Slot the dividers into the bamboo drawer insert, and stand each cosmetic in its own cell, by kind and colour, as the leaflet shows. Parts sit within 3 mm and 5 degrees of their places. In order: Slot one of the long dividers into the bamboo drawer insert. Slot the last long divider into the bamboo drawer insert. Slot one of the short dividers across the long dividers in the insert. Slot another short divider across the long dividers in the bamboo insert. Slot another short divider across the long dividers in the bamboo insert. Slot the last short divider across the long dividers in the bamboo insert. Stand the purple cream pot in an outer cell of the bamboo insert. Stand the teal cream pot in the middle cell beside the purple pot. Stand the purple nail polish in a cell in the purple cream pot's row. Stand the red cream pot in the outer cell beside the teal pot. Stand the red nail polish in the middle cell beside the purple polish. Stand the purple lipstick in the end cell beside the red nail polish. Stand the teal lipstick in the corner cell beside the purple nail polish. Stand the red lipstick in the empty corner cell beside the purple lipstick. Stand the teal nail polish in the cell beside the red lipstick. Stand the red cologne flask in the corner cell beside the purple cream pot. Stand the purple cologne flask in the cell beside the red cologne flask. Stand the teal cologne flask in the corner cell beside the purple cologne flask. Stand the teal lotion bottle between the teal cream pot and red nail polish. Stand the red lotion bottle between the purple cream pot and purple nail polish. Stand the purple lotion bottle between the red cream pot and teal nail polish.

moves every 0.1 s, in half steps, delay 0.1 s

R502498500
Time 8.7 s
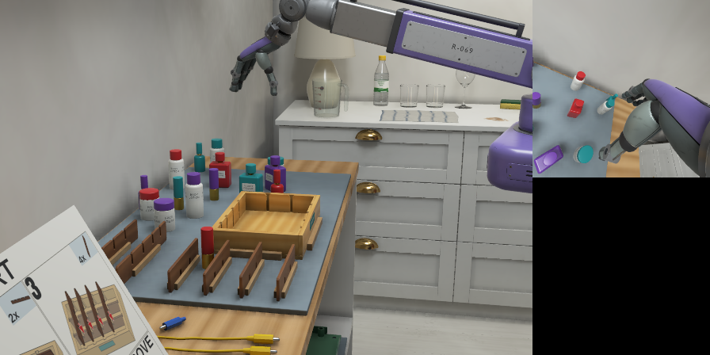C515 R490558682500600500413500549093t515490622i521603619m504605623r487605619l472601598e540513664

hold
Ri501500500r500493502l500498501
Ri502500500m501500500r500464501l501481507
Rm502500500r501442485l504457503
Rm502500500r503440464l509440482
Ri501500500r504463462l509453467
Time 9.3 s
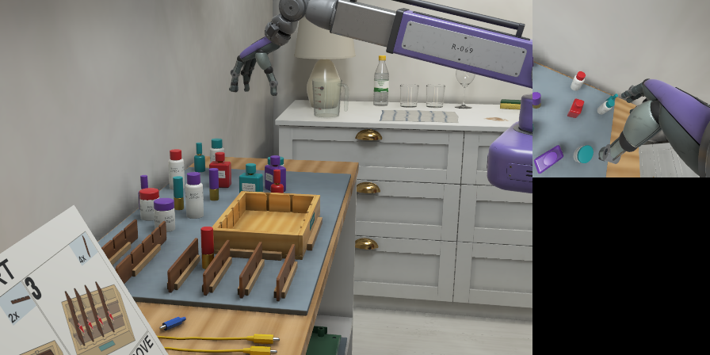C515 R490558682500600500413500549093t515490622i523603619m505605623r487569620l473580605e540513664

Rr503485473
Rl502495488
Rr500499495l501499498
Rl501499498 B499501500
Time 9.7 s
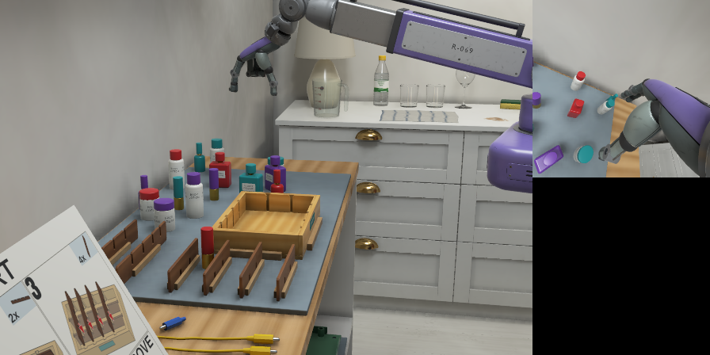C515 R490558682500600500413500549093t515490622i524603619m506605623r491532580l481534574e540513664

Rr500500498 B498504499
Rl501499497 B496509497
Rl501500498 B493514496
B491518495
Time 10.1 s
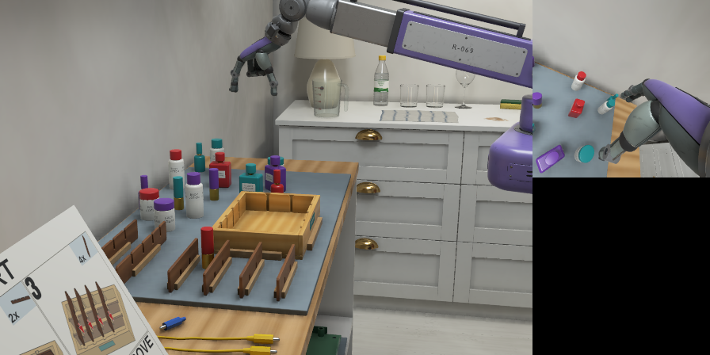C515 R491558681500600500413500549093t515490622i524603619m506605623r491532579l481532572e540513663

B489522494
R502498500 B487527493
B485531492
B483534491
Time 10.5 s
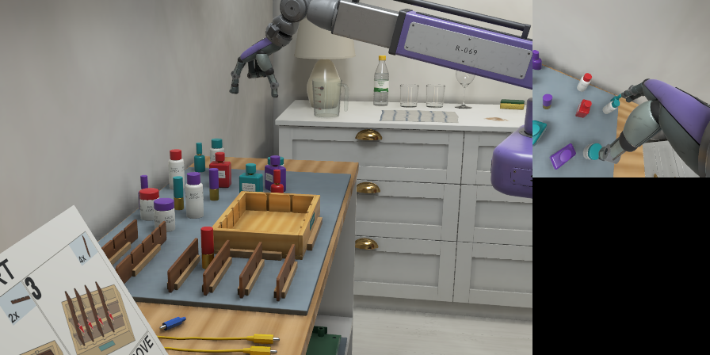C515 R491558674500600500414500550093t515490622i524603619m506605623r491532578l481532570e540513655

B481538489
B479543488
B478545488
B476548487
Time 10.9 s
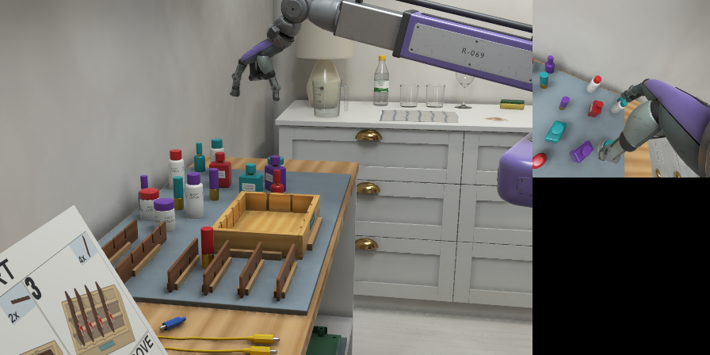C515 R492558662500600500415500553093t515490622i524603619m506605623r491532578l481532570e540513641

B475552486
B474554485
B473557485
B472557485
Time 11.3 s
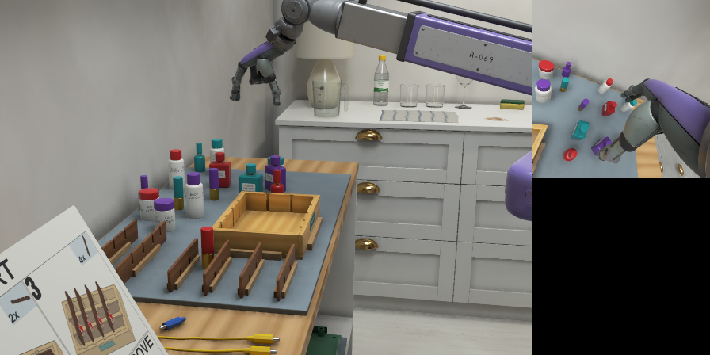C515 R492558642500600500418500557093t515490622i524603619m506605623r491532578l481532570e540513617

B471559484
B470561483
B470562483
B469563483
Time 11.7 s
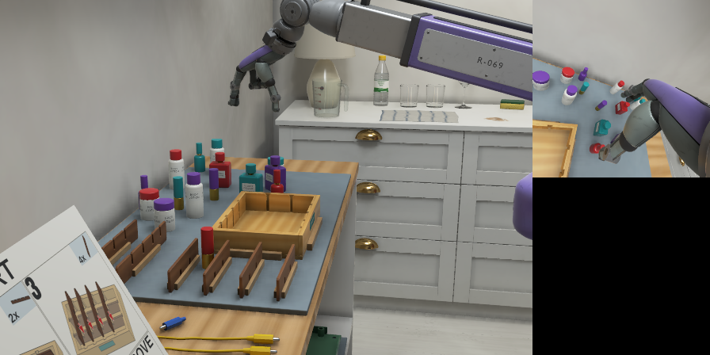C515 R492558623500600500420500561093t515490622i524603619m506605623r491532578l481532570e538513595

B469564483
B470563483
B471561483
B470562483
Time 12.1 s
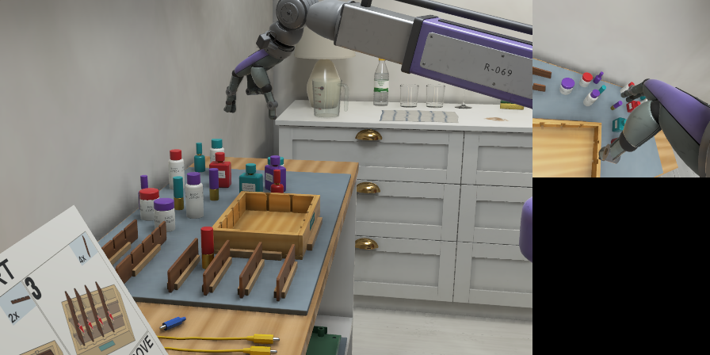C515 R490558604500600500423500564093t515490622i524603619m506605623r491532578l481532570e536513578

B470561483
B471559484
B473556485
B474555485
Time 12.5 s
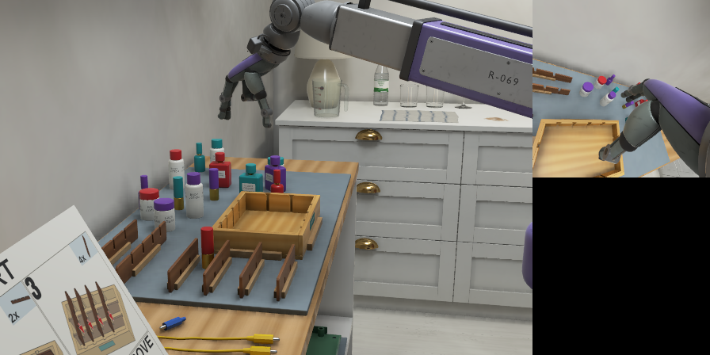C515 R488558582500600500427500568093t515490622i524603619m506605623r491532578l481532570e531513551

B475553486
B475550486
B477546487
B479543488
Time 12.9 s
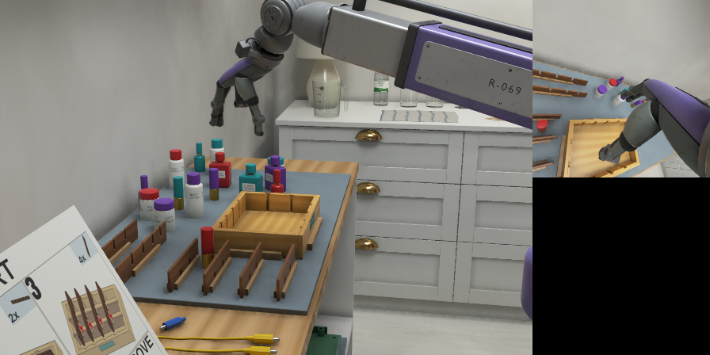C515 R485558565500600500430500571093t515490622i524603619m506605623r491532578l481532570e527513533

B481540489
B482536491
B484533492
B486529492
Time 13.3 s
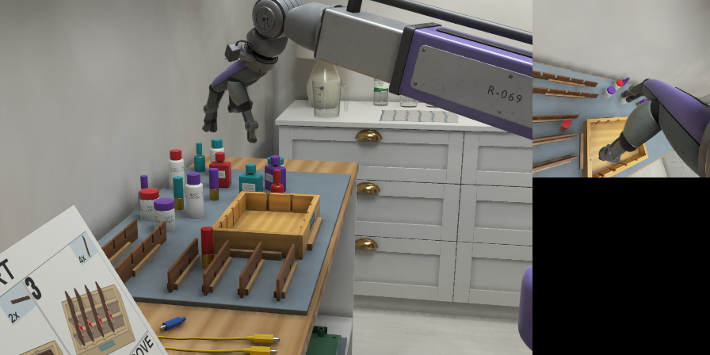C515 R482558553500600500432500573093t515490622i524603619m506605623r491532578l481532570e523513519

B488524493
B490519494
B492515496
B494511497
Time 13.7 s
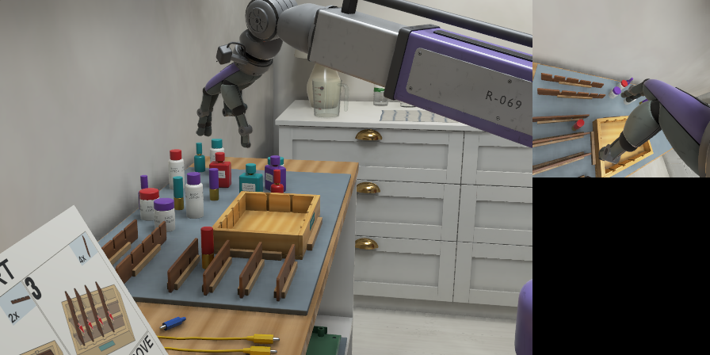C515 R481558546500600500433500575093t515490622i524603619m506605623r491532578l481532570e521513512

B497506498
hold
hold
hold
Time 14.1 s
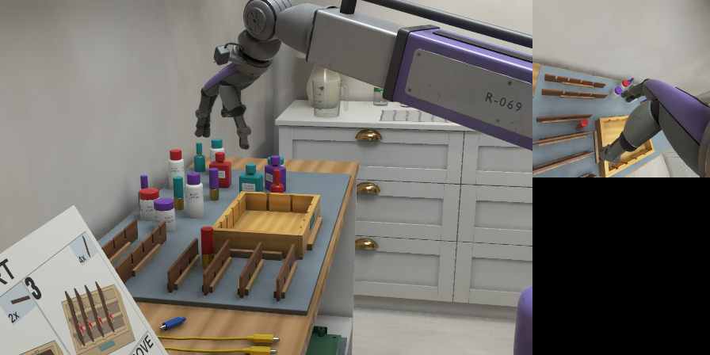C515 R480558544500600500434500575093t515490622i524603619m506605623r491532578l481532570e521513511

hold
R490506501500496500500t500503500i500498501m500497500
R471520502500488500500t500506500i500495502m500494500
R435546504500476500500t500509500i500492502m500491500
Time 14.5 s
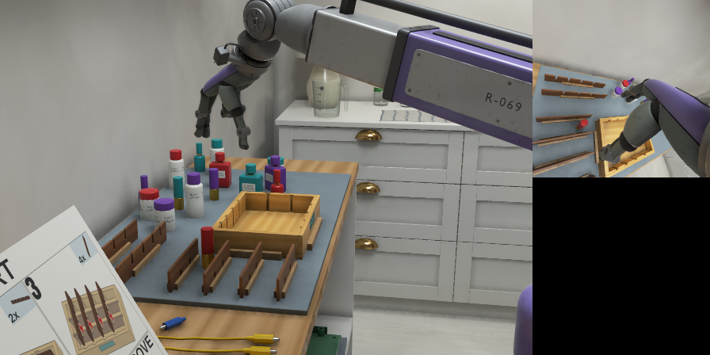C515 R479559544500600500433500574093t515491622i524603619m506604623r491532578l481532570e520514511

R400568507500464500500t500510500i500491503m500490500
R380580509501458502500t500511500i500491502m500489500
R374584509501454502500t500511500i500492502m500489500
R374586509499452502500t500510500i500492501m500489500
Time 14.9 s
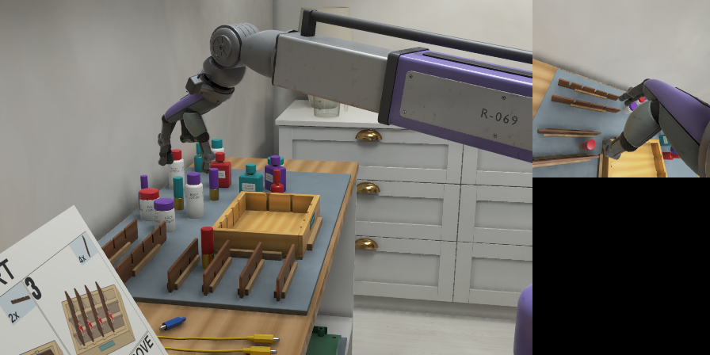C515 R460572545501600500418501557075t515503622i524592622m506592623r491532578l481533570e505524518

R376586508499454502500t500508500i500491500m500489500
R390584508501460504500t500506500i500490500m500489500
R416574505501468504500t500505500i500490500m500489500
R449554504499480504500t500506500i500490500m500489500
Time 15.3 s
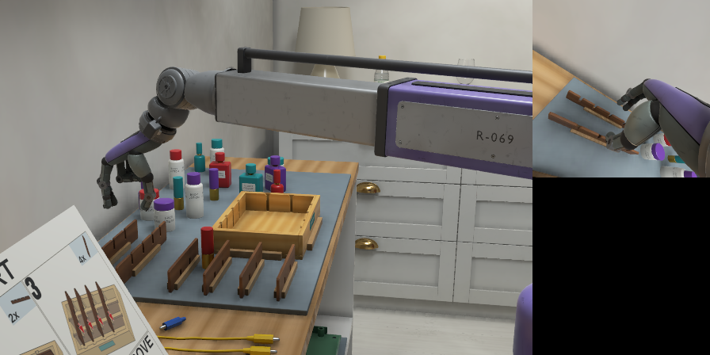C515 R433592547501600500403501525049t515514622i524579623m506576623r491532578l481533570e479543530

R480532502499492502500t500506500i500490500m500489500
Rt500507500m500495500
R504502499t500507500i500493500m500496500
Rt500508500i500494500
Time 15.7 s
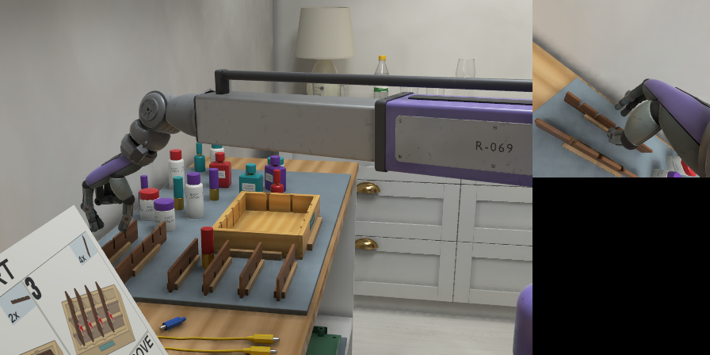C515 R428598547500600500402500519031t515521622i524569623m506565623r491532578l481533570e477547532

Rt500505500m500498500
Rt500505500
Rt500503499i500498500m500498499
R502494499t501510497i499495499m500495498r500499497l501499498
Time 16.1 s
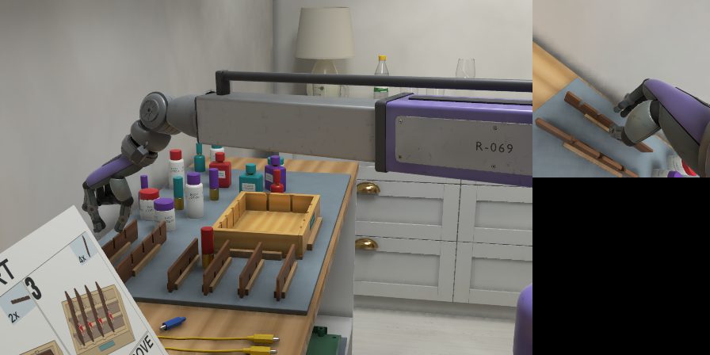C515 R428599547500600500402500519020t515528622i524563623m506563623r491532578l481533570e477547532

R504494501t500503500i500501500m501500500r500499499l501500500
Rm500502501
Ri500503500r500500501
Rt499499500
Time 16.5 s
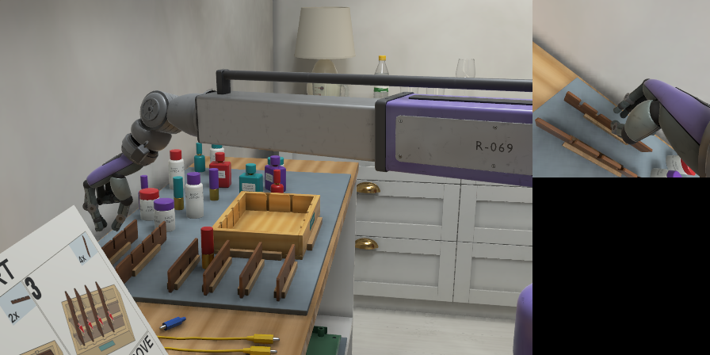C515 R428598548500600500402500519014t516533622i524562623m506562623r492531578l482532570e477547532

hold
R502502499
R500512500
R499522502
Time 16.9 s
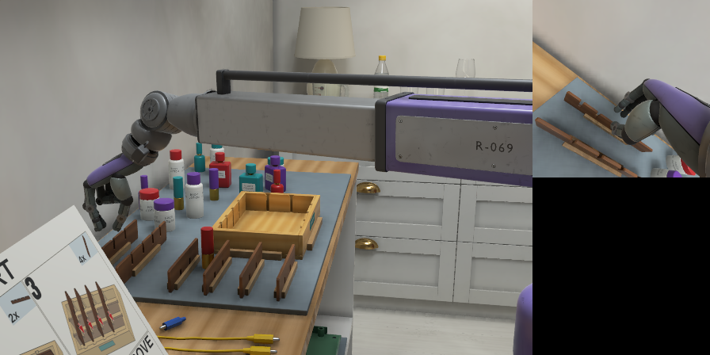C515 R428599548500600500402500519016t515532622i523563622m506563623r492531578l482532570e477547532

R499528502
R501528502
R502526499
R502522499
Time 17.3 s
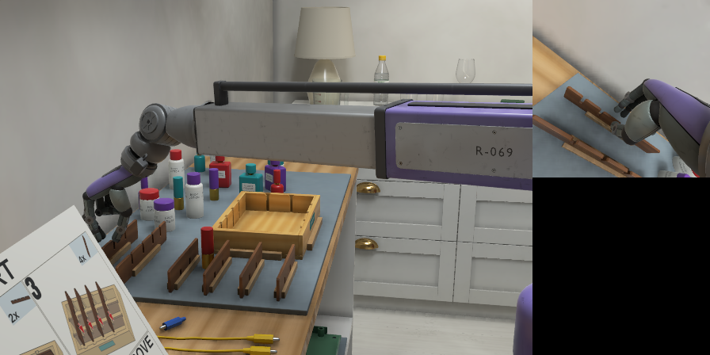C515 R427604548500600500402500519016t515532622i523563622m506563623r492531578l482532570e476552532

R502516499
R502508499
hold
hold
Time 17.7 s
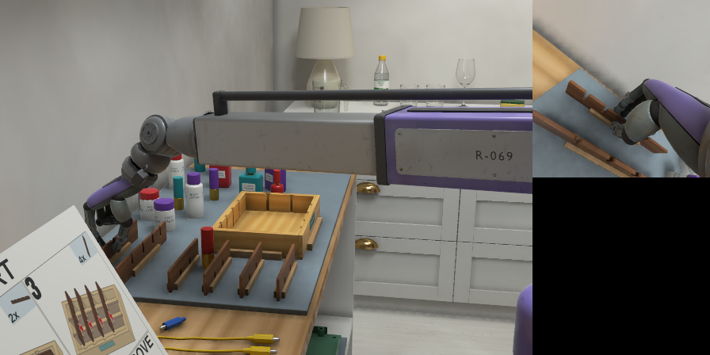C515 R427609548500600500402500519016t515532622i523563622m506563623r492531578l482532570e476556532

Rt500503500m500496499
Rt500505500i500498500m500494500
hold
Rt500504500m500496500
Rt500504500i500498500m500495500
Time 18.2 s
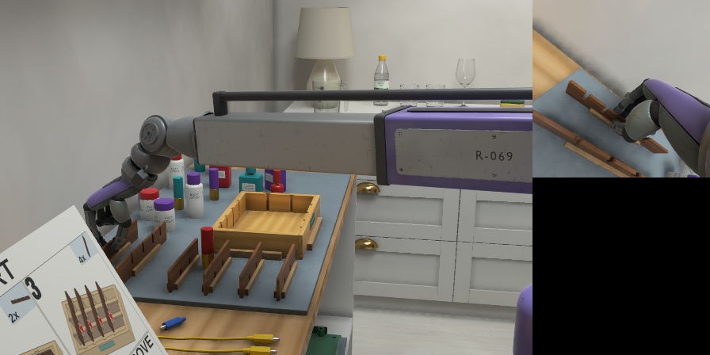C515 R427609548500600500402500519009t515536622i523562622m506558623r492531578l482532570e476556532

Rm500495500
Rt500499500i500498500m500499500
Ri500497499m500501499
Ri500496499
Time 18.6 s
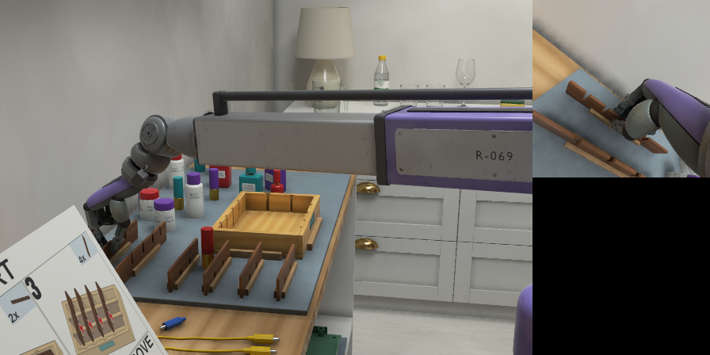C515 R427609548500600500402500519005t515537622i523560622m506555624r492531578l482532570e476556532

Ri500498500
Ri500502501
Ri500501500
Ri500497499
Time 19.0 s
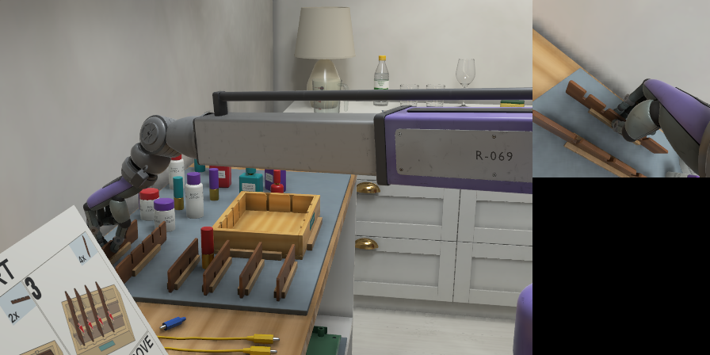C515 R427609548500600500402500519006t515537622i523558622m506556623r492531578l482532570e476556532

Ri500498500
Ri500502501
hold
Ri500499500
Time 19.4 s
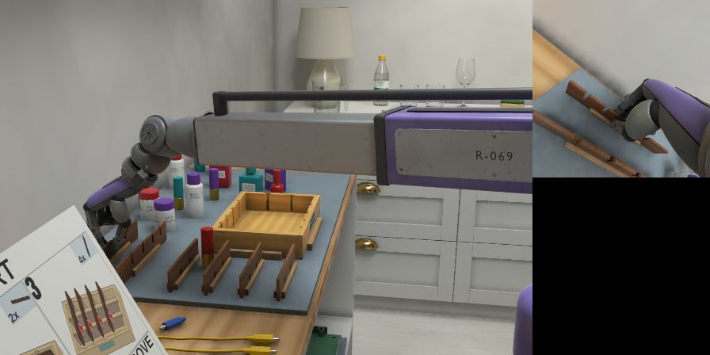C515 R427609548500600500402500519005t515537622i523558622m506556623r492531578l482532570e476556532

Ri500496499
hold
Ri500496499
Rt500503499i500499500m500499500
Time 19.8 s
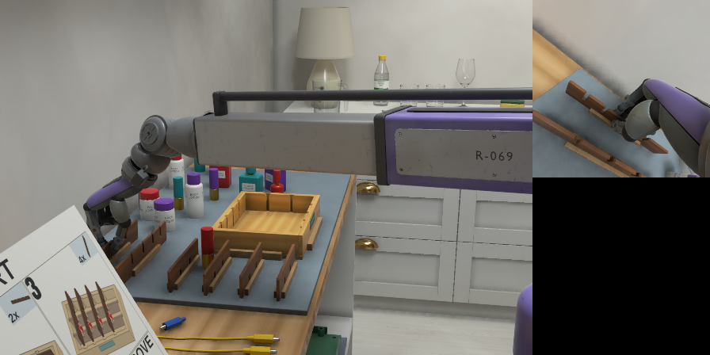C515 R427609548500600500402500519004t515536622i524555621m506556623r492531578l482532570e476556532

Rt501509497i499497499m500496498r500499497l501500499
Rt502515494i499495498m500493497r500499496l501499496
Rt502516494i498493498m499493497r500499496l502499496
Ri498493498m499493497r500499496l502499496
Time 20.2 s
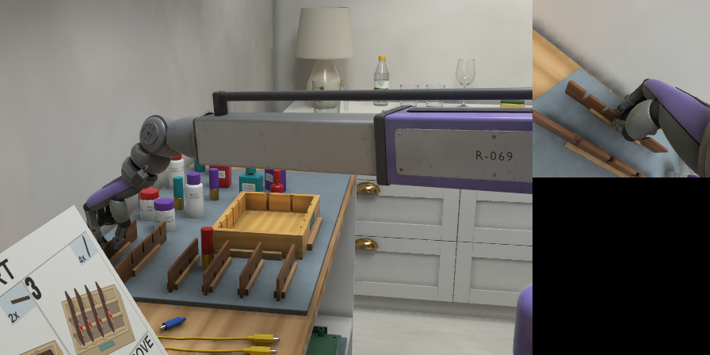C515 R427609548500600500402500519001t515539621i524555621m507555622r492530576l482532567e476556532

Ri498492497r500499496l502500496
Rr500499496l501499496
Rt502514494r500499496l501499496
Rr500499496l500499496
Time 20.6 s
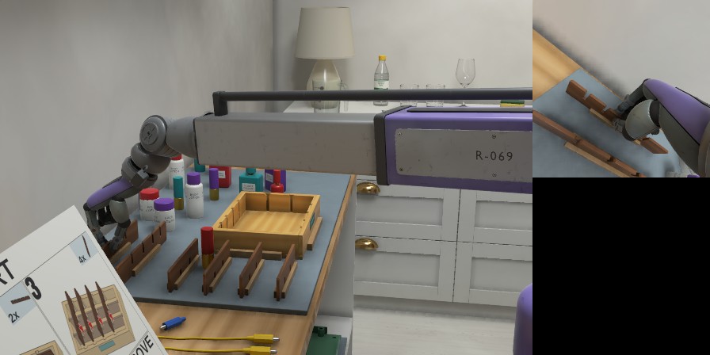C515 R427609548500600500402500519000t515539621i523555621m506555622r492529571l484530562e476556532

R502494499t501512495i499493498m500494497r500499496
R502486499t501511495i499494498r500499496
R504468501t501510496m500495498r500500496l500501499
R504444501i499495498
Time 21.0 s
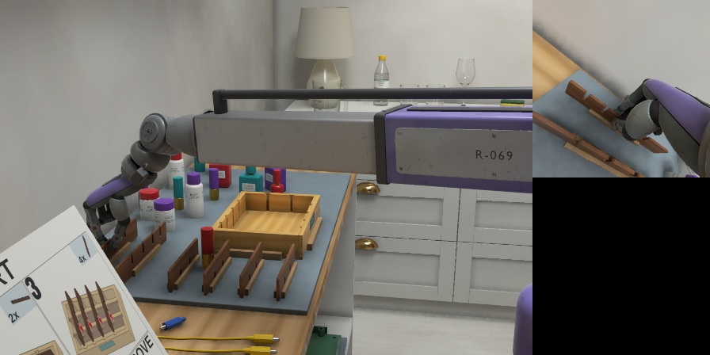C515 R427606548500600500402500519001t515539621i523554621m506555622r492528567l483530558e476554532

R519426509r500500497l500501499
R541416522t501509497r500500497
R569418537502502499500i499496499
R593434549m499496498
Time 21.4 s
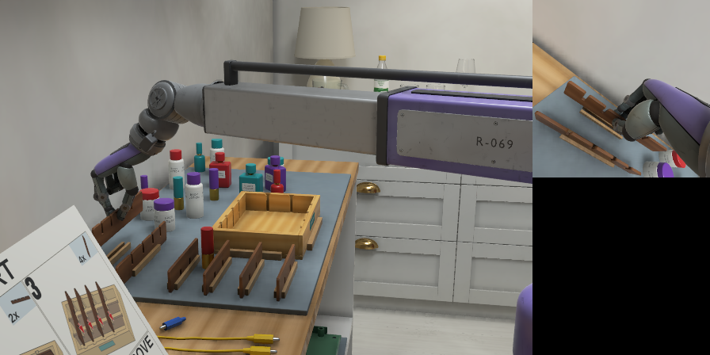C515 R433592551500600500402500519001t515539622i523554621m506555622r492528565l483531557e480543534

R605456555
R613474562
R611492560502498499500
R611496560
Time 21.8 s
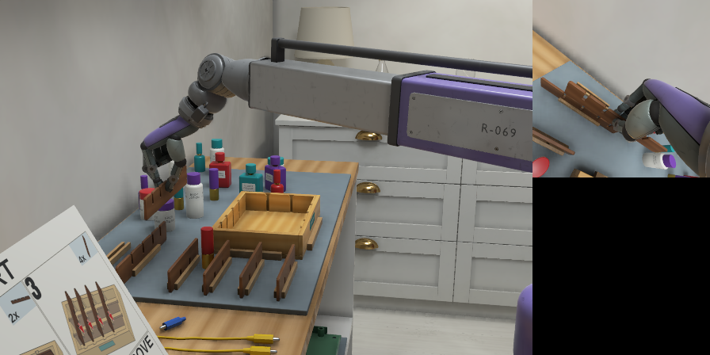C515 R454584563500600501402500520001t515538622i523554621m506555622r492528564l483531557e499535542

R612500560
R610504558
R610518558501500498500
R603536556
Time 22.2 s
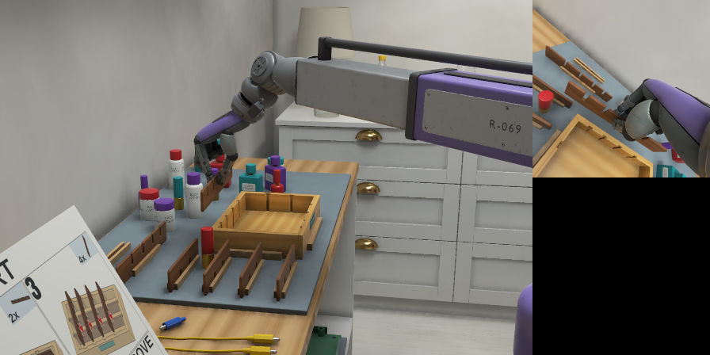C515 R477585575500600502402499519001t515538622i523554621m506555622r492528564l483531557e519536552

R581542544
R556532528
R529516513i500497499
hold
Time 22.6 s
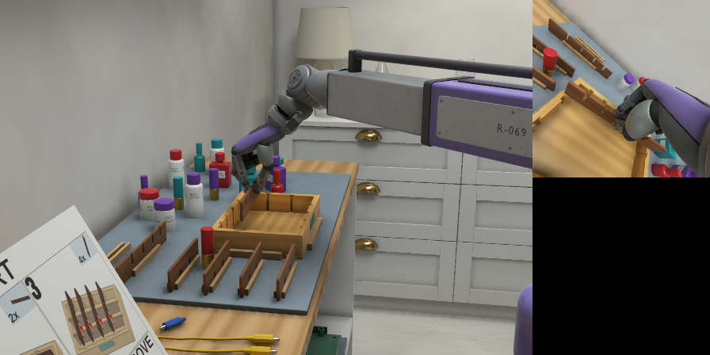C515 R492593583500600502402500519001t515538622i523554621m506555622r492528564l483531557e533542559

hold
R502498499
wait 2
R499500498504504499500
R498504499506508498500
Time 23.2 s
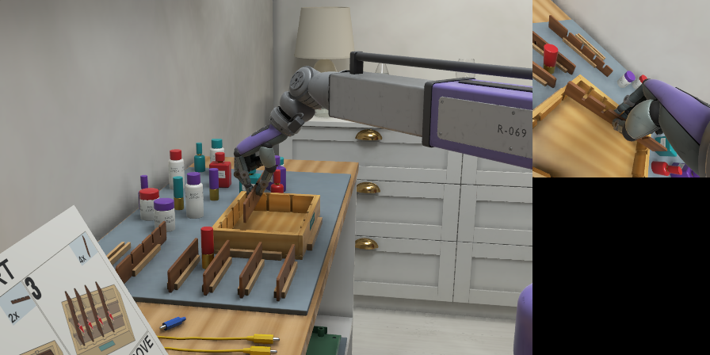C515 R492594584501600503402501520001t515539622i523554621m506555622r492528564l483531557e534543559

R498506499
R499506498
R501508498
R501508498
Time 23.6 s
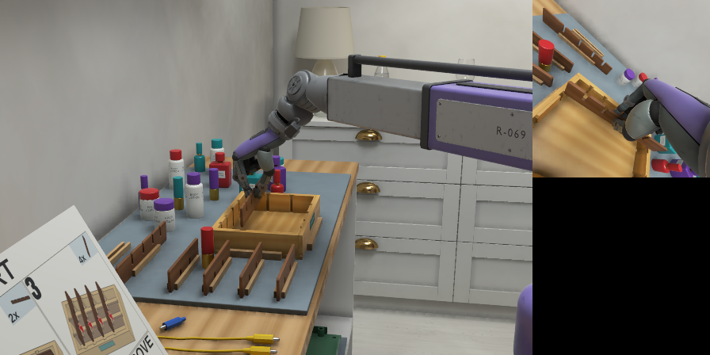C515 R492595584502600505403501522001t515539622i523554621m506555622r492528564l483531557e533544558

R501508498
R501506496
hold
R501502496498500499500
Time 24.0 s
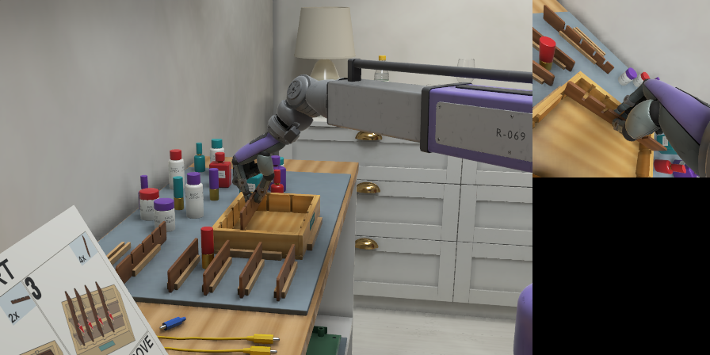C515 R492597583502600505403501522001t515539622i523554621m506555622r492528564l483531557e533546558

R501504498496500499500
R502506499496500501500
R502508501
R502508501498500501500
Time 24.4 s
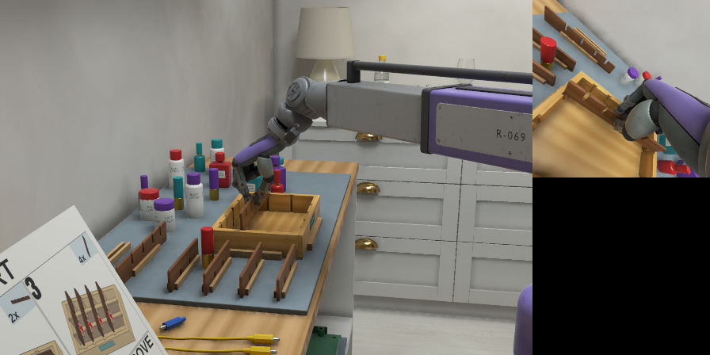C515 R492599583502600502403501522001t514539622i523554621m506555622r492528564l483531557e533547559

R502504501
hold
hold
R502492499
R501484498
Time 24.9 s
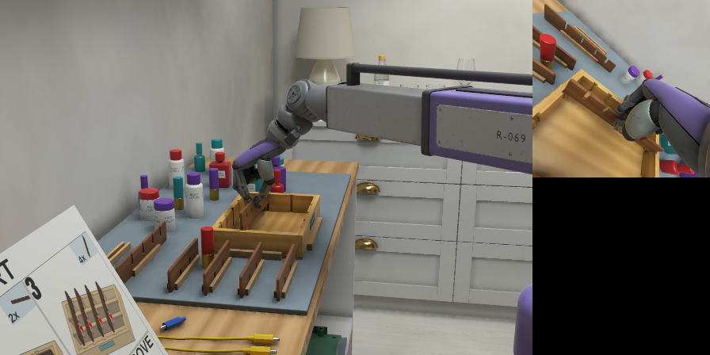C515 R492600583502600501403501522001t514539622i523554621m506555622r492528564l483531557e533548559

R501482498
R502482499
R504484499504500501500
R506486498507500502500
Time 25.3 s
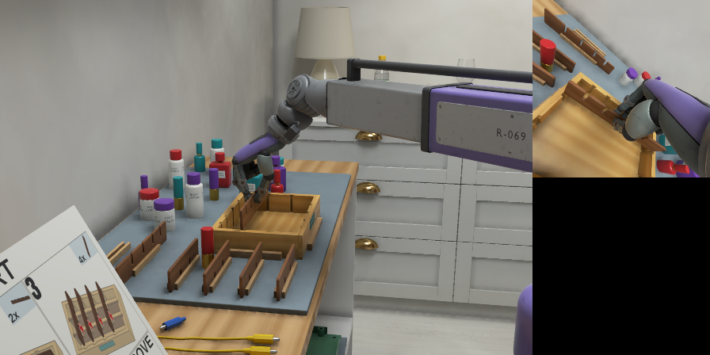C515 R492597583502600502403501522001t515539622i523554621m506555622r492528564l483531557e533545559

R505488496509500504500
R504488499509500504500
R504488499509500504500
R504490499509498504500
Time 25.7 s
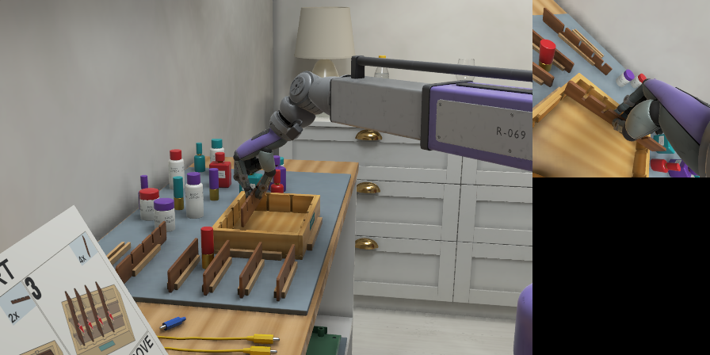C515 R492595583500600507403498522001t515539622i523554621m506555622r492528564l483531557e535544556

R503492497
hold
hold
hold
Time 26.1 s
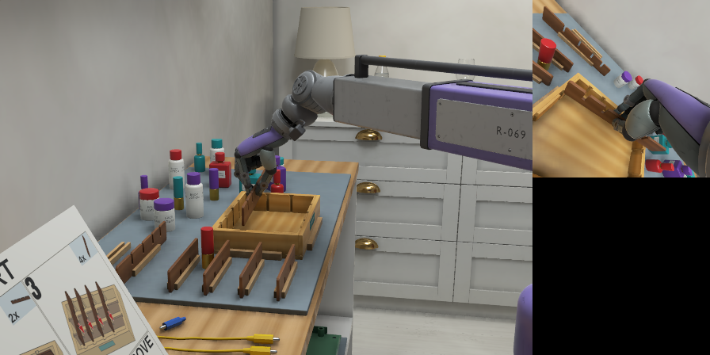C515 R492593583498599511402496521001t515539622i523554621m506555622r492528564l483531557e536544554

R502502499498502499500
R501506502495502497500
R499508502495500497500
R500506500495500497500
R502508499
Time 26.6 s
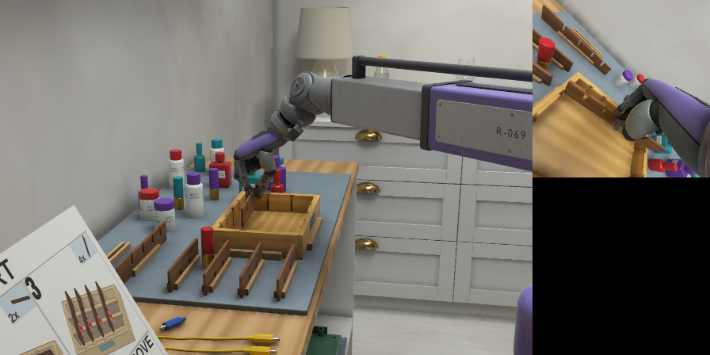C515 R492595584500600509403498522001t515539622i523554621m506555622r492528564l483531557e535544556

R502508499
R501508498
R501506496
R501504496498500501500
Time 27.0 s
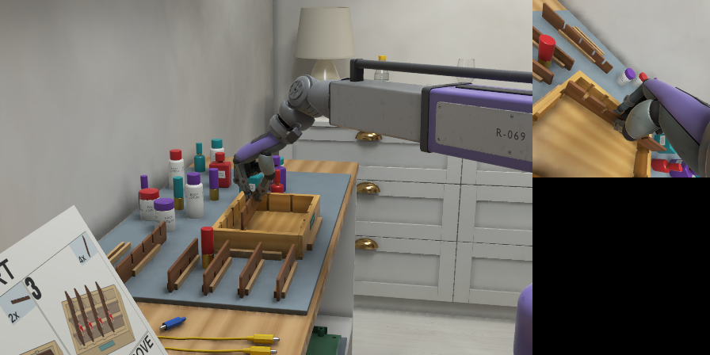C515 R492597584501600508403499522001t515539622i523554621m506555622r492528564l483531557e534546556

R501502496
R501502498496500501500
R502504499496500501500
R502508501496500501500
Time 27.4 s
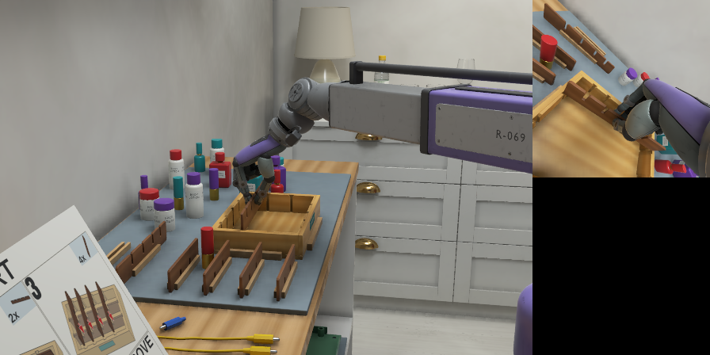C515 R492598583500600506403499522001t514539622i523554621m506555622r492528564l483531557e534547557

R502508501
R502504501
R502500499
hold
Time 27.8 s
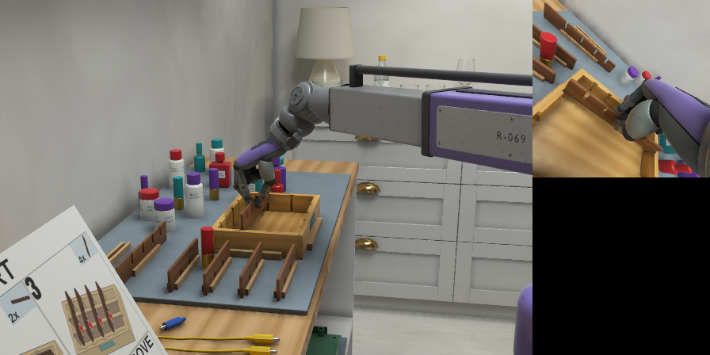C515 R492600583500600504403499523001t514539622i523554621m506555622r492528564l483531557e534548558

hold
R502506499504500499500t502511496i499495498m500494497r500501499l501500501
R501518498506500498500t502517492i498491497m500491495
R501524498506500498500t502518492m500490495
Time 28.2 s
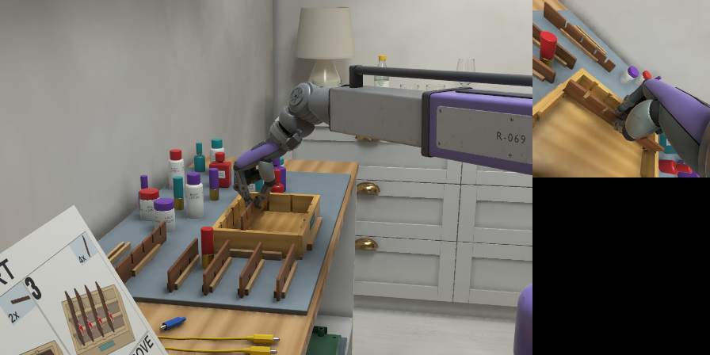C515 R492601583500600505403499523001t515539622i523554621m506555622r492528564l483531557e534549557

R501524498t503519491i498490496r499500498
R502520499t503519492i498491497
R502516499t502515494i498493498m499493497r500500499
Rt500505498i499498499m499498499
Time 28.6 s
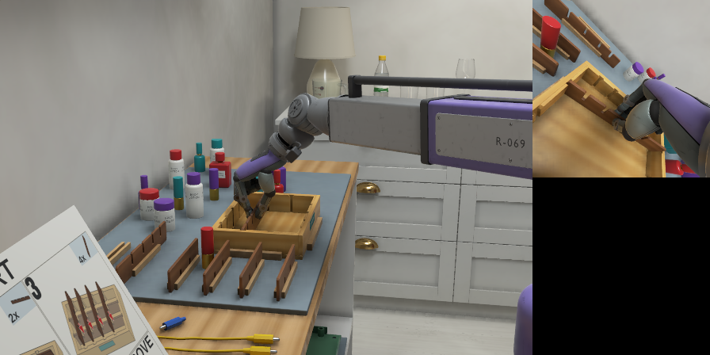C515 R492606583501600507403500522000t515539621i524553621m507554622r492529564l483531557e534553556

Rt499500500i500501500m500501500r501500500l501500500
Rt500499500l501500500
Ri500501501m500501500l500500501
Rt500499499i500501500r499500500l499500500
Rt500498500i500503501m500503500
Rt500496500i500504501m500504500
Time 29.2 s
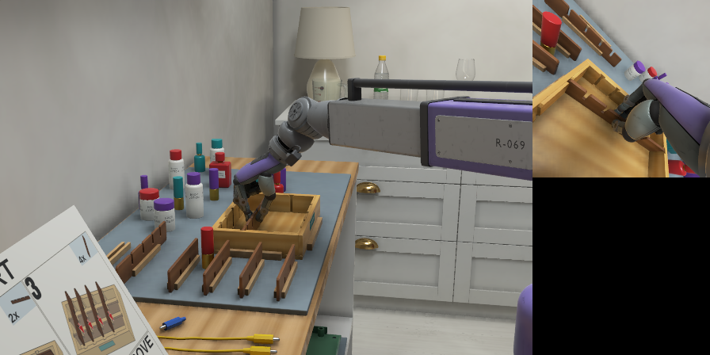C515 R492607583501600507403500523004t514536622i523555621m507556622r493529565l483531557e534554556

Rt500497500r500500501l501500502
Rt500499500i500504501m500502500r500500505l500500508
Rt501500500m500502500r499502509l500500505
Rl500501508
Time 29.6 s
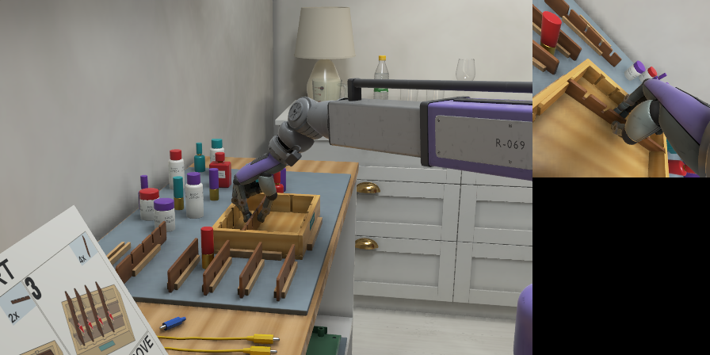C515 R492607583501600507403499523011t514533622i523559622m507560622r492529567l483531559e534554556

Rr499502506l500501505
Rr500501503l500501503
Rr500501503l500501502
Rl500501502
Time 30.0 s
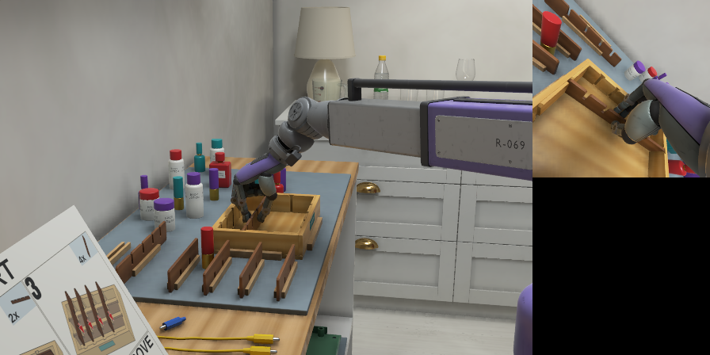C515 R492607583501600507403499523013t515533622i523561623m507561622r491531576l482532567e534554556

R502490499l500501504
R502480499t500499500i501502500m499502500
R499464498l500500502
R495454495498500501500
R476462480494500502500l500500501
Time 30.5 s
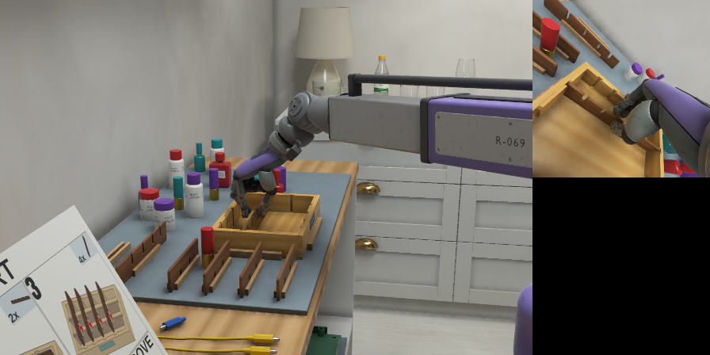C515 R492603583501600508403499523015t515533622i524563623m506563622r491532578l482532570e534551556

R452480462492500502500m500500501
R428492443488498503500
R411496429485498504500
R404498425485498504500
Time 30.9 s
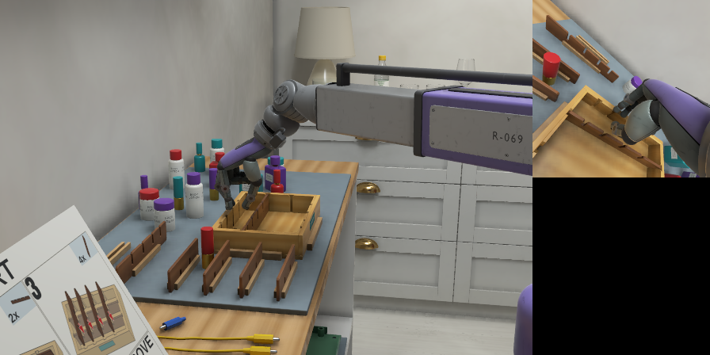C515 R482598576500600502402500522016t515532622i524563623m506563623r491532578l482532570e526547552

R402498426485498504500
R402498426485498504500
R404498425485498504500
R409496428485498504500
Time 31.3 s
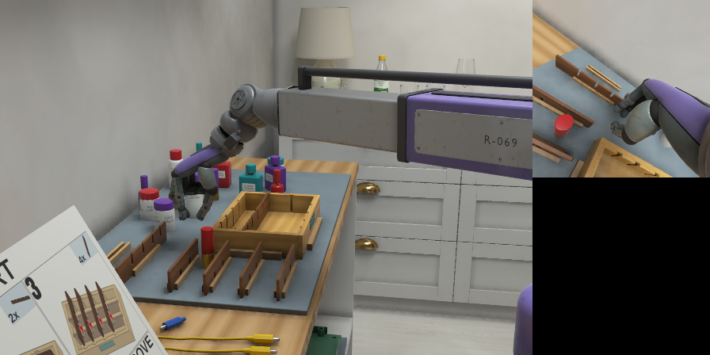C515 R459598558498599490402500521016t515532622i524563623m506563623r491532578l482532570e504548542

R417496434485498504500
R441496452488498503500
R468498474494500502500
R488498489
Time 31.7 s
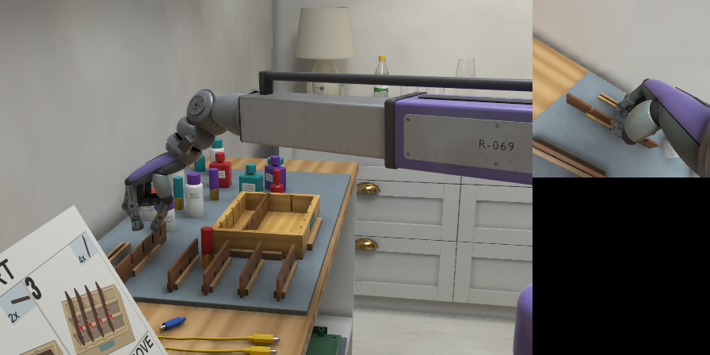C515 R444598546496598481402500519016t515532622i524563623m506563623r491532578l482532570e493548538

hold
hold
hold
R502506501498500501500
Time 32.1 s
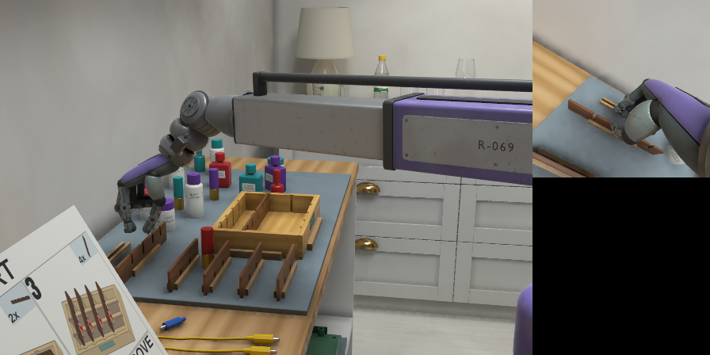C515 R442598545496598480402500520016t515532622i524563623m506563623r491532578l482532570e492549537

R502518501
R501526502
R502528501
R502528499
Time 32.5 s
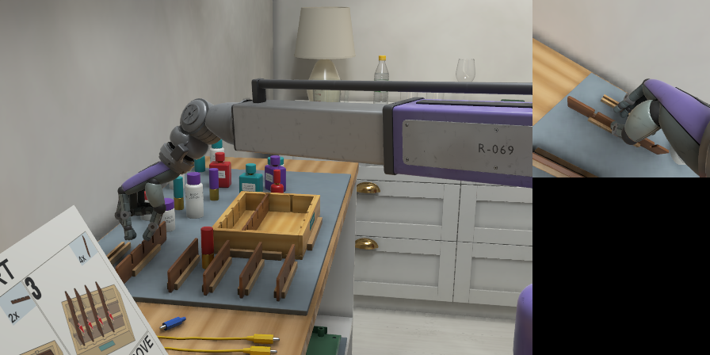C515 R442603545496598479402500520016t515532622i524563623m506563623r491532578l482532570e492552538

R502526499
R502518499
R504512499
R504506499
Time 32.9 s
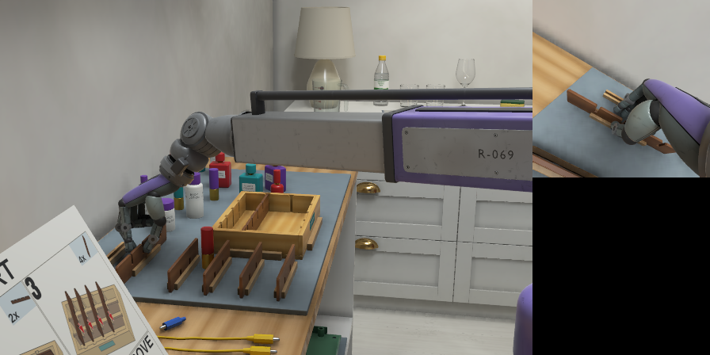C515 R442608545496598479402500520016t515532622i524563623m506563623r491532578l482532570e491557538

hold
hold
R502496501t500501500i500497499m500497499
Rt500504501i500494499m500494500
Rt500504500i500496499
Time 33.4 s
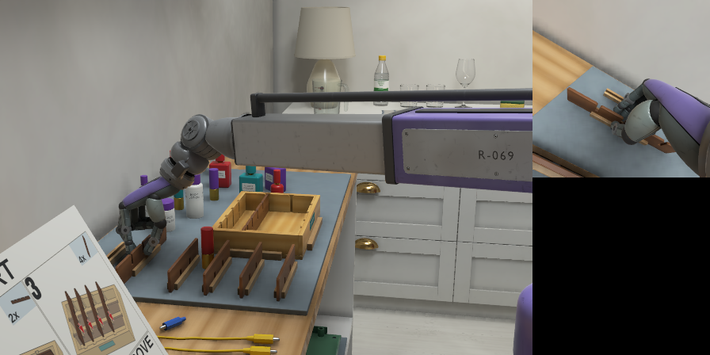C515 R442609545496598479402500520013t515533622i524561622m506561623r491532578l482532570e492558538

Rt500505500i500499500m500495500
Rt500505500i500498500m500494500
Ri500495499m500495500
Rt500499500m500499500
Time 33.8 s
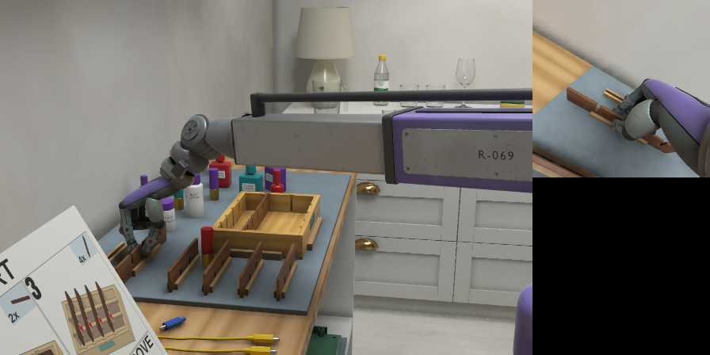C515 R442609545496598479402500520003t515538623i524556622m506555624r491532578l482532570e492558538

Rt500502499i499499500m500497499
Rt501509496i499498499m500495497r500499498l501500500
Rt502516494i498496499m500492496r500499496l501499496
Rt502519492i498493497m499490495
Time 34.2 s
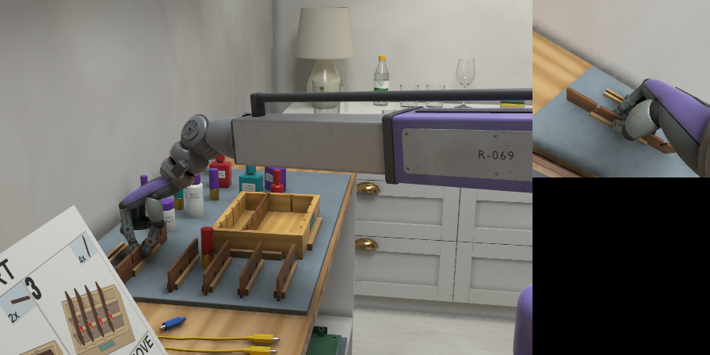C515 R442609545496598479402500520001t515538622i524555621m506554623r491531578l482532570e492558538

Rt502517493r500499496l502499496
Rr500499496l502500496
Ri499493498r500499496l501500496
Rr500499496l501499496
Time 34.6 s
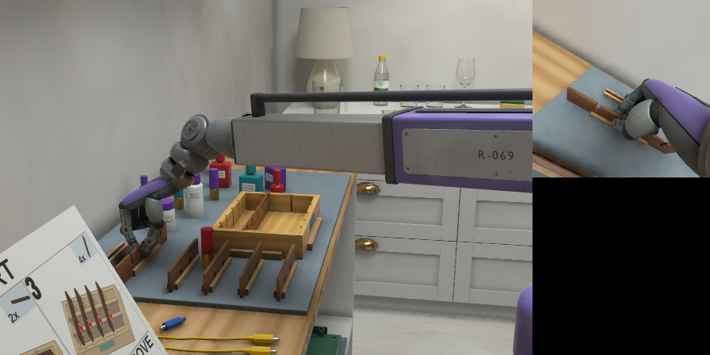C515 R442609545496598479402500520000t515539622i523555621m506554623r492530573l484531564e492558538

R502494499t501515494r500499496l500499496
R502488499t501514494i499494498m500491496r500499496
R504476499t501513495m500492496r500499496l500500498
R504454501i499495498r500500496l500501498
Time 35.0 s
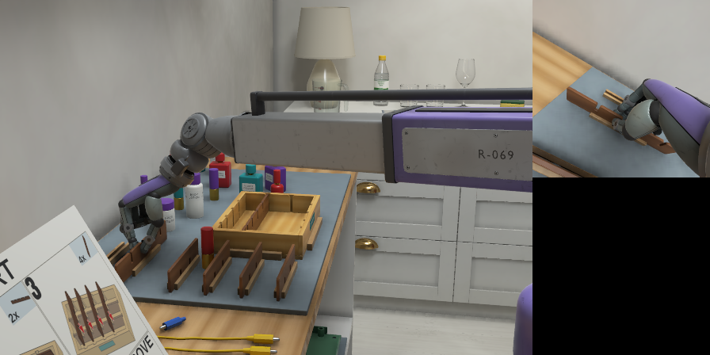C515 R442608545496598479402500520000t515539622i523554621m506554623r492529569l483530559e491557538

R509434504500506500500t501512496m499493497r500500496
R522432512500528500500r500500496
R541446522500552500500i499496499
R559466531500574500500t501511496
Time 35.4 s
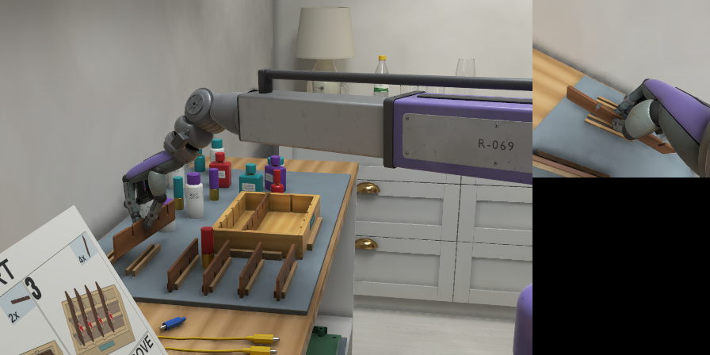C515 R445596547493598480406500533000t515539622i523555621m506554624r492529565l483531557e494547536

R569486539502590499500
R572496542502596499500
R575498543502598499500
R575498543501598498500
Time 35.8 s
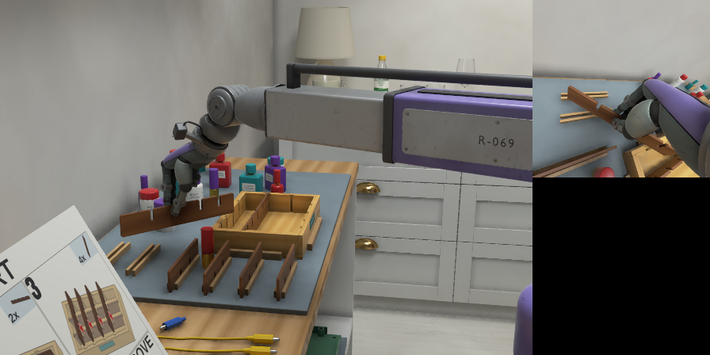C515 R460593557482598489451501587000t515539622i523555621m506554624r492529565l483531557e506544524

R572498542503598497500
R572498542503600497500
R573498544501600498500
R571498544501600496500
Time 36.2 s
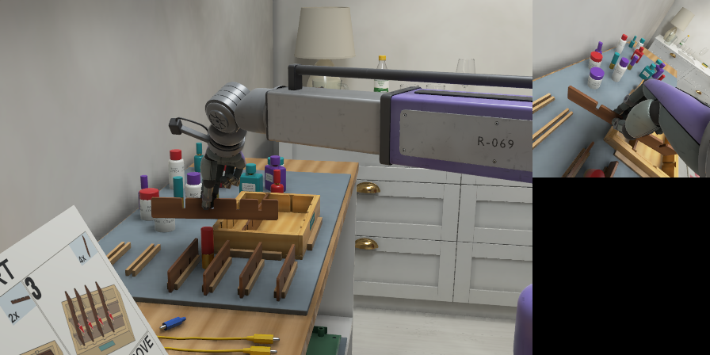C515 R475593566479598503520501598000t515539622i523555621m506554624r492529565l483531557e504544521

R571498544501600496500
R571498544501602496500
R571498546499600496500t500510496
R569498545497598497500
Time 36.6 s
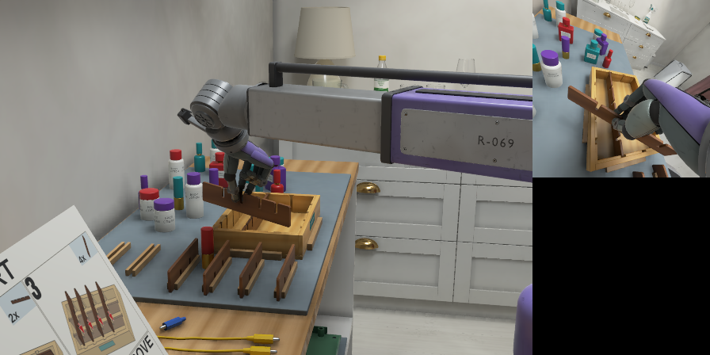C515 R490593576487598515579501561001t515539622i523555621m506554624r492529565l483531557e496544533

R569500545498598499500
R568500543499596498500
R563500540497588497500
R546500531497566497500
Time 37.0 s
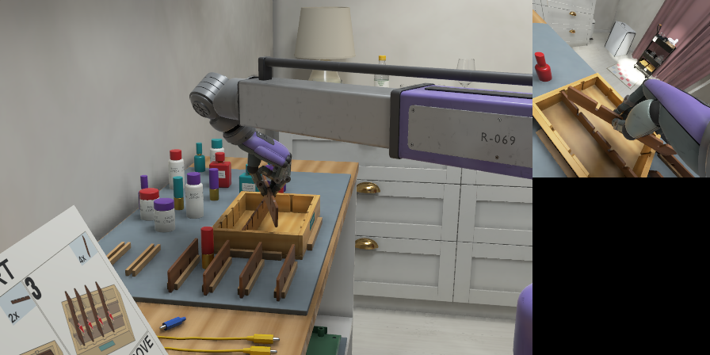C515 R502593583498598519600501506001t515539622i523555621m506554623r492529565l483531557e494544548

R528502519498538499500
R514500506498516499500
hold
hold
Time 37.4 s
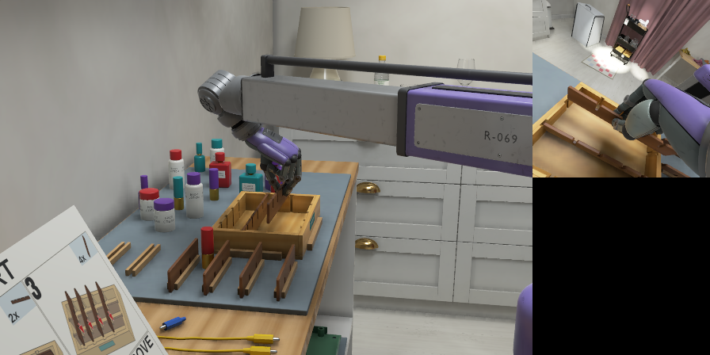C515 R507593587503598518598500481001t515539622i523555621m506554623r492529565l483531557e495544561

R502500499500500500500
hold
R502502501
R502504501500498500500
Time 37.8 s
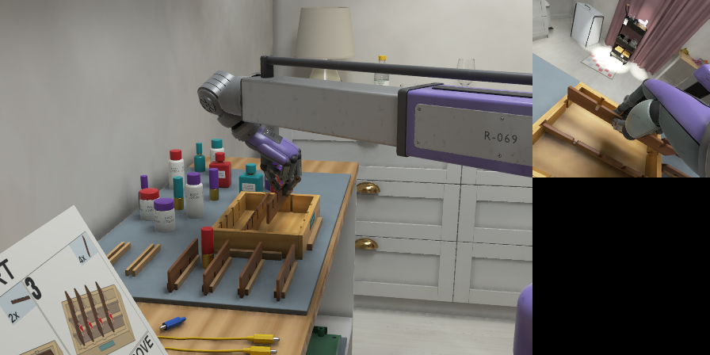C515 R507594587504598517598500481001t515539622i523555621m506554623r492529565l483531557e495544562

R502506501499496498500
R502506499498496499500
R502508499
R502508501
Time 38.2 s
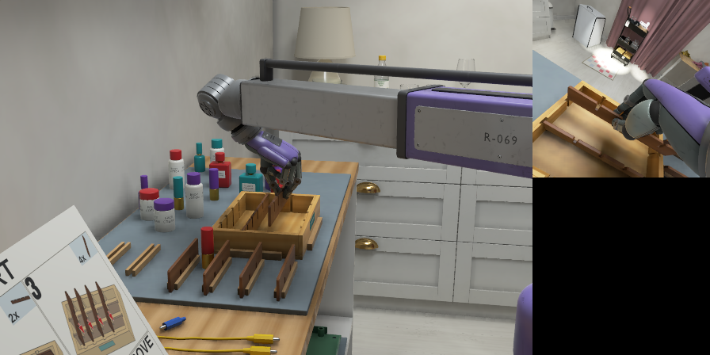C515 R507595587504599517598499483001t515539622i523555621m506554623r492529565l483531557e495546562

R502508501
R502506501
R503504503502500499500
R503502503
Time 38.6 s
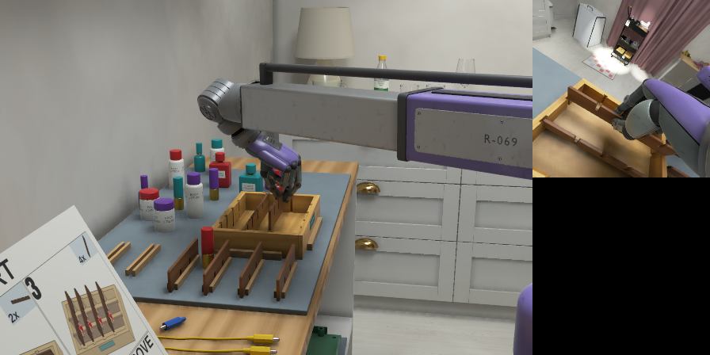C515 R507597588504598517598499483001t515539622i523555621m506554623r492529565l483531557e495548562

R502504501504500501500
R502506499504500501500
R501508498504498499500
R501508498
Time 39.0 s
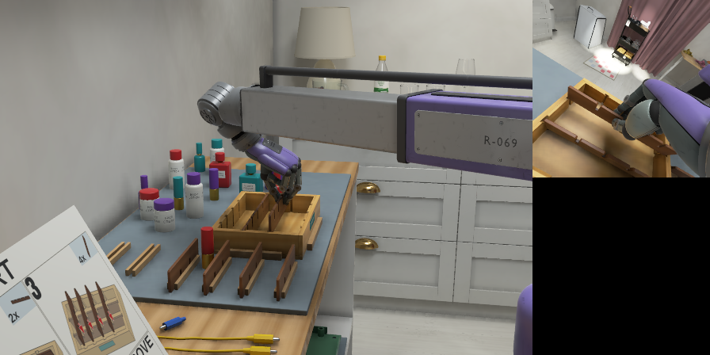C515 R507599588504598519599499483001t515539622i523554621m506554623r492529565l483531557e495550561

R503504497500500500500
hold
hold
hold
R502508499t500516493i499494498m499491495l501500501
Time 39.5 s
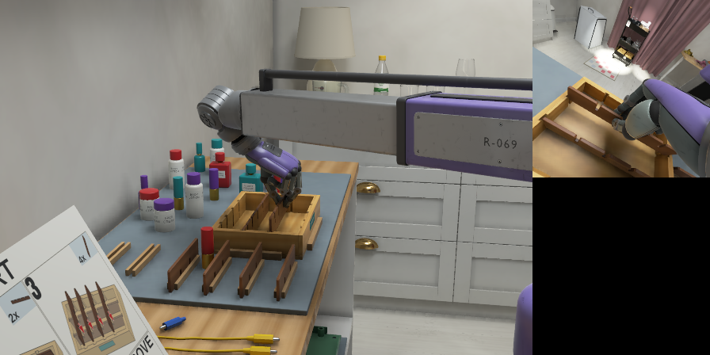C515 R507600587504598519599499483001t515539622i523554621m506554623r492529565l483531557e495550561

R502518501498500501500t501521490i499492497m499489494
R502524501
R502526499i498491497m499488494
R501522498
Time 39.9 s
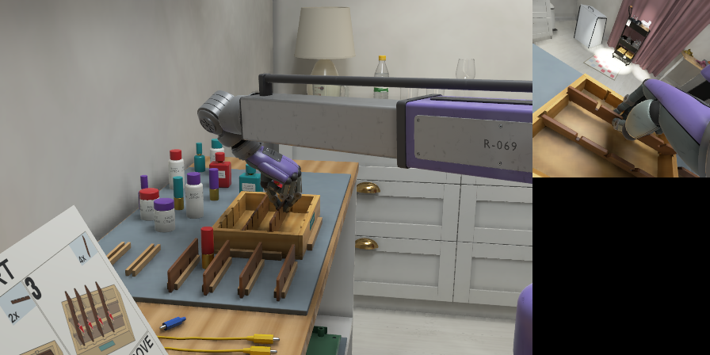C515 R507604588504598519599499483000t515539622i524554621m506554623r492529565l483531557e495555561

R502514499t501515494i498493498m500491496
R502506499t500505498i500498499m501497498r500500499l501500500
Rt501500500i501501500m501501500r499500500l500501500
Rt500500499r499500500l500500501
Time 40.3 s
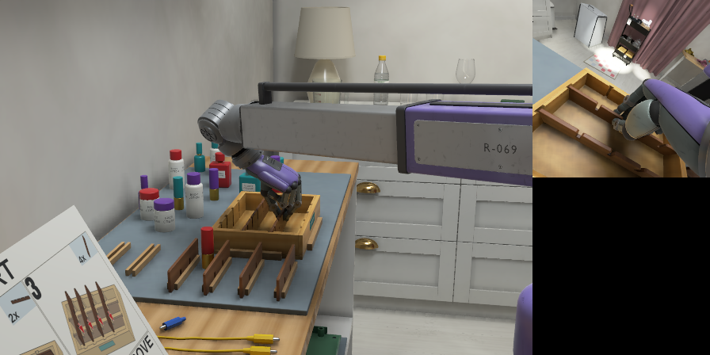C515 R507607588504598519599499483000t515539622i523554621m506554623r492529565l483531557e495556561

Rt499500500i500501500m500501500r501500500l500500501
Rt499499500i500501500m500501500r501500500
Rt500497500i500503501m500503500
Rt500495499i500506501m500507499r499500503l500500502
Rt500497500i500505501r499501505l500499506
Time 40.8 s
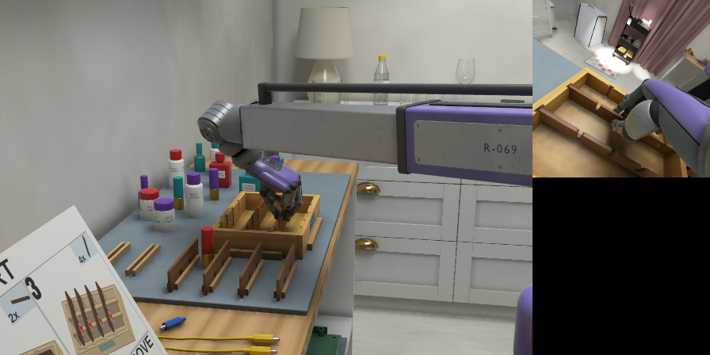C515 R507607588504598519599499483009t515535622i524559622m506559623r492529566l483531557e495557561

Rm500503500r499501505l500499508
Rl500501506
Rr500501503l500501504
Rr500501503
Rr500501503l500501502
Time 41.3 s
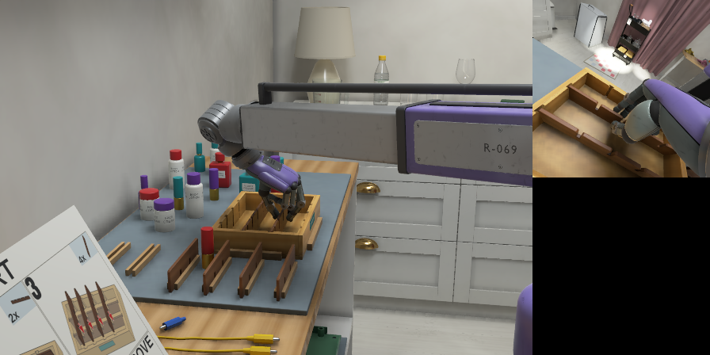C515 R507607588504598519599499483014t515533622i524562623m506562623r492530573l482531565e495556561

Rr500501503l500501502
Rr500501503l500501502
R502490499l500501504
R502478499t500499500i500501500m500501500
R498456494500492500500l500500503
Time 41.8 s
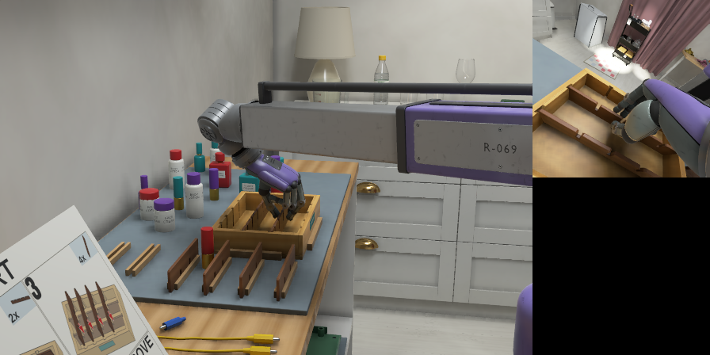C515 R507606588504598519599499483014t515533622i524562623m506562623r492532577l482532569e495556561

R492436488498480501500
R482426472494454502500
R470430461492432500500
R463452450489416497500
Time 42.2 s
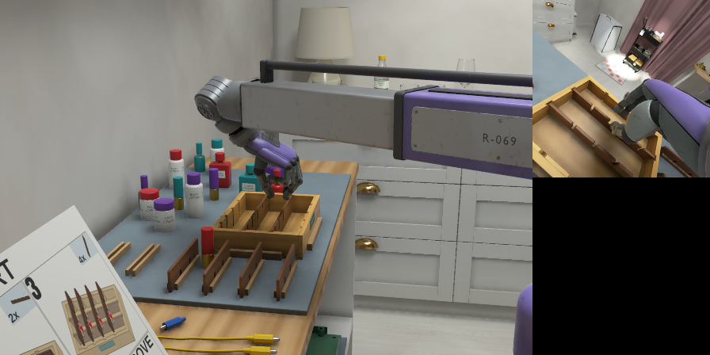C515 R504593584500599516600499506015t515532622i524563623m506563623r492532578l482532570e495546555

R458474447489410497500
R458490447490408494500
R458494445492406494500
R455498444492406494500
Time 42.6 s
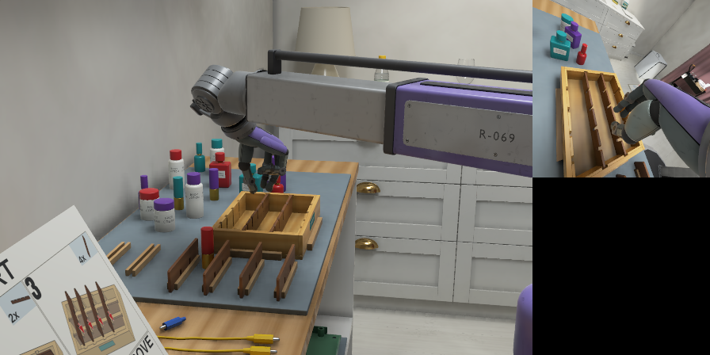C515 R493588571497600505570499572015t515532622i524563623m506563623r492532578l482532571e498539530

R455498444493408491500
R455498444495408491500
R455498444497406490500
R455500444499408490500
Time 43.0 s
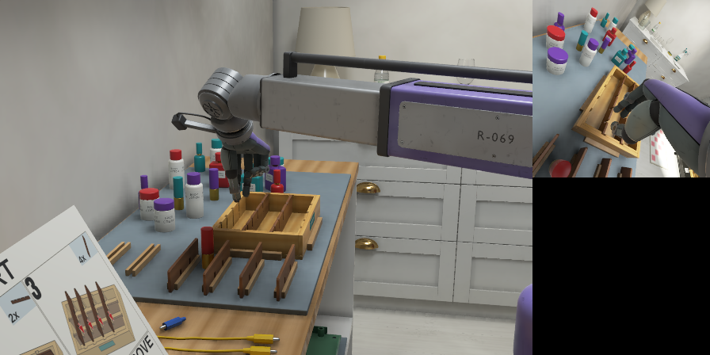C515 R485588561502600500518499598015t515532622i524563623m506563623r492532578l482532571e503539519

R455500442499406490500
R457500444502408491500
R457498444504408493500
R457504444506408492500
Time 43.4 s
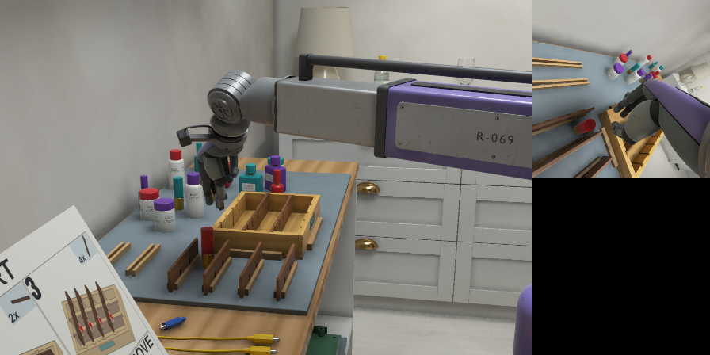C515 R475588549509599506452500588015t515532622i524563623m506563623r492532578l482532571e508539510

R457512444507408494500
R459532445505412496500
R463546450506418498500
R476542465504442499500
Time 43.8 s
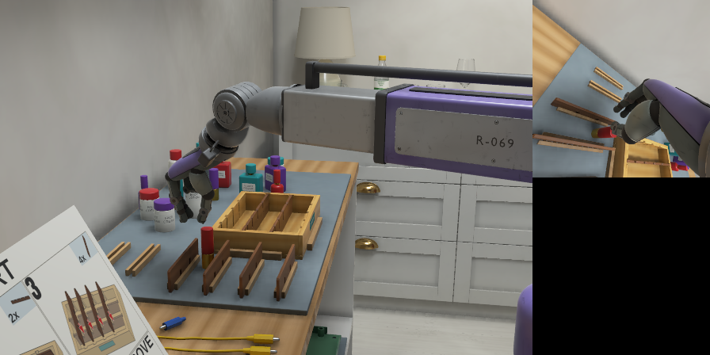C515 R465594537507598519406500535015t515532622i524563623m506563623r492532578l482532571e510544507

R486526479502466501500
R495512491
R501504498498496501500
hold
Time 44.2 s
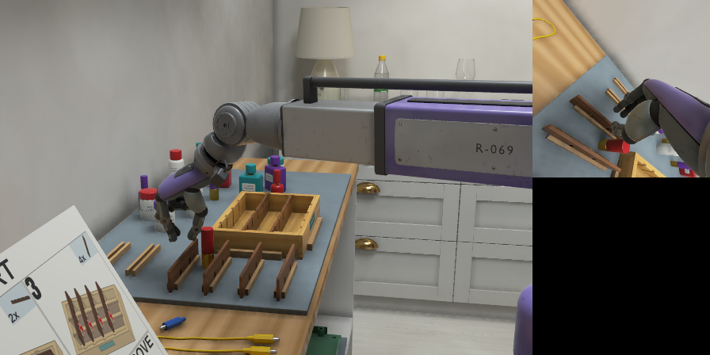C515 R463598534504598521402500520015t515532622i524563623m506563623r492532578l482532571e510547507

hold
R501508502
R501520502
R501528502
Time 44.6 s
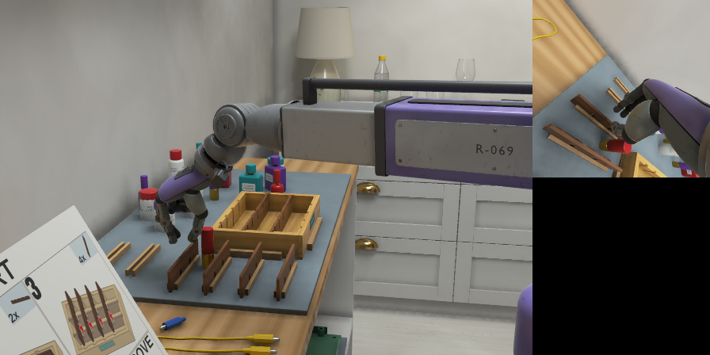C515 R463600534504598520402500520015t515532622i524563623m506563623r492532578l482532571e510549508

R502530501
R502528501
R502526501
R502520499
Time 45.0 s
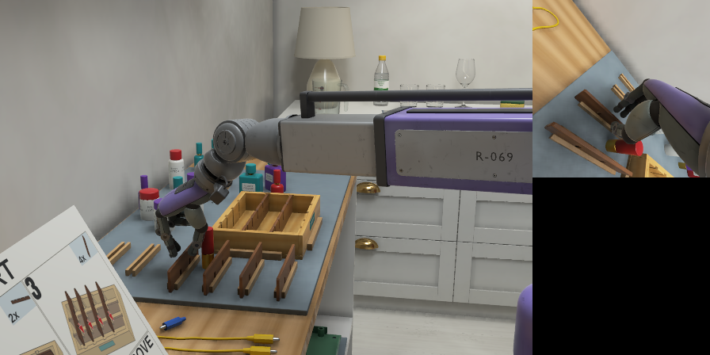C515 R463606534504598520402500520015t515532622i524563623m506563623r492532578l482532571e510553508

R502514499
hold
hold
Rt500503500m500497500
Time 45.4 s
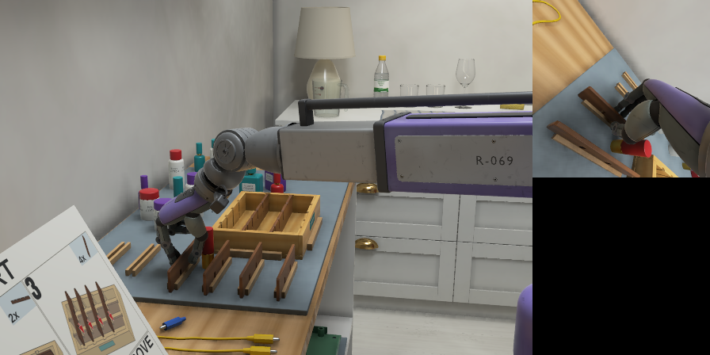C515 R463609534504598520402500520015t515532622i524563623m506563623r492532578l482532571e509556508

Rt500506500i500497500m500494500
hold
Rt500505500m500494500
Rt500505500i500497500m500494500
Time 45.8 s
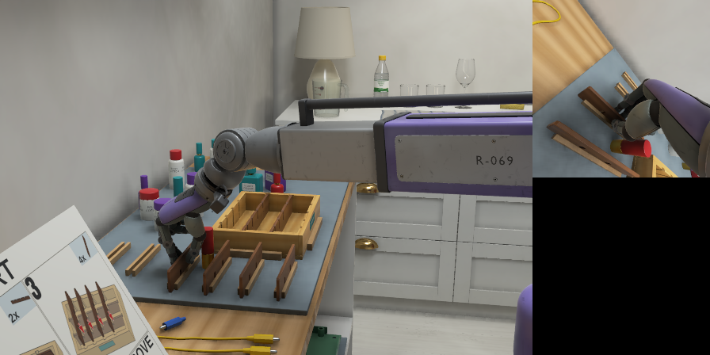C515 R463609534504598520402500520006t515537622i524560622m506557623r492532578l482532571e509556508

Rt500501500i500495499m500496500
Rt500500499i500495499m500500499
Ri500495499
Rt501507498i499498500m500495498
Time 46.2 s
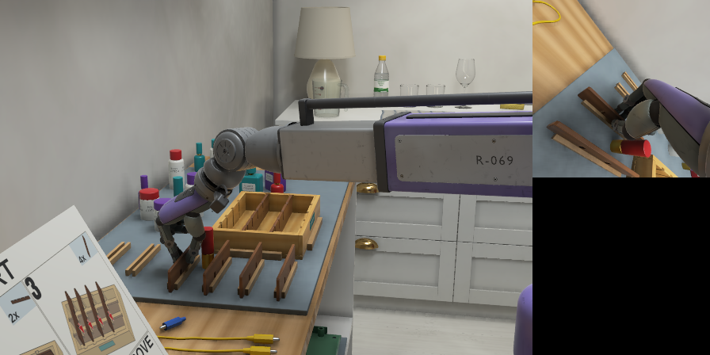C515 R463609534504598520402500520003t515537623i524555621m506556624r492532578l482532571e509556508

Rt502513496i498497499m499491497r500499497l501500498
Rt502519493i498494498m499489496r500499496l502499496
Rt502519492i498493498m499489495r500499496
Rr500499496l502499496
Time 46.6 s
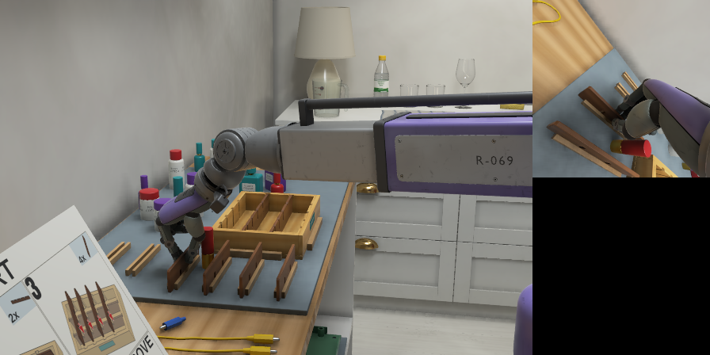C515 R463609534504598520402500520000t515539622i523555621m507554624r492531575l483531568e509556508

Rr500499496l501499496
Rr500499496l501499496
Rr500499496l501499496
Rt502518492r500499496l501500497
Rm498489494r500499496l501500497
R502490499r500499496
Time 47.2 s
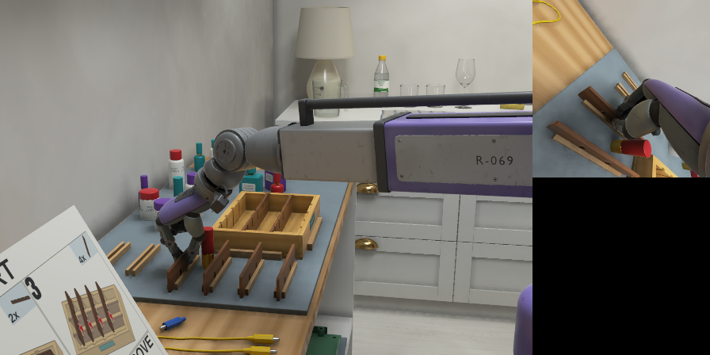C515 R463609534504598520402500520000t515539622i523554621m507554624r492529570l484530561e509556508

R502478499r500499496l500501498
R504454501
R504432501
R504420501r499501498l500501499
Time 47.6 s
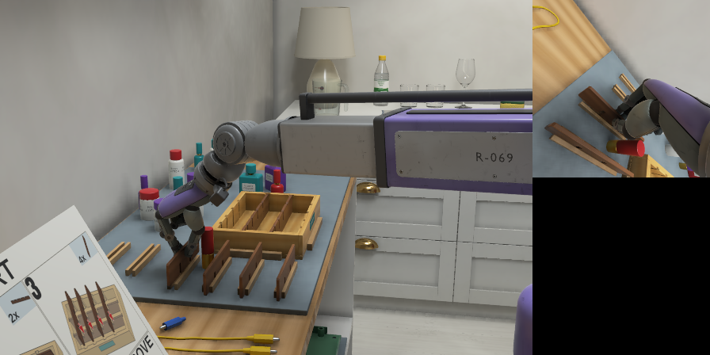C515 R463604534504598520402500520000t515539622i523554621m506554623r492528566l483530558e510552508

R506418507500506500500
R519430530500520500500
R535448557500538500500
R551472583502556499500
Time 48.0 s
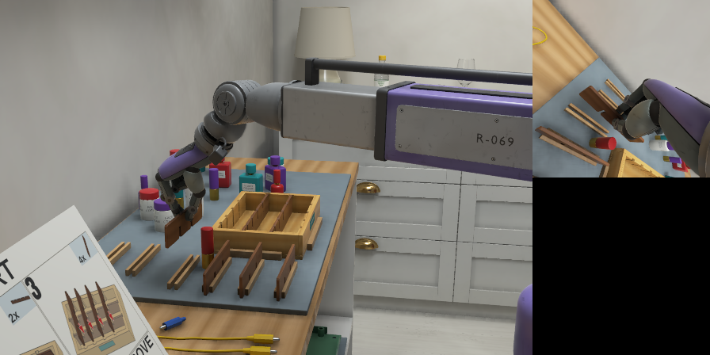C515 R464589537505598520403500526000t515539622i523554621m506554623r492529564l483531556e510539509

R561490599502568499500t501517493i500494498r500500498
R566498608504574499500
R567500612503576497500
R567500612503576497500
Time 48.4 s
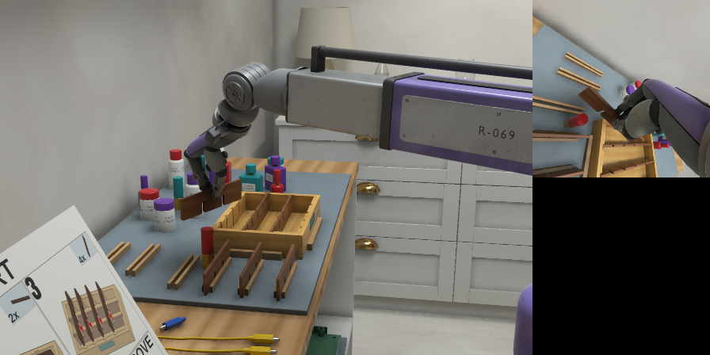C515 R476585556514598516424500565000t515539622i524554621m506554623r492529564l483531556e513536517

R567500612503576497500
R567500612503576497500i498496499m499489495
R569506611501576496500
R566524608501574496500
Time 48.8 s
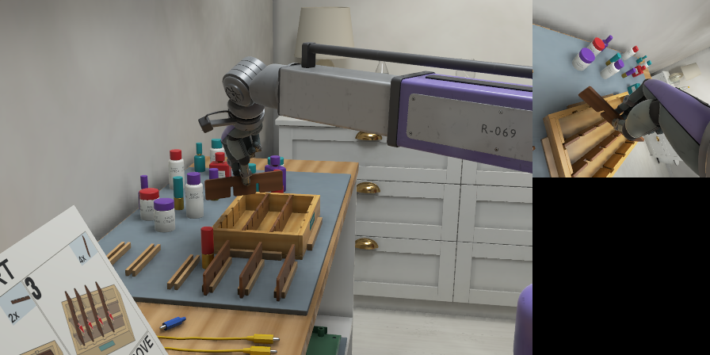C515 R490585579522597507469500595000t515539622i524554621m507554623r492529564l483531556e510536533

R561540599501566496500
R545538570501546498500
R528524542501528498500
R513512517501512498500
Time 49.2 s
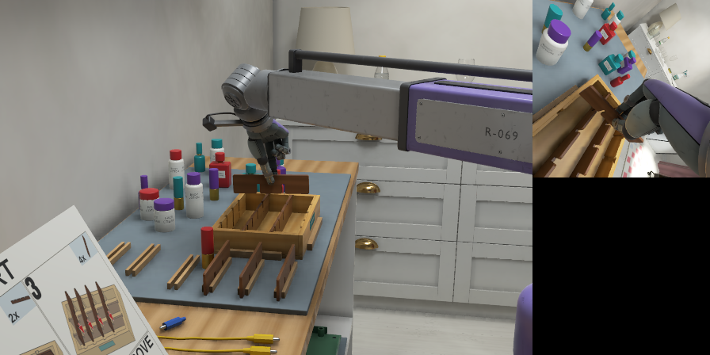C515 R501592598524597496514501599000t515539622i523555621m507553624r492529564l483531556e507541553

Ri500495498m498488494
hold
hold
hold
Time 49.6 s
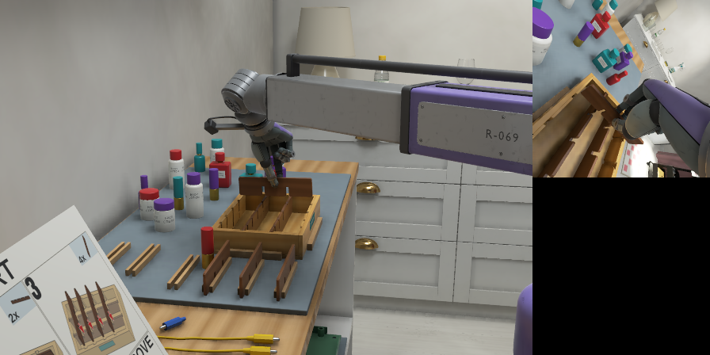C515 R503593600524597495519500598000t515539622i524555621m504553623r492529564l483531556e506543556

hold
R502500499
hold
hold
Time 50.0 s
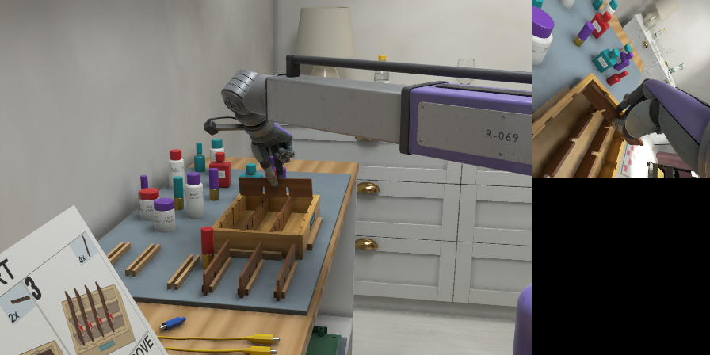C515 R503594600525597495519500598000t515539622i524555621m504553623r492529564l483531556e506543556

hold
R501498498500496500500
R501500498499492502500t500517493i498493498
R502500499497490503500
R502500499497490503500
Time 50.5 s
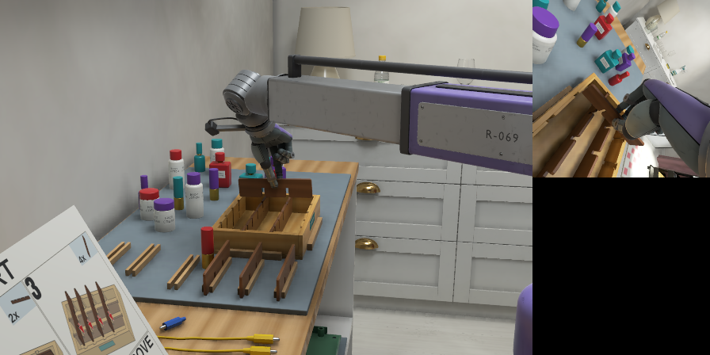C515 R503594600524597495515501599000t514539622i524555621m504553623r492529564l483531556e507544556

R502500499497488503500
R502500499497490503500
R502500499499494502500
R502504499
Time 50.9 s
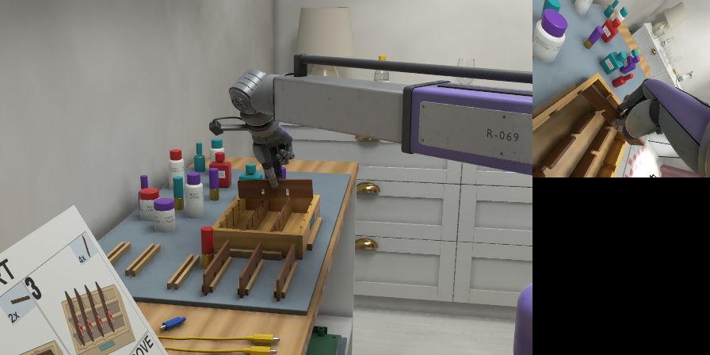C515 R503594600523597494508504600000t514539622i524555621m504553623r492529564l483531556e509543556

R502508499
R502508499500500500500
R500508500
R499506498
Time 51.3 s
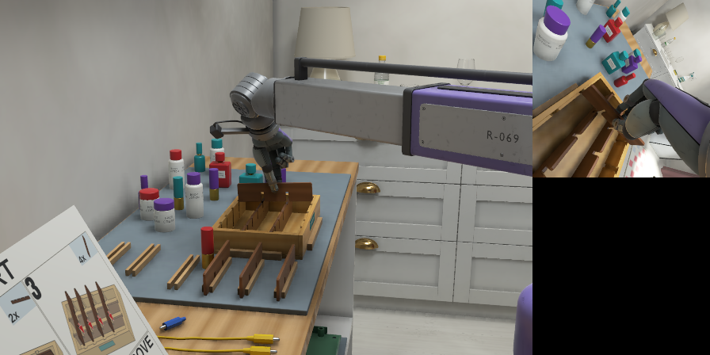C515 R502596600523597495508504600000t514539622i524555621m504553623r492529564l483531556e510545556

R499504498t499516493
R500502500501500504500
R502504499502500506500
R504506499502500508500
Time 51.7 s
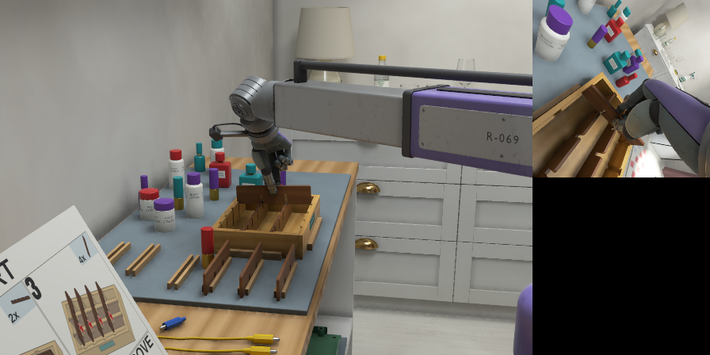C515 R502598600521598495508503600000t514539622i524555621m504552623r492529564l483531556e510546556

R506508498
R506508498
R504504499
hold
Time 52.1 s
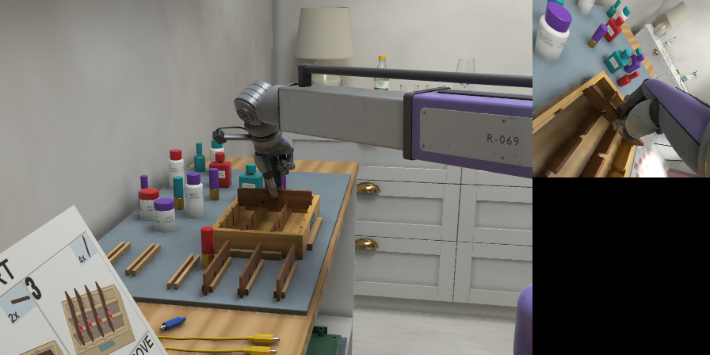C515 R502600600519598496507503600000t513539622i524555621m504552623r492529564l483531556e511548555

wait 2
R502508499t500519492i498492497m501488493
R502518499499500502500t500520491i498491497m501487492
R502524499t500521491
R502526499m500487493
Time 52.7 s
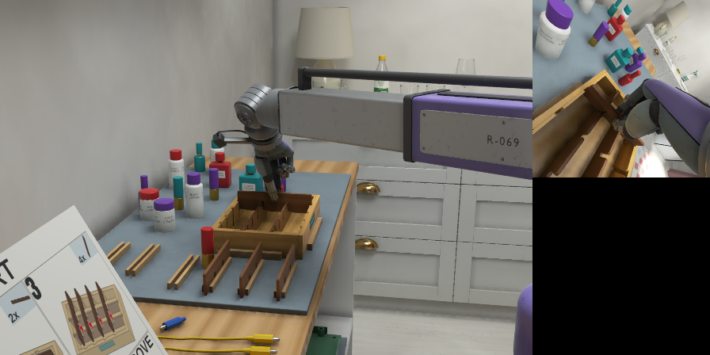C515 R502602600518598495507503600000t513539622i523555621m505552623r492529564l483531556e512550555

R501522498
R501516498t500516494i499494498m501489495r500500499
Rt500505498i500498499m501496498r500500499
Rt500499500i500501500m500500499r499500500
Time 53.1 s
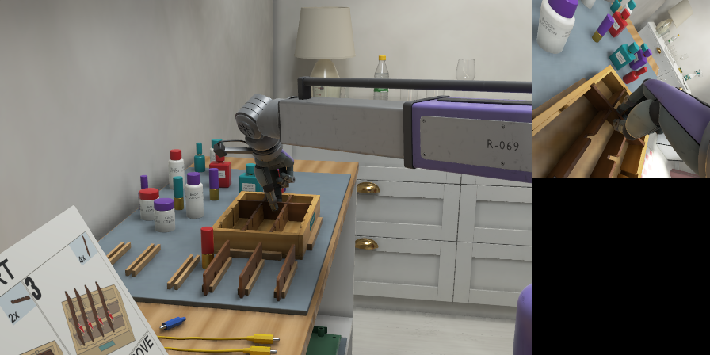C515 R502607600518598495508504600000t513539622i523554621m504552623r492529564l483531556e512554556

Rm499501499r499500500
Rt500499500r500500499
R502498499i500501500m500501500r501500500
Rt500497500i500503501m500503500l500500501
Rt501495499i500506501m500507500r500500503l500499504
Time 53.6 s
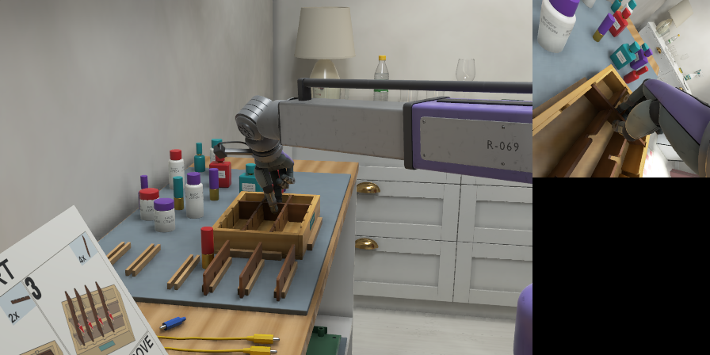C515 R502607600518598495507504600004t513536623i523557622m504554623r492529564l483531556e512554556

Rt501497499m501506500r499501507l500499507
Ri500502500m502504500r499501505l500500505
Rr499503506l500501508
Rr499502505
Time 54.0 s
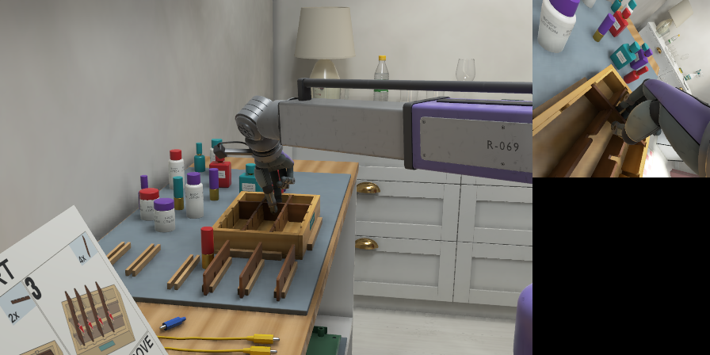C515 R502607600518598495507504600014t514533622i523562623m505561623r492529570l482530562e512554556

Rt501500500m501500500r500501503l500501505
Rr500500502
Rr500500502l500501502
Rl500501502
R502490499r500500502l500501502
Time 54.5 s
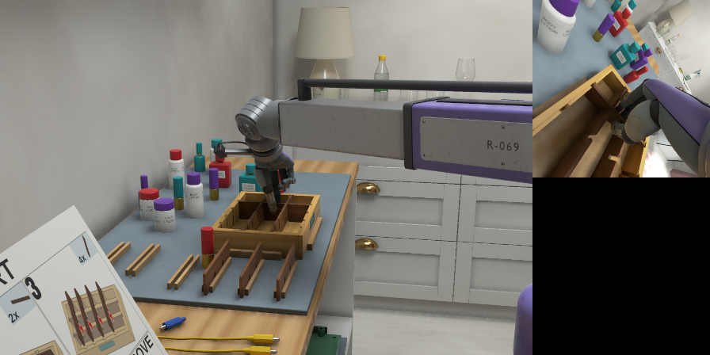C515 R502607600518598495507504600013t515533622i523561622m506561623r491531577l482532569e512554556

R502480499t500499500i500502500m500502500
R503456497
R502438491502496499500l501500501
R492436471501482498500i500500501
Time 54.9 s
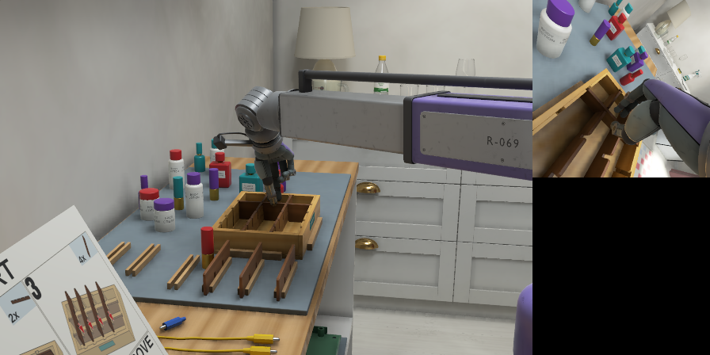C515 R502601600518598495507503600016t515532622i523563622m506563623r491531578l482532570e512550555

R480446445501468496500
R472468414501450496500l500500501
R466486393502438493500
R460496380504430493500
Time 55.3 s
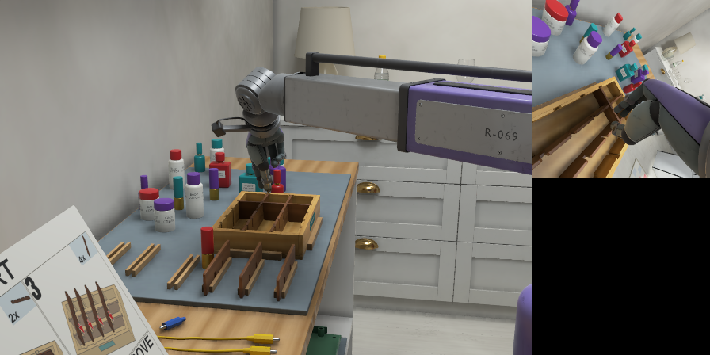C515 R497592587521598502479502598016t515532622i523563623m506563623r491531578l482532570e513541544

R459500378505428495500
R462500380505428495500
R462500382505430495500
R462500380505430496500
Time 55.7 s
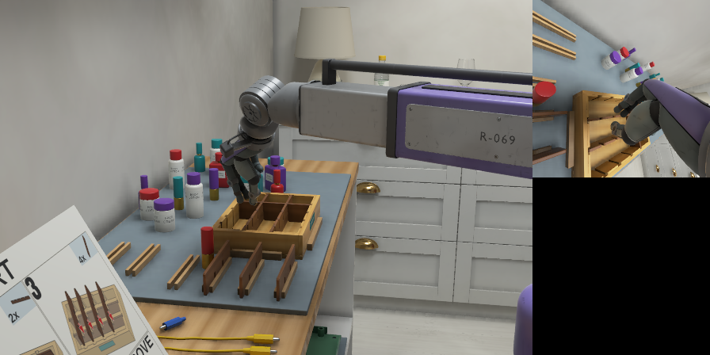C515 R488592559521596520430501571016t515532622i523563623m506563623r491531578l482532570e519542516

R462500382506430498500
R466502387504432499500
R469504399504438499500
R477518427502456499500
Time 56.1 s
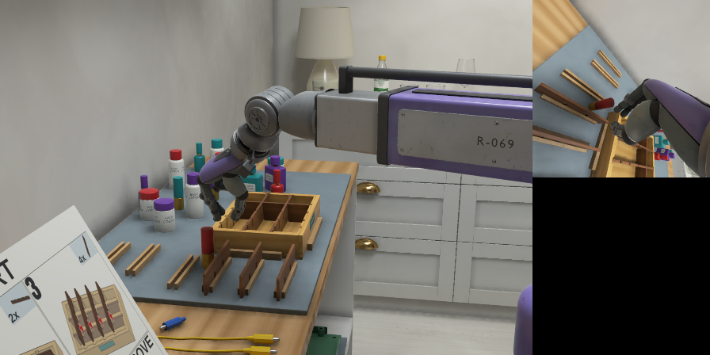C515 R481592539512594531406500535016t515532622i523563623m506563623r491531578l482532570e522543504

R489530460501476502500
R496530485499490502500
R501522496
hold
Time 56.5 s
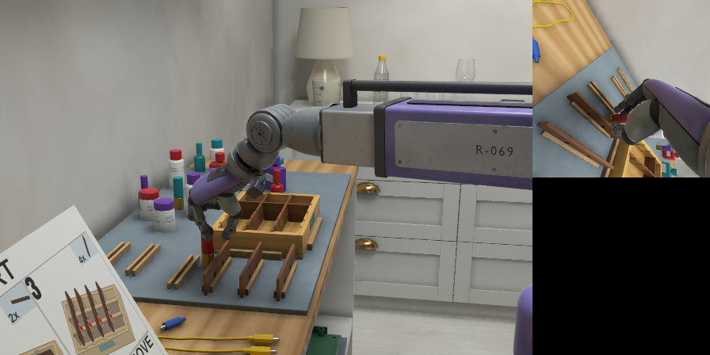C515 R478597531507594534402500519016t515532622i523563623m506563623r491531578l482532570e523547498

R502502499
R502500499
hold
hold
hold
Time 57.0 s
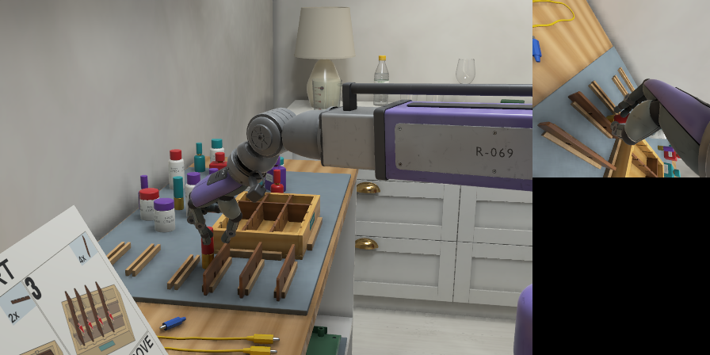C515 R478598531506594533402500520016t515532622i523563623m506563623r491531578l482532570e523548498

R502508501
R502520501
R501528502
R501528502
R502528501
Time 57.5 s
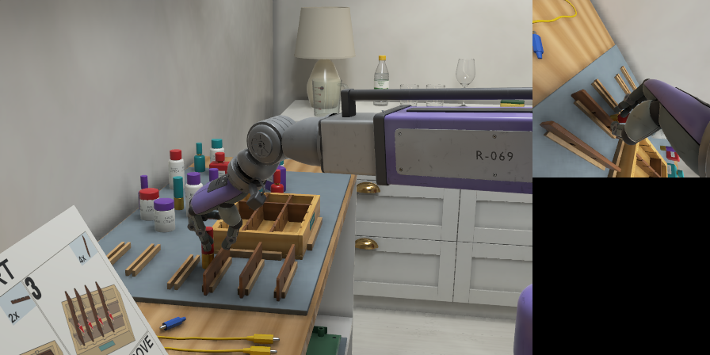C515 R478602531506594533402500520016t515532622i523563623m506563623r491531578l482532570e523551499

R502526499
R502518499
R502514499
hold
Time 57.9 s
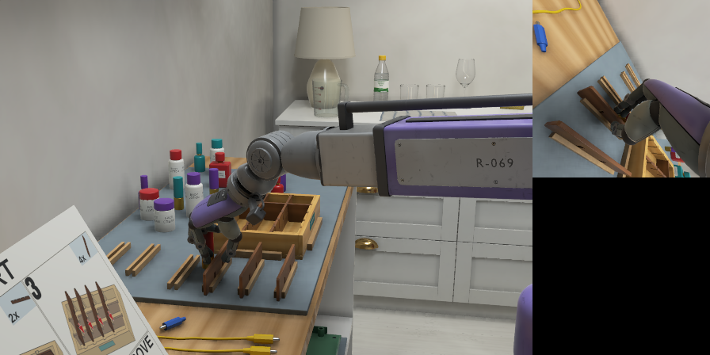C515 R477608531506594534402500520016t515532622i523563623m506563623r491531578l482532570e523556499

hold
Rt500501500i500498499m500499500
Rt500504500i500494499m500495500
Ri501497499
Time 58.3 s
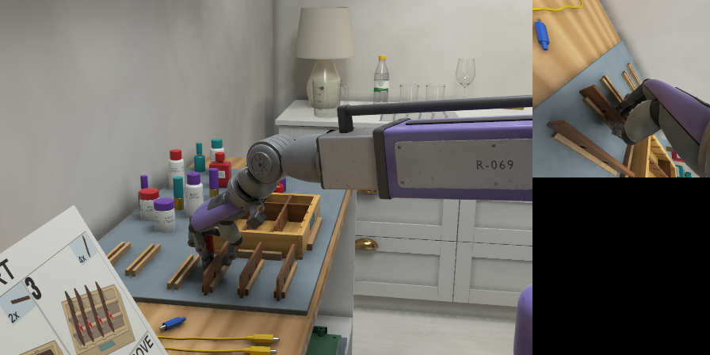C515 R477609531506594533402500520014t515533622i523561622m506563623r491531578l482532570e523557499

Rt500504500m500495500
Rt500503500i500499500m500495500
Rt500503500i500495499m500495500
Rt500504500m500495500
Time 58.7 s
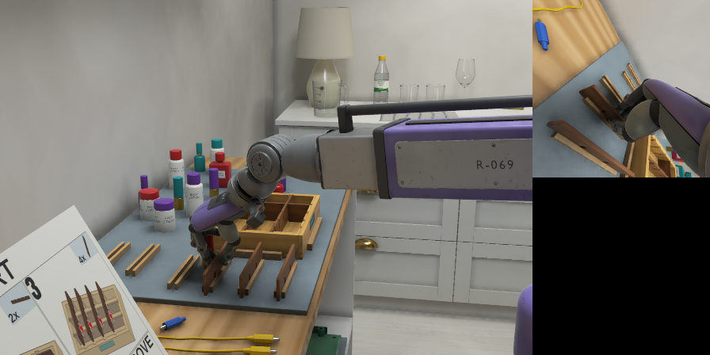C515 R477609531506594533402500520006t515537622i524559622m506557623r491531578l482532570e523557499

Rt500499500i500495499m499500500
Rt500504499i499499500m500498499r500500499
Rt501511496i499497499m499495497r500499496l501500498
Rt502517493i498495498m499492496l502499496
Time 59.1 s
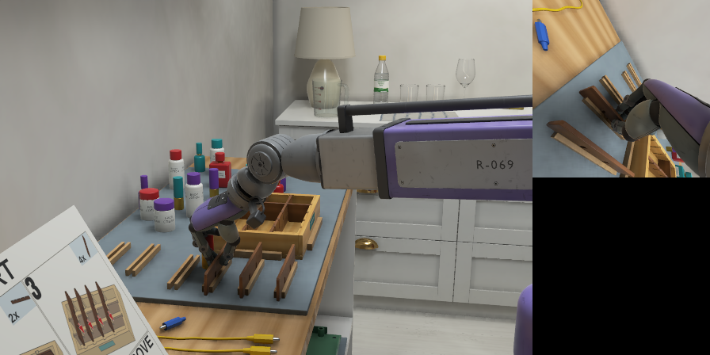C515 R477609531506594533402500520003t515537622i524554621m506555623r491531578l482532570e523557499

Rt502516493i498493498m499491496r500499496
Ri498493498r500499496l502499496
Rr500499496l501499496
Rr500499496l501499496
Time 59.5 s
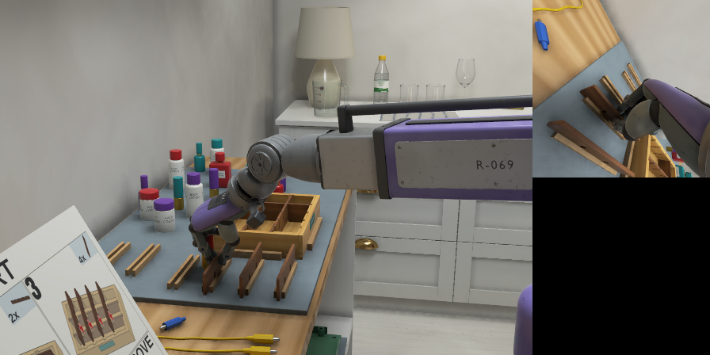C515 R477609531506594533402500520000t515539621i523554621m506554623r492530574l483531565e523557499

Rr500499496l501499496
Rr500499496l501500497
Rr500499496l501500498
R502490501r500499496l500501498
R502478501
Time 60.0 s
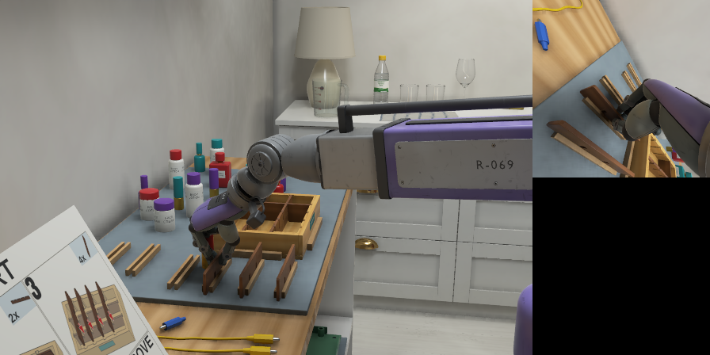C515 R477609531506594533402500520000t515539622i523554621m506554623r492528569l484530559e523556499

R502452499r500500496l500501499
R502430501499502498500
R508418514500512500500
R514420534502526499500
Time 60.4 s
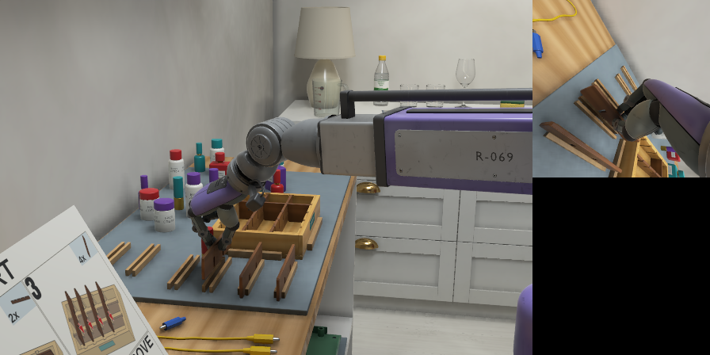C515 R477600531507594533402500520000t515539622i523554621m506554623r492528566l483531557e523550499

R527440567502552499500
R538462597502578499500r500501497l501500500
R543482617503592497500
R546492626503598497500
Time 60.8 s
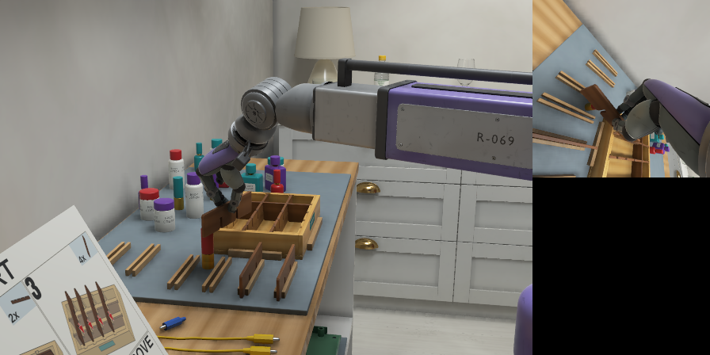C515 R483588544518594529415500552000t515539622i523554621m506554623r492528565l483531557e520539503

R547498628503600497500
R548504626505600496500
R547518624505598495500
R545530614503590495500
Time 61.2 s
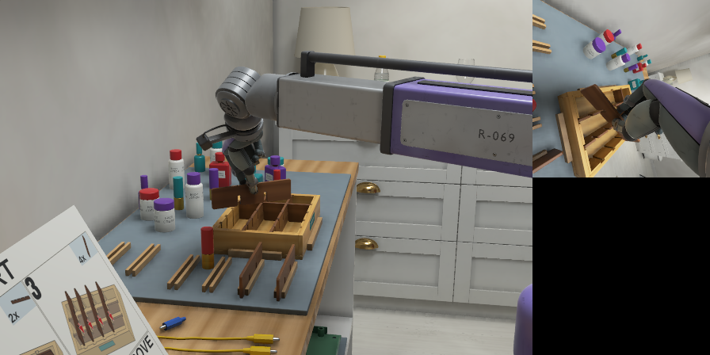C515 R493587569534593510469501595000t515539622i523554621m506554623r493529564l483531557e507539523

R534530582503564497500
R522524550501538498500
R512512520501516498500
R507504509t501516493i500494498
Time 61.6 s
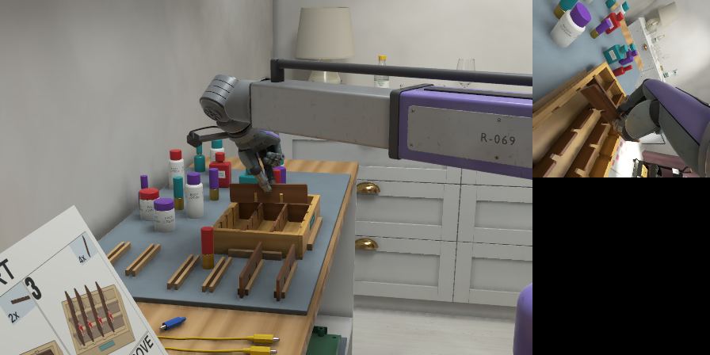C515 R500593586537593494517500599000t515539622i523554621m506554623r493529564l483531557e499544544

R502500501
R502500499500500500500
hold
R500502500503500497500
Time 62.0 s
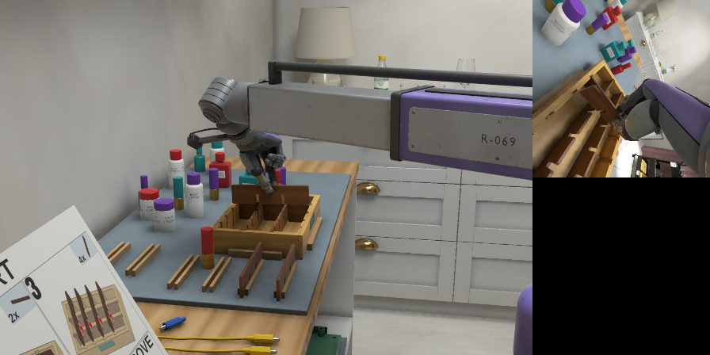C515 R500594587538592493519500598000t515539622i524554621m506554623r493529564l483531557e498545545

R498506499506500492500
R498510499506500490500
R499510498506500492500
R499508498505500495500
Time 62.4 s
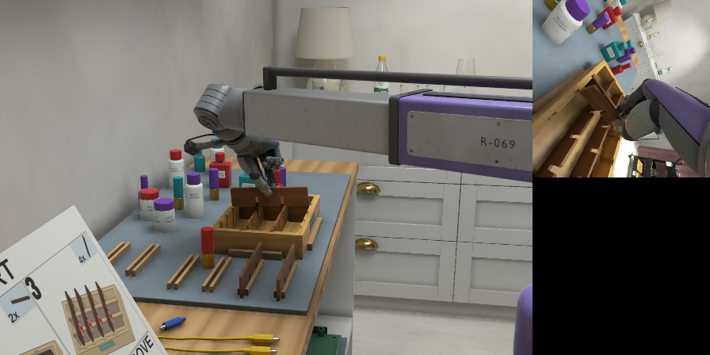C515 R500595587542591496519496598000t515539622i524554621m506554623r493529564l483531557e496548544

R501508498
R502508499
R500506500
R498502501501500502500
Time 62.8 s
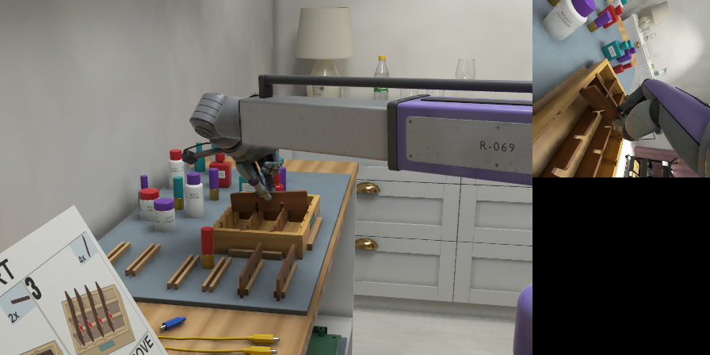C515 R499597587544590498519493598000t515539622i524554621m506554623r493529564l483531557e494551544

R498502501501500504500
R502504499502500506500
R504506499500500508500
R504508499
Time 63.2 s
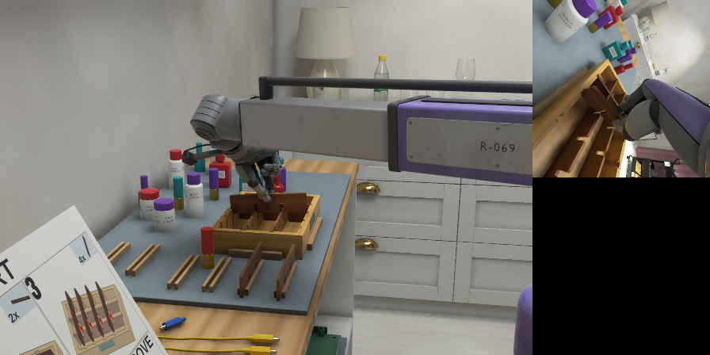C515 R499598587542591498519493598000t514539622i524554621m506554623r493529564l483531557e495552543

R504508499
R502506499
hold
hold
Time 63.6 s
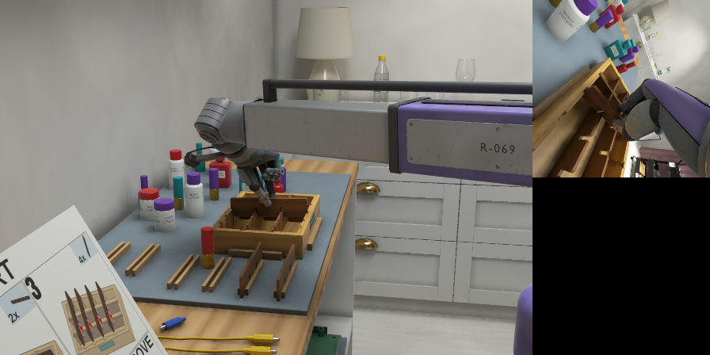C515 R499600587540592498519494598000t514539622i524554621m506554623r493529564l483531557e496553543

hold
R504508499501500504500t503519491i498493497m500489494
R506516498502500508500t503520491
R504522499m499489494
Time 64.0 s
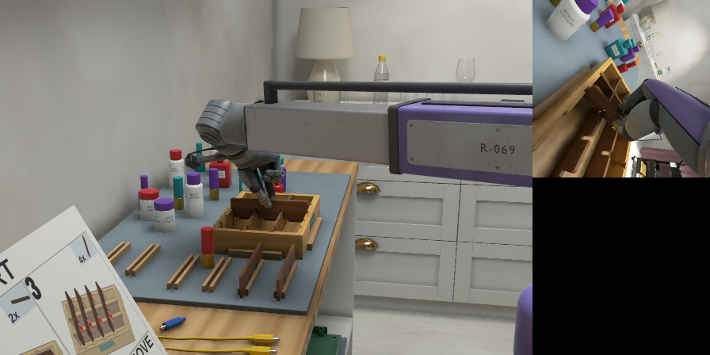C515 R499602587538592498520494598000t515539621i524554621m507554623r493529564l483531557e497553543

R502524499
R502520499
R502516499t502515494i498494499m498491496
Rt501505498i499498499m500497498r500500499
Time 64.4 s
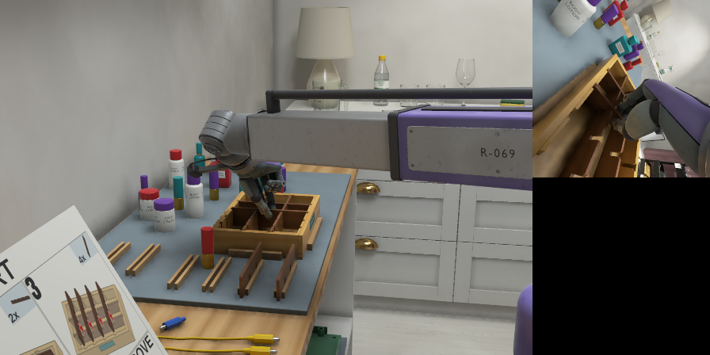C515 R500607587537593499520493598000t515539621i524554621m507554623r493529564l483531557e498558543

Rt500499500i500500499m501500500r500500499l499500500
Ri501502500m501500500r499500500l499500500
Rt500499500i501503501m500501500r499500500l501500500
Rt500499500i501504501r501500500l501500500
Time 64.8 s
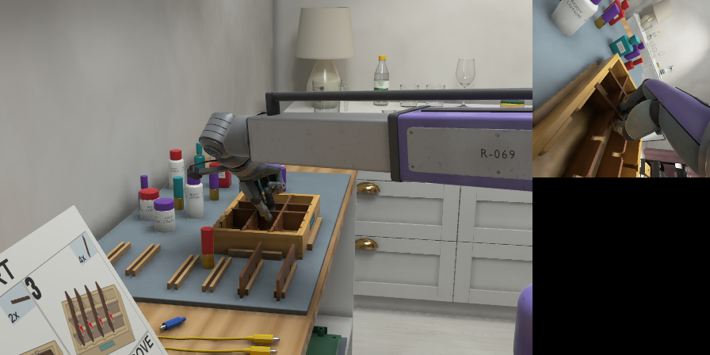C515 R500607587537593499520493598003t515537622i524556621m508556623r492529564l482531556e498558543

Rt500498500i500501499m500502499r501500500
Ri500500499
Ri499498499
Rt501498500i500502501m499503500r499501506l500500506
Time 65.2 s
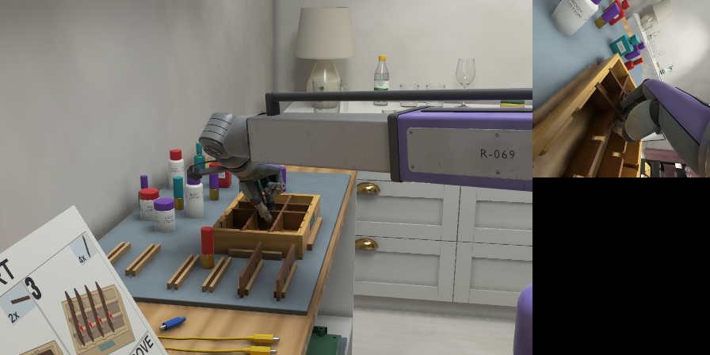C515 R500607587537593499520493598007t514536622i525557621m508558623r493529564l483531556e498558543

Ri500504501m499504500r499501507l500500505
Ri500504501r499500504l499501509
Rr499500503l500500504
Rr499501507l499501505
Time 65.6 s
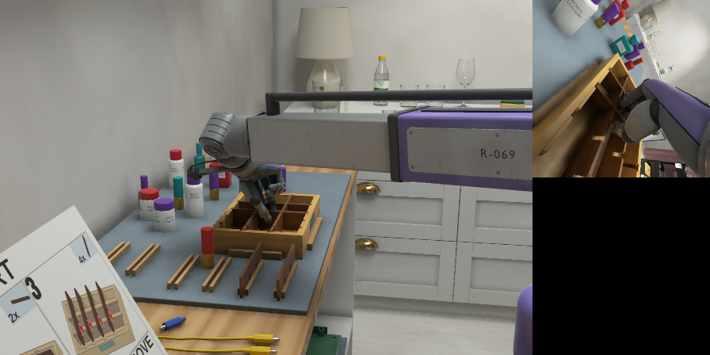C515 R500607587537593499520493598012t515534622i524561622m507561623r492530571l482531563e498558543

Rr499502506l500502504
Rr500501503l500502504
R502490499r500501502l500501504
R502478499t500498500i499501500m499502500l500500502
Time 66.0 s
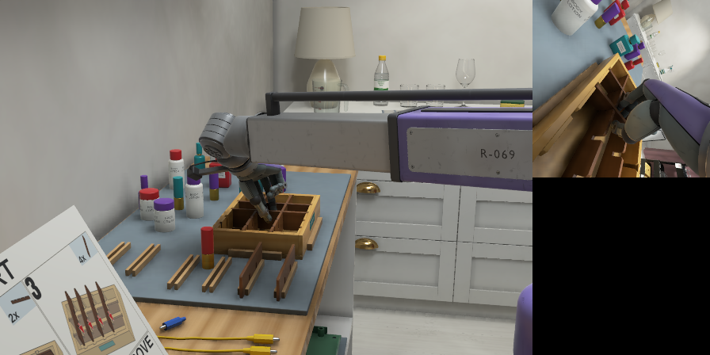C515 R500607587537593499520493598013t515534622i524562622m507562623r491531577l482533568e498558543

R503462497501498502500
R504454491501494502500m500501500l500500501
R499462467500476506500
R495478439499454511500
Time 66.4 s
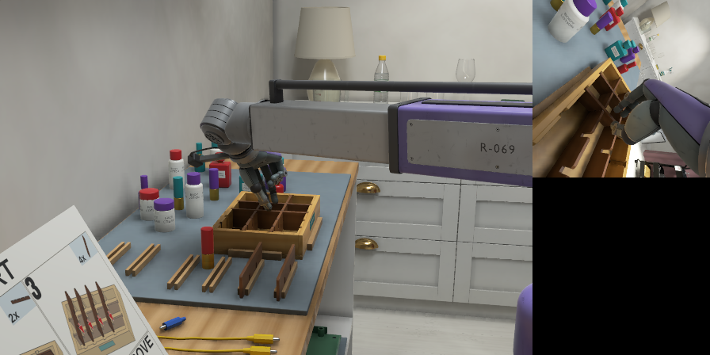C515 R499600586536593500516493599016t515532622i523562622m506563623r491531578l482532570e499553542

R495492408496432516500
R493496388493416519500
R493498381489412520500
R493498381487408520500
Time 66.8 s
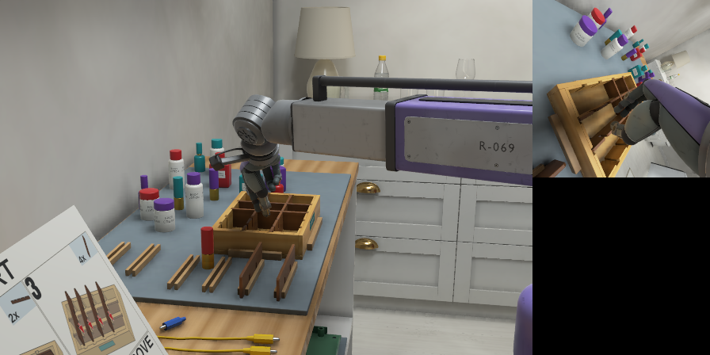C515 R497598563520597512459497591016t515532622i523562622m507563623r491532578l482532570e521548517

R492498382482408518500
R493496386482410516500
R490496391479412512500
R491498401479418508500
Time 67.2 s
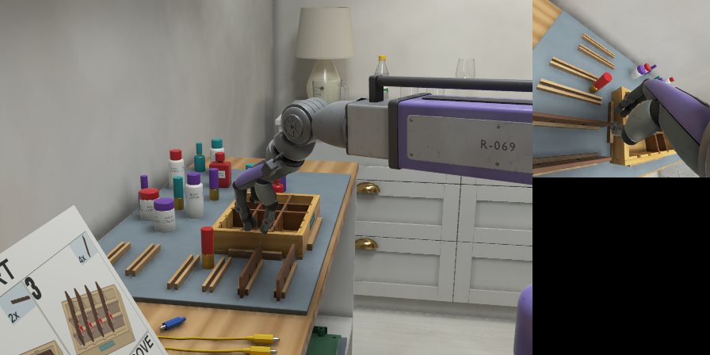C515 R494598542505599510416499555016t515532622i523562622m507563623r491532578l482532570e535547509

R492498429483440505500
R497498459488464503500
R499498484492484502500
R500500494
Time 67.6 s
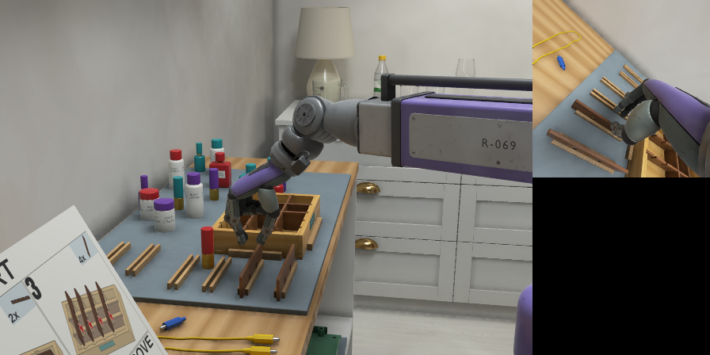C515 R493598528500600501402500520016t515532622i523562622m507563623r491532578l482532570e539547509

hold
hold
R502508501
R502520501
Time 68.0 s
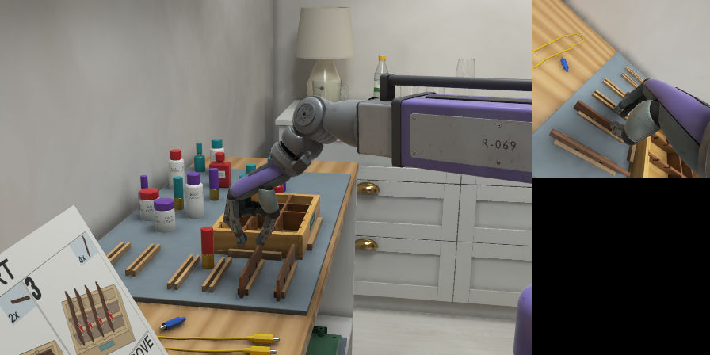C515 R492599528500600500402500519016t515532622i523562622m507563623r491532578l482532570e539547509

R501528502
R500530500
R502528499
R502526499
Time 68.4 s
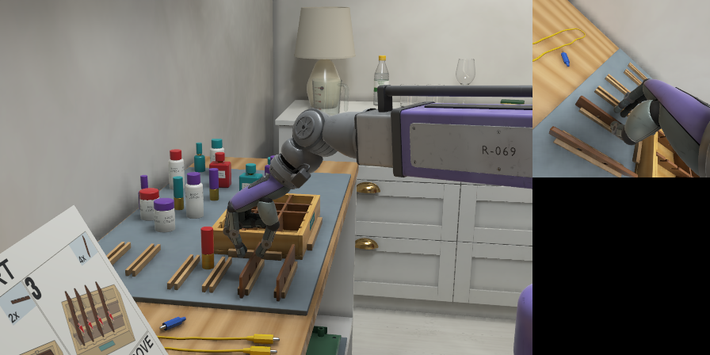C515 R492604528500600500402500519016t515532622i523562622m507563623r491532578l482532570e539551510

R502520499
R502514499
hold
hold
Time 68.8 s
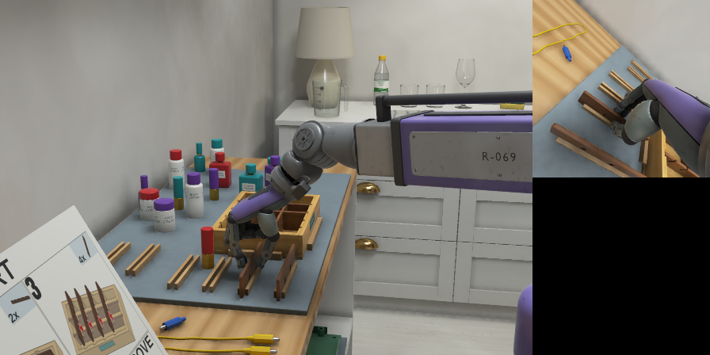C515 R492609528500600500402500519016t515532622i523562622m507563623r491532578l482532570e538555510

hold
Rt500503500m500497500
Rt500505500i500499500m500496500
Rm500496500
Rt500504500i500498500m500496500
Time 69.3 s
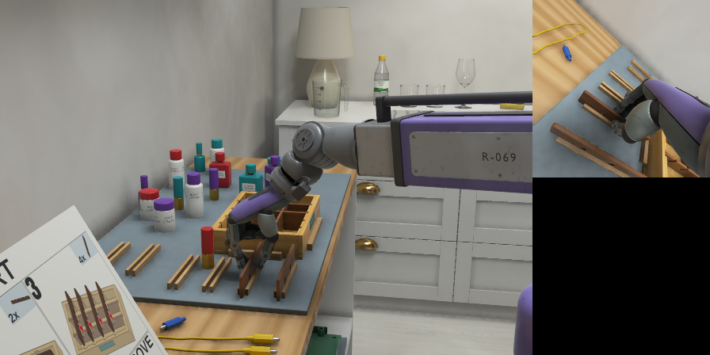C515 R492609528500600500402500519011t515535622i523562622m507560623r491532578l482532570e539555510

Rt500503500m500496500
Rt500503500m500496500
Rt500503500i500498500m500495500
Rt500499500m499500500
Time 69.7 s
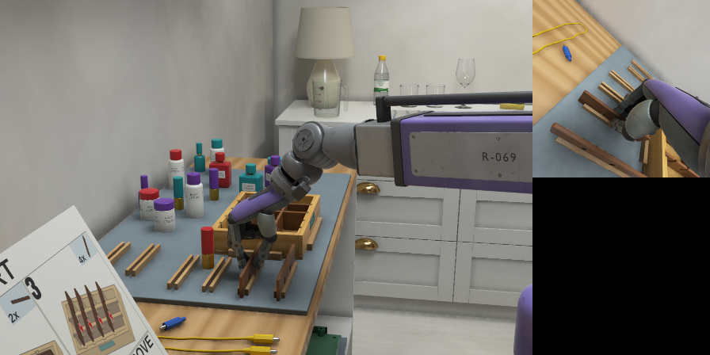C515 R492609528500600500402500519005t515538622i523560622m507556623r491532578l482532570e538555510

Rm500501500
Ri500497499
Ri500496499
hold
Ri500502501
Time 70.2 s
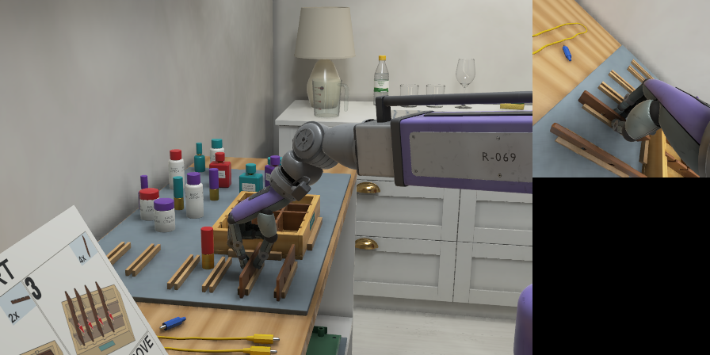C515 R492609528500600500402500519005t515537622i523557621m507557623r491532578l482532570e539555510

Ri500501500
Ri500497499
Ri500498500
Ri500503501
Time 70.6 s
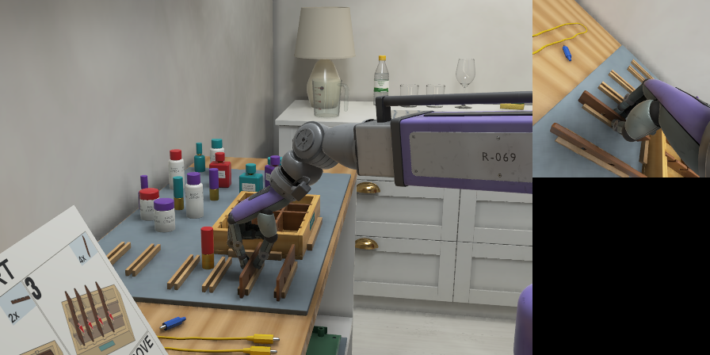C515 R492609528500600500402500519004t515537622i524556621m507557623r491532578l482532570e539555510

Rt500503499i500507501m499498499r500500499
Rt501511496i499501500m499493497r500499497l501500499
Rt501516494i499495499m499490496r500499496l501499496
Rt502516494i499493498m499490496r500499496l502499496
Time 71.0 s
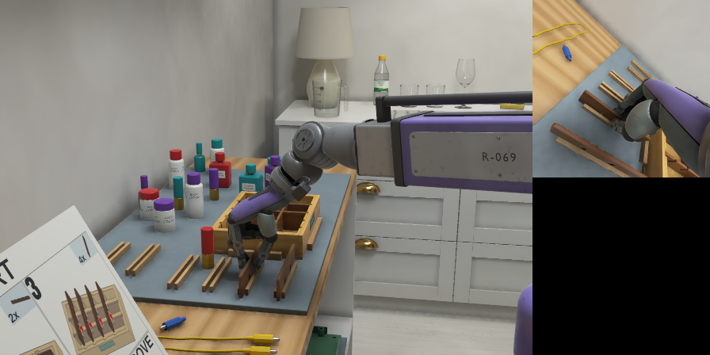C515 R492609528500600500402500519003t515540621i523559622m506556623r491531577l482532569e538555510

Rm499489495r500499496l502499496
Rm499488495r500499496l502500496
Rr500499496l501499496
Rr500499496l501499496
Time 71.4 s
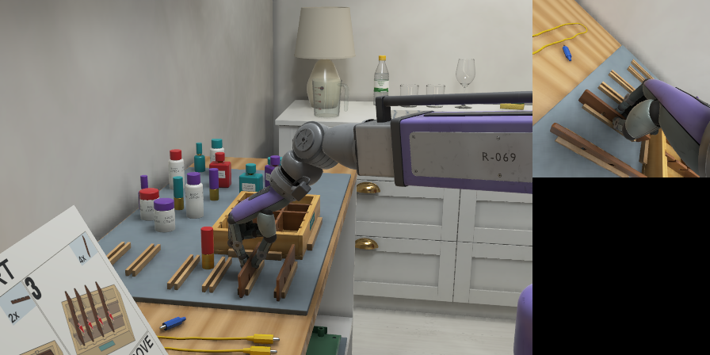C515 R492609528500600500402500519000t515541621i523557622m505556623r492530573l484531563e538555510

R502494501r500499496l500499496
R502488501t502514494r500499496
R502470501i500497499r500499496
R502448501500502500500r500500496l500501498
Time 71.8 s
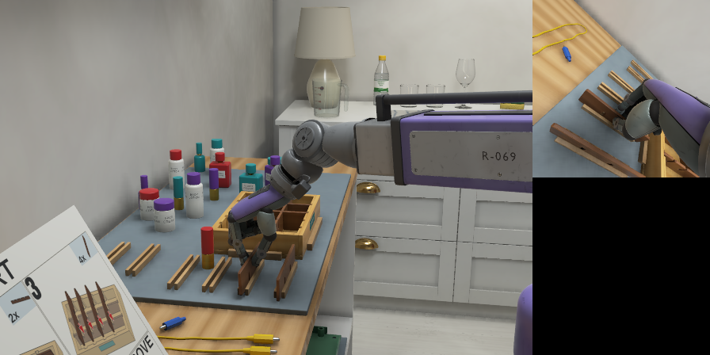C515 R492608528500600500402500519000t515541621i523557621m505556624r492529569l483530559e539554510

R503428512500514500500
R504422530500532500500
R509428554500554500500t500514494i499494499m501491495r500500497
R511444576502574499500
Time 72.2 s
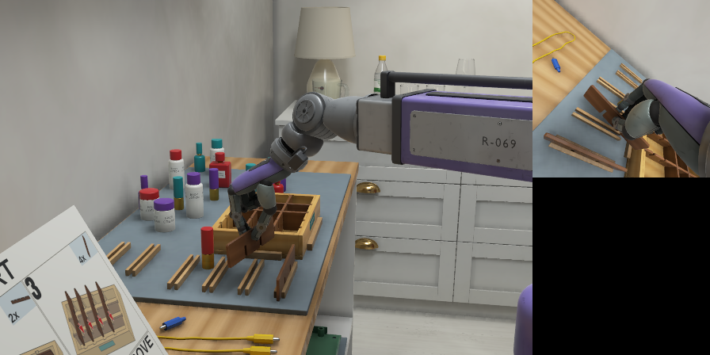C515 R493595531500600500405500530000t516541621i523558622m505554623r492529566l483531557e539544509

R511464590504588499500
R510484593503592497500
R512496594503592497500
R513500596503594497500
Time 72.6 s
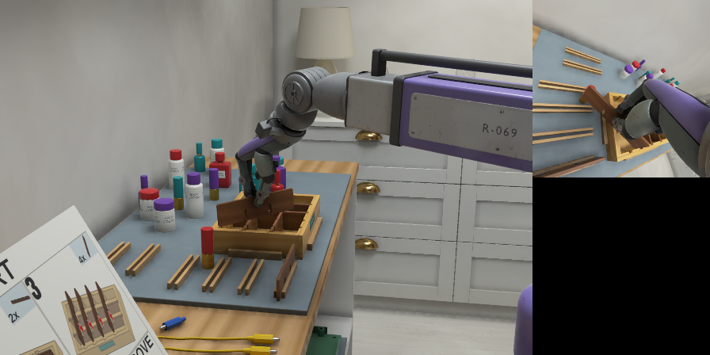C515 R495587548501600500437501577000t516541621i523558622m507554623r492528565l483531556e533537512

R512512594503594495500
R510528588503588495500
R510532572503570495500
R507526548503546497500
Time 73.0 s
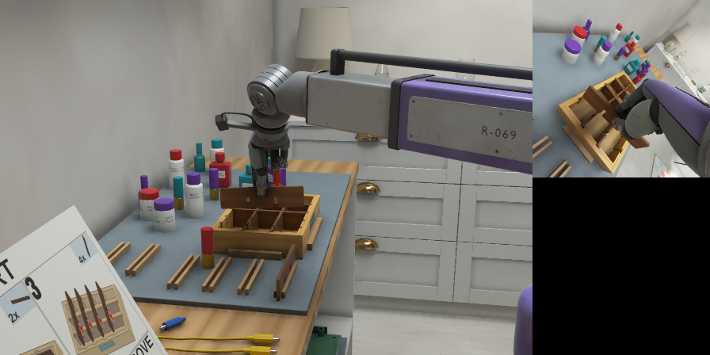C515 R497589567503600499497501600000t516541621i523557622m507554623r492528565l483531556e519539524

R505516524503522497500
R504508507501508498500
hold
hold
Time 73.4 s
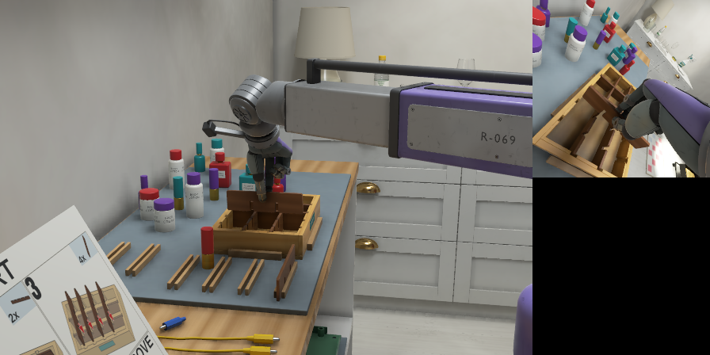C515 R498593574504600499519500598000t516541621i523557622m507554623r492528565l483531556e513543530

hold
R502500501502496499500
R502500501502492501500
R502500499502490501500
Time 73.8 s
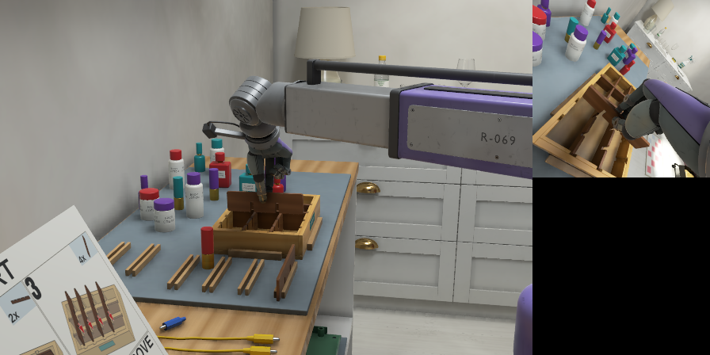C515 R498594574505600500516499599000t516541621i523557622m507554623r492528565l483531556e513543529

R504498499502490499500
R504498499504490499500
R502500501504490501500
R502500499502490501500
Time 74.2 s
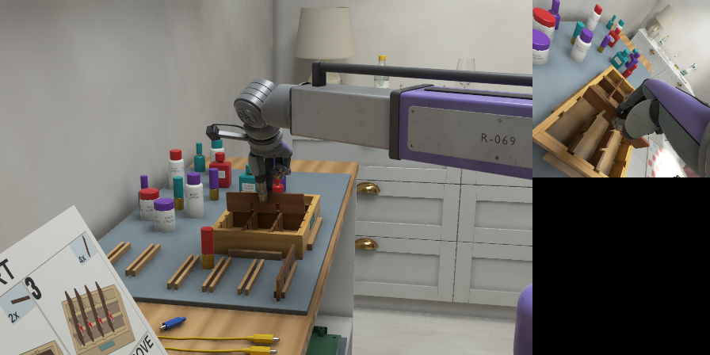C515 R498594574505600502510497599000t516541621i523557622m507554623r492528565l483531556e515544528

R502500499502490501500
R504500499502492499500t499513494
R502500501502492499500
R502502501502494499500
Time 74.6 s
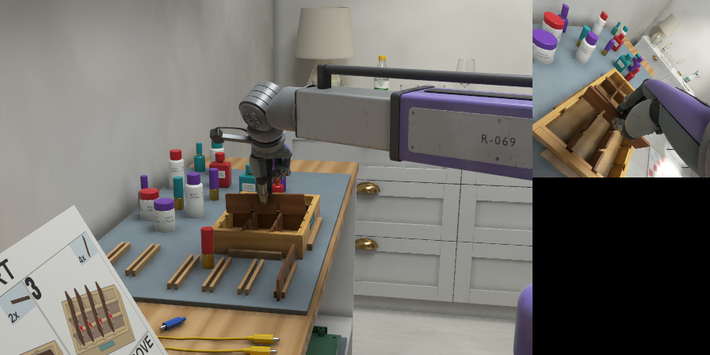C515 R498594574505600504502495600000t516540621i523557622m507554623r492528565l483531556e517545527

R502504499
R502508499
R502510499
R502508499
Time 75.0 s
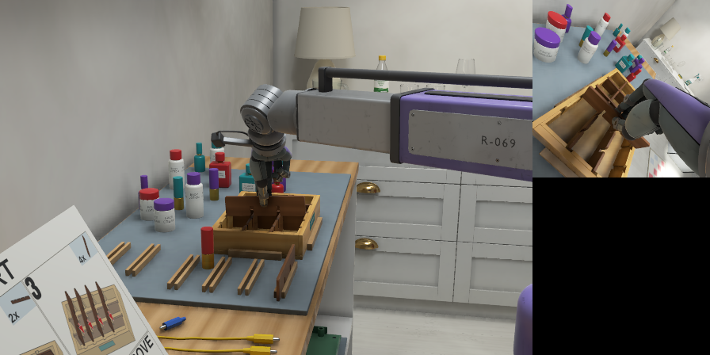C515 R498596575505600505501495600000t516540621i523557622m507554623r492528565l483531556e517546527

R500504500
R498504501501500502500
R498502501501500504500
R502504499502500506500
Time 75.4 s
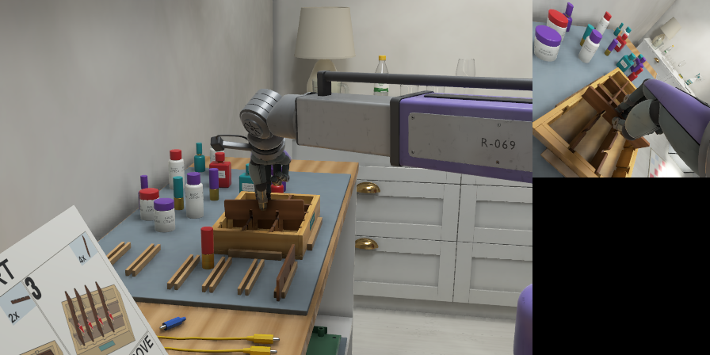C515 R497598575504600505501495600000t516540621i523557622m507554623r492528565l483531556e517547527

R504506499500500508500
R506508498
R504508499501500502500
R504506499
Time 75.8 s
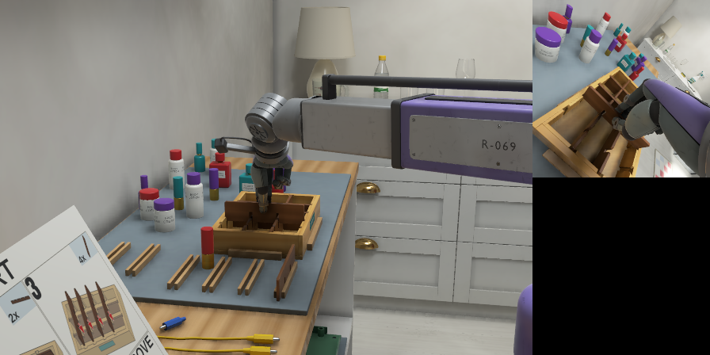C515 R498599575500600506501494600000t516540621i523557622m507554623r492528565l483531556e519549527

hold
hold
hold
R502508499t499517493m498490495
R502518499499500498500t499518492i499494498m498489494
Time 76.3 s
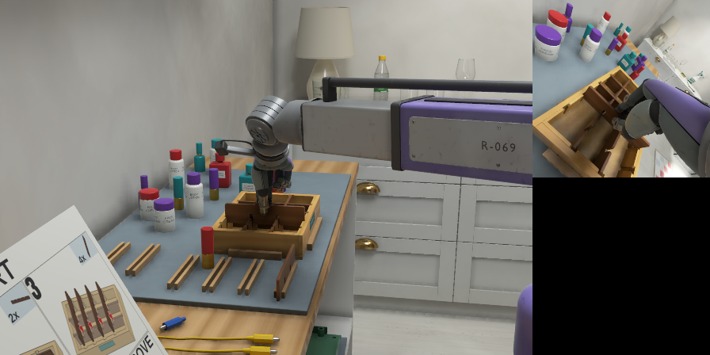C515 R498600574500600506501494600000t516540621i523557622m507554623r492528565l483531556e519550527

R502524499
R502524499i499493498
R502520499
R502514499t500513495i499495499m500491496
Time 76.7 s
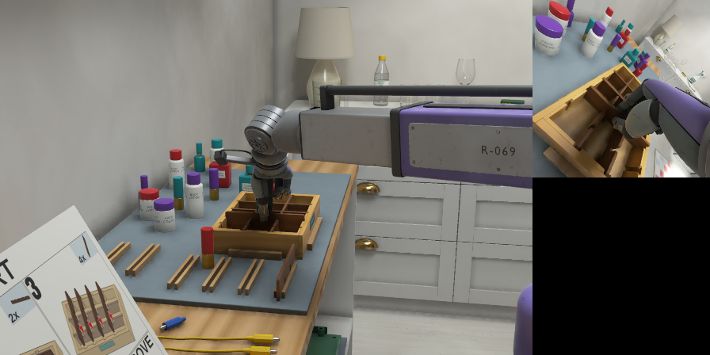C515 R498605574501600506501494600000t516541621i523558622m506554623r492528565l483531556e519555527

Rt500504499i500498500m500497499r500500499
Rt500499500i500501500m499500500r500500501
Rm499501500r499500500
R502500501i500502500r500500499
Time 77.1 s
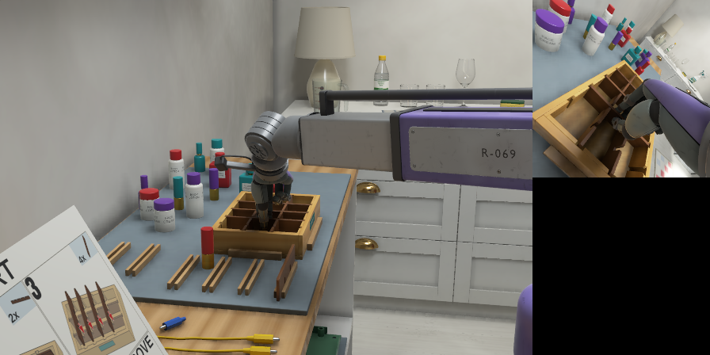C515 R498607574501600506501494600003t516539622i523559622m506555623r492528565l483531556e519555527

Rt500500499i500502500m500501499r500500499
Rt500498500i500503500m500503500
R502498499i500501500
Rt499498500
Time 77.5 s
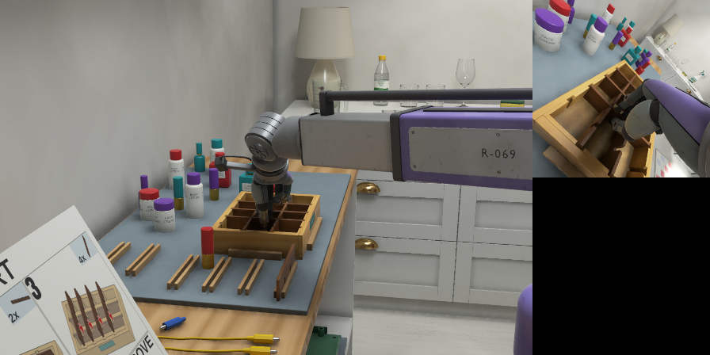C515 R498607575501600506501494600005t516538621i523561622m506557623r492528565l483531556e519556527

Rt499497500m500502500r500500503l500500503
Ri500501500m500503499r500501505l500500505
Rt500498500r500501505l499501510
Rl500500506
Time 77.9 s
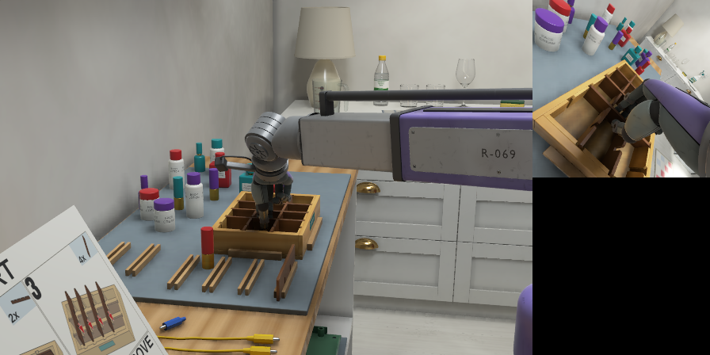C515 R498607575501600506501494600010t515535621i523561622m506560623r492529568l483531559e519556527

Ri500499500r500501503
Rt500499500i500499500r499501503l500501502
R502496499r499501503l500501502
R502492499r499501503l500501502
R502482499t500498501i500502501m501502501r500501503l500501502
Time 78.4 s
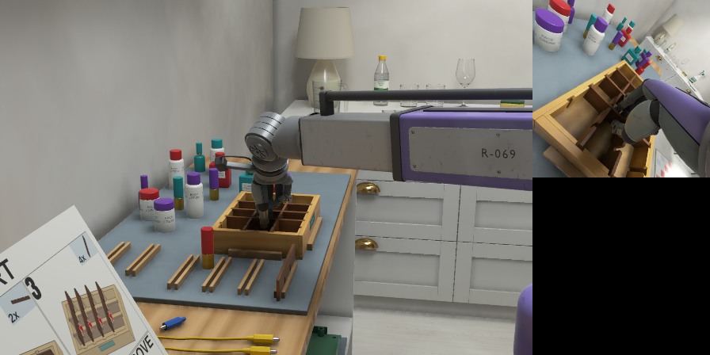C515 R498607575501600506501494600012t515534621i523561622m506561622r491530574l482532566e519556527

R502462499l500501502
R502444499r500500502l500501502
R502434499r500500501l500500503
R502434499
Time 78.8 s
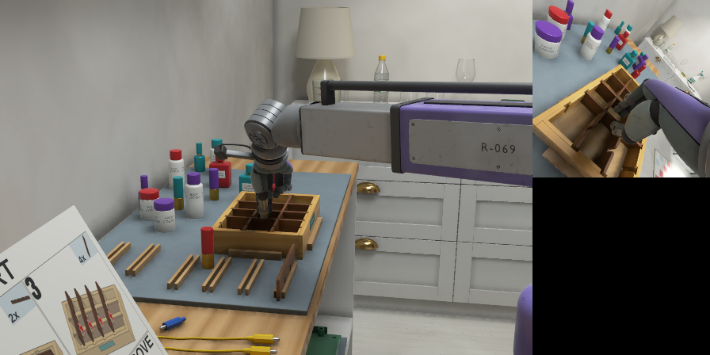C515 R498600575501600506501494600016t515532622i523563623m507563623r491531577l482533568e519550527

R502452499l500500501
R502472499l500500501
hold
hold
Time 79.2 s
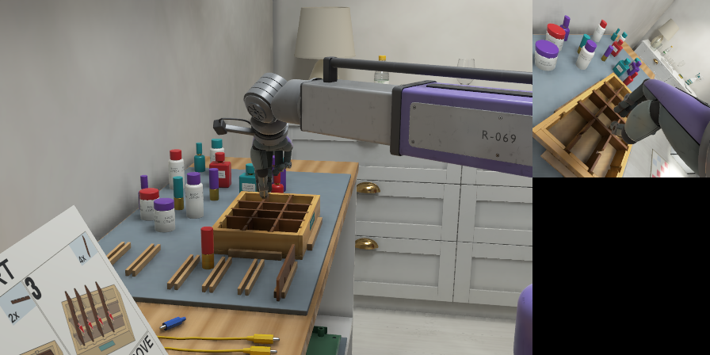C515 R498590574501600506501494600016t515532622i523563623m507563623r491531578l482532570e519541527

R502498501
hold
hold
hold
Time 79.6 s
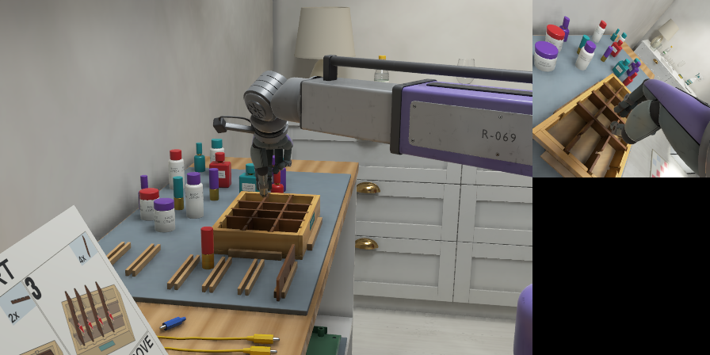C515 R498590575501600506501494600016t515532622i523563623m507563623r491531578l481532570e519541527

B500499501
B500495505
R504498499 B500489510
B501483515
B501477521
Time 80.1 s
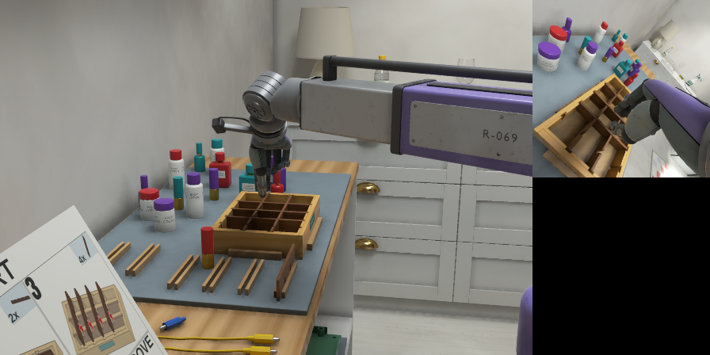C515 R497590574501600506499494600016t515532622i523563623m507563623r491531578l481532570e520541527

B501471526
B502465532
B502460536
B503455541
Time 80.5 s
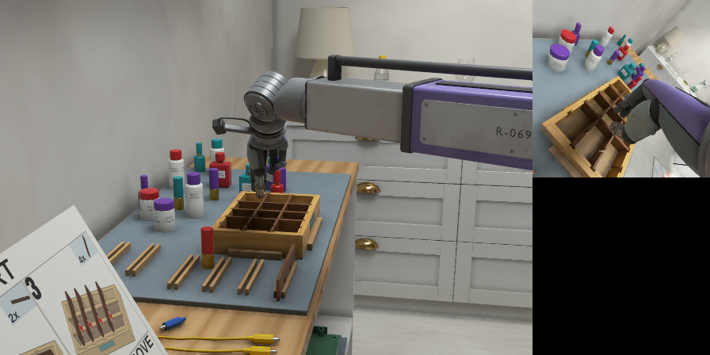C515 R495590573501600506492494600016t515532622i523563623m507563623r491531578l481532570e520541527

B503451545
B504446550
B504442553
B505437557
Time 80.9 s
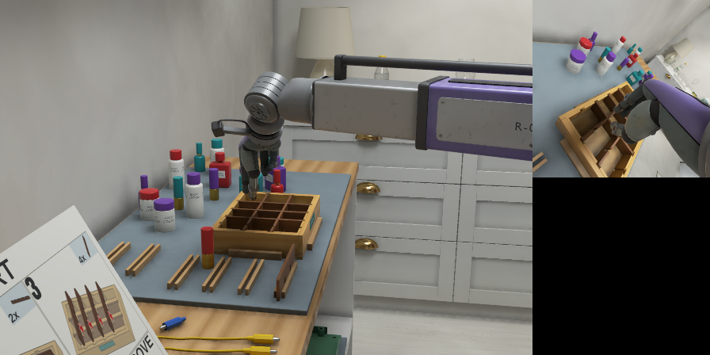C515 R491590569500600506480494598016t515532622i523563623m507563623r491531578l481532570e522541527

B505434559
B505431563
B505429566
B506427566
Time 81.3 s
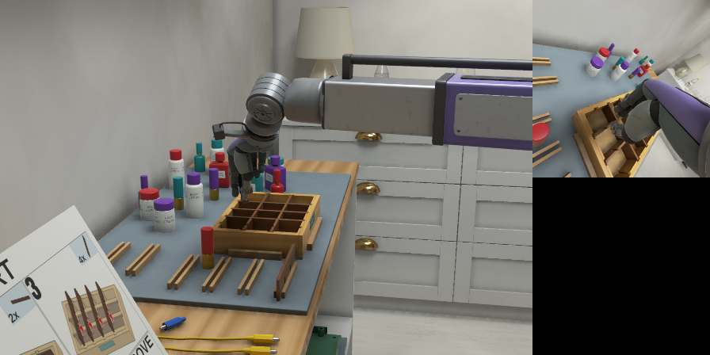C515 R486590564499600506461494592016t515532622i523563623m507563623r491531578l481532570e525541529

B507425568
B507425569
B506424570
B506423570
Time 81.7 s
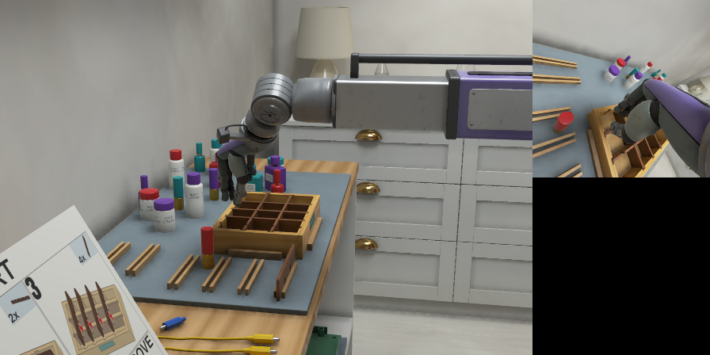C515 R483590558498600506445494584016t515532622i523563623m507563623r491531578l481532570e527541530

B506424569
B507424569
B506426568
B506428566
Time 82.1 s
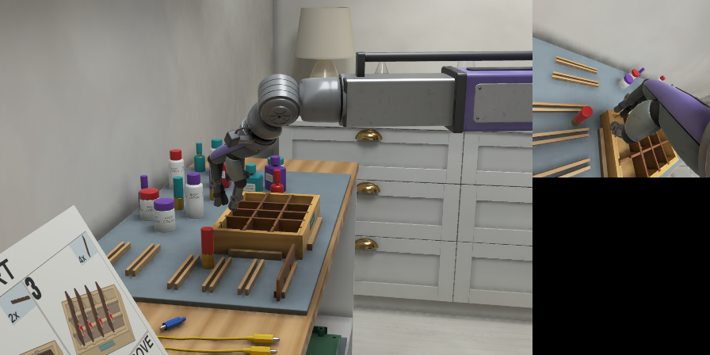C515 R481589551497600505430494571016t515532622i523563623m507563623r491531578l481532570e530541532

B506432562
B506433561
B505436559
B504440555
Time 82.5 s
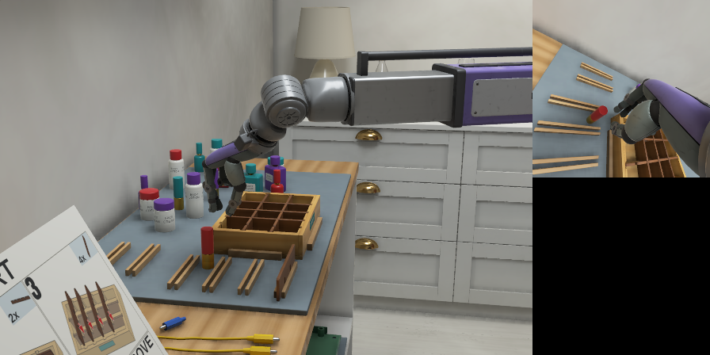C515 R480590544496600504418494556016t515532622i523563623m507563623r491531578l481532570e531541535

B504444551
B503448547
B503452544
B502458538
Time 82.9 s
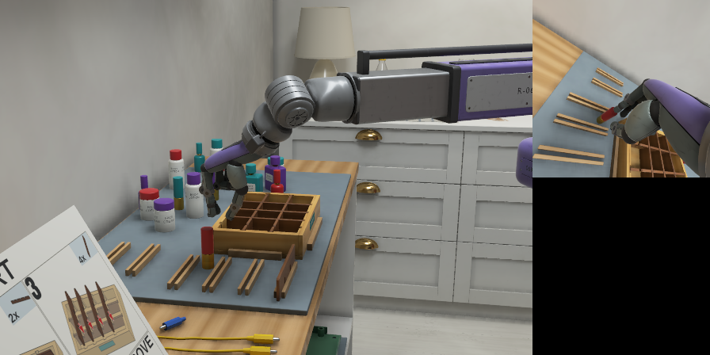C515 R480590538495600504409494542016t515532622i523563623m507563623r491531578l481532570e532541537

B502463534
B502470528
B501474524
B501480518
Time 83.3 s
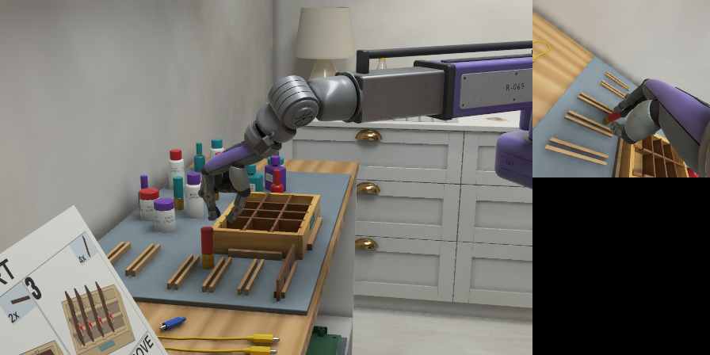C515 R480590534495600503406494534016t515532622i523563623m507563623r491531578l481532570e533541538

B500486512
B500493507
hold
hold
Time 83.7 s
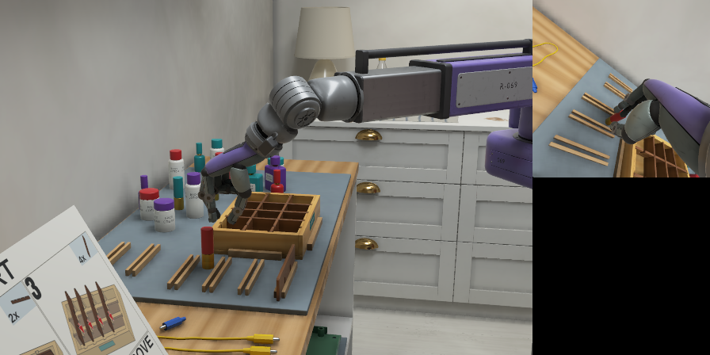C515 R481590533495600503405494530016t515532622i523563623m507563623r491531578l481532570e533541539

hold
hold
R512498500502498499500
R526498496505498497500
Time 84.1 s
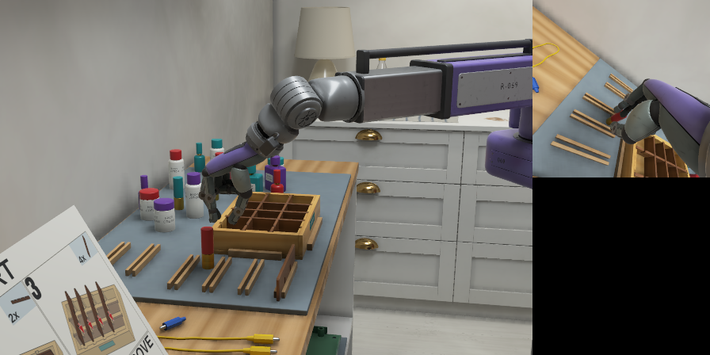C515 R481590532495600503405494530016t515532622i523563623m507563623r491531578l481532570e533541539

R555502486510494494500
R583510478515490490500
R599526473519488488500
R595540475519490488500
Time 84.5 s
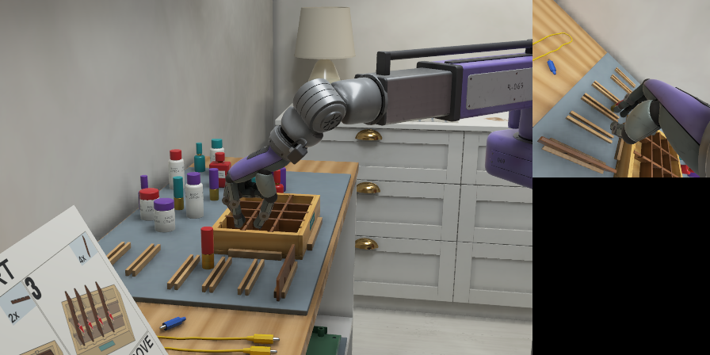C515 R494591529499599511403497524016t515532622i523563623m507563623r491531578l481532570e541541535

R567536483513494491500
R538524490508496495500
R517510496
hold
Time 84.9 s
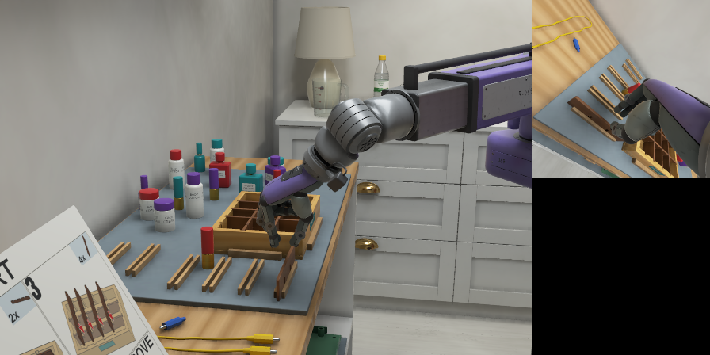C515 R507598525504598520402499520016t515532622i523563623m507563623r491531578l481532570e552547530

R501498502
hold
R499500503
R499508503
R499520503
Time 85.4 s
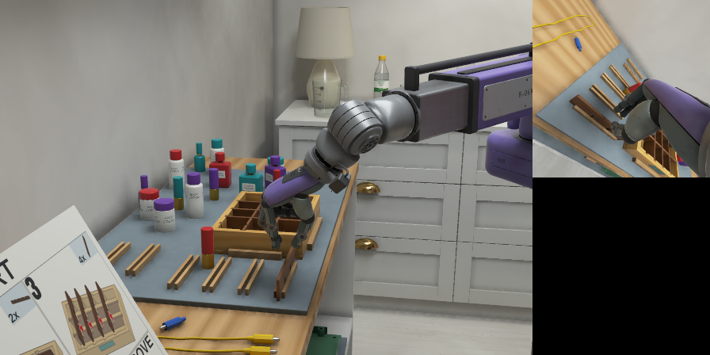C515 R507599525504598520402500520016t515532622i523563623m507563623r491531578l481532570e552548529

R499528503
R499530503
R501528502
R501526502
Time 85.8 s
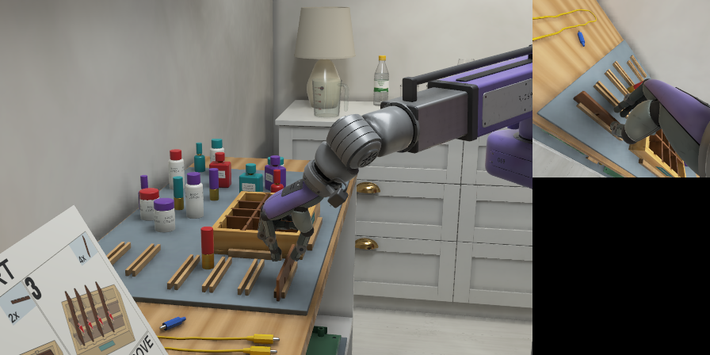C515 R507605525504598520402500520016t515532622i523563623m507563623r491531578l481532570e552553529

R501520502
R499512503
R499506503
hold
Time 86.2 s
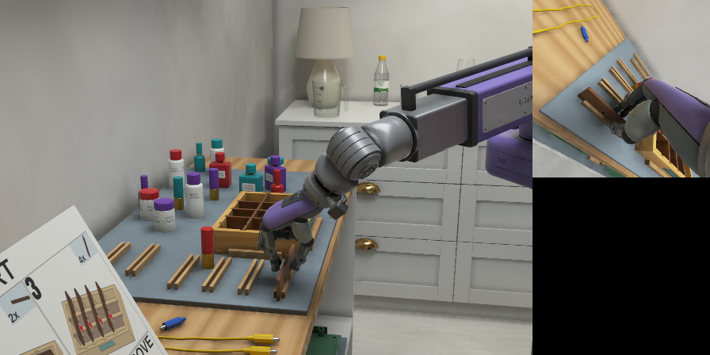C515 R507609525504598520402500520016t515532622i523563623m507563623r491531578l481532570e552556529

R501498502
Rt500503500i500497500m500497500
Rt500506500i500494499m500494500
Rm500494500
Rt500505500i500496499m500494500
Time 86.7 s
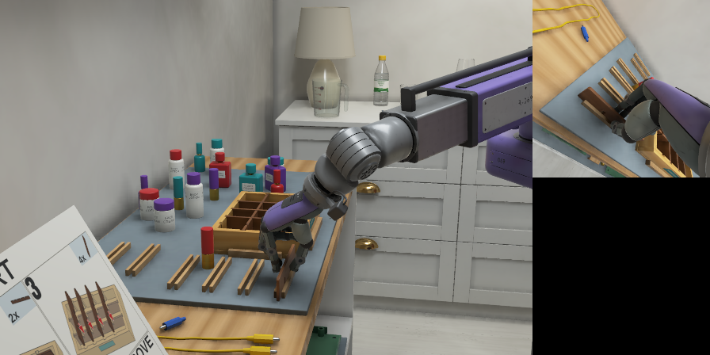C515 R507609525504598520402500520011t515535622i523560622m507560623r491531578l481532570e552556529

Rt500505500i500496499m500494500
Rt500505499m500494499
Rt500500499m499499499
Rt500506498i500501500m499496498
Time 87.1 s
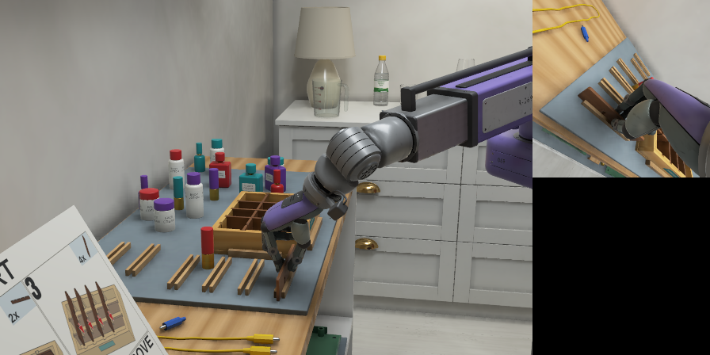C515 R507609525504598520402500520002t515538623i524555621m507555624r491531578l481532570e552556529

Rt501513495i499498499m499493497r500499497l501499498
Rt502519493i499494499m499490496r500499496l502499496
Rt502518492i499493498m499489495r500499496
Rr500499496l502500496
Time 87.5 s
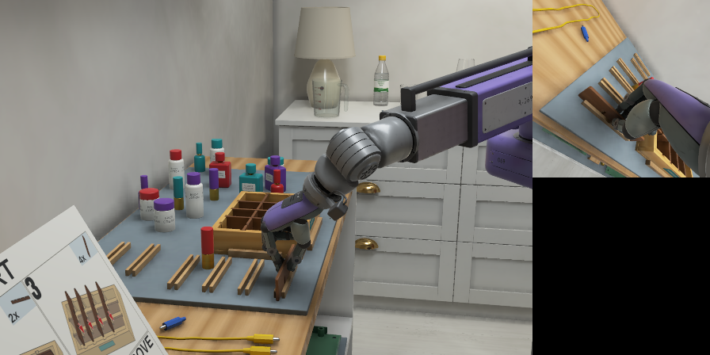C515 R507609525504598520402500520001t515540622i523556621m506555624r491531576l482532568e552556529

Rr500499496l502500496
Rr500499496l501499496
Rr500499496l501499496
Rr500499496l500499496
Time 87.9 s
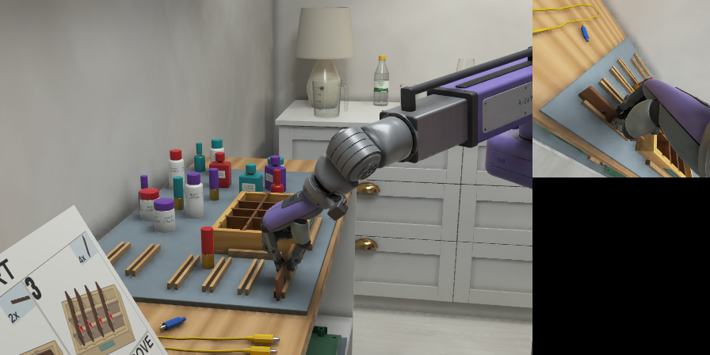C515 R507609525504598520402500520000t515540622i524555621m507555624r492529572l484531562e552556529

R501490502t502517493r500499496
R501478502i498493498r500499496l500500498
R501452502r500500496l500501498
R500432504500498500500
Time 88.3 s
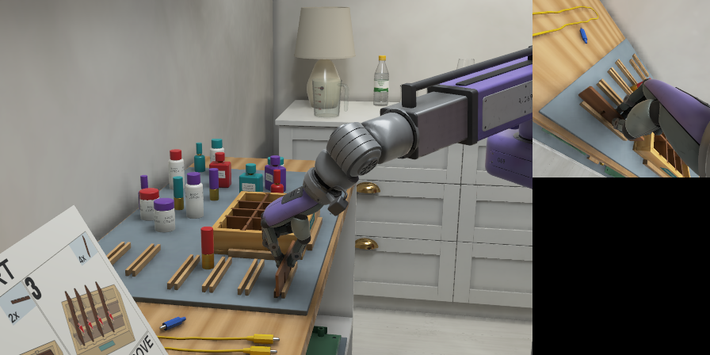C515 R507606525504598520402500520000t515540622i523555621m507554624r492528567l483530558e552554529

R499434513500488500500
R495448525502474499500i499494498r500500497
R488470548502448499500
R483488570502422499500
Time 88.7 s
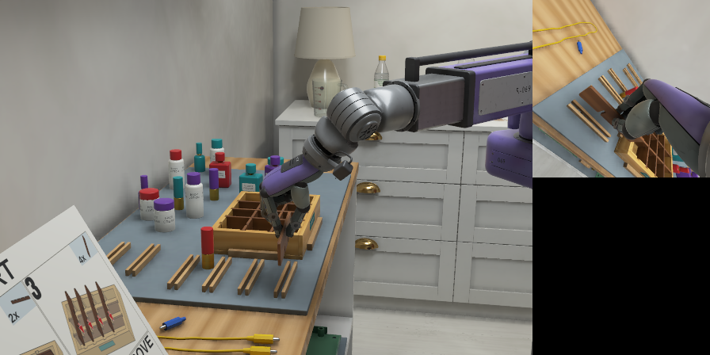C515 R506594529502598521400500506000t515539622i523555621m507554624r492528565l483531557e553544533

R481496586501408502500
R479498589499402503500
R480498588499404503500
R478498588499404503500
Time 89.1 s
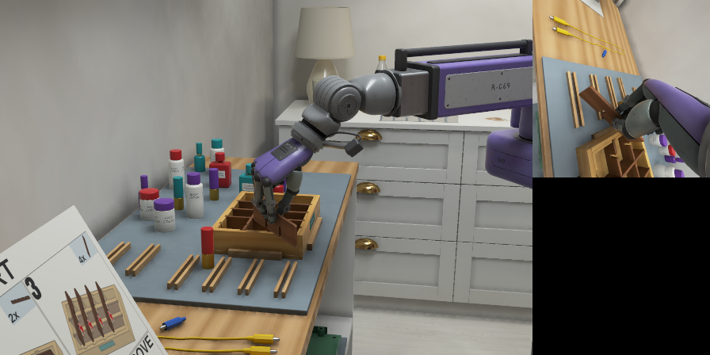C515 R501593545488597519417501444000t515539622i523555621m507554624r492528565l483531556e552543561

R477498586499406503500
R478500581499412503500
R485502562499432503500
R490502537498460501500
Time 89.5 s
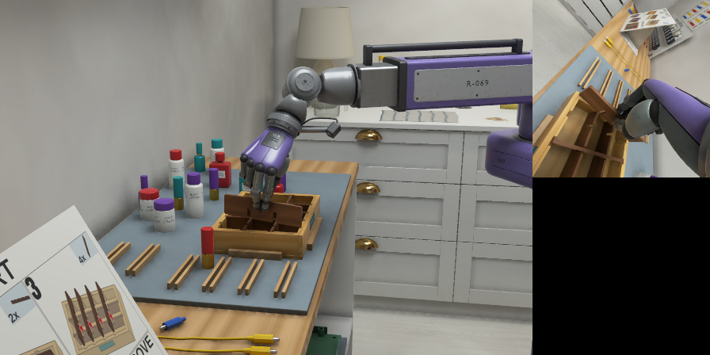C515 R497593562476597508468500405000t515539622i523555621m507554624r492528565l483531556e540543587

R496502517499482498500
hold
hold
R501498502500500500500
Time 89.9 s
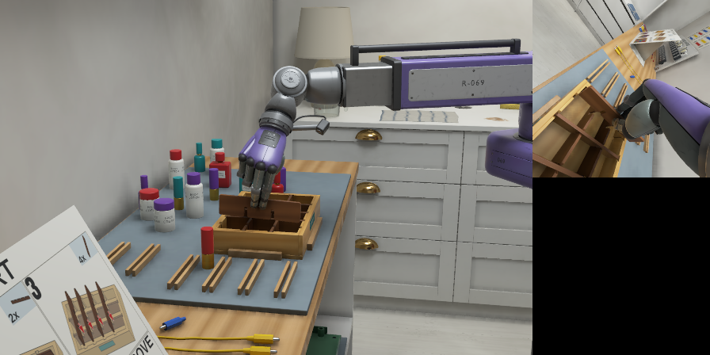C515 R496594565476597505480500402000t515539622i523555621m507554624r492528565l483531556e535544593

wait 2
R502506499501498502500
R501512497500494504500
R502512499
R501510502
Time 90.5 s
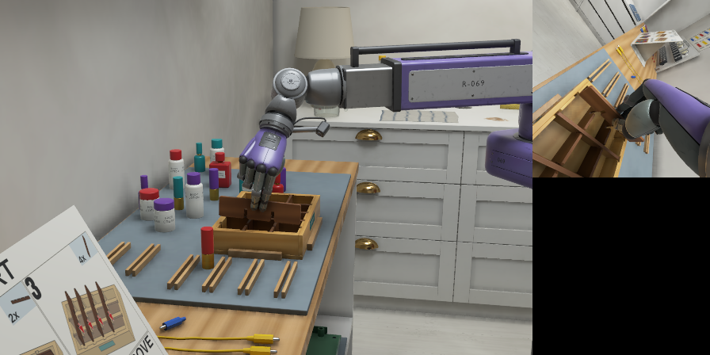C515 R496595564474596504483500401000t515539622i523555621m507554624r492528565l483531556e535545593

R503510501
R504508500
R504504500
R504502502501500497500
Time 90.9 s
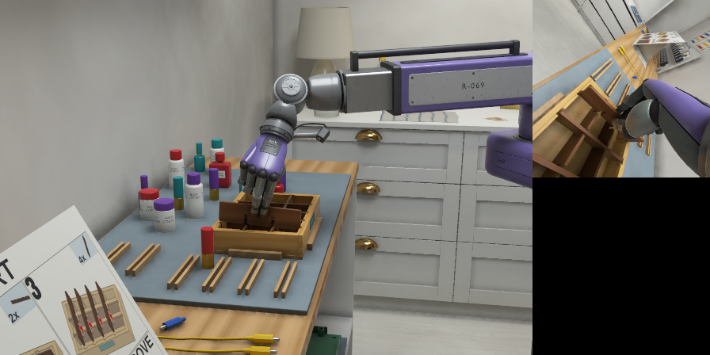C515 R496597564474596504483500401000t515539622i523555621m507554624r492528565l483531556e535547593

R501504502500500496500
R498506501498500494500
R498508501498500494500
R498508501t501517493r500501498
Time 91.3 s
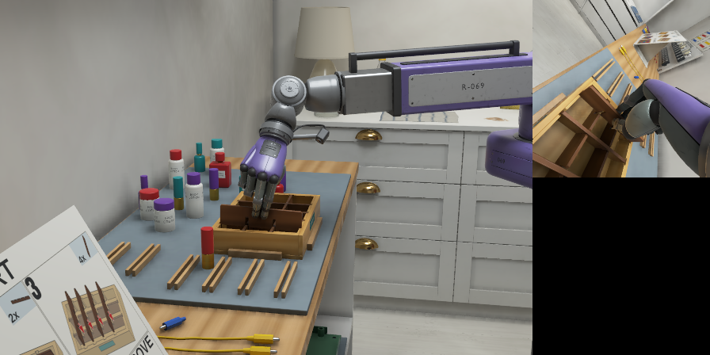C515 R496599564477597504483500401000t515539622i523555621m507554624r492528565l483531556e533548593

R498506501
hold
hold
hold
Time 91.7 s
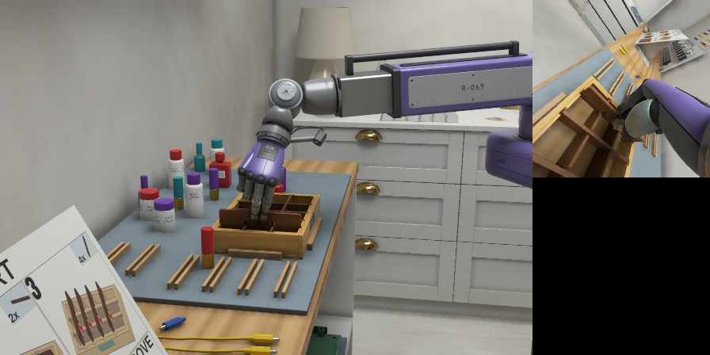C515 R496600564478597504483500401000t515539622i523555621m507554624r492529564l483531556e533549593

R501508502t502520491i499492497m499488493
R501518502499500498500t502521490m499487493
R501526502
R501524502i498492497m496488494
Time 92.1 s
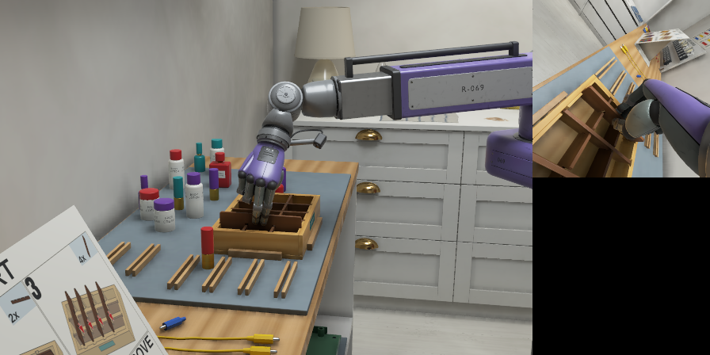C515 R496602564478598503483500401000t516539622i524554621m509554623r492529564l483531556e533550593

R503520501
R503514501t501516493i498494498m497490495
R500508500t500505498i500498499m500496498r500500499
Rt501500500i501500500m501500500r500500501
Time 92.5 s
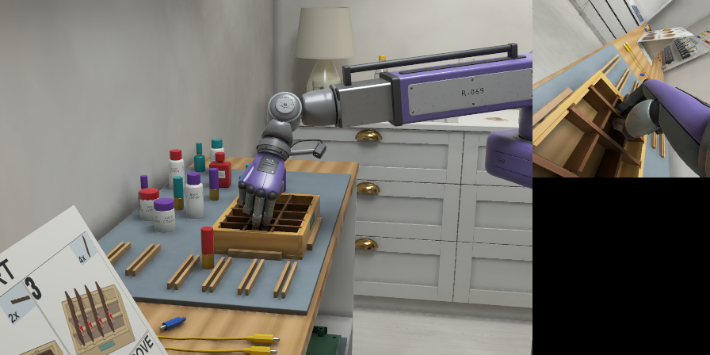C515 R496607564479598503483499401000t515540622i524555621m507554623r492529564l483531556e533554594

Rt500499500i500501500m501501500r499500500
Rm501501500r500500499
Rt500500499i500501500m501501499r500500499
Rt500498500i500503501m501503500
Rt500495499i500506501m500507499r500500503l500500503
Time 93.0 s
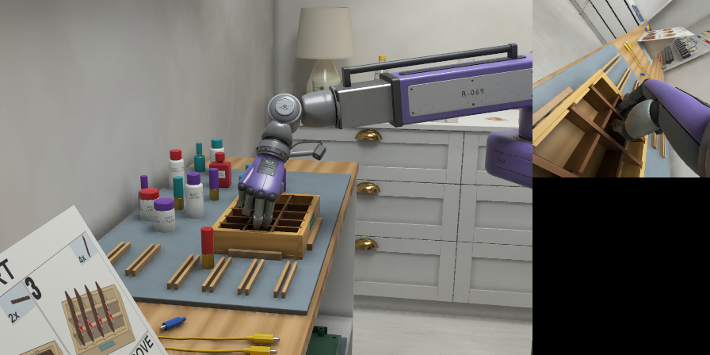C515 R496607564479598503483500401005t515537622i524557621m509557623r492529564l483531557e532555593

Rm499506500r499501507l500500505
Rt500498500m498504500r499501505l500501510
Ri500500501l500500506
Rm499503501r500501503
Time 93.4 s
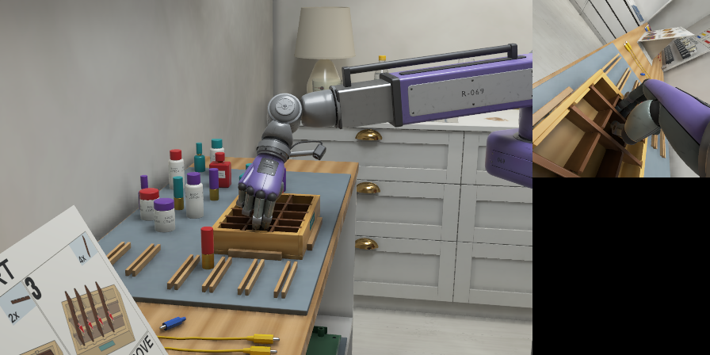C515 R496607564479598503483499401013t515533622i524562622m508560622r492530571l483531563e533555594

Rm498504501r500501503l500500502
Rr500501503l500501502
Rr500501503l500501502
R500498500r500501503l500501502
R500492500m500504502l500501505
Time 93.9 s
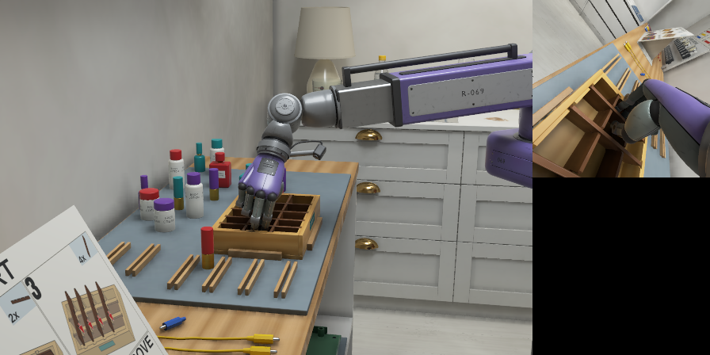C515 R496607564478598503483499401013t515533622i524561623m506560622r492531575l482532566e533555594

R500482500t500499500i500502501m500506502
R501462502t500496500i500505500m500509501l500500502
R498446504500502500500t500492500i500509501m500508500l500500501
R478448514501514497500t500490500i500510500m501508499
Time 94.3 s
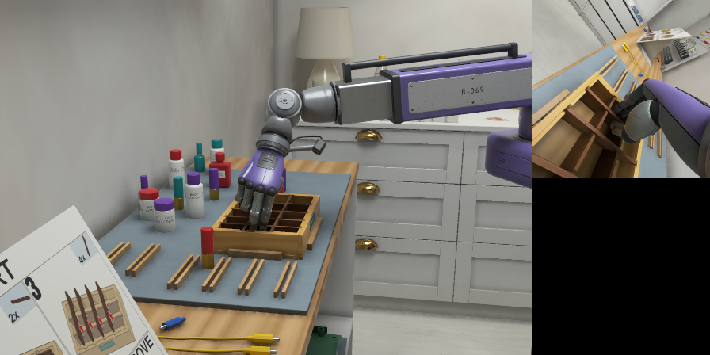C515 R496603564478598503483499401018t515532622i524563623m506566624r492532578l482532570e533551594

R455462526498528494500t500489500i500511500m501508499
R427478542496544490500t500489499i500511499m501509499
R408492554495556489500t500491500i500509500m500507500
R398498560494562490500
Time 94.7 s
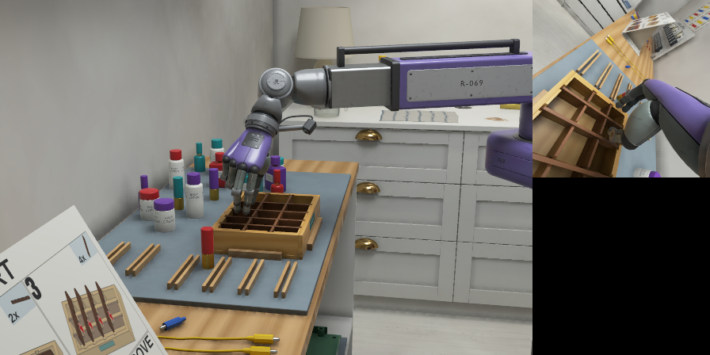C515 R487595569484598506465500406043t515519622i524577623m506577623r492532578l482532570e527544596

R395498562495564492500i500502500
R393498563493566493500m500501500
R397498561491564494500
R401498561491562494500
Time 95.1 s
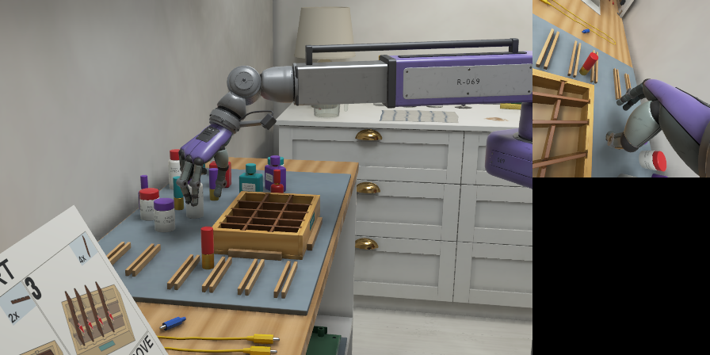C515 R466595582495600506427500431053t515514622i524582623m506581623r492532578l482532570e511544602

R411498554492556495500
R439498539494540499500
R466498524497524502500
R488498510
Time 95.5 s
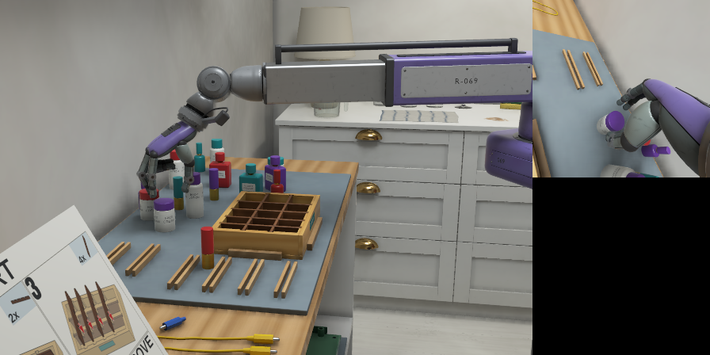C515 R448595592501600500407501463053t515514622i524582623m506582623r492532578l482532570e497544606

hold
hold
R502498499500500500500
hold
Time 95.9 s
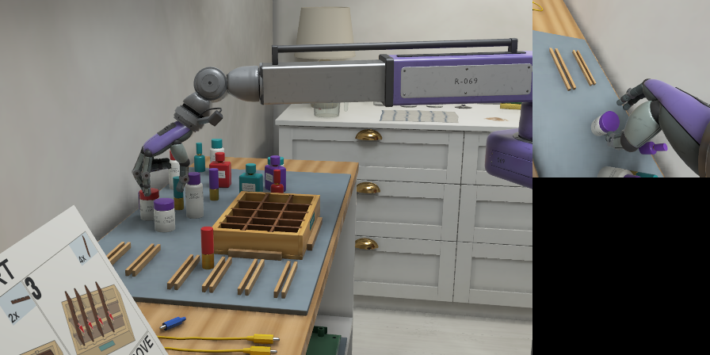C515 R446595593500600500405500468053t515514622i524582623m506582623r492532578l482532570e497544606

R501500502
R503506501
R503514501
R502520499
R502522499
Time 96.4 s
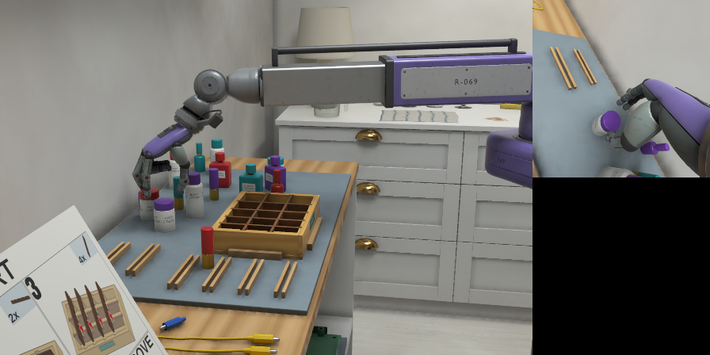C515 R446597593500600500405500468053t515514622i524582623m506582623r492532578l482532570e496546606

R503522501
R503518501500502500500
R501514502
R501510502
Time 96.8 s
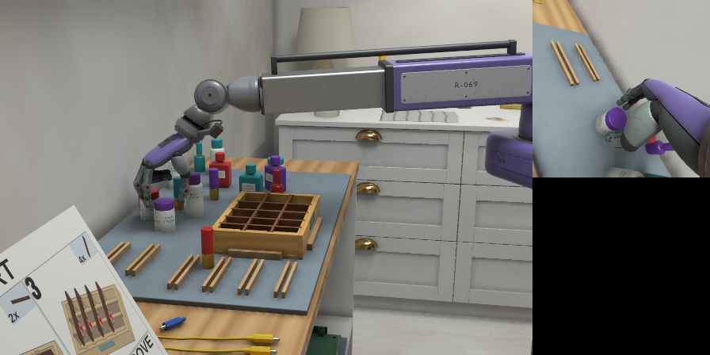C515 R446601593500600500405500468053t515514622i524582623m506582623r492532578l482532570e497550606

hold
R503500501
Rt500502500i500499500m500498500
Rt500505500i500496500m500494500
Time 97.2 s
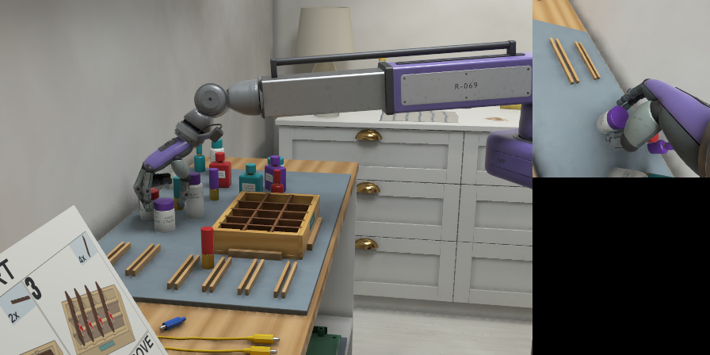C515 R446603593500600500405500468053t515514622i524582623m506582623r492532578l482532570e497551606

Rt500508500i500492500m500491500
Rt500509500i500490500m500495500
Ri500496500m500495500
Rt500500499i500498500m500499500
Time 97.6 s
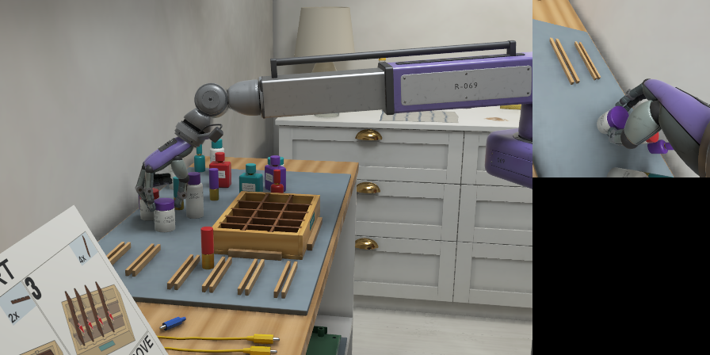C515 R446603593500600500405500468038t515521622i524574623m506574623r492532578l482532570e497551606

Rt500501498i499495499m500495498r500499499l501500499
Rt501509496i499490498m500491497r500499496l501499497
Rt502517495i499489498m500490497l502499496
Ri499492499r500499496l502499496
Rt502520495i499490499m499490498r500499496l502500496
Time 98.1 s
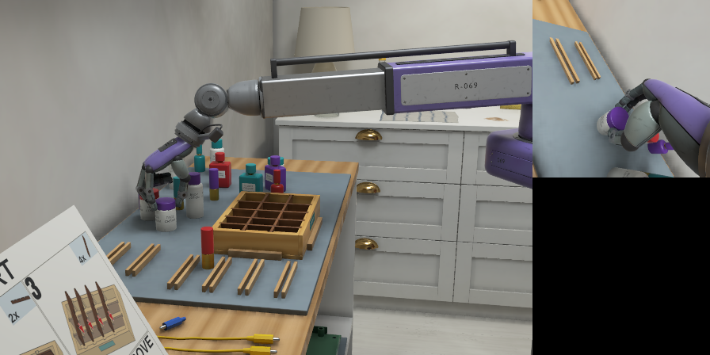C515 R446603593500600500405500468035t515520621i524570623m506571622r492531575l482531567e497551606

Ri499489498r500499496l501499496
Ri499488498r500499496l501499496
R502496499r500499496l501499496
R503490501m500490497r500499496
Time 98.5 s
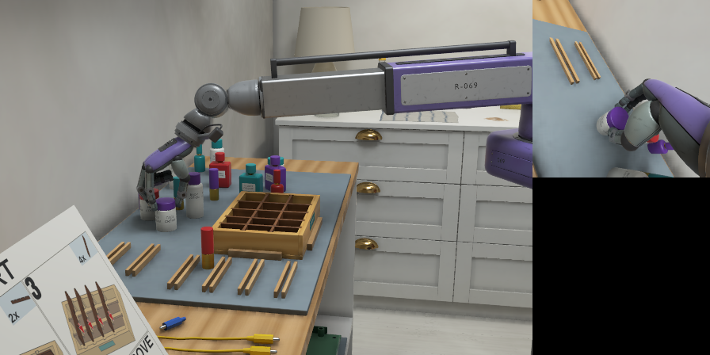C515 R446603593500600500405500468034t515521621i524570623m506570623r492530571l484530562e497551606

R507482500t501518495i498490498r500499496
R525462503t501517496m500491497r500499496l500501499
R550444504t501516496i498491498m500492497r500500496l500501499
R581436508t501515497m500492498l500501499
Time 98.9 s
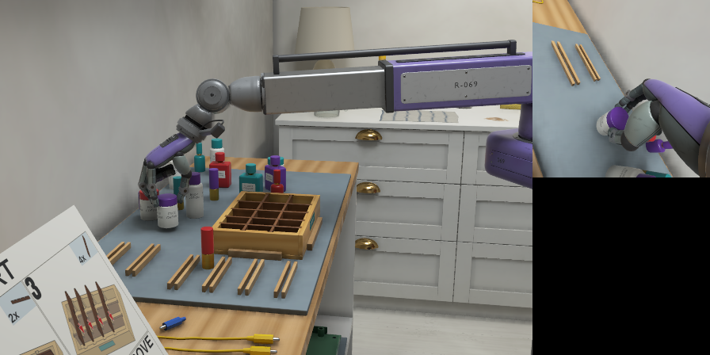C515 R450598593500600500405500468034t515521621i524570623m506570623r492528567l483530558e502545606

R602444508r499500497l500501499
R614462508t501519495r499500497
R614484508
R610496508m500492497
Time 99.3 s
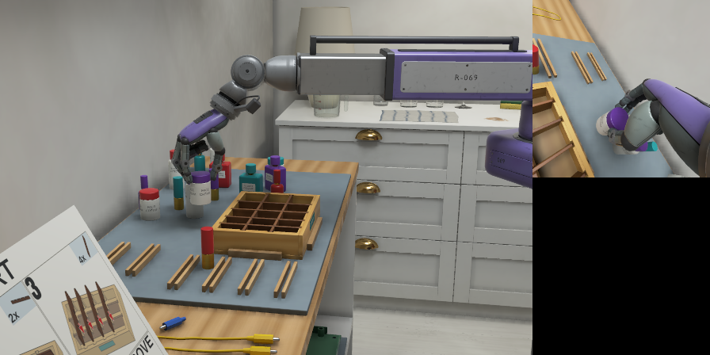C515 R467589595500600500405499469035t515520622i523569623m506570623r492529564l483531557e518539607

R597500507499498498500t502518495
R569504504t501517496
R540504503
R515502502t501519495
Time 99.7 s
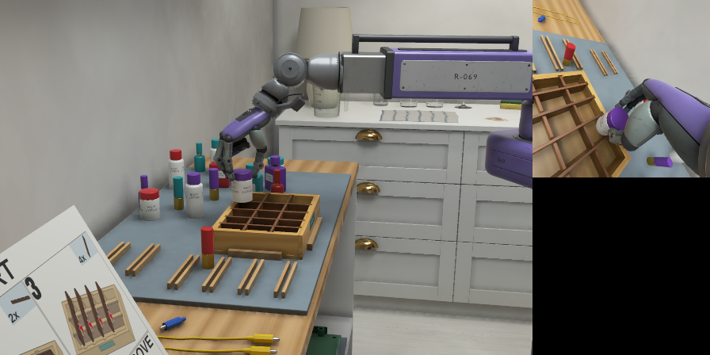C515 R487589596499600499405499468034t515520622i523570623m506570623r492529564l483531556e537539608

hold
hold
R499502498
R498504497
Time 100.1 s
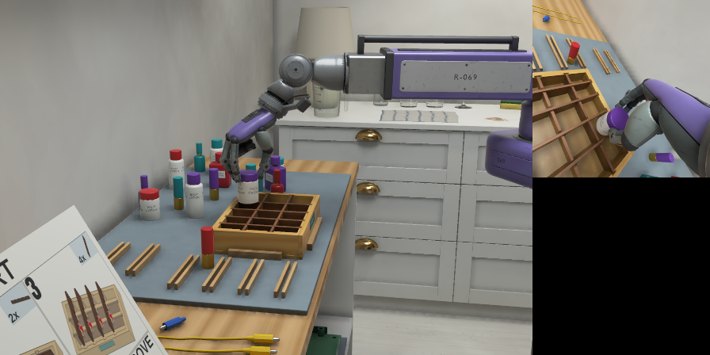C515 R489589596500600499405500468034t515520622i523570623m506570623r492529564l483531556e539539609

R498510497
R499518498
R500522500
R503524501
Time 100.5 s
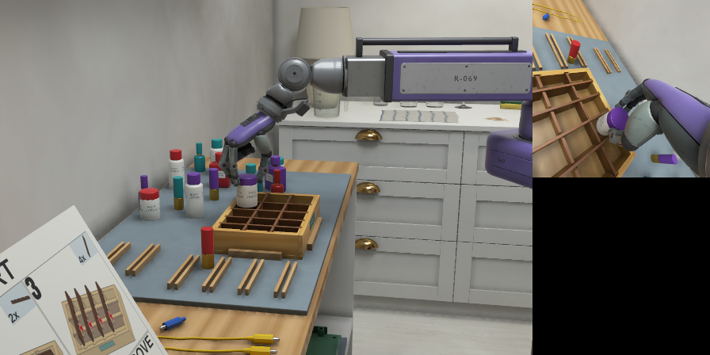C515 R488592595500600499405500468034t515520622i523570623m506570623r492529564l483531556e538541608

R503524501501500502500
R501526502
R501524502
R500520500
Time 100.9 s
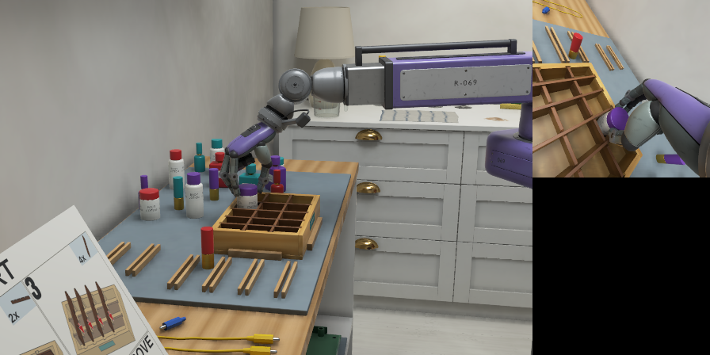C515 R488597595500600500405500468034t515520622i523570623m506570623r492529564l483531556e539546608

R500514500
R502510499t502514497i500493499m500493498r500500499
R503504501t500505499i500498499m500498499
R501500502t500499500i500501500m500501500r499500500l499500500
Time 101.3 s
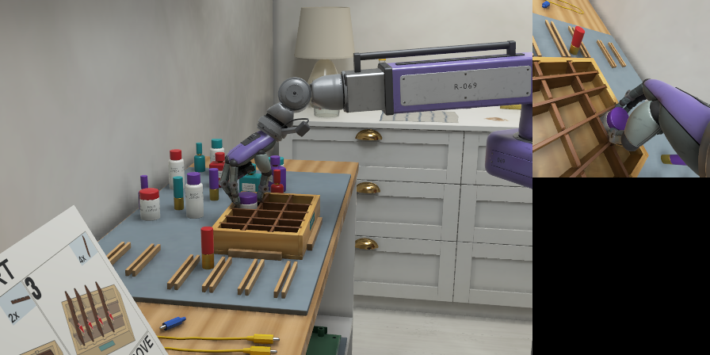C515 R488601595500600500405500468035t515520622i524570623m506570623r492529564l483531556e539549608

Rr499500500l499500500
Rt500499500i499501500m500501500r500500499l501500500
Rt500499500r501500500l501500500
Rt500497500i500503500m500503500
Rt500495500i500506500m500507500r500500503l500500502
Rt500497500i500506500l500500508
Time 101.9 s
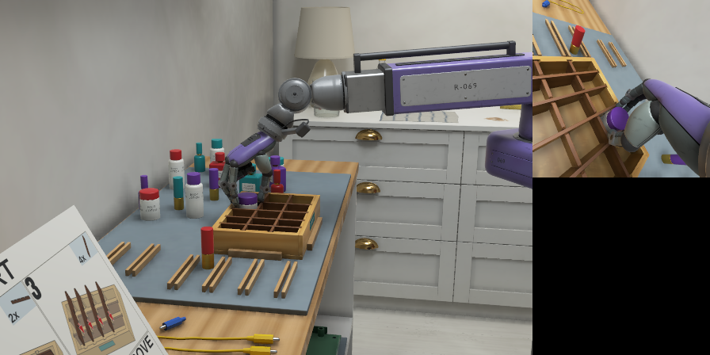C515 R488601596500600500405500468042t515517622i523573623m506574623r492529564l482531556e539549608

Rt500499500i500504500r499502509l501499508
Rt500501500l500500506
Rr500501504
Rr500501503l500501502
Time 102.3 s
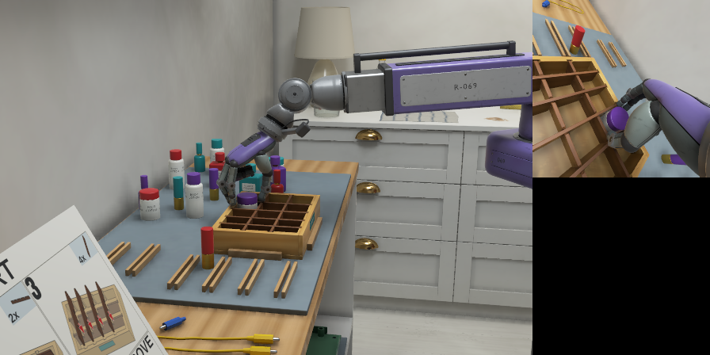C515 R488601596500600500405500468048t515516622i523578623m506579623r492531575l482531565e539549608

Rr500501503l500501502
Rr500501504l500502506
hold
R500492500
R501482502t500498500i500503500m500502500
R504462510
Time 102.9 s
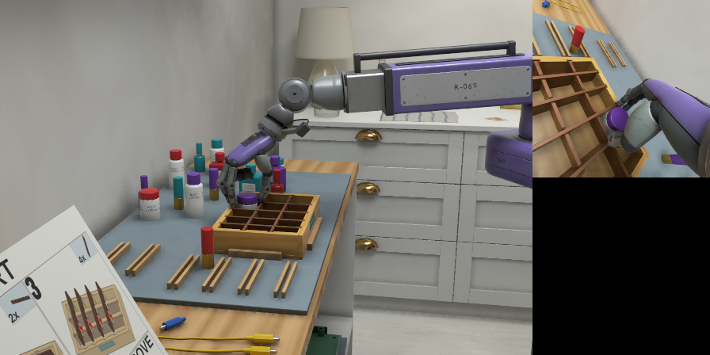C515 R488601596500600500405499468048t515516622i523578623m506579623r492531578l482532570e539549608

R505446523m500502500
R510448553
R516460585
R522478605
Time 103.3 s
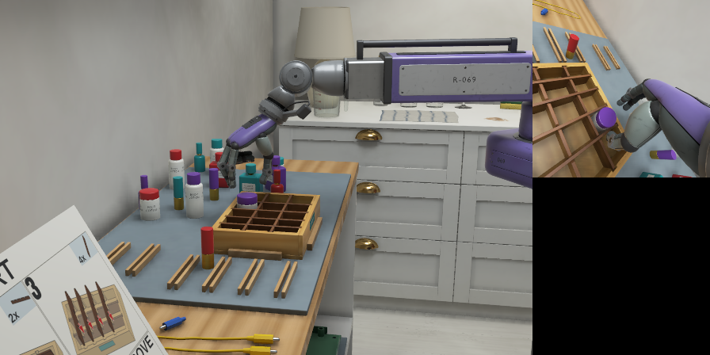C515 R489592601499600500405499468052t515514622i523581623m506581623r492531578l482533570e540542612

R523492614
R522500616
R522500616
R521500619
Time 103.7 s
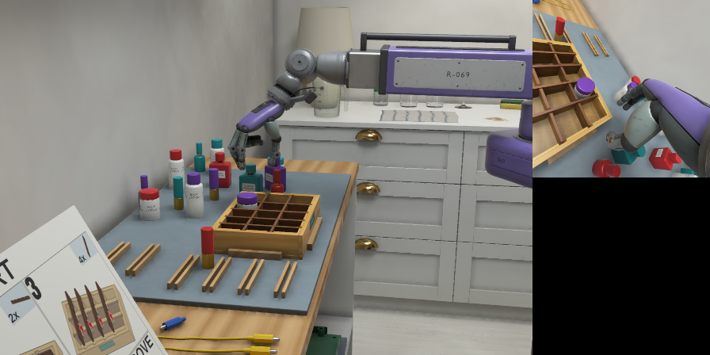C515 R494589627499600499405499468052t515514622i523581623m506581623r492531578l482533570e544540636

R522498616
R522500616
R522500616
R522500616
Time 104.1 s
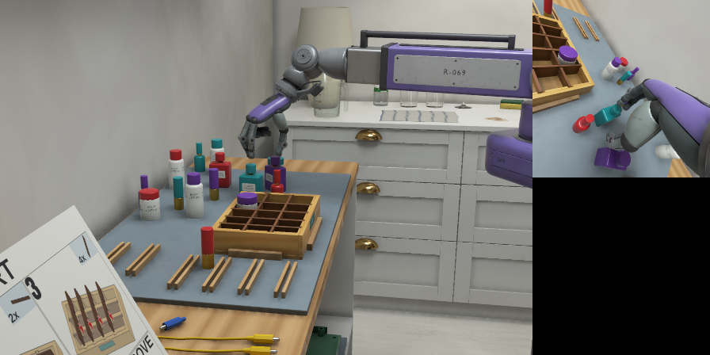C515 R498589648499600499405499468052t515514622i523581623m506581623r492531578l482533570e547540651

R522504616
R521516610
R517526598
R514528570
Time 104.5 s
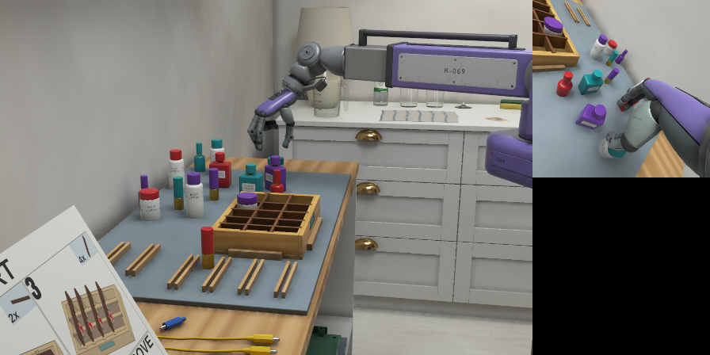C515 R503591673499600499405499468052t515514622i523581623m506581623r492531578l482533570e549541672

R509520540
R504508514
hold
hold
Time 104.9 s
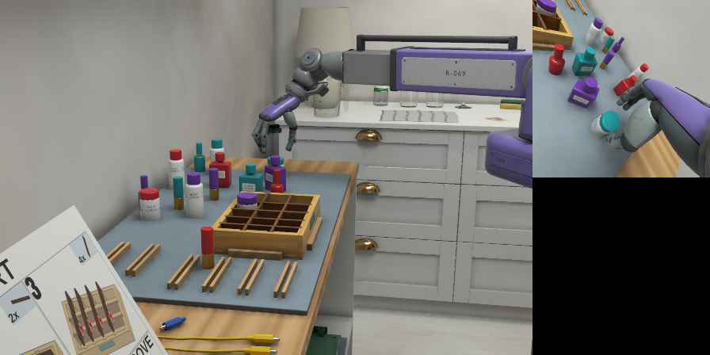C515 R504595683499600499405499468052t515514622i523581623m506581623r492531578l482533570e550544681

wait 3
R499500498
hold
R501498497
R501498497
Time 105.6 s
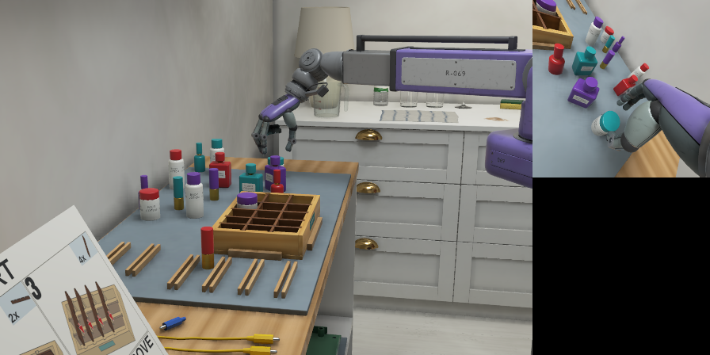C515 R504595683500600500405500468052t515514622i523581623m506581623r492531578l482533570e550545680

hold
R500504500
R502510499
R502516499
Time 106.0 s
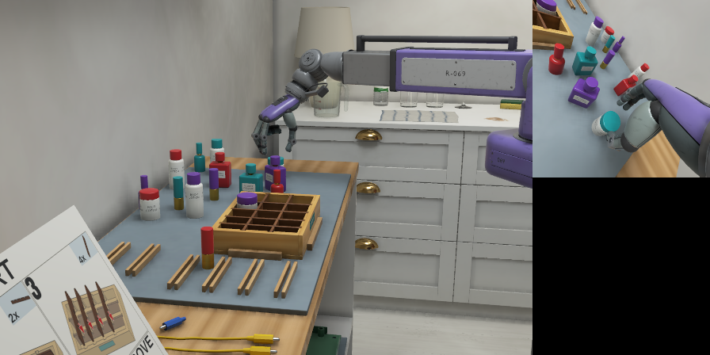C515 R504596683500600500405500468052t515514622i523581623m506581623r492531578l482533570e550545680

R501520497502500499500
R501522497
R502520499
R500516500
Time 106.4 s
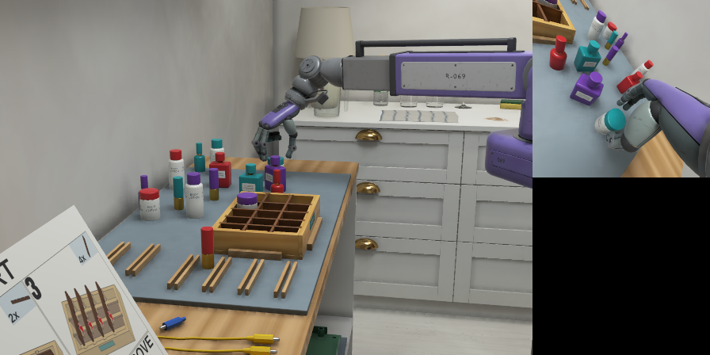C515 R505601682500600500405500468052t515514622i523581623m506581623r492531578l482533570e550549680

R500514500
hold
R502502499
hold
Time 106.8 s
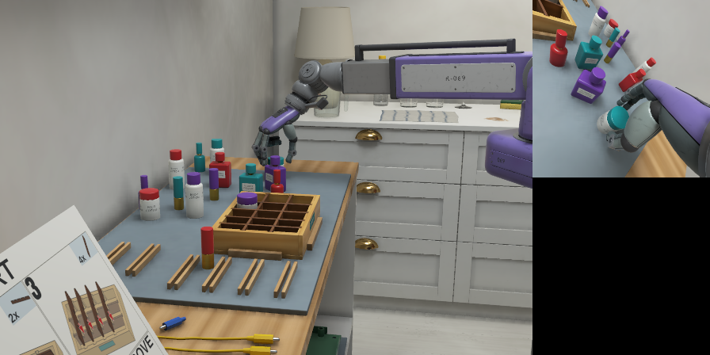C515 R504603683500600500405500468052t515514622i523581623m506581623r492531578l482533570e549551680

Rt500502500i500496500m500496500
Rt500506500i500492500m500493500
Rt500509500i500494500
Rt500509500i500495500m500495500
Ri500496500m500495500
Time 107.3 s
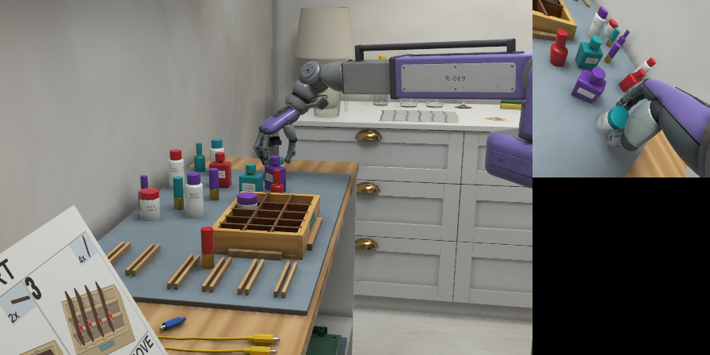C515 R505603683500600500405500468041t515519622i523575623m506575623r492531578l482533570e550551680

Rt501497500i500499500m500498499
Rt501505498i500495499m500494498r500499496l501499498
Rt502514496i499492499m500491497l501499496
Rt501517495i499492499r500499496l502499496
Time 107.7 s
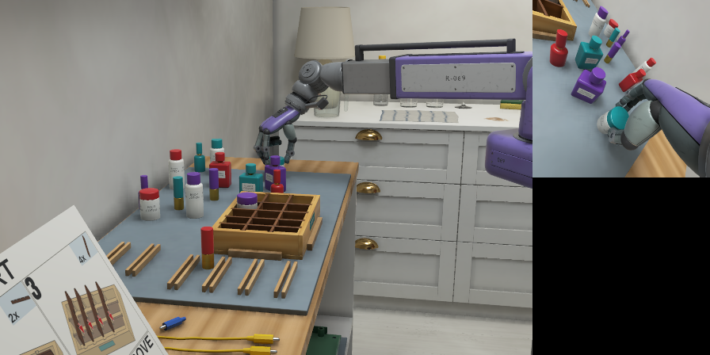C515 R505603683500600500405500468037t515521622i523573623m506573622r492531578l482532570e550551680

Rt501519495i499489499m500489498r500499496l502499496
Rm500488497r500499496l501499496
Rt501519495i499488498r500499496l501499496
Ri499489498r500499496l501499496
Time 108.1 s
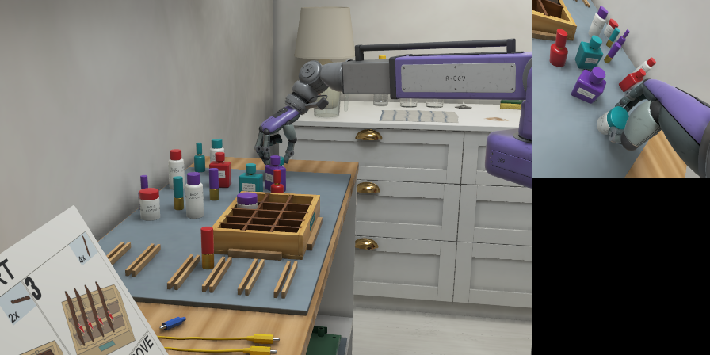C515 R505603683500600500405500468034t515522621i524571623m506571623r492530573l484531564e550551680

R500494500t501517495i499490498m499490497r500499496l501500497
R500486500i499491498r500499496l500500498
R501468497t501516496i499492499m500491498r500499496l500501498
R501444497t501518496r500499496
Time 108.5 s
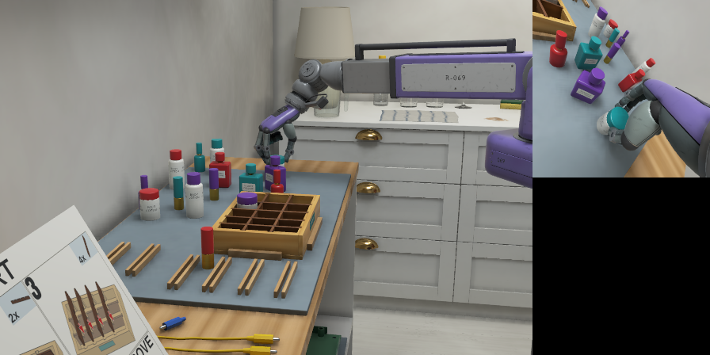C515 R504602683500600500405500468034t515522621i524571623m506571623r492529569l484530559e550550680

R501426497t501519495i499491498m500490497r500500496l500501498
R501418497t501516496i499491498
R500420481499496498500t501514497i499492499m499491498
R499432453499492498500t501513497i499493499m500492498r500501498
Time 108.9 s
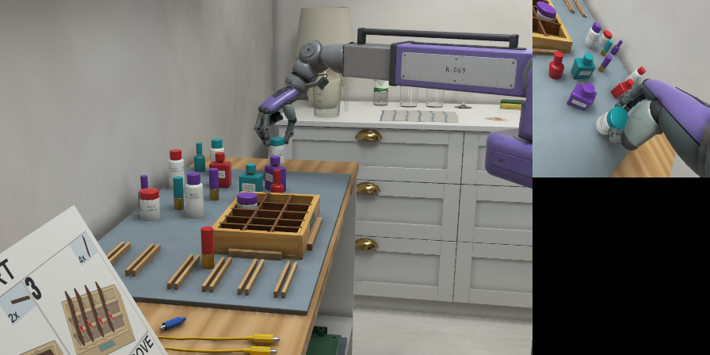C515 R504586682500600501405500468034t515522622i524571623m506571623r492528565l483531557e549535679

R497450421500488500500t501516496i499492499
R498472392498482501500t501514497i499493499
R498490378498480501500t501512497i499494499m500493498
R496498375498478501500t501511498
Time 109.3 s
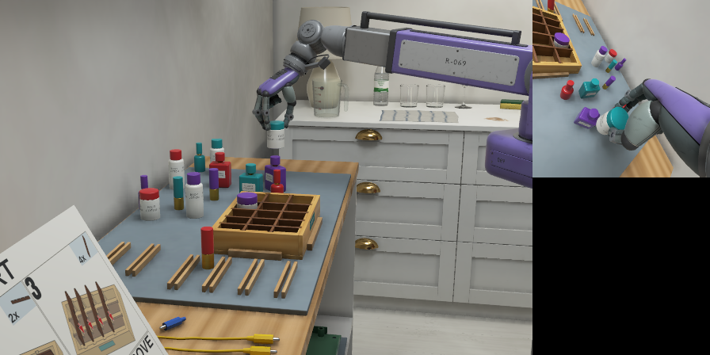C515 R504577667500600500408501460035t515521622i524571623m507571623r492529564l483531556e549530668

R496498375500478500500t501510498i499495499m499494498
R498498373500478500500
R497498372498478501500t501512497
R497498376497480499500t501514496i499494499m500493498
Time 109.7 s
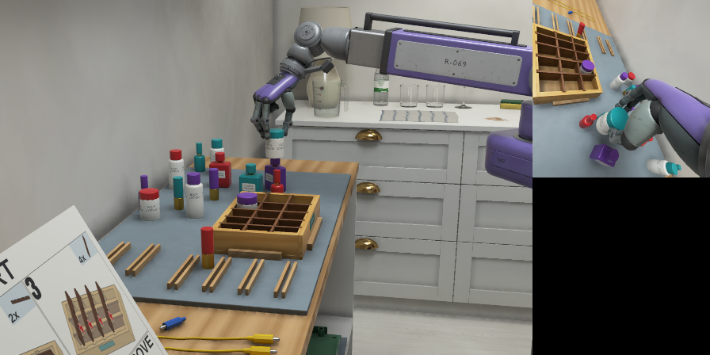C515 R503577641500600501416501446035t515521622i524571623m506571623r492529564l483531556e547529649

R496504375497480499500t501516496i499493499
R497514372498478501500t501517496i499492499m500492498
R495530377498478501500t501518495m500491497
R497550383498480501500t501517495
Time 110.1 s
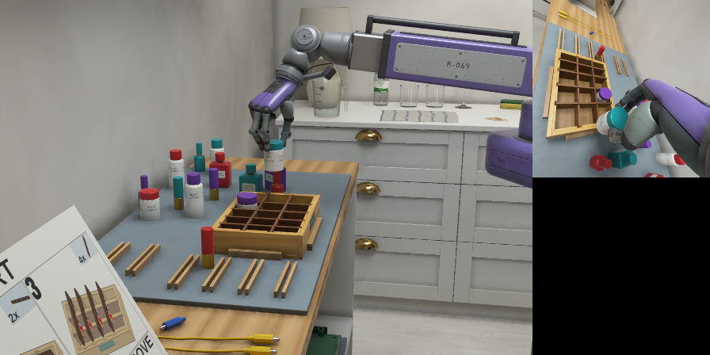C515 R502578614500600501425501434035t515521622i523571623m506571623r492529564l483531556e545531630

R498554404498484501500t501514496
R499540439498490501500t501513497m500492498
R499520472498494501500t501512497i499493499m500493498
R501508490
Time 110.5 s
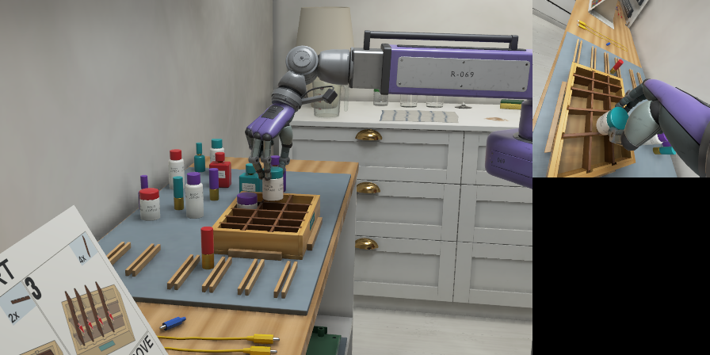C515 R502588595500600501433501426035t515521622i523571623m506571623r492529564l483531556e543538615

R501500497
Rt501513497
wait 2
R501498502
R502498503
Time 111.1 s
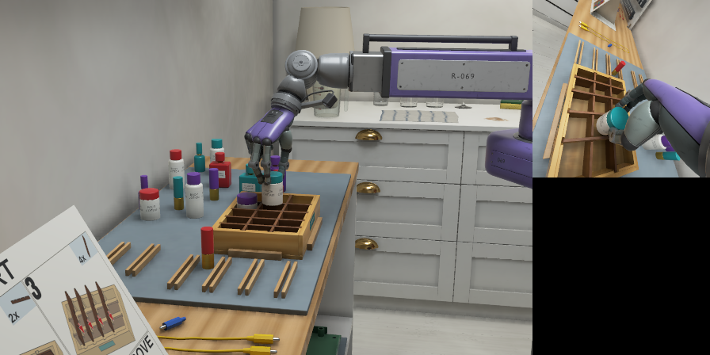C515 R502589593500600500434500425035t515521622i523571623m506571623r492529564l483531556e542539614

hold
hold
hold
R499502498
R496506498
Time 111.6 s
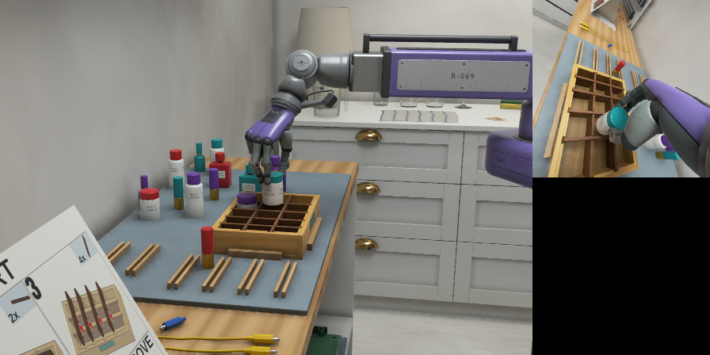C515 R502589593500600500434500425035t515521622i523571623m506571623r492529564l483531556e542539615

R499512498
R500516500
R500522500
R500524500
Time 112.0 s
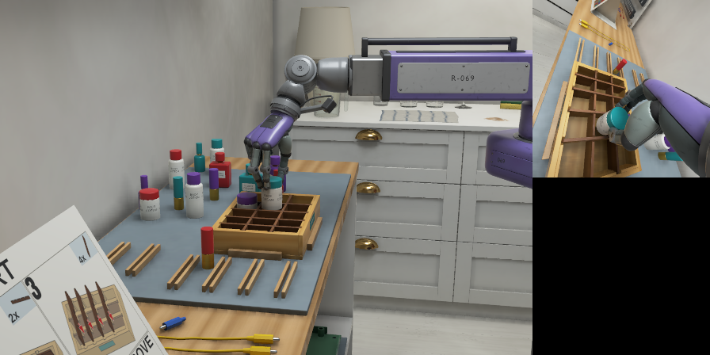C515 R501592593500600500434500425035t515521622i523571623m506571623r492529564l483531556e542541614

R503524501
R503524501
R501524502
R500520500
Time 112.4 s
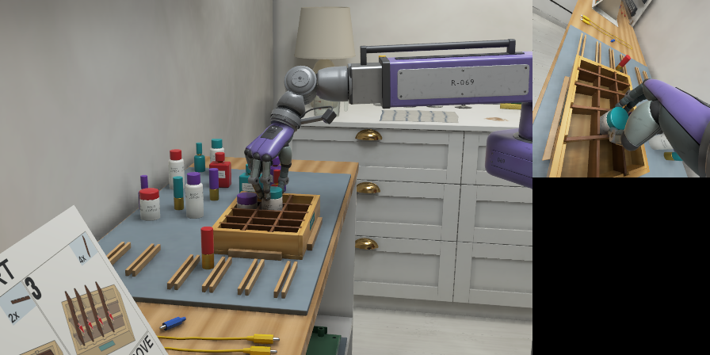C515 R501599593500600500434500425035t515521622i523571623m506571623r492529564l483531556e542547614

R500514500
R501510502t500509498i500495499m500495498
R501504502t500503500i500498500m500498500
Rt500499500i500501500m500501500r500500499
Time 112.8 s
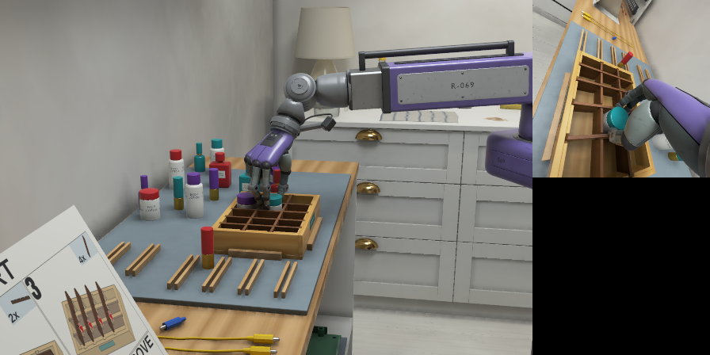C515 R501601593500600500434500425036t515520622i524572623m506572623r492529564l483531556e542549614

Rr500500501
Rt500499500i500501500m500501500r499500500
Ri500501500m500501500r500500499
Rt500497500i500503500m500503500r500500499
Rt500495500i500507500m500507500r500500503l500499504
Rr499501507l499500505
Rt500498500m500503500r499501505l499501510
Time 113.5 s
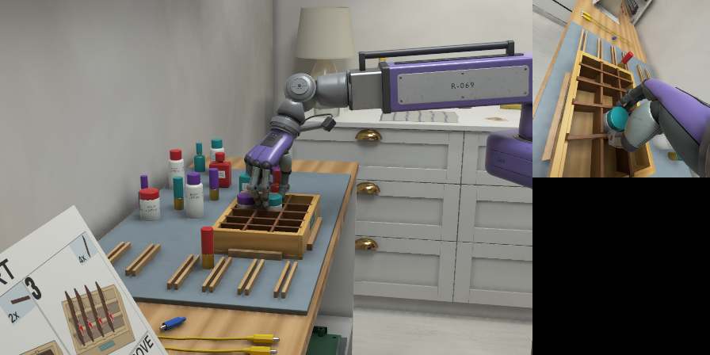C515 R501601593500600500434500425047t515516622i524577623m506578623r492529566l483531558e542549614

Rt500501500r500500503l500501508
Rr500501503l500501503
Rr500501503l500501502
Rr499501503l500501502
Rr499501503l500501503
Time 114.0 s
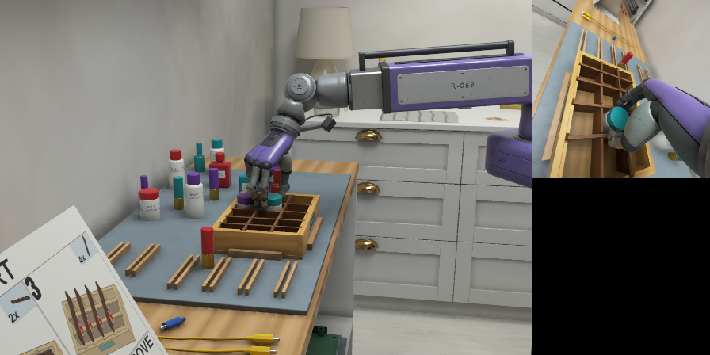C515 R501601593500600500434500425049t515516622i524580623m506579623r492530574l481532567e542549614

Ri500499499r500501503
R500492500
R500478500i500501500m500497499r500500502l501500503
R498454501500502500500t500504500i500498500m500494499
R493438504499506498500t500508500i500495500
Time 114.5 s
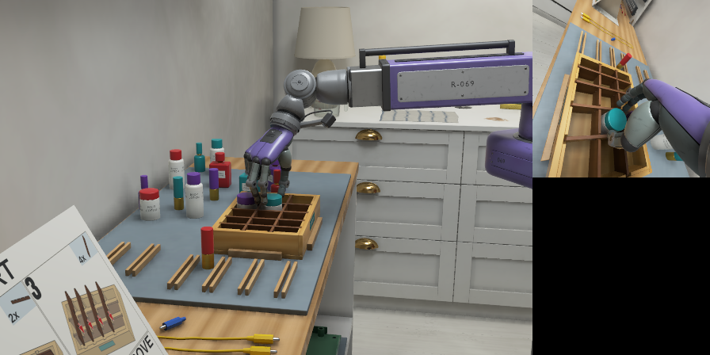C515 R501596593500600500434500425046t515517622i524579623m506576623r491531578l482532570e542545614

R469440518500520500500t500509500i500495500m500495500
R441454530500538500500t500503500i500495500m500496500
R412474544500556500500t500502500m500496500
R393490552500568500500t500502500i500496500
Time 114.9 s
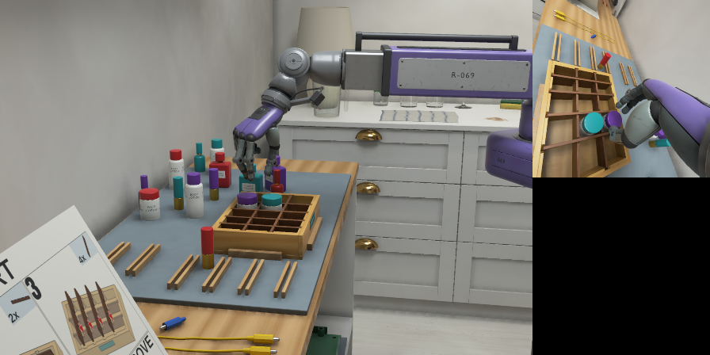C515 R493587597500600500421500439033t515524622i524573623m506571623r491531579l482532571e538538615

R383498558500574500500
R383500558501576502500t500501500i500501500
R385500557502576503500t501506499i500499500m500497500r500500498l501500499
R383500555502576503500t500501500i500500501m500500501r500500499l501500500
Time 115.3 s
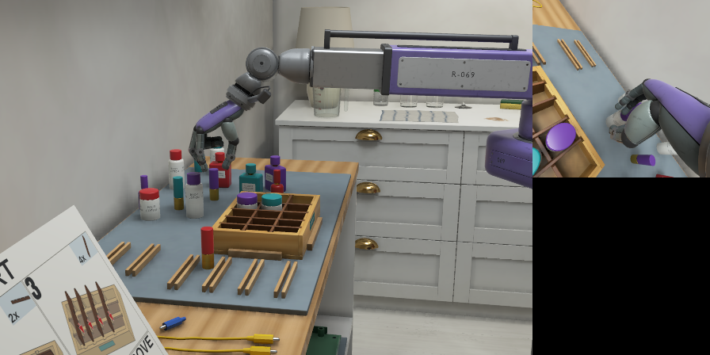C515 R469587609501600499401501487030t515526622i524571623m506569623r491531579l482532571e522537615

R382500556501576502500t500502500i499500500m500499500
R386502556503574501500t500498501i500498500m500501500l500500501
R388510555504572502500m500501500
R399518550504566502500
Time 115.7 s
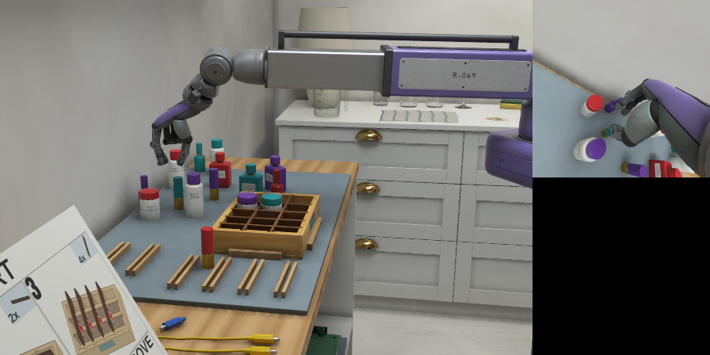C515 R444587621501600499408502540027t515527622i523570623m506568623r491531578l482532570e499537613

R425520536502548503500t500499500
R458516520501528502500
R485508510503514501500
R496502505
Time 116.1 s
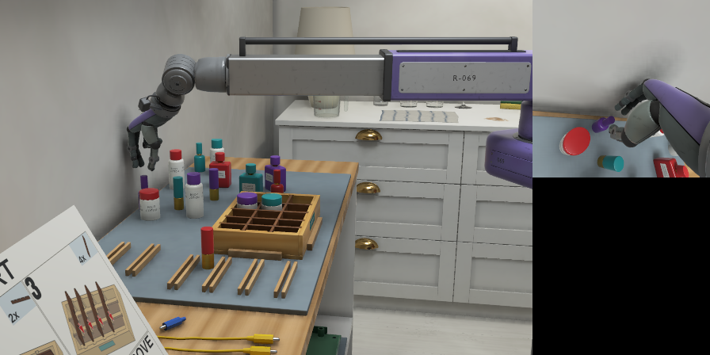C515 R430591627500600499425501566028t515526622i524569623m506569623r491531578l482532570e479540611

R501500502501500502500
hold
R503498501
hold
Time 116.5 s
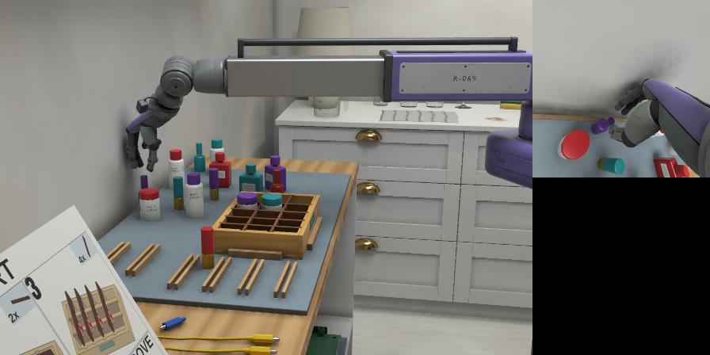C515 R430591628500600500425500566028t515526622i524569623m506569623r491531578l482532570e479541611

hold
hold
R503496498
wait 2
R501498502
hold
R503502501
R503510501
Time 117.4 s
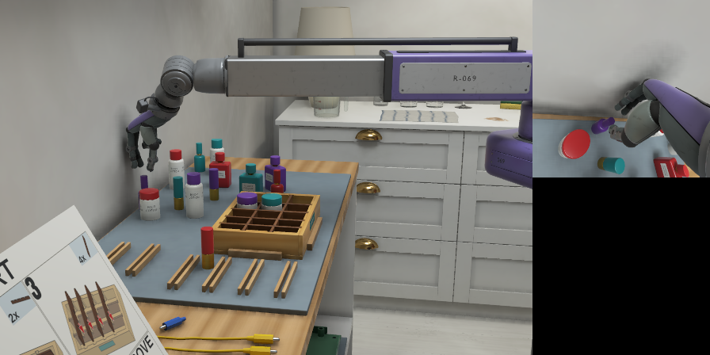C515 R430591627500600500425500566028t515526622i524569623m506569623r491531578l482532570e479541611

R503516501
R501520502
R500520500
R500520500
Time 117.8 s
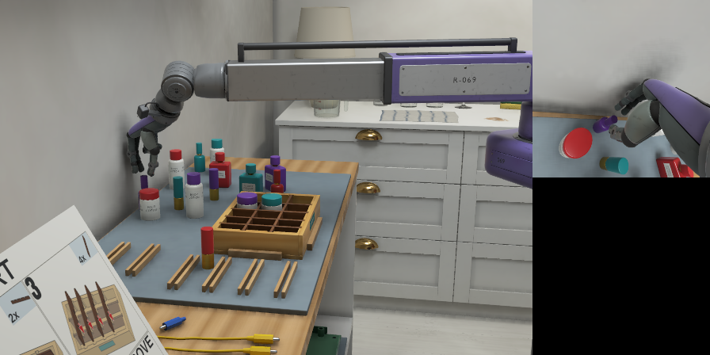C515 R431594627500600500425500566028t515526622i524569623m506569623r491531578l482532570e479544611

R502516499
R503512501
R503506501
R503502501
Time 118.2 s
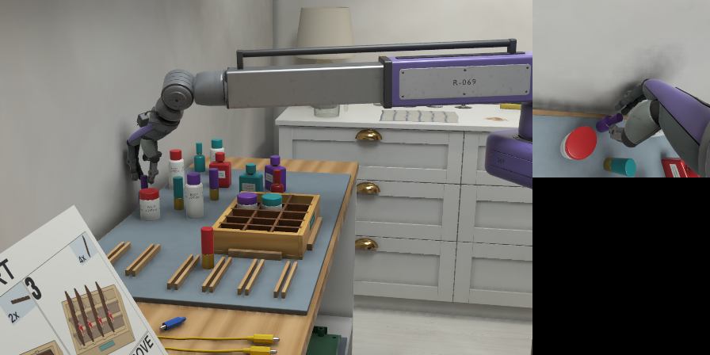C515 R430598627500600500425500566028t515526622i524569623m506569623r491531578l482532570e479547611

hold
Rt500504500i500496500m500496500
Rt500508500i500492500m500493500
Rt500511500i500494500m500490500
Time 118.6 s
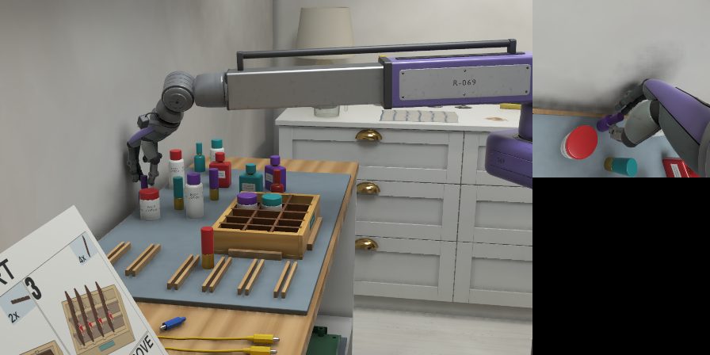C515 R430599627500600500425500566026t515527622i524568623m506568623r491531578l482532570e479548611

Rt500505500i500494499m500495500
Rt500504500i500495499m500495500
Rt500502498i500499500m500498499
Rt501508496i499498499m500497498r500499496l501500498
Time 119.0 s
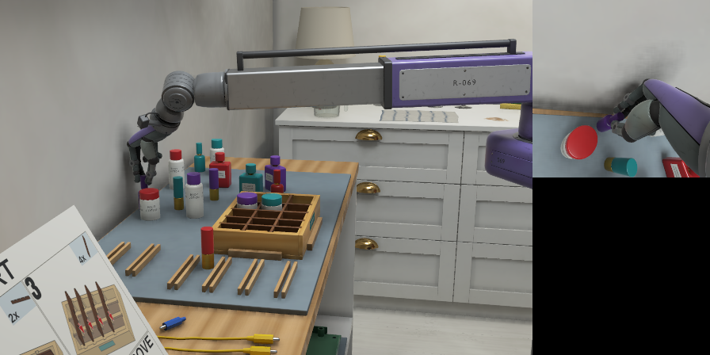C515 R430599627500600500425500566011t515534623i524560622m506560623r491531578l482532570e479548611

Rt501511495i499497499m500496497l502499496
Rt501509497i499496499m500496498r500499496
Ri499495499r500499496l502500496
Rr500499496l502499496
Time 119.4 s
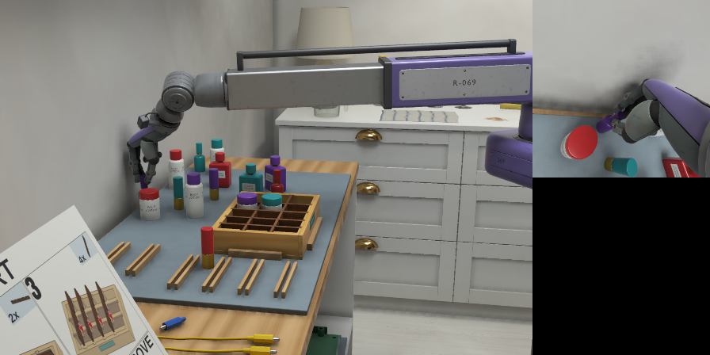C515 R430599627500600500425500566009t515536621i524561622m506560622r492530575l483531566e479548611

Rr500499496l501499496
Rr500499496l501499496
R503494501
R503486501m500495498r500499496l501500498
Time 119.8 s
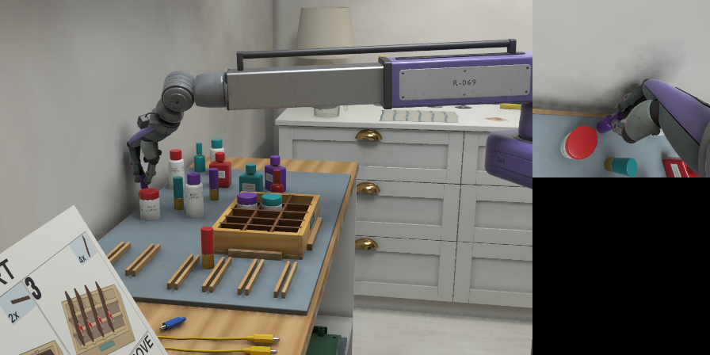C515 R430599627500600500425500566009t515536621i524560622m506560622r492529571l484530562e479548611

R501470502
R501448502t500509497i499495499r500499496l500501498
R505430497r500500496
R511418491
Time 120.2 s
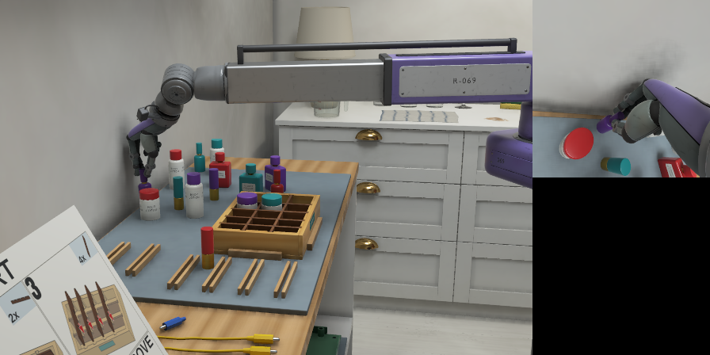C515 R430593627500600500425500566009t515536621i524560622m507559622r492528568l484530559e479543611

R527428476r500500497l500501499
R550444452
R570462432
R582482420
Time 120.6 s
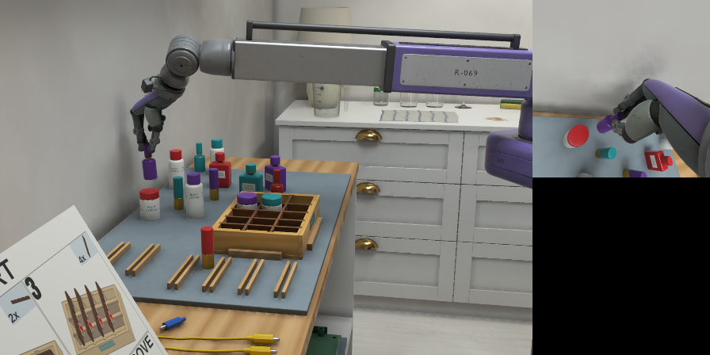C515 R438578620500600500425500566009t515536621i523560622m507559622r492528565l483531556e488529603

R584494416
R586498415
R587498414
R589498412
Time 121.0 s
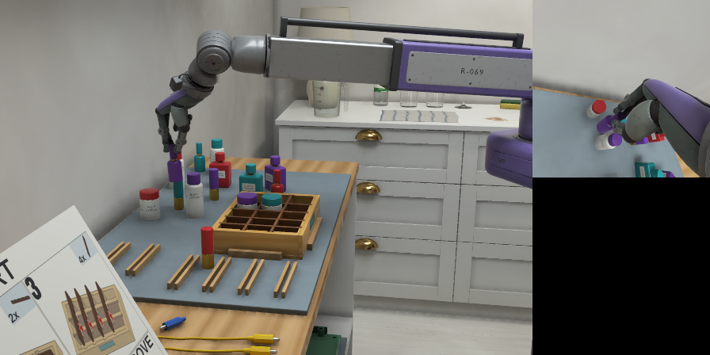C515 R453577605499600500425499566009t515536621i523560622m507559622r492528564l483531556e501529592

R584500413
R584504413
R582516417
R580534421
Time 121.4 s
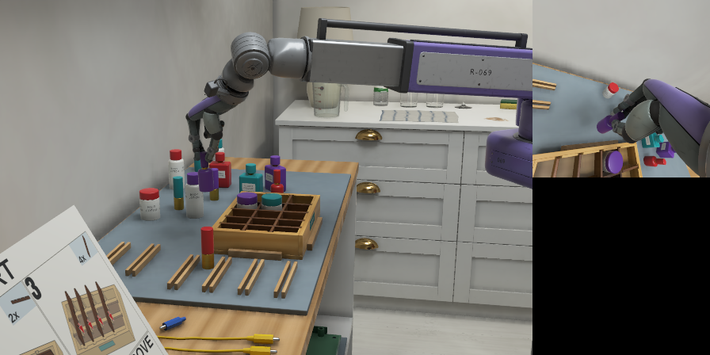C515 R470577587499600500425499566009t515536621i523560622m507559622r492528564l483531556e519529577

R561538440
R541528460
R521516482
R508506495
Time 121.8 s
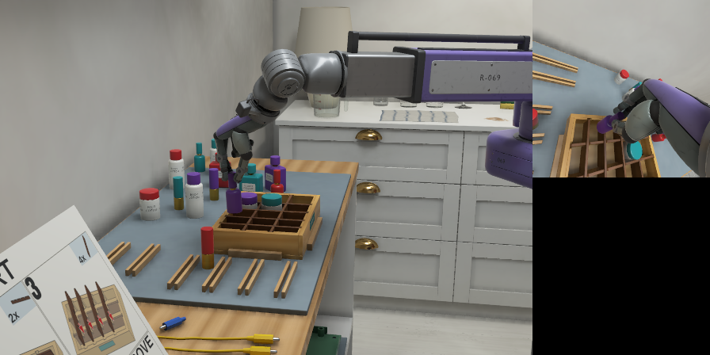C515 R483584573499600500425499566009t515536621i523560622m507559622r492528564l483531556e531535566

hold
hold
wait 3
R499498503
hold
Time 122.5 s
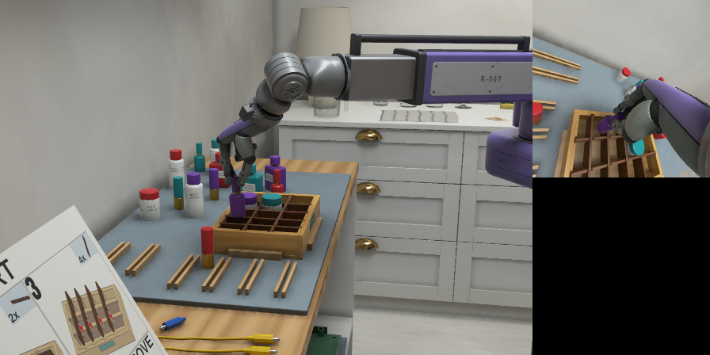C515 R484585572500600500425500566009t515536621i523560622m507559622r492528564l483531556e531536565

hold
hold
R502502499500500504500
R503506498501500509500
R503512498
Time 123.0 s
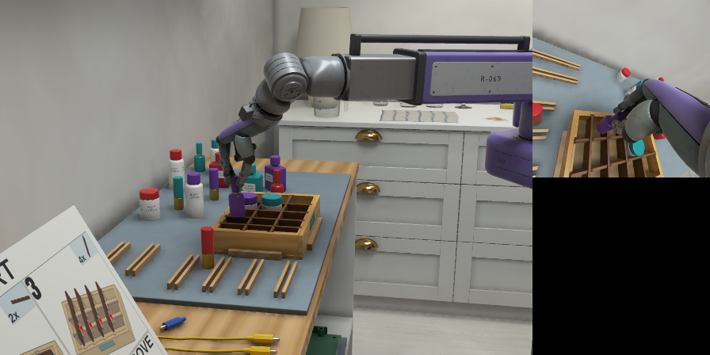C515 R484585572499600500425499566009t515536621i523560622m507559622r492528564l483531556e532536565

R503516501
R501522502
R501524502
R501526502
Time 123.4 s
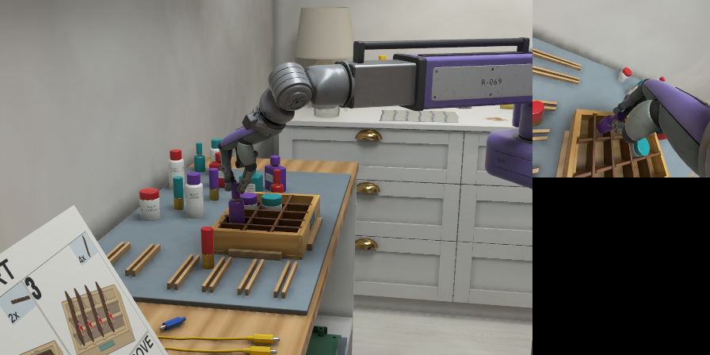C515 R484590572496600500425497566009t515536621i523560622m507559622r492528564l483531556e533541565

R501526502
R501524502
R501520502
R501514502
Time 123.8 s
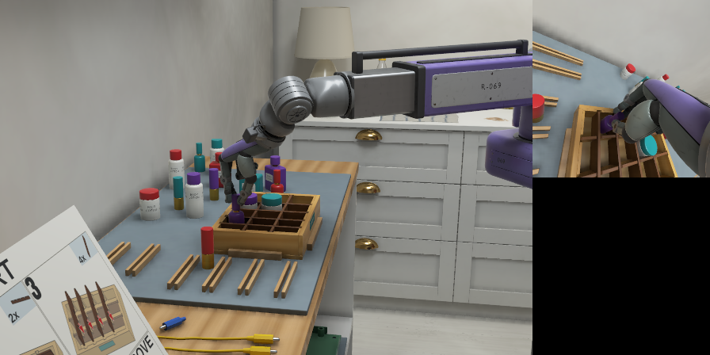C515 R484595572496600500425497566009t515536621i523560622m507559622r492528564l483531556e533545565

R501508502t501506498i500496499m499497499r500501499
R501504502t500502500i500499500m500499500r500500499
Rt500499500i500501500m500501500r500499500
Rr500499500
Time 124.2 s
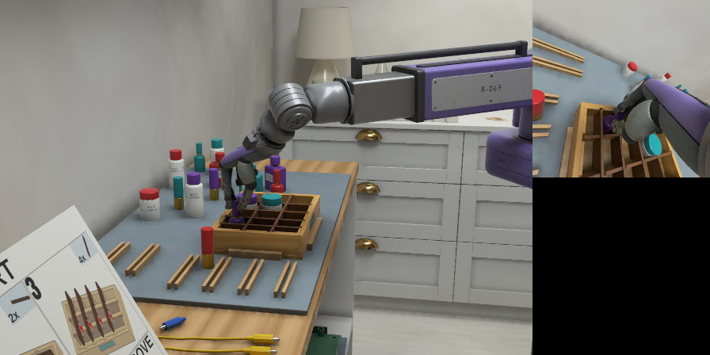C515 R484597572496600500425497566010t515535622i524560622m506560623r492528564l483531556e533547565

Rt500500499i500501500
Rt500499500i500501500m500501500
Rt500497500i500504501m500504500
Rt500495500i500506500m500506500r500500503l500499504
Rr499502507l499500505
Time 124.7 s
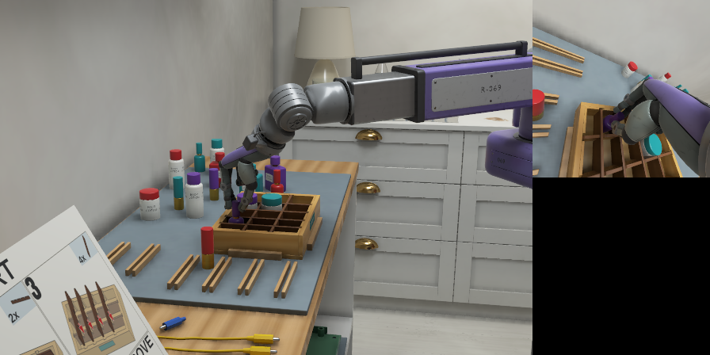C515 R484597572496600500425497566014t515533621i524562623m506562622r492528565l483531556e533547565

Ri500502500r499502507l500500506
Rr499501505l500500506
Rt500499501r500502506l500501509
Rr500501503l500500505
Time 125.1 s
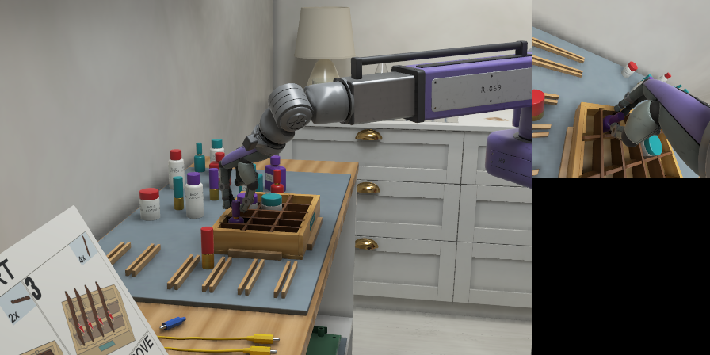C515 R484597572496600500425497566022t515529621i524566623m506567622r491529572l483531563e533547565

Rr500501503l500501504
Rr500501502l500501502
R501496502l500501502
R501490502l500501502
R501480502t501499500i500501500m500501501
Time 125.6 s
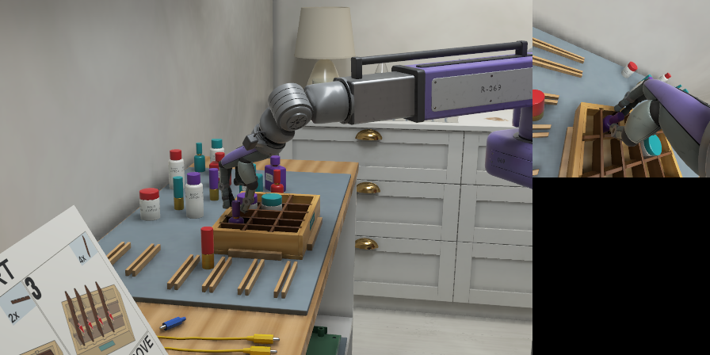C515 R484596572496600500425497566023t514528622i524566623m506567622r492531578l482532570e533546565

R499466503t501495500i500505500m500505501
R495460508t500492500i500508500m500508500
R475468523500504500500t500490500i500510500m500510500
R452484540500508500500t500490500i500511500m500510500
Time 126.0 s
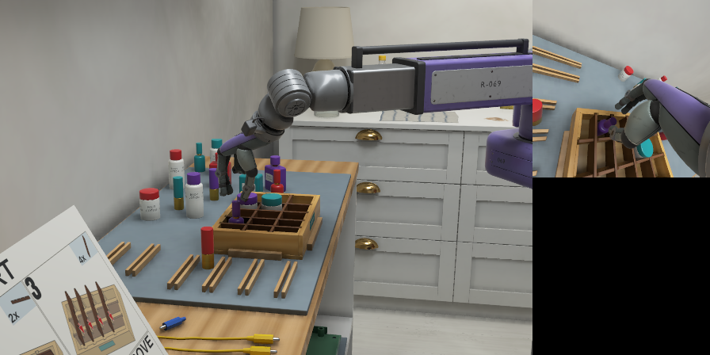C515 R482590574496600500426497567038t515521622i524574623m506574623r492532578l482532570e531541566

R427494561499512498500i500507500m500507500
R412498575499514498500
R404498580501514497500
R402498581501516497500
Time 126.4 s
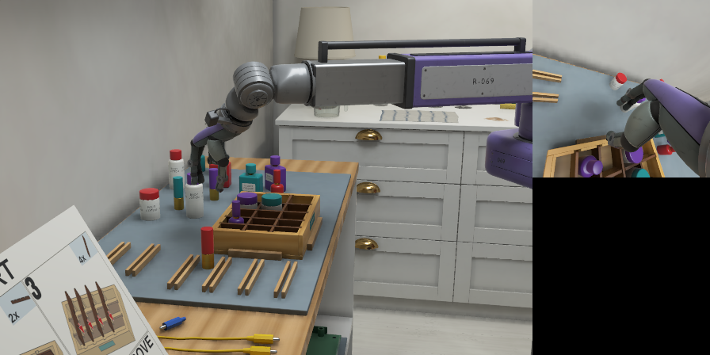C515 R465589588498600500432499573052t515514622i524581623m506581623r492532579l482532570e512540576

R403498583500516500500
R405502582500514500500
R407512578500514500500
R415524571500514500500
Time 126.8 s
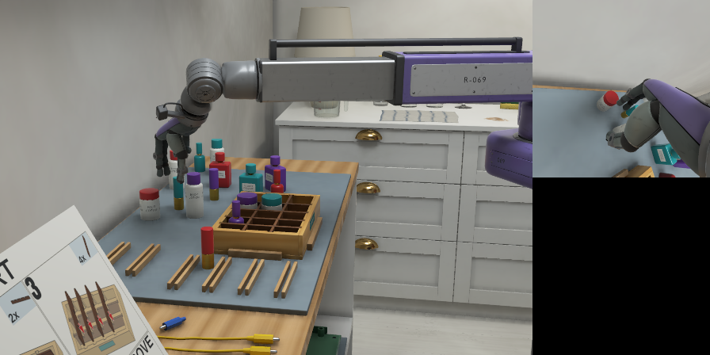C515 R447590602500600500439500579052t515514622i524581623m506581623r492532579l482532570e495540585

R441526552500510500500
R467520530
R489510512501502502500
R498502504
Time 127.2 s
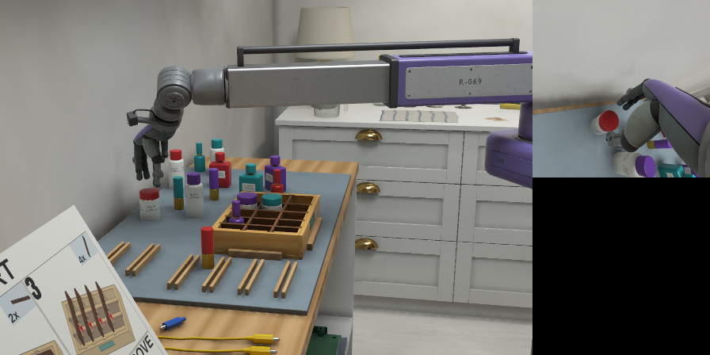C515 R436595612501600499444501583052t515514622i524581623m506581623r492532579l482532570e480543593

hold
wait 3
R502496499
hold
hold
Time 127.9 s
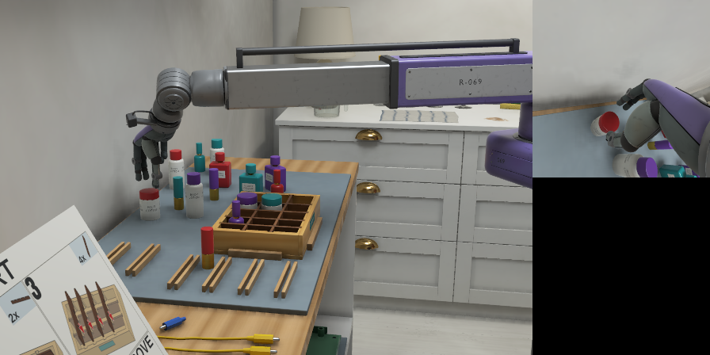C515 R436595612500600500444500583052t515514622i524581623m506581623r492532579l482532570e479544593

hold
R503506501
R503514501
R502520499
R502522499
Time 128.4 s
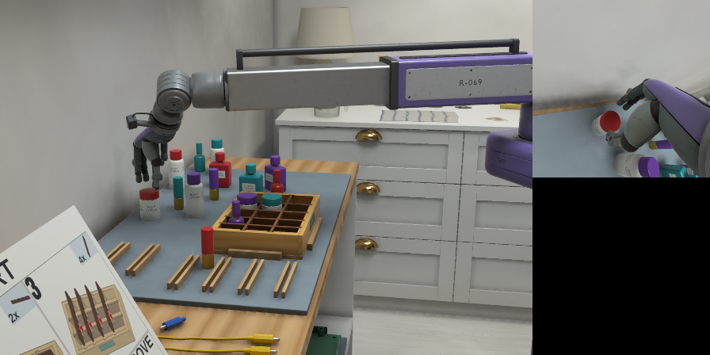C515 R436597612500600500444500583052t515514622i524581623m506581623r492532579l482532570e479546593

R502522499
R503520501
R503514501
R501508502
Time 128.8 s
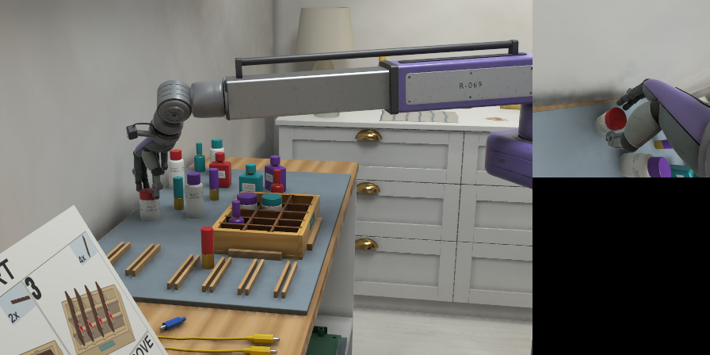C515 R436601611500600500444500583052t515514622i524581623m506581623r492532579l482532570e479550593

hold
R503500501
Rt500504500i500501500m500498500
Rt500507500i500497500m500494500
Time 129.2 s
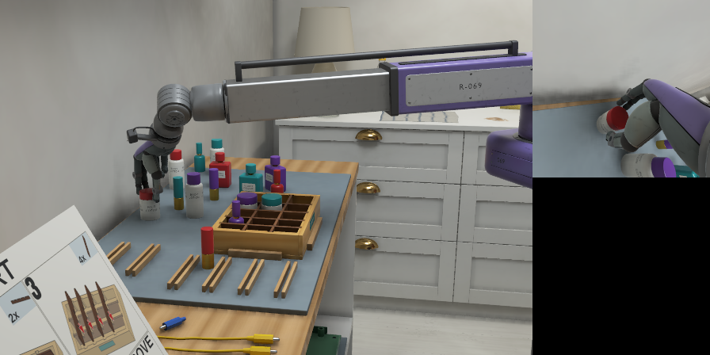C515 R436603612500600500444500583052t515514622i524581623m506581623r492532579l482532570e479551593

Rt500506500i500494500m500491500
Rt500503500i500491500m500494500
Rt500504500i500495500m500495500
Rt500499500i500496500m500499500
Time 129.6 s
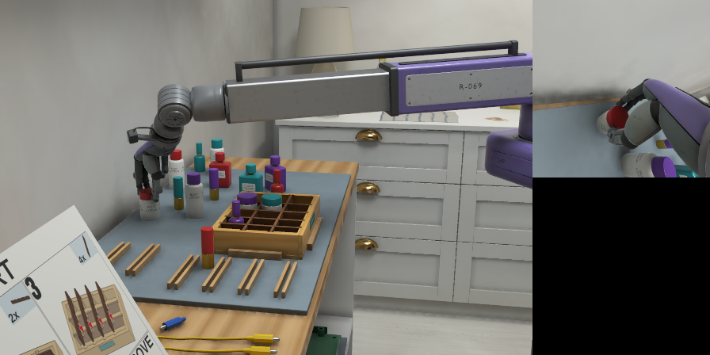C515 R436603612500600500444500583039t515520622i524574623m506574623r492532579l482532570e479551593

Ri500497500m500499500
Rt500507498i499493499m500495499r500499498l500500499
Rt501516495i499490498m500491497r500499496l501499496
Rt501515496
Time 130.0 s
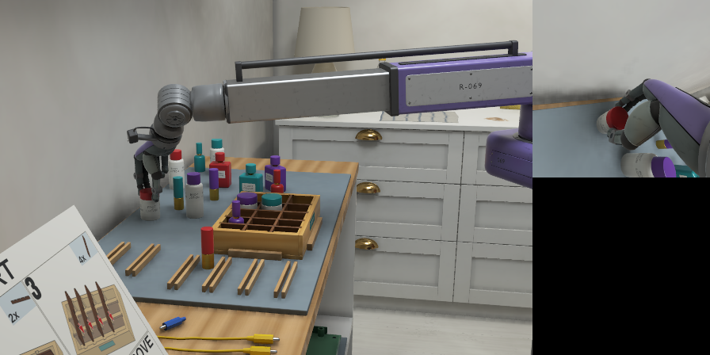C515 R436603612500600500444500583037t515520622i524572623m506572623r492531578l482532570e479551593

Rt501516496i499490498m499492497r500499496l502499496
Rm499492498r500499496l502500496
Rt502517496r500499496l501500496
Rr500499496l501499496
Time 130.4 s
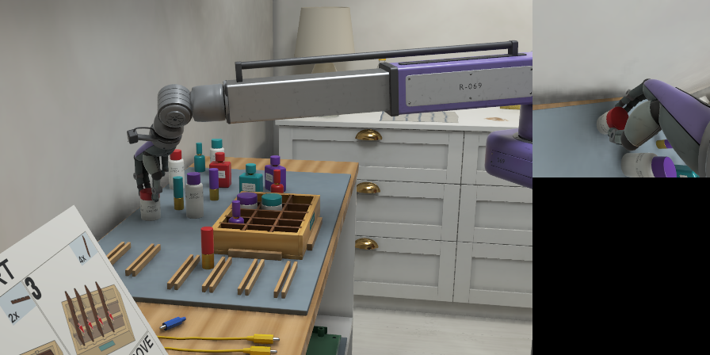C515 R436603611500600500444500583035t515521622i524571623m506571623r492530573l484531564e479551593

Rt502518496r500499496l500499496
R501496502t502518495i499490498r500499496
R501490502t502519495m500491497r500499496l500500498
R501478502i499489498r500499496l500501498
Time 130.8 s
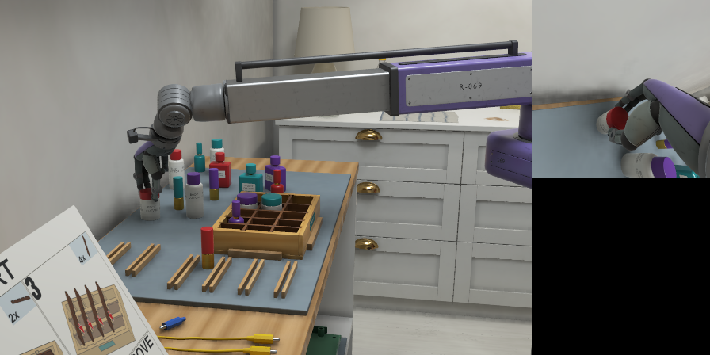C515 R436603612500600500444500583035t515521622i524571623m506571623r492529569l483530559e479551593

R503454501r500500496
R504432500t502520494
R512418497t502521494i498488498m500490497r500500497
R526414493500502500500t502522494r500501497
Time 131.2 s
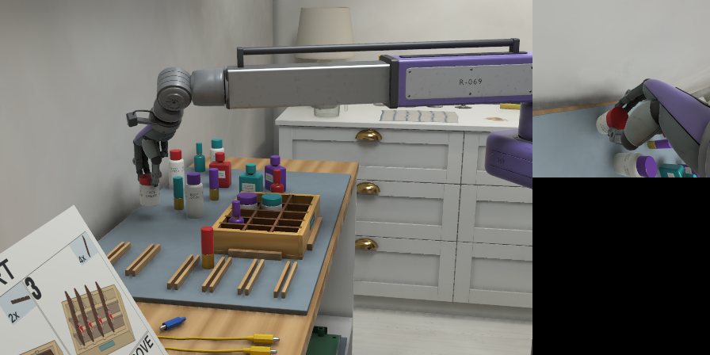C515 R437590611500600500444500583034t515521622i524570623m506571623r492528565l483531557e480540592

R560416486500506500500t502521494
R592420477500508500500t502520495
R612438471500510500500t501518495i499489498m500491497
R621458470500512500500t501517496i499490499m500492498
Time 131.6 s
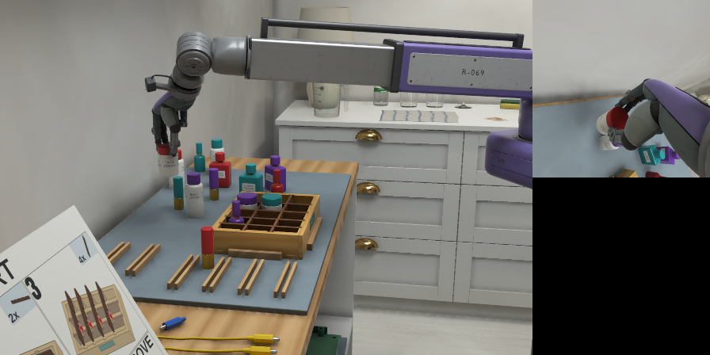C515 R450576608500600500448500585034t515521622i524570623m506571623r492529564l483531557e490529590

R623480469499512498500t501516496i499491498m500493498
R623492469499512498500t501515496
R624498468501512497500t501512497i498493498m499494498
R623500469501512497500
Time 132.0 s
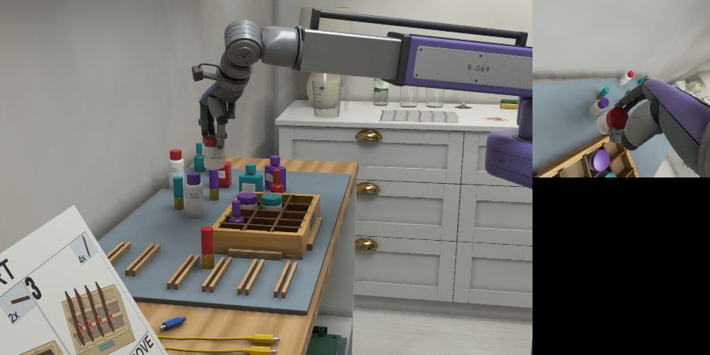C515 R475572601499600500455500590035t515521622i524570623m507571623r492529564l483531557e513525583

R624502468501512497500t502516496i499491499m500492498
R623508469499512498500t502521494i499489498m500491497
R617526471499512498500t502522494i499488498m500490497
R606548473499510498500t502520495
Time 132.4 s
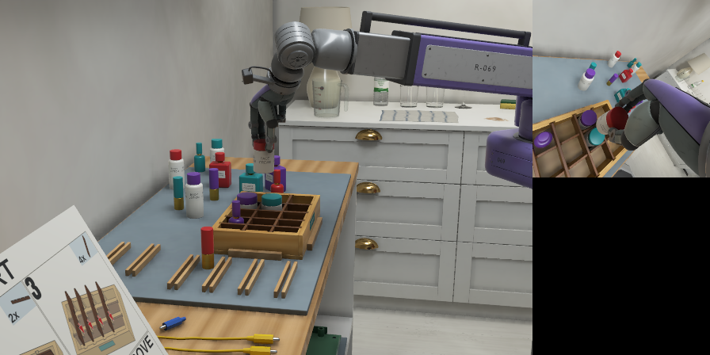C515 R501573594499600500463500593034t515521622i524570623m506571623r492529564l483531557e536526577

R575564480501508497500t502519495i498489498m500491497
R544568491t502518495i498490498m500492497
R519554497t502517496m500492498
R507530500i499491498
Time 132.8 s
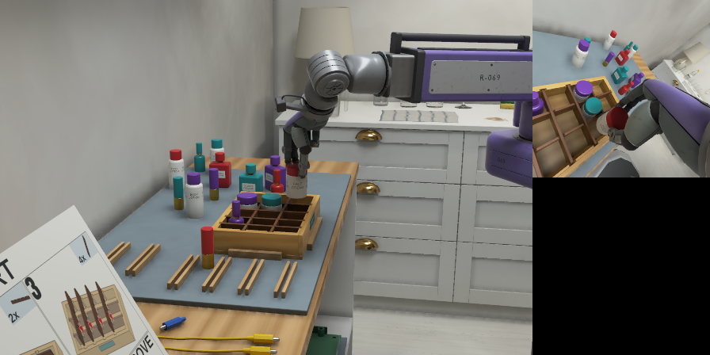C515 R514586591499600500467500595035t515521622i524570623m507570623r492529564l483531557e551536574

Rm500493498
R500502500t501516496
Rt501517496
Rt501519495i499490498m499491497
Ri499489498
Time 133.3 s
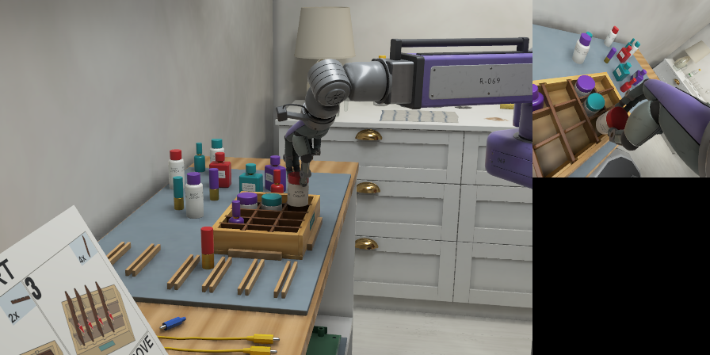C515 R515589590500600500467500595035t515521622i524570623m507571623r492529564l483531557e551539573

Rt502520495
R499500503
hold
hold
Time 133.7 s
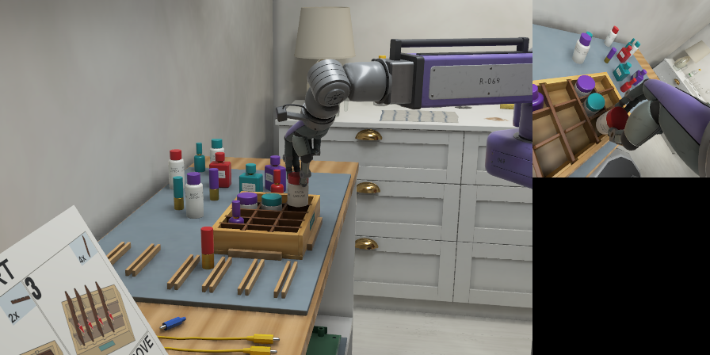C515 R515589591500600500467500595034t515521622i524570623m506570623r492529564l483531557e551539574

Rt502518495
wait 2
R499508503496500498500
R499518506495500496500
R499524506
R498526504498500497500
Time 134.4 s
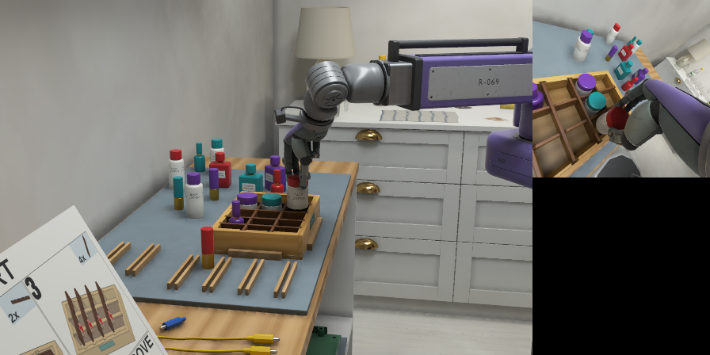C515 R514591591502600498468502595034t515521622i524570623m506570623r492529564l483531557e550540575

R499526503
R501526502
R502524499
R500522500
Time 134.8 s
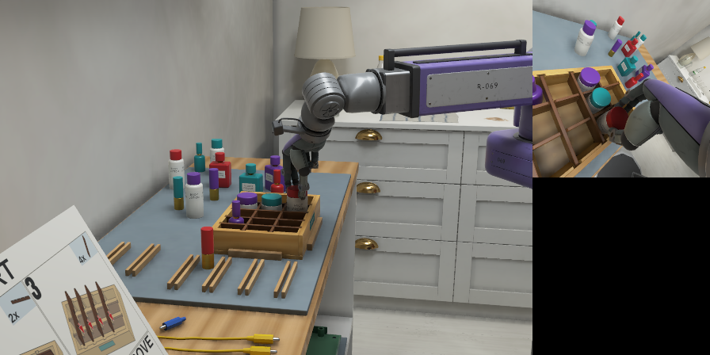C515 R514598591503600497468503595034t515521622i524570623m506570623r492529564l483531557e549546575

R501516502
R501510502t501513497i499492499m500494498
Rt500505499i499497499m500498499r500500499
Rt500499500i500501500m500501500r500499500l501500500
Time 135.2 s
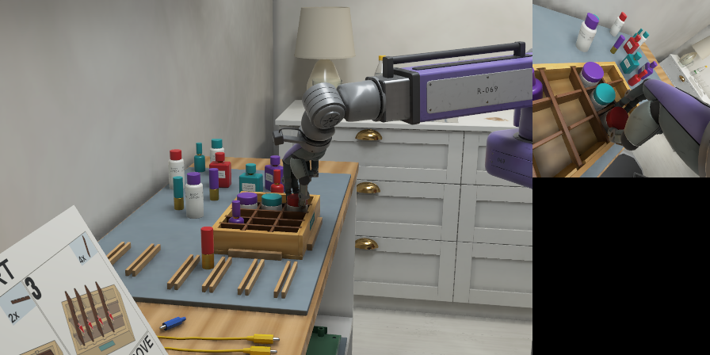C515 R514601591503600497468503595035t515521622i524570623m506570623r492529564l483531557e549548575

R501500502r499500500l499500500
Ri500501500m500501500r500500499l499500500
Rt500499500i500501500m500501500r500501500l500500501
Rt500497500i500503500m500503500l501500500
Rt500495500i500506500m500507500r500500503l501500504
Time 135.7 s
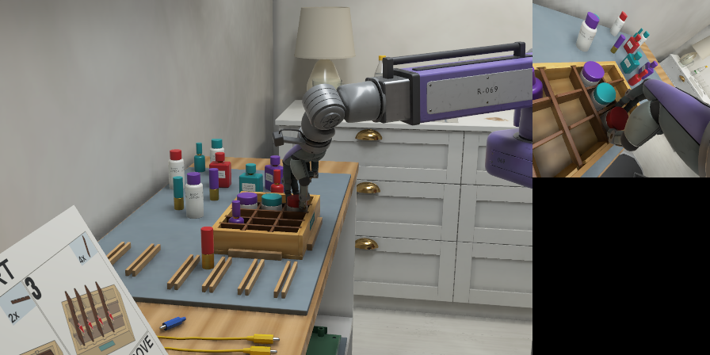C515 R514601591503600497468503595040t515518622i524573623m506573623r492529564l482531557e549548575

Rt500497500m500506500l500500504
Rt500499500r499501510l500500509
Rt500501500
Rl500501507
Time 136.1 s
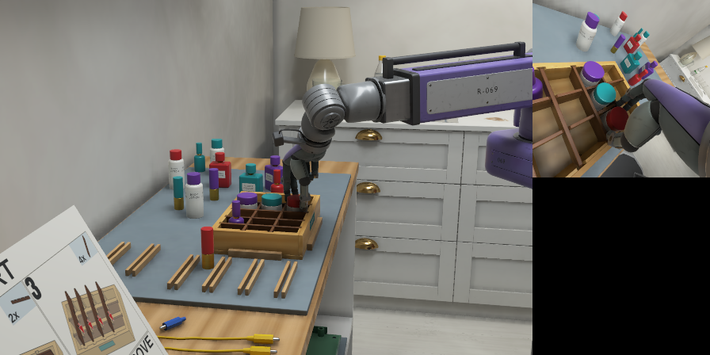C515 R514601591503600497468503595048t515515622i524578623m506579623r492529572l482531563e549548575

Ri499501500r500501503l500501506
Rr500501503l500501503
Rl500501502
R500498500l500501502
R500490500
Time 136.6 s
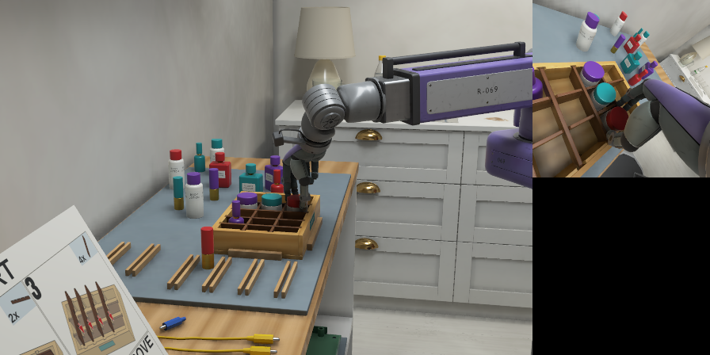C515 R514601591503600497468503595048t515516622i523579623m506579623r492531578l482532569e549548575

R501480502t500501500i500498500m500498500
R500464504t500505500i500495500m500495500
R498450508t500508500
R495458529t500509500i500495500m500495500
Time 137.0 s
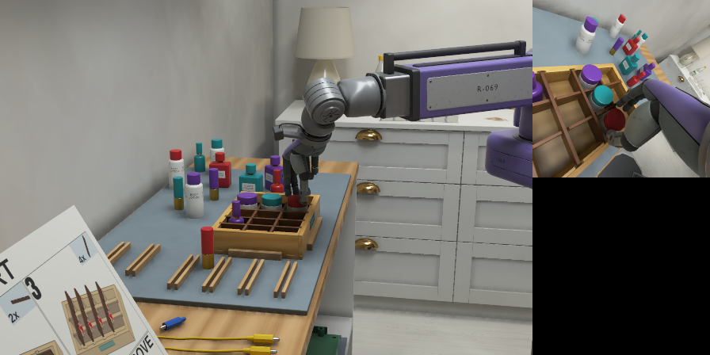C515 R514596591503600497468503595042t515519622i523576623m506576623r492531578l482532570e549543576

R491474556501500502500t500503500i500496500m500495500
R482490587t500503500i500496500m500495500
R477496609502500503500i500499500m500499500
R478498621t501509498i500496500m500496499r500500498l501500499
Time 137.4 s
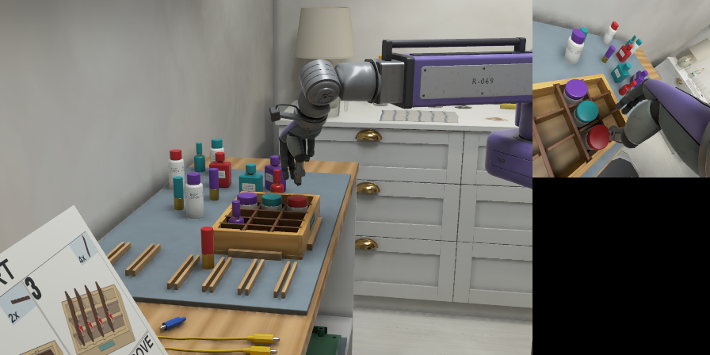C515 R512591602502600498467503595032t515524622i523571623m506570623r492531578l482532570e548540584

R479498620504502502500t500501500i500498500m500499500r499500500l500500501
R477500617504502502500t500506498i500497499m500496499r500500499l501500500
R480500606t499497501i500501500m500501500r500500501l500500501
R486500575502500503500i500501500r500500499
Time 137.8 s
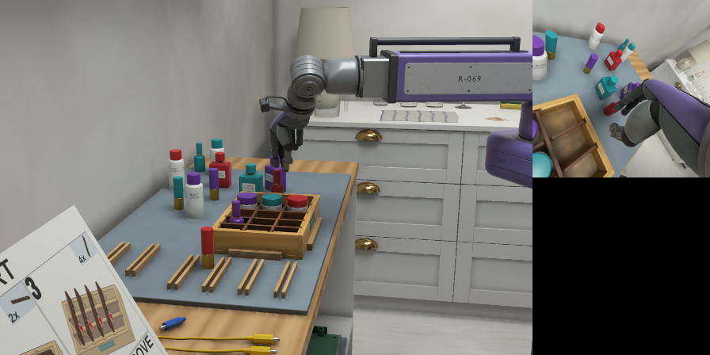C515 R506591629501600499468502595022t515530621i523568622m506567622r491531578l482532570e543540607

R492500543t500496501r500500499
R497500518r500500499
hold
hold
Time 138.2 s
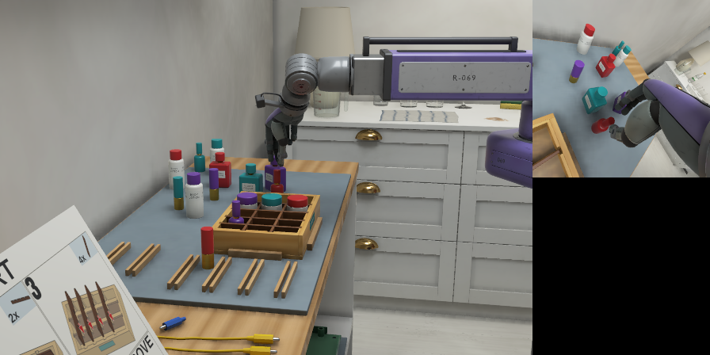C515 R505591637500600499468501595028t515526622i523569623m506569622r491531578l482532570e542541611

hold
hold
R500506500
R500514500
R499520498
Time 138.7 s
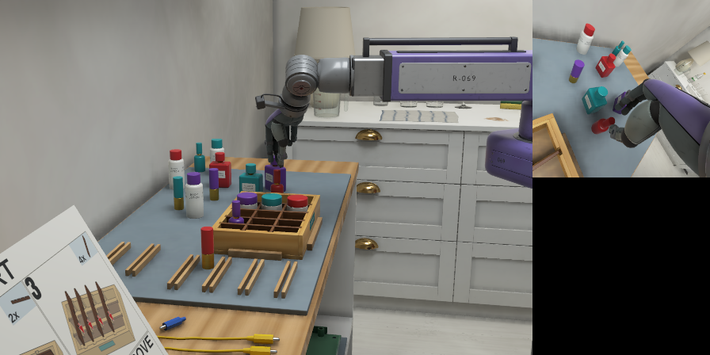C515 R505592637500600500468500595028t515526622i523569623m506569622r491531578l482532570e542541611

R501522497
R500522500
R501520502
R501514502
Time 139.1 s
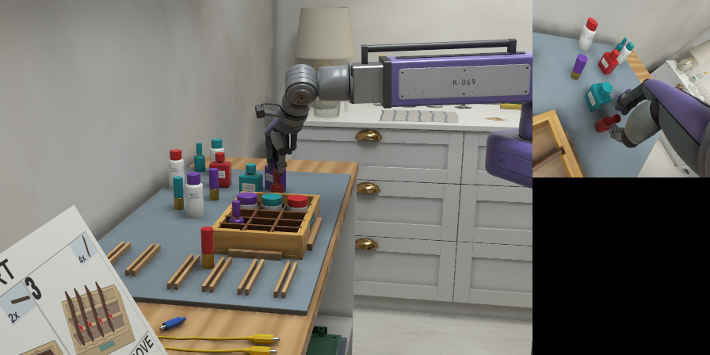C515 R505597637500600500468500595028t515526622i523569623m506569622r491531578l482532570e542545611

R502510499
hold
hold
Rt500502500m500499500
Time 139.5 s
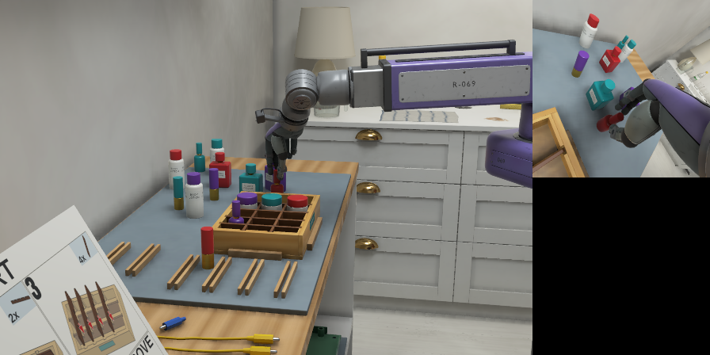C515 R505599637500600500468500595028t515526622i523569623m506569622r491531578l482532570e542547611

Rt500505500i500497500m500496500
Rt500509500i500493500m500493500
Rt500507500i500491499m500490500
Ri500495500m500496500
Rt500504500i500497500m500496500
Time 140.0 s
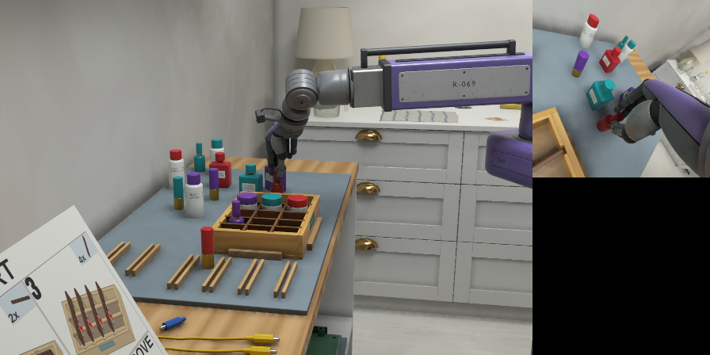C515 R505599637500600500468500595012t515534622i523561622m506560623r491531578l482532570e542547611

Rt500499500
Ri500497499m500499500
Rt500504498i500499500
Rt501510497i500499500m500498499r500499497l501500498
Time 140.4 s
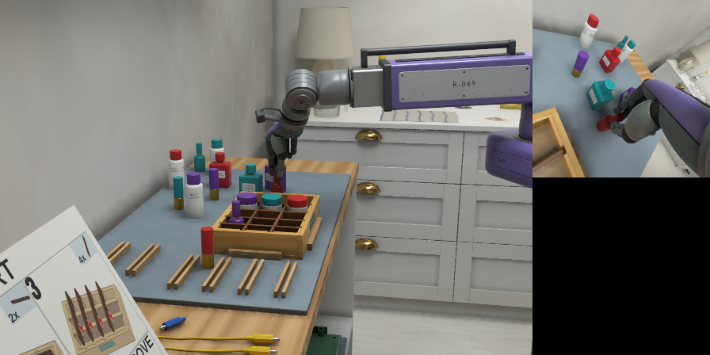C515 R505599637500600500468500595011t515533622i524560622m506559623r491531578l482532570e542547611

Rt501513496i499497500m500495498r500499496l502499496
Rt501508498m500495498r500499496
Rr500499496l502499496
Rr500499496l502500496
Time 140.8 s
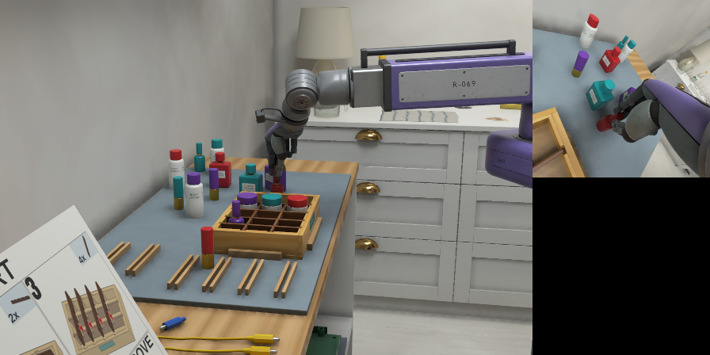C515 R505599637500600500468500595009t515536622i523560622m506559623r492530575l483531566e542547611

Rr500499496l501499496
Rr500499496l501499496
Rr500499496l500500497
R501498502r500499496
R501492502r500499496l500501499
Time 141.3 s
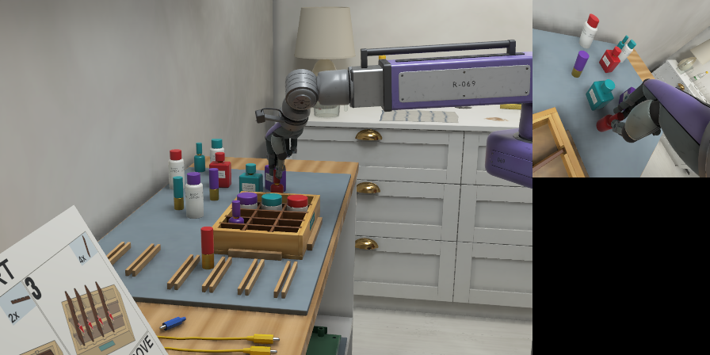C515 R505599637500600500468500595009t515536622i523560622m506559623r492529570l484530560e542547611

R500480500502498499500r500500496l500501498
R498456489502496499500
R497436473500490500500
R496424441498480501500
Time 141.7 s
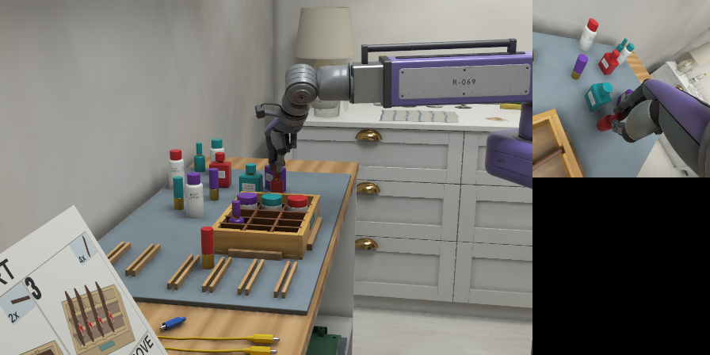C515 R504593636500600500466500594009t515536622i523560622m506559623r492529566l483531557e542541609

R492420410500470500500t500509497i500496499m500495498r500501497
R487428387500462500500t501510497i500495499m500494498
R487446380498460501500t501511496m500494497
R486468378498460501500i499495499l501500500
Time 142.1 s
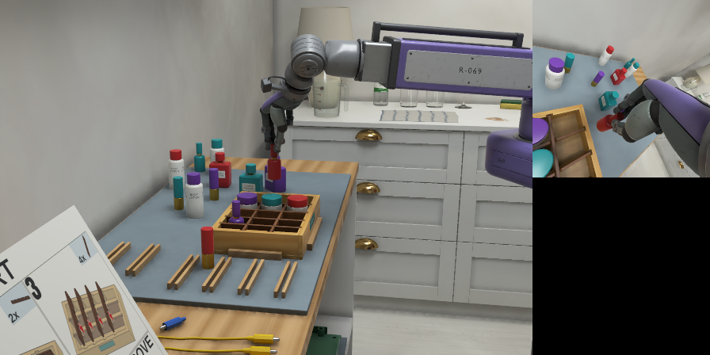C515 R502577616500600501446500584008t515536622i524560622m506559623r492529564l483531557e546529595

R486488378497458499500m499493497
R486504378497458499500
R486514378498458501500
R487534383498460501500
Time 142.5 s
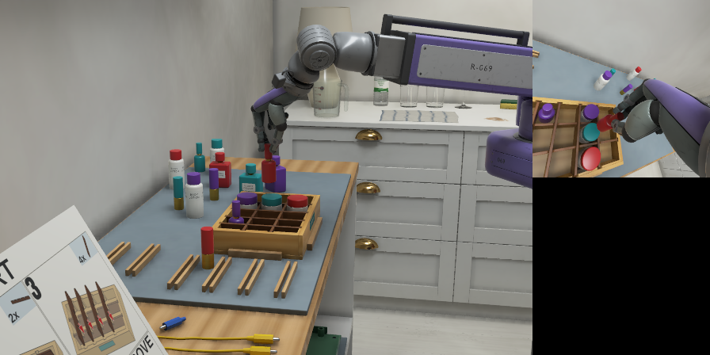C515 R500575594500600500426500567008t515536622i524559622m506559623r492529564l483531556e547528583

R488550392497464499500
R491546423497474499500
R496528457497484499500
R501512483
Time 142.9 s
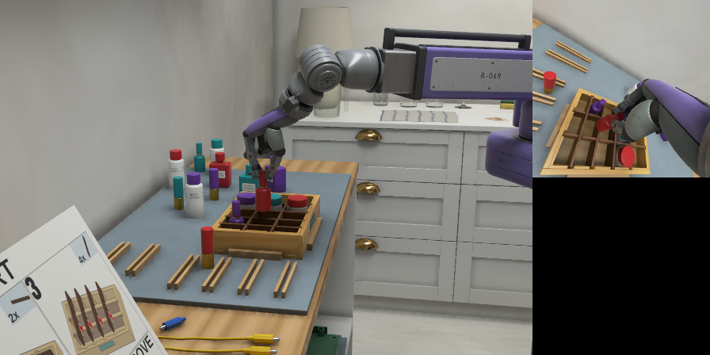C515 R497584571501600501411500546008t515536622i524559622m506559623r492529564l483531556e547535570

hold
R500500500t500507497i499497499m500496498
hold
R501500502
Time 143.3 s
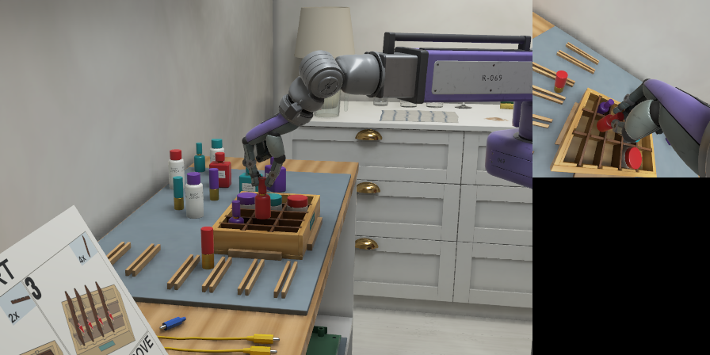C515 R497585570501600500411501545008t515536622i524559622m506559623r492529564l483531556e547536570

R501508502498500501500l500500501
R499518503
R499524503
R501526502
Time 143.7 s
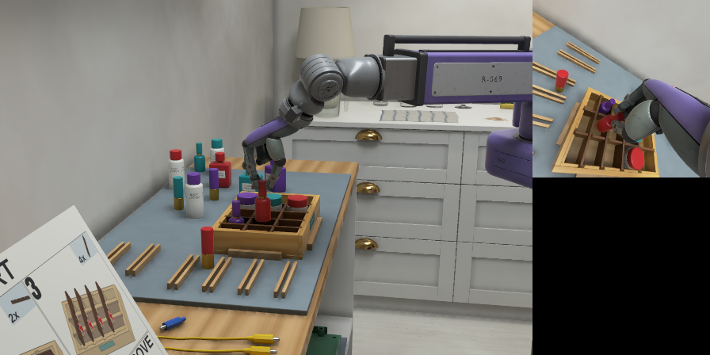C515 R497587570500600499410501545009t515536622i523560622m506559622r492529564l483531557e547537570

R500528500
R500526500
R501526502
R501522502
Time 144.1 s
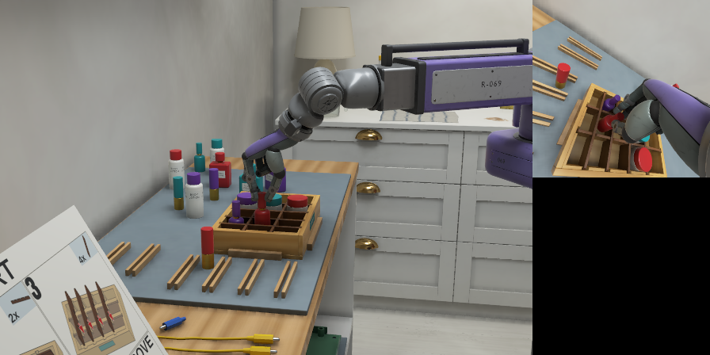C515 R497593570500600499411501545009t515536622i523560622m506559622r492529564l483531557e547542570

R501516502
R501510502t501506499i500498500m500497499r500500499
R501504502t500502500i500499500m500499500r500500499
Rt500499500i500501500m500501500r499500500
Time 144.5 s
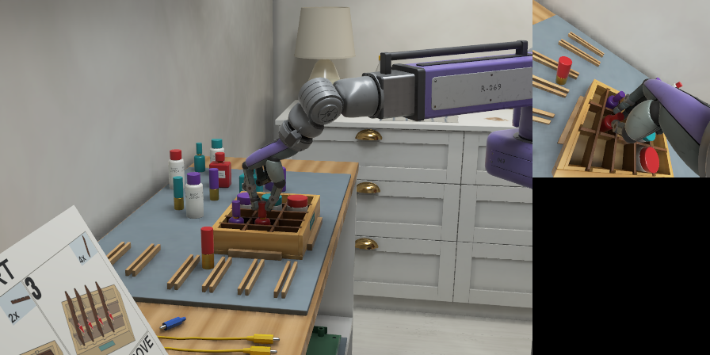C515 R497597570500600499411501545009t515535622i523560622m506559622r492529564l483531557e547545570

Rr499500500
Rt500499499i500501500r500500499
Ri500501501m500501500r500500499
Rt500497500i500503501m500504500
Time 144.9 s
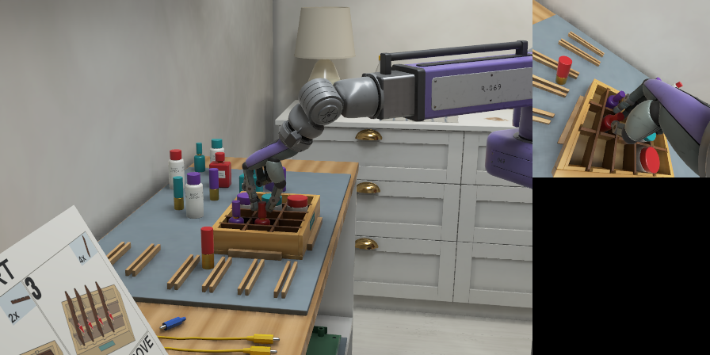C515 R497597570500600499411501545012t515534622i524561623m506560623r492529564l483531557e547546570

Rt500495500i500505500m500507500r500500503l500500504
Rm500505500r500501507
Ri500503500r499501505l500500509
Rr499500503
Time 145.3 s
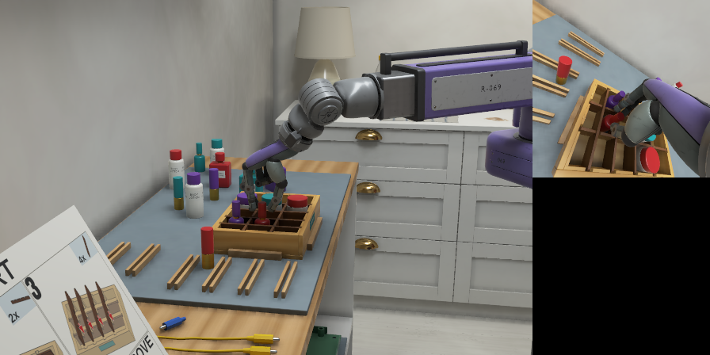C515 R497597570500600499411501545022t515529621i524566623m506566623r492530570l482531562e547546570

Rr499501507l500501508
Rr500500505
Rr500501503
Rr500501502l500501502
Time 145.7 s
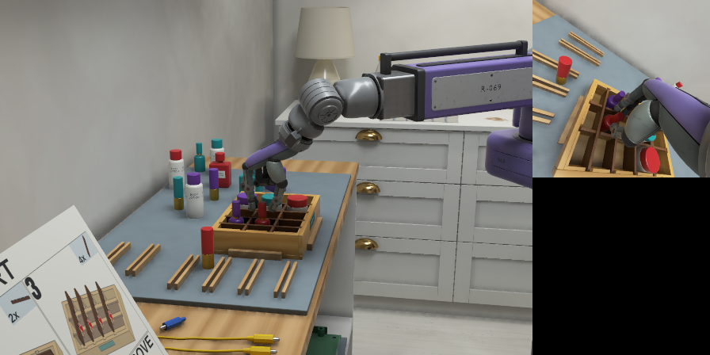C515 R497597570500600499410501545023t515529621i524566623m506566623r492531577l482532569e547546570

hold
R501492502
R501482502t500498500i500502499m501502500
R498468511t500495501i500506500m501505501l501500501
R491460527i500505499m500505500
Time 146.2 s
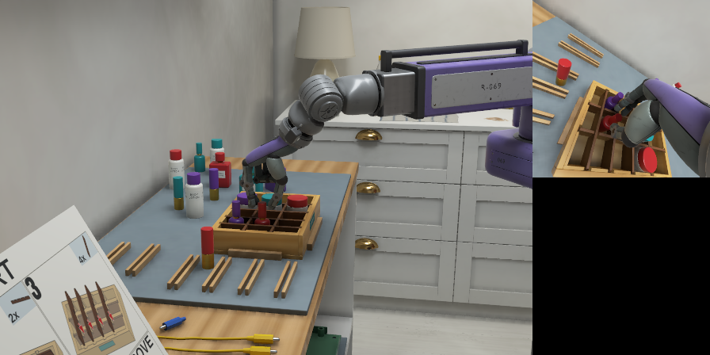C515 R497595570500600499410501545025t515528621i524567623m506567623r491532578l481532570e547544570

R480468558i500503500
R467484585
R459494607
R458498612
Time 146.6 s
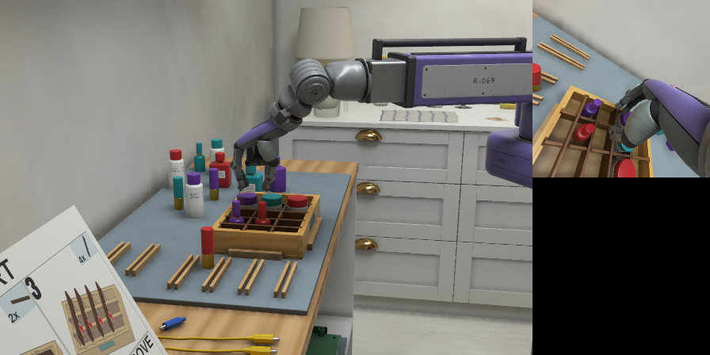C515 R492589583500600499410501544033t515524622i524572623m506572623r491532578l482532571e543539579

R457498618
R455498616
R455500616
R457500618
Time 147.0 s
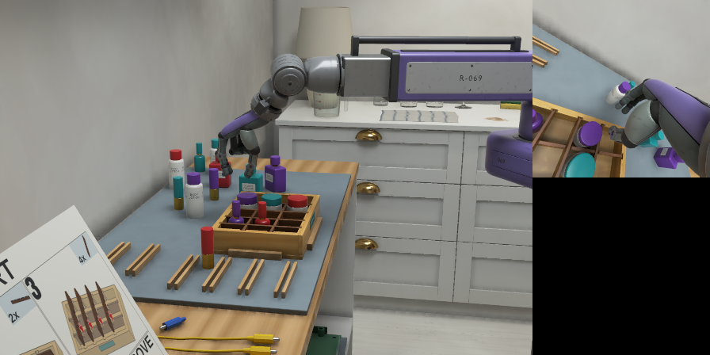C515 R481589610501600498410501544033t515524622i524572623m506572623r491532578l482532571e532539603

R457500618
R457500615503500501500
R458504610
R464508599
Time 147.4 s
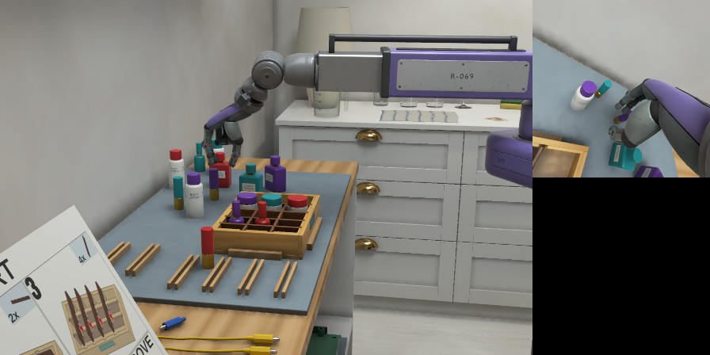C515 R473590631501600499410501544033t515524622i524572623m506572623r491532578l482532571e525539618

R474510571
R486510542
R496506517
R500502504501500502500
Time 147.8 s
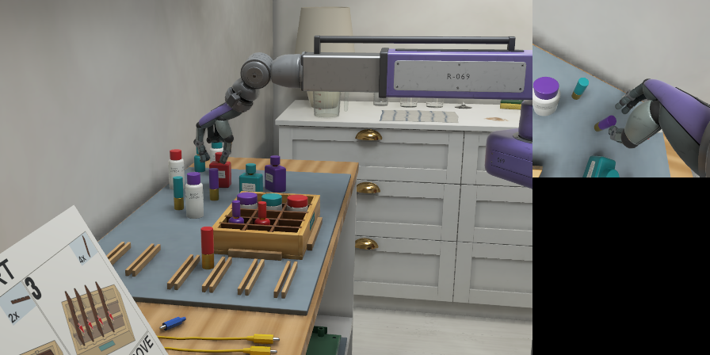C515 R468592645501600499410501544033t515524622i524572623m506572623r491532578l482532571e519542631

hold
hold
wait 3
R501498497
hold
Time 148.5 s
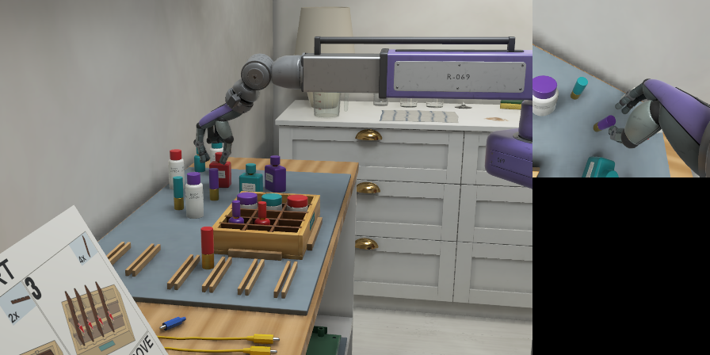C515 R468592645500600500410500544033t515524622i524572623m506572623r491532578l482532571e519542631

hold
hold
R500506500
R502514499
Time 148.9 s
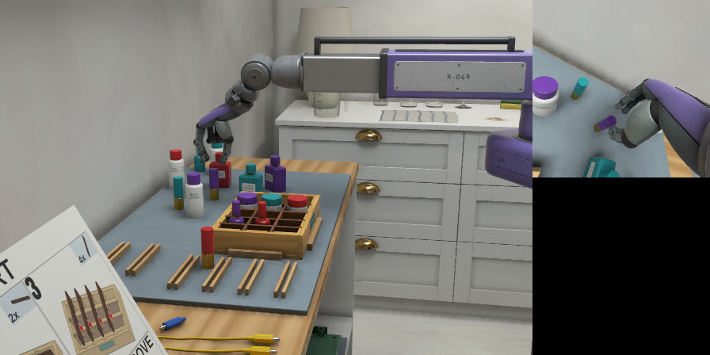C515 R468592644500600500410500544033t515524622i524572623m506572623r491532578l482532571e519542631

R502520499
R503520501
R501520502
R500520500
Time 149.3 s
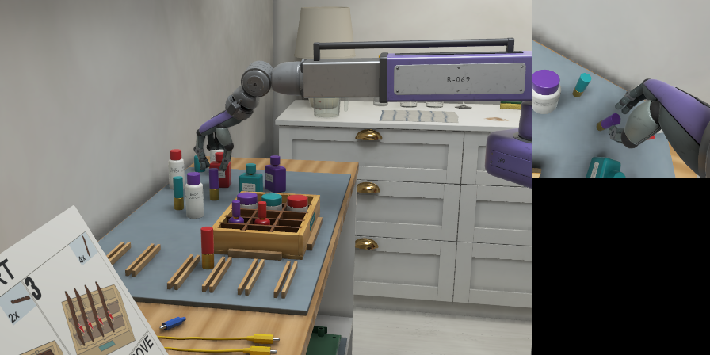C515 R468597644500600500410500544033t515524622i524572623m506572623r491532578l482532571e519545631

R500516500
R502510499
hold
hold
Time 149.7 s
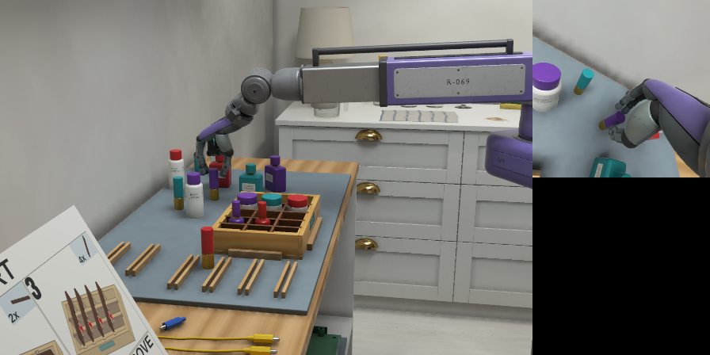C515 R468600644500600500410500544033t515524622i524572623m506572623r491532578l482532571e519548631

Rt500504500i500498500m500499500
Rt500507500i500494500m500495500
Ri500491500m500492501
Rt500506500i500494500m500491500
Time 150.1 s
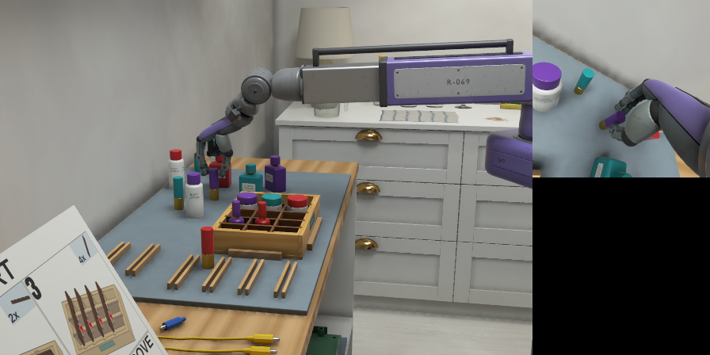C515 R468600644500600500410500544025t515529622i524568623m506569623r491532578l482532571e519548631

Rt500505500i500495500m500495500
Rt500502499i500499500m500499499
Rt501506497i500497499m500497498r500499498l501500499
Rt501511496i499495499m500495498r500499496l501499497
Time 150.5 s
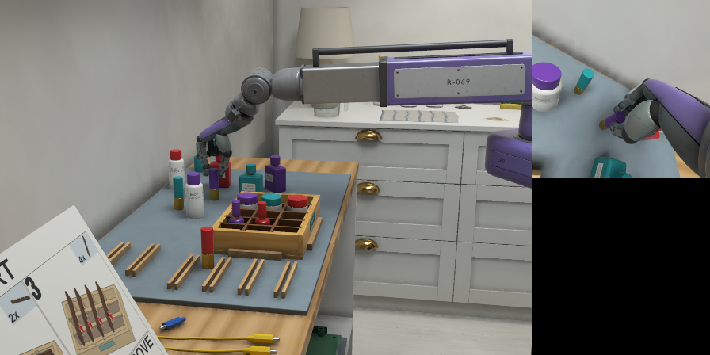C515 R468600644500600500410500544017t515531622i524563623m506564623r491532578l482532571e519548631

Rt501508497i499496499l502499496
Rm500496499r500499496l502499496
Ri499496499r500499496l502500496
Rr500499496l501499496
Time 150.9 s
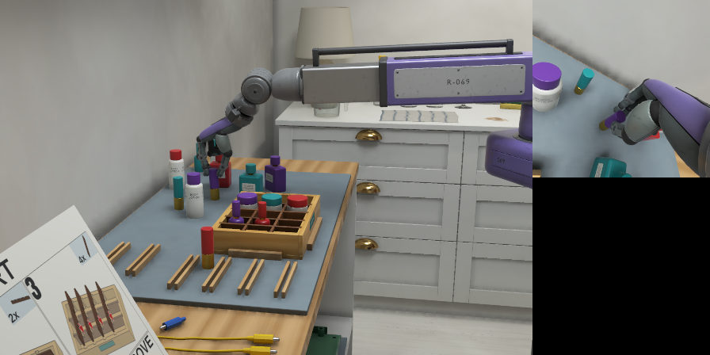C515 R468600644500600500410500544015t515532621i524563623m506563623r492530574l483531565e519548631

Rr500499496l501499496
Rr500499496l501500497
R502492499r500499496
R504480495r500499496l500501498
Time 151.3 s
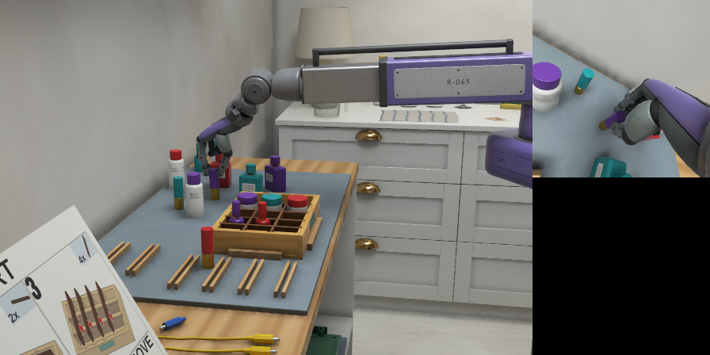C515 R468600644500600500410500544016t515532621i523563623m506563623r492529570l484530561e519548631

R510458475
R517438449r500500496l500501498
R527426419
R534422398t501508498i500495499m500495498r500500497
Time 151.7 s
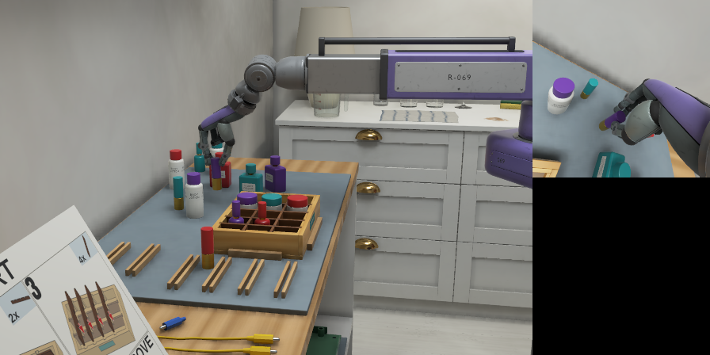C515 R470590637500600500410500544016t515532621i523563623m506563623r492529567l483531558e521542626

R538428388t501509497r500500497
R538440388t501511497i499494499m500494498
R537462386
R537482386l501500500
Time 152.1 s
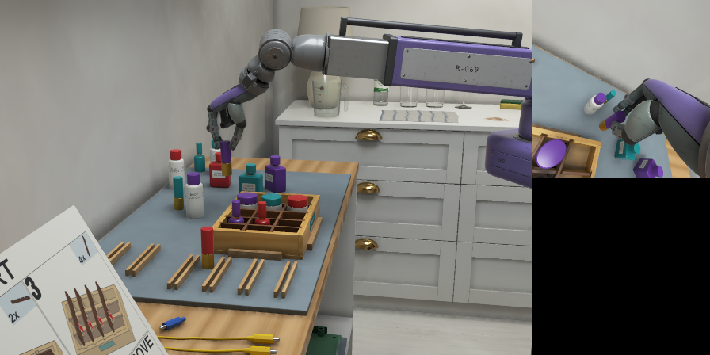C515 R478576614499600500410499544015t515533622i524562623m506563623r492529565l483531557e529530607

R538494385
R538498388
R538498388
R536498389
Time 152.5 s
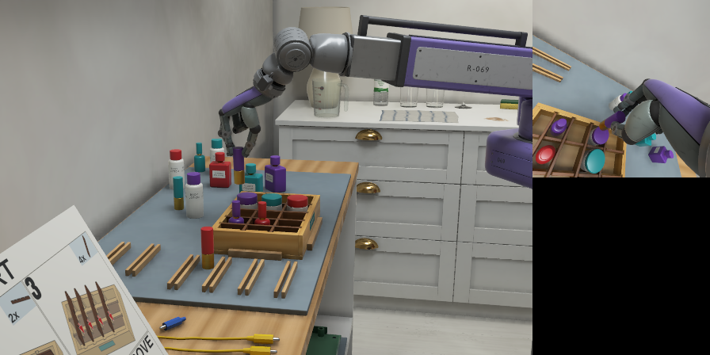C515 R487575587500600500410500544015t515532622i524562623m506563623r492529564l483531557e538528583

R536498389
R535500392
R530508412
R521518437
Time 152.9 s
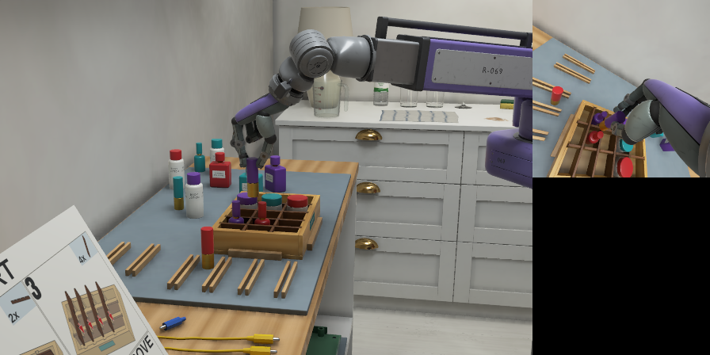C515 R493576567500600500410499544015t515532622i524562623m506563623r492529564l483531557e543528569

R512536466
R504548488
R502542499t501508498i500497500m500497499
R499524503t501509497i500496499m500496498
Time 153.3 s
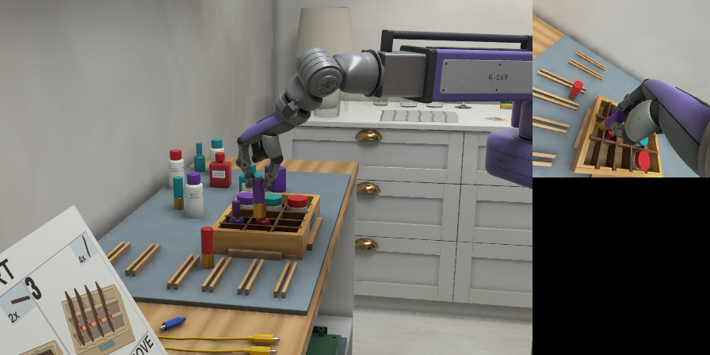C515 R495584560500600500410500544015t515532622i524562623m506563623r492529564l483531557e545535561

R502510503t501508497i499497499
Rl500500501
Rt501507498
hold
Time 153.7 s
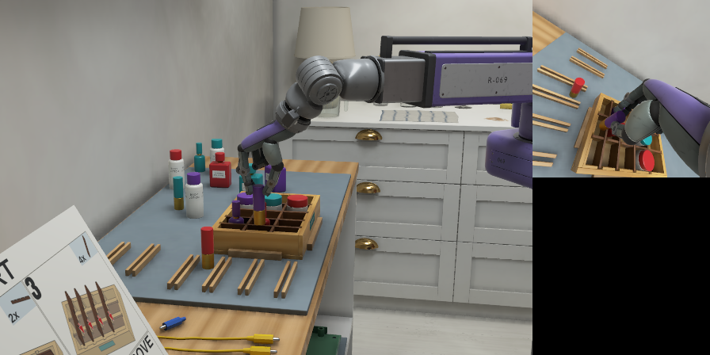C515 R495586560500600500410500544015t515532622i524562623m507563622r492529564l483531557e545537562

hold
hold
R499498503
R500498504
hold
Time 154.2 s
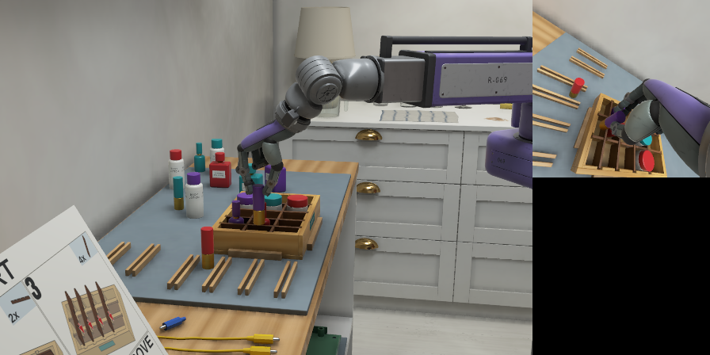C515 R495586560500600500410500544016t515532622i523562623m507563622r492529564l483531557e545537562

hold
hold
R498508501499500498500
R498518501
R498524501497500499500m499497499
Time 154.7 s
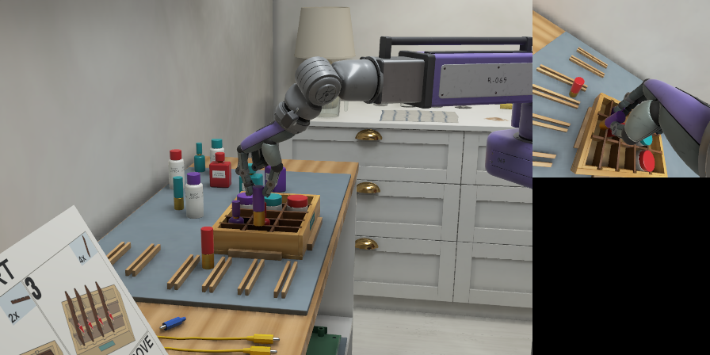C515 R495587561501600499410501544016t515532622i523562623m507563622r492529564l483531557e545537562

R501526502497500499500
R501528502
R501526502
R501524502
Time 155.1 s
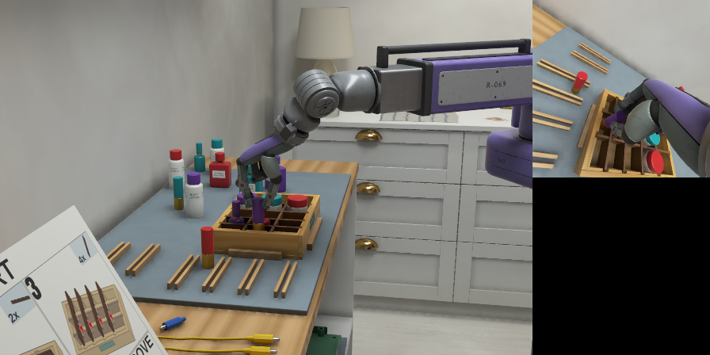C515 R495593561501600498410502544015t515532622i523562623m506563622r492529564l483531557e544542562

R501522502
R501516502
R500512500t500506498m500498499
Rt500502500i500499500m500499500r500500499
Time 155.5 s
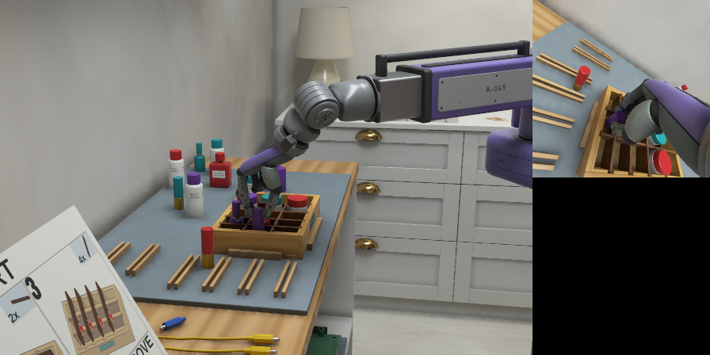C515 R495597561501600498410502544015t515532622i523562623m506563622r492529564l483531557e544546562

Rt500499500i500501500m500501500r501500500
Rr499500500
Rt500499500i500501500m500501500r499500500
Rt500499500i500501500m500501500
Rt500497500i500503500m500503500
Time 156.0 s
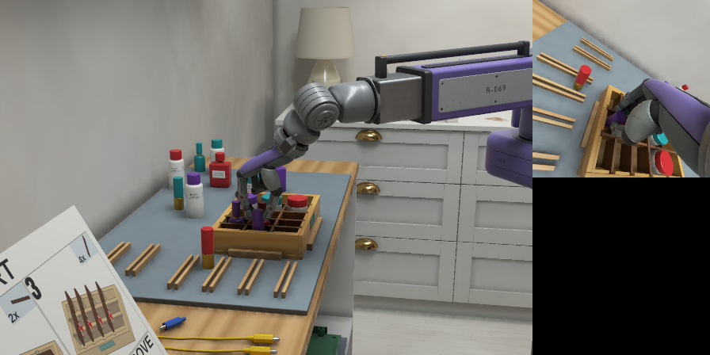C515 R495598560501600498410502544018t515531622i523564623m506564623r492529565l483531557e544546562

Rt500496500i500504500m500504500r500500499
Ri500503500r500500503l500500502
Ri500502500l500500508
Rr499502509l500500505
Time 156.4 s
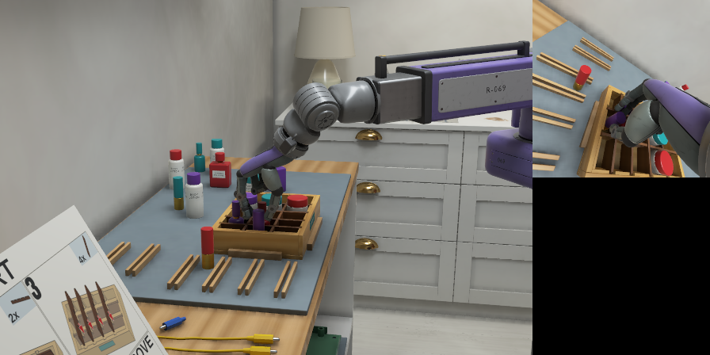C515 R495598560501600498410502544026t514527622i524567623m506568623r492528566l483531558e544546562

Ri500501500m501501500l500501508
Rr500501505l500501505
Rr500501503l500502504
Rr500501503l500501502
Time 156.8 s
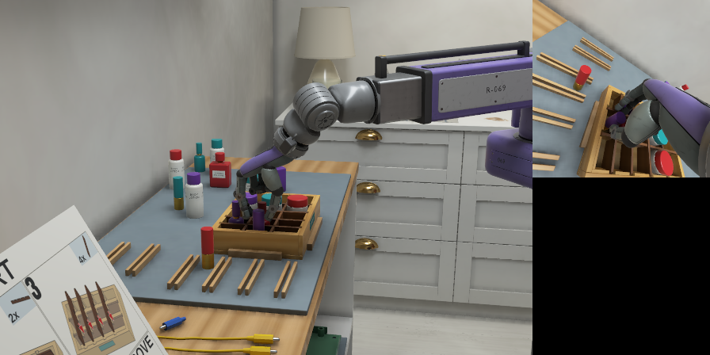C515 R495598560501600498410502544027t514526622i524569623m506569623r491530575l482531566e544546562

R501498502l500501502
R501490502
R501480502t501498500i500502500m500502500l500500503
R499460503t501497500i500503500
R498442508m500502500l500500501
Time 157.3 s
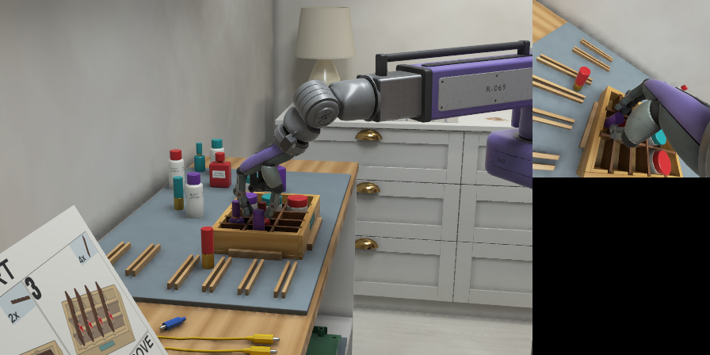C515 R495596560501600498410502544028t515526622i524569623m507570623r491531578l482533569e544545562

R484444527l500500501
R467460552
R448478578
R439492594
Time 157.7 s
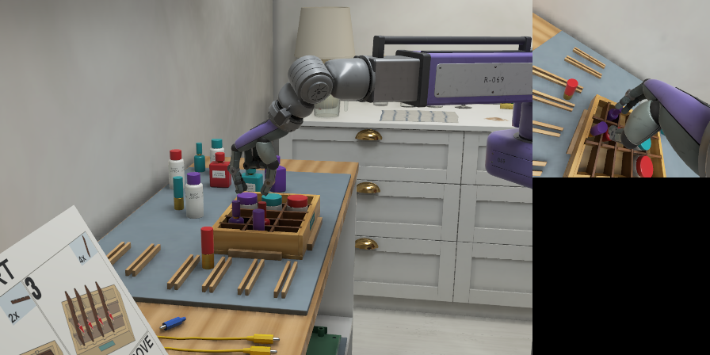C515 R491586566501600498410502544033t515524622i524572623m507572623r491531578l482532570e541536567

R432498602501500502500
R430500606
R431498603
R431498603
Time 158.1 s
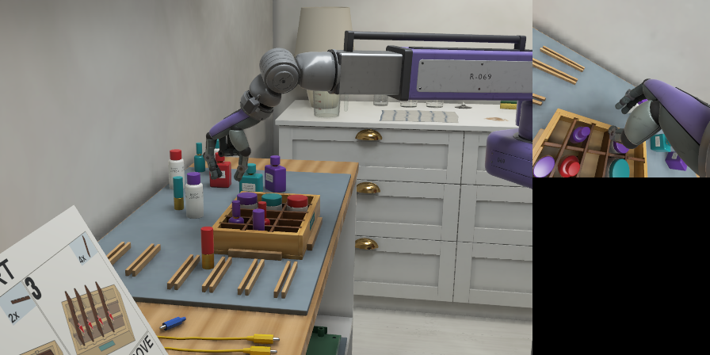C515 R478585586501600498410502544033t515524622i524572623m507572623r491531578l482532570e528535583

R431498603502500503500
R432500605
R432500605
R433504600503502501500
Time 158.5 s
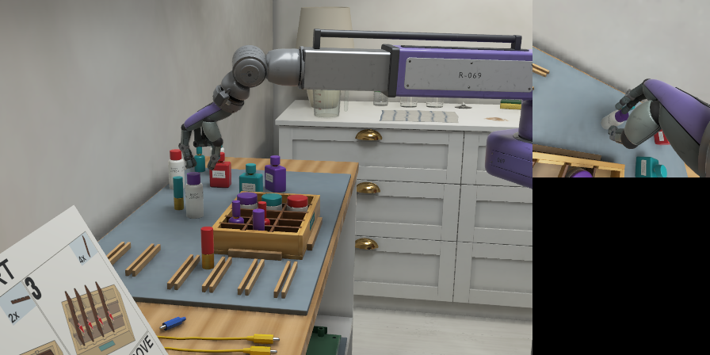C515 R461585610501600499410501544033t515524622i524572623m507572623r491531578l482532570e511536605

R443518586
R458532565
R475532539
R491520515
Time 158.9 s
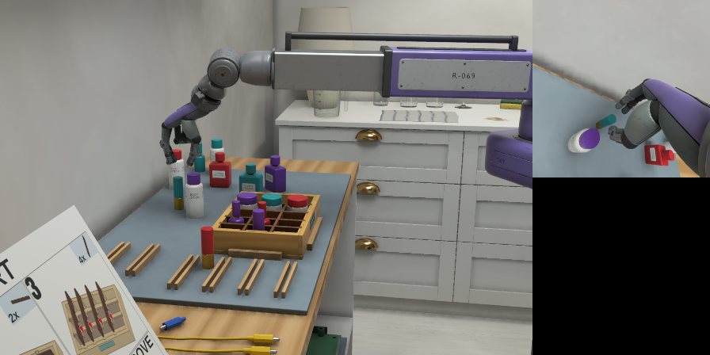C515 R451589626501600499410501545033t515524622i524572623m507572623r491531578l482532570e502539615

R500510500
R503502498501500502500
hold
hold
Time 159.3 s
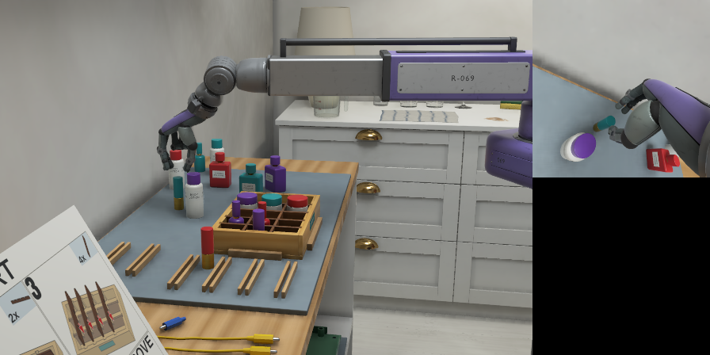C515 R449592627500600500410500545033t515524622i524572623m507572623r491531578l482532570e501541617

hold
hold
hold
R502498499
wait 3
R502506499
R502516499
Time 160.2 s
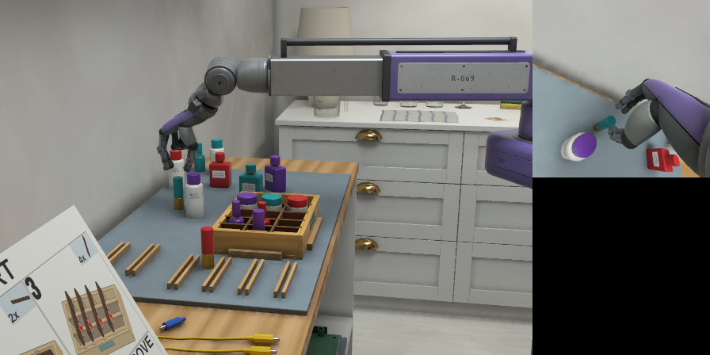C515 R449592627500600500410500545033t515524622i524572623m507572623r491531578l482532570e501541616

R500520500
R500520500
R502520499
R502520499
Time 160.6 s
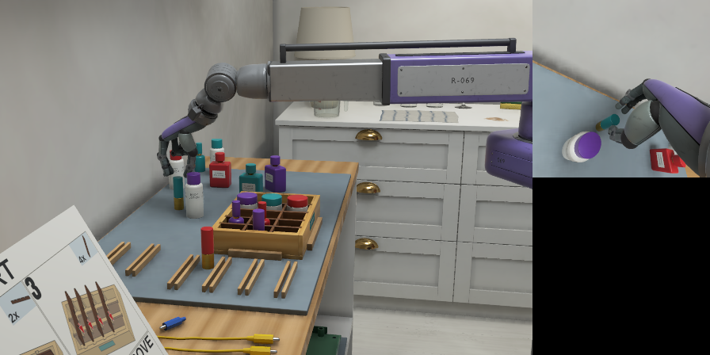C515 R449597627500600500410500545033t515524622i524572623m507572623r491531578l482532570e501546616

R503516501
R501510502
hold
hold
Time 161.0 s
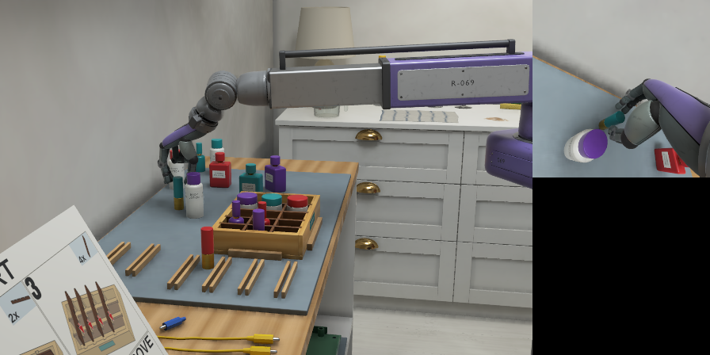C515 R449600627500600500410500545033t515524622i524572623m507572623r491531578l482532570e501548616

R503498501t500502500m500499500
Rt500506500i500496500m500495500
Rt500509500i500493500m500492500
Rt500505500i500490500m500495500
Rt500504500i500496500m500495500
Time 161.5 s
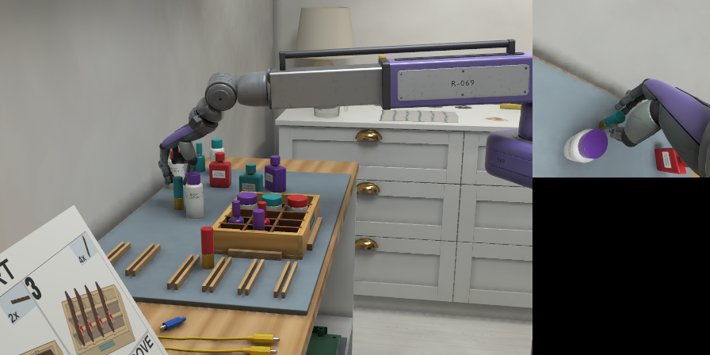C515 R449600627500600500410500545021t515530622i524567623m507566623r491531578l482532570e501548616

Rt500504500i500496500m500496500
Rt500503499i500499500m500499500
Rt500507497i499497499m499498498r500499496l501499497
Rt501508497i499497499m499497498l502499496
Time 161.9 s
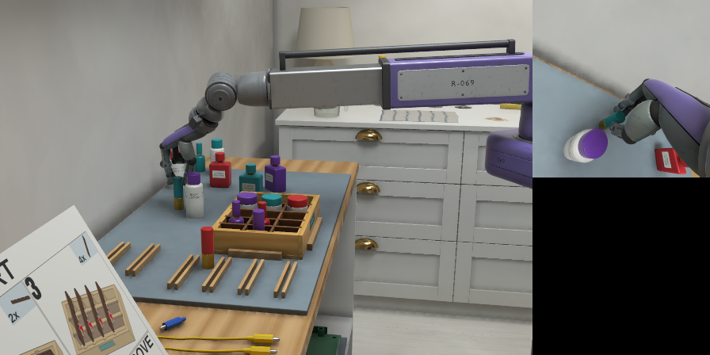C515 R449600627500600500410500545017t515531622i524563623m507563623r491531578l482532570e501548616

Rt501509497i499494499m500495498r500499496
Rr500499496l502500496
Rm500495499r500499496l501499496
Rr500499496l501499496
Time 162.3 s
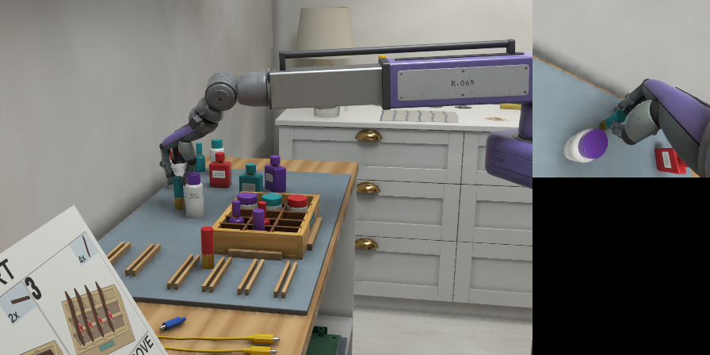C515 R449600627500600500410500545015t515532622i523563623m506563622r492530574l483531565e501548616

Rr500499496l501499496
R502490499r500499496l501500497
R502478499i500496499r500499496l501500497
R501454502r500499496
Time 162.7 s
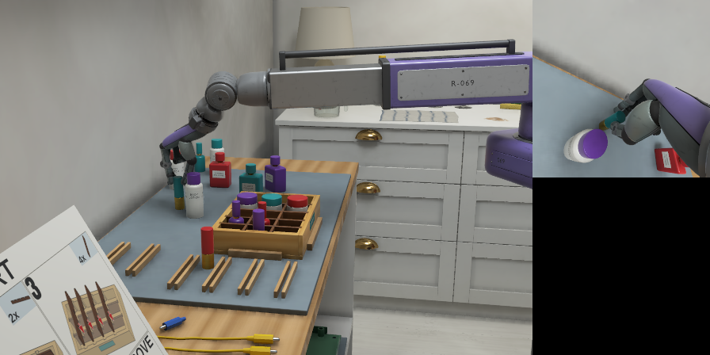C515 R449599627500600500410500545015t515532622i523562623m506563623r492529570l484530560e501548616

R501430502
R503416501i499496499r500500497l500501499
R503414498
R507418488t501510497i499495499r500500497
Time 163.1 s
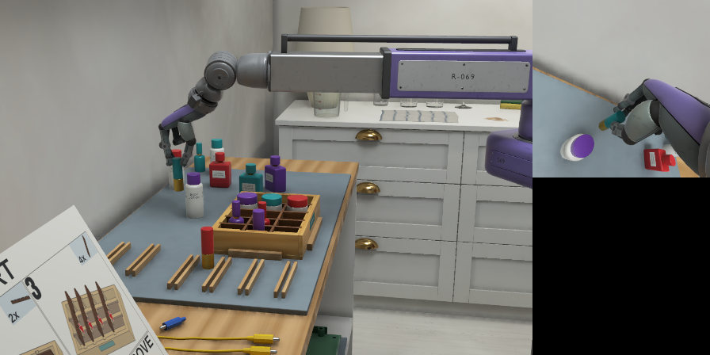C515 R449587627500600500410500545015t515532622i524562623m506563623r492528567l484530558e501537616

R515426471500502500500m500495498
R533450441500508500500t501511497i499494499r500501498
R548474412500512500500m500494498
R557490392500512500500t501512496r500501498
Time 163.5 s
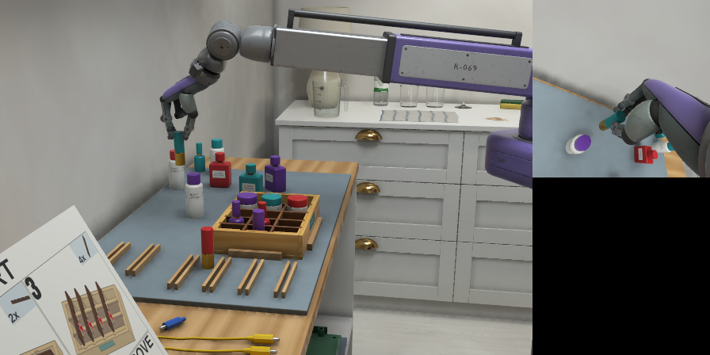C515 R454572618500600500412500548015t515532622i524562623m506563623r492528565l483531557e507524605

R560496386500512500500
R560498386499514498500
R560500386499514498500
R559500389499512498500
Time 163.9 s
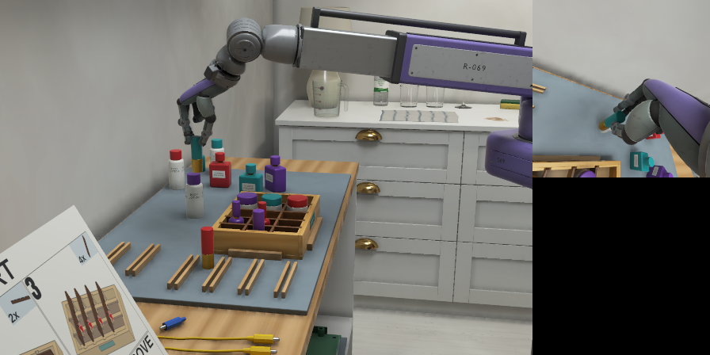C515 R465571597500600500416500555015t515532622i524562623m506562623r492529564l483531557e515524589

R559502389499512498500
R558516390499514498500
R553534400499512498500
R538554426499508498500
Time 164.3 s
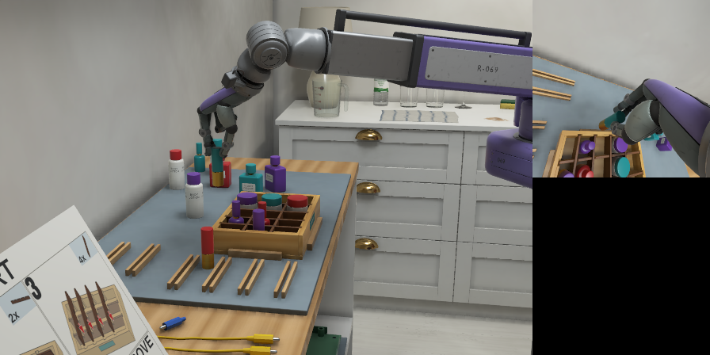C515 R477573574500600500422500563015t515532622i524562623m506562623r492529564l483531557e525525567

R523564457500504500500
R510552482
R503530498
R501512502499500498500
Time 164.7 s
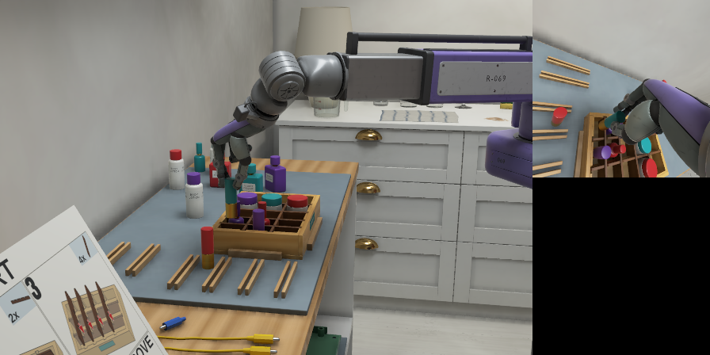C515 R482584563499600500425499566015t515532622i524562623m506563623r492529564l483531557e529535557

hold
hold
Rt503512496
hold
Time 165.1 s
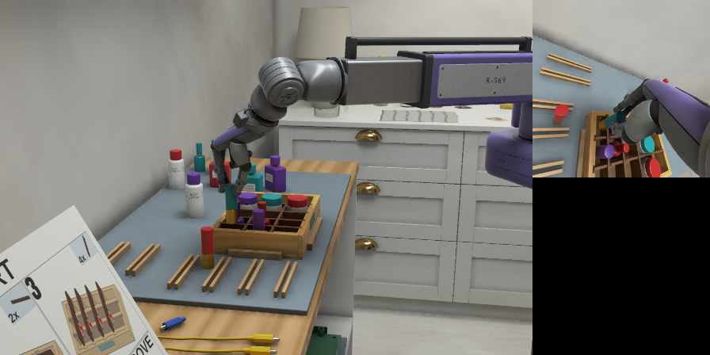C515 R482586563500600500425500566015t515532622i524562623m506563623r492529564l483531557e529537557

hold
hold
R500498504
hold
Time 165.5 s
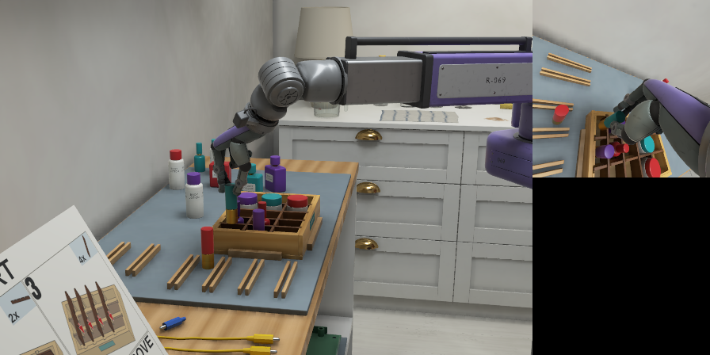C515 R482586563500600500425500566015t516532622i524562623m506562623r492529564l483531557e529537557

hold
hold
R501506502
R501516502501500502500
R501524502
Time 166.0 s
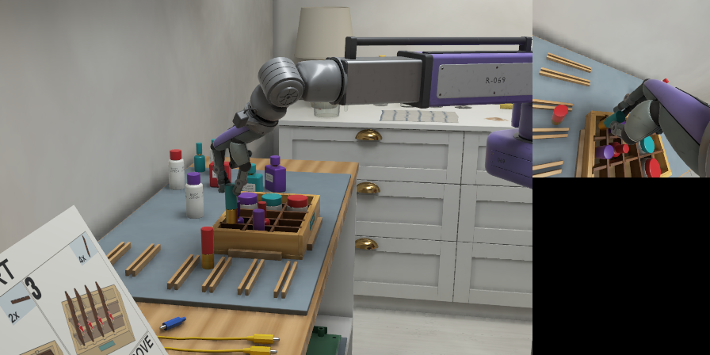C515 R482587563500600500425500566015t516532622i524562623m506562623r492529564l483531557e529537557

R502526499
R503526501
R501528502
R501526502t501512496
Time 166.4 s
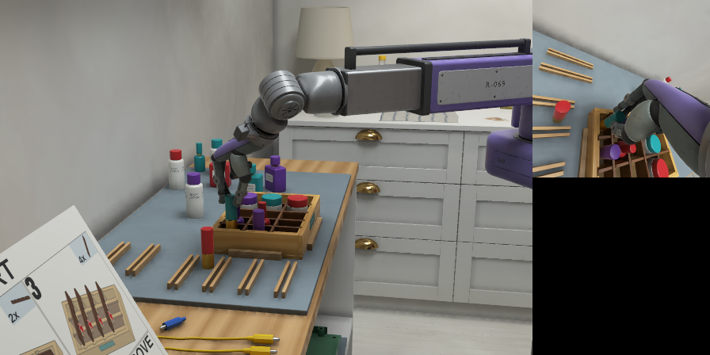C515 R482592563500600501425499566015t516532622i524562623m506562623r492529564l483531557e529542557

R501522502
R501514502
R501510502t501509497i499496499m500496498
Rt500503499i500499499m500499499r500500499
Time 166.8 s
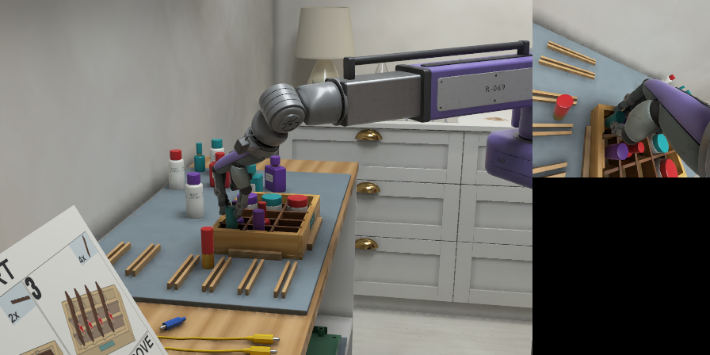C515 R482597563500600501425499566015t516532622i524562623m506562623r492529564l483531557e529546557

R501500502t500499500i500501500m500501500r500499500l501500500
Rr499500500l500500499
Rt500499500i500501500m500501500r500500499l499500500
Ri500501500m500501500r500501500l500500501
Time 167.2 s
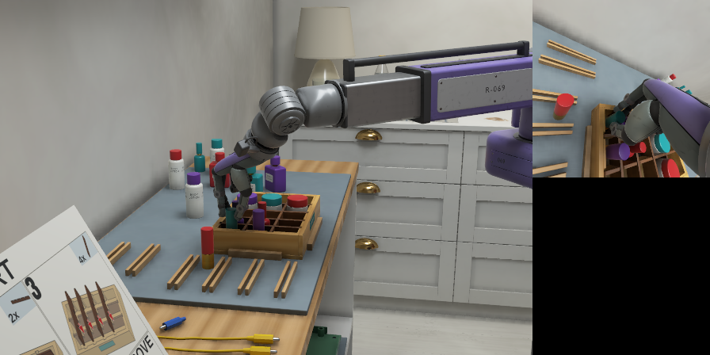C515 R482598563500600500425499566018t515530622i524563623m506564623r492529565l483531556e529547557

Rt500497500i500503500m500503500l500500501
Rt500495500i500506500m500505500r500500503l500500502
Rt500496500r499501505l500500508
Rt500498500i500503500r499501506l500500506
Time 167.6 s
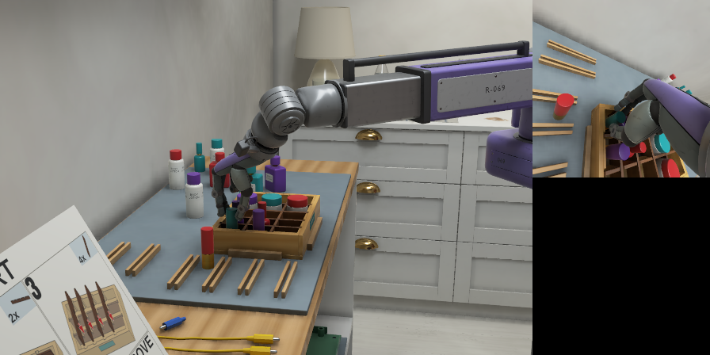C515 R482598563500600500425499566026t515527622i524568623m507568623r492529566l483531558e529547557

Rl500500505
Rr500501503
Rr500501503l500501502
Rr500501503l500501502
Rr499501503l500501502
Rr500500504l500501506
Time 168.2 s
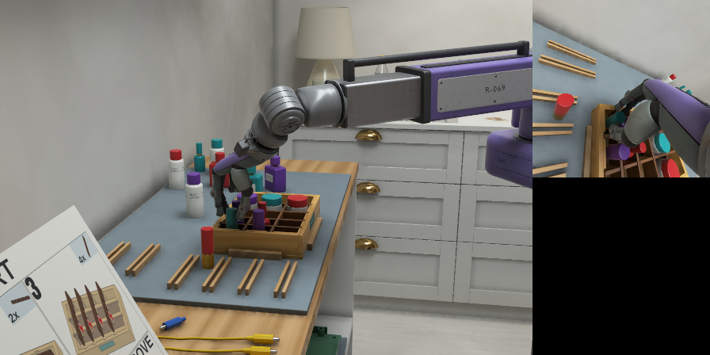C515 R482598563500600500425499566029t515526622i524569623m507569623r491531575l482532565e529547557

R501492502r500500503
R500484500l500501502
R498474497l500500501
R494468487t500499500i500502500m500502500l500500501
R482476461t500498500
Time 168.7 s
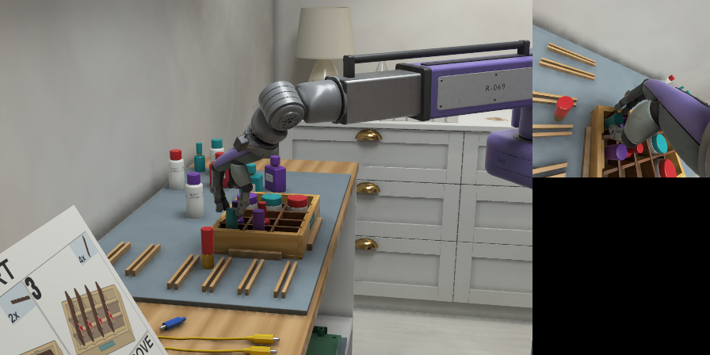C515 R482594562500600500425499566029t515526622i524569623m507569623r492531578l482532570e528543556

R471486436m500502500
R464494421
R463498424
R474498445497500499500
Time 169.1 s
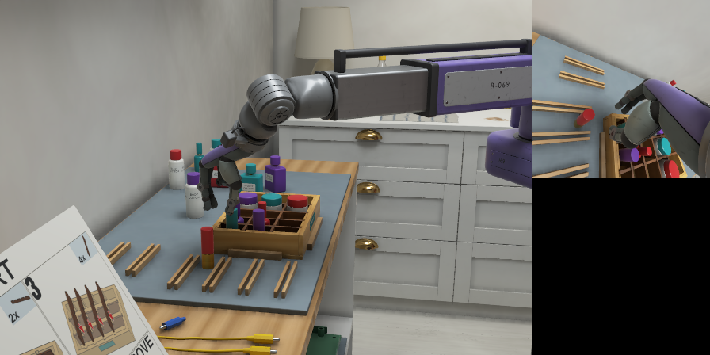C515 R477592551500600501425499566032t515524622i524571623m507571623r492531578l482532570e523542546

R487498468
hold
R500498500
hold
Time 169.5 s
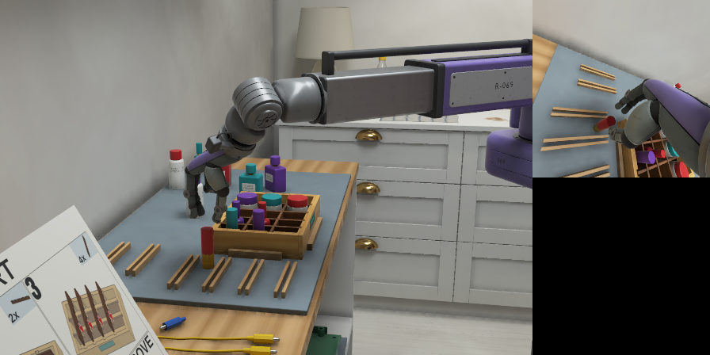C515 R473592542500600500425500566033t515524622i524571623m507571623r491531578l482532570e518541539

hold
R501506502
R500514500
R500520500
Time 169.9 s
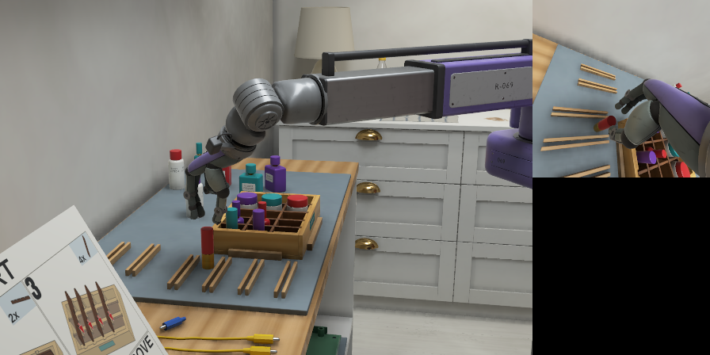C515 R473593542500600500425500566033t515524622i524571623m507571623r492531578l482532570e518543539

R501522502
R501522502
R501520502
R501514502
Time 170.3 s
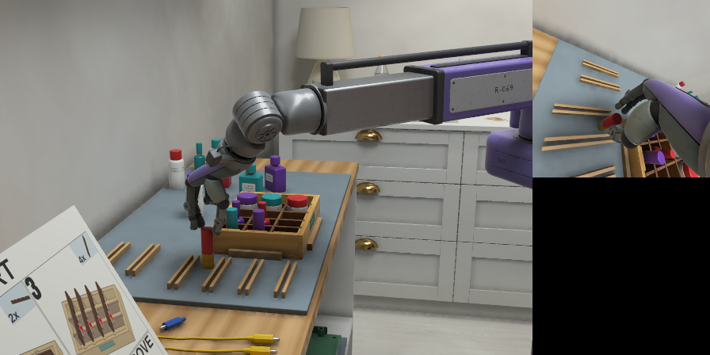C515 R473598542500600500425500566033t515524622i524571623m507571623r492531578l482532570e518546539

R501510502
hold
hold
Rt500502500i500498500m500498500
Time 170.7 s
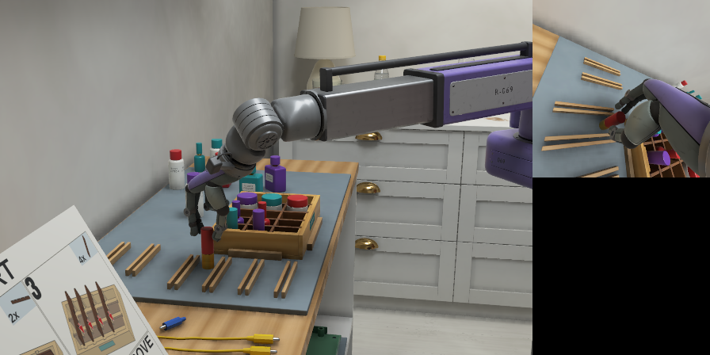C515 R473600542500600500425500566033t515524622i524571623m507571623r491531578l482532570e518548538

Rt500506500i500495500m500495500
Ri500492500m500492500
Rt500505500i500495500m500495500
Rt500504500i500494499m500495500
Rt500504500m500496500
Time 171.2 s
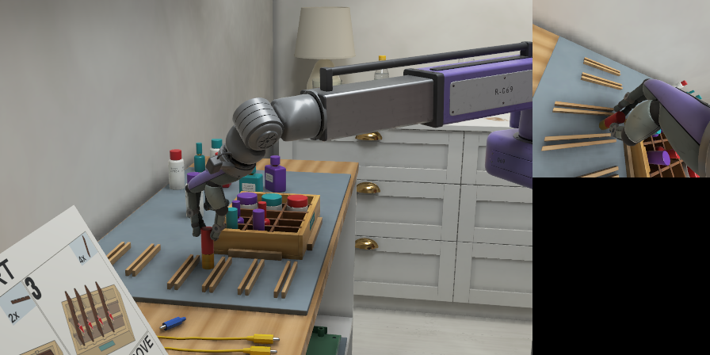C515 R473600542500600500425500566019t515530622i524564623m507564623r492531578l482532570e518548538

Rt500501500i500499500m500499500
Rt500506498i499498500m500498499r500500498l501500499
Rt501511496i499496499m499496498r500499496l501499496
Rt501512496i499494499m499494498l502499496
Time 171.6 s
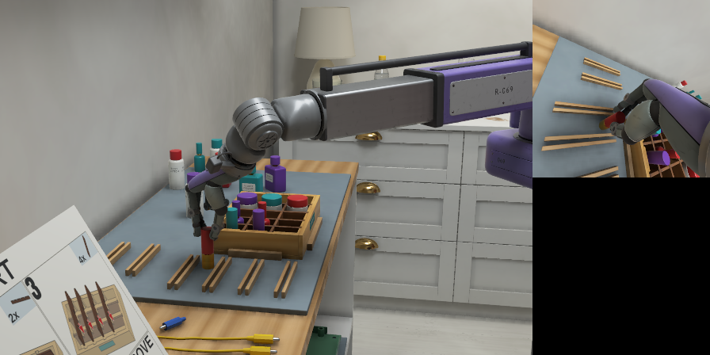C515 R473600542500600500425500566016t515531622i524562623m507563623r492531578l482532569e518548539

Rt501512496i499493498m500493497r500499496l502499496
Rr500499496l501499496
Rr500499496l501499496
Ri499494499r500499496l501499496
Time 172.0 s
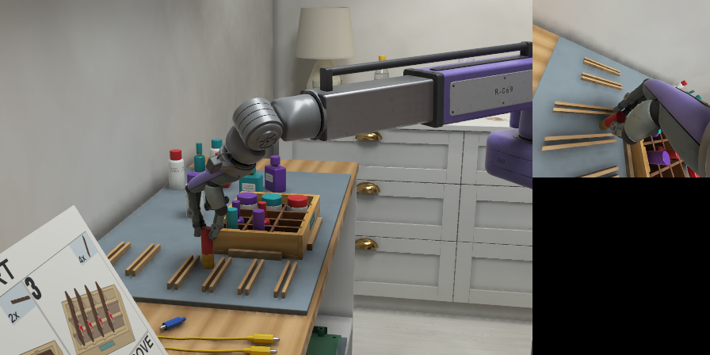C515 R473600542500600500425500566015t515532622i524561622m507562623r492530573l483530564e518548538

Rr500499496l501500497
R501496502r500499496l500500497
R501488502r500499496
R502478503r500499496l500501498
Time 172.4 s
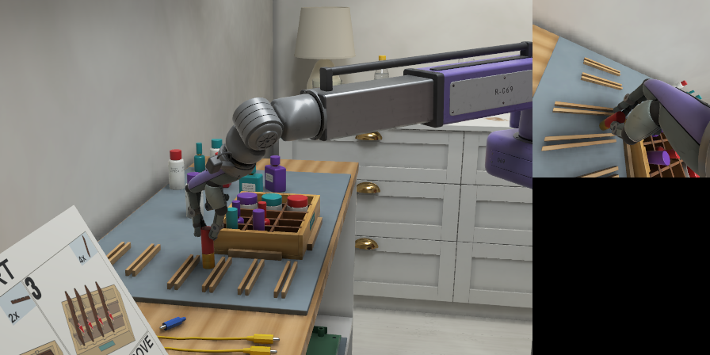C515 R473600542500600500425500566015t515532622i524561623m507562623r492529569l484530559e518548539

R514454508
R531430516r500500497l500501499
R563416531
R592416543
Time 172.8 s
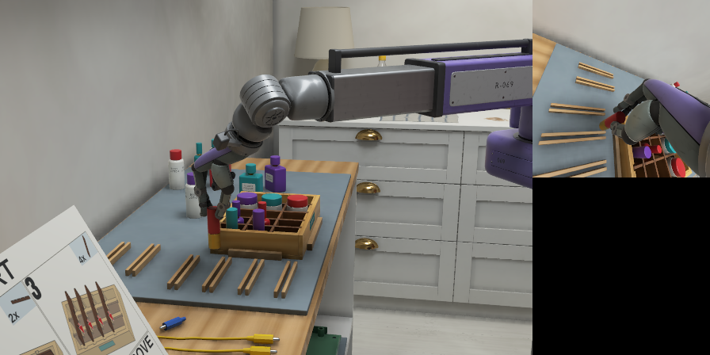C515 R477589544500600499425500566015t515532622i524561623m507562623r492528566l483531557e521541540

R610428551m499494498r500501498
R614446553
R601476547
R581504538
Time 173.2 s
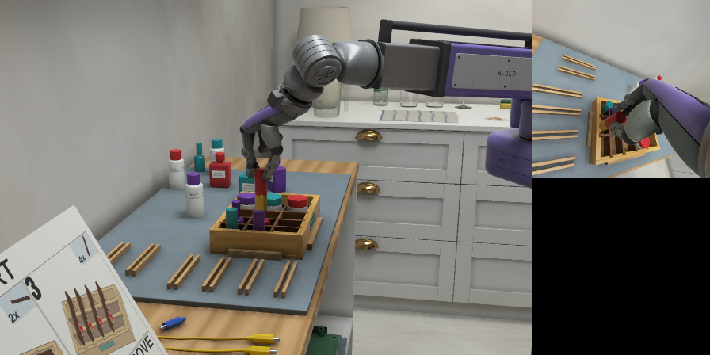C515 R499576554499600499425500566015t515532622i524561623m506562623r492529565l483531557e542529550

R550534523
R520554509
R504548502
R501528502
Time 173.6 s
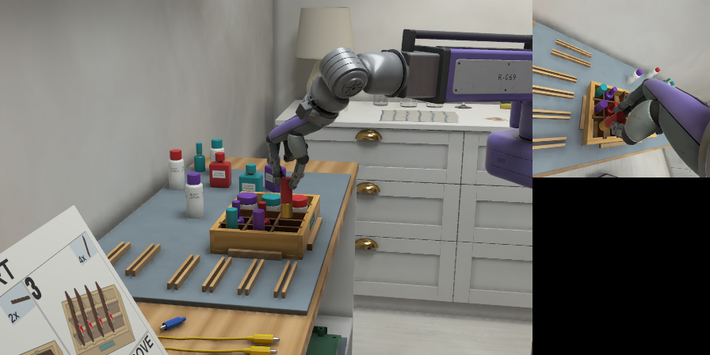C515 R508583558500600500425500566015t515532622i524561623m506562623r492529565l483531557e553533555

R501510502
R501502502
hold
hold
R499508503
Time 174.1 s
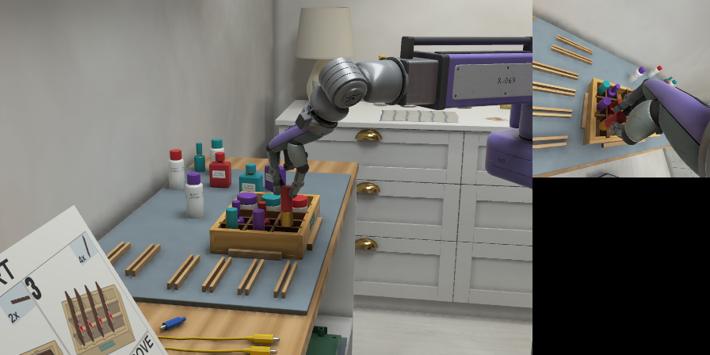C515 R508586558500600500425500566015t515532622i524561623m506562623r492529565l483531557e553537555

R498518501
R500524500
R500526500
R501528502
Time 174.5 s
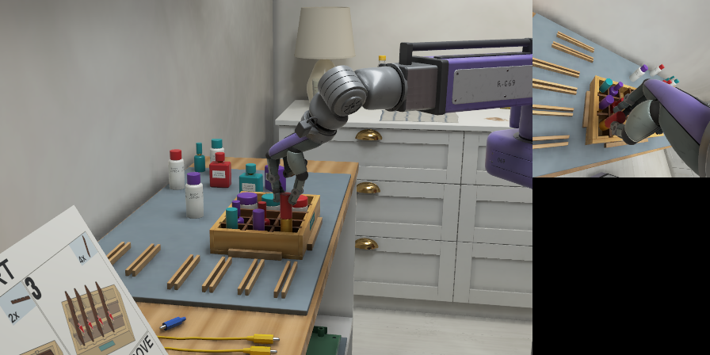C515 R508590558500600500425500566015t515532622i524561623m506562623r492529565l483531557e553539555

R499528503
R501526502
R501520502
R501516502
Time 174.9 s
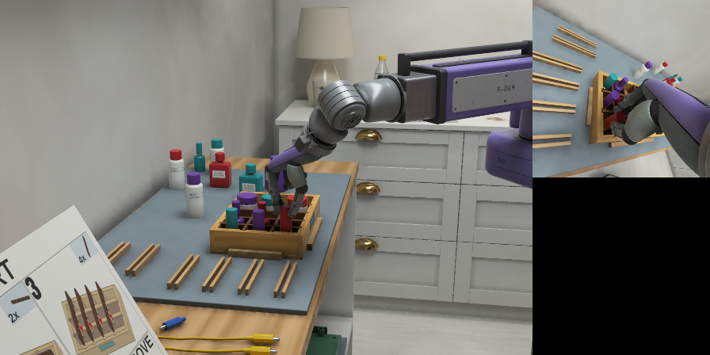C515 R508596558500600500425500566015t515532622i524561623m506562623r492529565l483531557e553544555

R499510503t501509497i499496499m500495498
R501504502t500503499i500499499m500498499
R501500502t500499500i500501500m500501500r500499500
Rr500499500
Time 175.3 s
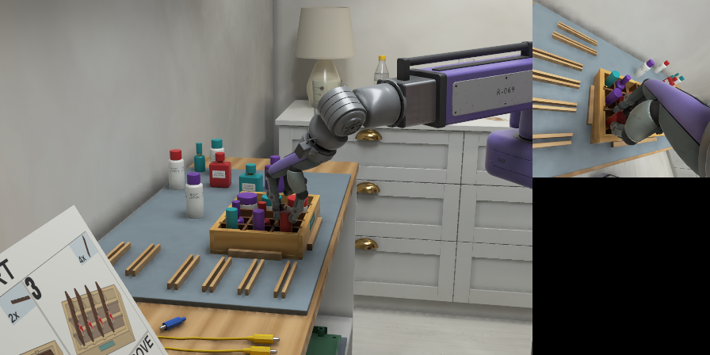C515 R508598558500600500425500566016t515531622i524561623m506563623r492529565l483531557e553546555

Ri500501500m500501500r500500499
Rt500499500i500501500m500501500r500501500
Rt500497500i500503500m500503500
Rt500494500i500507500m500506500r500500503l500500503
Rt500496500m500504500r499500503l500500505
Rr499502509l500500509
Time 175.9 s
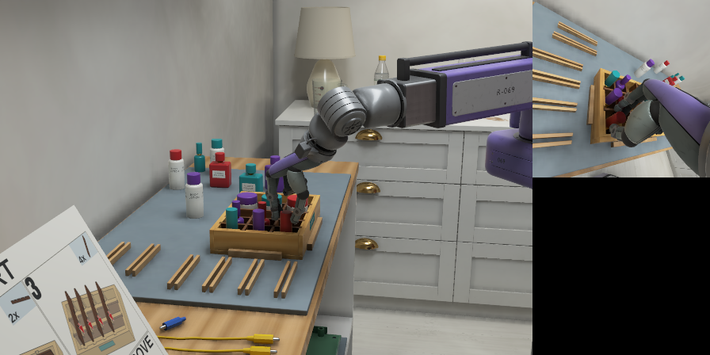C515 R508598558500600500425500566026t515526622i524567623m506568623r492529567l483531558e553546555

Ri500501500r499502508l500500505
Rr500501506l500500506
Rt500501500r500501503l500500504
Rr500501503l500502505
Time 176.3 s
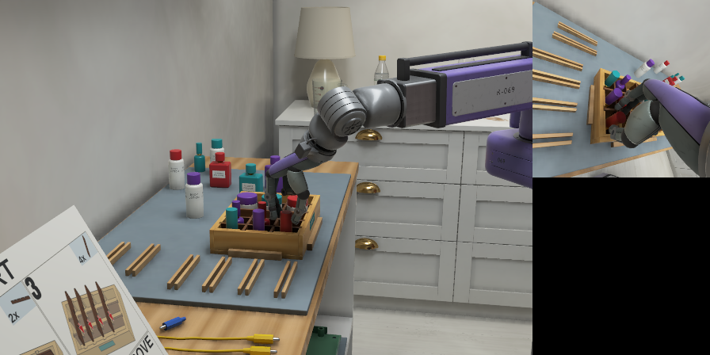C515 R508598558500600500425500566029t515525622i524569623m506569623r492531576l483531567e553546555

Rl500501503
hold
R501490502l500501502
R501480502
R499462503
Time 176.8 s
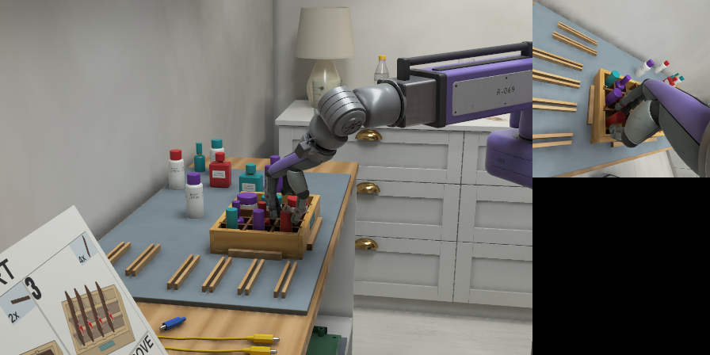C515 R508597558500600500425500566028t515526622i524569623m506569623r492532578l482532570e553546555

R496452509
R490460533500502500500
R481478560
R470490590500504500500
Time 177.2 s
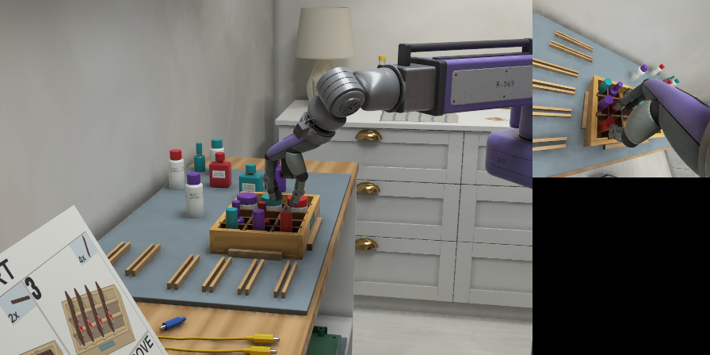C515 R506589562500600499425500567028t515526622i524569623m506569623r492532579l482533571e551539560

R463496609501506502500
R459498618501506502500
R458500620501506502500
R458500620500506500500
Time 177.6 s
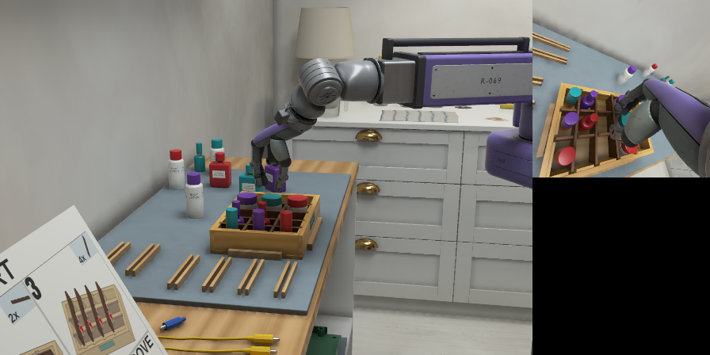C515 R498588584500600499428500569028t515526622i524569623m506569623r492532579l482533571e544539578

R459500621500506500500
R459498621501506502500
R460500620503508501500
R460500620503508501500
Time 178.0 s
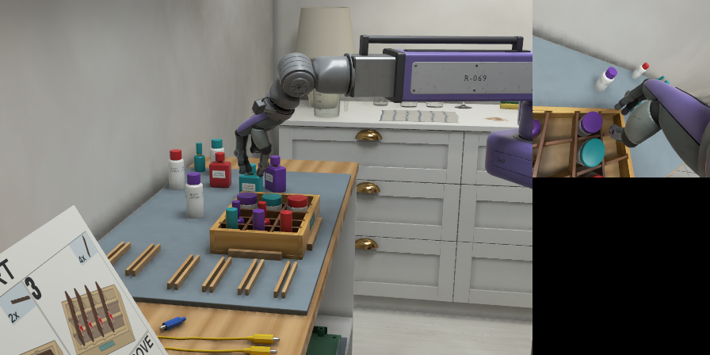C515 R490588606500600499430501572028t515526622i524569623m506569623r492532579l482533571e537538593

R459500621501506502500
R458498620501506502500
R459500621503506501500
R458500620503506501500
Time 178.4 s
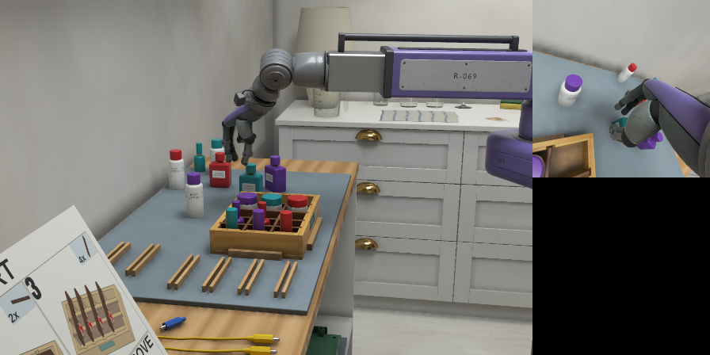C515 R482588631500600499434501575028t515526622i524569623m506569623r492532579l482533571e528538612

R459500618501506502500
R458498617501506502500
R459500618501506502500
R458500620501506502500
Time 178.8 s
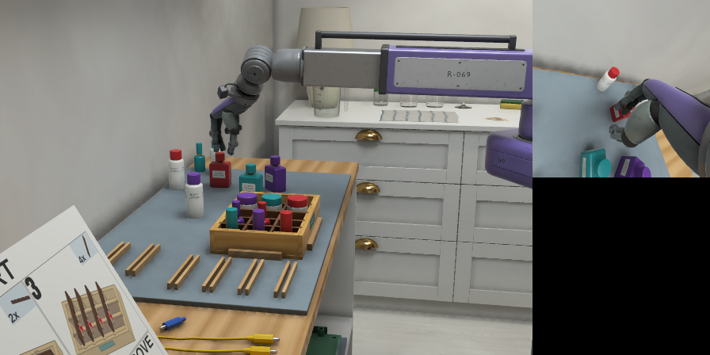C515 R473588656500600499437501577028t515526622i524569623m506569623r492532579l482533571e518538632

R459500621503506501500
R458498617503506501500
R458498617501506502500
R458498620501506502500
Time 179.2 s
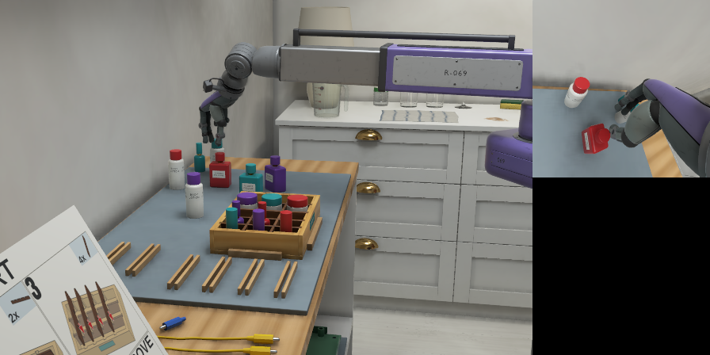C515 R464588681500600499440501580028t515526622i524569623m506569623r492532579l482533571e507538653

R460500616501506502500
R465504598501506502500
R473508577
R483510544503502501500
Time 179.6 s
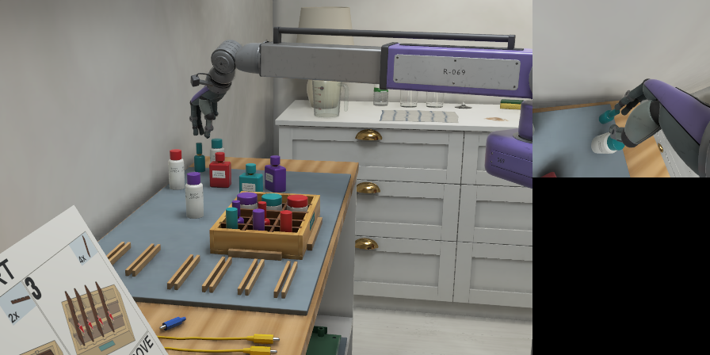C515 R456589704500600499443501582028t515526622i524569623m506569623r492532579l482533571e498539673

R495510518
hold
R502500499500502500500
hold
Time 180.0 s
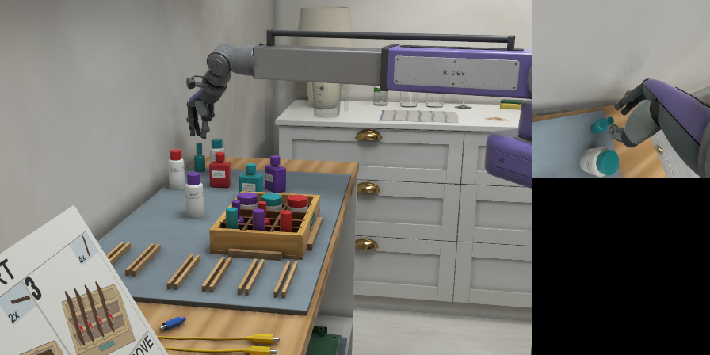C515 R454591710500600500444500583028t515526622i524569623m506569623r492532579l482533571e495541679

R502498499500500500500
hold
R502500499
R501506497
R500512496
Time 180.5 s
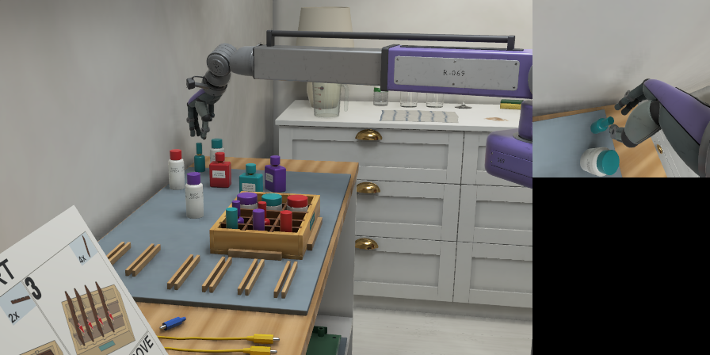C515 R454592710500600500444500583028t515526622i524569623m506569623r492532579l482533571e495541678

R500518496
R499522498
R499520498
R502518499
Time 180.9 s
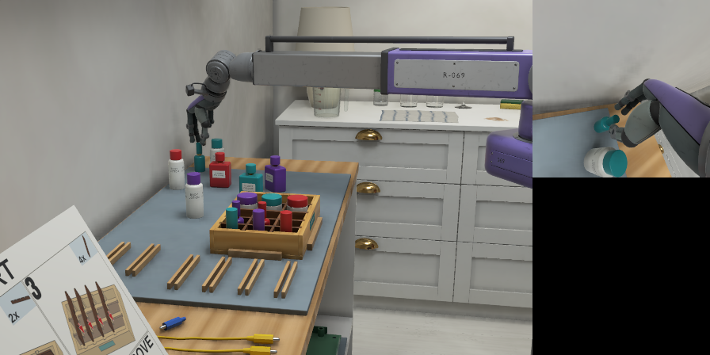C515 R453596710500600500444500583028t515526622i524569623m506569623r492532579l482533571e494544678

R502514499
R502510499
hold
hold
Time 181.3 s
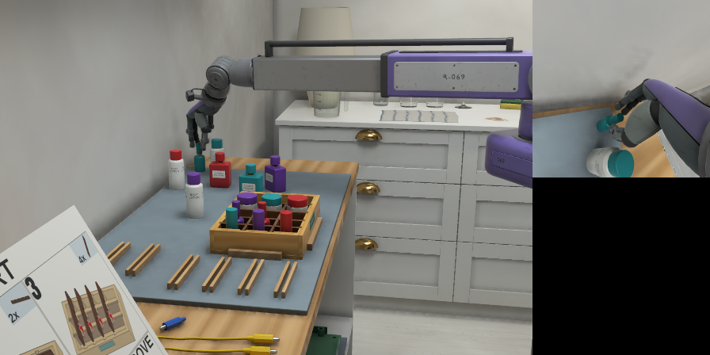C515 R453599710500600500445500583028t515526622i524569623m506569623r492532579l482533571e494547678

Rt500502500i500498500m500498500
Rt500505500i500494500m500495500
Rt500508500i500491499m500492500
Rt500505500i500494499m500495500
Rt500504500i499495499m500495500
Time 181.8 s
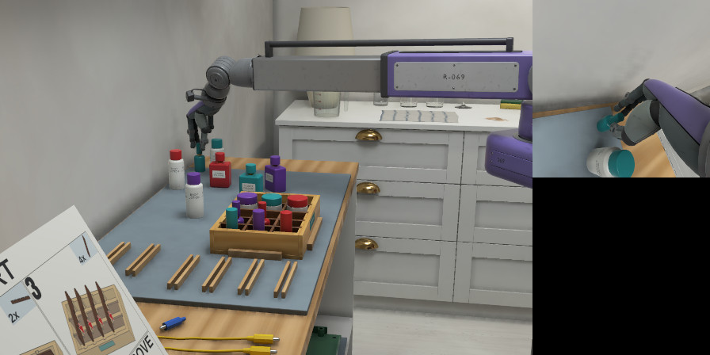C515 R453599710500600500444500583018t515531622i524564623m506564623r492532579l482533571e494548678

Rt500504500i500498500m500496500
Rt500504500i500499500
Rt500499500i500499500m500499500
Rt500503499i500501500m500498499
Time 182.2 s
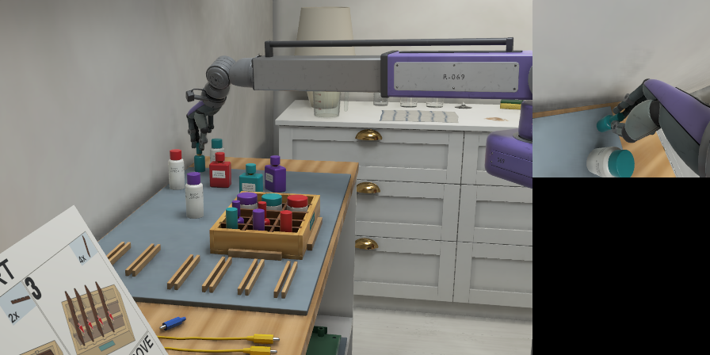C515 R453599710500600500444500583011t515534623i524560622m506560623r492532579l482533571e494547678

Rt501508497i499499499m500495498r500499498l500500499
Rt501513495i499496499m500494497r500499496l501499496
Rt501513495i499495499m500493497
Rr500499496l502499496
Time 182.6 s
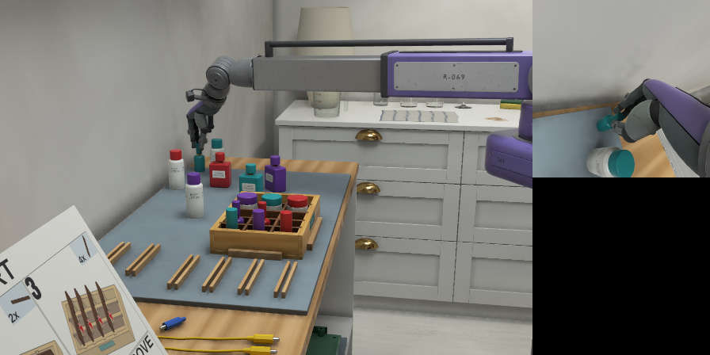C515 R453599710500600500444500583009t516536622i524560622m506559623r492531576l482532568e494548678

Ri499495499m499492497r500499496l501499496
Rr500499496l501499496
Rr500499496l501499496
Rm500493497r500499496l501500496
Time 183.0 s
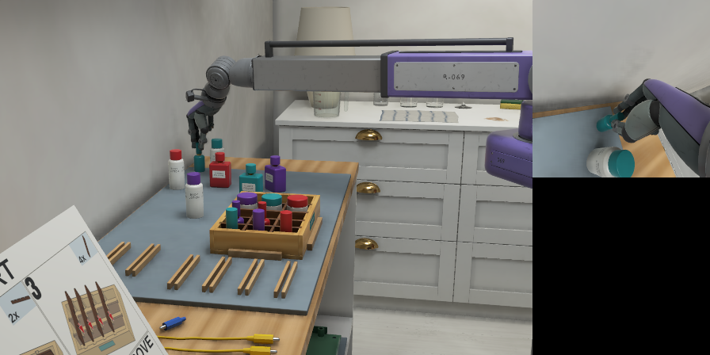C515 R453599710500600500444500583008t516536622i524559622m506559623r492530573l483531563e494548678

Rr500499496
Rt500512496r500499496l500500498
Rr500499496l500500498
R502498496
Rr500500496l500501499
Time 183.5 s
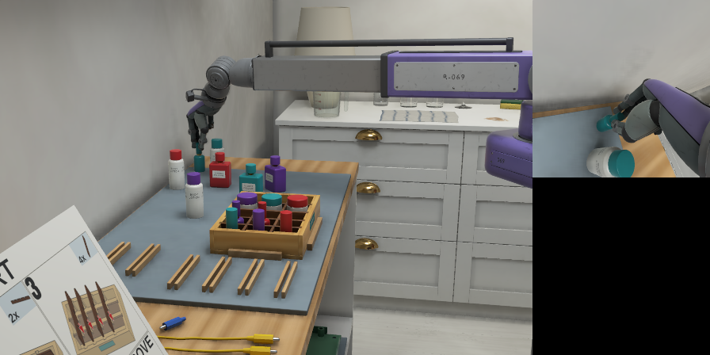C515 R453599710500600500444500583008t515536622i523559622m506559623r492528567l483530558e494548678

hold
hold
R502490499
R502478499
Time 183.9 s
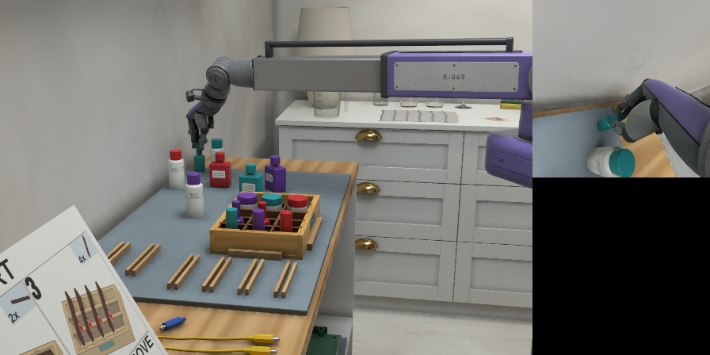C515 R453599709500600500444500583008t515536622i523559622m506559623r492528565l483531557e494548678

R502454499
R502432499
R502418499
R505414492
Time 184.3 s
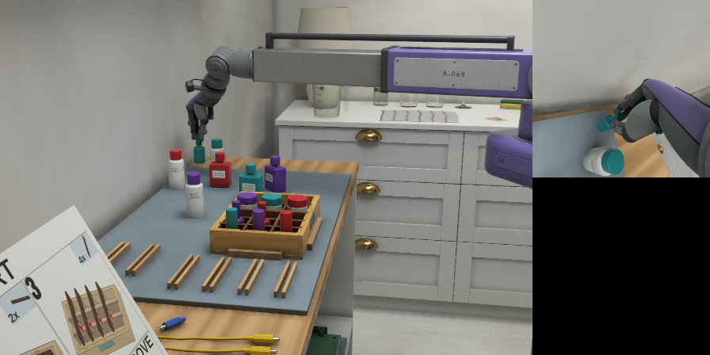C515 R453591709500600500444500583008t515536622i523559622m506559623r492528565l483531557e495540678

R512412471
R524418444
R536438415
R544458394
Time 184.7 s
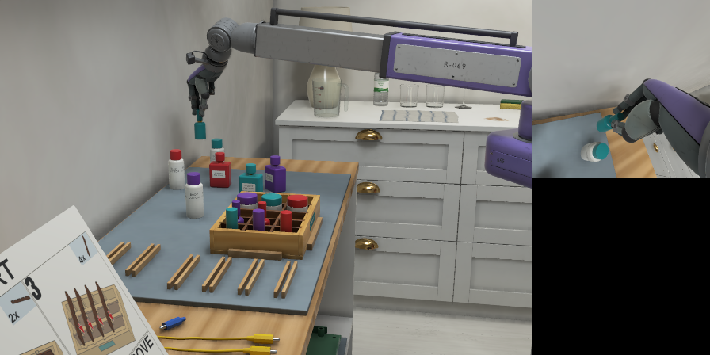C515 R455573704500600500445500583008t515536622i523559622m506559623r492528565l483531557e497526672

R548478382
R548492382
R546498383
R546498383
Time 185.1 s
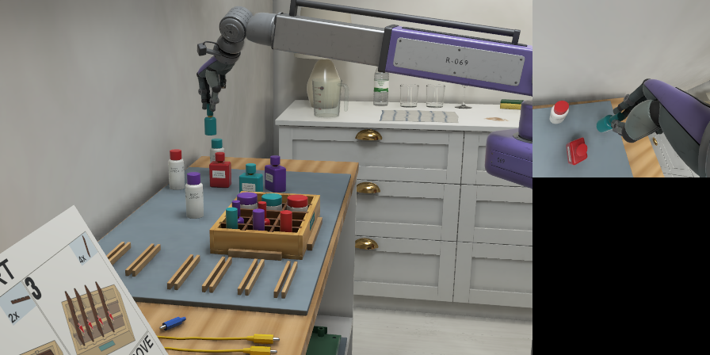C515 R465568681500600500445500583008t515536622i523559622m506559623r492528565l483531557e507521652

R548500382
R546500383
R546500383
R548498382
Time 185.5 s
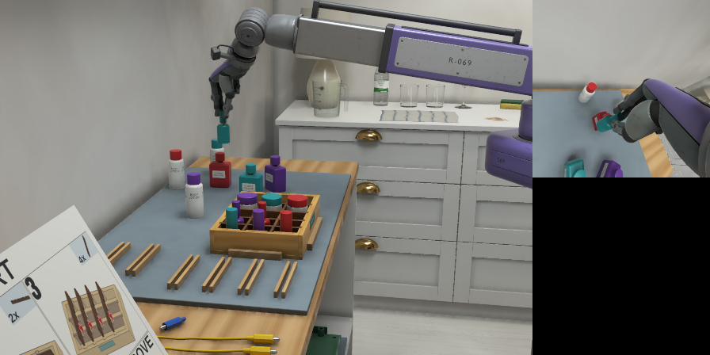C515 R474568656500600500445499583008t515536622i523559622m506559623r492528565l483531557e517522631

R548498382t499511496r500501498
R546500383
R546500383
R548500382
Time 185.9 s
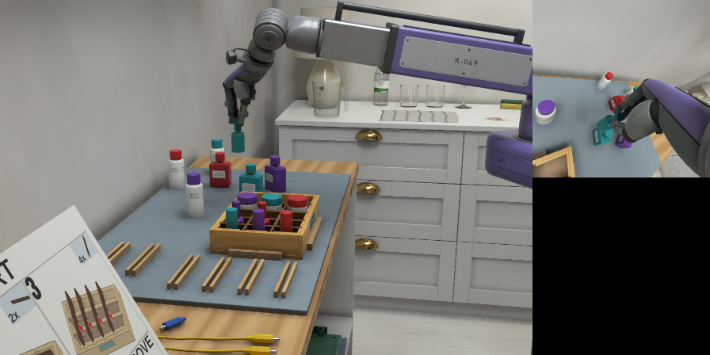C515 R484568632499600501445499583008t515536622i523559622m506559623r492529564l483531557e528522610

R548500382
R546500386
R546502383
R546508386
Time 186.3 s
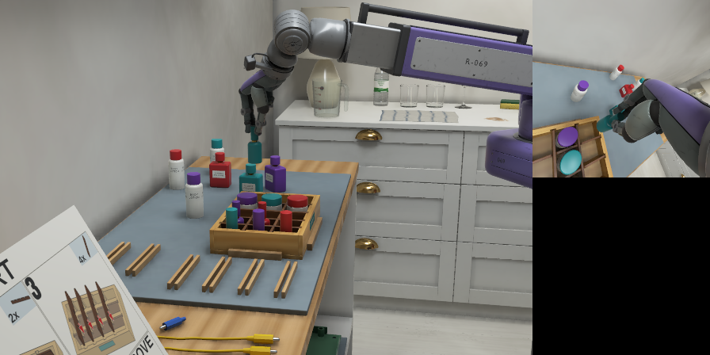C515 R494568607500600500445499583008t515536622i523559622m506559623r492529564l483531557e537522590

R546526383
R546548386
R543564389
R540568399
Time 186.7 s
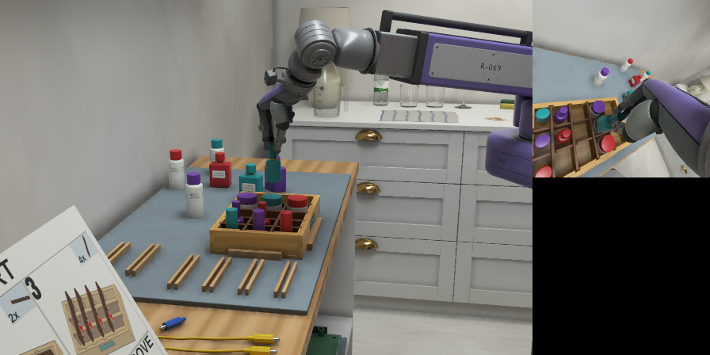C515 R503573583499600501445499583008t515536622i523559622m506559623r492529564l483531557e546527570

R530552428
R518530458
R506512484
hold
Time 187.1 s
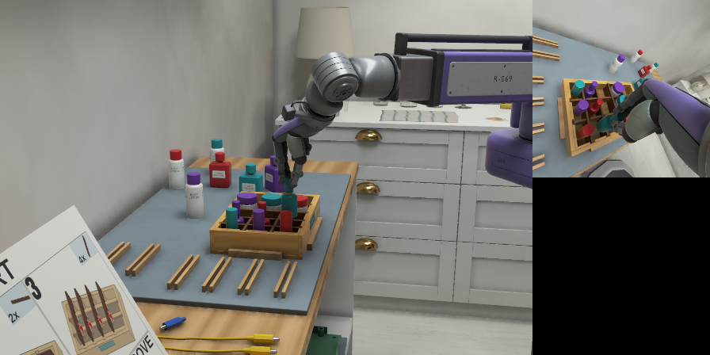C515 R510584567500600501445499583008t515536622i523559622m506559623r492529564l483531557e551535557

hold
hold
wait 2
R500498504
hold
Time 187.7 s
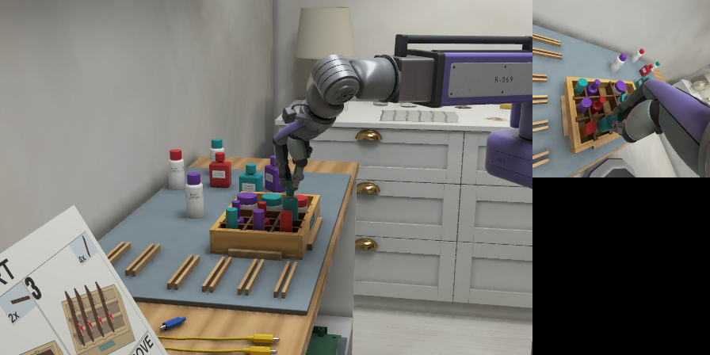C515 R510585566500600500444500583008t515536622i523559622m506559623r492529564l483531557e551536557

hold
hold
R499508503499500498500
R499518503496500498500
R498526501
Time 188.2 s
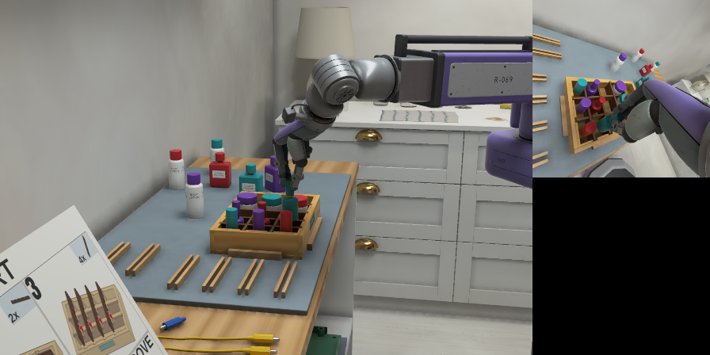C515 R510585567501600500444501583008t515536622i523559622m506559623r492529564l483531557e551536557

R501526502
R501528502499500498500
R501526502
R499524503
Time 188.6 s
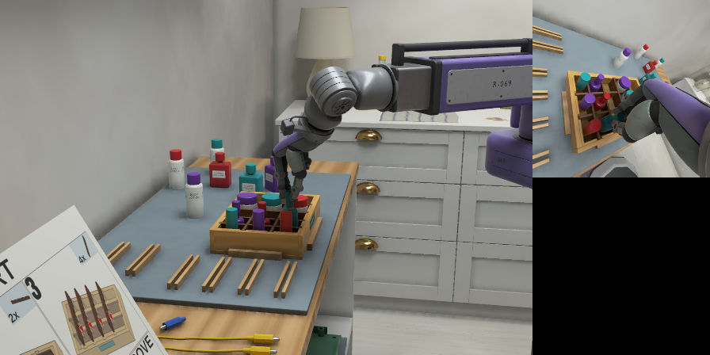C515 R510592567502600498445503583008t515536622i523559622m506559623r492529564l483531557e550542558

R499522503
R501516502
R501510502t500508497i500497499m500495498
R501504502t500503499i500499500m500498499r500500499
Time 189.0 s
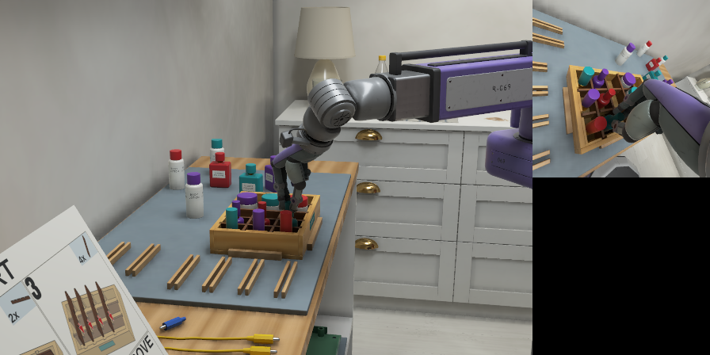C515 R510596567502600498445503583008t515536622i523559622m506559623r492529564l483531557e550545558

Rt500499500i500501500m500501500r500500501l500500501
Rr499500500l499500500
Ri500501500m500501500r500500499l500500499
Rt500499500i500501500m500501500r500500499l501500500
Rt500497500i500504501m500503500l501500500
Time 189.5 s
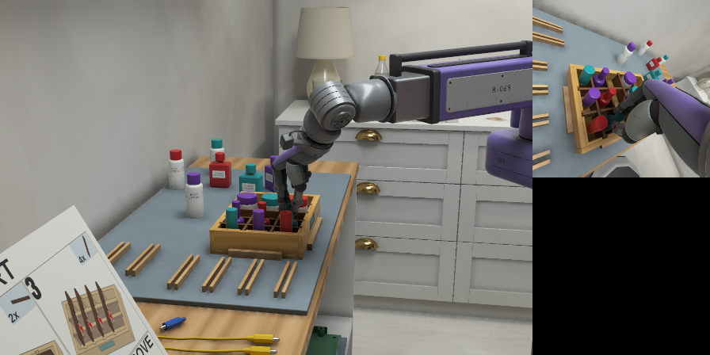C515 R510597567502600498445503583011t515534622i524560622m506560623r492529564l482531556e550545558

Rt500494500i500507501m500507500r500500503l500499504
Rm500506500r500499506l500500508
Ri500503500m500503500r499501509l500500506
Rt501500500l500501508
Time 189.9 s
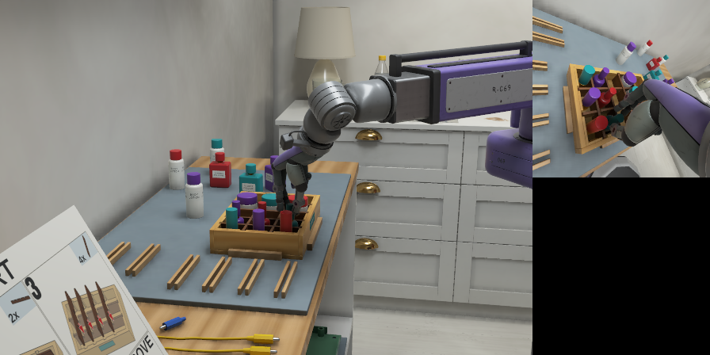C515 R510597567502600498445503583024t514528622i524567623m506567623r492529571l483531562e550545558

Rl500501505
Rr500501503l499502504
Rr500501503l500501502
Rl500501502
Rr500501502l500500503
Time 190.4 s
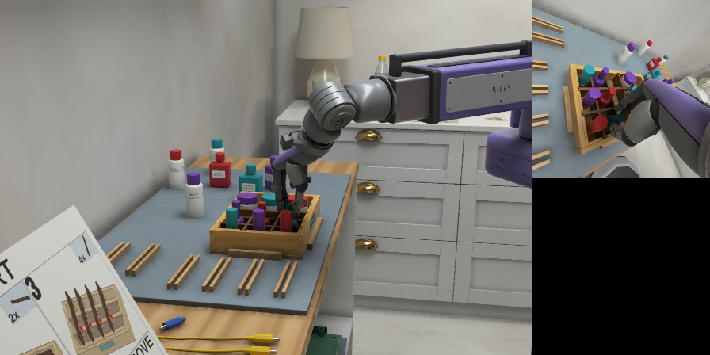C515 R510597567502600498445503583023t515529622i524567623m506567623r492531576l482532568e550545558

Rl500500503
Rl500500501
R501490502l500500501
R499480503t500499500i500501500m500501500
R495462515t500495500i500505500m500505500
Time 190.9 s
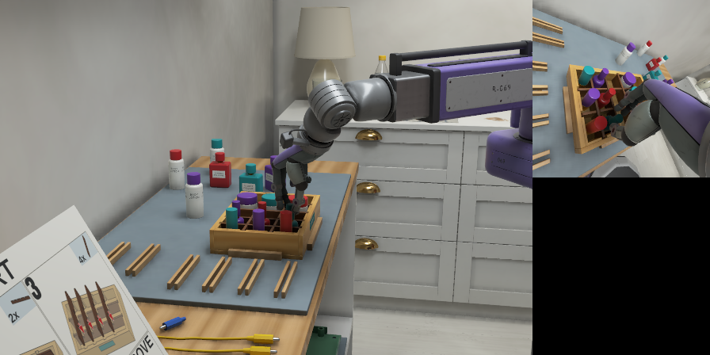C515 R510596567502600498445503583023t515529622i524567623m506567623r492531578l482532570e550545558

R489450531t500493500i500506500m500506500
R477458564
R466478595501500502500
R459492614
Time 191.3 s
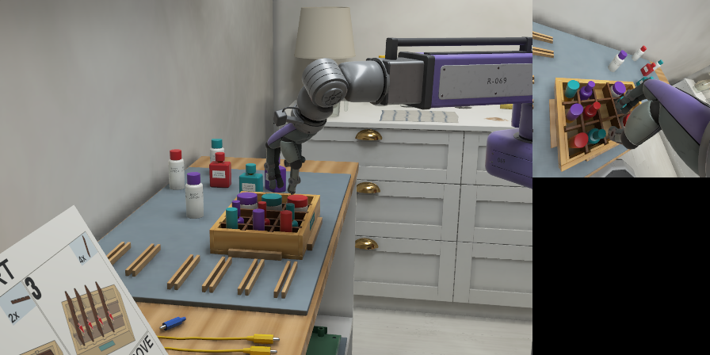C515 R506588576502600498445503583035t515522622i524572623m506572623r492531578l482532570e548538564

R457498618
R454500622
R455500623
R455498626
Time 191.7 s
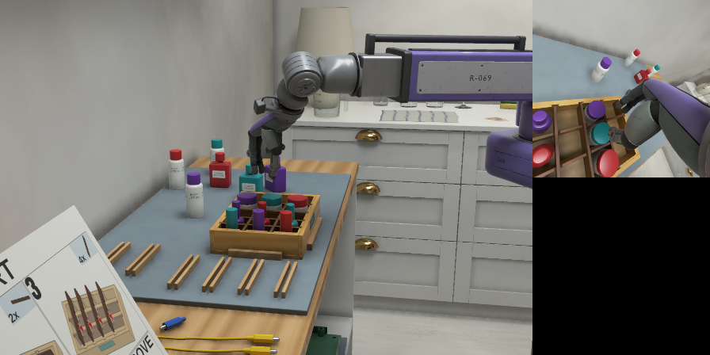C515 R497587601502600498444503583036t515522622i524573623m506573623r492531578l482532570e540537583

R455500623504500502500
R456500621
R455500623
R455500623
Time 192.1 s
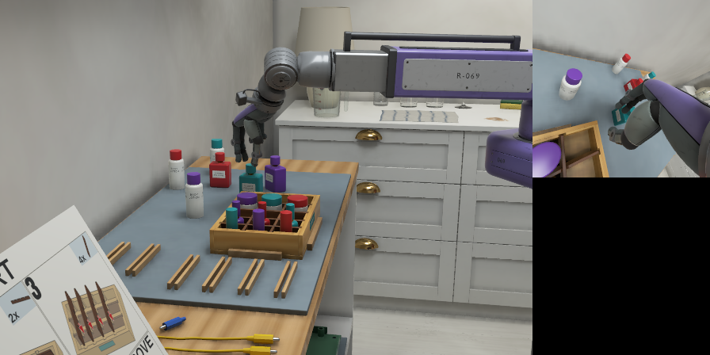C515 R487587626502600499444502583036t515522622i524573623m506573623r492531578l482532570e531537603

R454500622
R454500622
R454500622502500503500
R457502618
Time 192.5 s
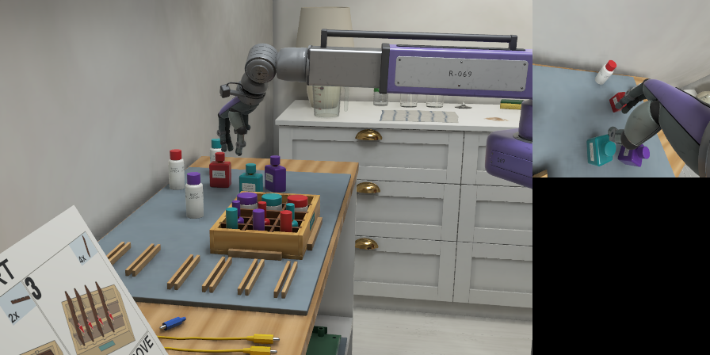C515 R476587655501600499444502583036t515522622i524573623m506573623r492531578l482532570e519537630

R462504607
R473506577
R482508547
R493504519
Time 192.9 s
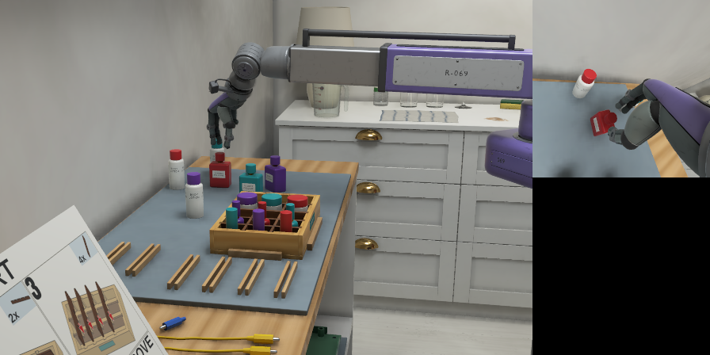C515 R470589672501600499444501583036t515522622i524573623m506573623r492531578l482532570e513539644

hold
R502498499
hold
hold
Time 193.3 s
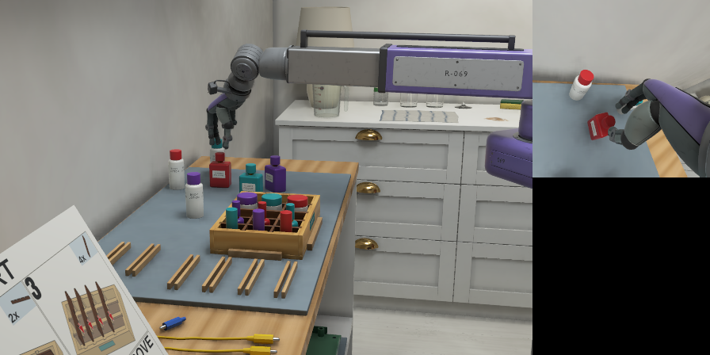C515 R470589672500600500444500583036t515522622i524573623m506573623r492531578l482532570e513539645

hold
hold
R501498497
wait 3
R502506499
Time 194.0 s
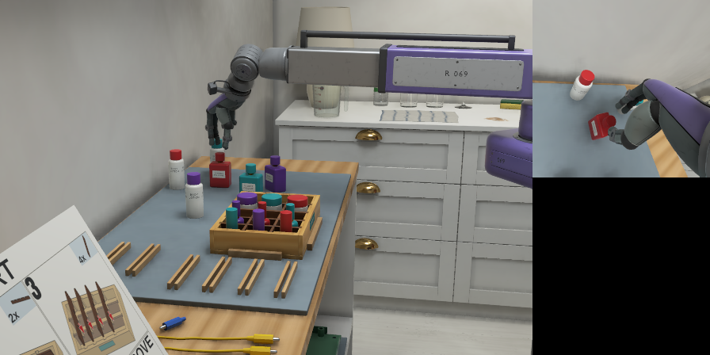C515 R470589672500600500444500583036t515522622i524573623m506573623r492531578l482532570e513539644

R502516499
R502522499
R502522499
R502522499
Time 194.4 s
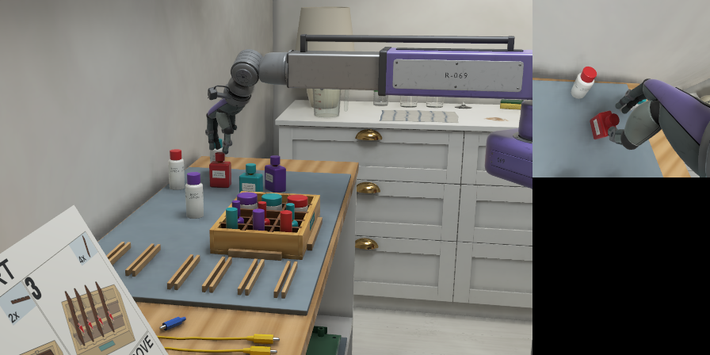C515 R470592672500600500444500583036t515522622i524573623m506573623r492531578l482532570e513541644

R502518499
R500514500
R500510500
hold
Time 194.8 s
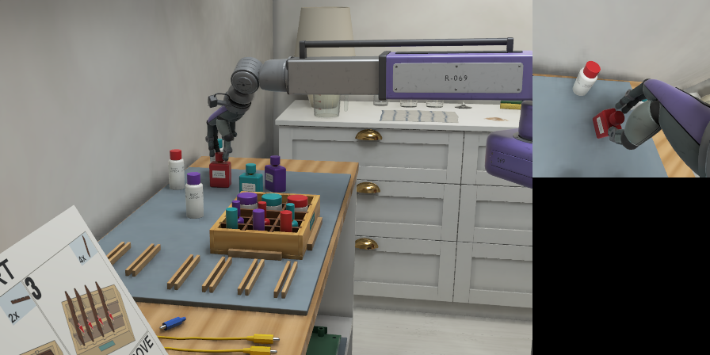C515 R470596672500600500444500583036t515522622i524573623m506573623r492531578l482532570e513545644

R503500501
Rt500503500i500498500m500497500
Rt500506500i500494500m500494500
Rt500509500i500491500m500491500
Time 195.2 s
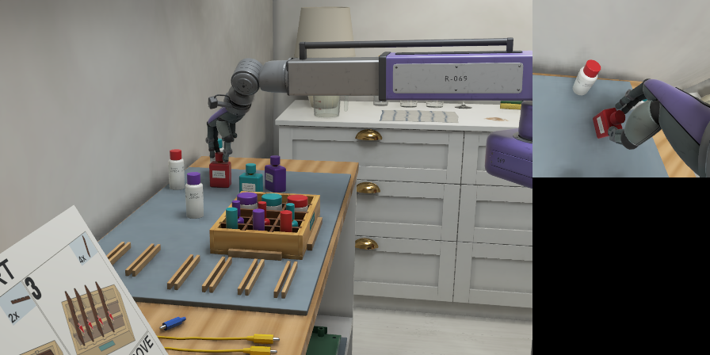C515 R470597672500600500444500583033t515523622i524572623m506571623r492531578l482532570e513546644

Rt500505500i500494500m500494500
Rt500504500i500494500m500494500
Rt500504500
Rt500501500i500498500m500499500
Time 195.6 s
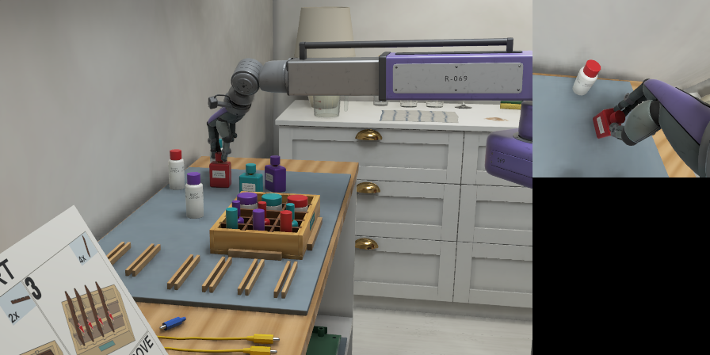C515 R470597672500600500444500583019t515529622i524564623m506563624r492531578l482532570e513546644

Rt501508497i499496499m500496498r500499498l501500499
Rt501514494i499493498m500493496r500499496l502499496
Rt502518493i498490498m499491496
Rr500499496l502499496
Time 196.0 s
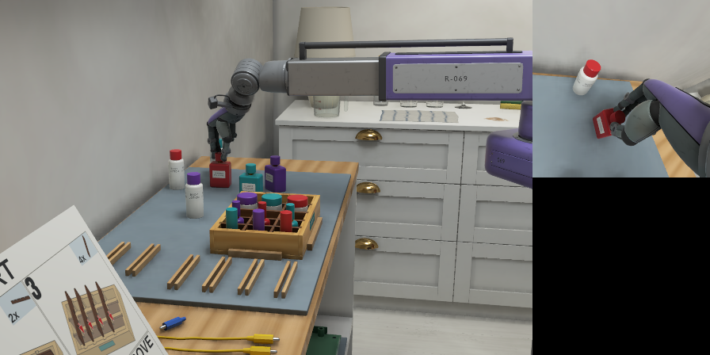C515 R470597672500600500444500583017t515531621i524563623m507562623r492531576l482531568e513546644

Ri498490498r500499496l501499496
Rr500499496l501499496
Rr500499496l501499496
Rr500499496l501500496
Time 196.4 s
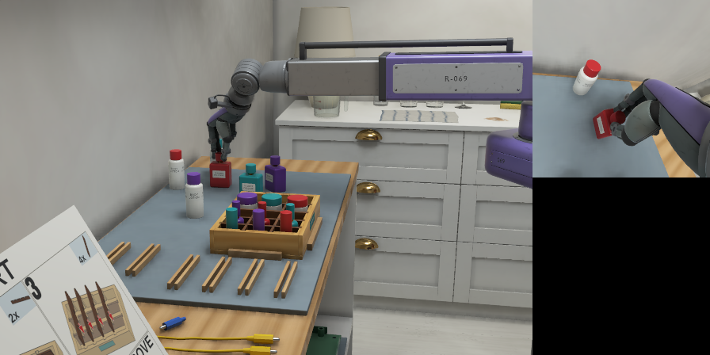C515 R470597672500600500444500583016t515531622i524562623m505562622r492530572l483530563e513546644

Rr500499496
R502490499r500499496
R502476499r500499496l500501498
R501452497
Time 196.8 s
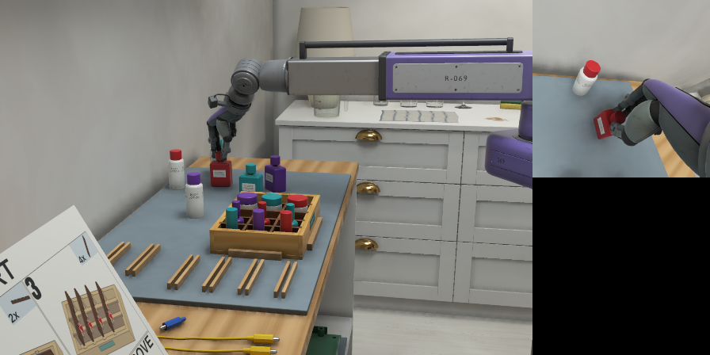C515 R470595672500600500444500583016t515531622i524562623m505562622r492528567l484530558e513544644

R504430491501494502500
R513416465500474500500r500500497
R525412434500454500500
R536428404500434500500
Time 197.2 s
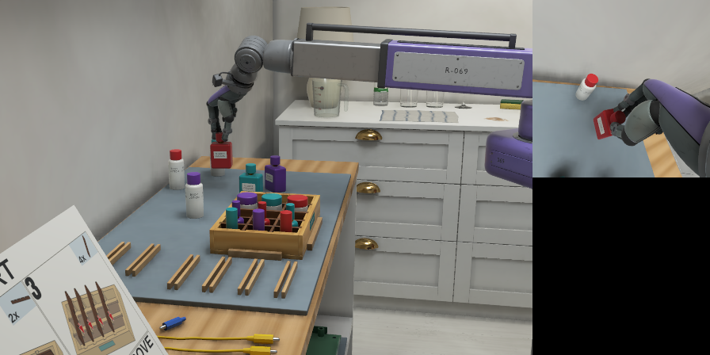C515 R471582667500600500435500576016t515531622i524562623m505562622r492528565l483531557e515535643

R543448385500418500500
R546472378500412500500
R543488378497410499500
R545502377497410499500
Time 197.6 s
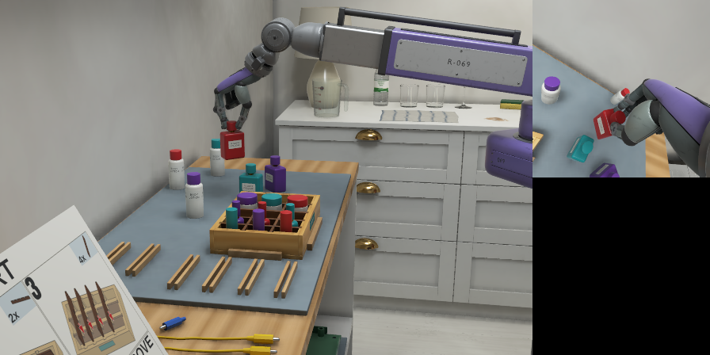C515 R481572641500600501402500520016t515531622i524562623m505561622r492528565l483531557e533526632

R543512378497412499500
R543532382497414499500
R539550390496420498500
R528546421496442498500
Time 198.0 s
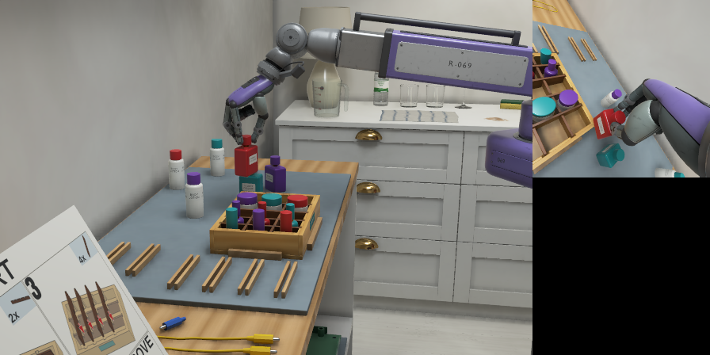C515 R490579616500600502408501460016t515531622i524562623m505562622r492528565l483531557e538531626

R516530454497466499500
R509514480497484499500
R505504492
hold
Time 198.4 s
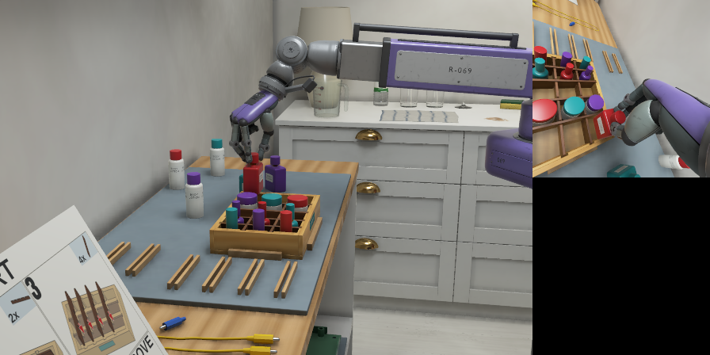C515 R492583610500600501415501447016t515531622i524562623m505562622r492528565l483531557e538534624

Rt501517494r499501498
R501500502
R500508500497498499500
R500518500
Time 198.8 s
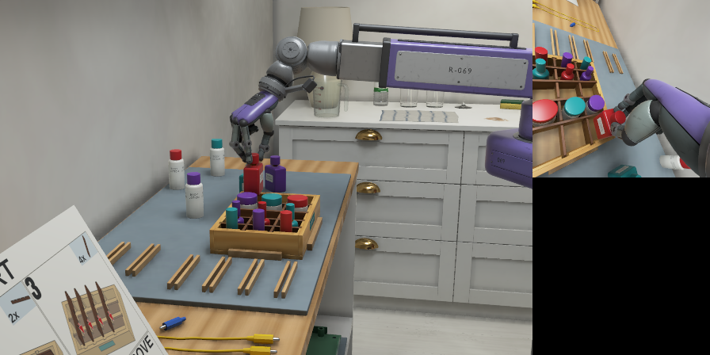C515 R492583610501600500415501447016t514531622i524562623m505562623r492528564l483531557e538534624

R498524501499498498500
R500526500
R500526500
R502526499
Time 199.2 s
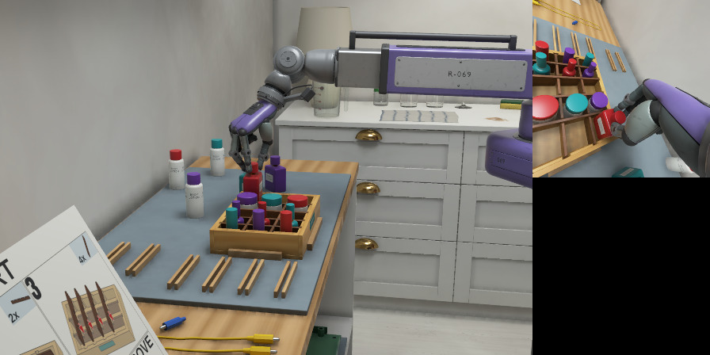C515 R491589610502600499416501445016t514531622i524562623m505562623r492528564l483531557e537538625

R500524500
R500522500
R503516501
R503510501t501513496i499493499m500494498
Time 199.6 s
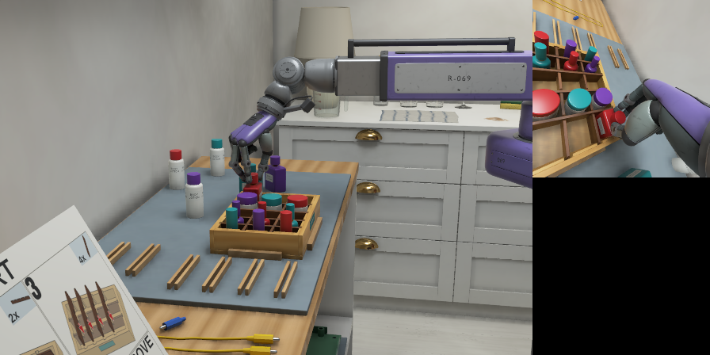C515 R491594610502600499416501445016t514531622i524562623m505562623r492528564l483531557e536543625

Rt500504499i500498500m500498500r500500499l501500500
R500500500t500499500i500501500m500501500r499500500l499500500
Rr499500500l500500501
Ri500501500m500501499r500500499l500500501
Rt500500499i500501500m500501500r501500500l501500500
Rt500497500i500503500m500503500
Rt500494500i500508500m500507500r500500503l500500502
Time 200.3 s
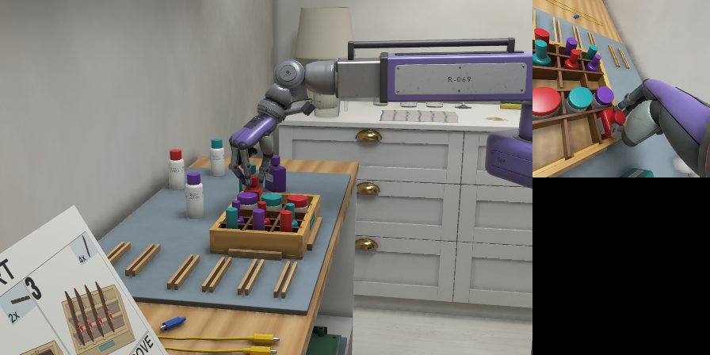C515 R491595610502600499416501445020t514529622i524564623m505563622r492528565l482531557e537544625

Ri500507500l500499506
Rt501498500i500504499m501504500r499502509l500500510
Rl500500505
Rr500501504l500500505
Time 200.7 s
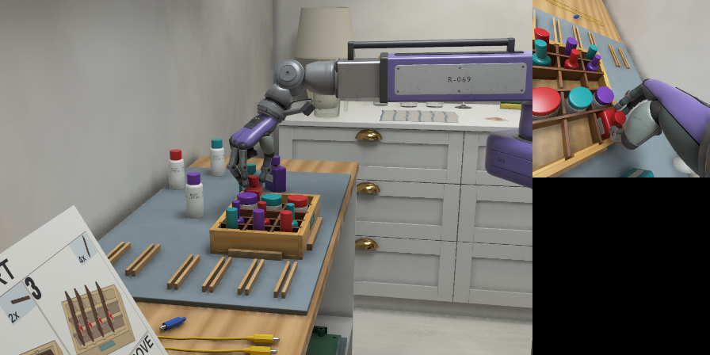C515 R491595610502600499416501445032t514524622i524571623m506570623r492529570l482530562e537544624

Rr500501503l500500504
Rr500501503
hold
Rr500501502l500501502
R501492502
R500482500
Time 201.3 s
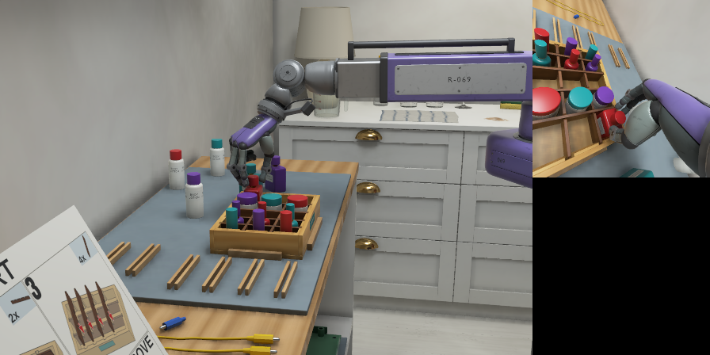C515 R491595610502600499416501445031t515524622i524571622m506570623r492531578l482531569e537544625

R502470499l500501502
R503466493500506500500t500501500i500502500m500499500
R505476471500524500500t500502500i500499500l500501501
R509490444500546500500
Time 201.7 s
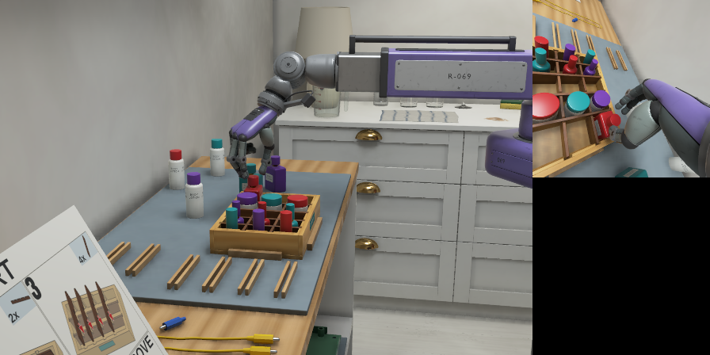C515 R491590609502600499415501447031t515524622i524571622m506570623r492532578l482532570e537540624

R520498416502570499500
R532498397503588501500i500499500
R542498388501594502500t500504499i500501500m500498499r500499499
R551498390502594503500t500500501i500502500m500500501
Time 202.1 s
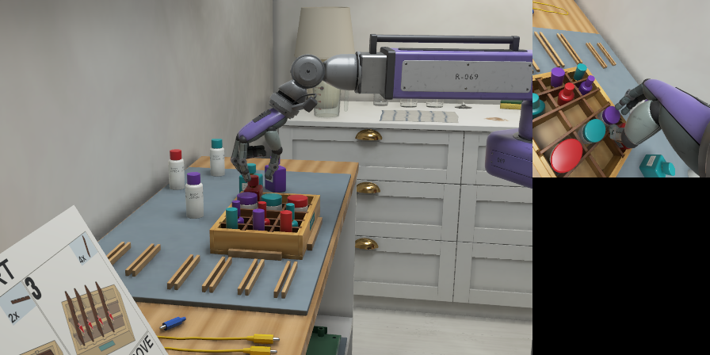C515 R495589594502600499400502491029t515526622i524570622m506569623r492532578l482532570e546539601

R558498397504590502500t500499500m500501500
R558496406503584501500t500505499i500498500m500498500r500500499l501500499
R545498433503560501500t500499500i500502501m500501500r499500500l501500500
R528500463502534499500i500499500m500501500l500500501
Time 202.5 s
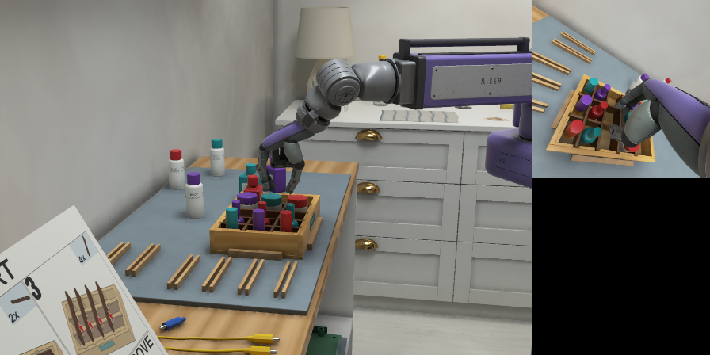C515 R507589572500600499415500553028t515527621i524571622m506569623r492531578l482532570e555539570

R515500486501516497500t500497501i500498500m500501500
hold
hold
hold
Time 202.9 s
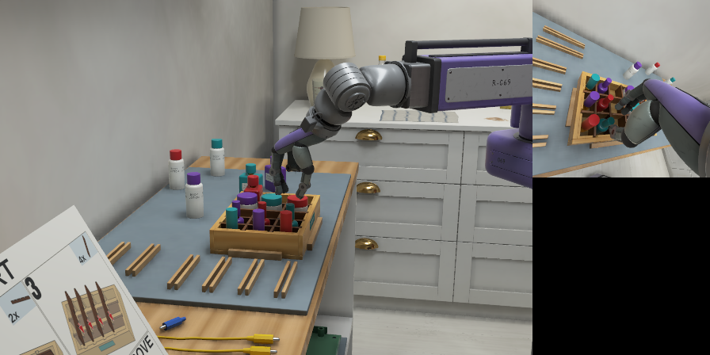C515 R510589567500600500425500566028t515526622i524569623m506569623r491531578l481532571e556539562

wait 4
R501500502
hold
hold
hold
R499506503
R499516503
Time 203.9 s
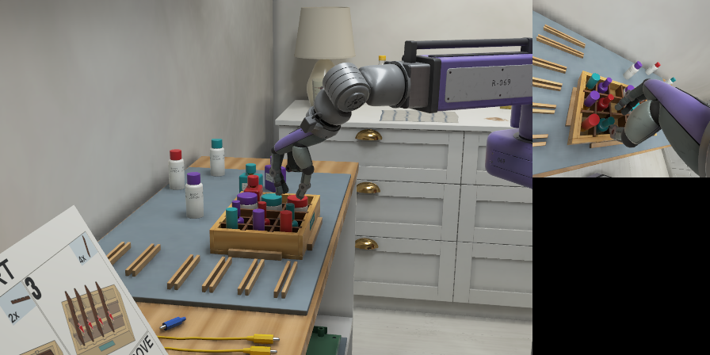C515 R510589567500600500425500566028t515526622i524569623m506569623r491531578l481532571e556540562

R500520500
R500522500
R501522502
R501520502
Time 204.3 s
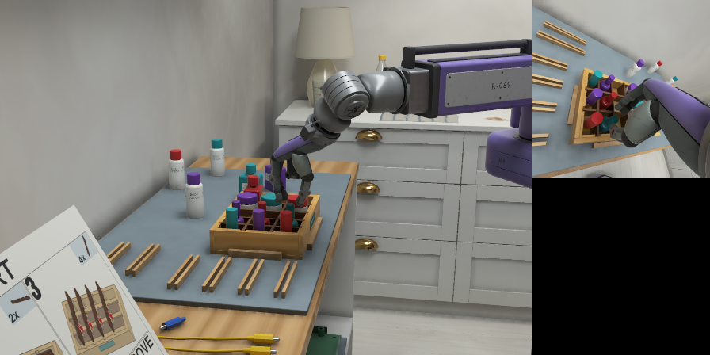C515 R510593566500600500425500566028t515526622i524569623m506569623r491531578l481532571e556542562

R501514502
R501510502
R499506503
hold
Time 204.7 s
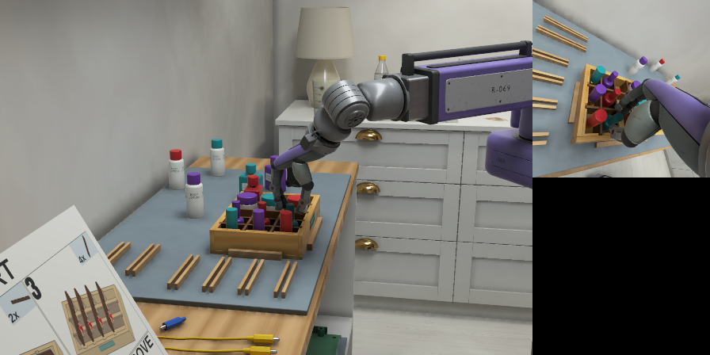C515 R510597567500600500425500566028t515526622i524569623m506569623r491531578l481532571e556545562

hold
Rt500502500m500499500
Rt500506500i500497500m500496500
Rt500509500i500493500m500492500
Rt500505500i500491500m500490501
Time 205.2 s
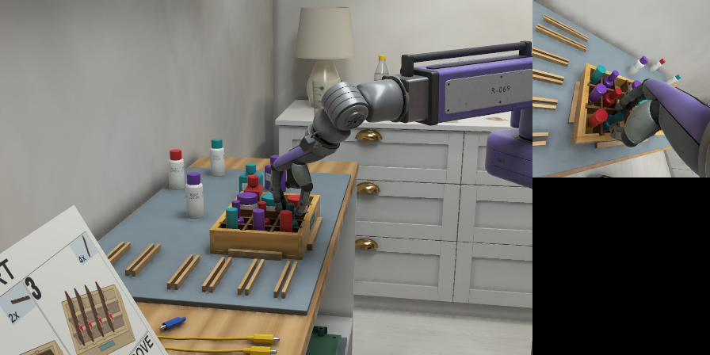C515 R510597567500600500425500566025t515528622i524568623m506568623r491531578l481532571e556546562

Rt500505500i500496500m500496500
R501498502t500504500i500496500m500496500
Rt500500499i500501500m500498499
Rt500503498i499498500m500495499r500500498l501500499
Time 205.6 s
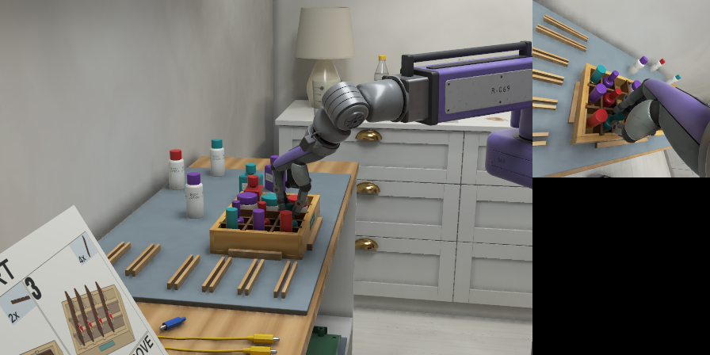C515 R510597567500600500425500566011t515534623i524561623m506560623r491531578l481532571e556546562

Rt501508497i499497500m499495498r501499496l502499496
Rt501506498m500497499
Rm500497499r500499496l502500496
Rt500506498m500496498r500499496l502500496
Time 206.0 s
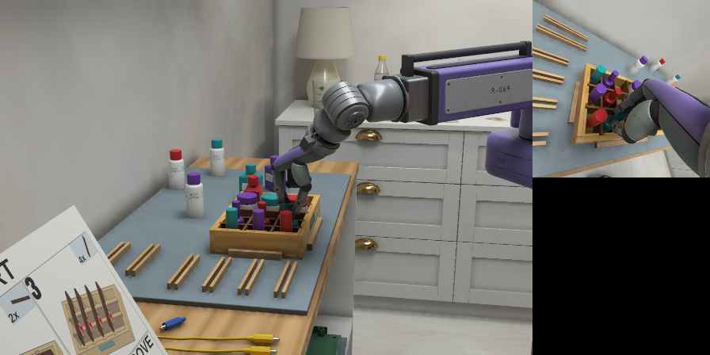C515 R510597567500600500425500566009t515535622i523560622m506558623r492530575l482531567e556546562

Rt500508497i500497499m500495498r500499496l501500496
Rr500499496l501499496
R501492502i499496499r500499496l501500496
R501480502i499496499m499495498r500499496
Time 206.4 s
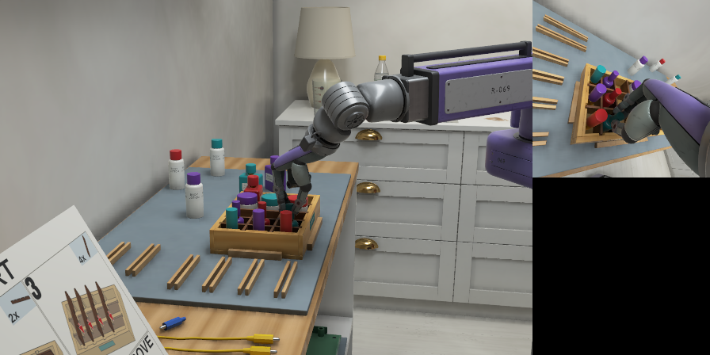C515 R510597567500600500425500566009t516535621i524560622m507558623r492529571l483531562e556546562

R501458502r500499496l500500498
R501442502t500508498r500500496l500500498
R499446503m500495498l500500498
R499460503t500510497i499496499m500494498r500500497
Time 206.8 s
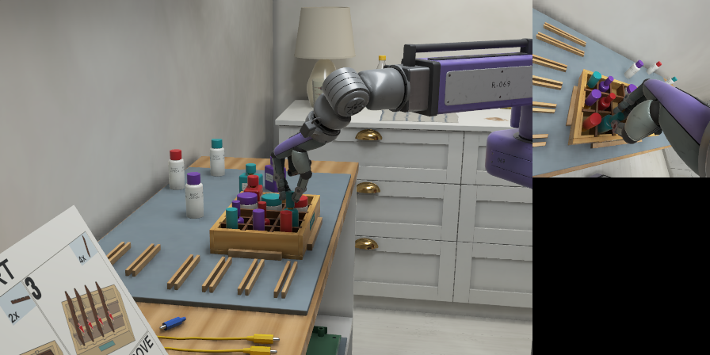C515 R510589567500600500425500566009t515535621i523560622m506558623r492528567l483531558e556540562

R499482506t500511496i499495499r500500497
R499498506
hold
Rm500493497
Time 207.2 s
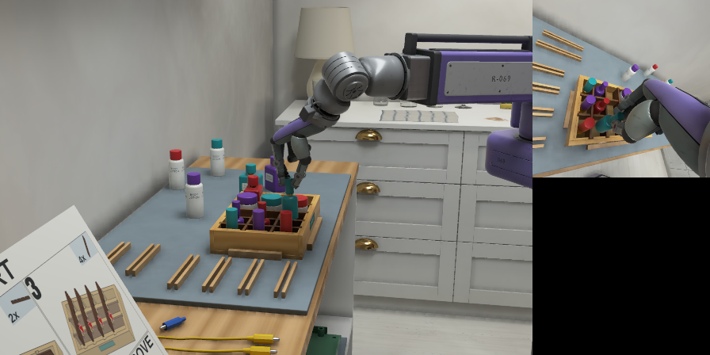C515 R510585567500600500425500566008t515535622i523560622m506558623r492528565l483531557e556536563

hold
hold
R501508502501500502500
R500518500504500502500
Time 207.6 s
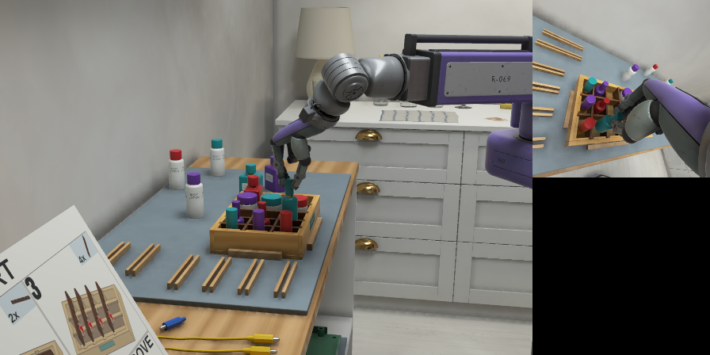C515 R510585567500600500425500566008t515535622i523559622m507558623r492528565l483531557e556536563

R500524500
R500526500503500501500
R501528502
R501528502
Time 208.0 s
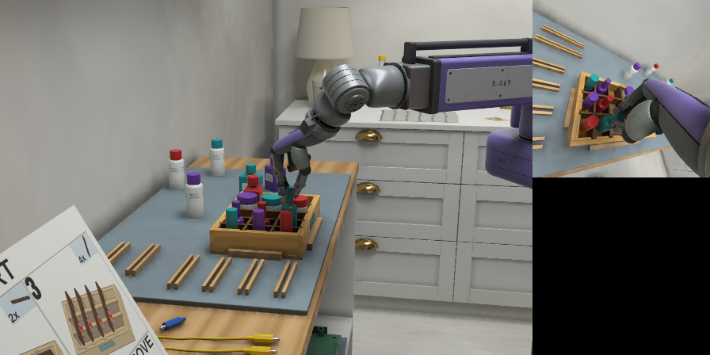C515 R510590567499600502425498566008t515535622i523559622m507558623r492528565l483531557e556540562

R501526502
R499522503
R501516502
R501510502t500508497i500497499m499495497
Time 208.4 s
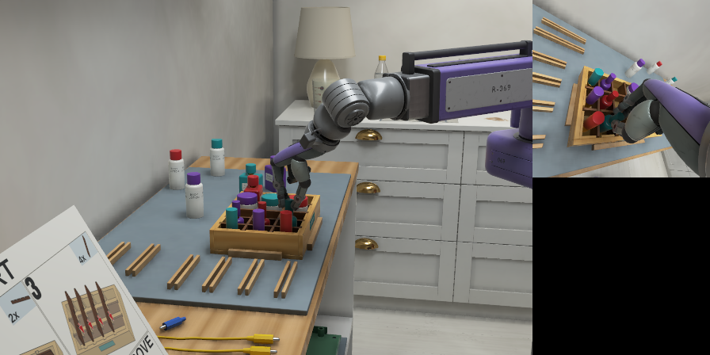C515 R510596567499600503425498566008t515535622i523559622m507558623r492528565l483531557e556545562

Rt500503499i500499500m500498499r500500499
Rt500499500i500501500m500501500r500500499
Rr499500500
Ri500501500m500501500r499500500
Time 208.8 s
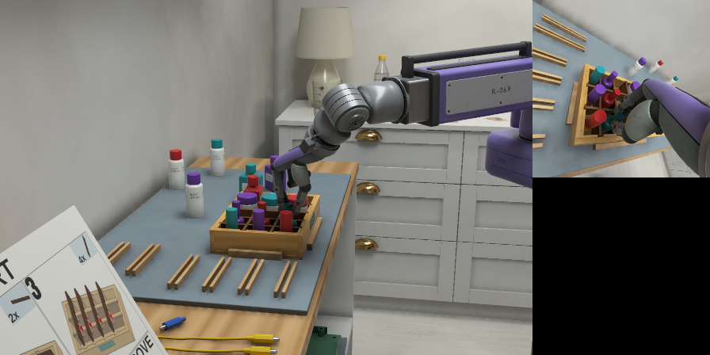C515 R510597567499600503425498566011t515534622i524560622m507559623r492528565l483531557e556546562

Rt500499500i500501500m500501500r500500499
Rt500497500i500503501m500503500r501500500
Rt500494500i500507501m500509500r500500503l500500503
Ri500505500m500507500l500500505
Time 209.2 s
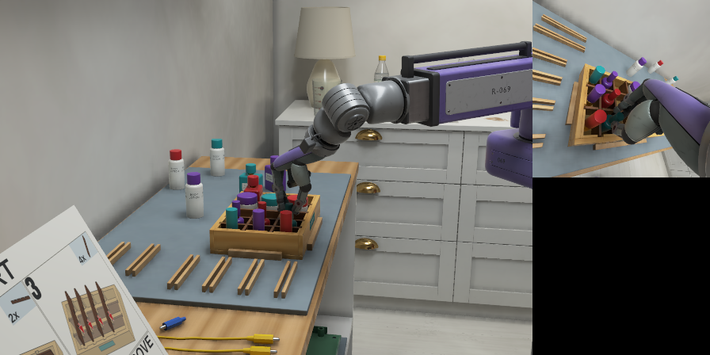C515 R510597567499600503425498566014t515532622i524561623m507560623r492528565l483531557e556546562

R501500502t500498500m500504500r499502507l499501510
Rr500501506l500501506
Rr500501505
Rr500501503l500501502
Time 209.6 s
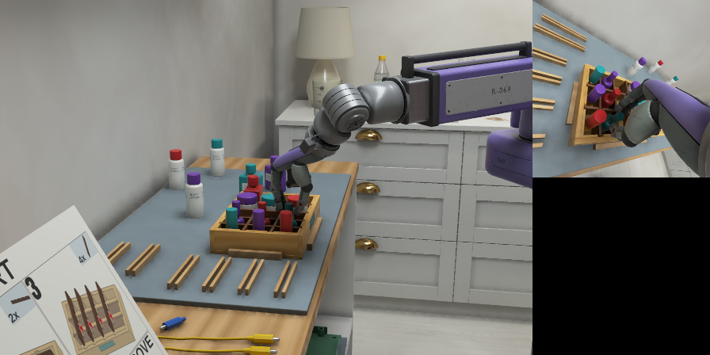C515 R510597567499600503425498566023t515528622i524566623m507567623r492529573l482531565e556546562

Rr499501503l500501502
Rr499502503l500501505
hold
Rl500500502
Rl500500502
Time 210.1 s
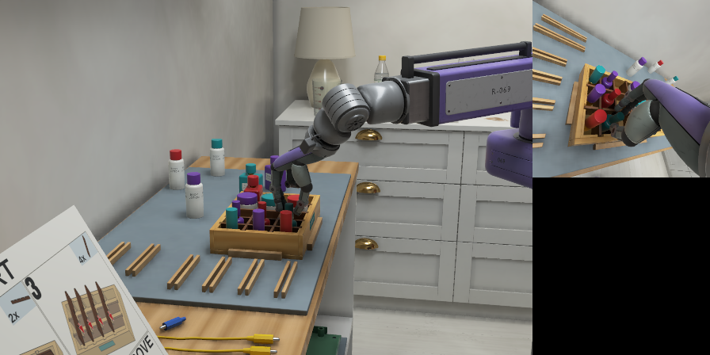C515 R510597567499600503425498566023t515528622i524566623m507567623r491532578l482532569e556546562

R498490501
R499480503t500498500i500502500m500502499
R499464513t500494500i500506500m500505499
R496454531t500494500i500506500m500506500
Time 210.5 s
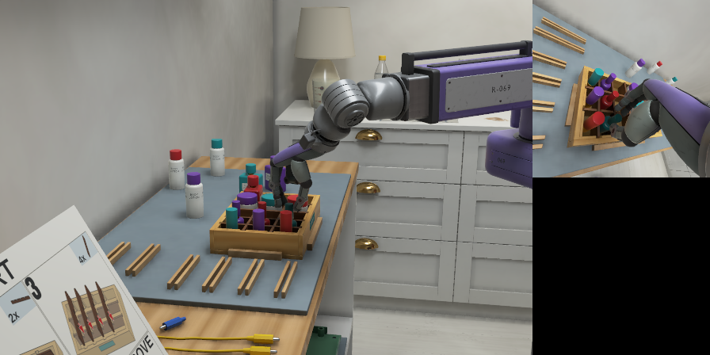C515 R509594567499600503425498566026t515527622i524568623m507568623r491532578l482532570e556545562

R489462564
R482482595
R480492617
R482496625498500501500
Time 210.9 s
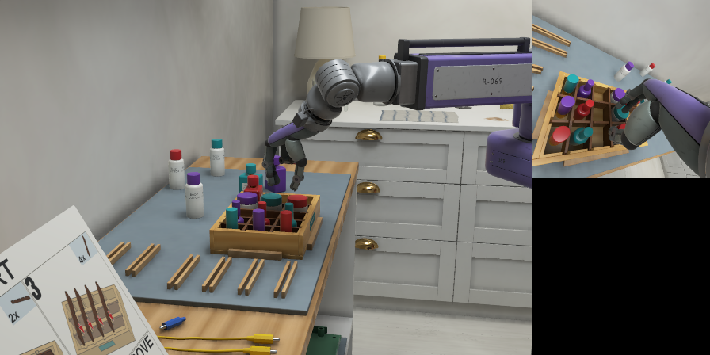C515 R506588586500600502425498566036t515522622i524573623m507573623r491532578l482532570e554539577

R485498626
R488500626
R491500627
R494500627500502500500
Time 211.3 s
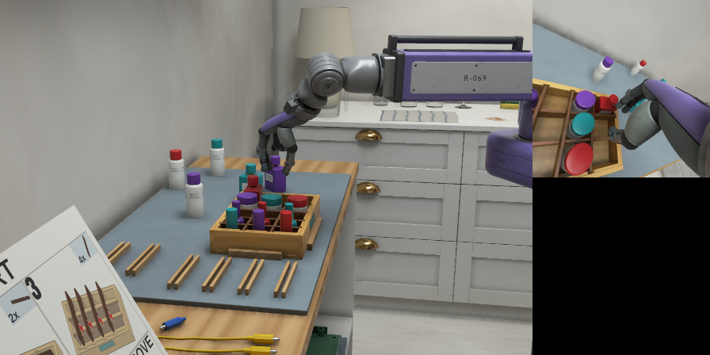C515 R503588608500600501424499566036t515522622i524573623m507573623r491532578l482532570e552539593

R496500628
R498500627
R500500626500500500500
R503500624
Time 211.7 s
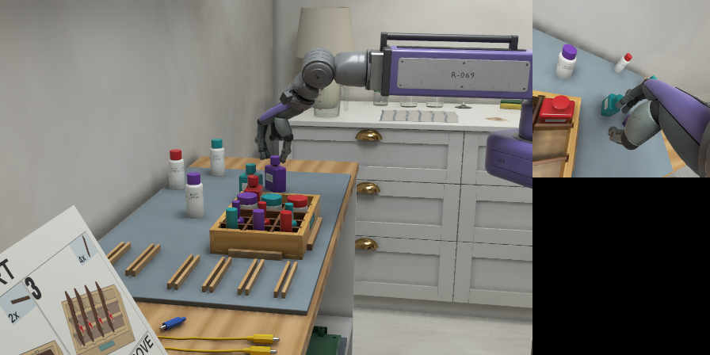C515 R503588635500600500425500566036t515522622i524573623m507573623r491532578l482532570e551539614

R505502620
R508502609
R506504577
R506504546
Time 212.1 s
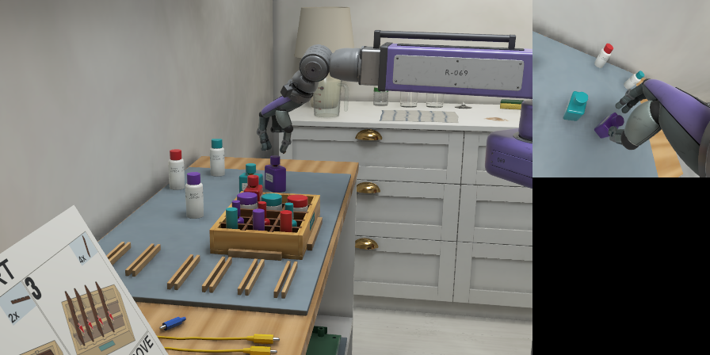C515 R504588658500600499425500566036t515522622i524573623m507573623r491532578l482532570e551539634

R504502517
hold
hold
hold
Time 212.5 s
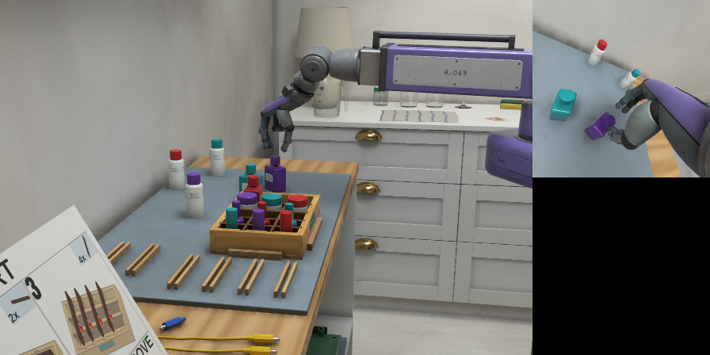C515 R504589662500600500425500566036t515522622i524573623m507573623r491532578l482532570e551539639

hold
hold
R499498498
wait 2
R502500499
hold
R501504497
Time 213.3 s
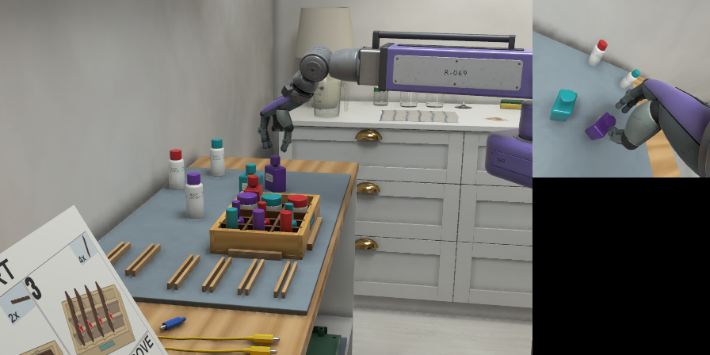C515 R504589662500600500425500566036t515522622i524573623m507573623r491532578l482532570e551539638

R499510498
R499518498
R500522500
R502522499
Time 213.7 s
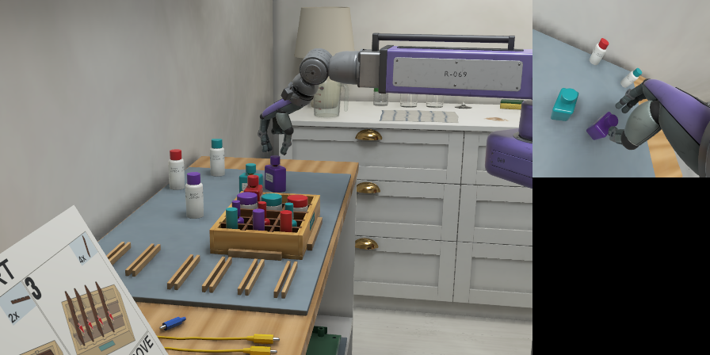C515 R504591662500600500425500566036t515522622i524573623m507573623r491532578l482532570e551541638

R502522499
R502518499
R500514500
R500508500
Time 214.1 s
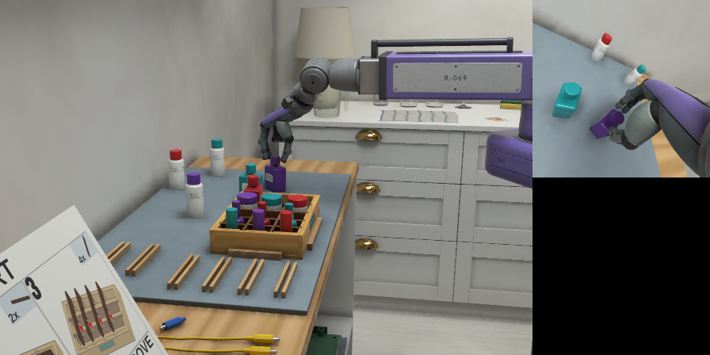C515 R504596661500600500425500566036t515522622i524573623m507573623r491532578l482532570e551545638

hold
hold
Rt500503500m500498500
Rt500506500i500497500m500495500
Rt500509500i500493500m500491500
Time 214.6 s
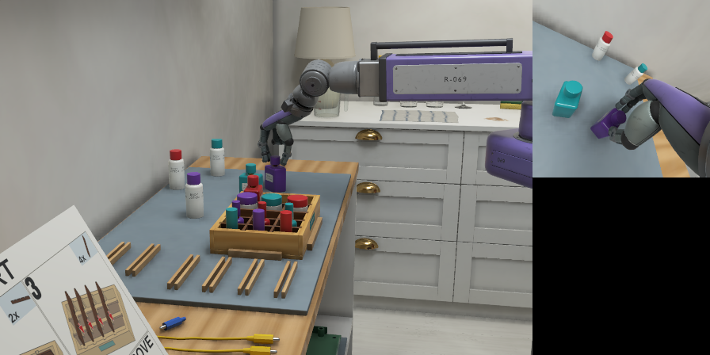C515 R504597661500600500425500566035t515523622i524573623m507573623r491532578l482532570e551546638

Rt500504500i500490500
Rt500504500i500491500m500495500
Rt500504500i500497500
Rt500500499
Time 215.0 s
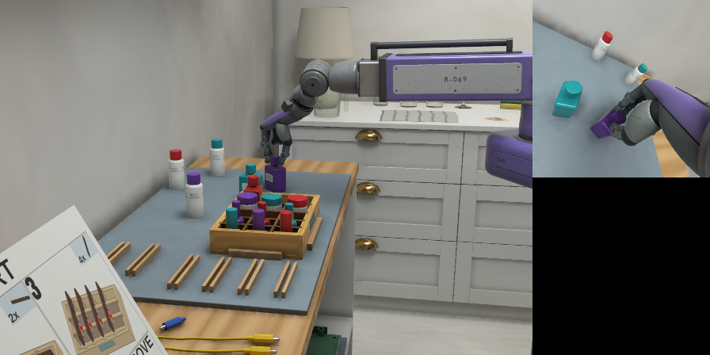C515 R504597661500600500425500566019t515530622i524563623m507565623r491532578l482532570e551546638

Rt501506497i499497499m499496498r500499498l501500499
Rt501513495i499493498m499492497r500499496l501499497
Rt502517494i499491498m499490496l502499496
Rm500491497r500499496l502499496
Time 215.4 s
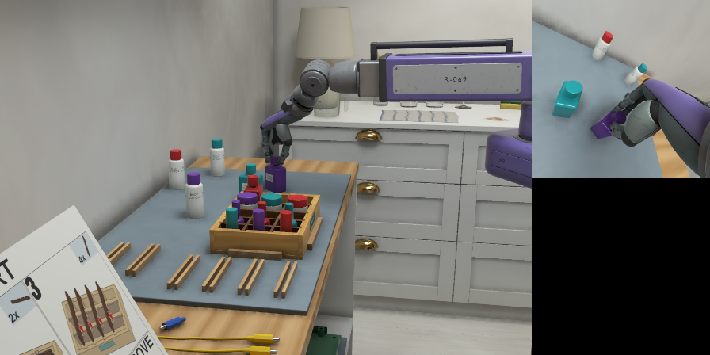C515 R504597661500600500425500566017t515531621i524562623m506563623r491531576l482531568e551546638

Rr500499496l502500496
Rr500499496l501499496
Rr500499496l501499496
Rr500499496l501500496
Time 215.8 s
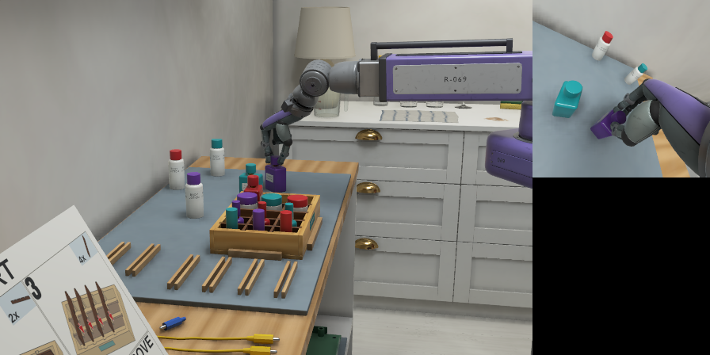C515 R504597661500600500425500566016t515531621i524562623m506563623r491530573l484531563e551546638

Rr500499496
R500492500r500499496
R502482499r500499496l500500498
R500462493500502500500
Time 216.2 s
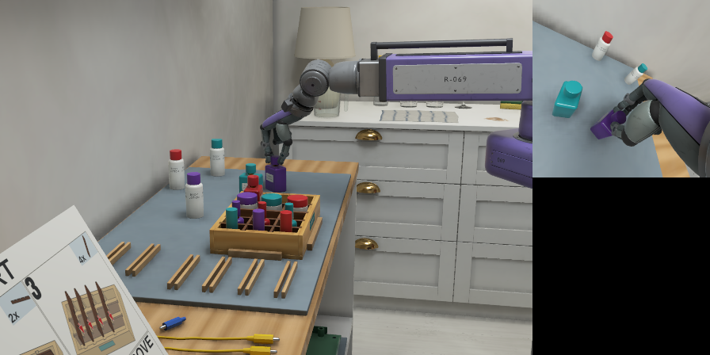C515 R504597661500600500425500566016t515531621i524562623m506563623r491529569l484530559e551545638

R502442480500508500500t501516495i498492498r500500496l500501499
R502426451500520500500
R502426421499532498500
R499436398499540498500r500500497
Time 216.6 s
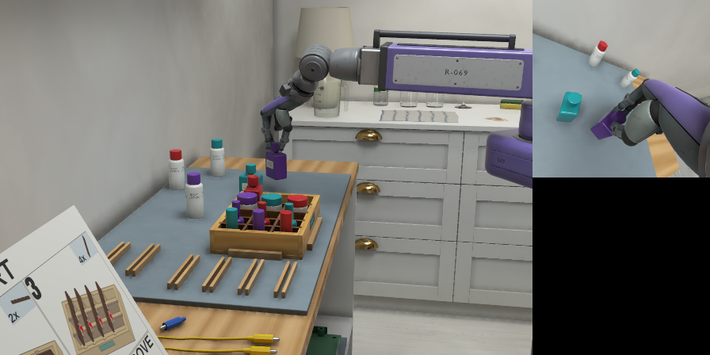C515 R504586657500600500430500571016t515531621i524562623m506563623r492528566l483531556e551537633

R501450386500544500500
R501470383500546500500
R502488385500546500500
R500502384499546498500
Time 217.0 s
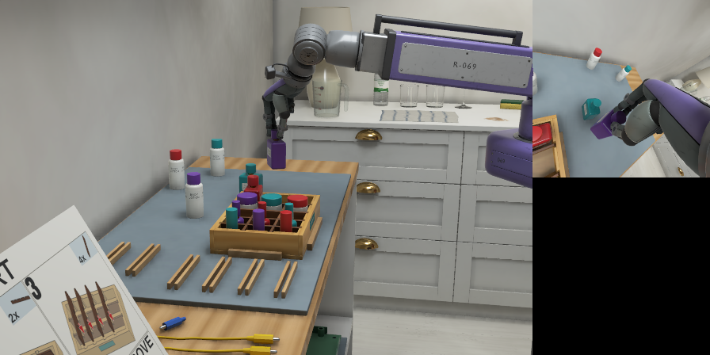C515 R504575634499600500454499589016t515531621i524562623m506563623r492528565l483531556e545528610

R500510388499544498500
R500526407499538498500
R502538432499528498500
R501534461499514498500
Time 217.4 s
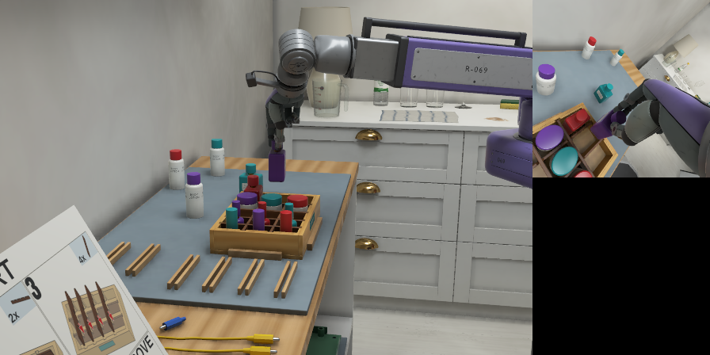C515 R504578612499600501484499599016t515531621i524562623m506563623r492528565l483531556e538530589

R500522486
R501510497497502499500
R501502502
hold
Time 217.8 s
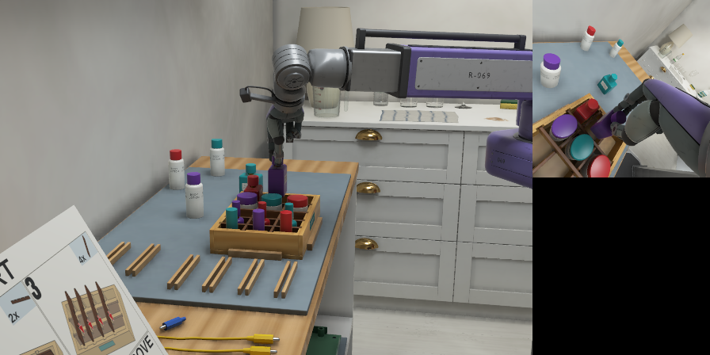C515 R504583607500600500490500600016t515531621i524562623m506563623r492528565l483531556e535535584

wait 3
R501498502
R502498503
hold
hold
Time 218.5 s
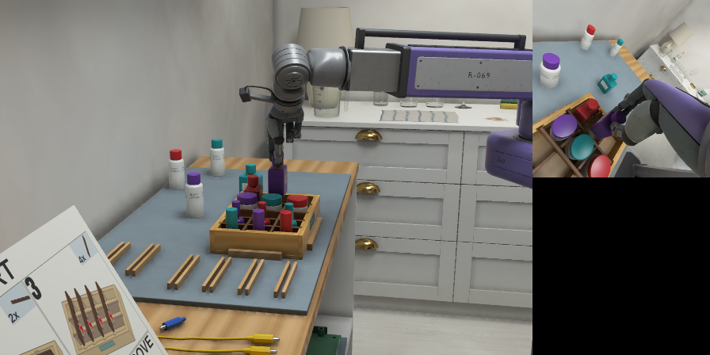C515 R504583607500600500491500600016t515531621i524562623m506563623r492528565l483531556e535534585

hold
R500508500
R498518501
R498524501
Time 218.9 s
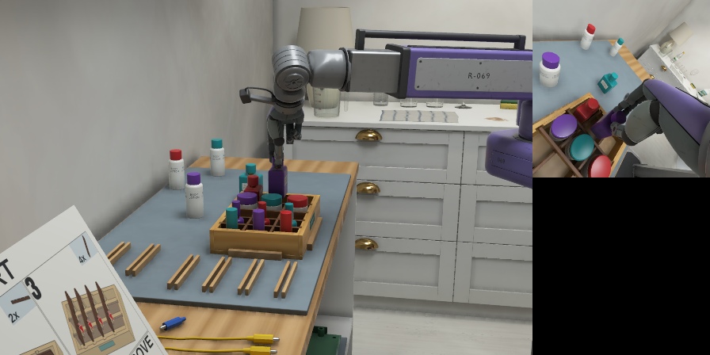C515 R504585607500600500490500600016t515531621i524562623m506563623r492528565l483531556e535536585

R498524501
R501526502
R501526502
R501524502
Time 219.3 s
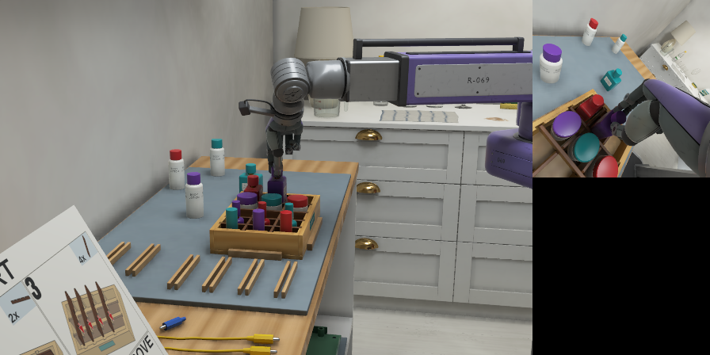C515 R504591607500600500491500600016t515531621i524562623m506563623r492528565l483531556e535541585

R503522501
R503516501
R500510500t501512496i499494498m500493497
Rt500504499i500498500m500498499r500500499l500500501
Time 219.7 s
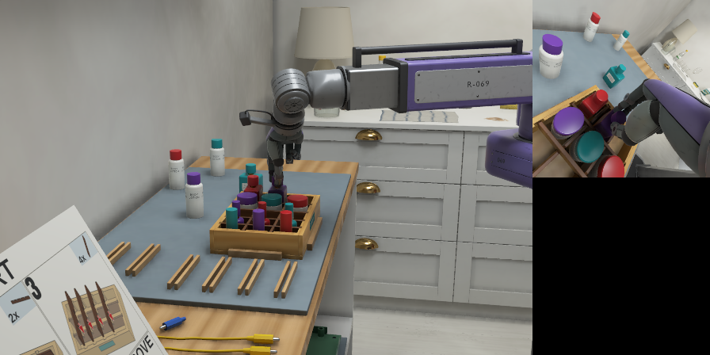C515 R504595607500600500491500600016t515531621i524562623m506563623r492528565l483531556e535544585

Rt500499500i500501500m500501500r500500499l500500499
Rr499500500l501500500
Rt500499500i500501500m500501500r499500500l501500500
Rt500499500m500501500r501500500l500500501
Rt500497500i500503500m500503500r501500500
Rt500495500i500507500m500506500r500500503l500500502
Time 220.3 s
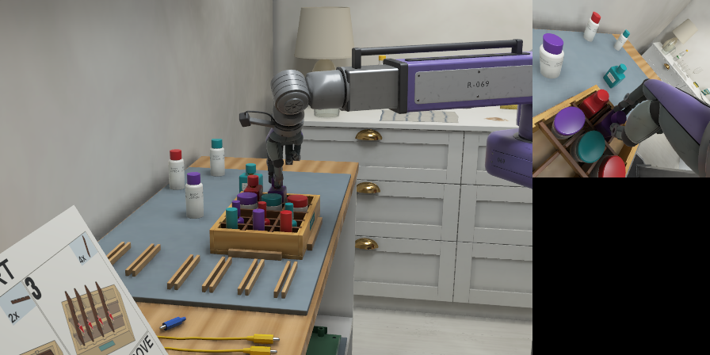C515 R504595607500600500491500600021t514529622i524564623m506566623r492528565l483531556e535544585

Rm500505500r499501506l500500508
Rl499500510
Ri500501500l499500506
Rr500501503l500500505
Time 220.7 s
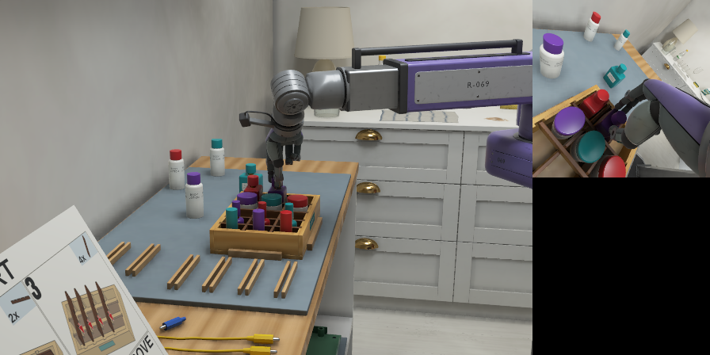C515 R504595607500600500491500600031t514524622i524571623m506571623r491529572l482531564e535544585

Rr500501503l500500505
Rr500501503
Rr500501503l500501502
Rr500501503l501501502
hold
Rl500501502
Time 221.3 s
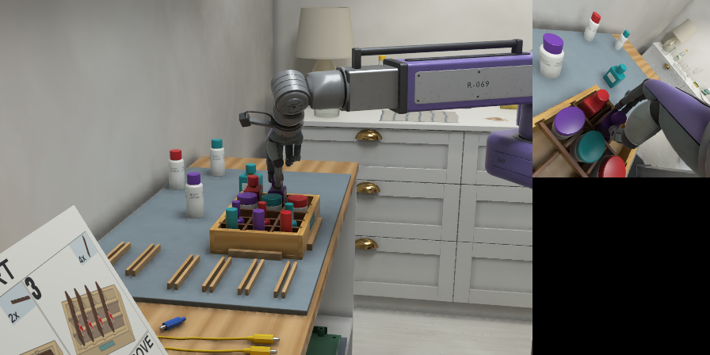C515 R504595607500600500491500600032t514524622i524570623m506571623r492531578l482532569e535544585

R501492502
R501484502t501499501i500502500m500501500
R500470507500494500500t501498501m500502500
R495460515500486500500t500498500i500502500
R488468536500464500500
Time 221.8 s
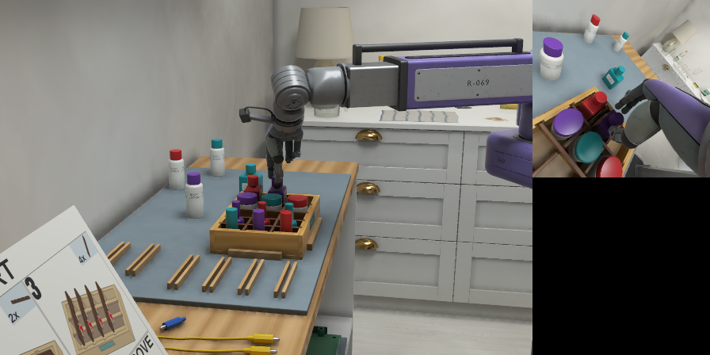C515 R504592608500600500489500599034t515523622i524572623m506572623r492532579l482532570e535542585

R477482557500442500500
R473492577500424500500
R468496584498414501500
R469500589499412503500
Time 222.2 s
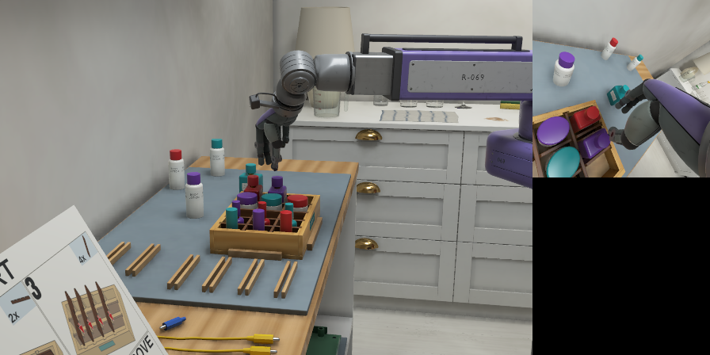C515 R500587618501600500454501589036t515522622i524573623m506573623r492532579l482532570e540538597

R467500590499412503500
R470502583499418503500
R472504575500426504500
R482506554500448504500
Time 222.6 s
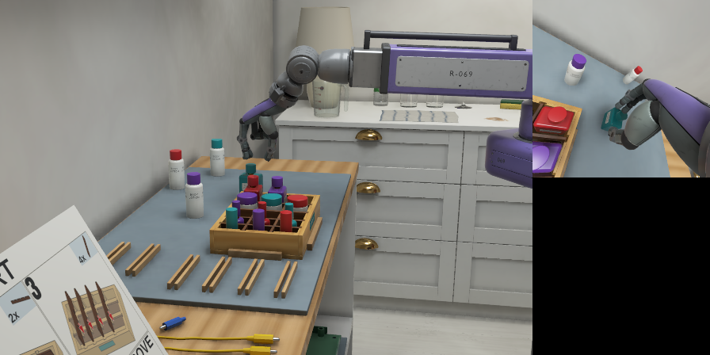C515 R493588636502600499411502545036t515522622i524573623m506573623r492532579l482532570e543538623

R490506533499470503500
R496502512499488503500
hold
hold
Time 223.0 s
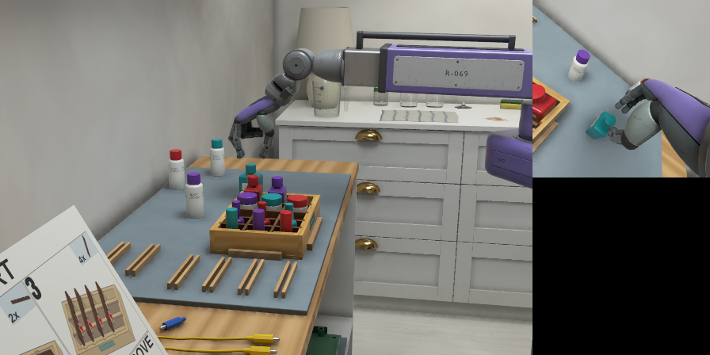C515 R490589643500600500402500520036t515522622i524573623m506573623r492532579l482532570e542539635

R501500502500500500500
hold
hold
hold
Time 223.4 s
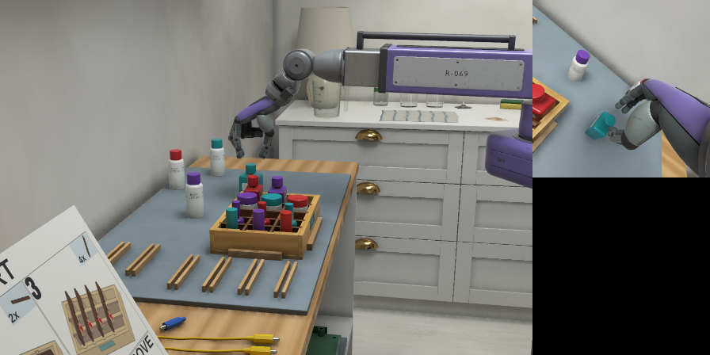C515 R490589644500600500402500520036t515522622i524573623m506573623r492532579l482532570e542539635

hold
R501498497
R501500497
R501500497
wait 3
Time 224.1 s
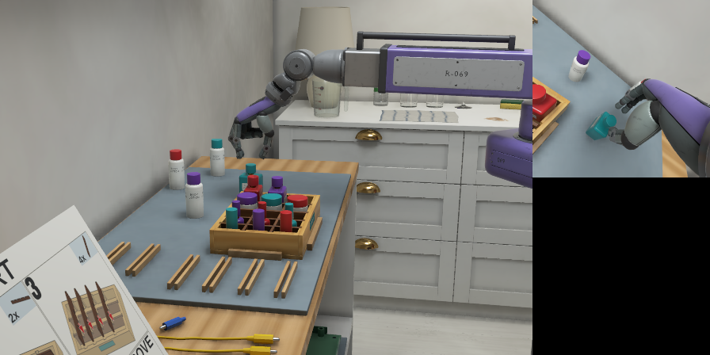C515 R490589643500600500402500520036t515522622i524573623m506573623r492532579l482532570e542539635

R502506499
R502514499
R502520499
R500522500
R500522500500498500500
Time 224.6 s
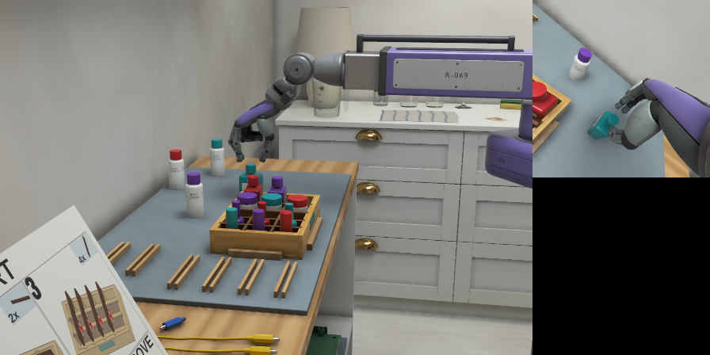C515 R490592643500600500402500520036t515522622i524573623m506573623r492532579l482532570e542541635

R500520500
R502516499
R502512499
hold
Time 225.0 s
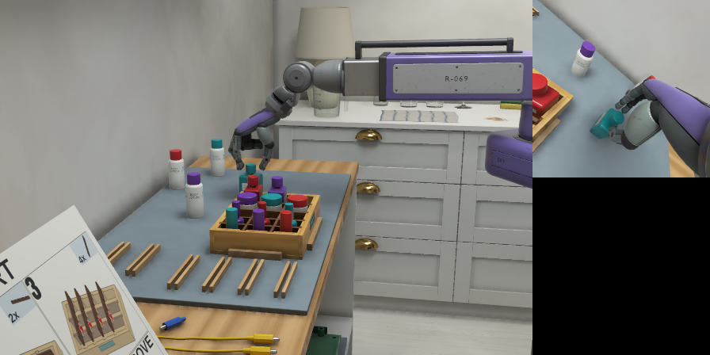C515 R490596643500600500402500519036t515522622i524573623m506573623r492532579l482532570e542545635

hold
Rt500502500i500496500m500497500
Rt500506500i500492500m500494500
Rt500509500m500491500
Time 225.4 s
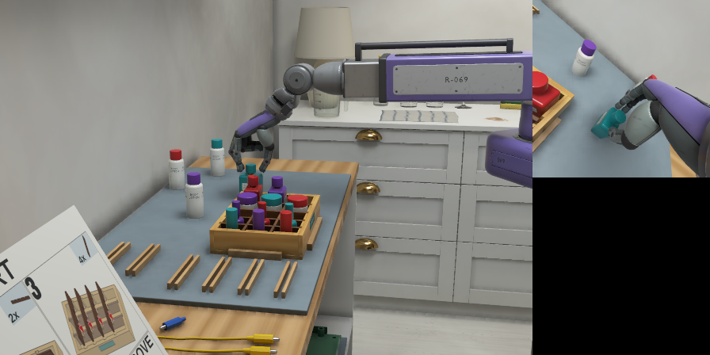C515 R490597643500600500402500519033t515523622i524571623m506571623r492532579l482532570e542546635

Rt500510500i500492499m500494500
Rt500504500m500494500
Rt500499500i500498500m500498500
Rt501506497i499496499m500496498r500499498l501500499
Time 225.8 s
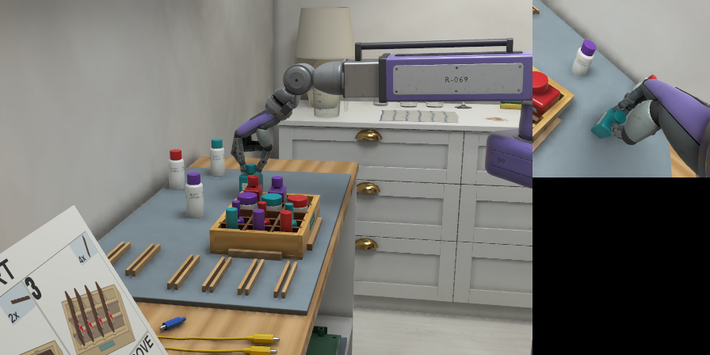C515 R490597643500600500402500519019t515530622i524564623m506565624r492532579l482532570e542546635

Rt502514495i499493499m499494497r500499496l501499497
Rt502519493i498491498m499491496l502499496
Rt502517494r500499496l502499496
Rt502517494i498490498m500491497r500499496l502500496
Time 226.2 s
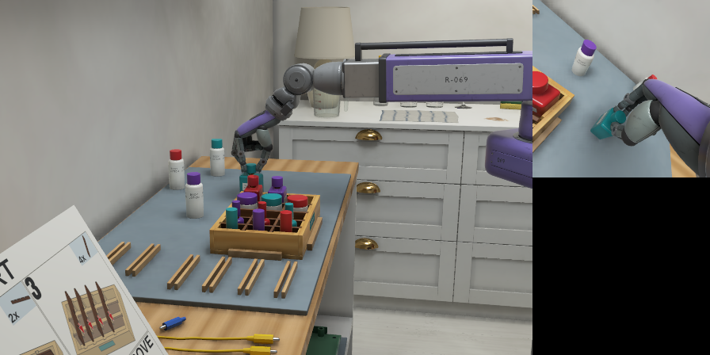C515 R490597643500600500402500519016t515531621i524563623m506563623r492531576l483531567e542546635

Rr500499496l501499496
Rr500499496l501499496
Rr500499496l500499496
R500492500r500499496
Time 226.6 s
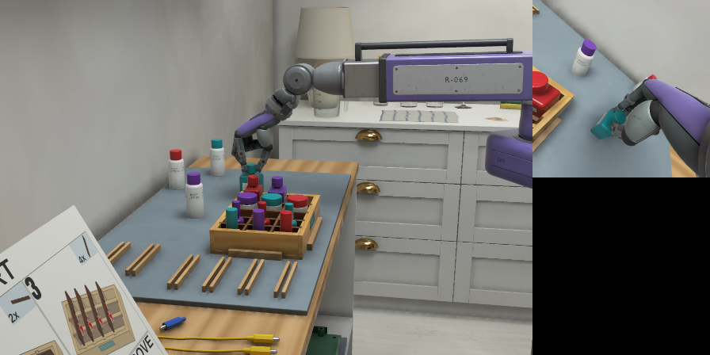C515 R490597643500600500402500519016t515531621i523562623m506562623r492529572l484530562e542546635

R502482499500502500500r500499496l500500498
R506460494500506500500r500499496l500501498
R512440485500516500500
R527426464499538498500r500500497l500501499
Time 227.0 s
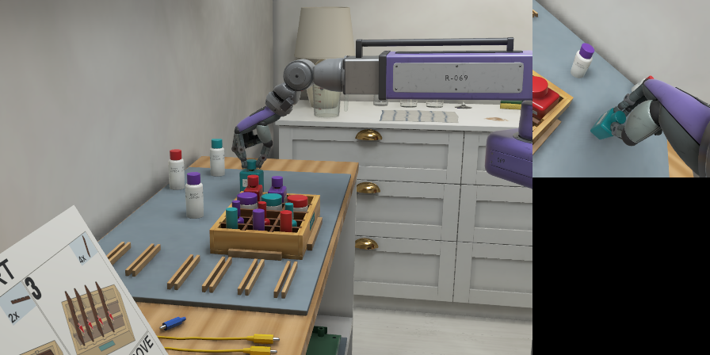C515 R490591642500600500403500522016t515531622i523562623m506562623r492528567l483530558e543540632

R542422443501560497500
R553420426502578499500
R557426421500586500500t501518494r500501498
R558444420500588500500
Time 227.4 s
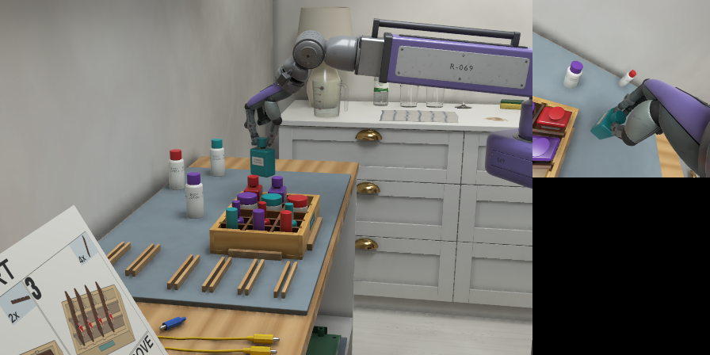C515 R499575630500600500422500563016t515531622i523562623m506562623r492528565l483531557e548527610

R559464417502590499500
R559482417501590497500
R557498421501586497500
R545518436501568497500
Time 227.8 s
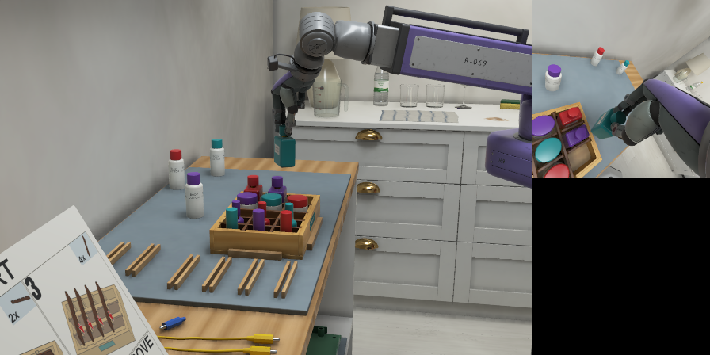C515 R510569615499600500468500595016t514531622i523561623m506562623r492529565l483531557e548523593

R532538453501550497500
R517554478498528497500
R507560493
R503546501
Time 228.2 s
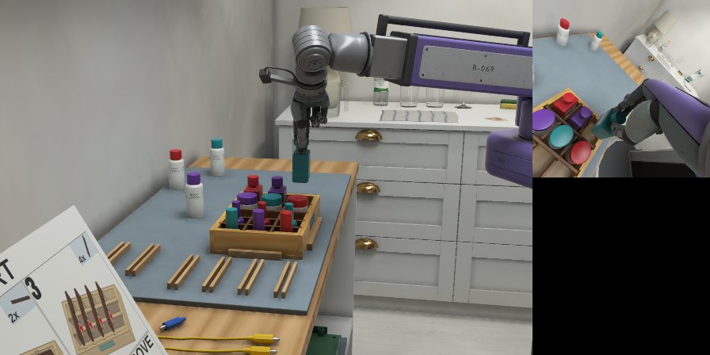C515 R517576604499600501506499600016t514531622i523561623m506562623r492529565l483531557e544529582

R501524502
R500508500500500500500
hold
hold
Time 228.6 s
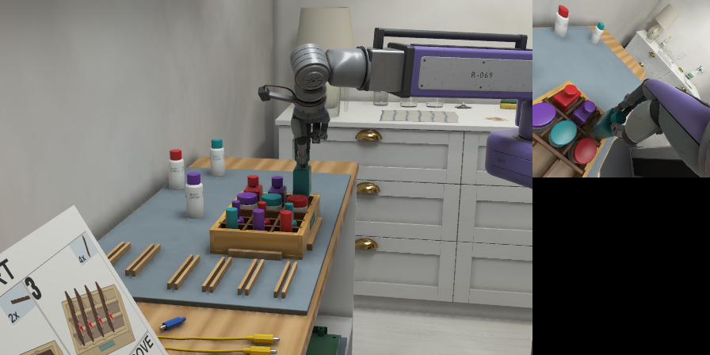C515 R517583604500600500506500600016t514531622i523561623m506562623r492529565l483531557e544534582

hold
Rt503518493i499492498r499500498
R501498502
R502498503
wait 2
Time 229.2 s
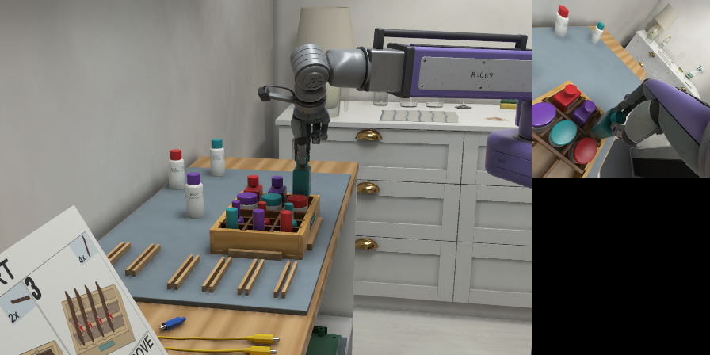C515 R517583604500600500506500600016t514531622i524561623m506562623r492529564l483531557e544534582

hold
R498508501
R499518503499502498500
R499524503
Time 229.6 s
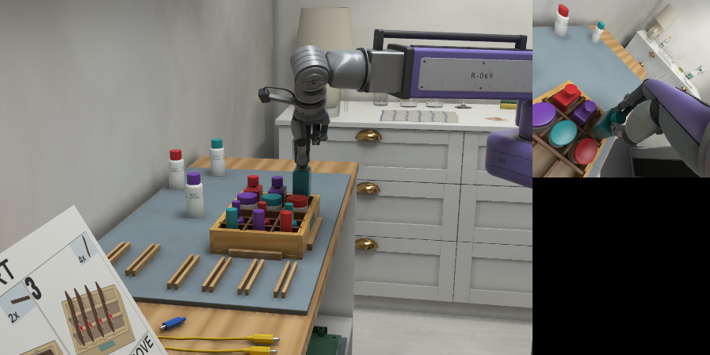C515 R517585605500600500507500600016t514531622i524561623m506562623r492529564l483531557e543536582

R499524503500502500500
R500526500500502500500
R500528500
R500524500
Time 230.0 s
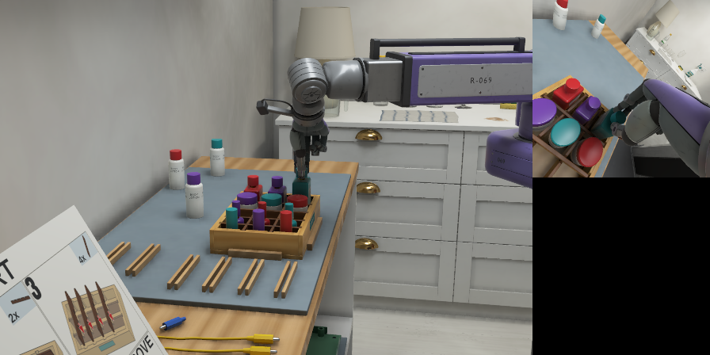C515 R517590605501600500508500600016t514531622i524561623m506562623r492529564l483531557e543540582

R501522502
R501516502
R501510502t502514495i499494498m500493497r500500499
R501504502t501505499i500498500m500498499
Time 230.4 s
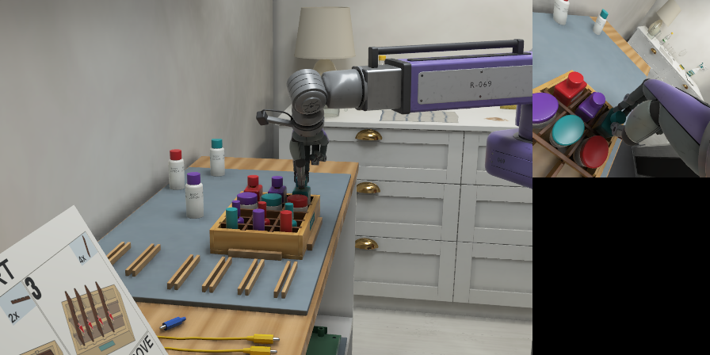C515 R517595605501600500508500600016t514531622i524561623m506563623r492529564l483531557e542544582

Rt500499500i500501500m500501500r499500500l499500500
Rr499500500l499500500
Ri500501500m500501500r500500499l501500500
Rt500499500i500501500m500501500r501500500l501500500
Rt500497500i500503500m500503500
Rt500493500i500509500m500507500r500500503l500500502
Rt501495500i499507500m500506500l500500508
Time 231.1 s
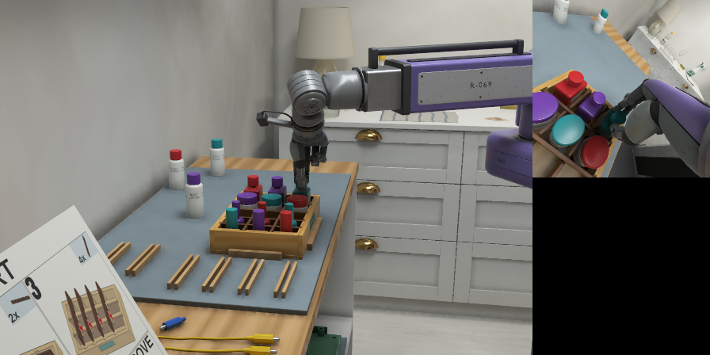C515 R517595605501600500508500600022t514528622i524564623m506565623r492529564l482531556e543544582

Rt501498500r499502509l500501510
Rl500500505
Rt500501500r500501504l501500505
Rr500501503l500500505
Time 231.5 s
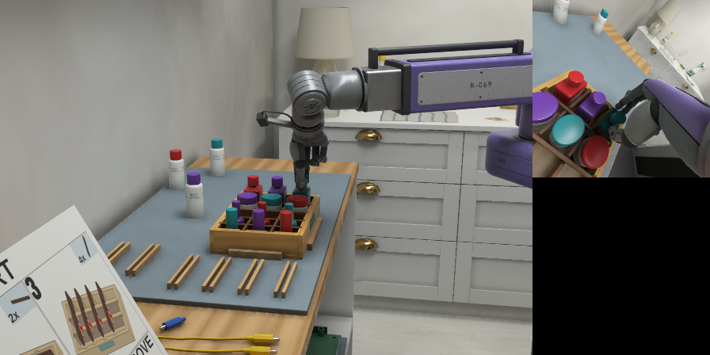C515 R517595605501600500508500600032t515524622i523571623m506571623r491530573l482531565e543544582

Rr500501503
Rr500501503
Rl500501502
R500492500
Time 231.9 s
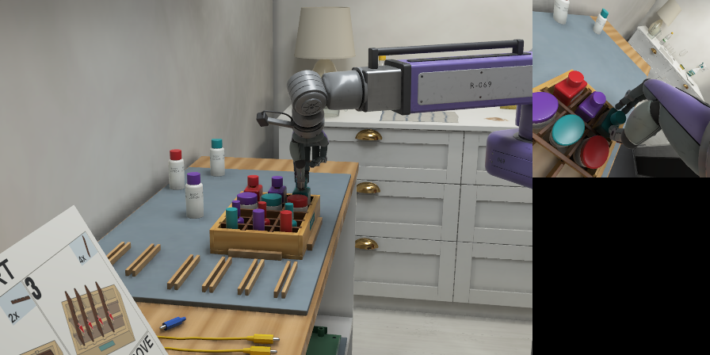C515 R517595605501600500508500600032t515524622i523571623m506571623r492531577l482531569e543544582

R499480503t500498500i500501500m500501500
R496464512500498500500t500495500i500505500m500505500
R488454526500494500500
R473466555500488500500
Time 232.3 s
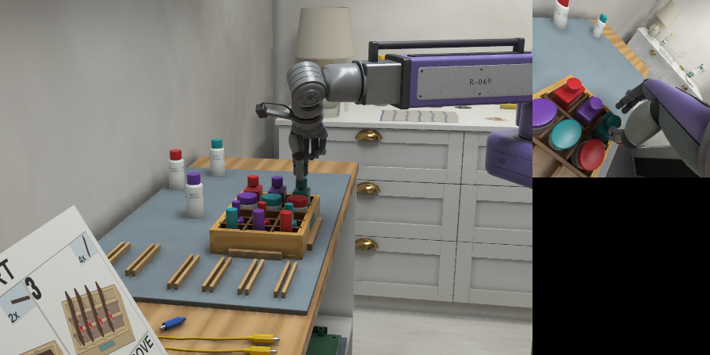C515 R516590606501600500507500600038t515521622i523574623m506574623r492531578l482532570e542541583

R457482582500484500500
R446494601500480500500
R442496610501478502500
R443498612501478502500
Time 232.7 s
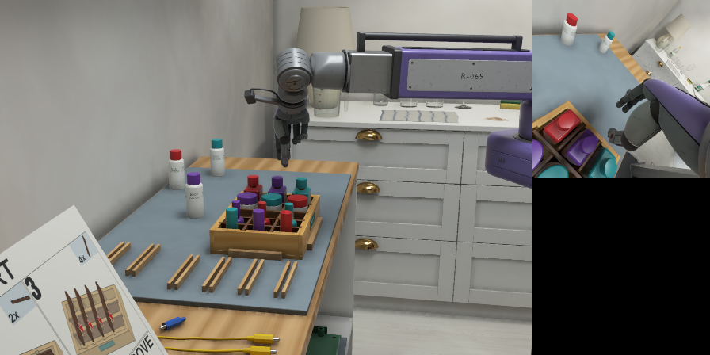C515 R507586624501600499495501600041t515520622i523576623m506576623r492531578l482532570e537537596

R442500613501478502500
R442500613501478502500
R442500610502478503500
R442500613502476503500
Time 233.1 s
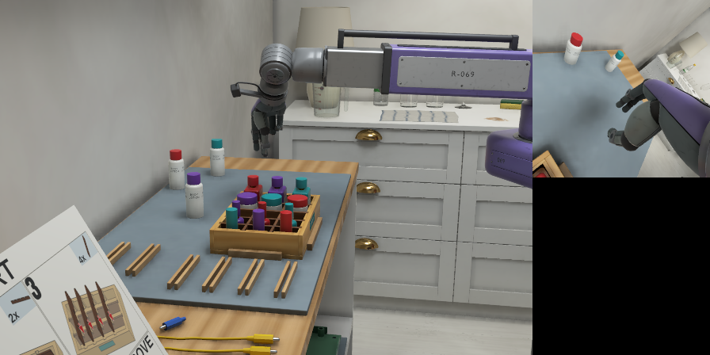C515 R495586647502600499479501598042t515519622i523576623m506576623r492531578l482532570e529537616

R441500611501478502500
R442500613501478502500
R442500610502478503500
R442500610502478503500
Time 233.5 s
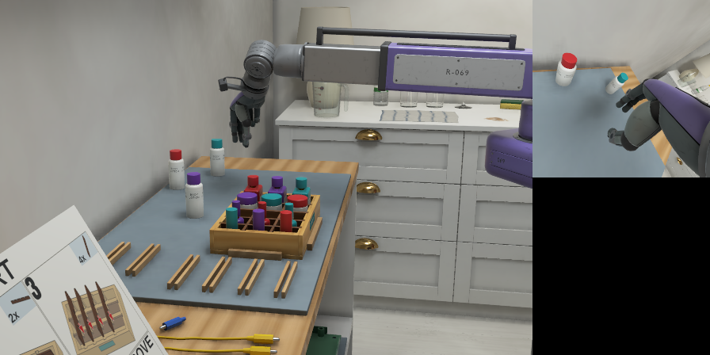C515 R482586670501600499463501593042t515519622i523576623m506576623r492531578l482532570e520537637

R442500610501478502500
R445500607499478503500
R449500599499480503500
R464500570501486502500
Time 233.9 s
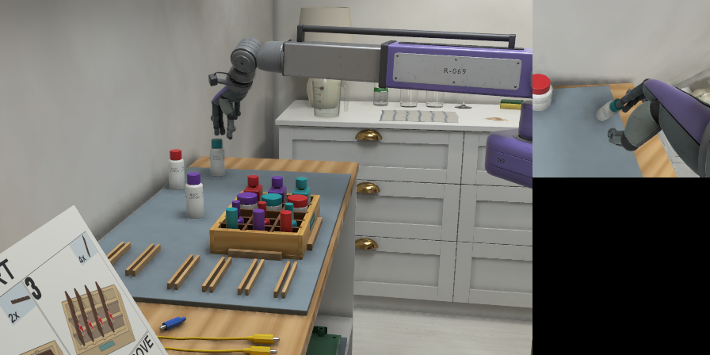C515 R470587693501600499449501586042t515519622i523576623m506576623r492531578l482532570e511537659

R480498539501492502500
R492498514
R499498503501498502500
hold
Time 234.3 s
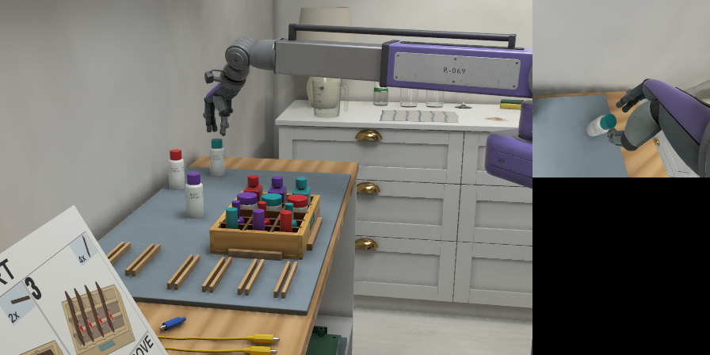C515 R466586700501600499445501583042t515519622i523576623m506576623r492531578l482532570e507537669

R502500499501500502500
hold
hold
R501506497
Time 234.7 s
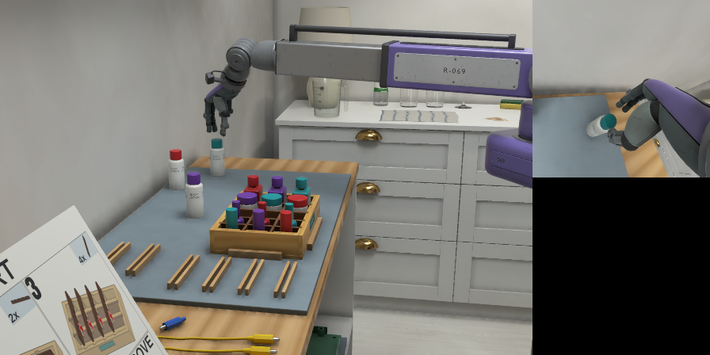C515 R466587700500600500445500583042t515519622i523576623m506576623r492531578l482532570e508537669

R500514496
R497520495
R498520497
R501520497
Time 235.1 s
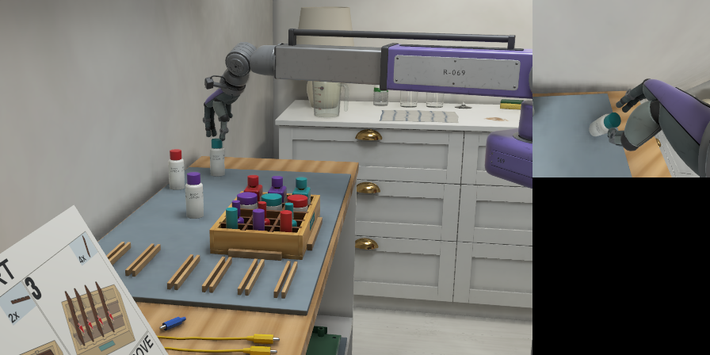C515 R466590700500600500445500583042t515519622i523576623m506576623r492531578l482532570e507540669

R502518499
R502514499
R502510499
hold
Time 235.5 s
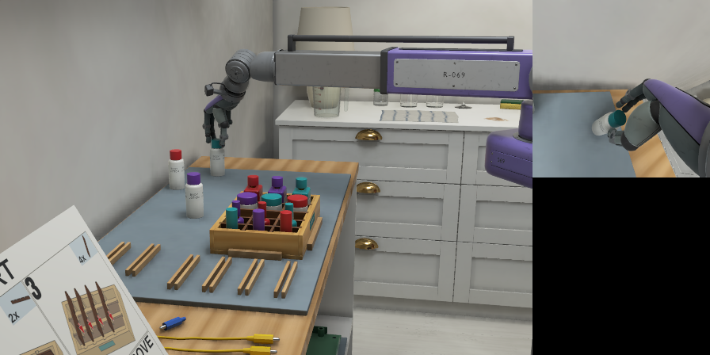C515 R466594700500600500445500583042t515519622i523576623m506576623r492531578l482532570e507544668

hold
Rt500502500i500498500m500498500
Rt500506500i500494500m500494500
Rt500509500i500491500m500491500
Rt500507500i500494500m500494500
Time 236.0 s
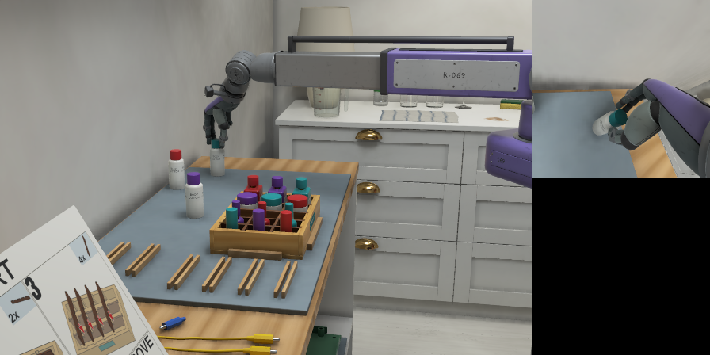C515 R466595700500600500445500583034t515523622i523572623m506572623r492531578l482532570e507544668

Ri500494500m500494500
Rt500503500
Rt500504499i500497499m500497499
Rt501513496i499494498m500494497r500499496l501500498
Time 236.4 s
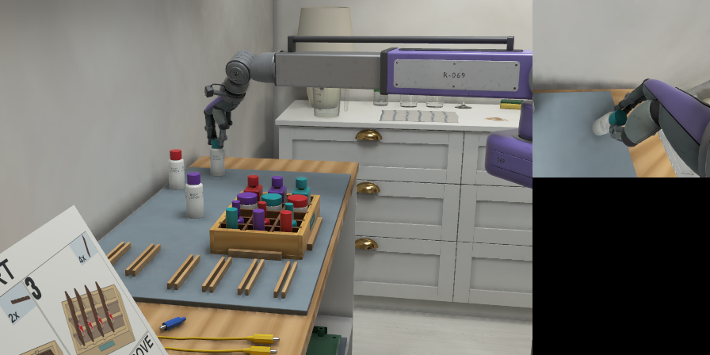C515 R466594700500600500445500583024t515527622i524566623m506567624r492531578l482532570e507544668

Rt502520493i499491498m500491496l502499496
Rt502520493i499490498m500490496r500499496
Rt502520493i499489498m499489496r500499496l502500496
Rr500499496l502500496
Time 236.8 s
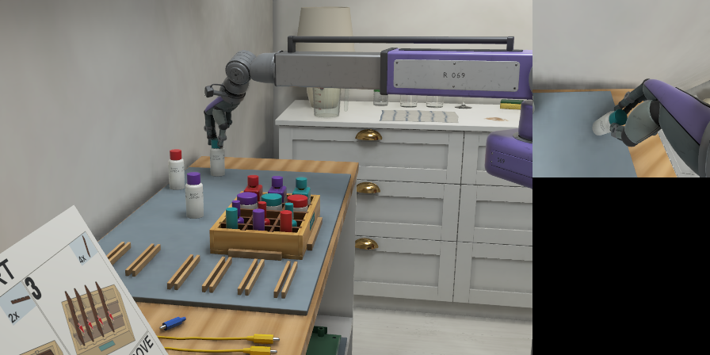C515 R466595700500600500445500583021t515529622i524565623m506566623r492530574l483531566e507544668

Rr500499496l501500496
Rr500499496l501499496
Rr500499496l500499496
Rr500499496l500500497
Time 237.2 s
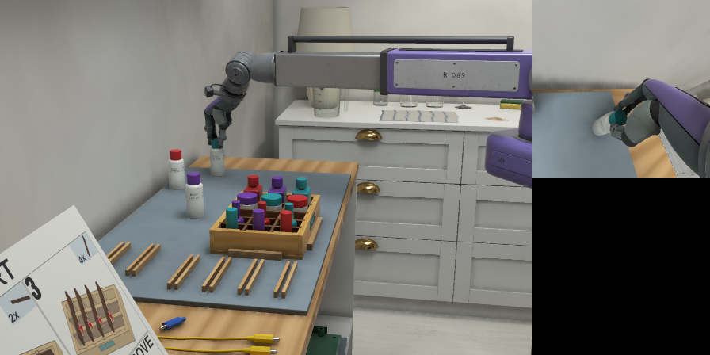C515 R466595700500600500445500583021t515529622i524565623m506566623r492529570l484530561e507544668

R501496497r500499496
Rt502519493r500500496l500501499
hold
hold
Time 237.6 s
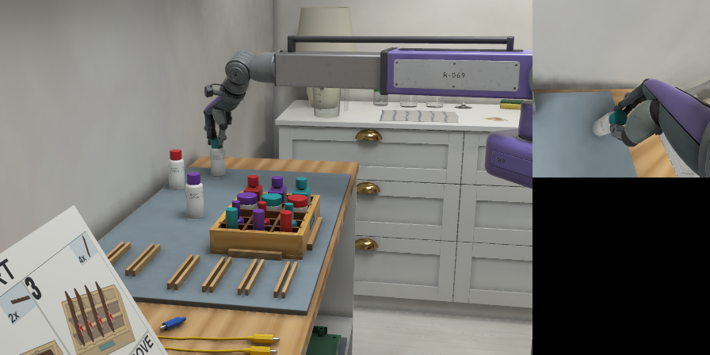C515 R466594699500600500445500583021t515529622i524564623m506566623r492528566l483531558e507544668

R503490498m500490496r500500497l501500500
R505478492
R509456470
R516436443
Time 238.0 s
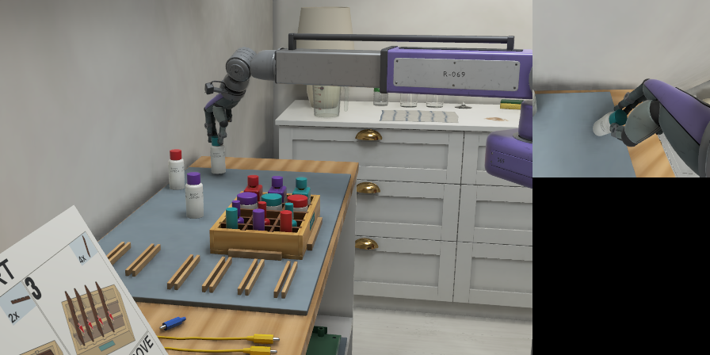C515 R466592698500600500445500583021t515529622i524565623m506566623r492528564l483531557e508542668

R525422413
R532418394
R535422383500500500500
R533432381
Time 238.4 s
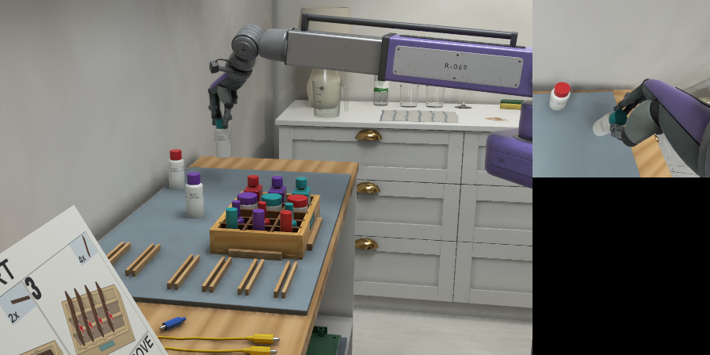C515 R471576679499600500445499583021t515529622i524565623m506566623r493528564l483531557e513530653

R533454381
R532476382
R532490380
R532498380
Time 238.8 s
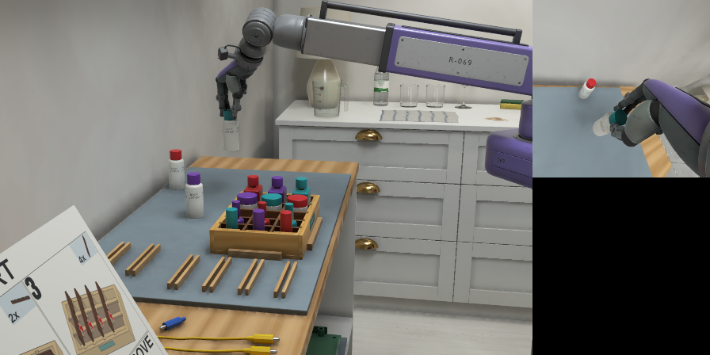C515 R479568652499600501445499583021t515529622i524565623m506566623r493528564l483531557e522522626

R533500381
R533500381
R532500380
R533500381
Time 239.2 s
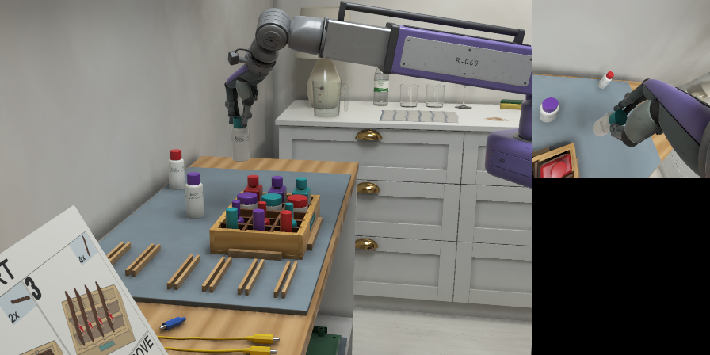C515 R486568627499600501445499583021t515529622i524565623m506566623r493528564l483531557e529522605

R533500381
R532500380
R531500381
R533502381
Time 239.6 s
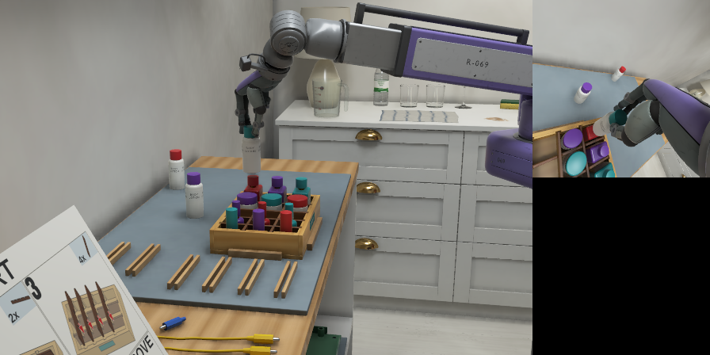C515 R492568602499600501445499583021t515529622i524565623m506566623r493528564l483531557e535522585

R532512387
R526526400
R519546429
R511558462
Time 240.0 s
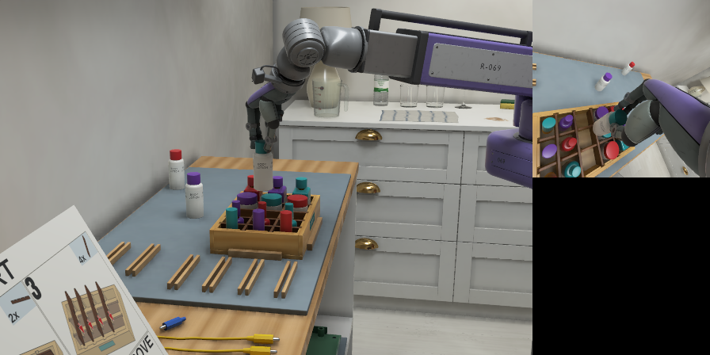C515 R497572583499600501445499583021t515529622i524565623m506566623r493528564l483531557e539524571

R506548484
R502526496
R501510502
hold
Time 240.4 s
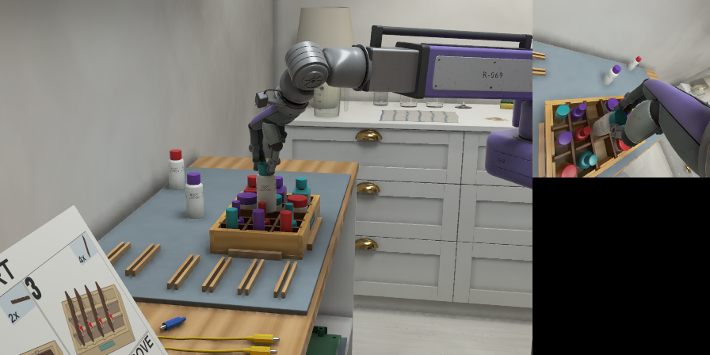C515 R498581579500600500445500583021t515529622i524565623m506566623r493528564l483531557e541532567

Ri498490497m500491497
hold
hold
hold
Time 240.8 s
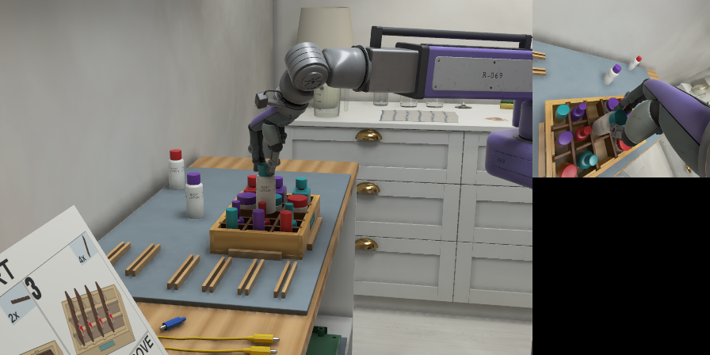C515 R498581579500600500445500583021t515529622i524565623m506566623r493528564l483531557e541532567

Rt502520492i498489497m500490496
R500498504
hold
hold
hold
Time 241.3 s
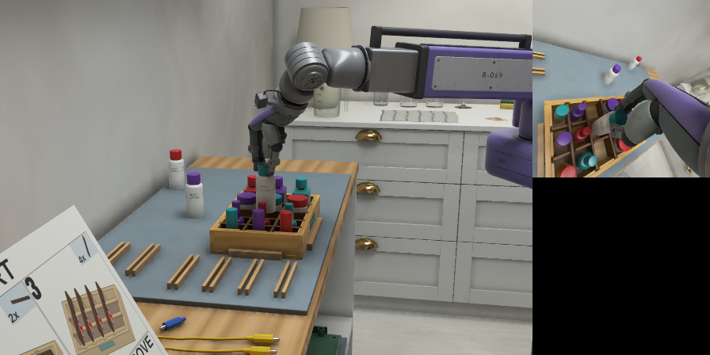C515 R498581580500600500445500583021t515529621i523565623m506566623r493528564l483531557e540532567

R502502503
R502506503501500497500
R502512503
R501516502
R501522502
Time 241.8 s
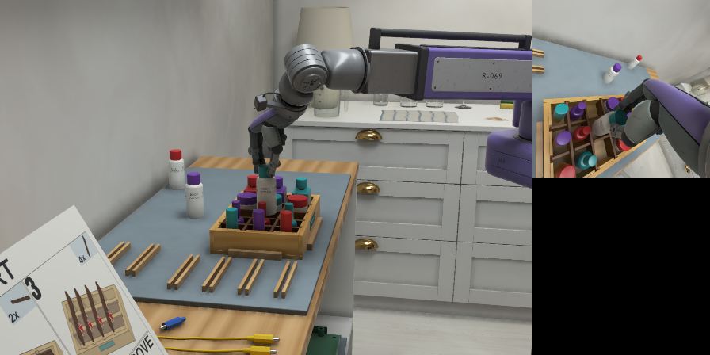C515 R498582580501600500445500583021t515529621i523565623m506566623r493528564l483531557e540534567

R501524502
R501524502
R501524502
R501524502
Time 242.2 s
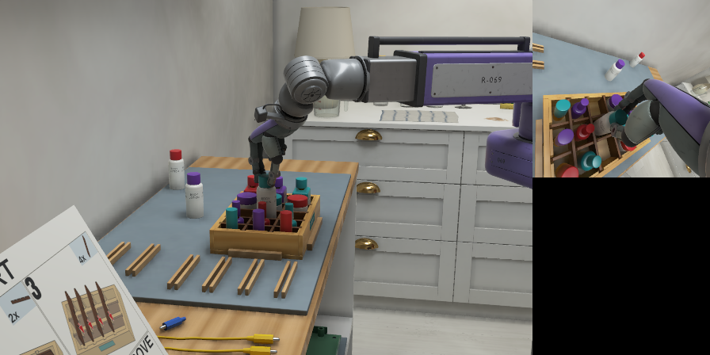C515 R498587580501600500445500583021t515529621i523565623m506566623r493528564l483531557e540538567

R501520502
R501514502
R501510502t501515495i499491498m500492497r499500499
Rt500505498i500497499m500497499r500500499
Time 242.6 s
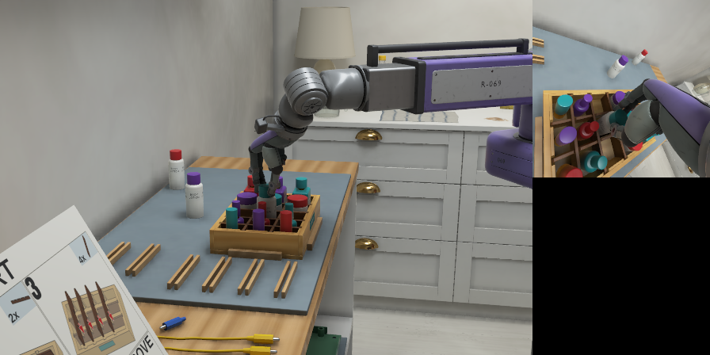C515 R498592580501600500445500583021t515529621i523565623m506566623r493528564l483531557e540542567

Rt500499500i500501500m500501500r501500500l501500500
Rr501500500l501500500
Ri500501500m500501500r499500500l499500500
Rt501500500i500501500m500501500r499500500l499500500
Rt500498500i500503500m500503500
Rt500495500i500506500m500506500r500500503l500500502
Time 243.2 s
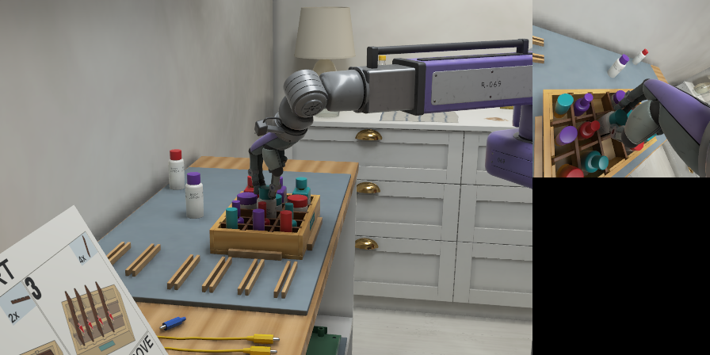C515 R498593580501600500445500583026t515527622i524567623m507568623r492528564l482531556e540542567

Rt500495500m500505500l500500508
Rt500497500r499502508l501500508
Rr499502509l500501509
Rr499502507l500501505
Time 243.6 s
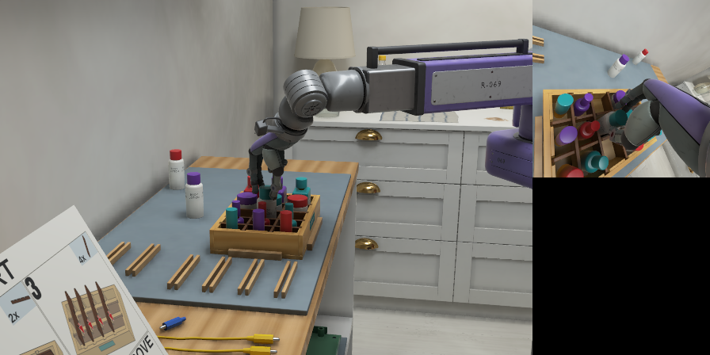C515 R498593580501600500445500583036t515522622i524572623m507573623r492529571l483530563e540542567

Rr500501503
Rr500501503l500501502
Rl500501502
R501498502l500501503
R501490502
R501480502t500498500i500503500m500502499
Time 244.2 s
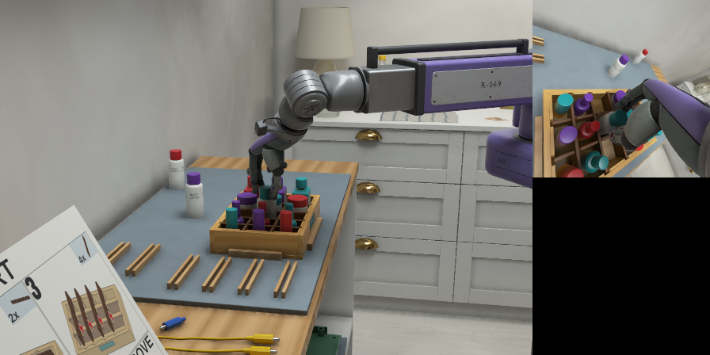C515 R498593580501600500445500583036t515522622i524573623m507574623r492531578l482532569e540542567

R499468503m500502499
R496460509m500502500
R482470531
R466486558
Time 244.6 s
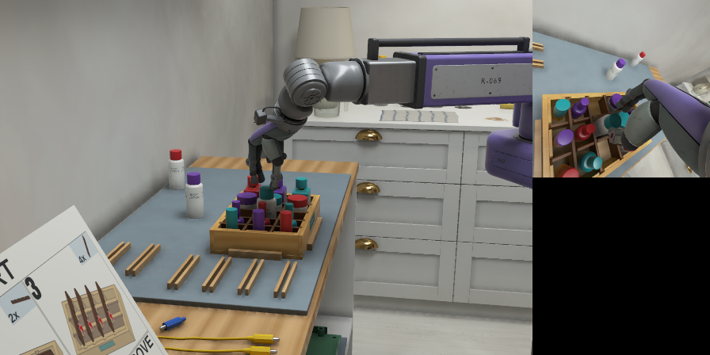C515 R498587581501600500445500583040t515520622i524575623m507575622r492531578l482532570e540537568

R448496585
R437496602501500502500
R434498609
R432498610
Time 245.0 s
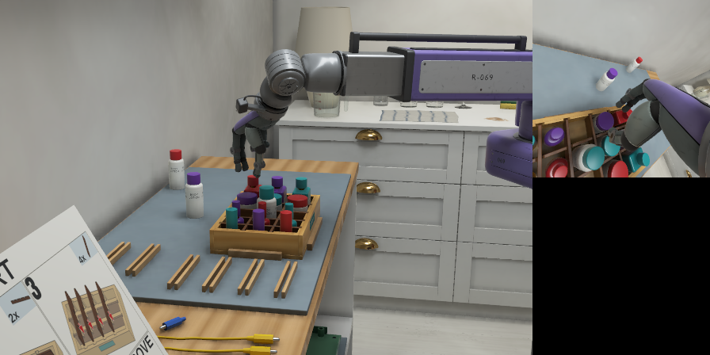C515 R488585596501600500445501583041t515520622i524576623m507576623r492531578l482532570e531536581

R433498611
R432498610
R432498610
R431498611
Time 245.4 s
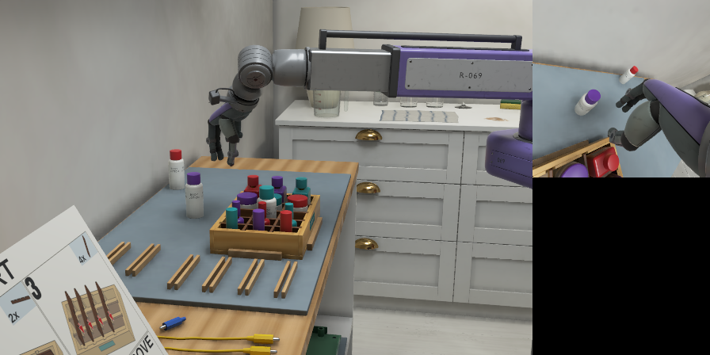C515 R474585619501600500445501583041t515520622i524576623m507576623r492531578l482532570e517536599

R432498612
R432498610
R434498609499500503500
R434498609
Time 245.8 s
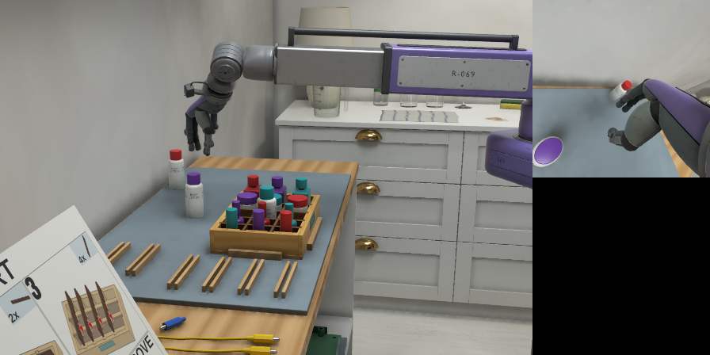C515 R459585642501600500445501583041t515520622i524576623m507576623r492531578l482532570e502535619

R436500605
R440504595502500503500
R459506569
R477506538
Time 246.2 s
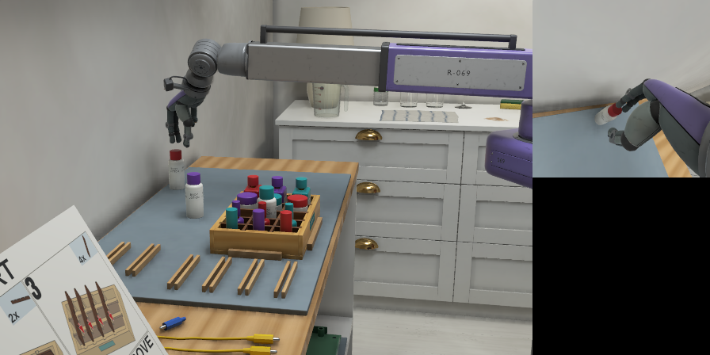C515 R446585664501600500445501583041t515520622i524576623m507576623r492531578l482532570e489536638

R491502515
hold
hold
hold
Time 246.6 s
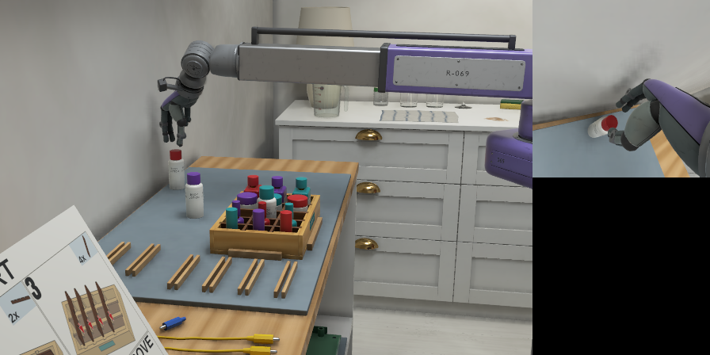C515 R442586669500600500445500583041t515520622i524576623m507576623r492531578l482532570e486537642

hold
hold
R503498498
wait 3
R502506499
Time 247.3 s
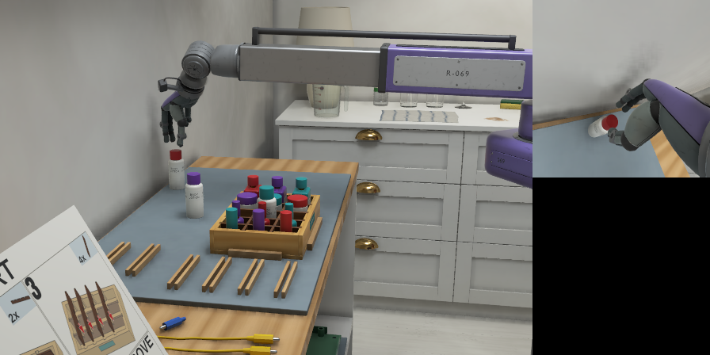C515 R443586669500600500445500583041t515520622i524576623m507576623r492531578l482532570e486537642

R502514499
R503520501
R503520501
R503520501
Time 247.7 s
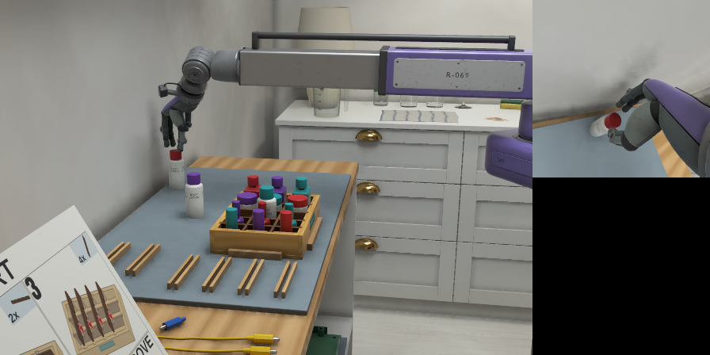C515 R443590669500600500445500583041t515520622i524576623m507576623r492531578l482532570e486539642

R502520499
R503516501
R501510502
hold
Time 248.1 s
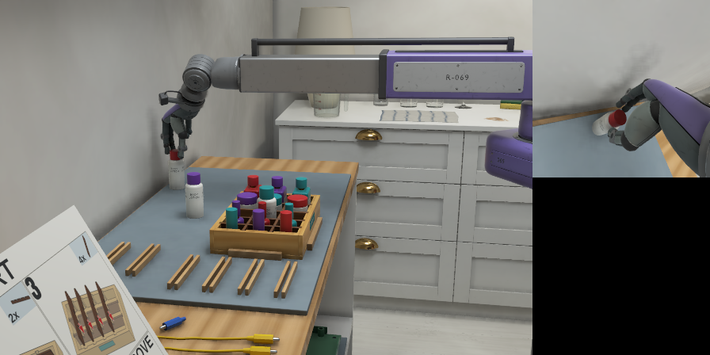C515 R443594669500600500445500583041t515520622i524576623m507576623r492531578l482532570e486543642

hold
Rt500502500m500498500
Rt500505500i500496500m500495500
Rt500508500i500493500m500492500
R502498499t500509500i500490500m500493500
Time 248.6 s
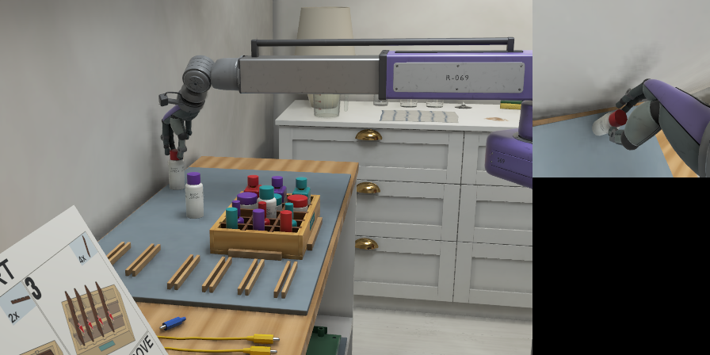C515 R443594669500600500445500583035t515523622i524573623m507573623r492531578l482532570e486544642

Rt500503500i500496500m500495500
Rt500499500i500496500m500496500
Rt500503499i500499500m500498499r500500499
Rt501511497i499496499m499495498r500499496l501500498
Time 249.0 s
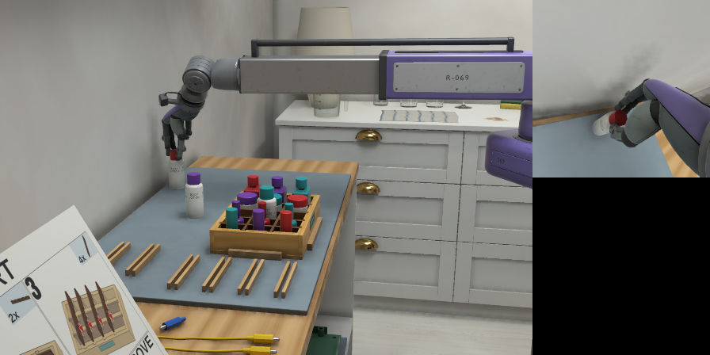C515 R443594669500600500445499583025t515527622i524566623m507567623r492531578l482532570e486544642

Rt501513497i499496499l501499496
Rt501512496i499495499m500494498r500499496l502499496
Rt501513496i499494499m500493498r500499496l502499496
Rt501514496i499492499m500492498r500499496l501500496
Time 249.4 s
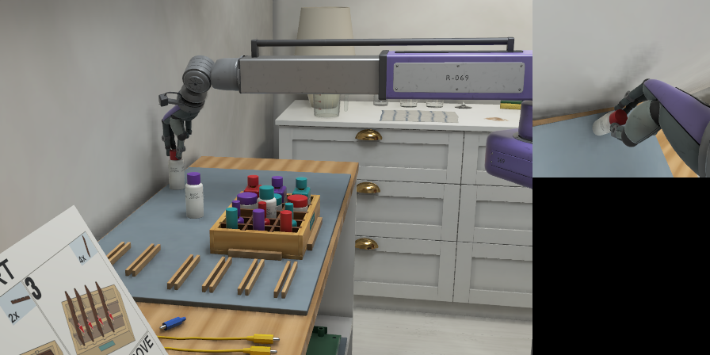C515 R443594669500600500445500583022t515529621i523566623m506567623r492530575l483531566e486544642

Ri499492498m500491497r500499496l501499496
R502496499t501515495r500499496l501499496
R503490498r500499496l500500496
R506480494t502516495r500499496
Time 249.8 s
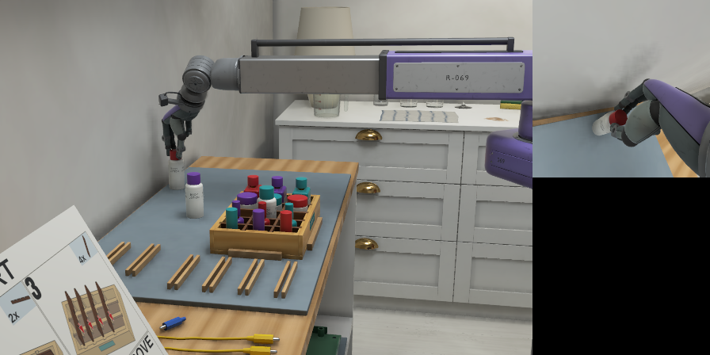C515 R443594669500600500445500583022t515529622i524565623m507566623r492529570l484530560e486544642

R514458474r500499496
R527436450t502517494r500500496l500500498
R542422421t502519493i499491498m499490496
R549418402m499489496r500500497
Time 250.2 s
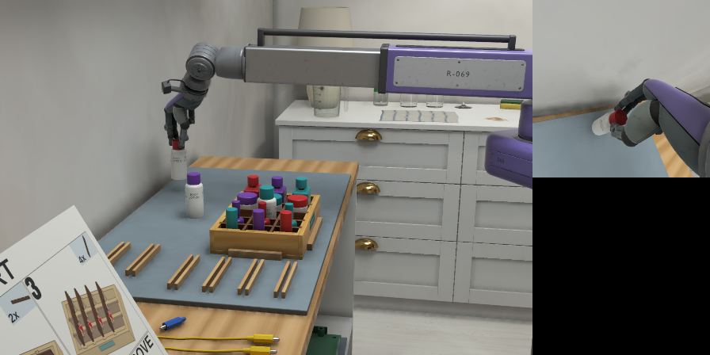C515 R446585662499600500445499583021t515529622i524565622m507567623r492528566l483531557e489537637

R554420392r500500497
R556430391
R558450390
R556472391
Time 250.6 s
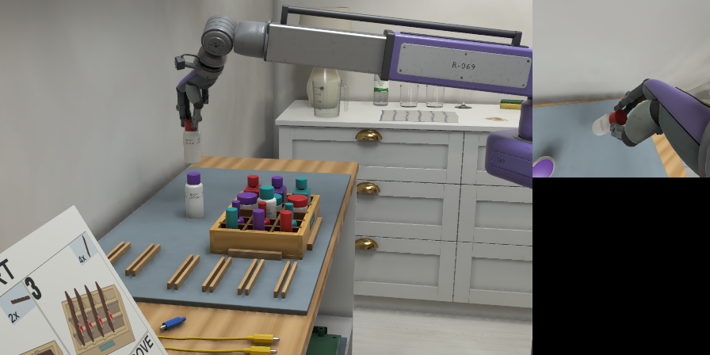C515 R459569636499600501445499583021t515530621i524565623m506566623r492528564l483531556e503522614

R554490392
R555494389
R556498391
R556500391
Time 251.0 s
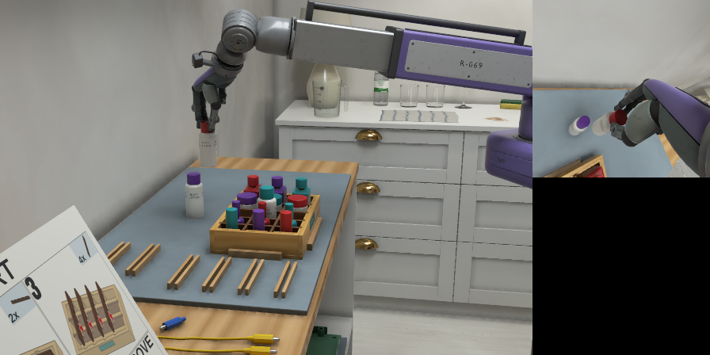C515 R469567617499600501445499583021t515530621i524565623m506566623r492528564l483531556e511521599

R555500389
R554502392
R551514398
R546530409
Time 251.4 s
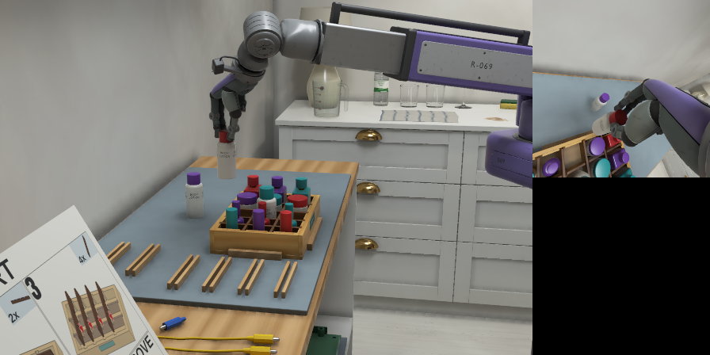C515 R480568594499600501445499583021t515530621i524565623m506566623r492528564l483531556e522522580

R533548436
R518558465
R507548488
R502526496
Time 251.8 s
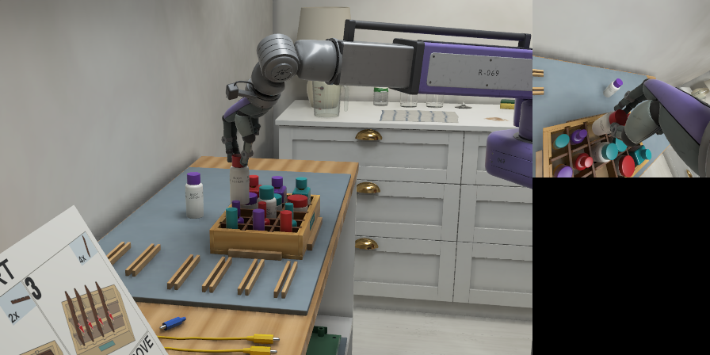C515 R486579582499600501445499583021t515530621i524565623m506566623r492528564l483531556e528531568

R501508502
hold
R501498502
hold
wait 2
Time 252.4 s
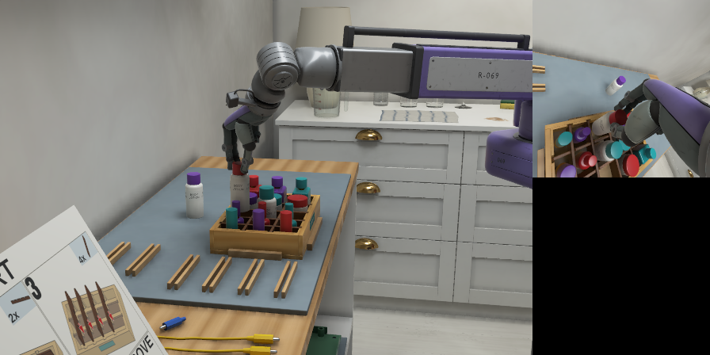C515 R486581582500600500445499583021t515530621i524565623m506566623r492528564l483531556e528532568

R502498503t501519493r500501499
hold
hold
hold
R501502502502500499500
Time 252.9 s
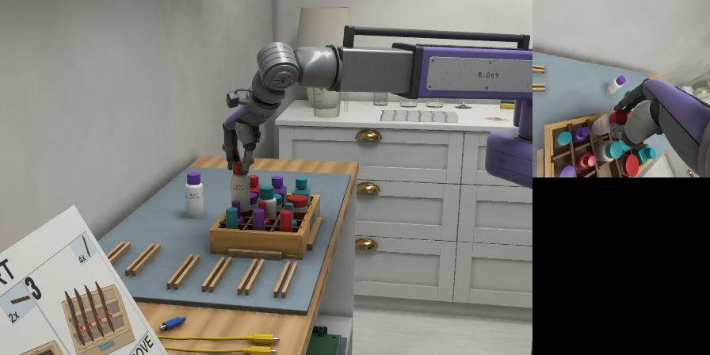C515 R486581582500600500445499583021t515530621i524565623m506566623r492529564l483531556e528532569

R500506504503500498500
R502512503
R501516502
R501520502
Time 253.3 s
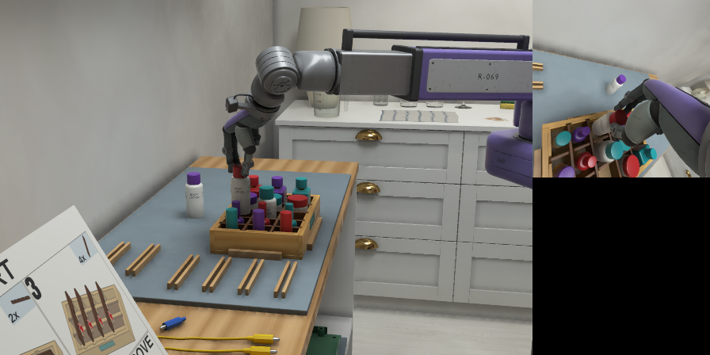C515 R486583583501600502445499583021t515530621i524565623m506566623r492529564l483531556e528534568

R501524502
R501524502
R501524502
R501522502
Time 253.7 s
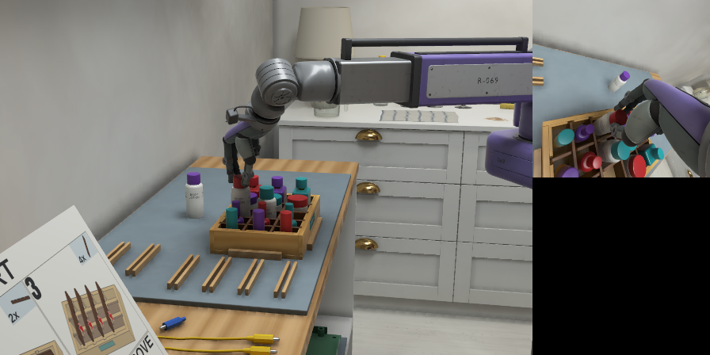C515 R486588583501600502445499583021t515530621i524565623m506566623r492529564l483531556e528538568

R501520502
R501514502
R501510502t501514495i499493498m500492497
Rt500505499i500498500m500497499
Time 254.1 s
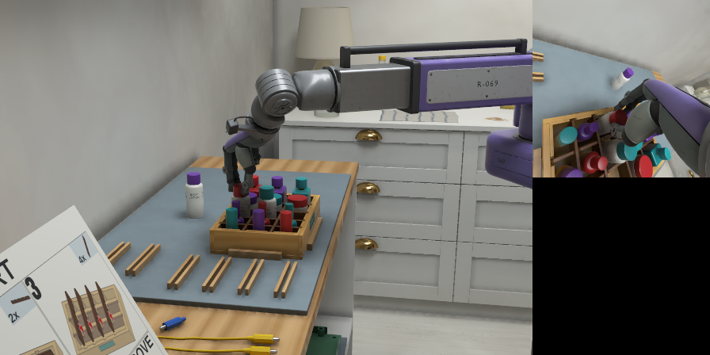C515 R486592583501600502445499583021t515530621i524565623m506566623r492529564l483531556e528542568

Rt500499500i500501500m500501500r500500499
Rr500499500
Rt500499500i500501500m500501500r499500500
Ri500501500m500501500r500501500
Rt500497500i500503500m500503500r500501500
Rt500494500i500505500m500505500r500500503l500500503
Rm500504500r499501505l500500508
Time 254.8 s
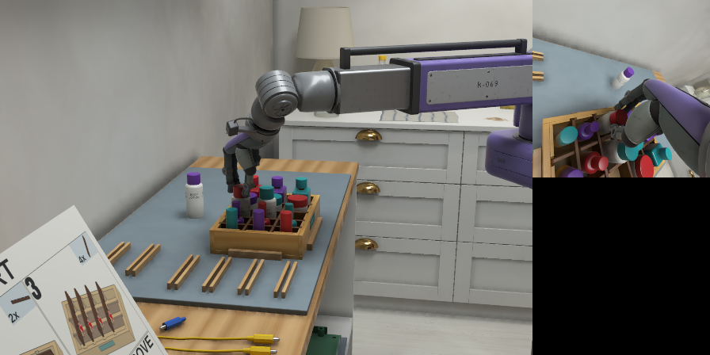C515 R486593583501600502445499583027t514527622i524568623m506569623r492529564l483531556e528543568

Rr499501506l500500506
Rt501499500l500501509
Ri500501500r500501503
Rr500501503l500501505
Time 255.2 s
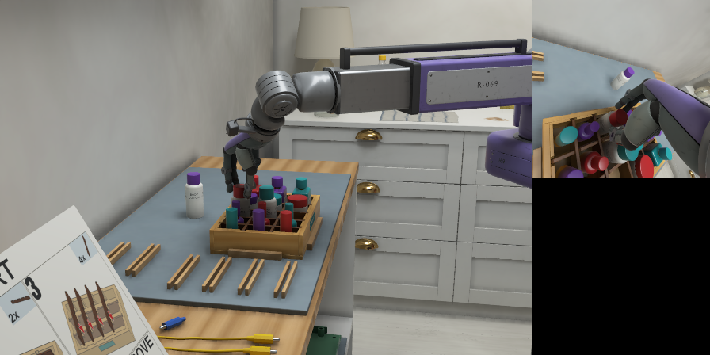C515 R486593583501600502445499583036t515522622i524572623m506573623r492530572l482531565e528543568

Rr500501503l500502504
Rr499501503l500501502
Rl500501502
R500492500r500500501l500501502
R499480503t500498500i500502500m500502500r500499501
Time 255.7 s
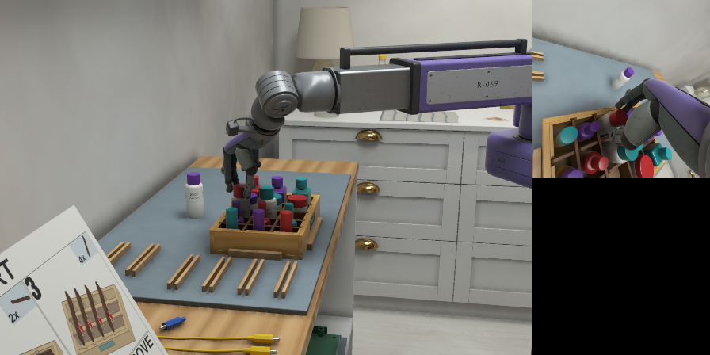C515 R486593583501600502445499583036t515522622i524573623m506573623r491532577l482532569e528543568

R494464509
R485454521l501500501
R464462544
R443476570498500501500i499501500
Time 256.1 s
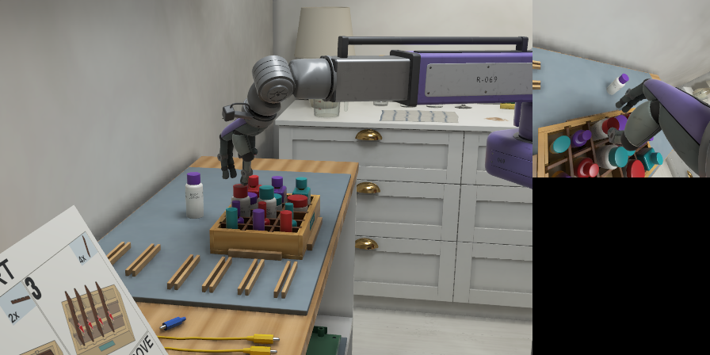C515 R483585585501600502445499583040t515520622i524575623m506575623r491531578l482532570e526537570

R429490586
R424496593
R425504591499500503500
R432512584
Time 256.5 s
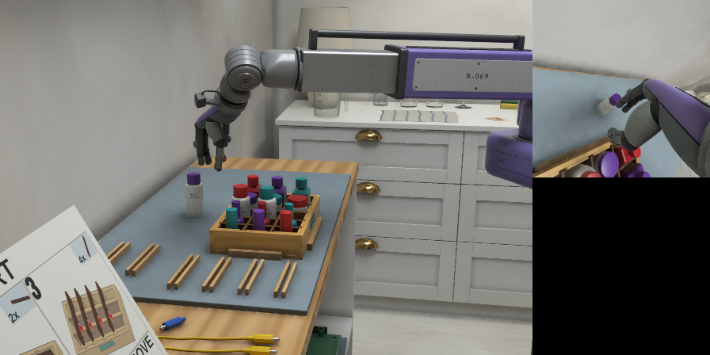C515 R466584605501600501445500583041t515520622i523575623m506575623r491531579l482532571e510535587

R452514559
R474512533
R491506515
hold
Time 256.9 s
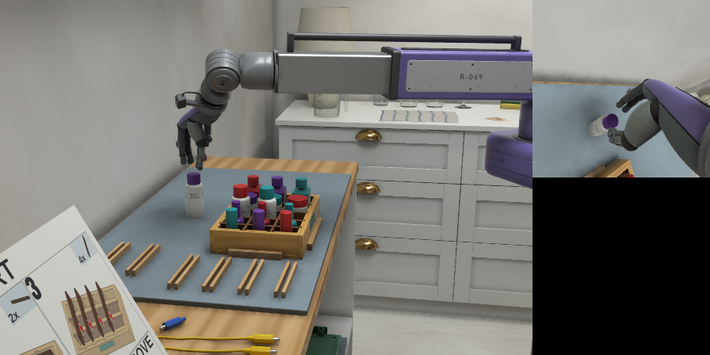C515 R459586614500600500445500583041t515520622i523576623m506575623r491531579l482532571e503537594

hold
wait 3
R502498499
hold
hold
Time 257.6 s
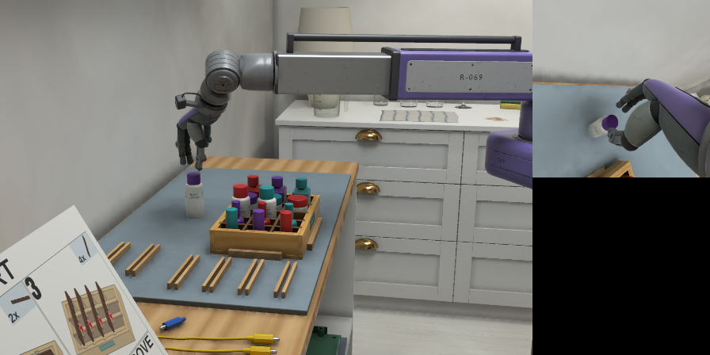C515 R459587614500600501445499583041t515520622i523576623m506575623r491531579l482532571e503537594

hold
R501506502
R501516502497500499500
R502520503
R504520502
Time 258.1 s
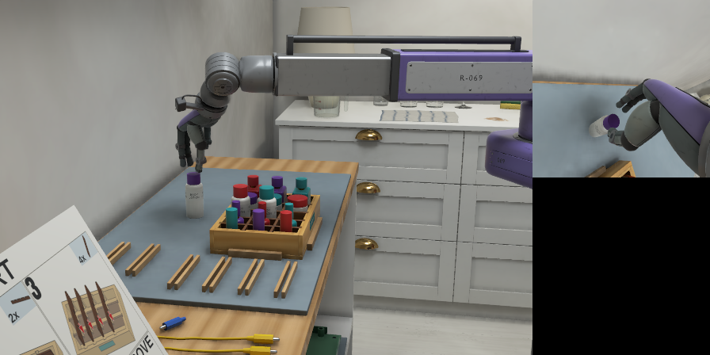C515 R459589614500600500445500583041t515520622i523576623m506575623r491531579l482532571e503539595

R503520501
R503520501
R501516502
R501510502
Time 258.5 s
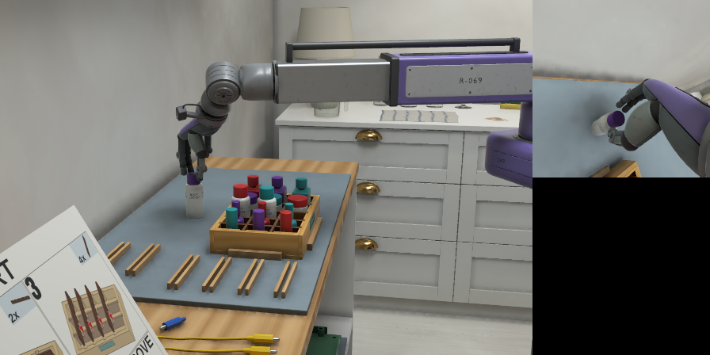C515 R459593614500600500445500583041t515520622i523576623m506575623r491531579l482532571e503543595

hold
hold
Rt500501500i500499500m500498499
Rt500505500i500496500m500494499
Rt500508500i500492500m500491500
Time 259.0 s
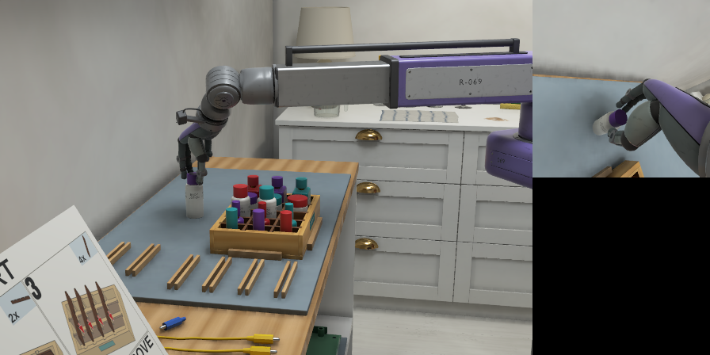C515 R459594614500600500445500583039t515520622i523575623m506574623r491531579l482532571e503544595

Rt500510500i500490500m500494500
Rt500503500i500496500m500496500
Rt500498500i500496500m501500500
Rt500505498m500496499r500500498l501500499
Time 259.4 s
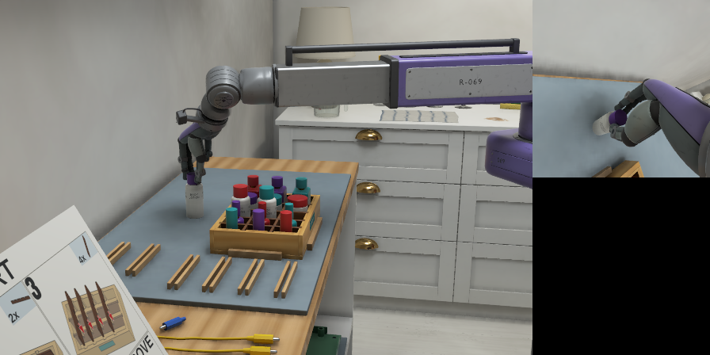C515 R459594614500600500445500583026t515526622i523567623m506568623r491531579l482532571e503544595

Rt501515496i499494499m500493498r500499496l501499497
Rt502518495i499492498m499491497l502499496
Rt502516495r500499496l502499496
Rt502516495i499490498m499490497r500499496l502500496
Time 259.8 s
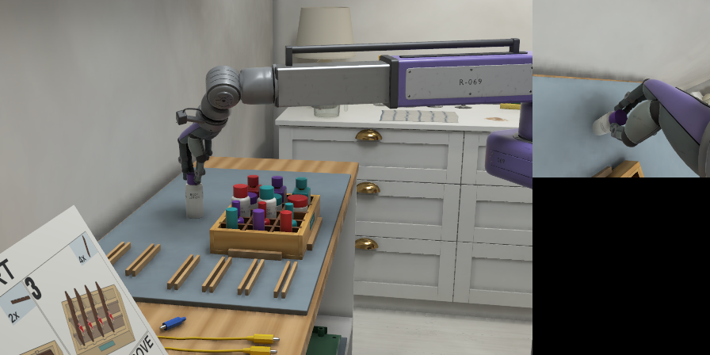C515 R459594614500600500445500583022t515529621i523565623m506566623r491530576l483531567e503544595

Rr500499496l501499496
Rr500499496l501499496
Rr500499496l501499496
R503490501r500499496
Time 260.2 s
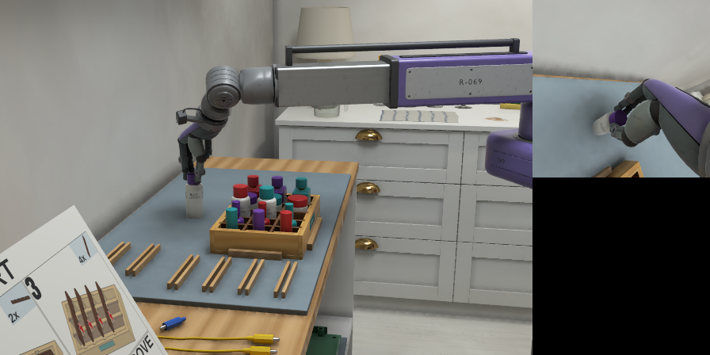C515 R459594614500600500445500583021t515529622i524565623m506566623r492529571l484530561e503544595

R503478501r500499496l500500498
R502454499t501517494r500499496
R507434496
R530418481t501518494m500490496r500500497l500501499
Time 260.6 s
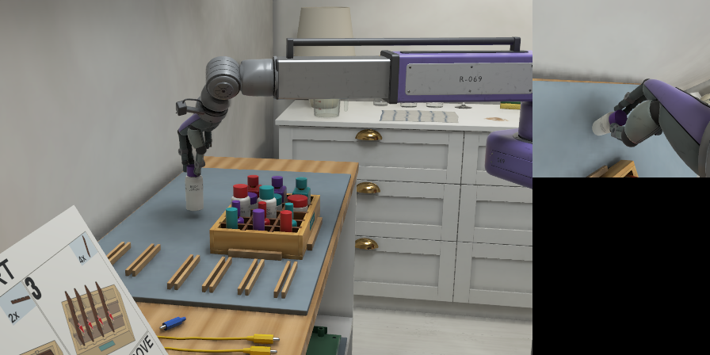C515 R460586613500600500445500583021t515529622i524565623m506566623r492528567l483530558e504537595

R555414463t502520493i499489497m500489496
R579418445r500500497l500501499
R596426434r500501497
R606448428
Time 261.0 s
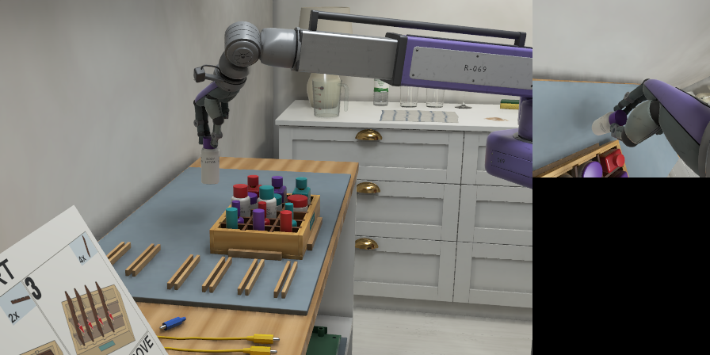C515 R474569603499600500445500583021t515529622i524564623m506566623r492528565l483531557e518523586

R607470427
R607488427
R603496427
R600500429
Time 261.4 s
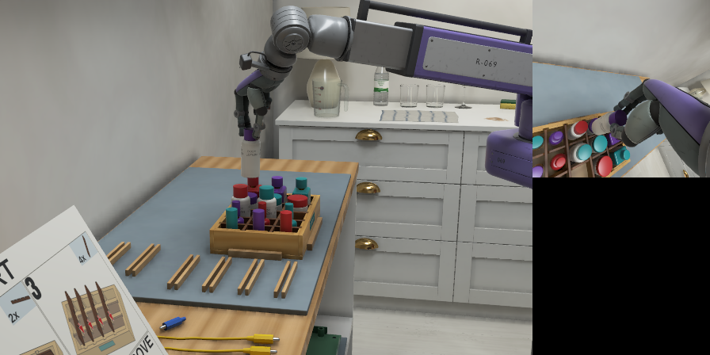C515 R494566589499600500445500583021t515529622i524564623m506565623r492529564l483531556e534520577

R592506436
R566520455
R540538474
R517558489
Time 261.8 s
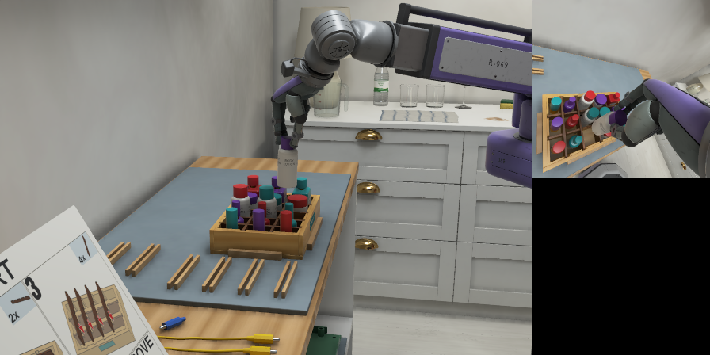C515 R510568578499600500445499583021t515529622i524564623m506565623r492529564l483531556e551522567

R505564497
R501550502
R501530502
hold
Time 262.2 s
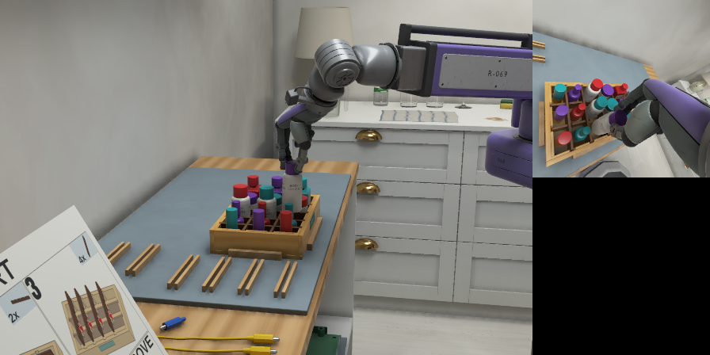C515 R511580577500600500445500583021t515529622i524564623m506565623r492529564l483531556e553531566

R501502502
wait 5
R499498503
hold
hold
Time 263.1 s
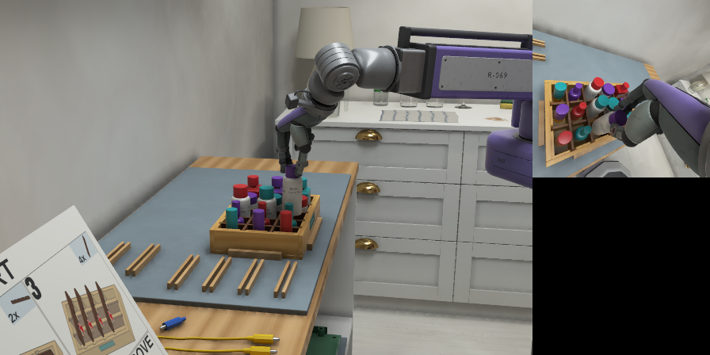C515 R511581577500600500445500583021t515529622i524564623m506565623r492529564l483531556e553533566

hold
R500502504501500497500
R500506507501500494500
R502510506
R502516503
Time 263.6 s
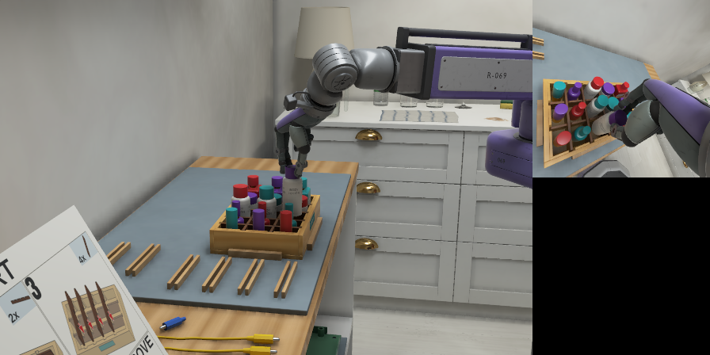C515 R511582578502600500445501583021t515529622i524564623m506565623r492529564l483531556e552533566

R501520502
R499524503
R499526503
R501524502
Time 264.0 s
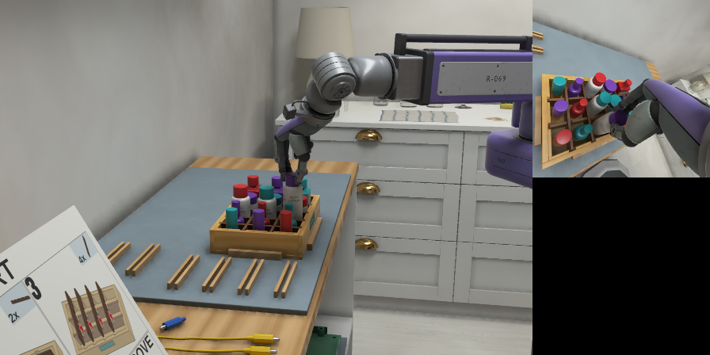C515 R511586578502600500445501583021t515529622i524564623m506565623r492529564l483531556e552537567

R501522502
R501520502
R500514500
R501510502t503515495i498492498m500492497
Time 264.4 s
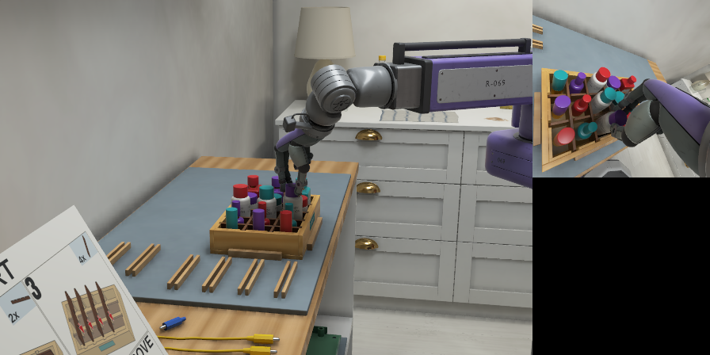C515 R511592578502600500445501583021t515529622i524564623m506565623r492529564l483531556e552541567

R501504502t501505499i499497500m500497499
Rt500499500i500501500m500501500r500500499
Rr500500501
Ri500501500m500501500r499500500
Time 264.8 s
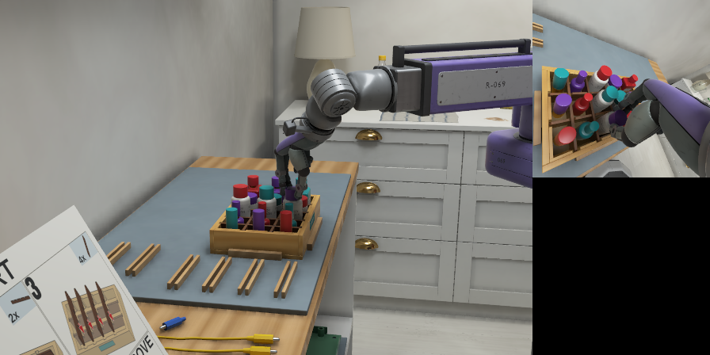C515 R511592578502600500445501583023t515527622i524565623m506566623r492529564l483531556e552542567

Rt500499500m500501500r500500499
Rt500497500i500504500m500503500r500500499
Rt500494500i501511500m500506500r500500503l500500504
Rt500496500i500508500m500505500r500501507l500500505
Ri500502499r500501505l500500509
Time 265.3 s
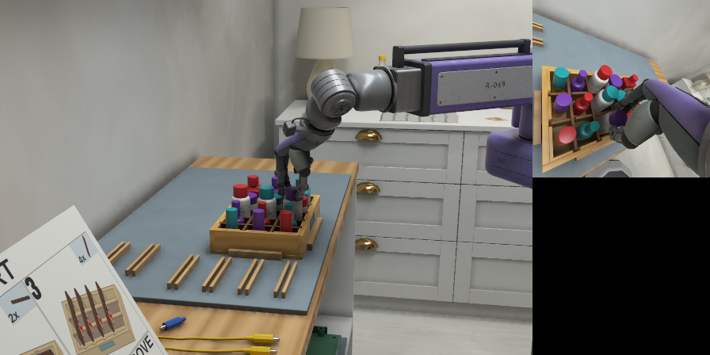C515 R511593578502600500445501583036t515522622i525574624m506572623r492529568l483531559e552542567

Rr500500503l500500505
Rr499501503l500500506
Rr499501503
Rr500501503l500500504
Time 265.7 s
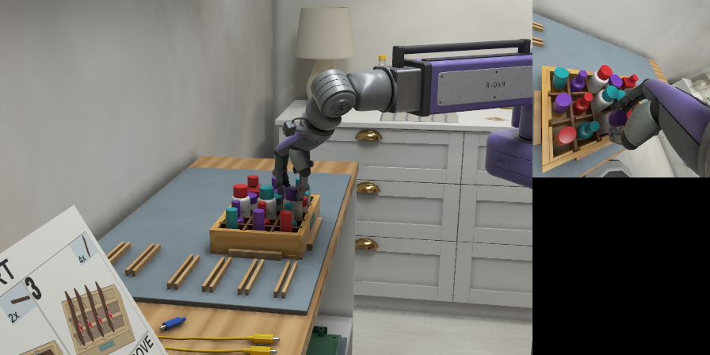C515 R511593578502600500445501583036t515522622i524572623m506573623r492530573l482531566e552542567

Rr500501503l500501502
Rr500501503l500501502
Rl500501502
R501498502l500501502
R501492502
R501482502
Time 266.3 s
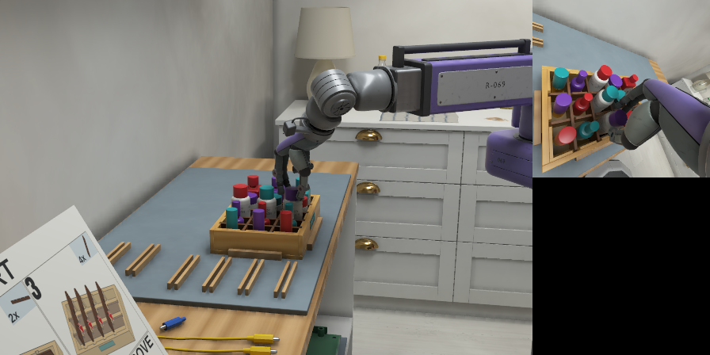C515 R511593578502600500445501583036t515522622i524572623m506573623r491531578l482532570e552542567

R501460502
R500438500
R500428500
R501432502
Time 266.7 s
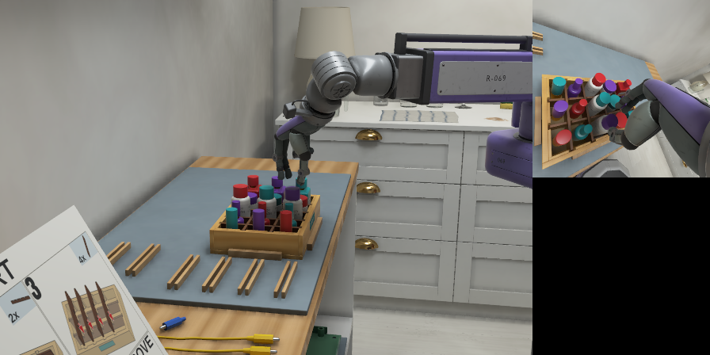C515 R511581578502600500445501583036t515522622i524572623m506573623r491531578l482532570e552533566

R501450502
R501470502
hold
hold
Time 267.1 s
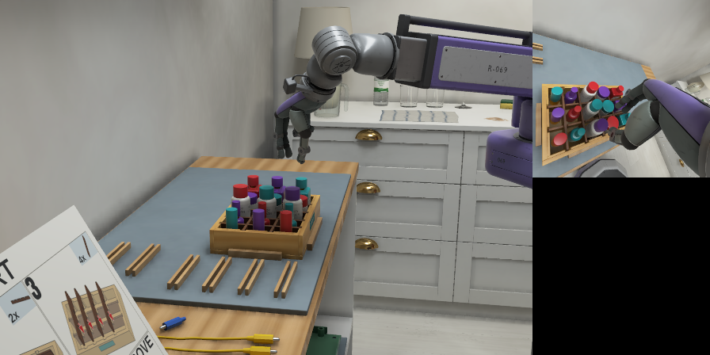C515 R511574578502600500445501583036t515522622i524572623m506573623r491531578l482532570e552527566

hold
hold
hold
hold
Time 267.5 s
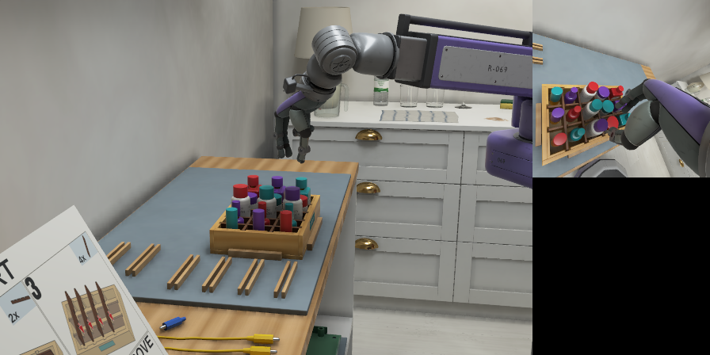C515 R511574578502600500445501583036t515522622i524572623m506573623r491531578l482532570e552527566

hold
hold
hold
hold
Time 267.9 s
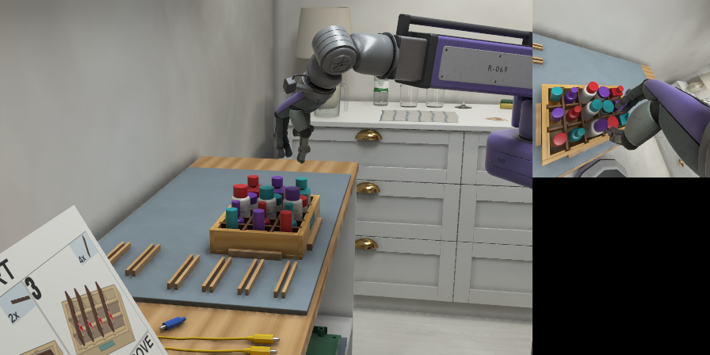C515 R511574578502600500445501583036t515522622i524572623m506573623r491531578l482532570e552527566

done
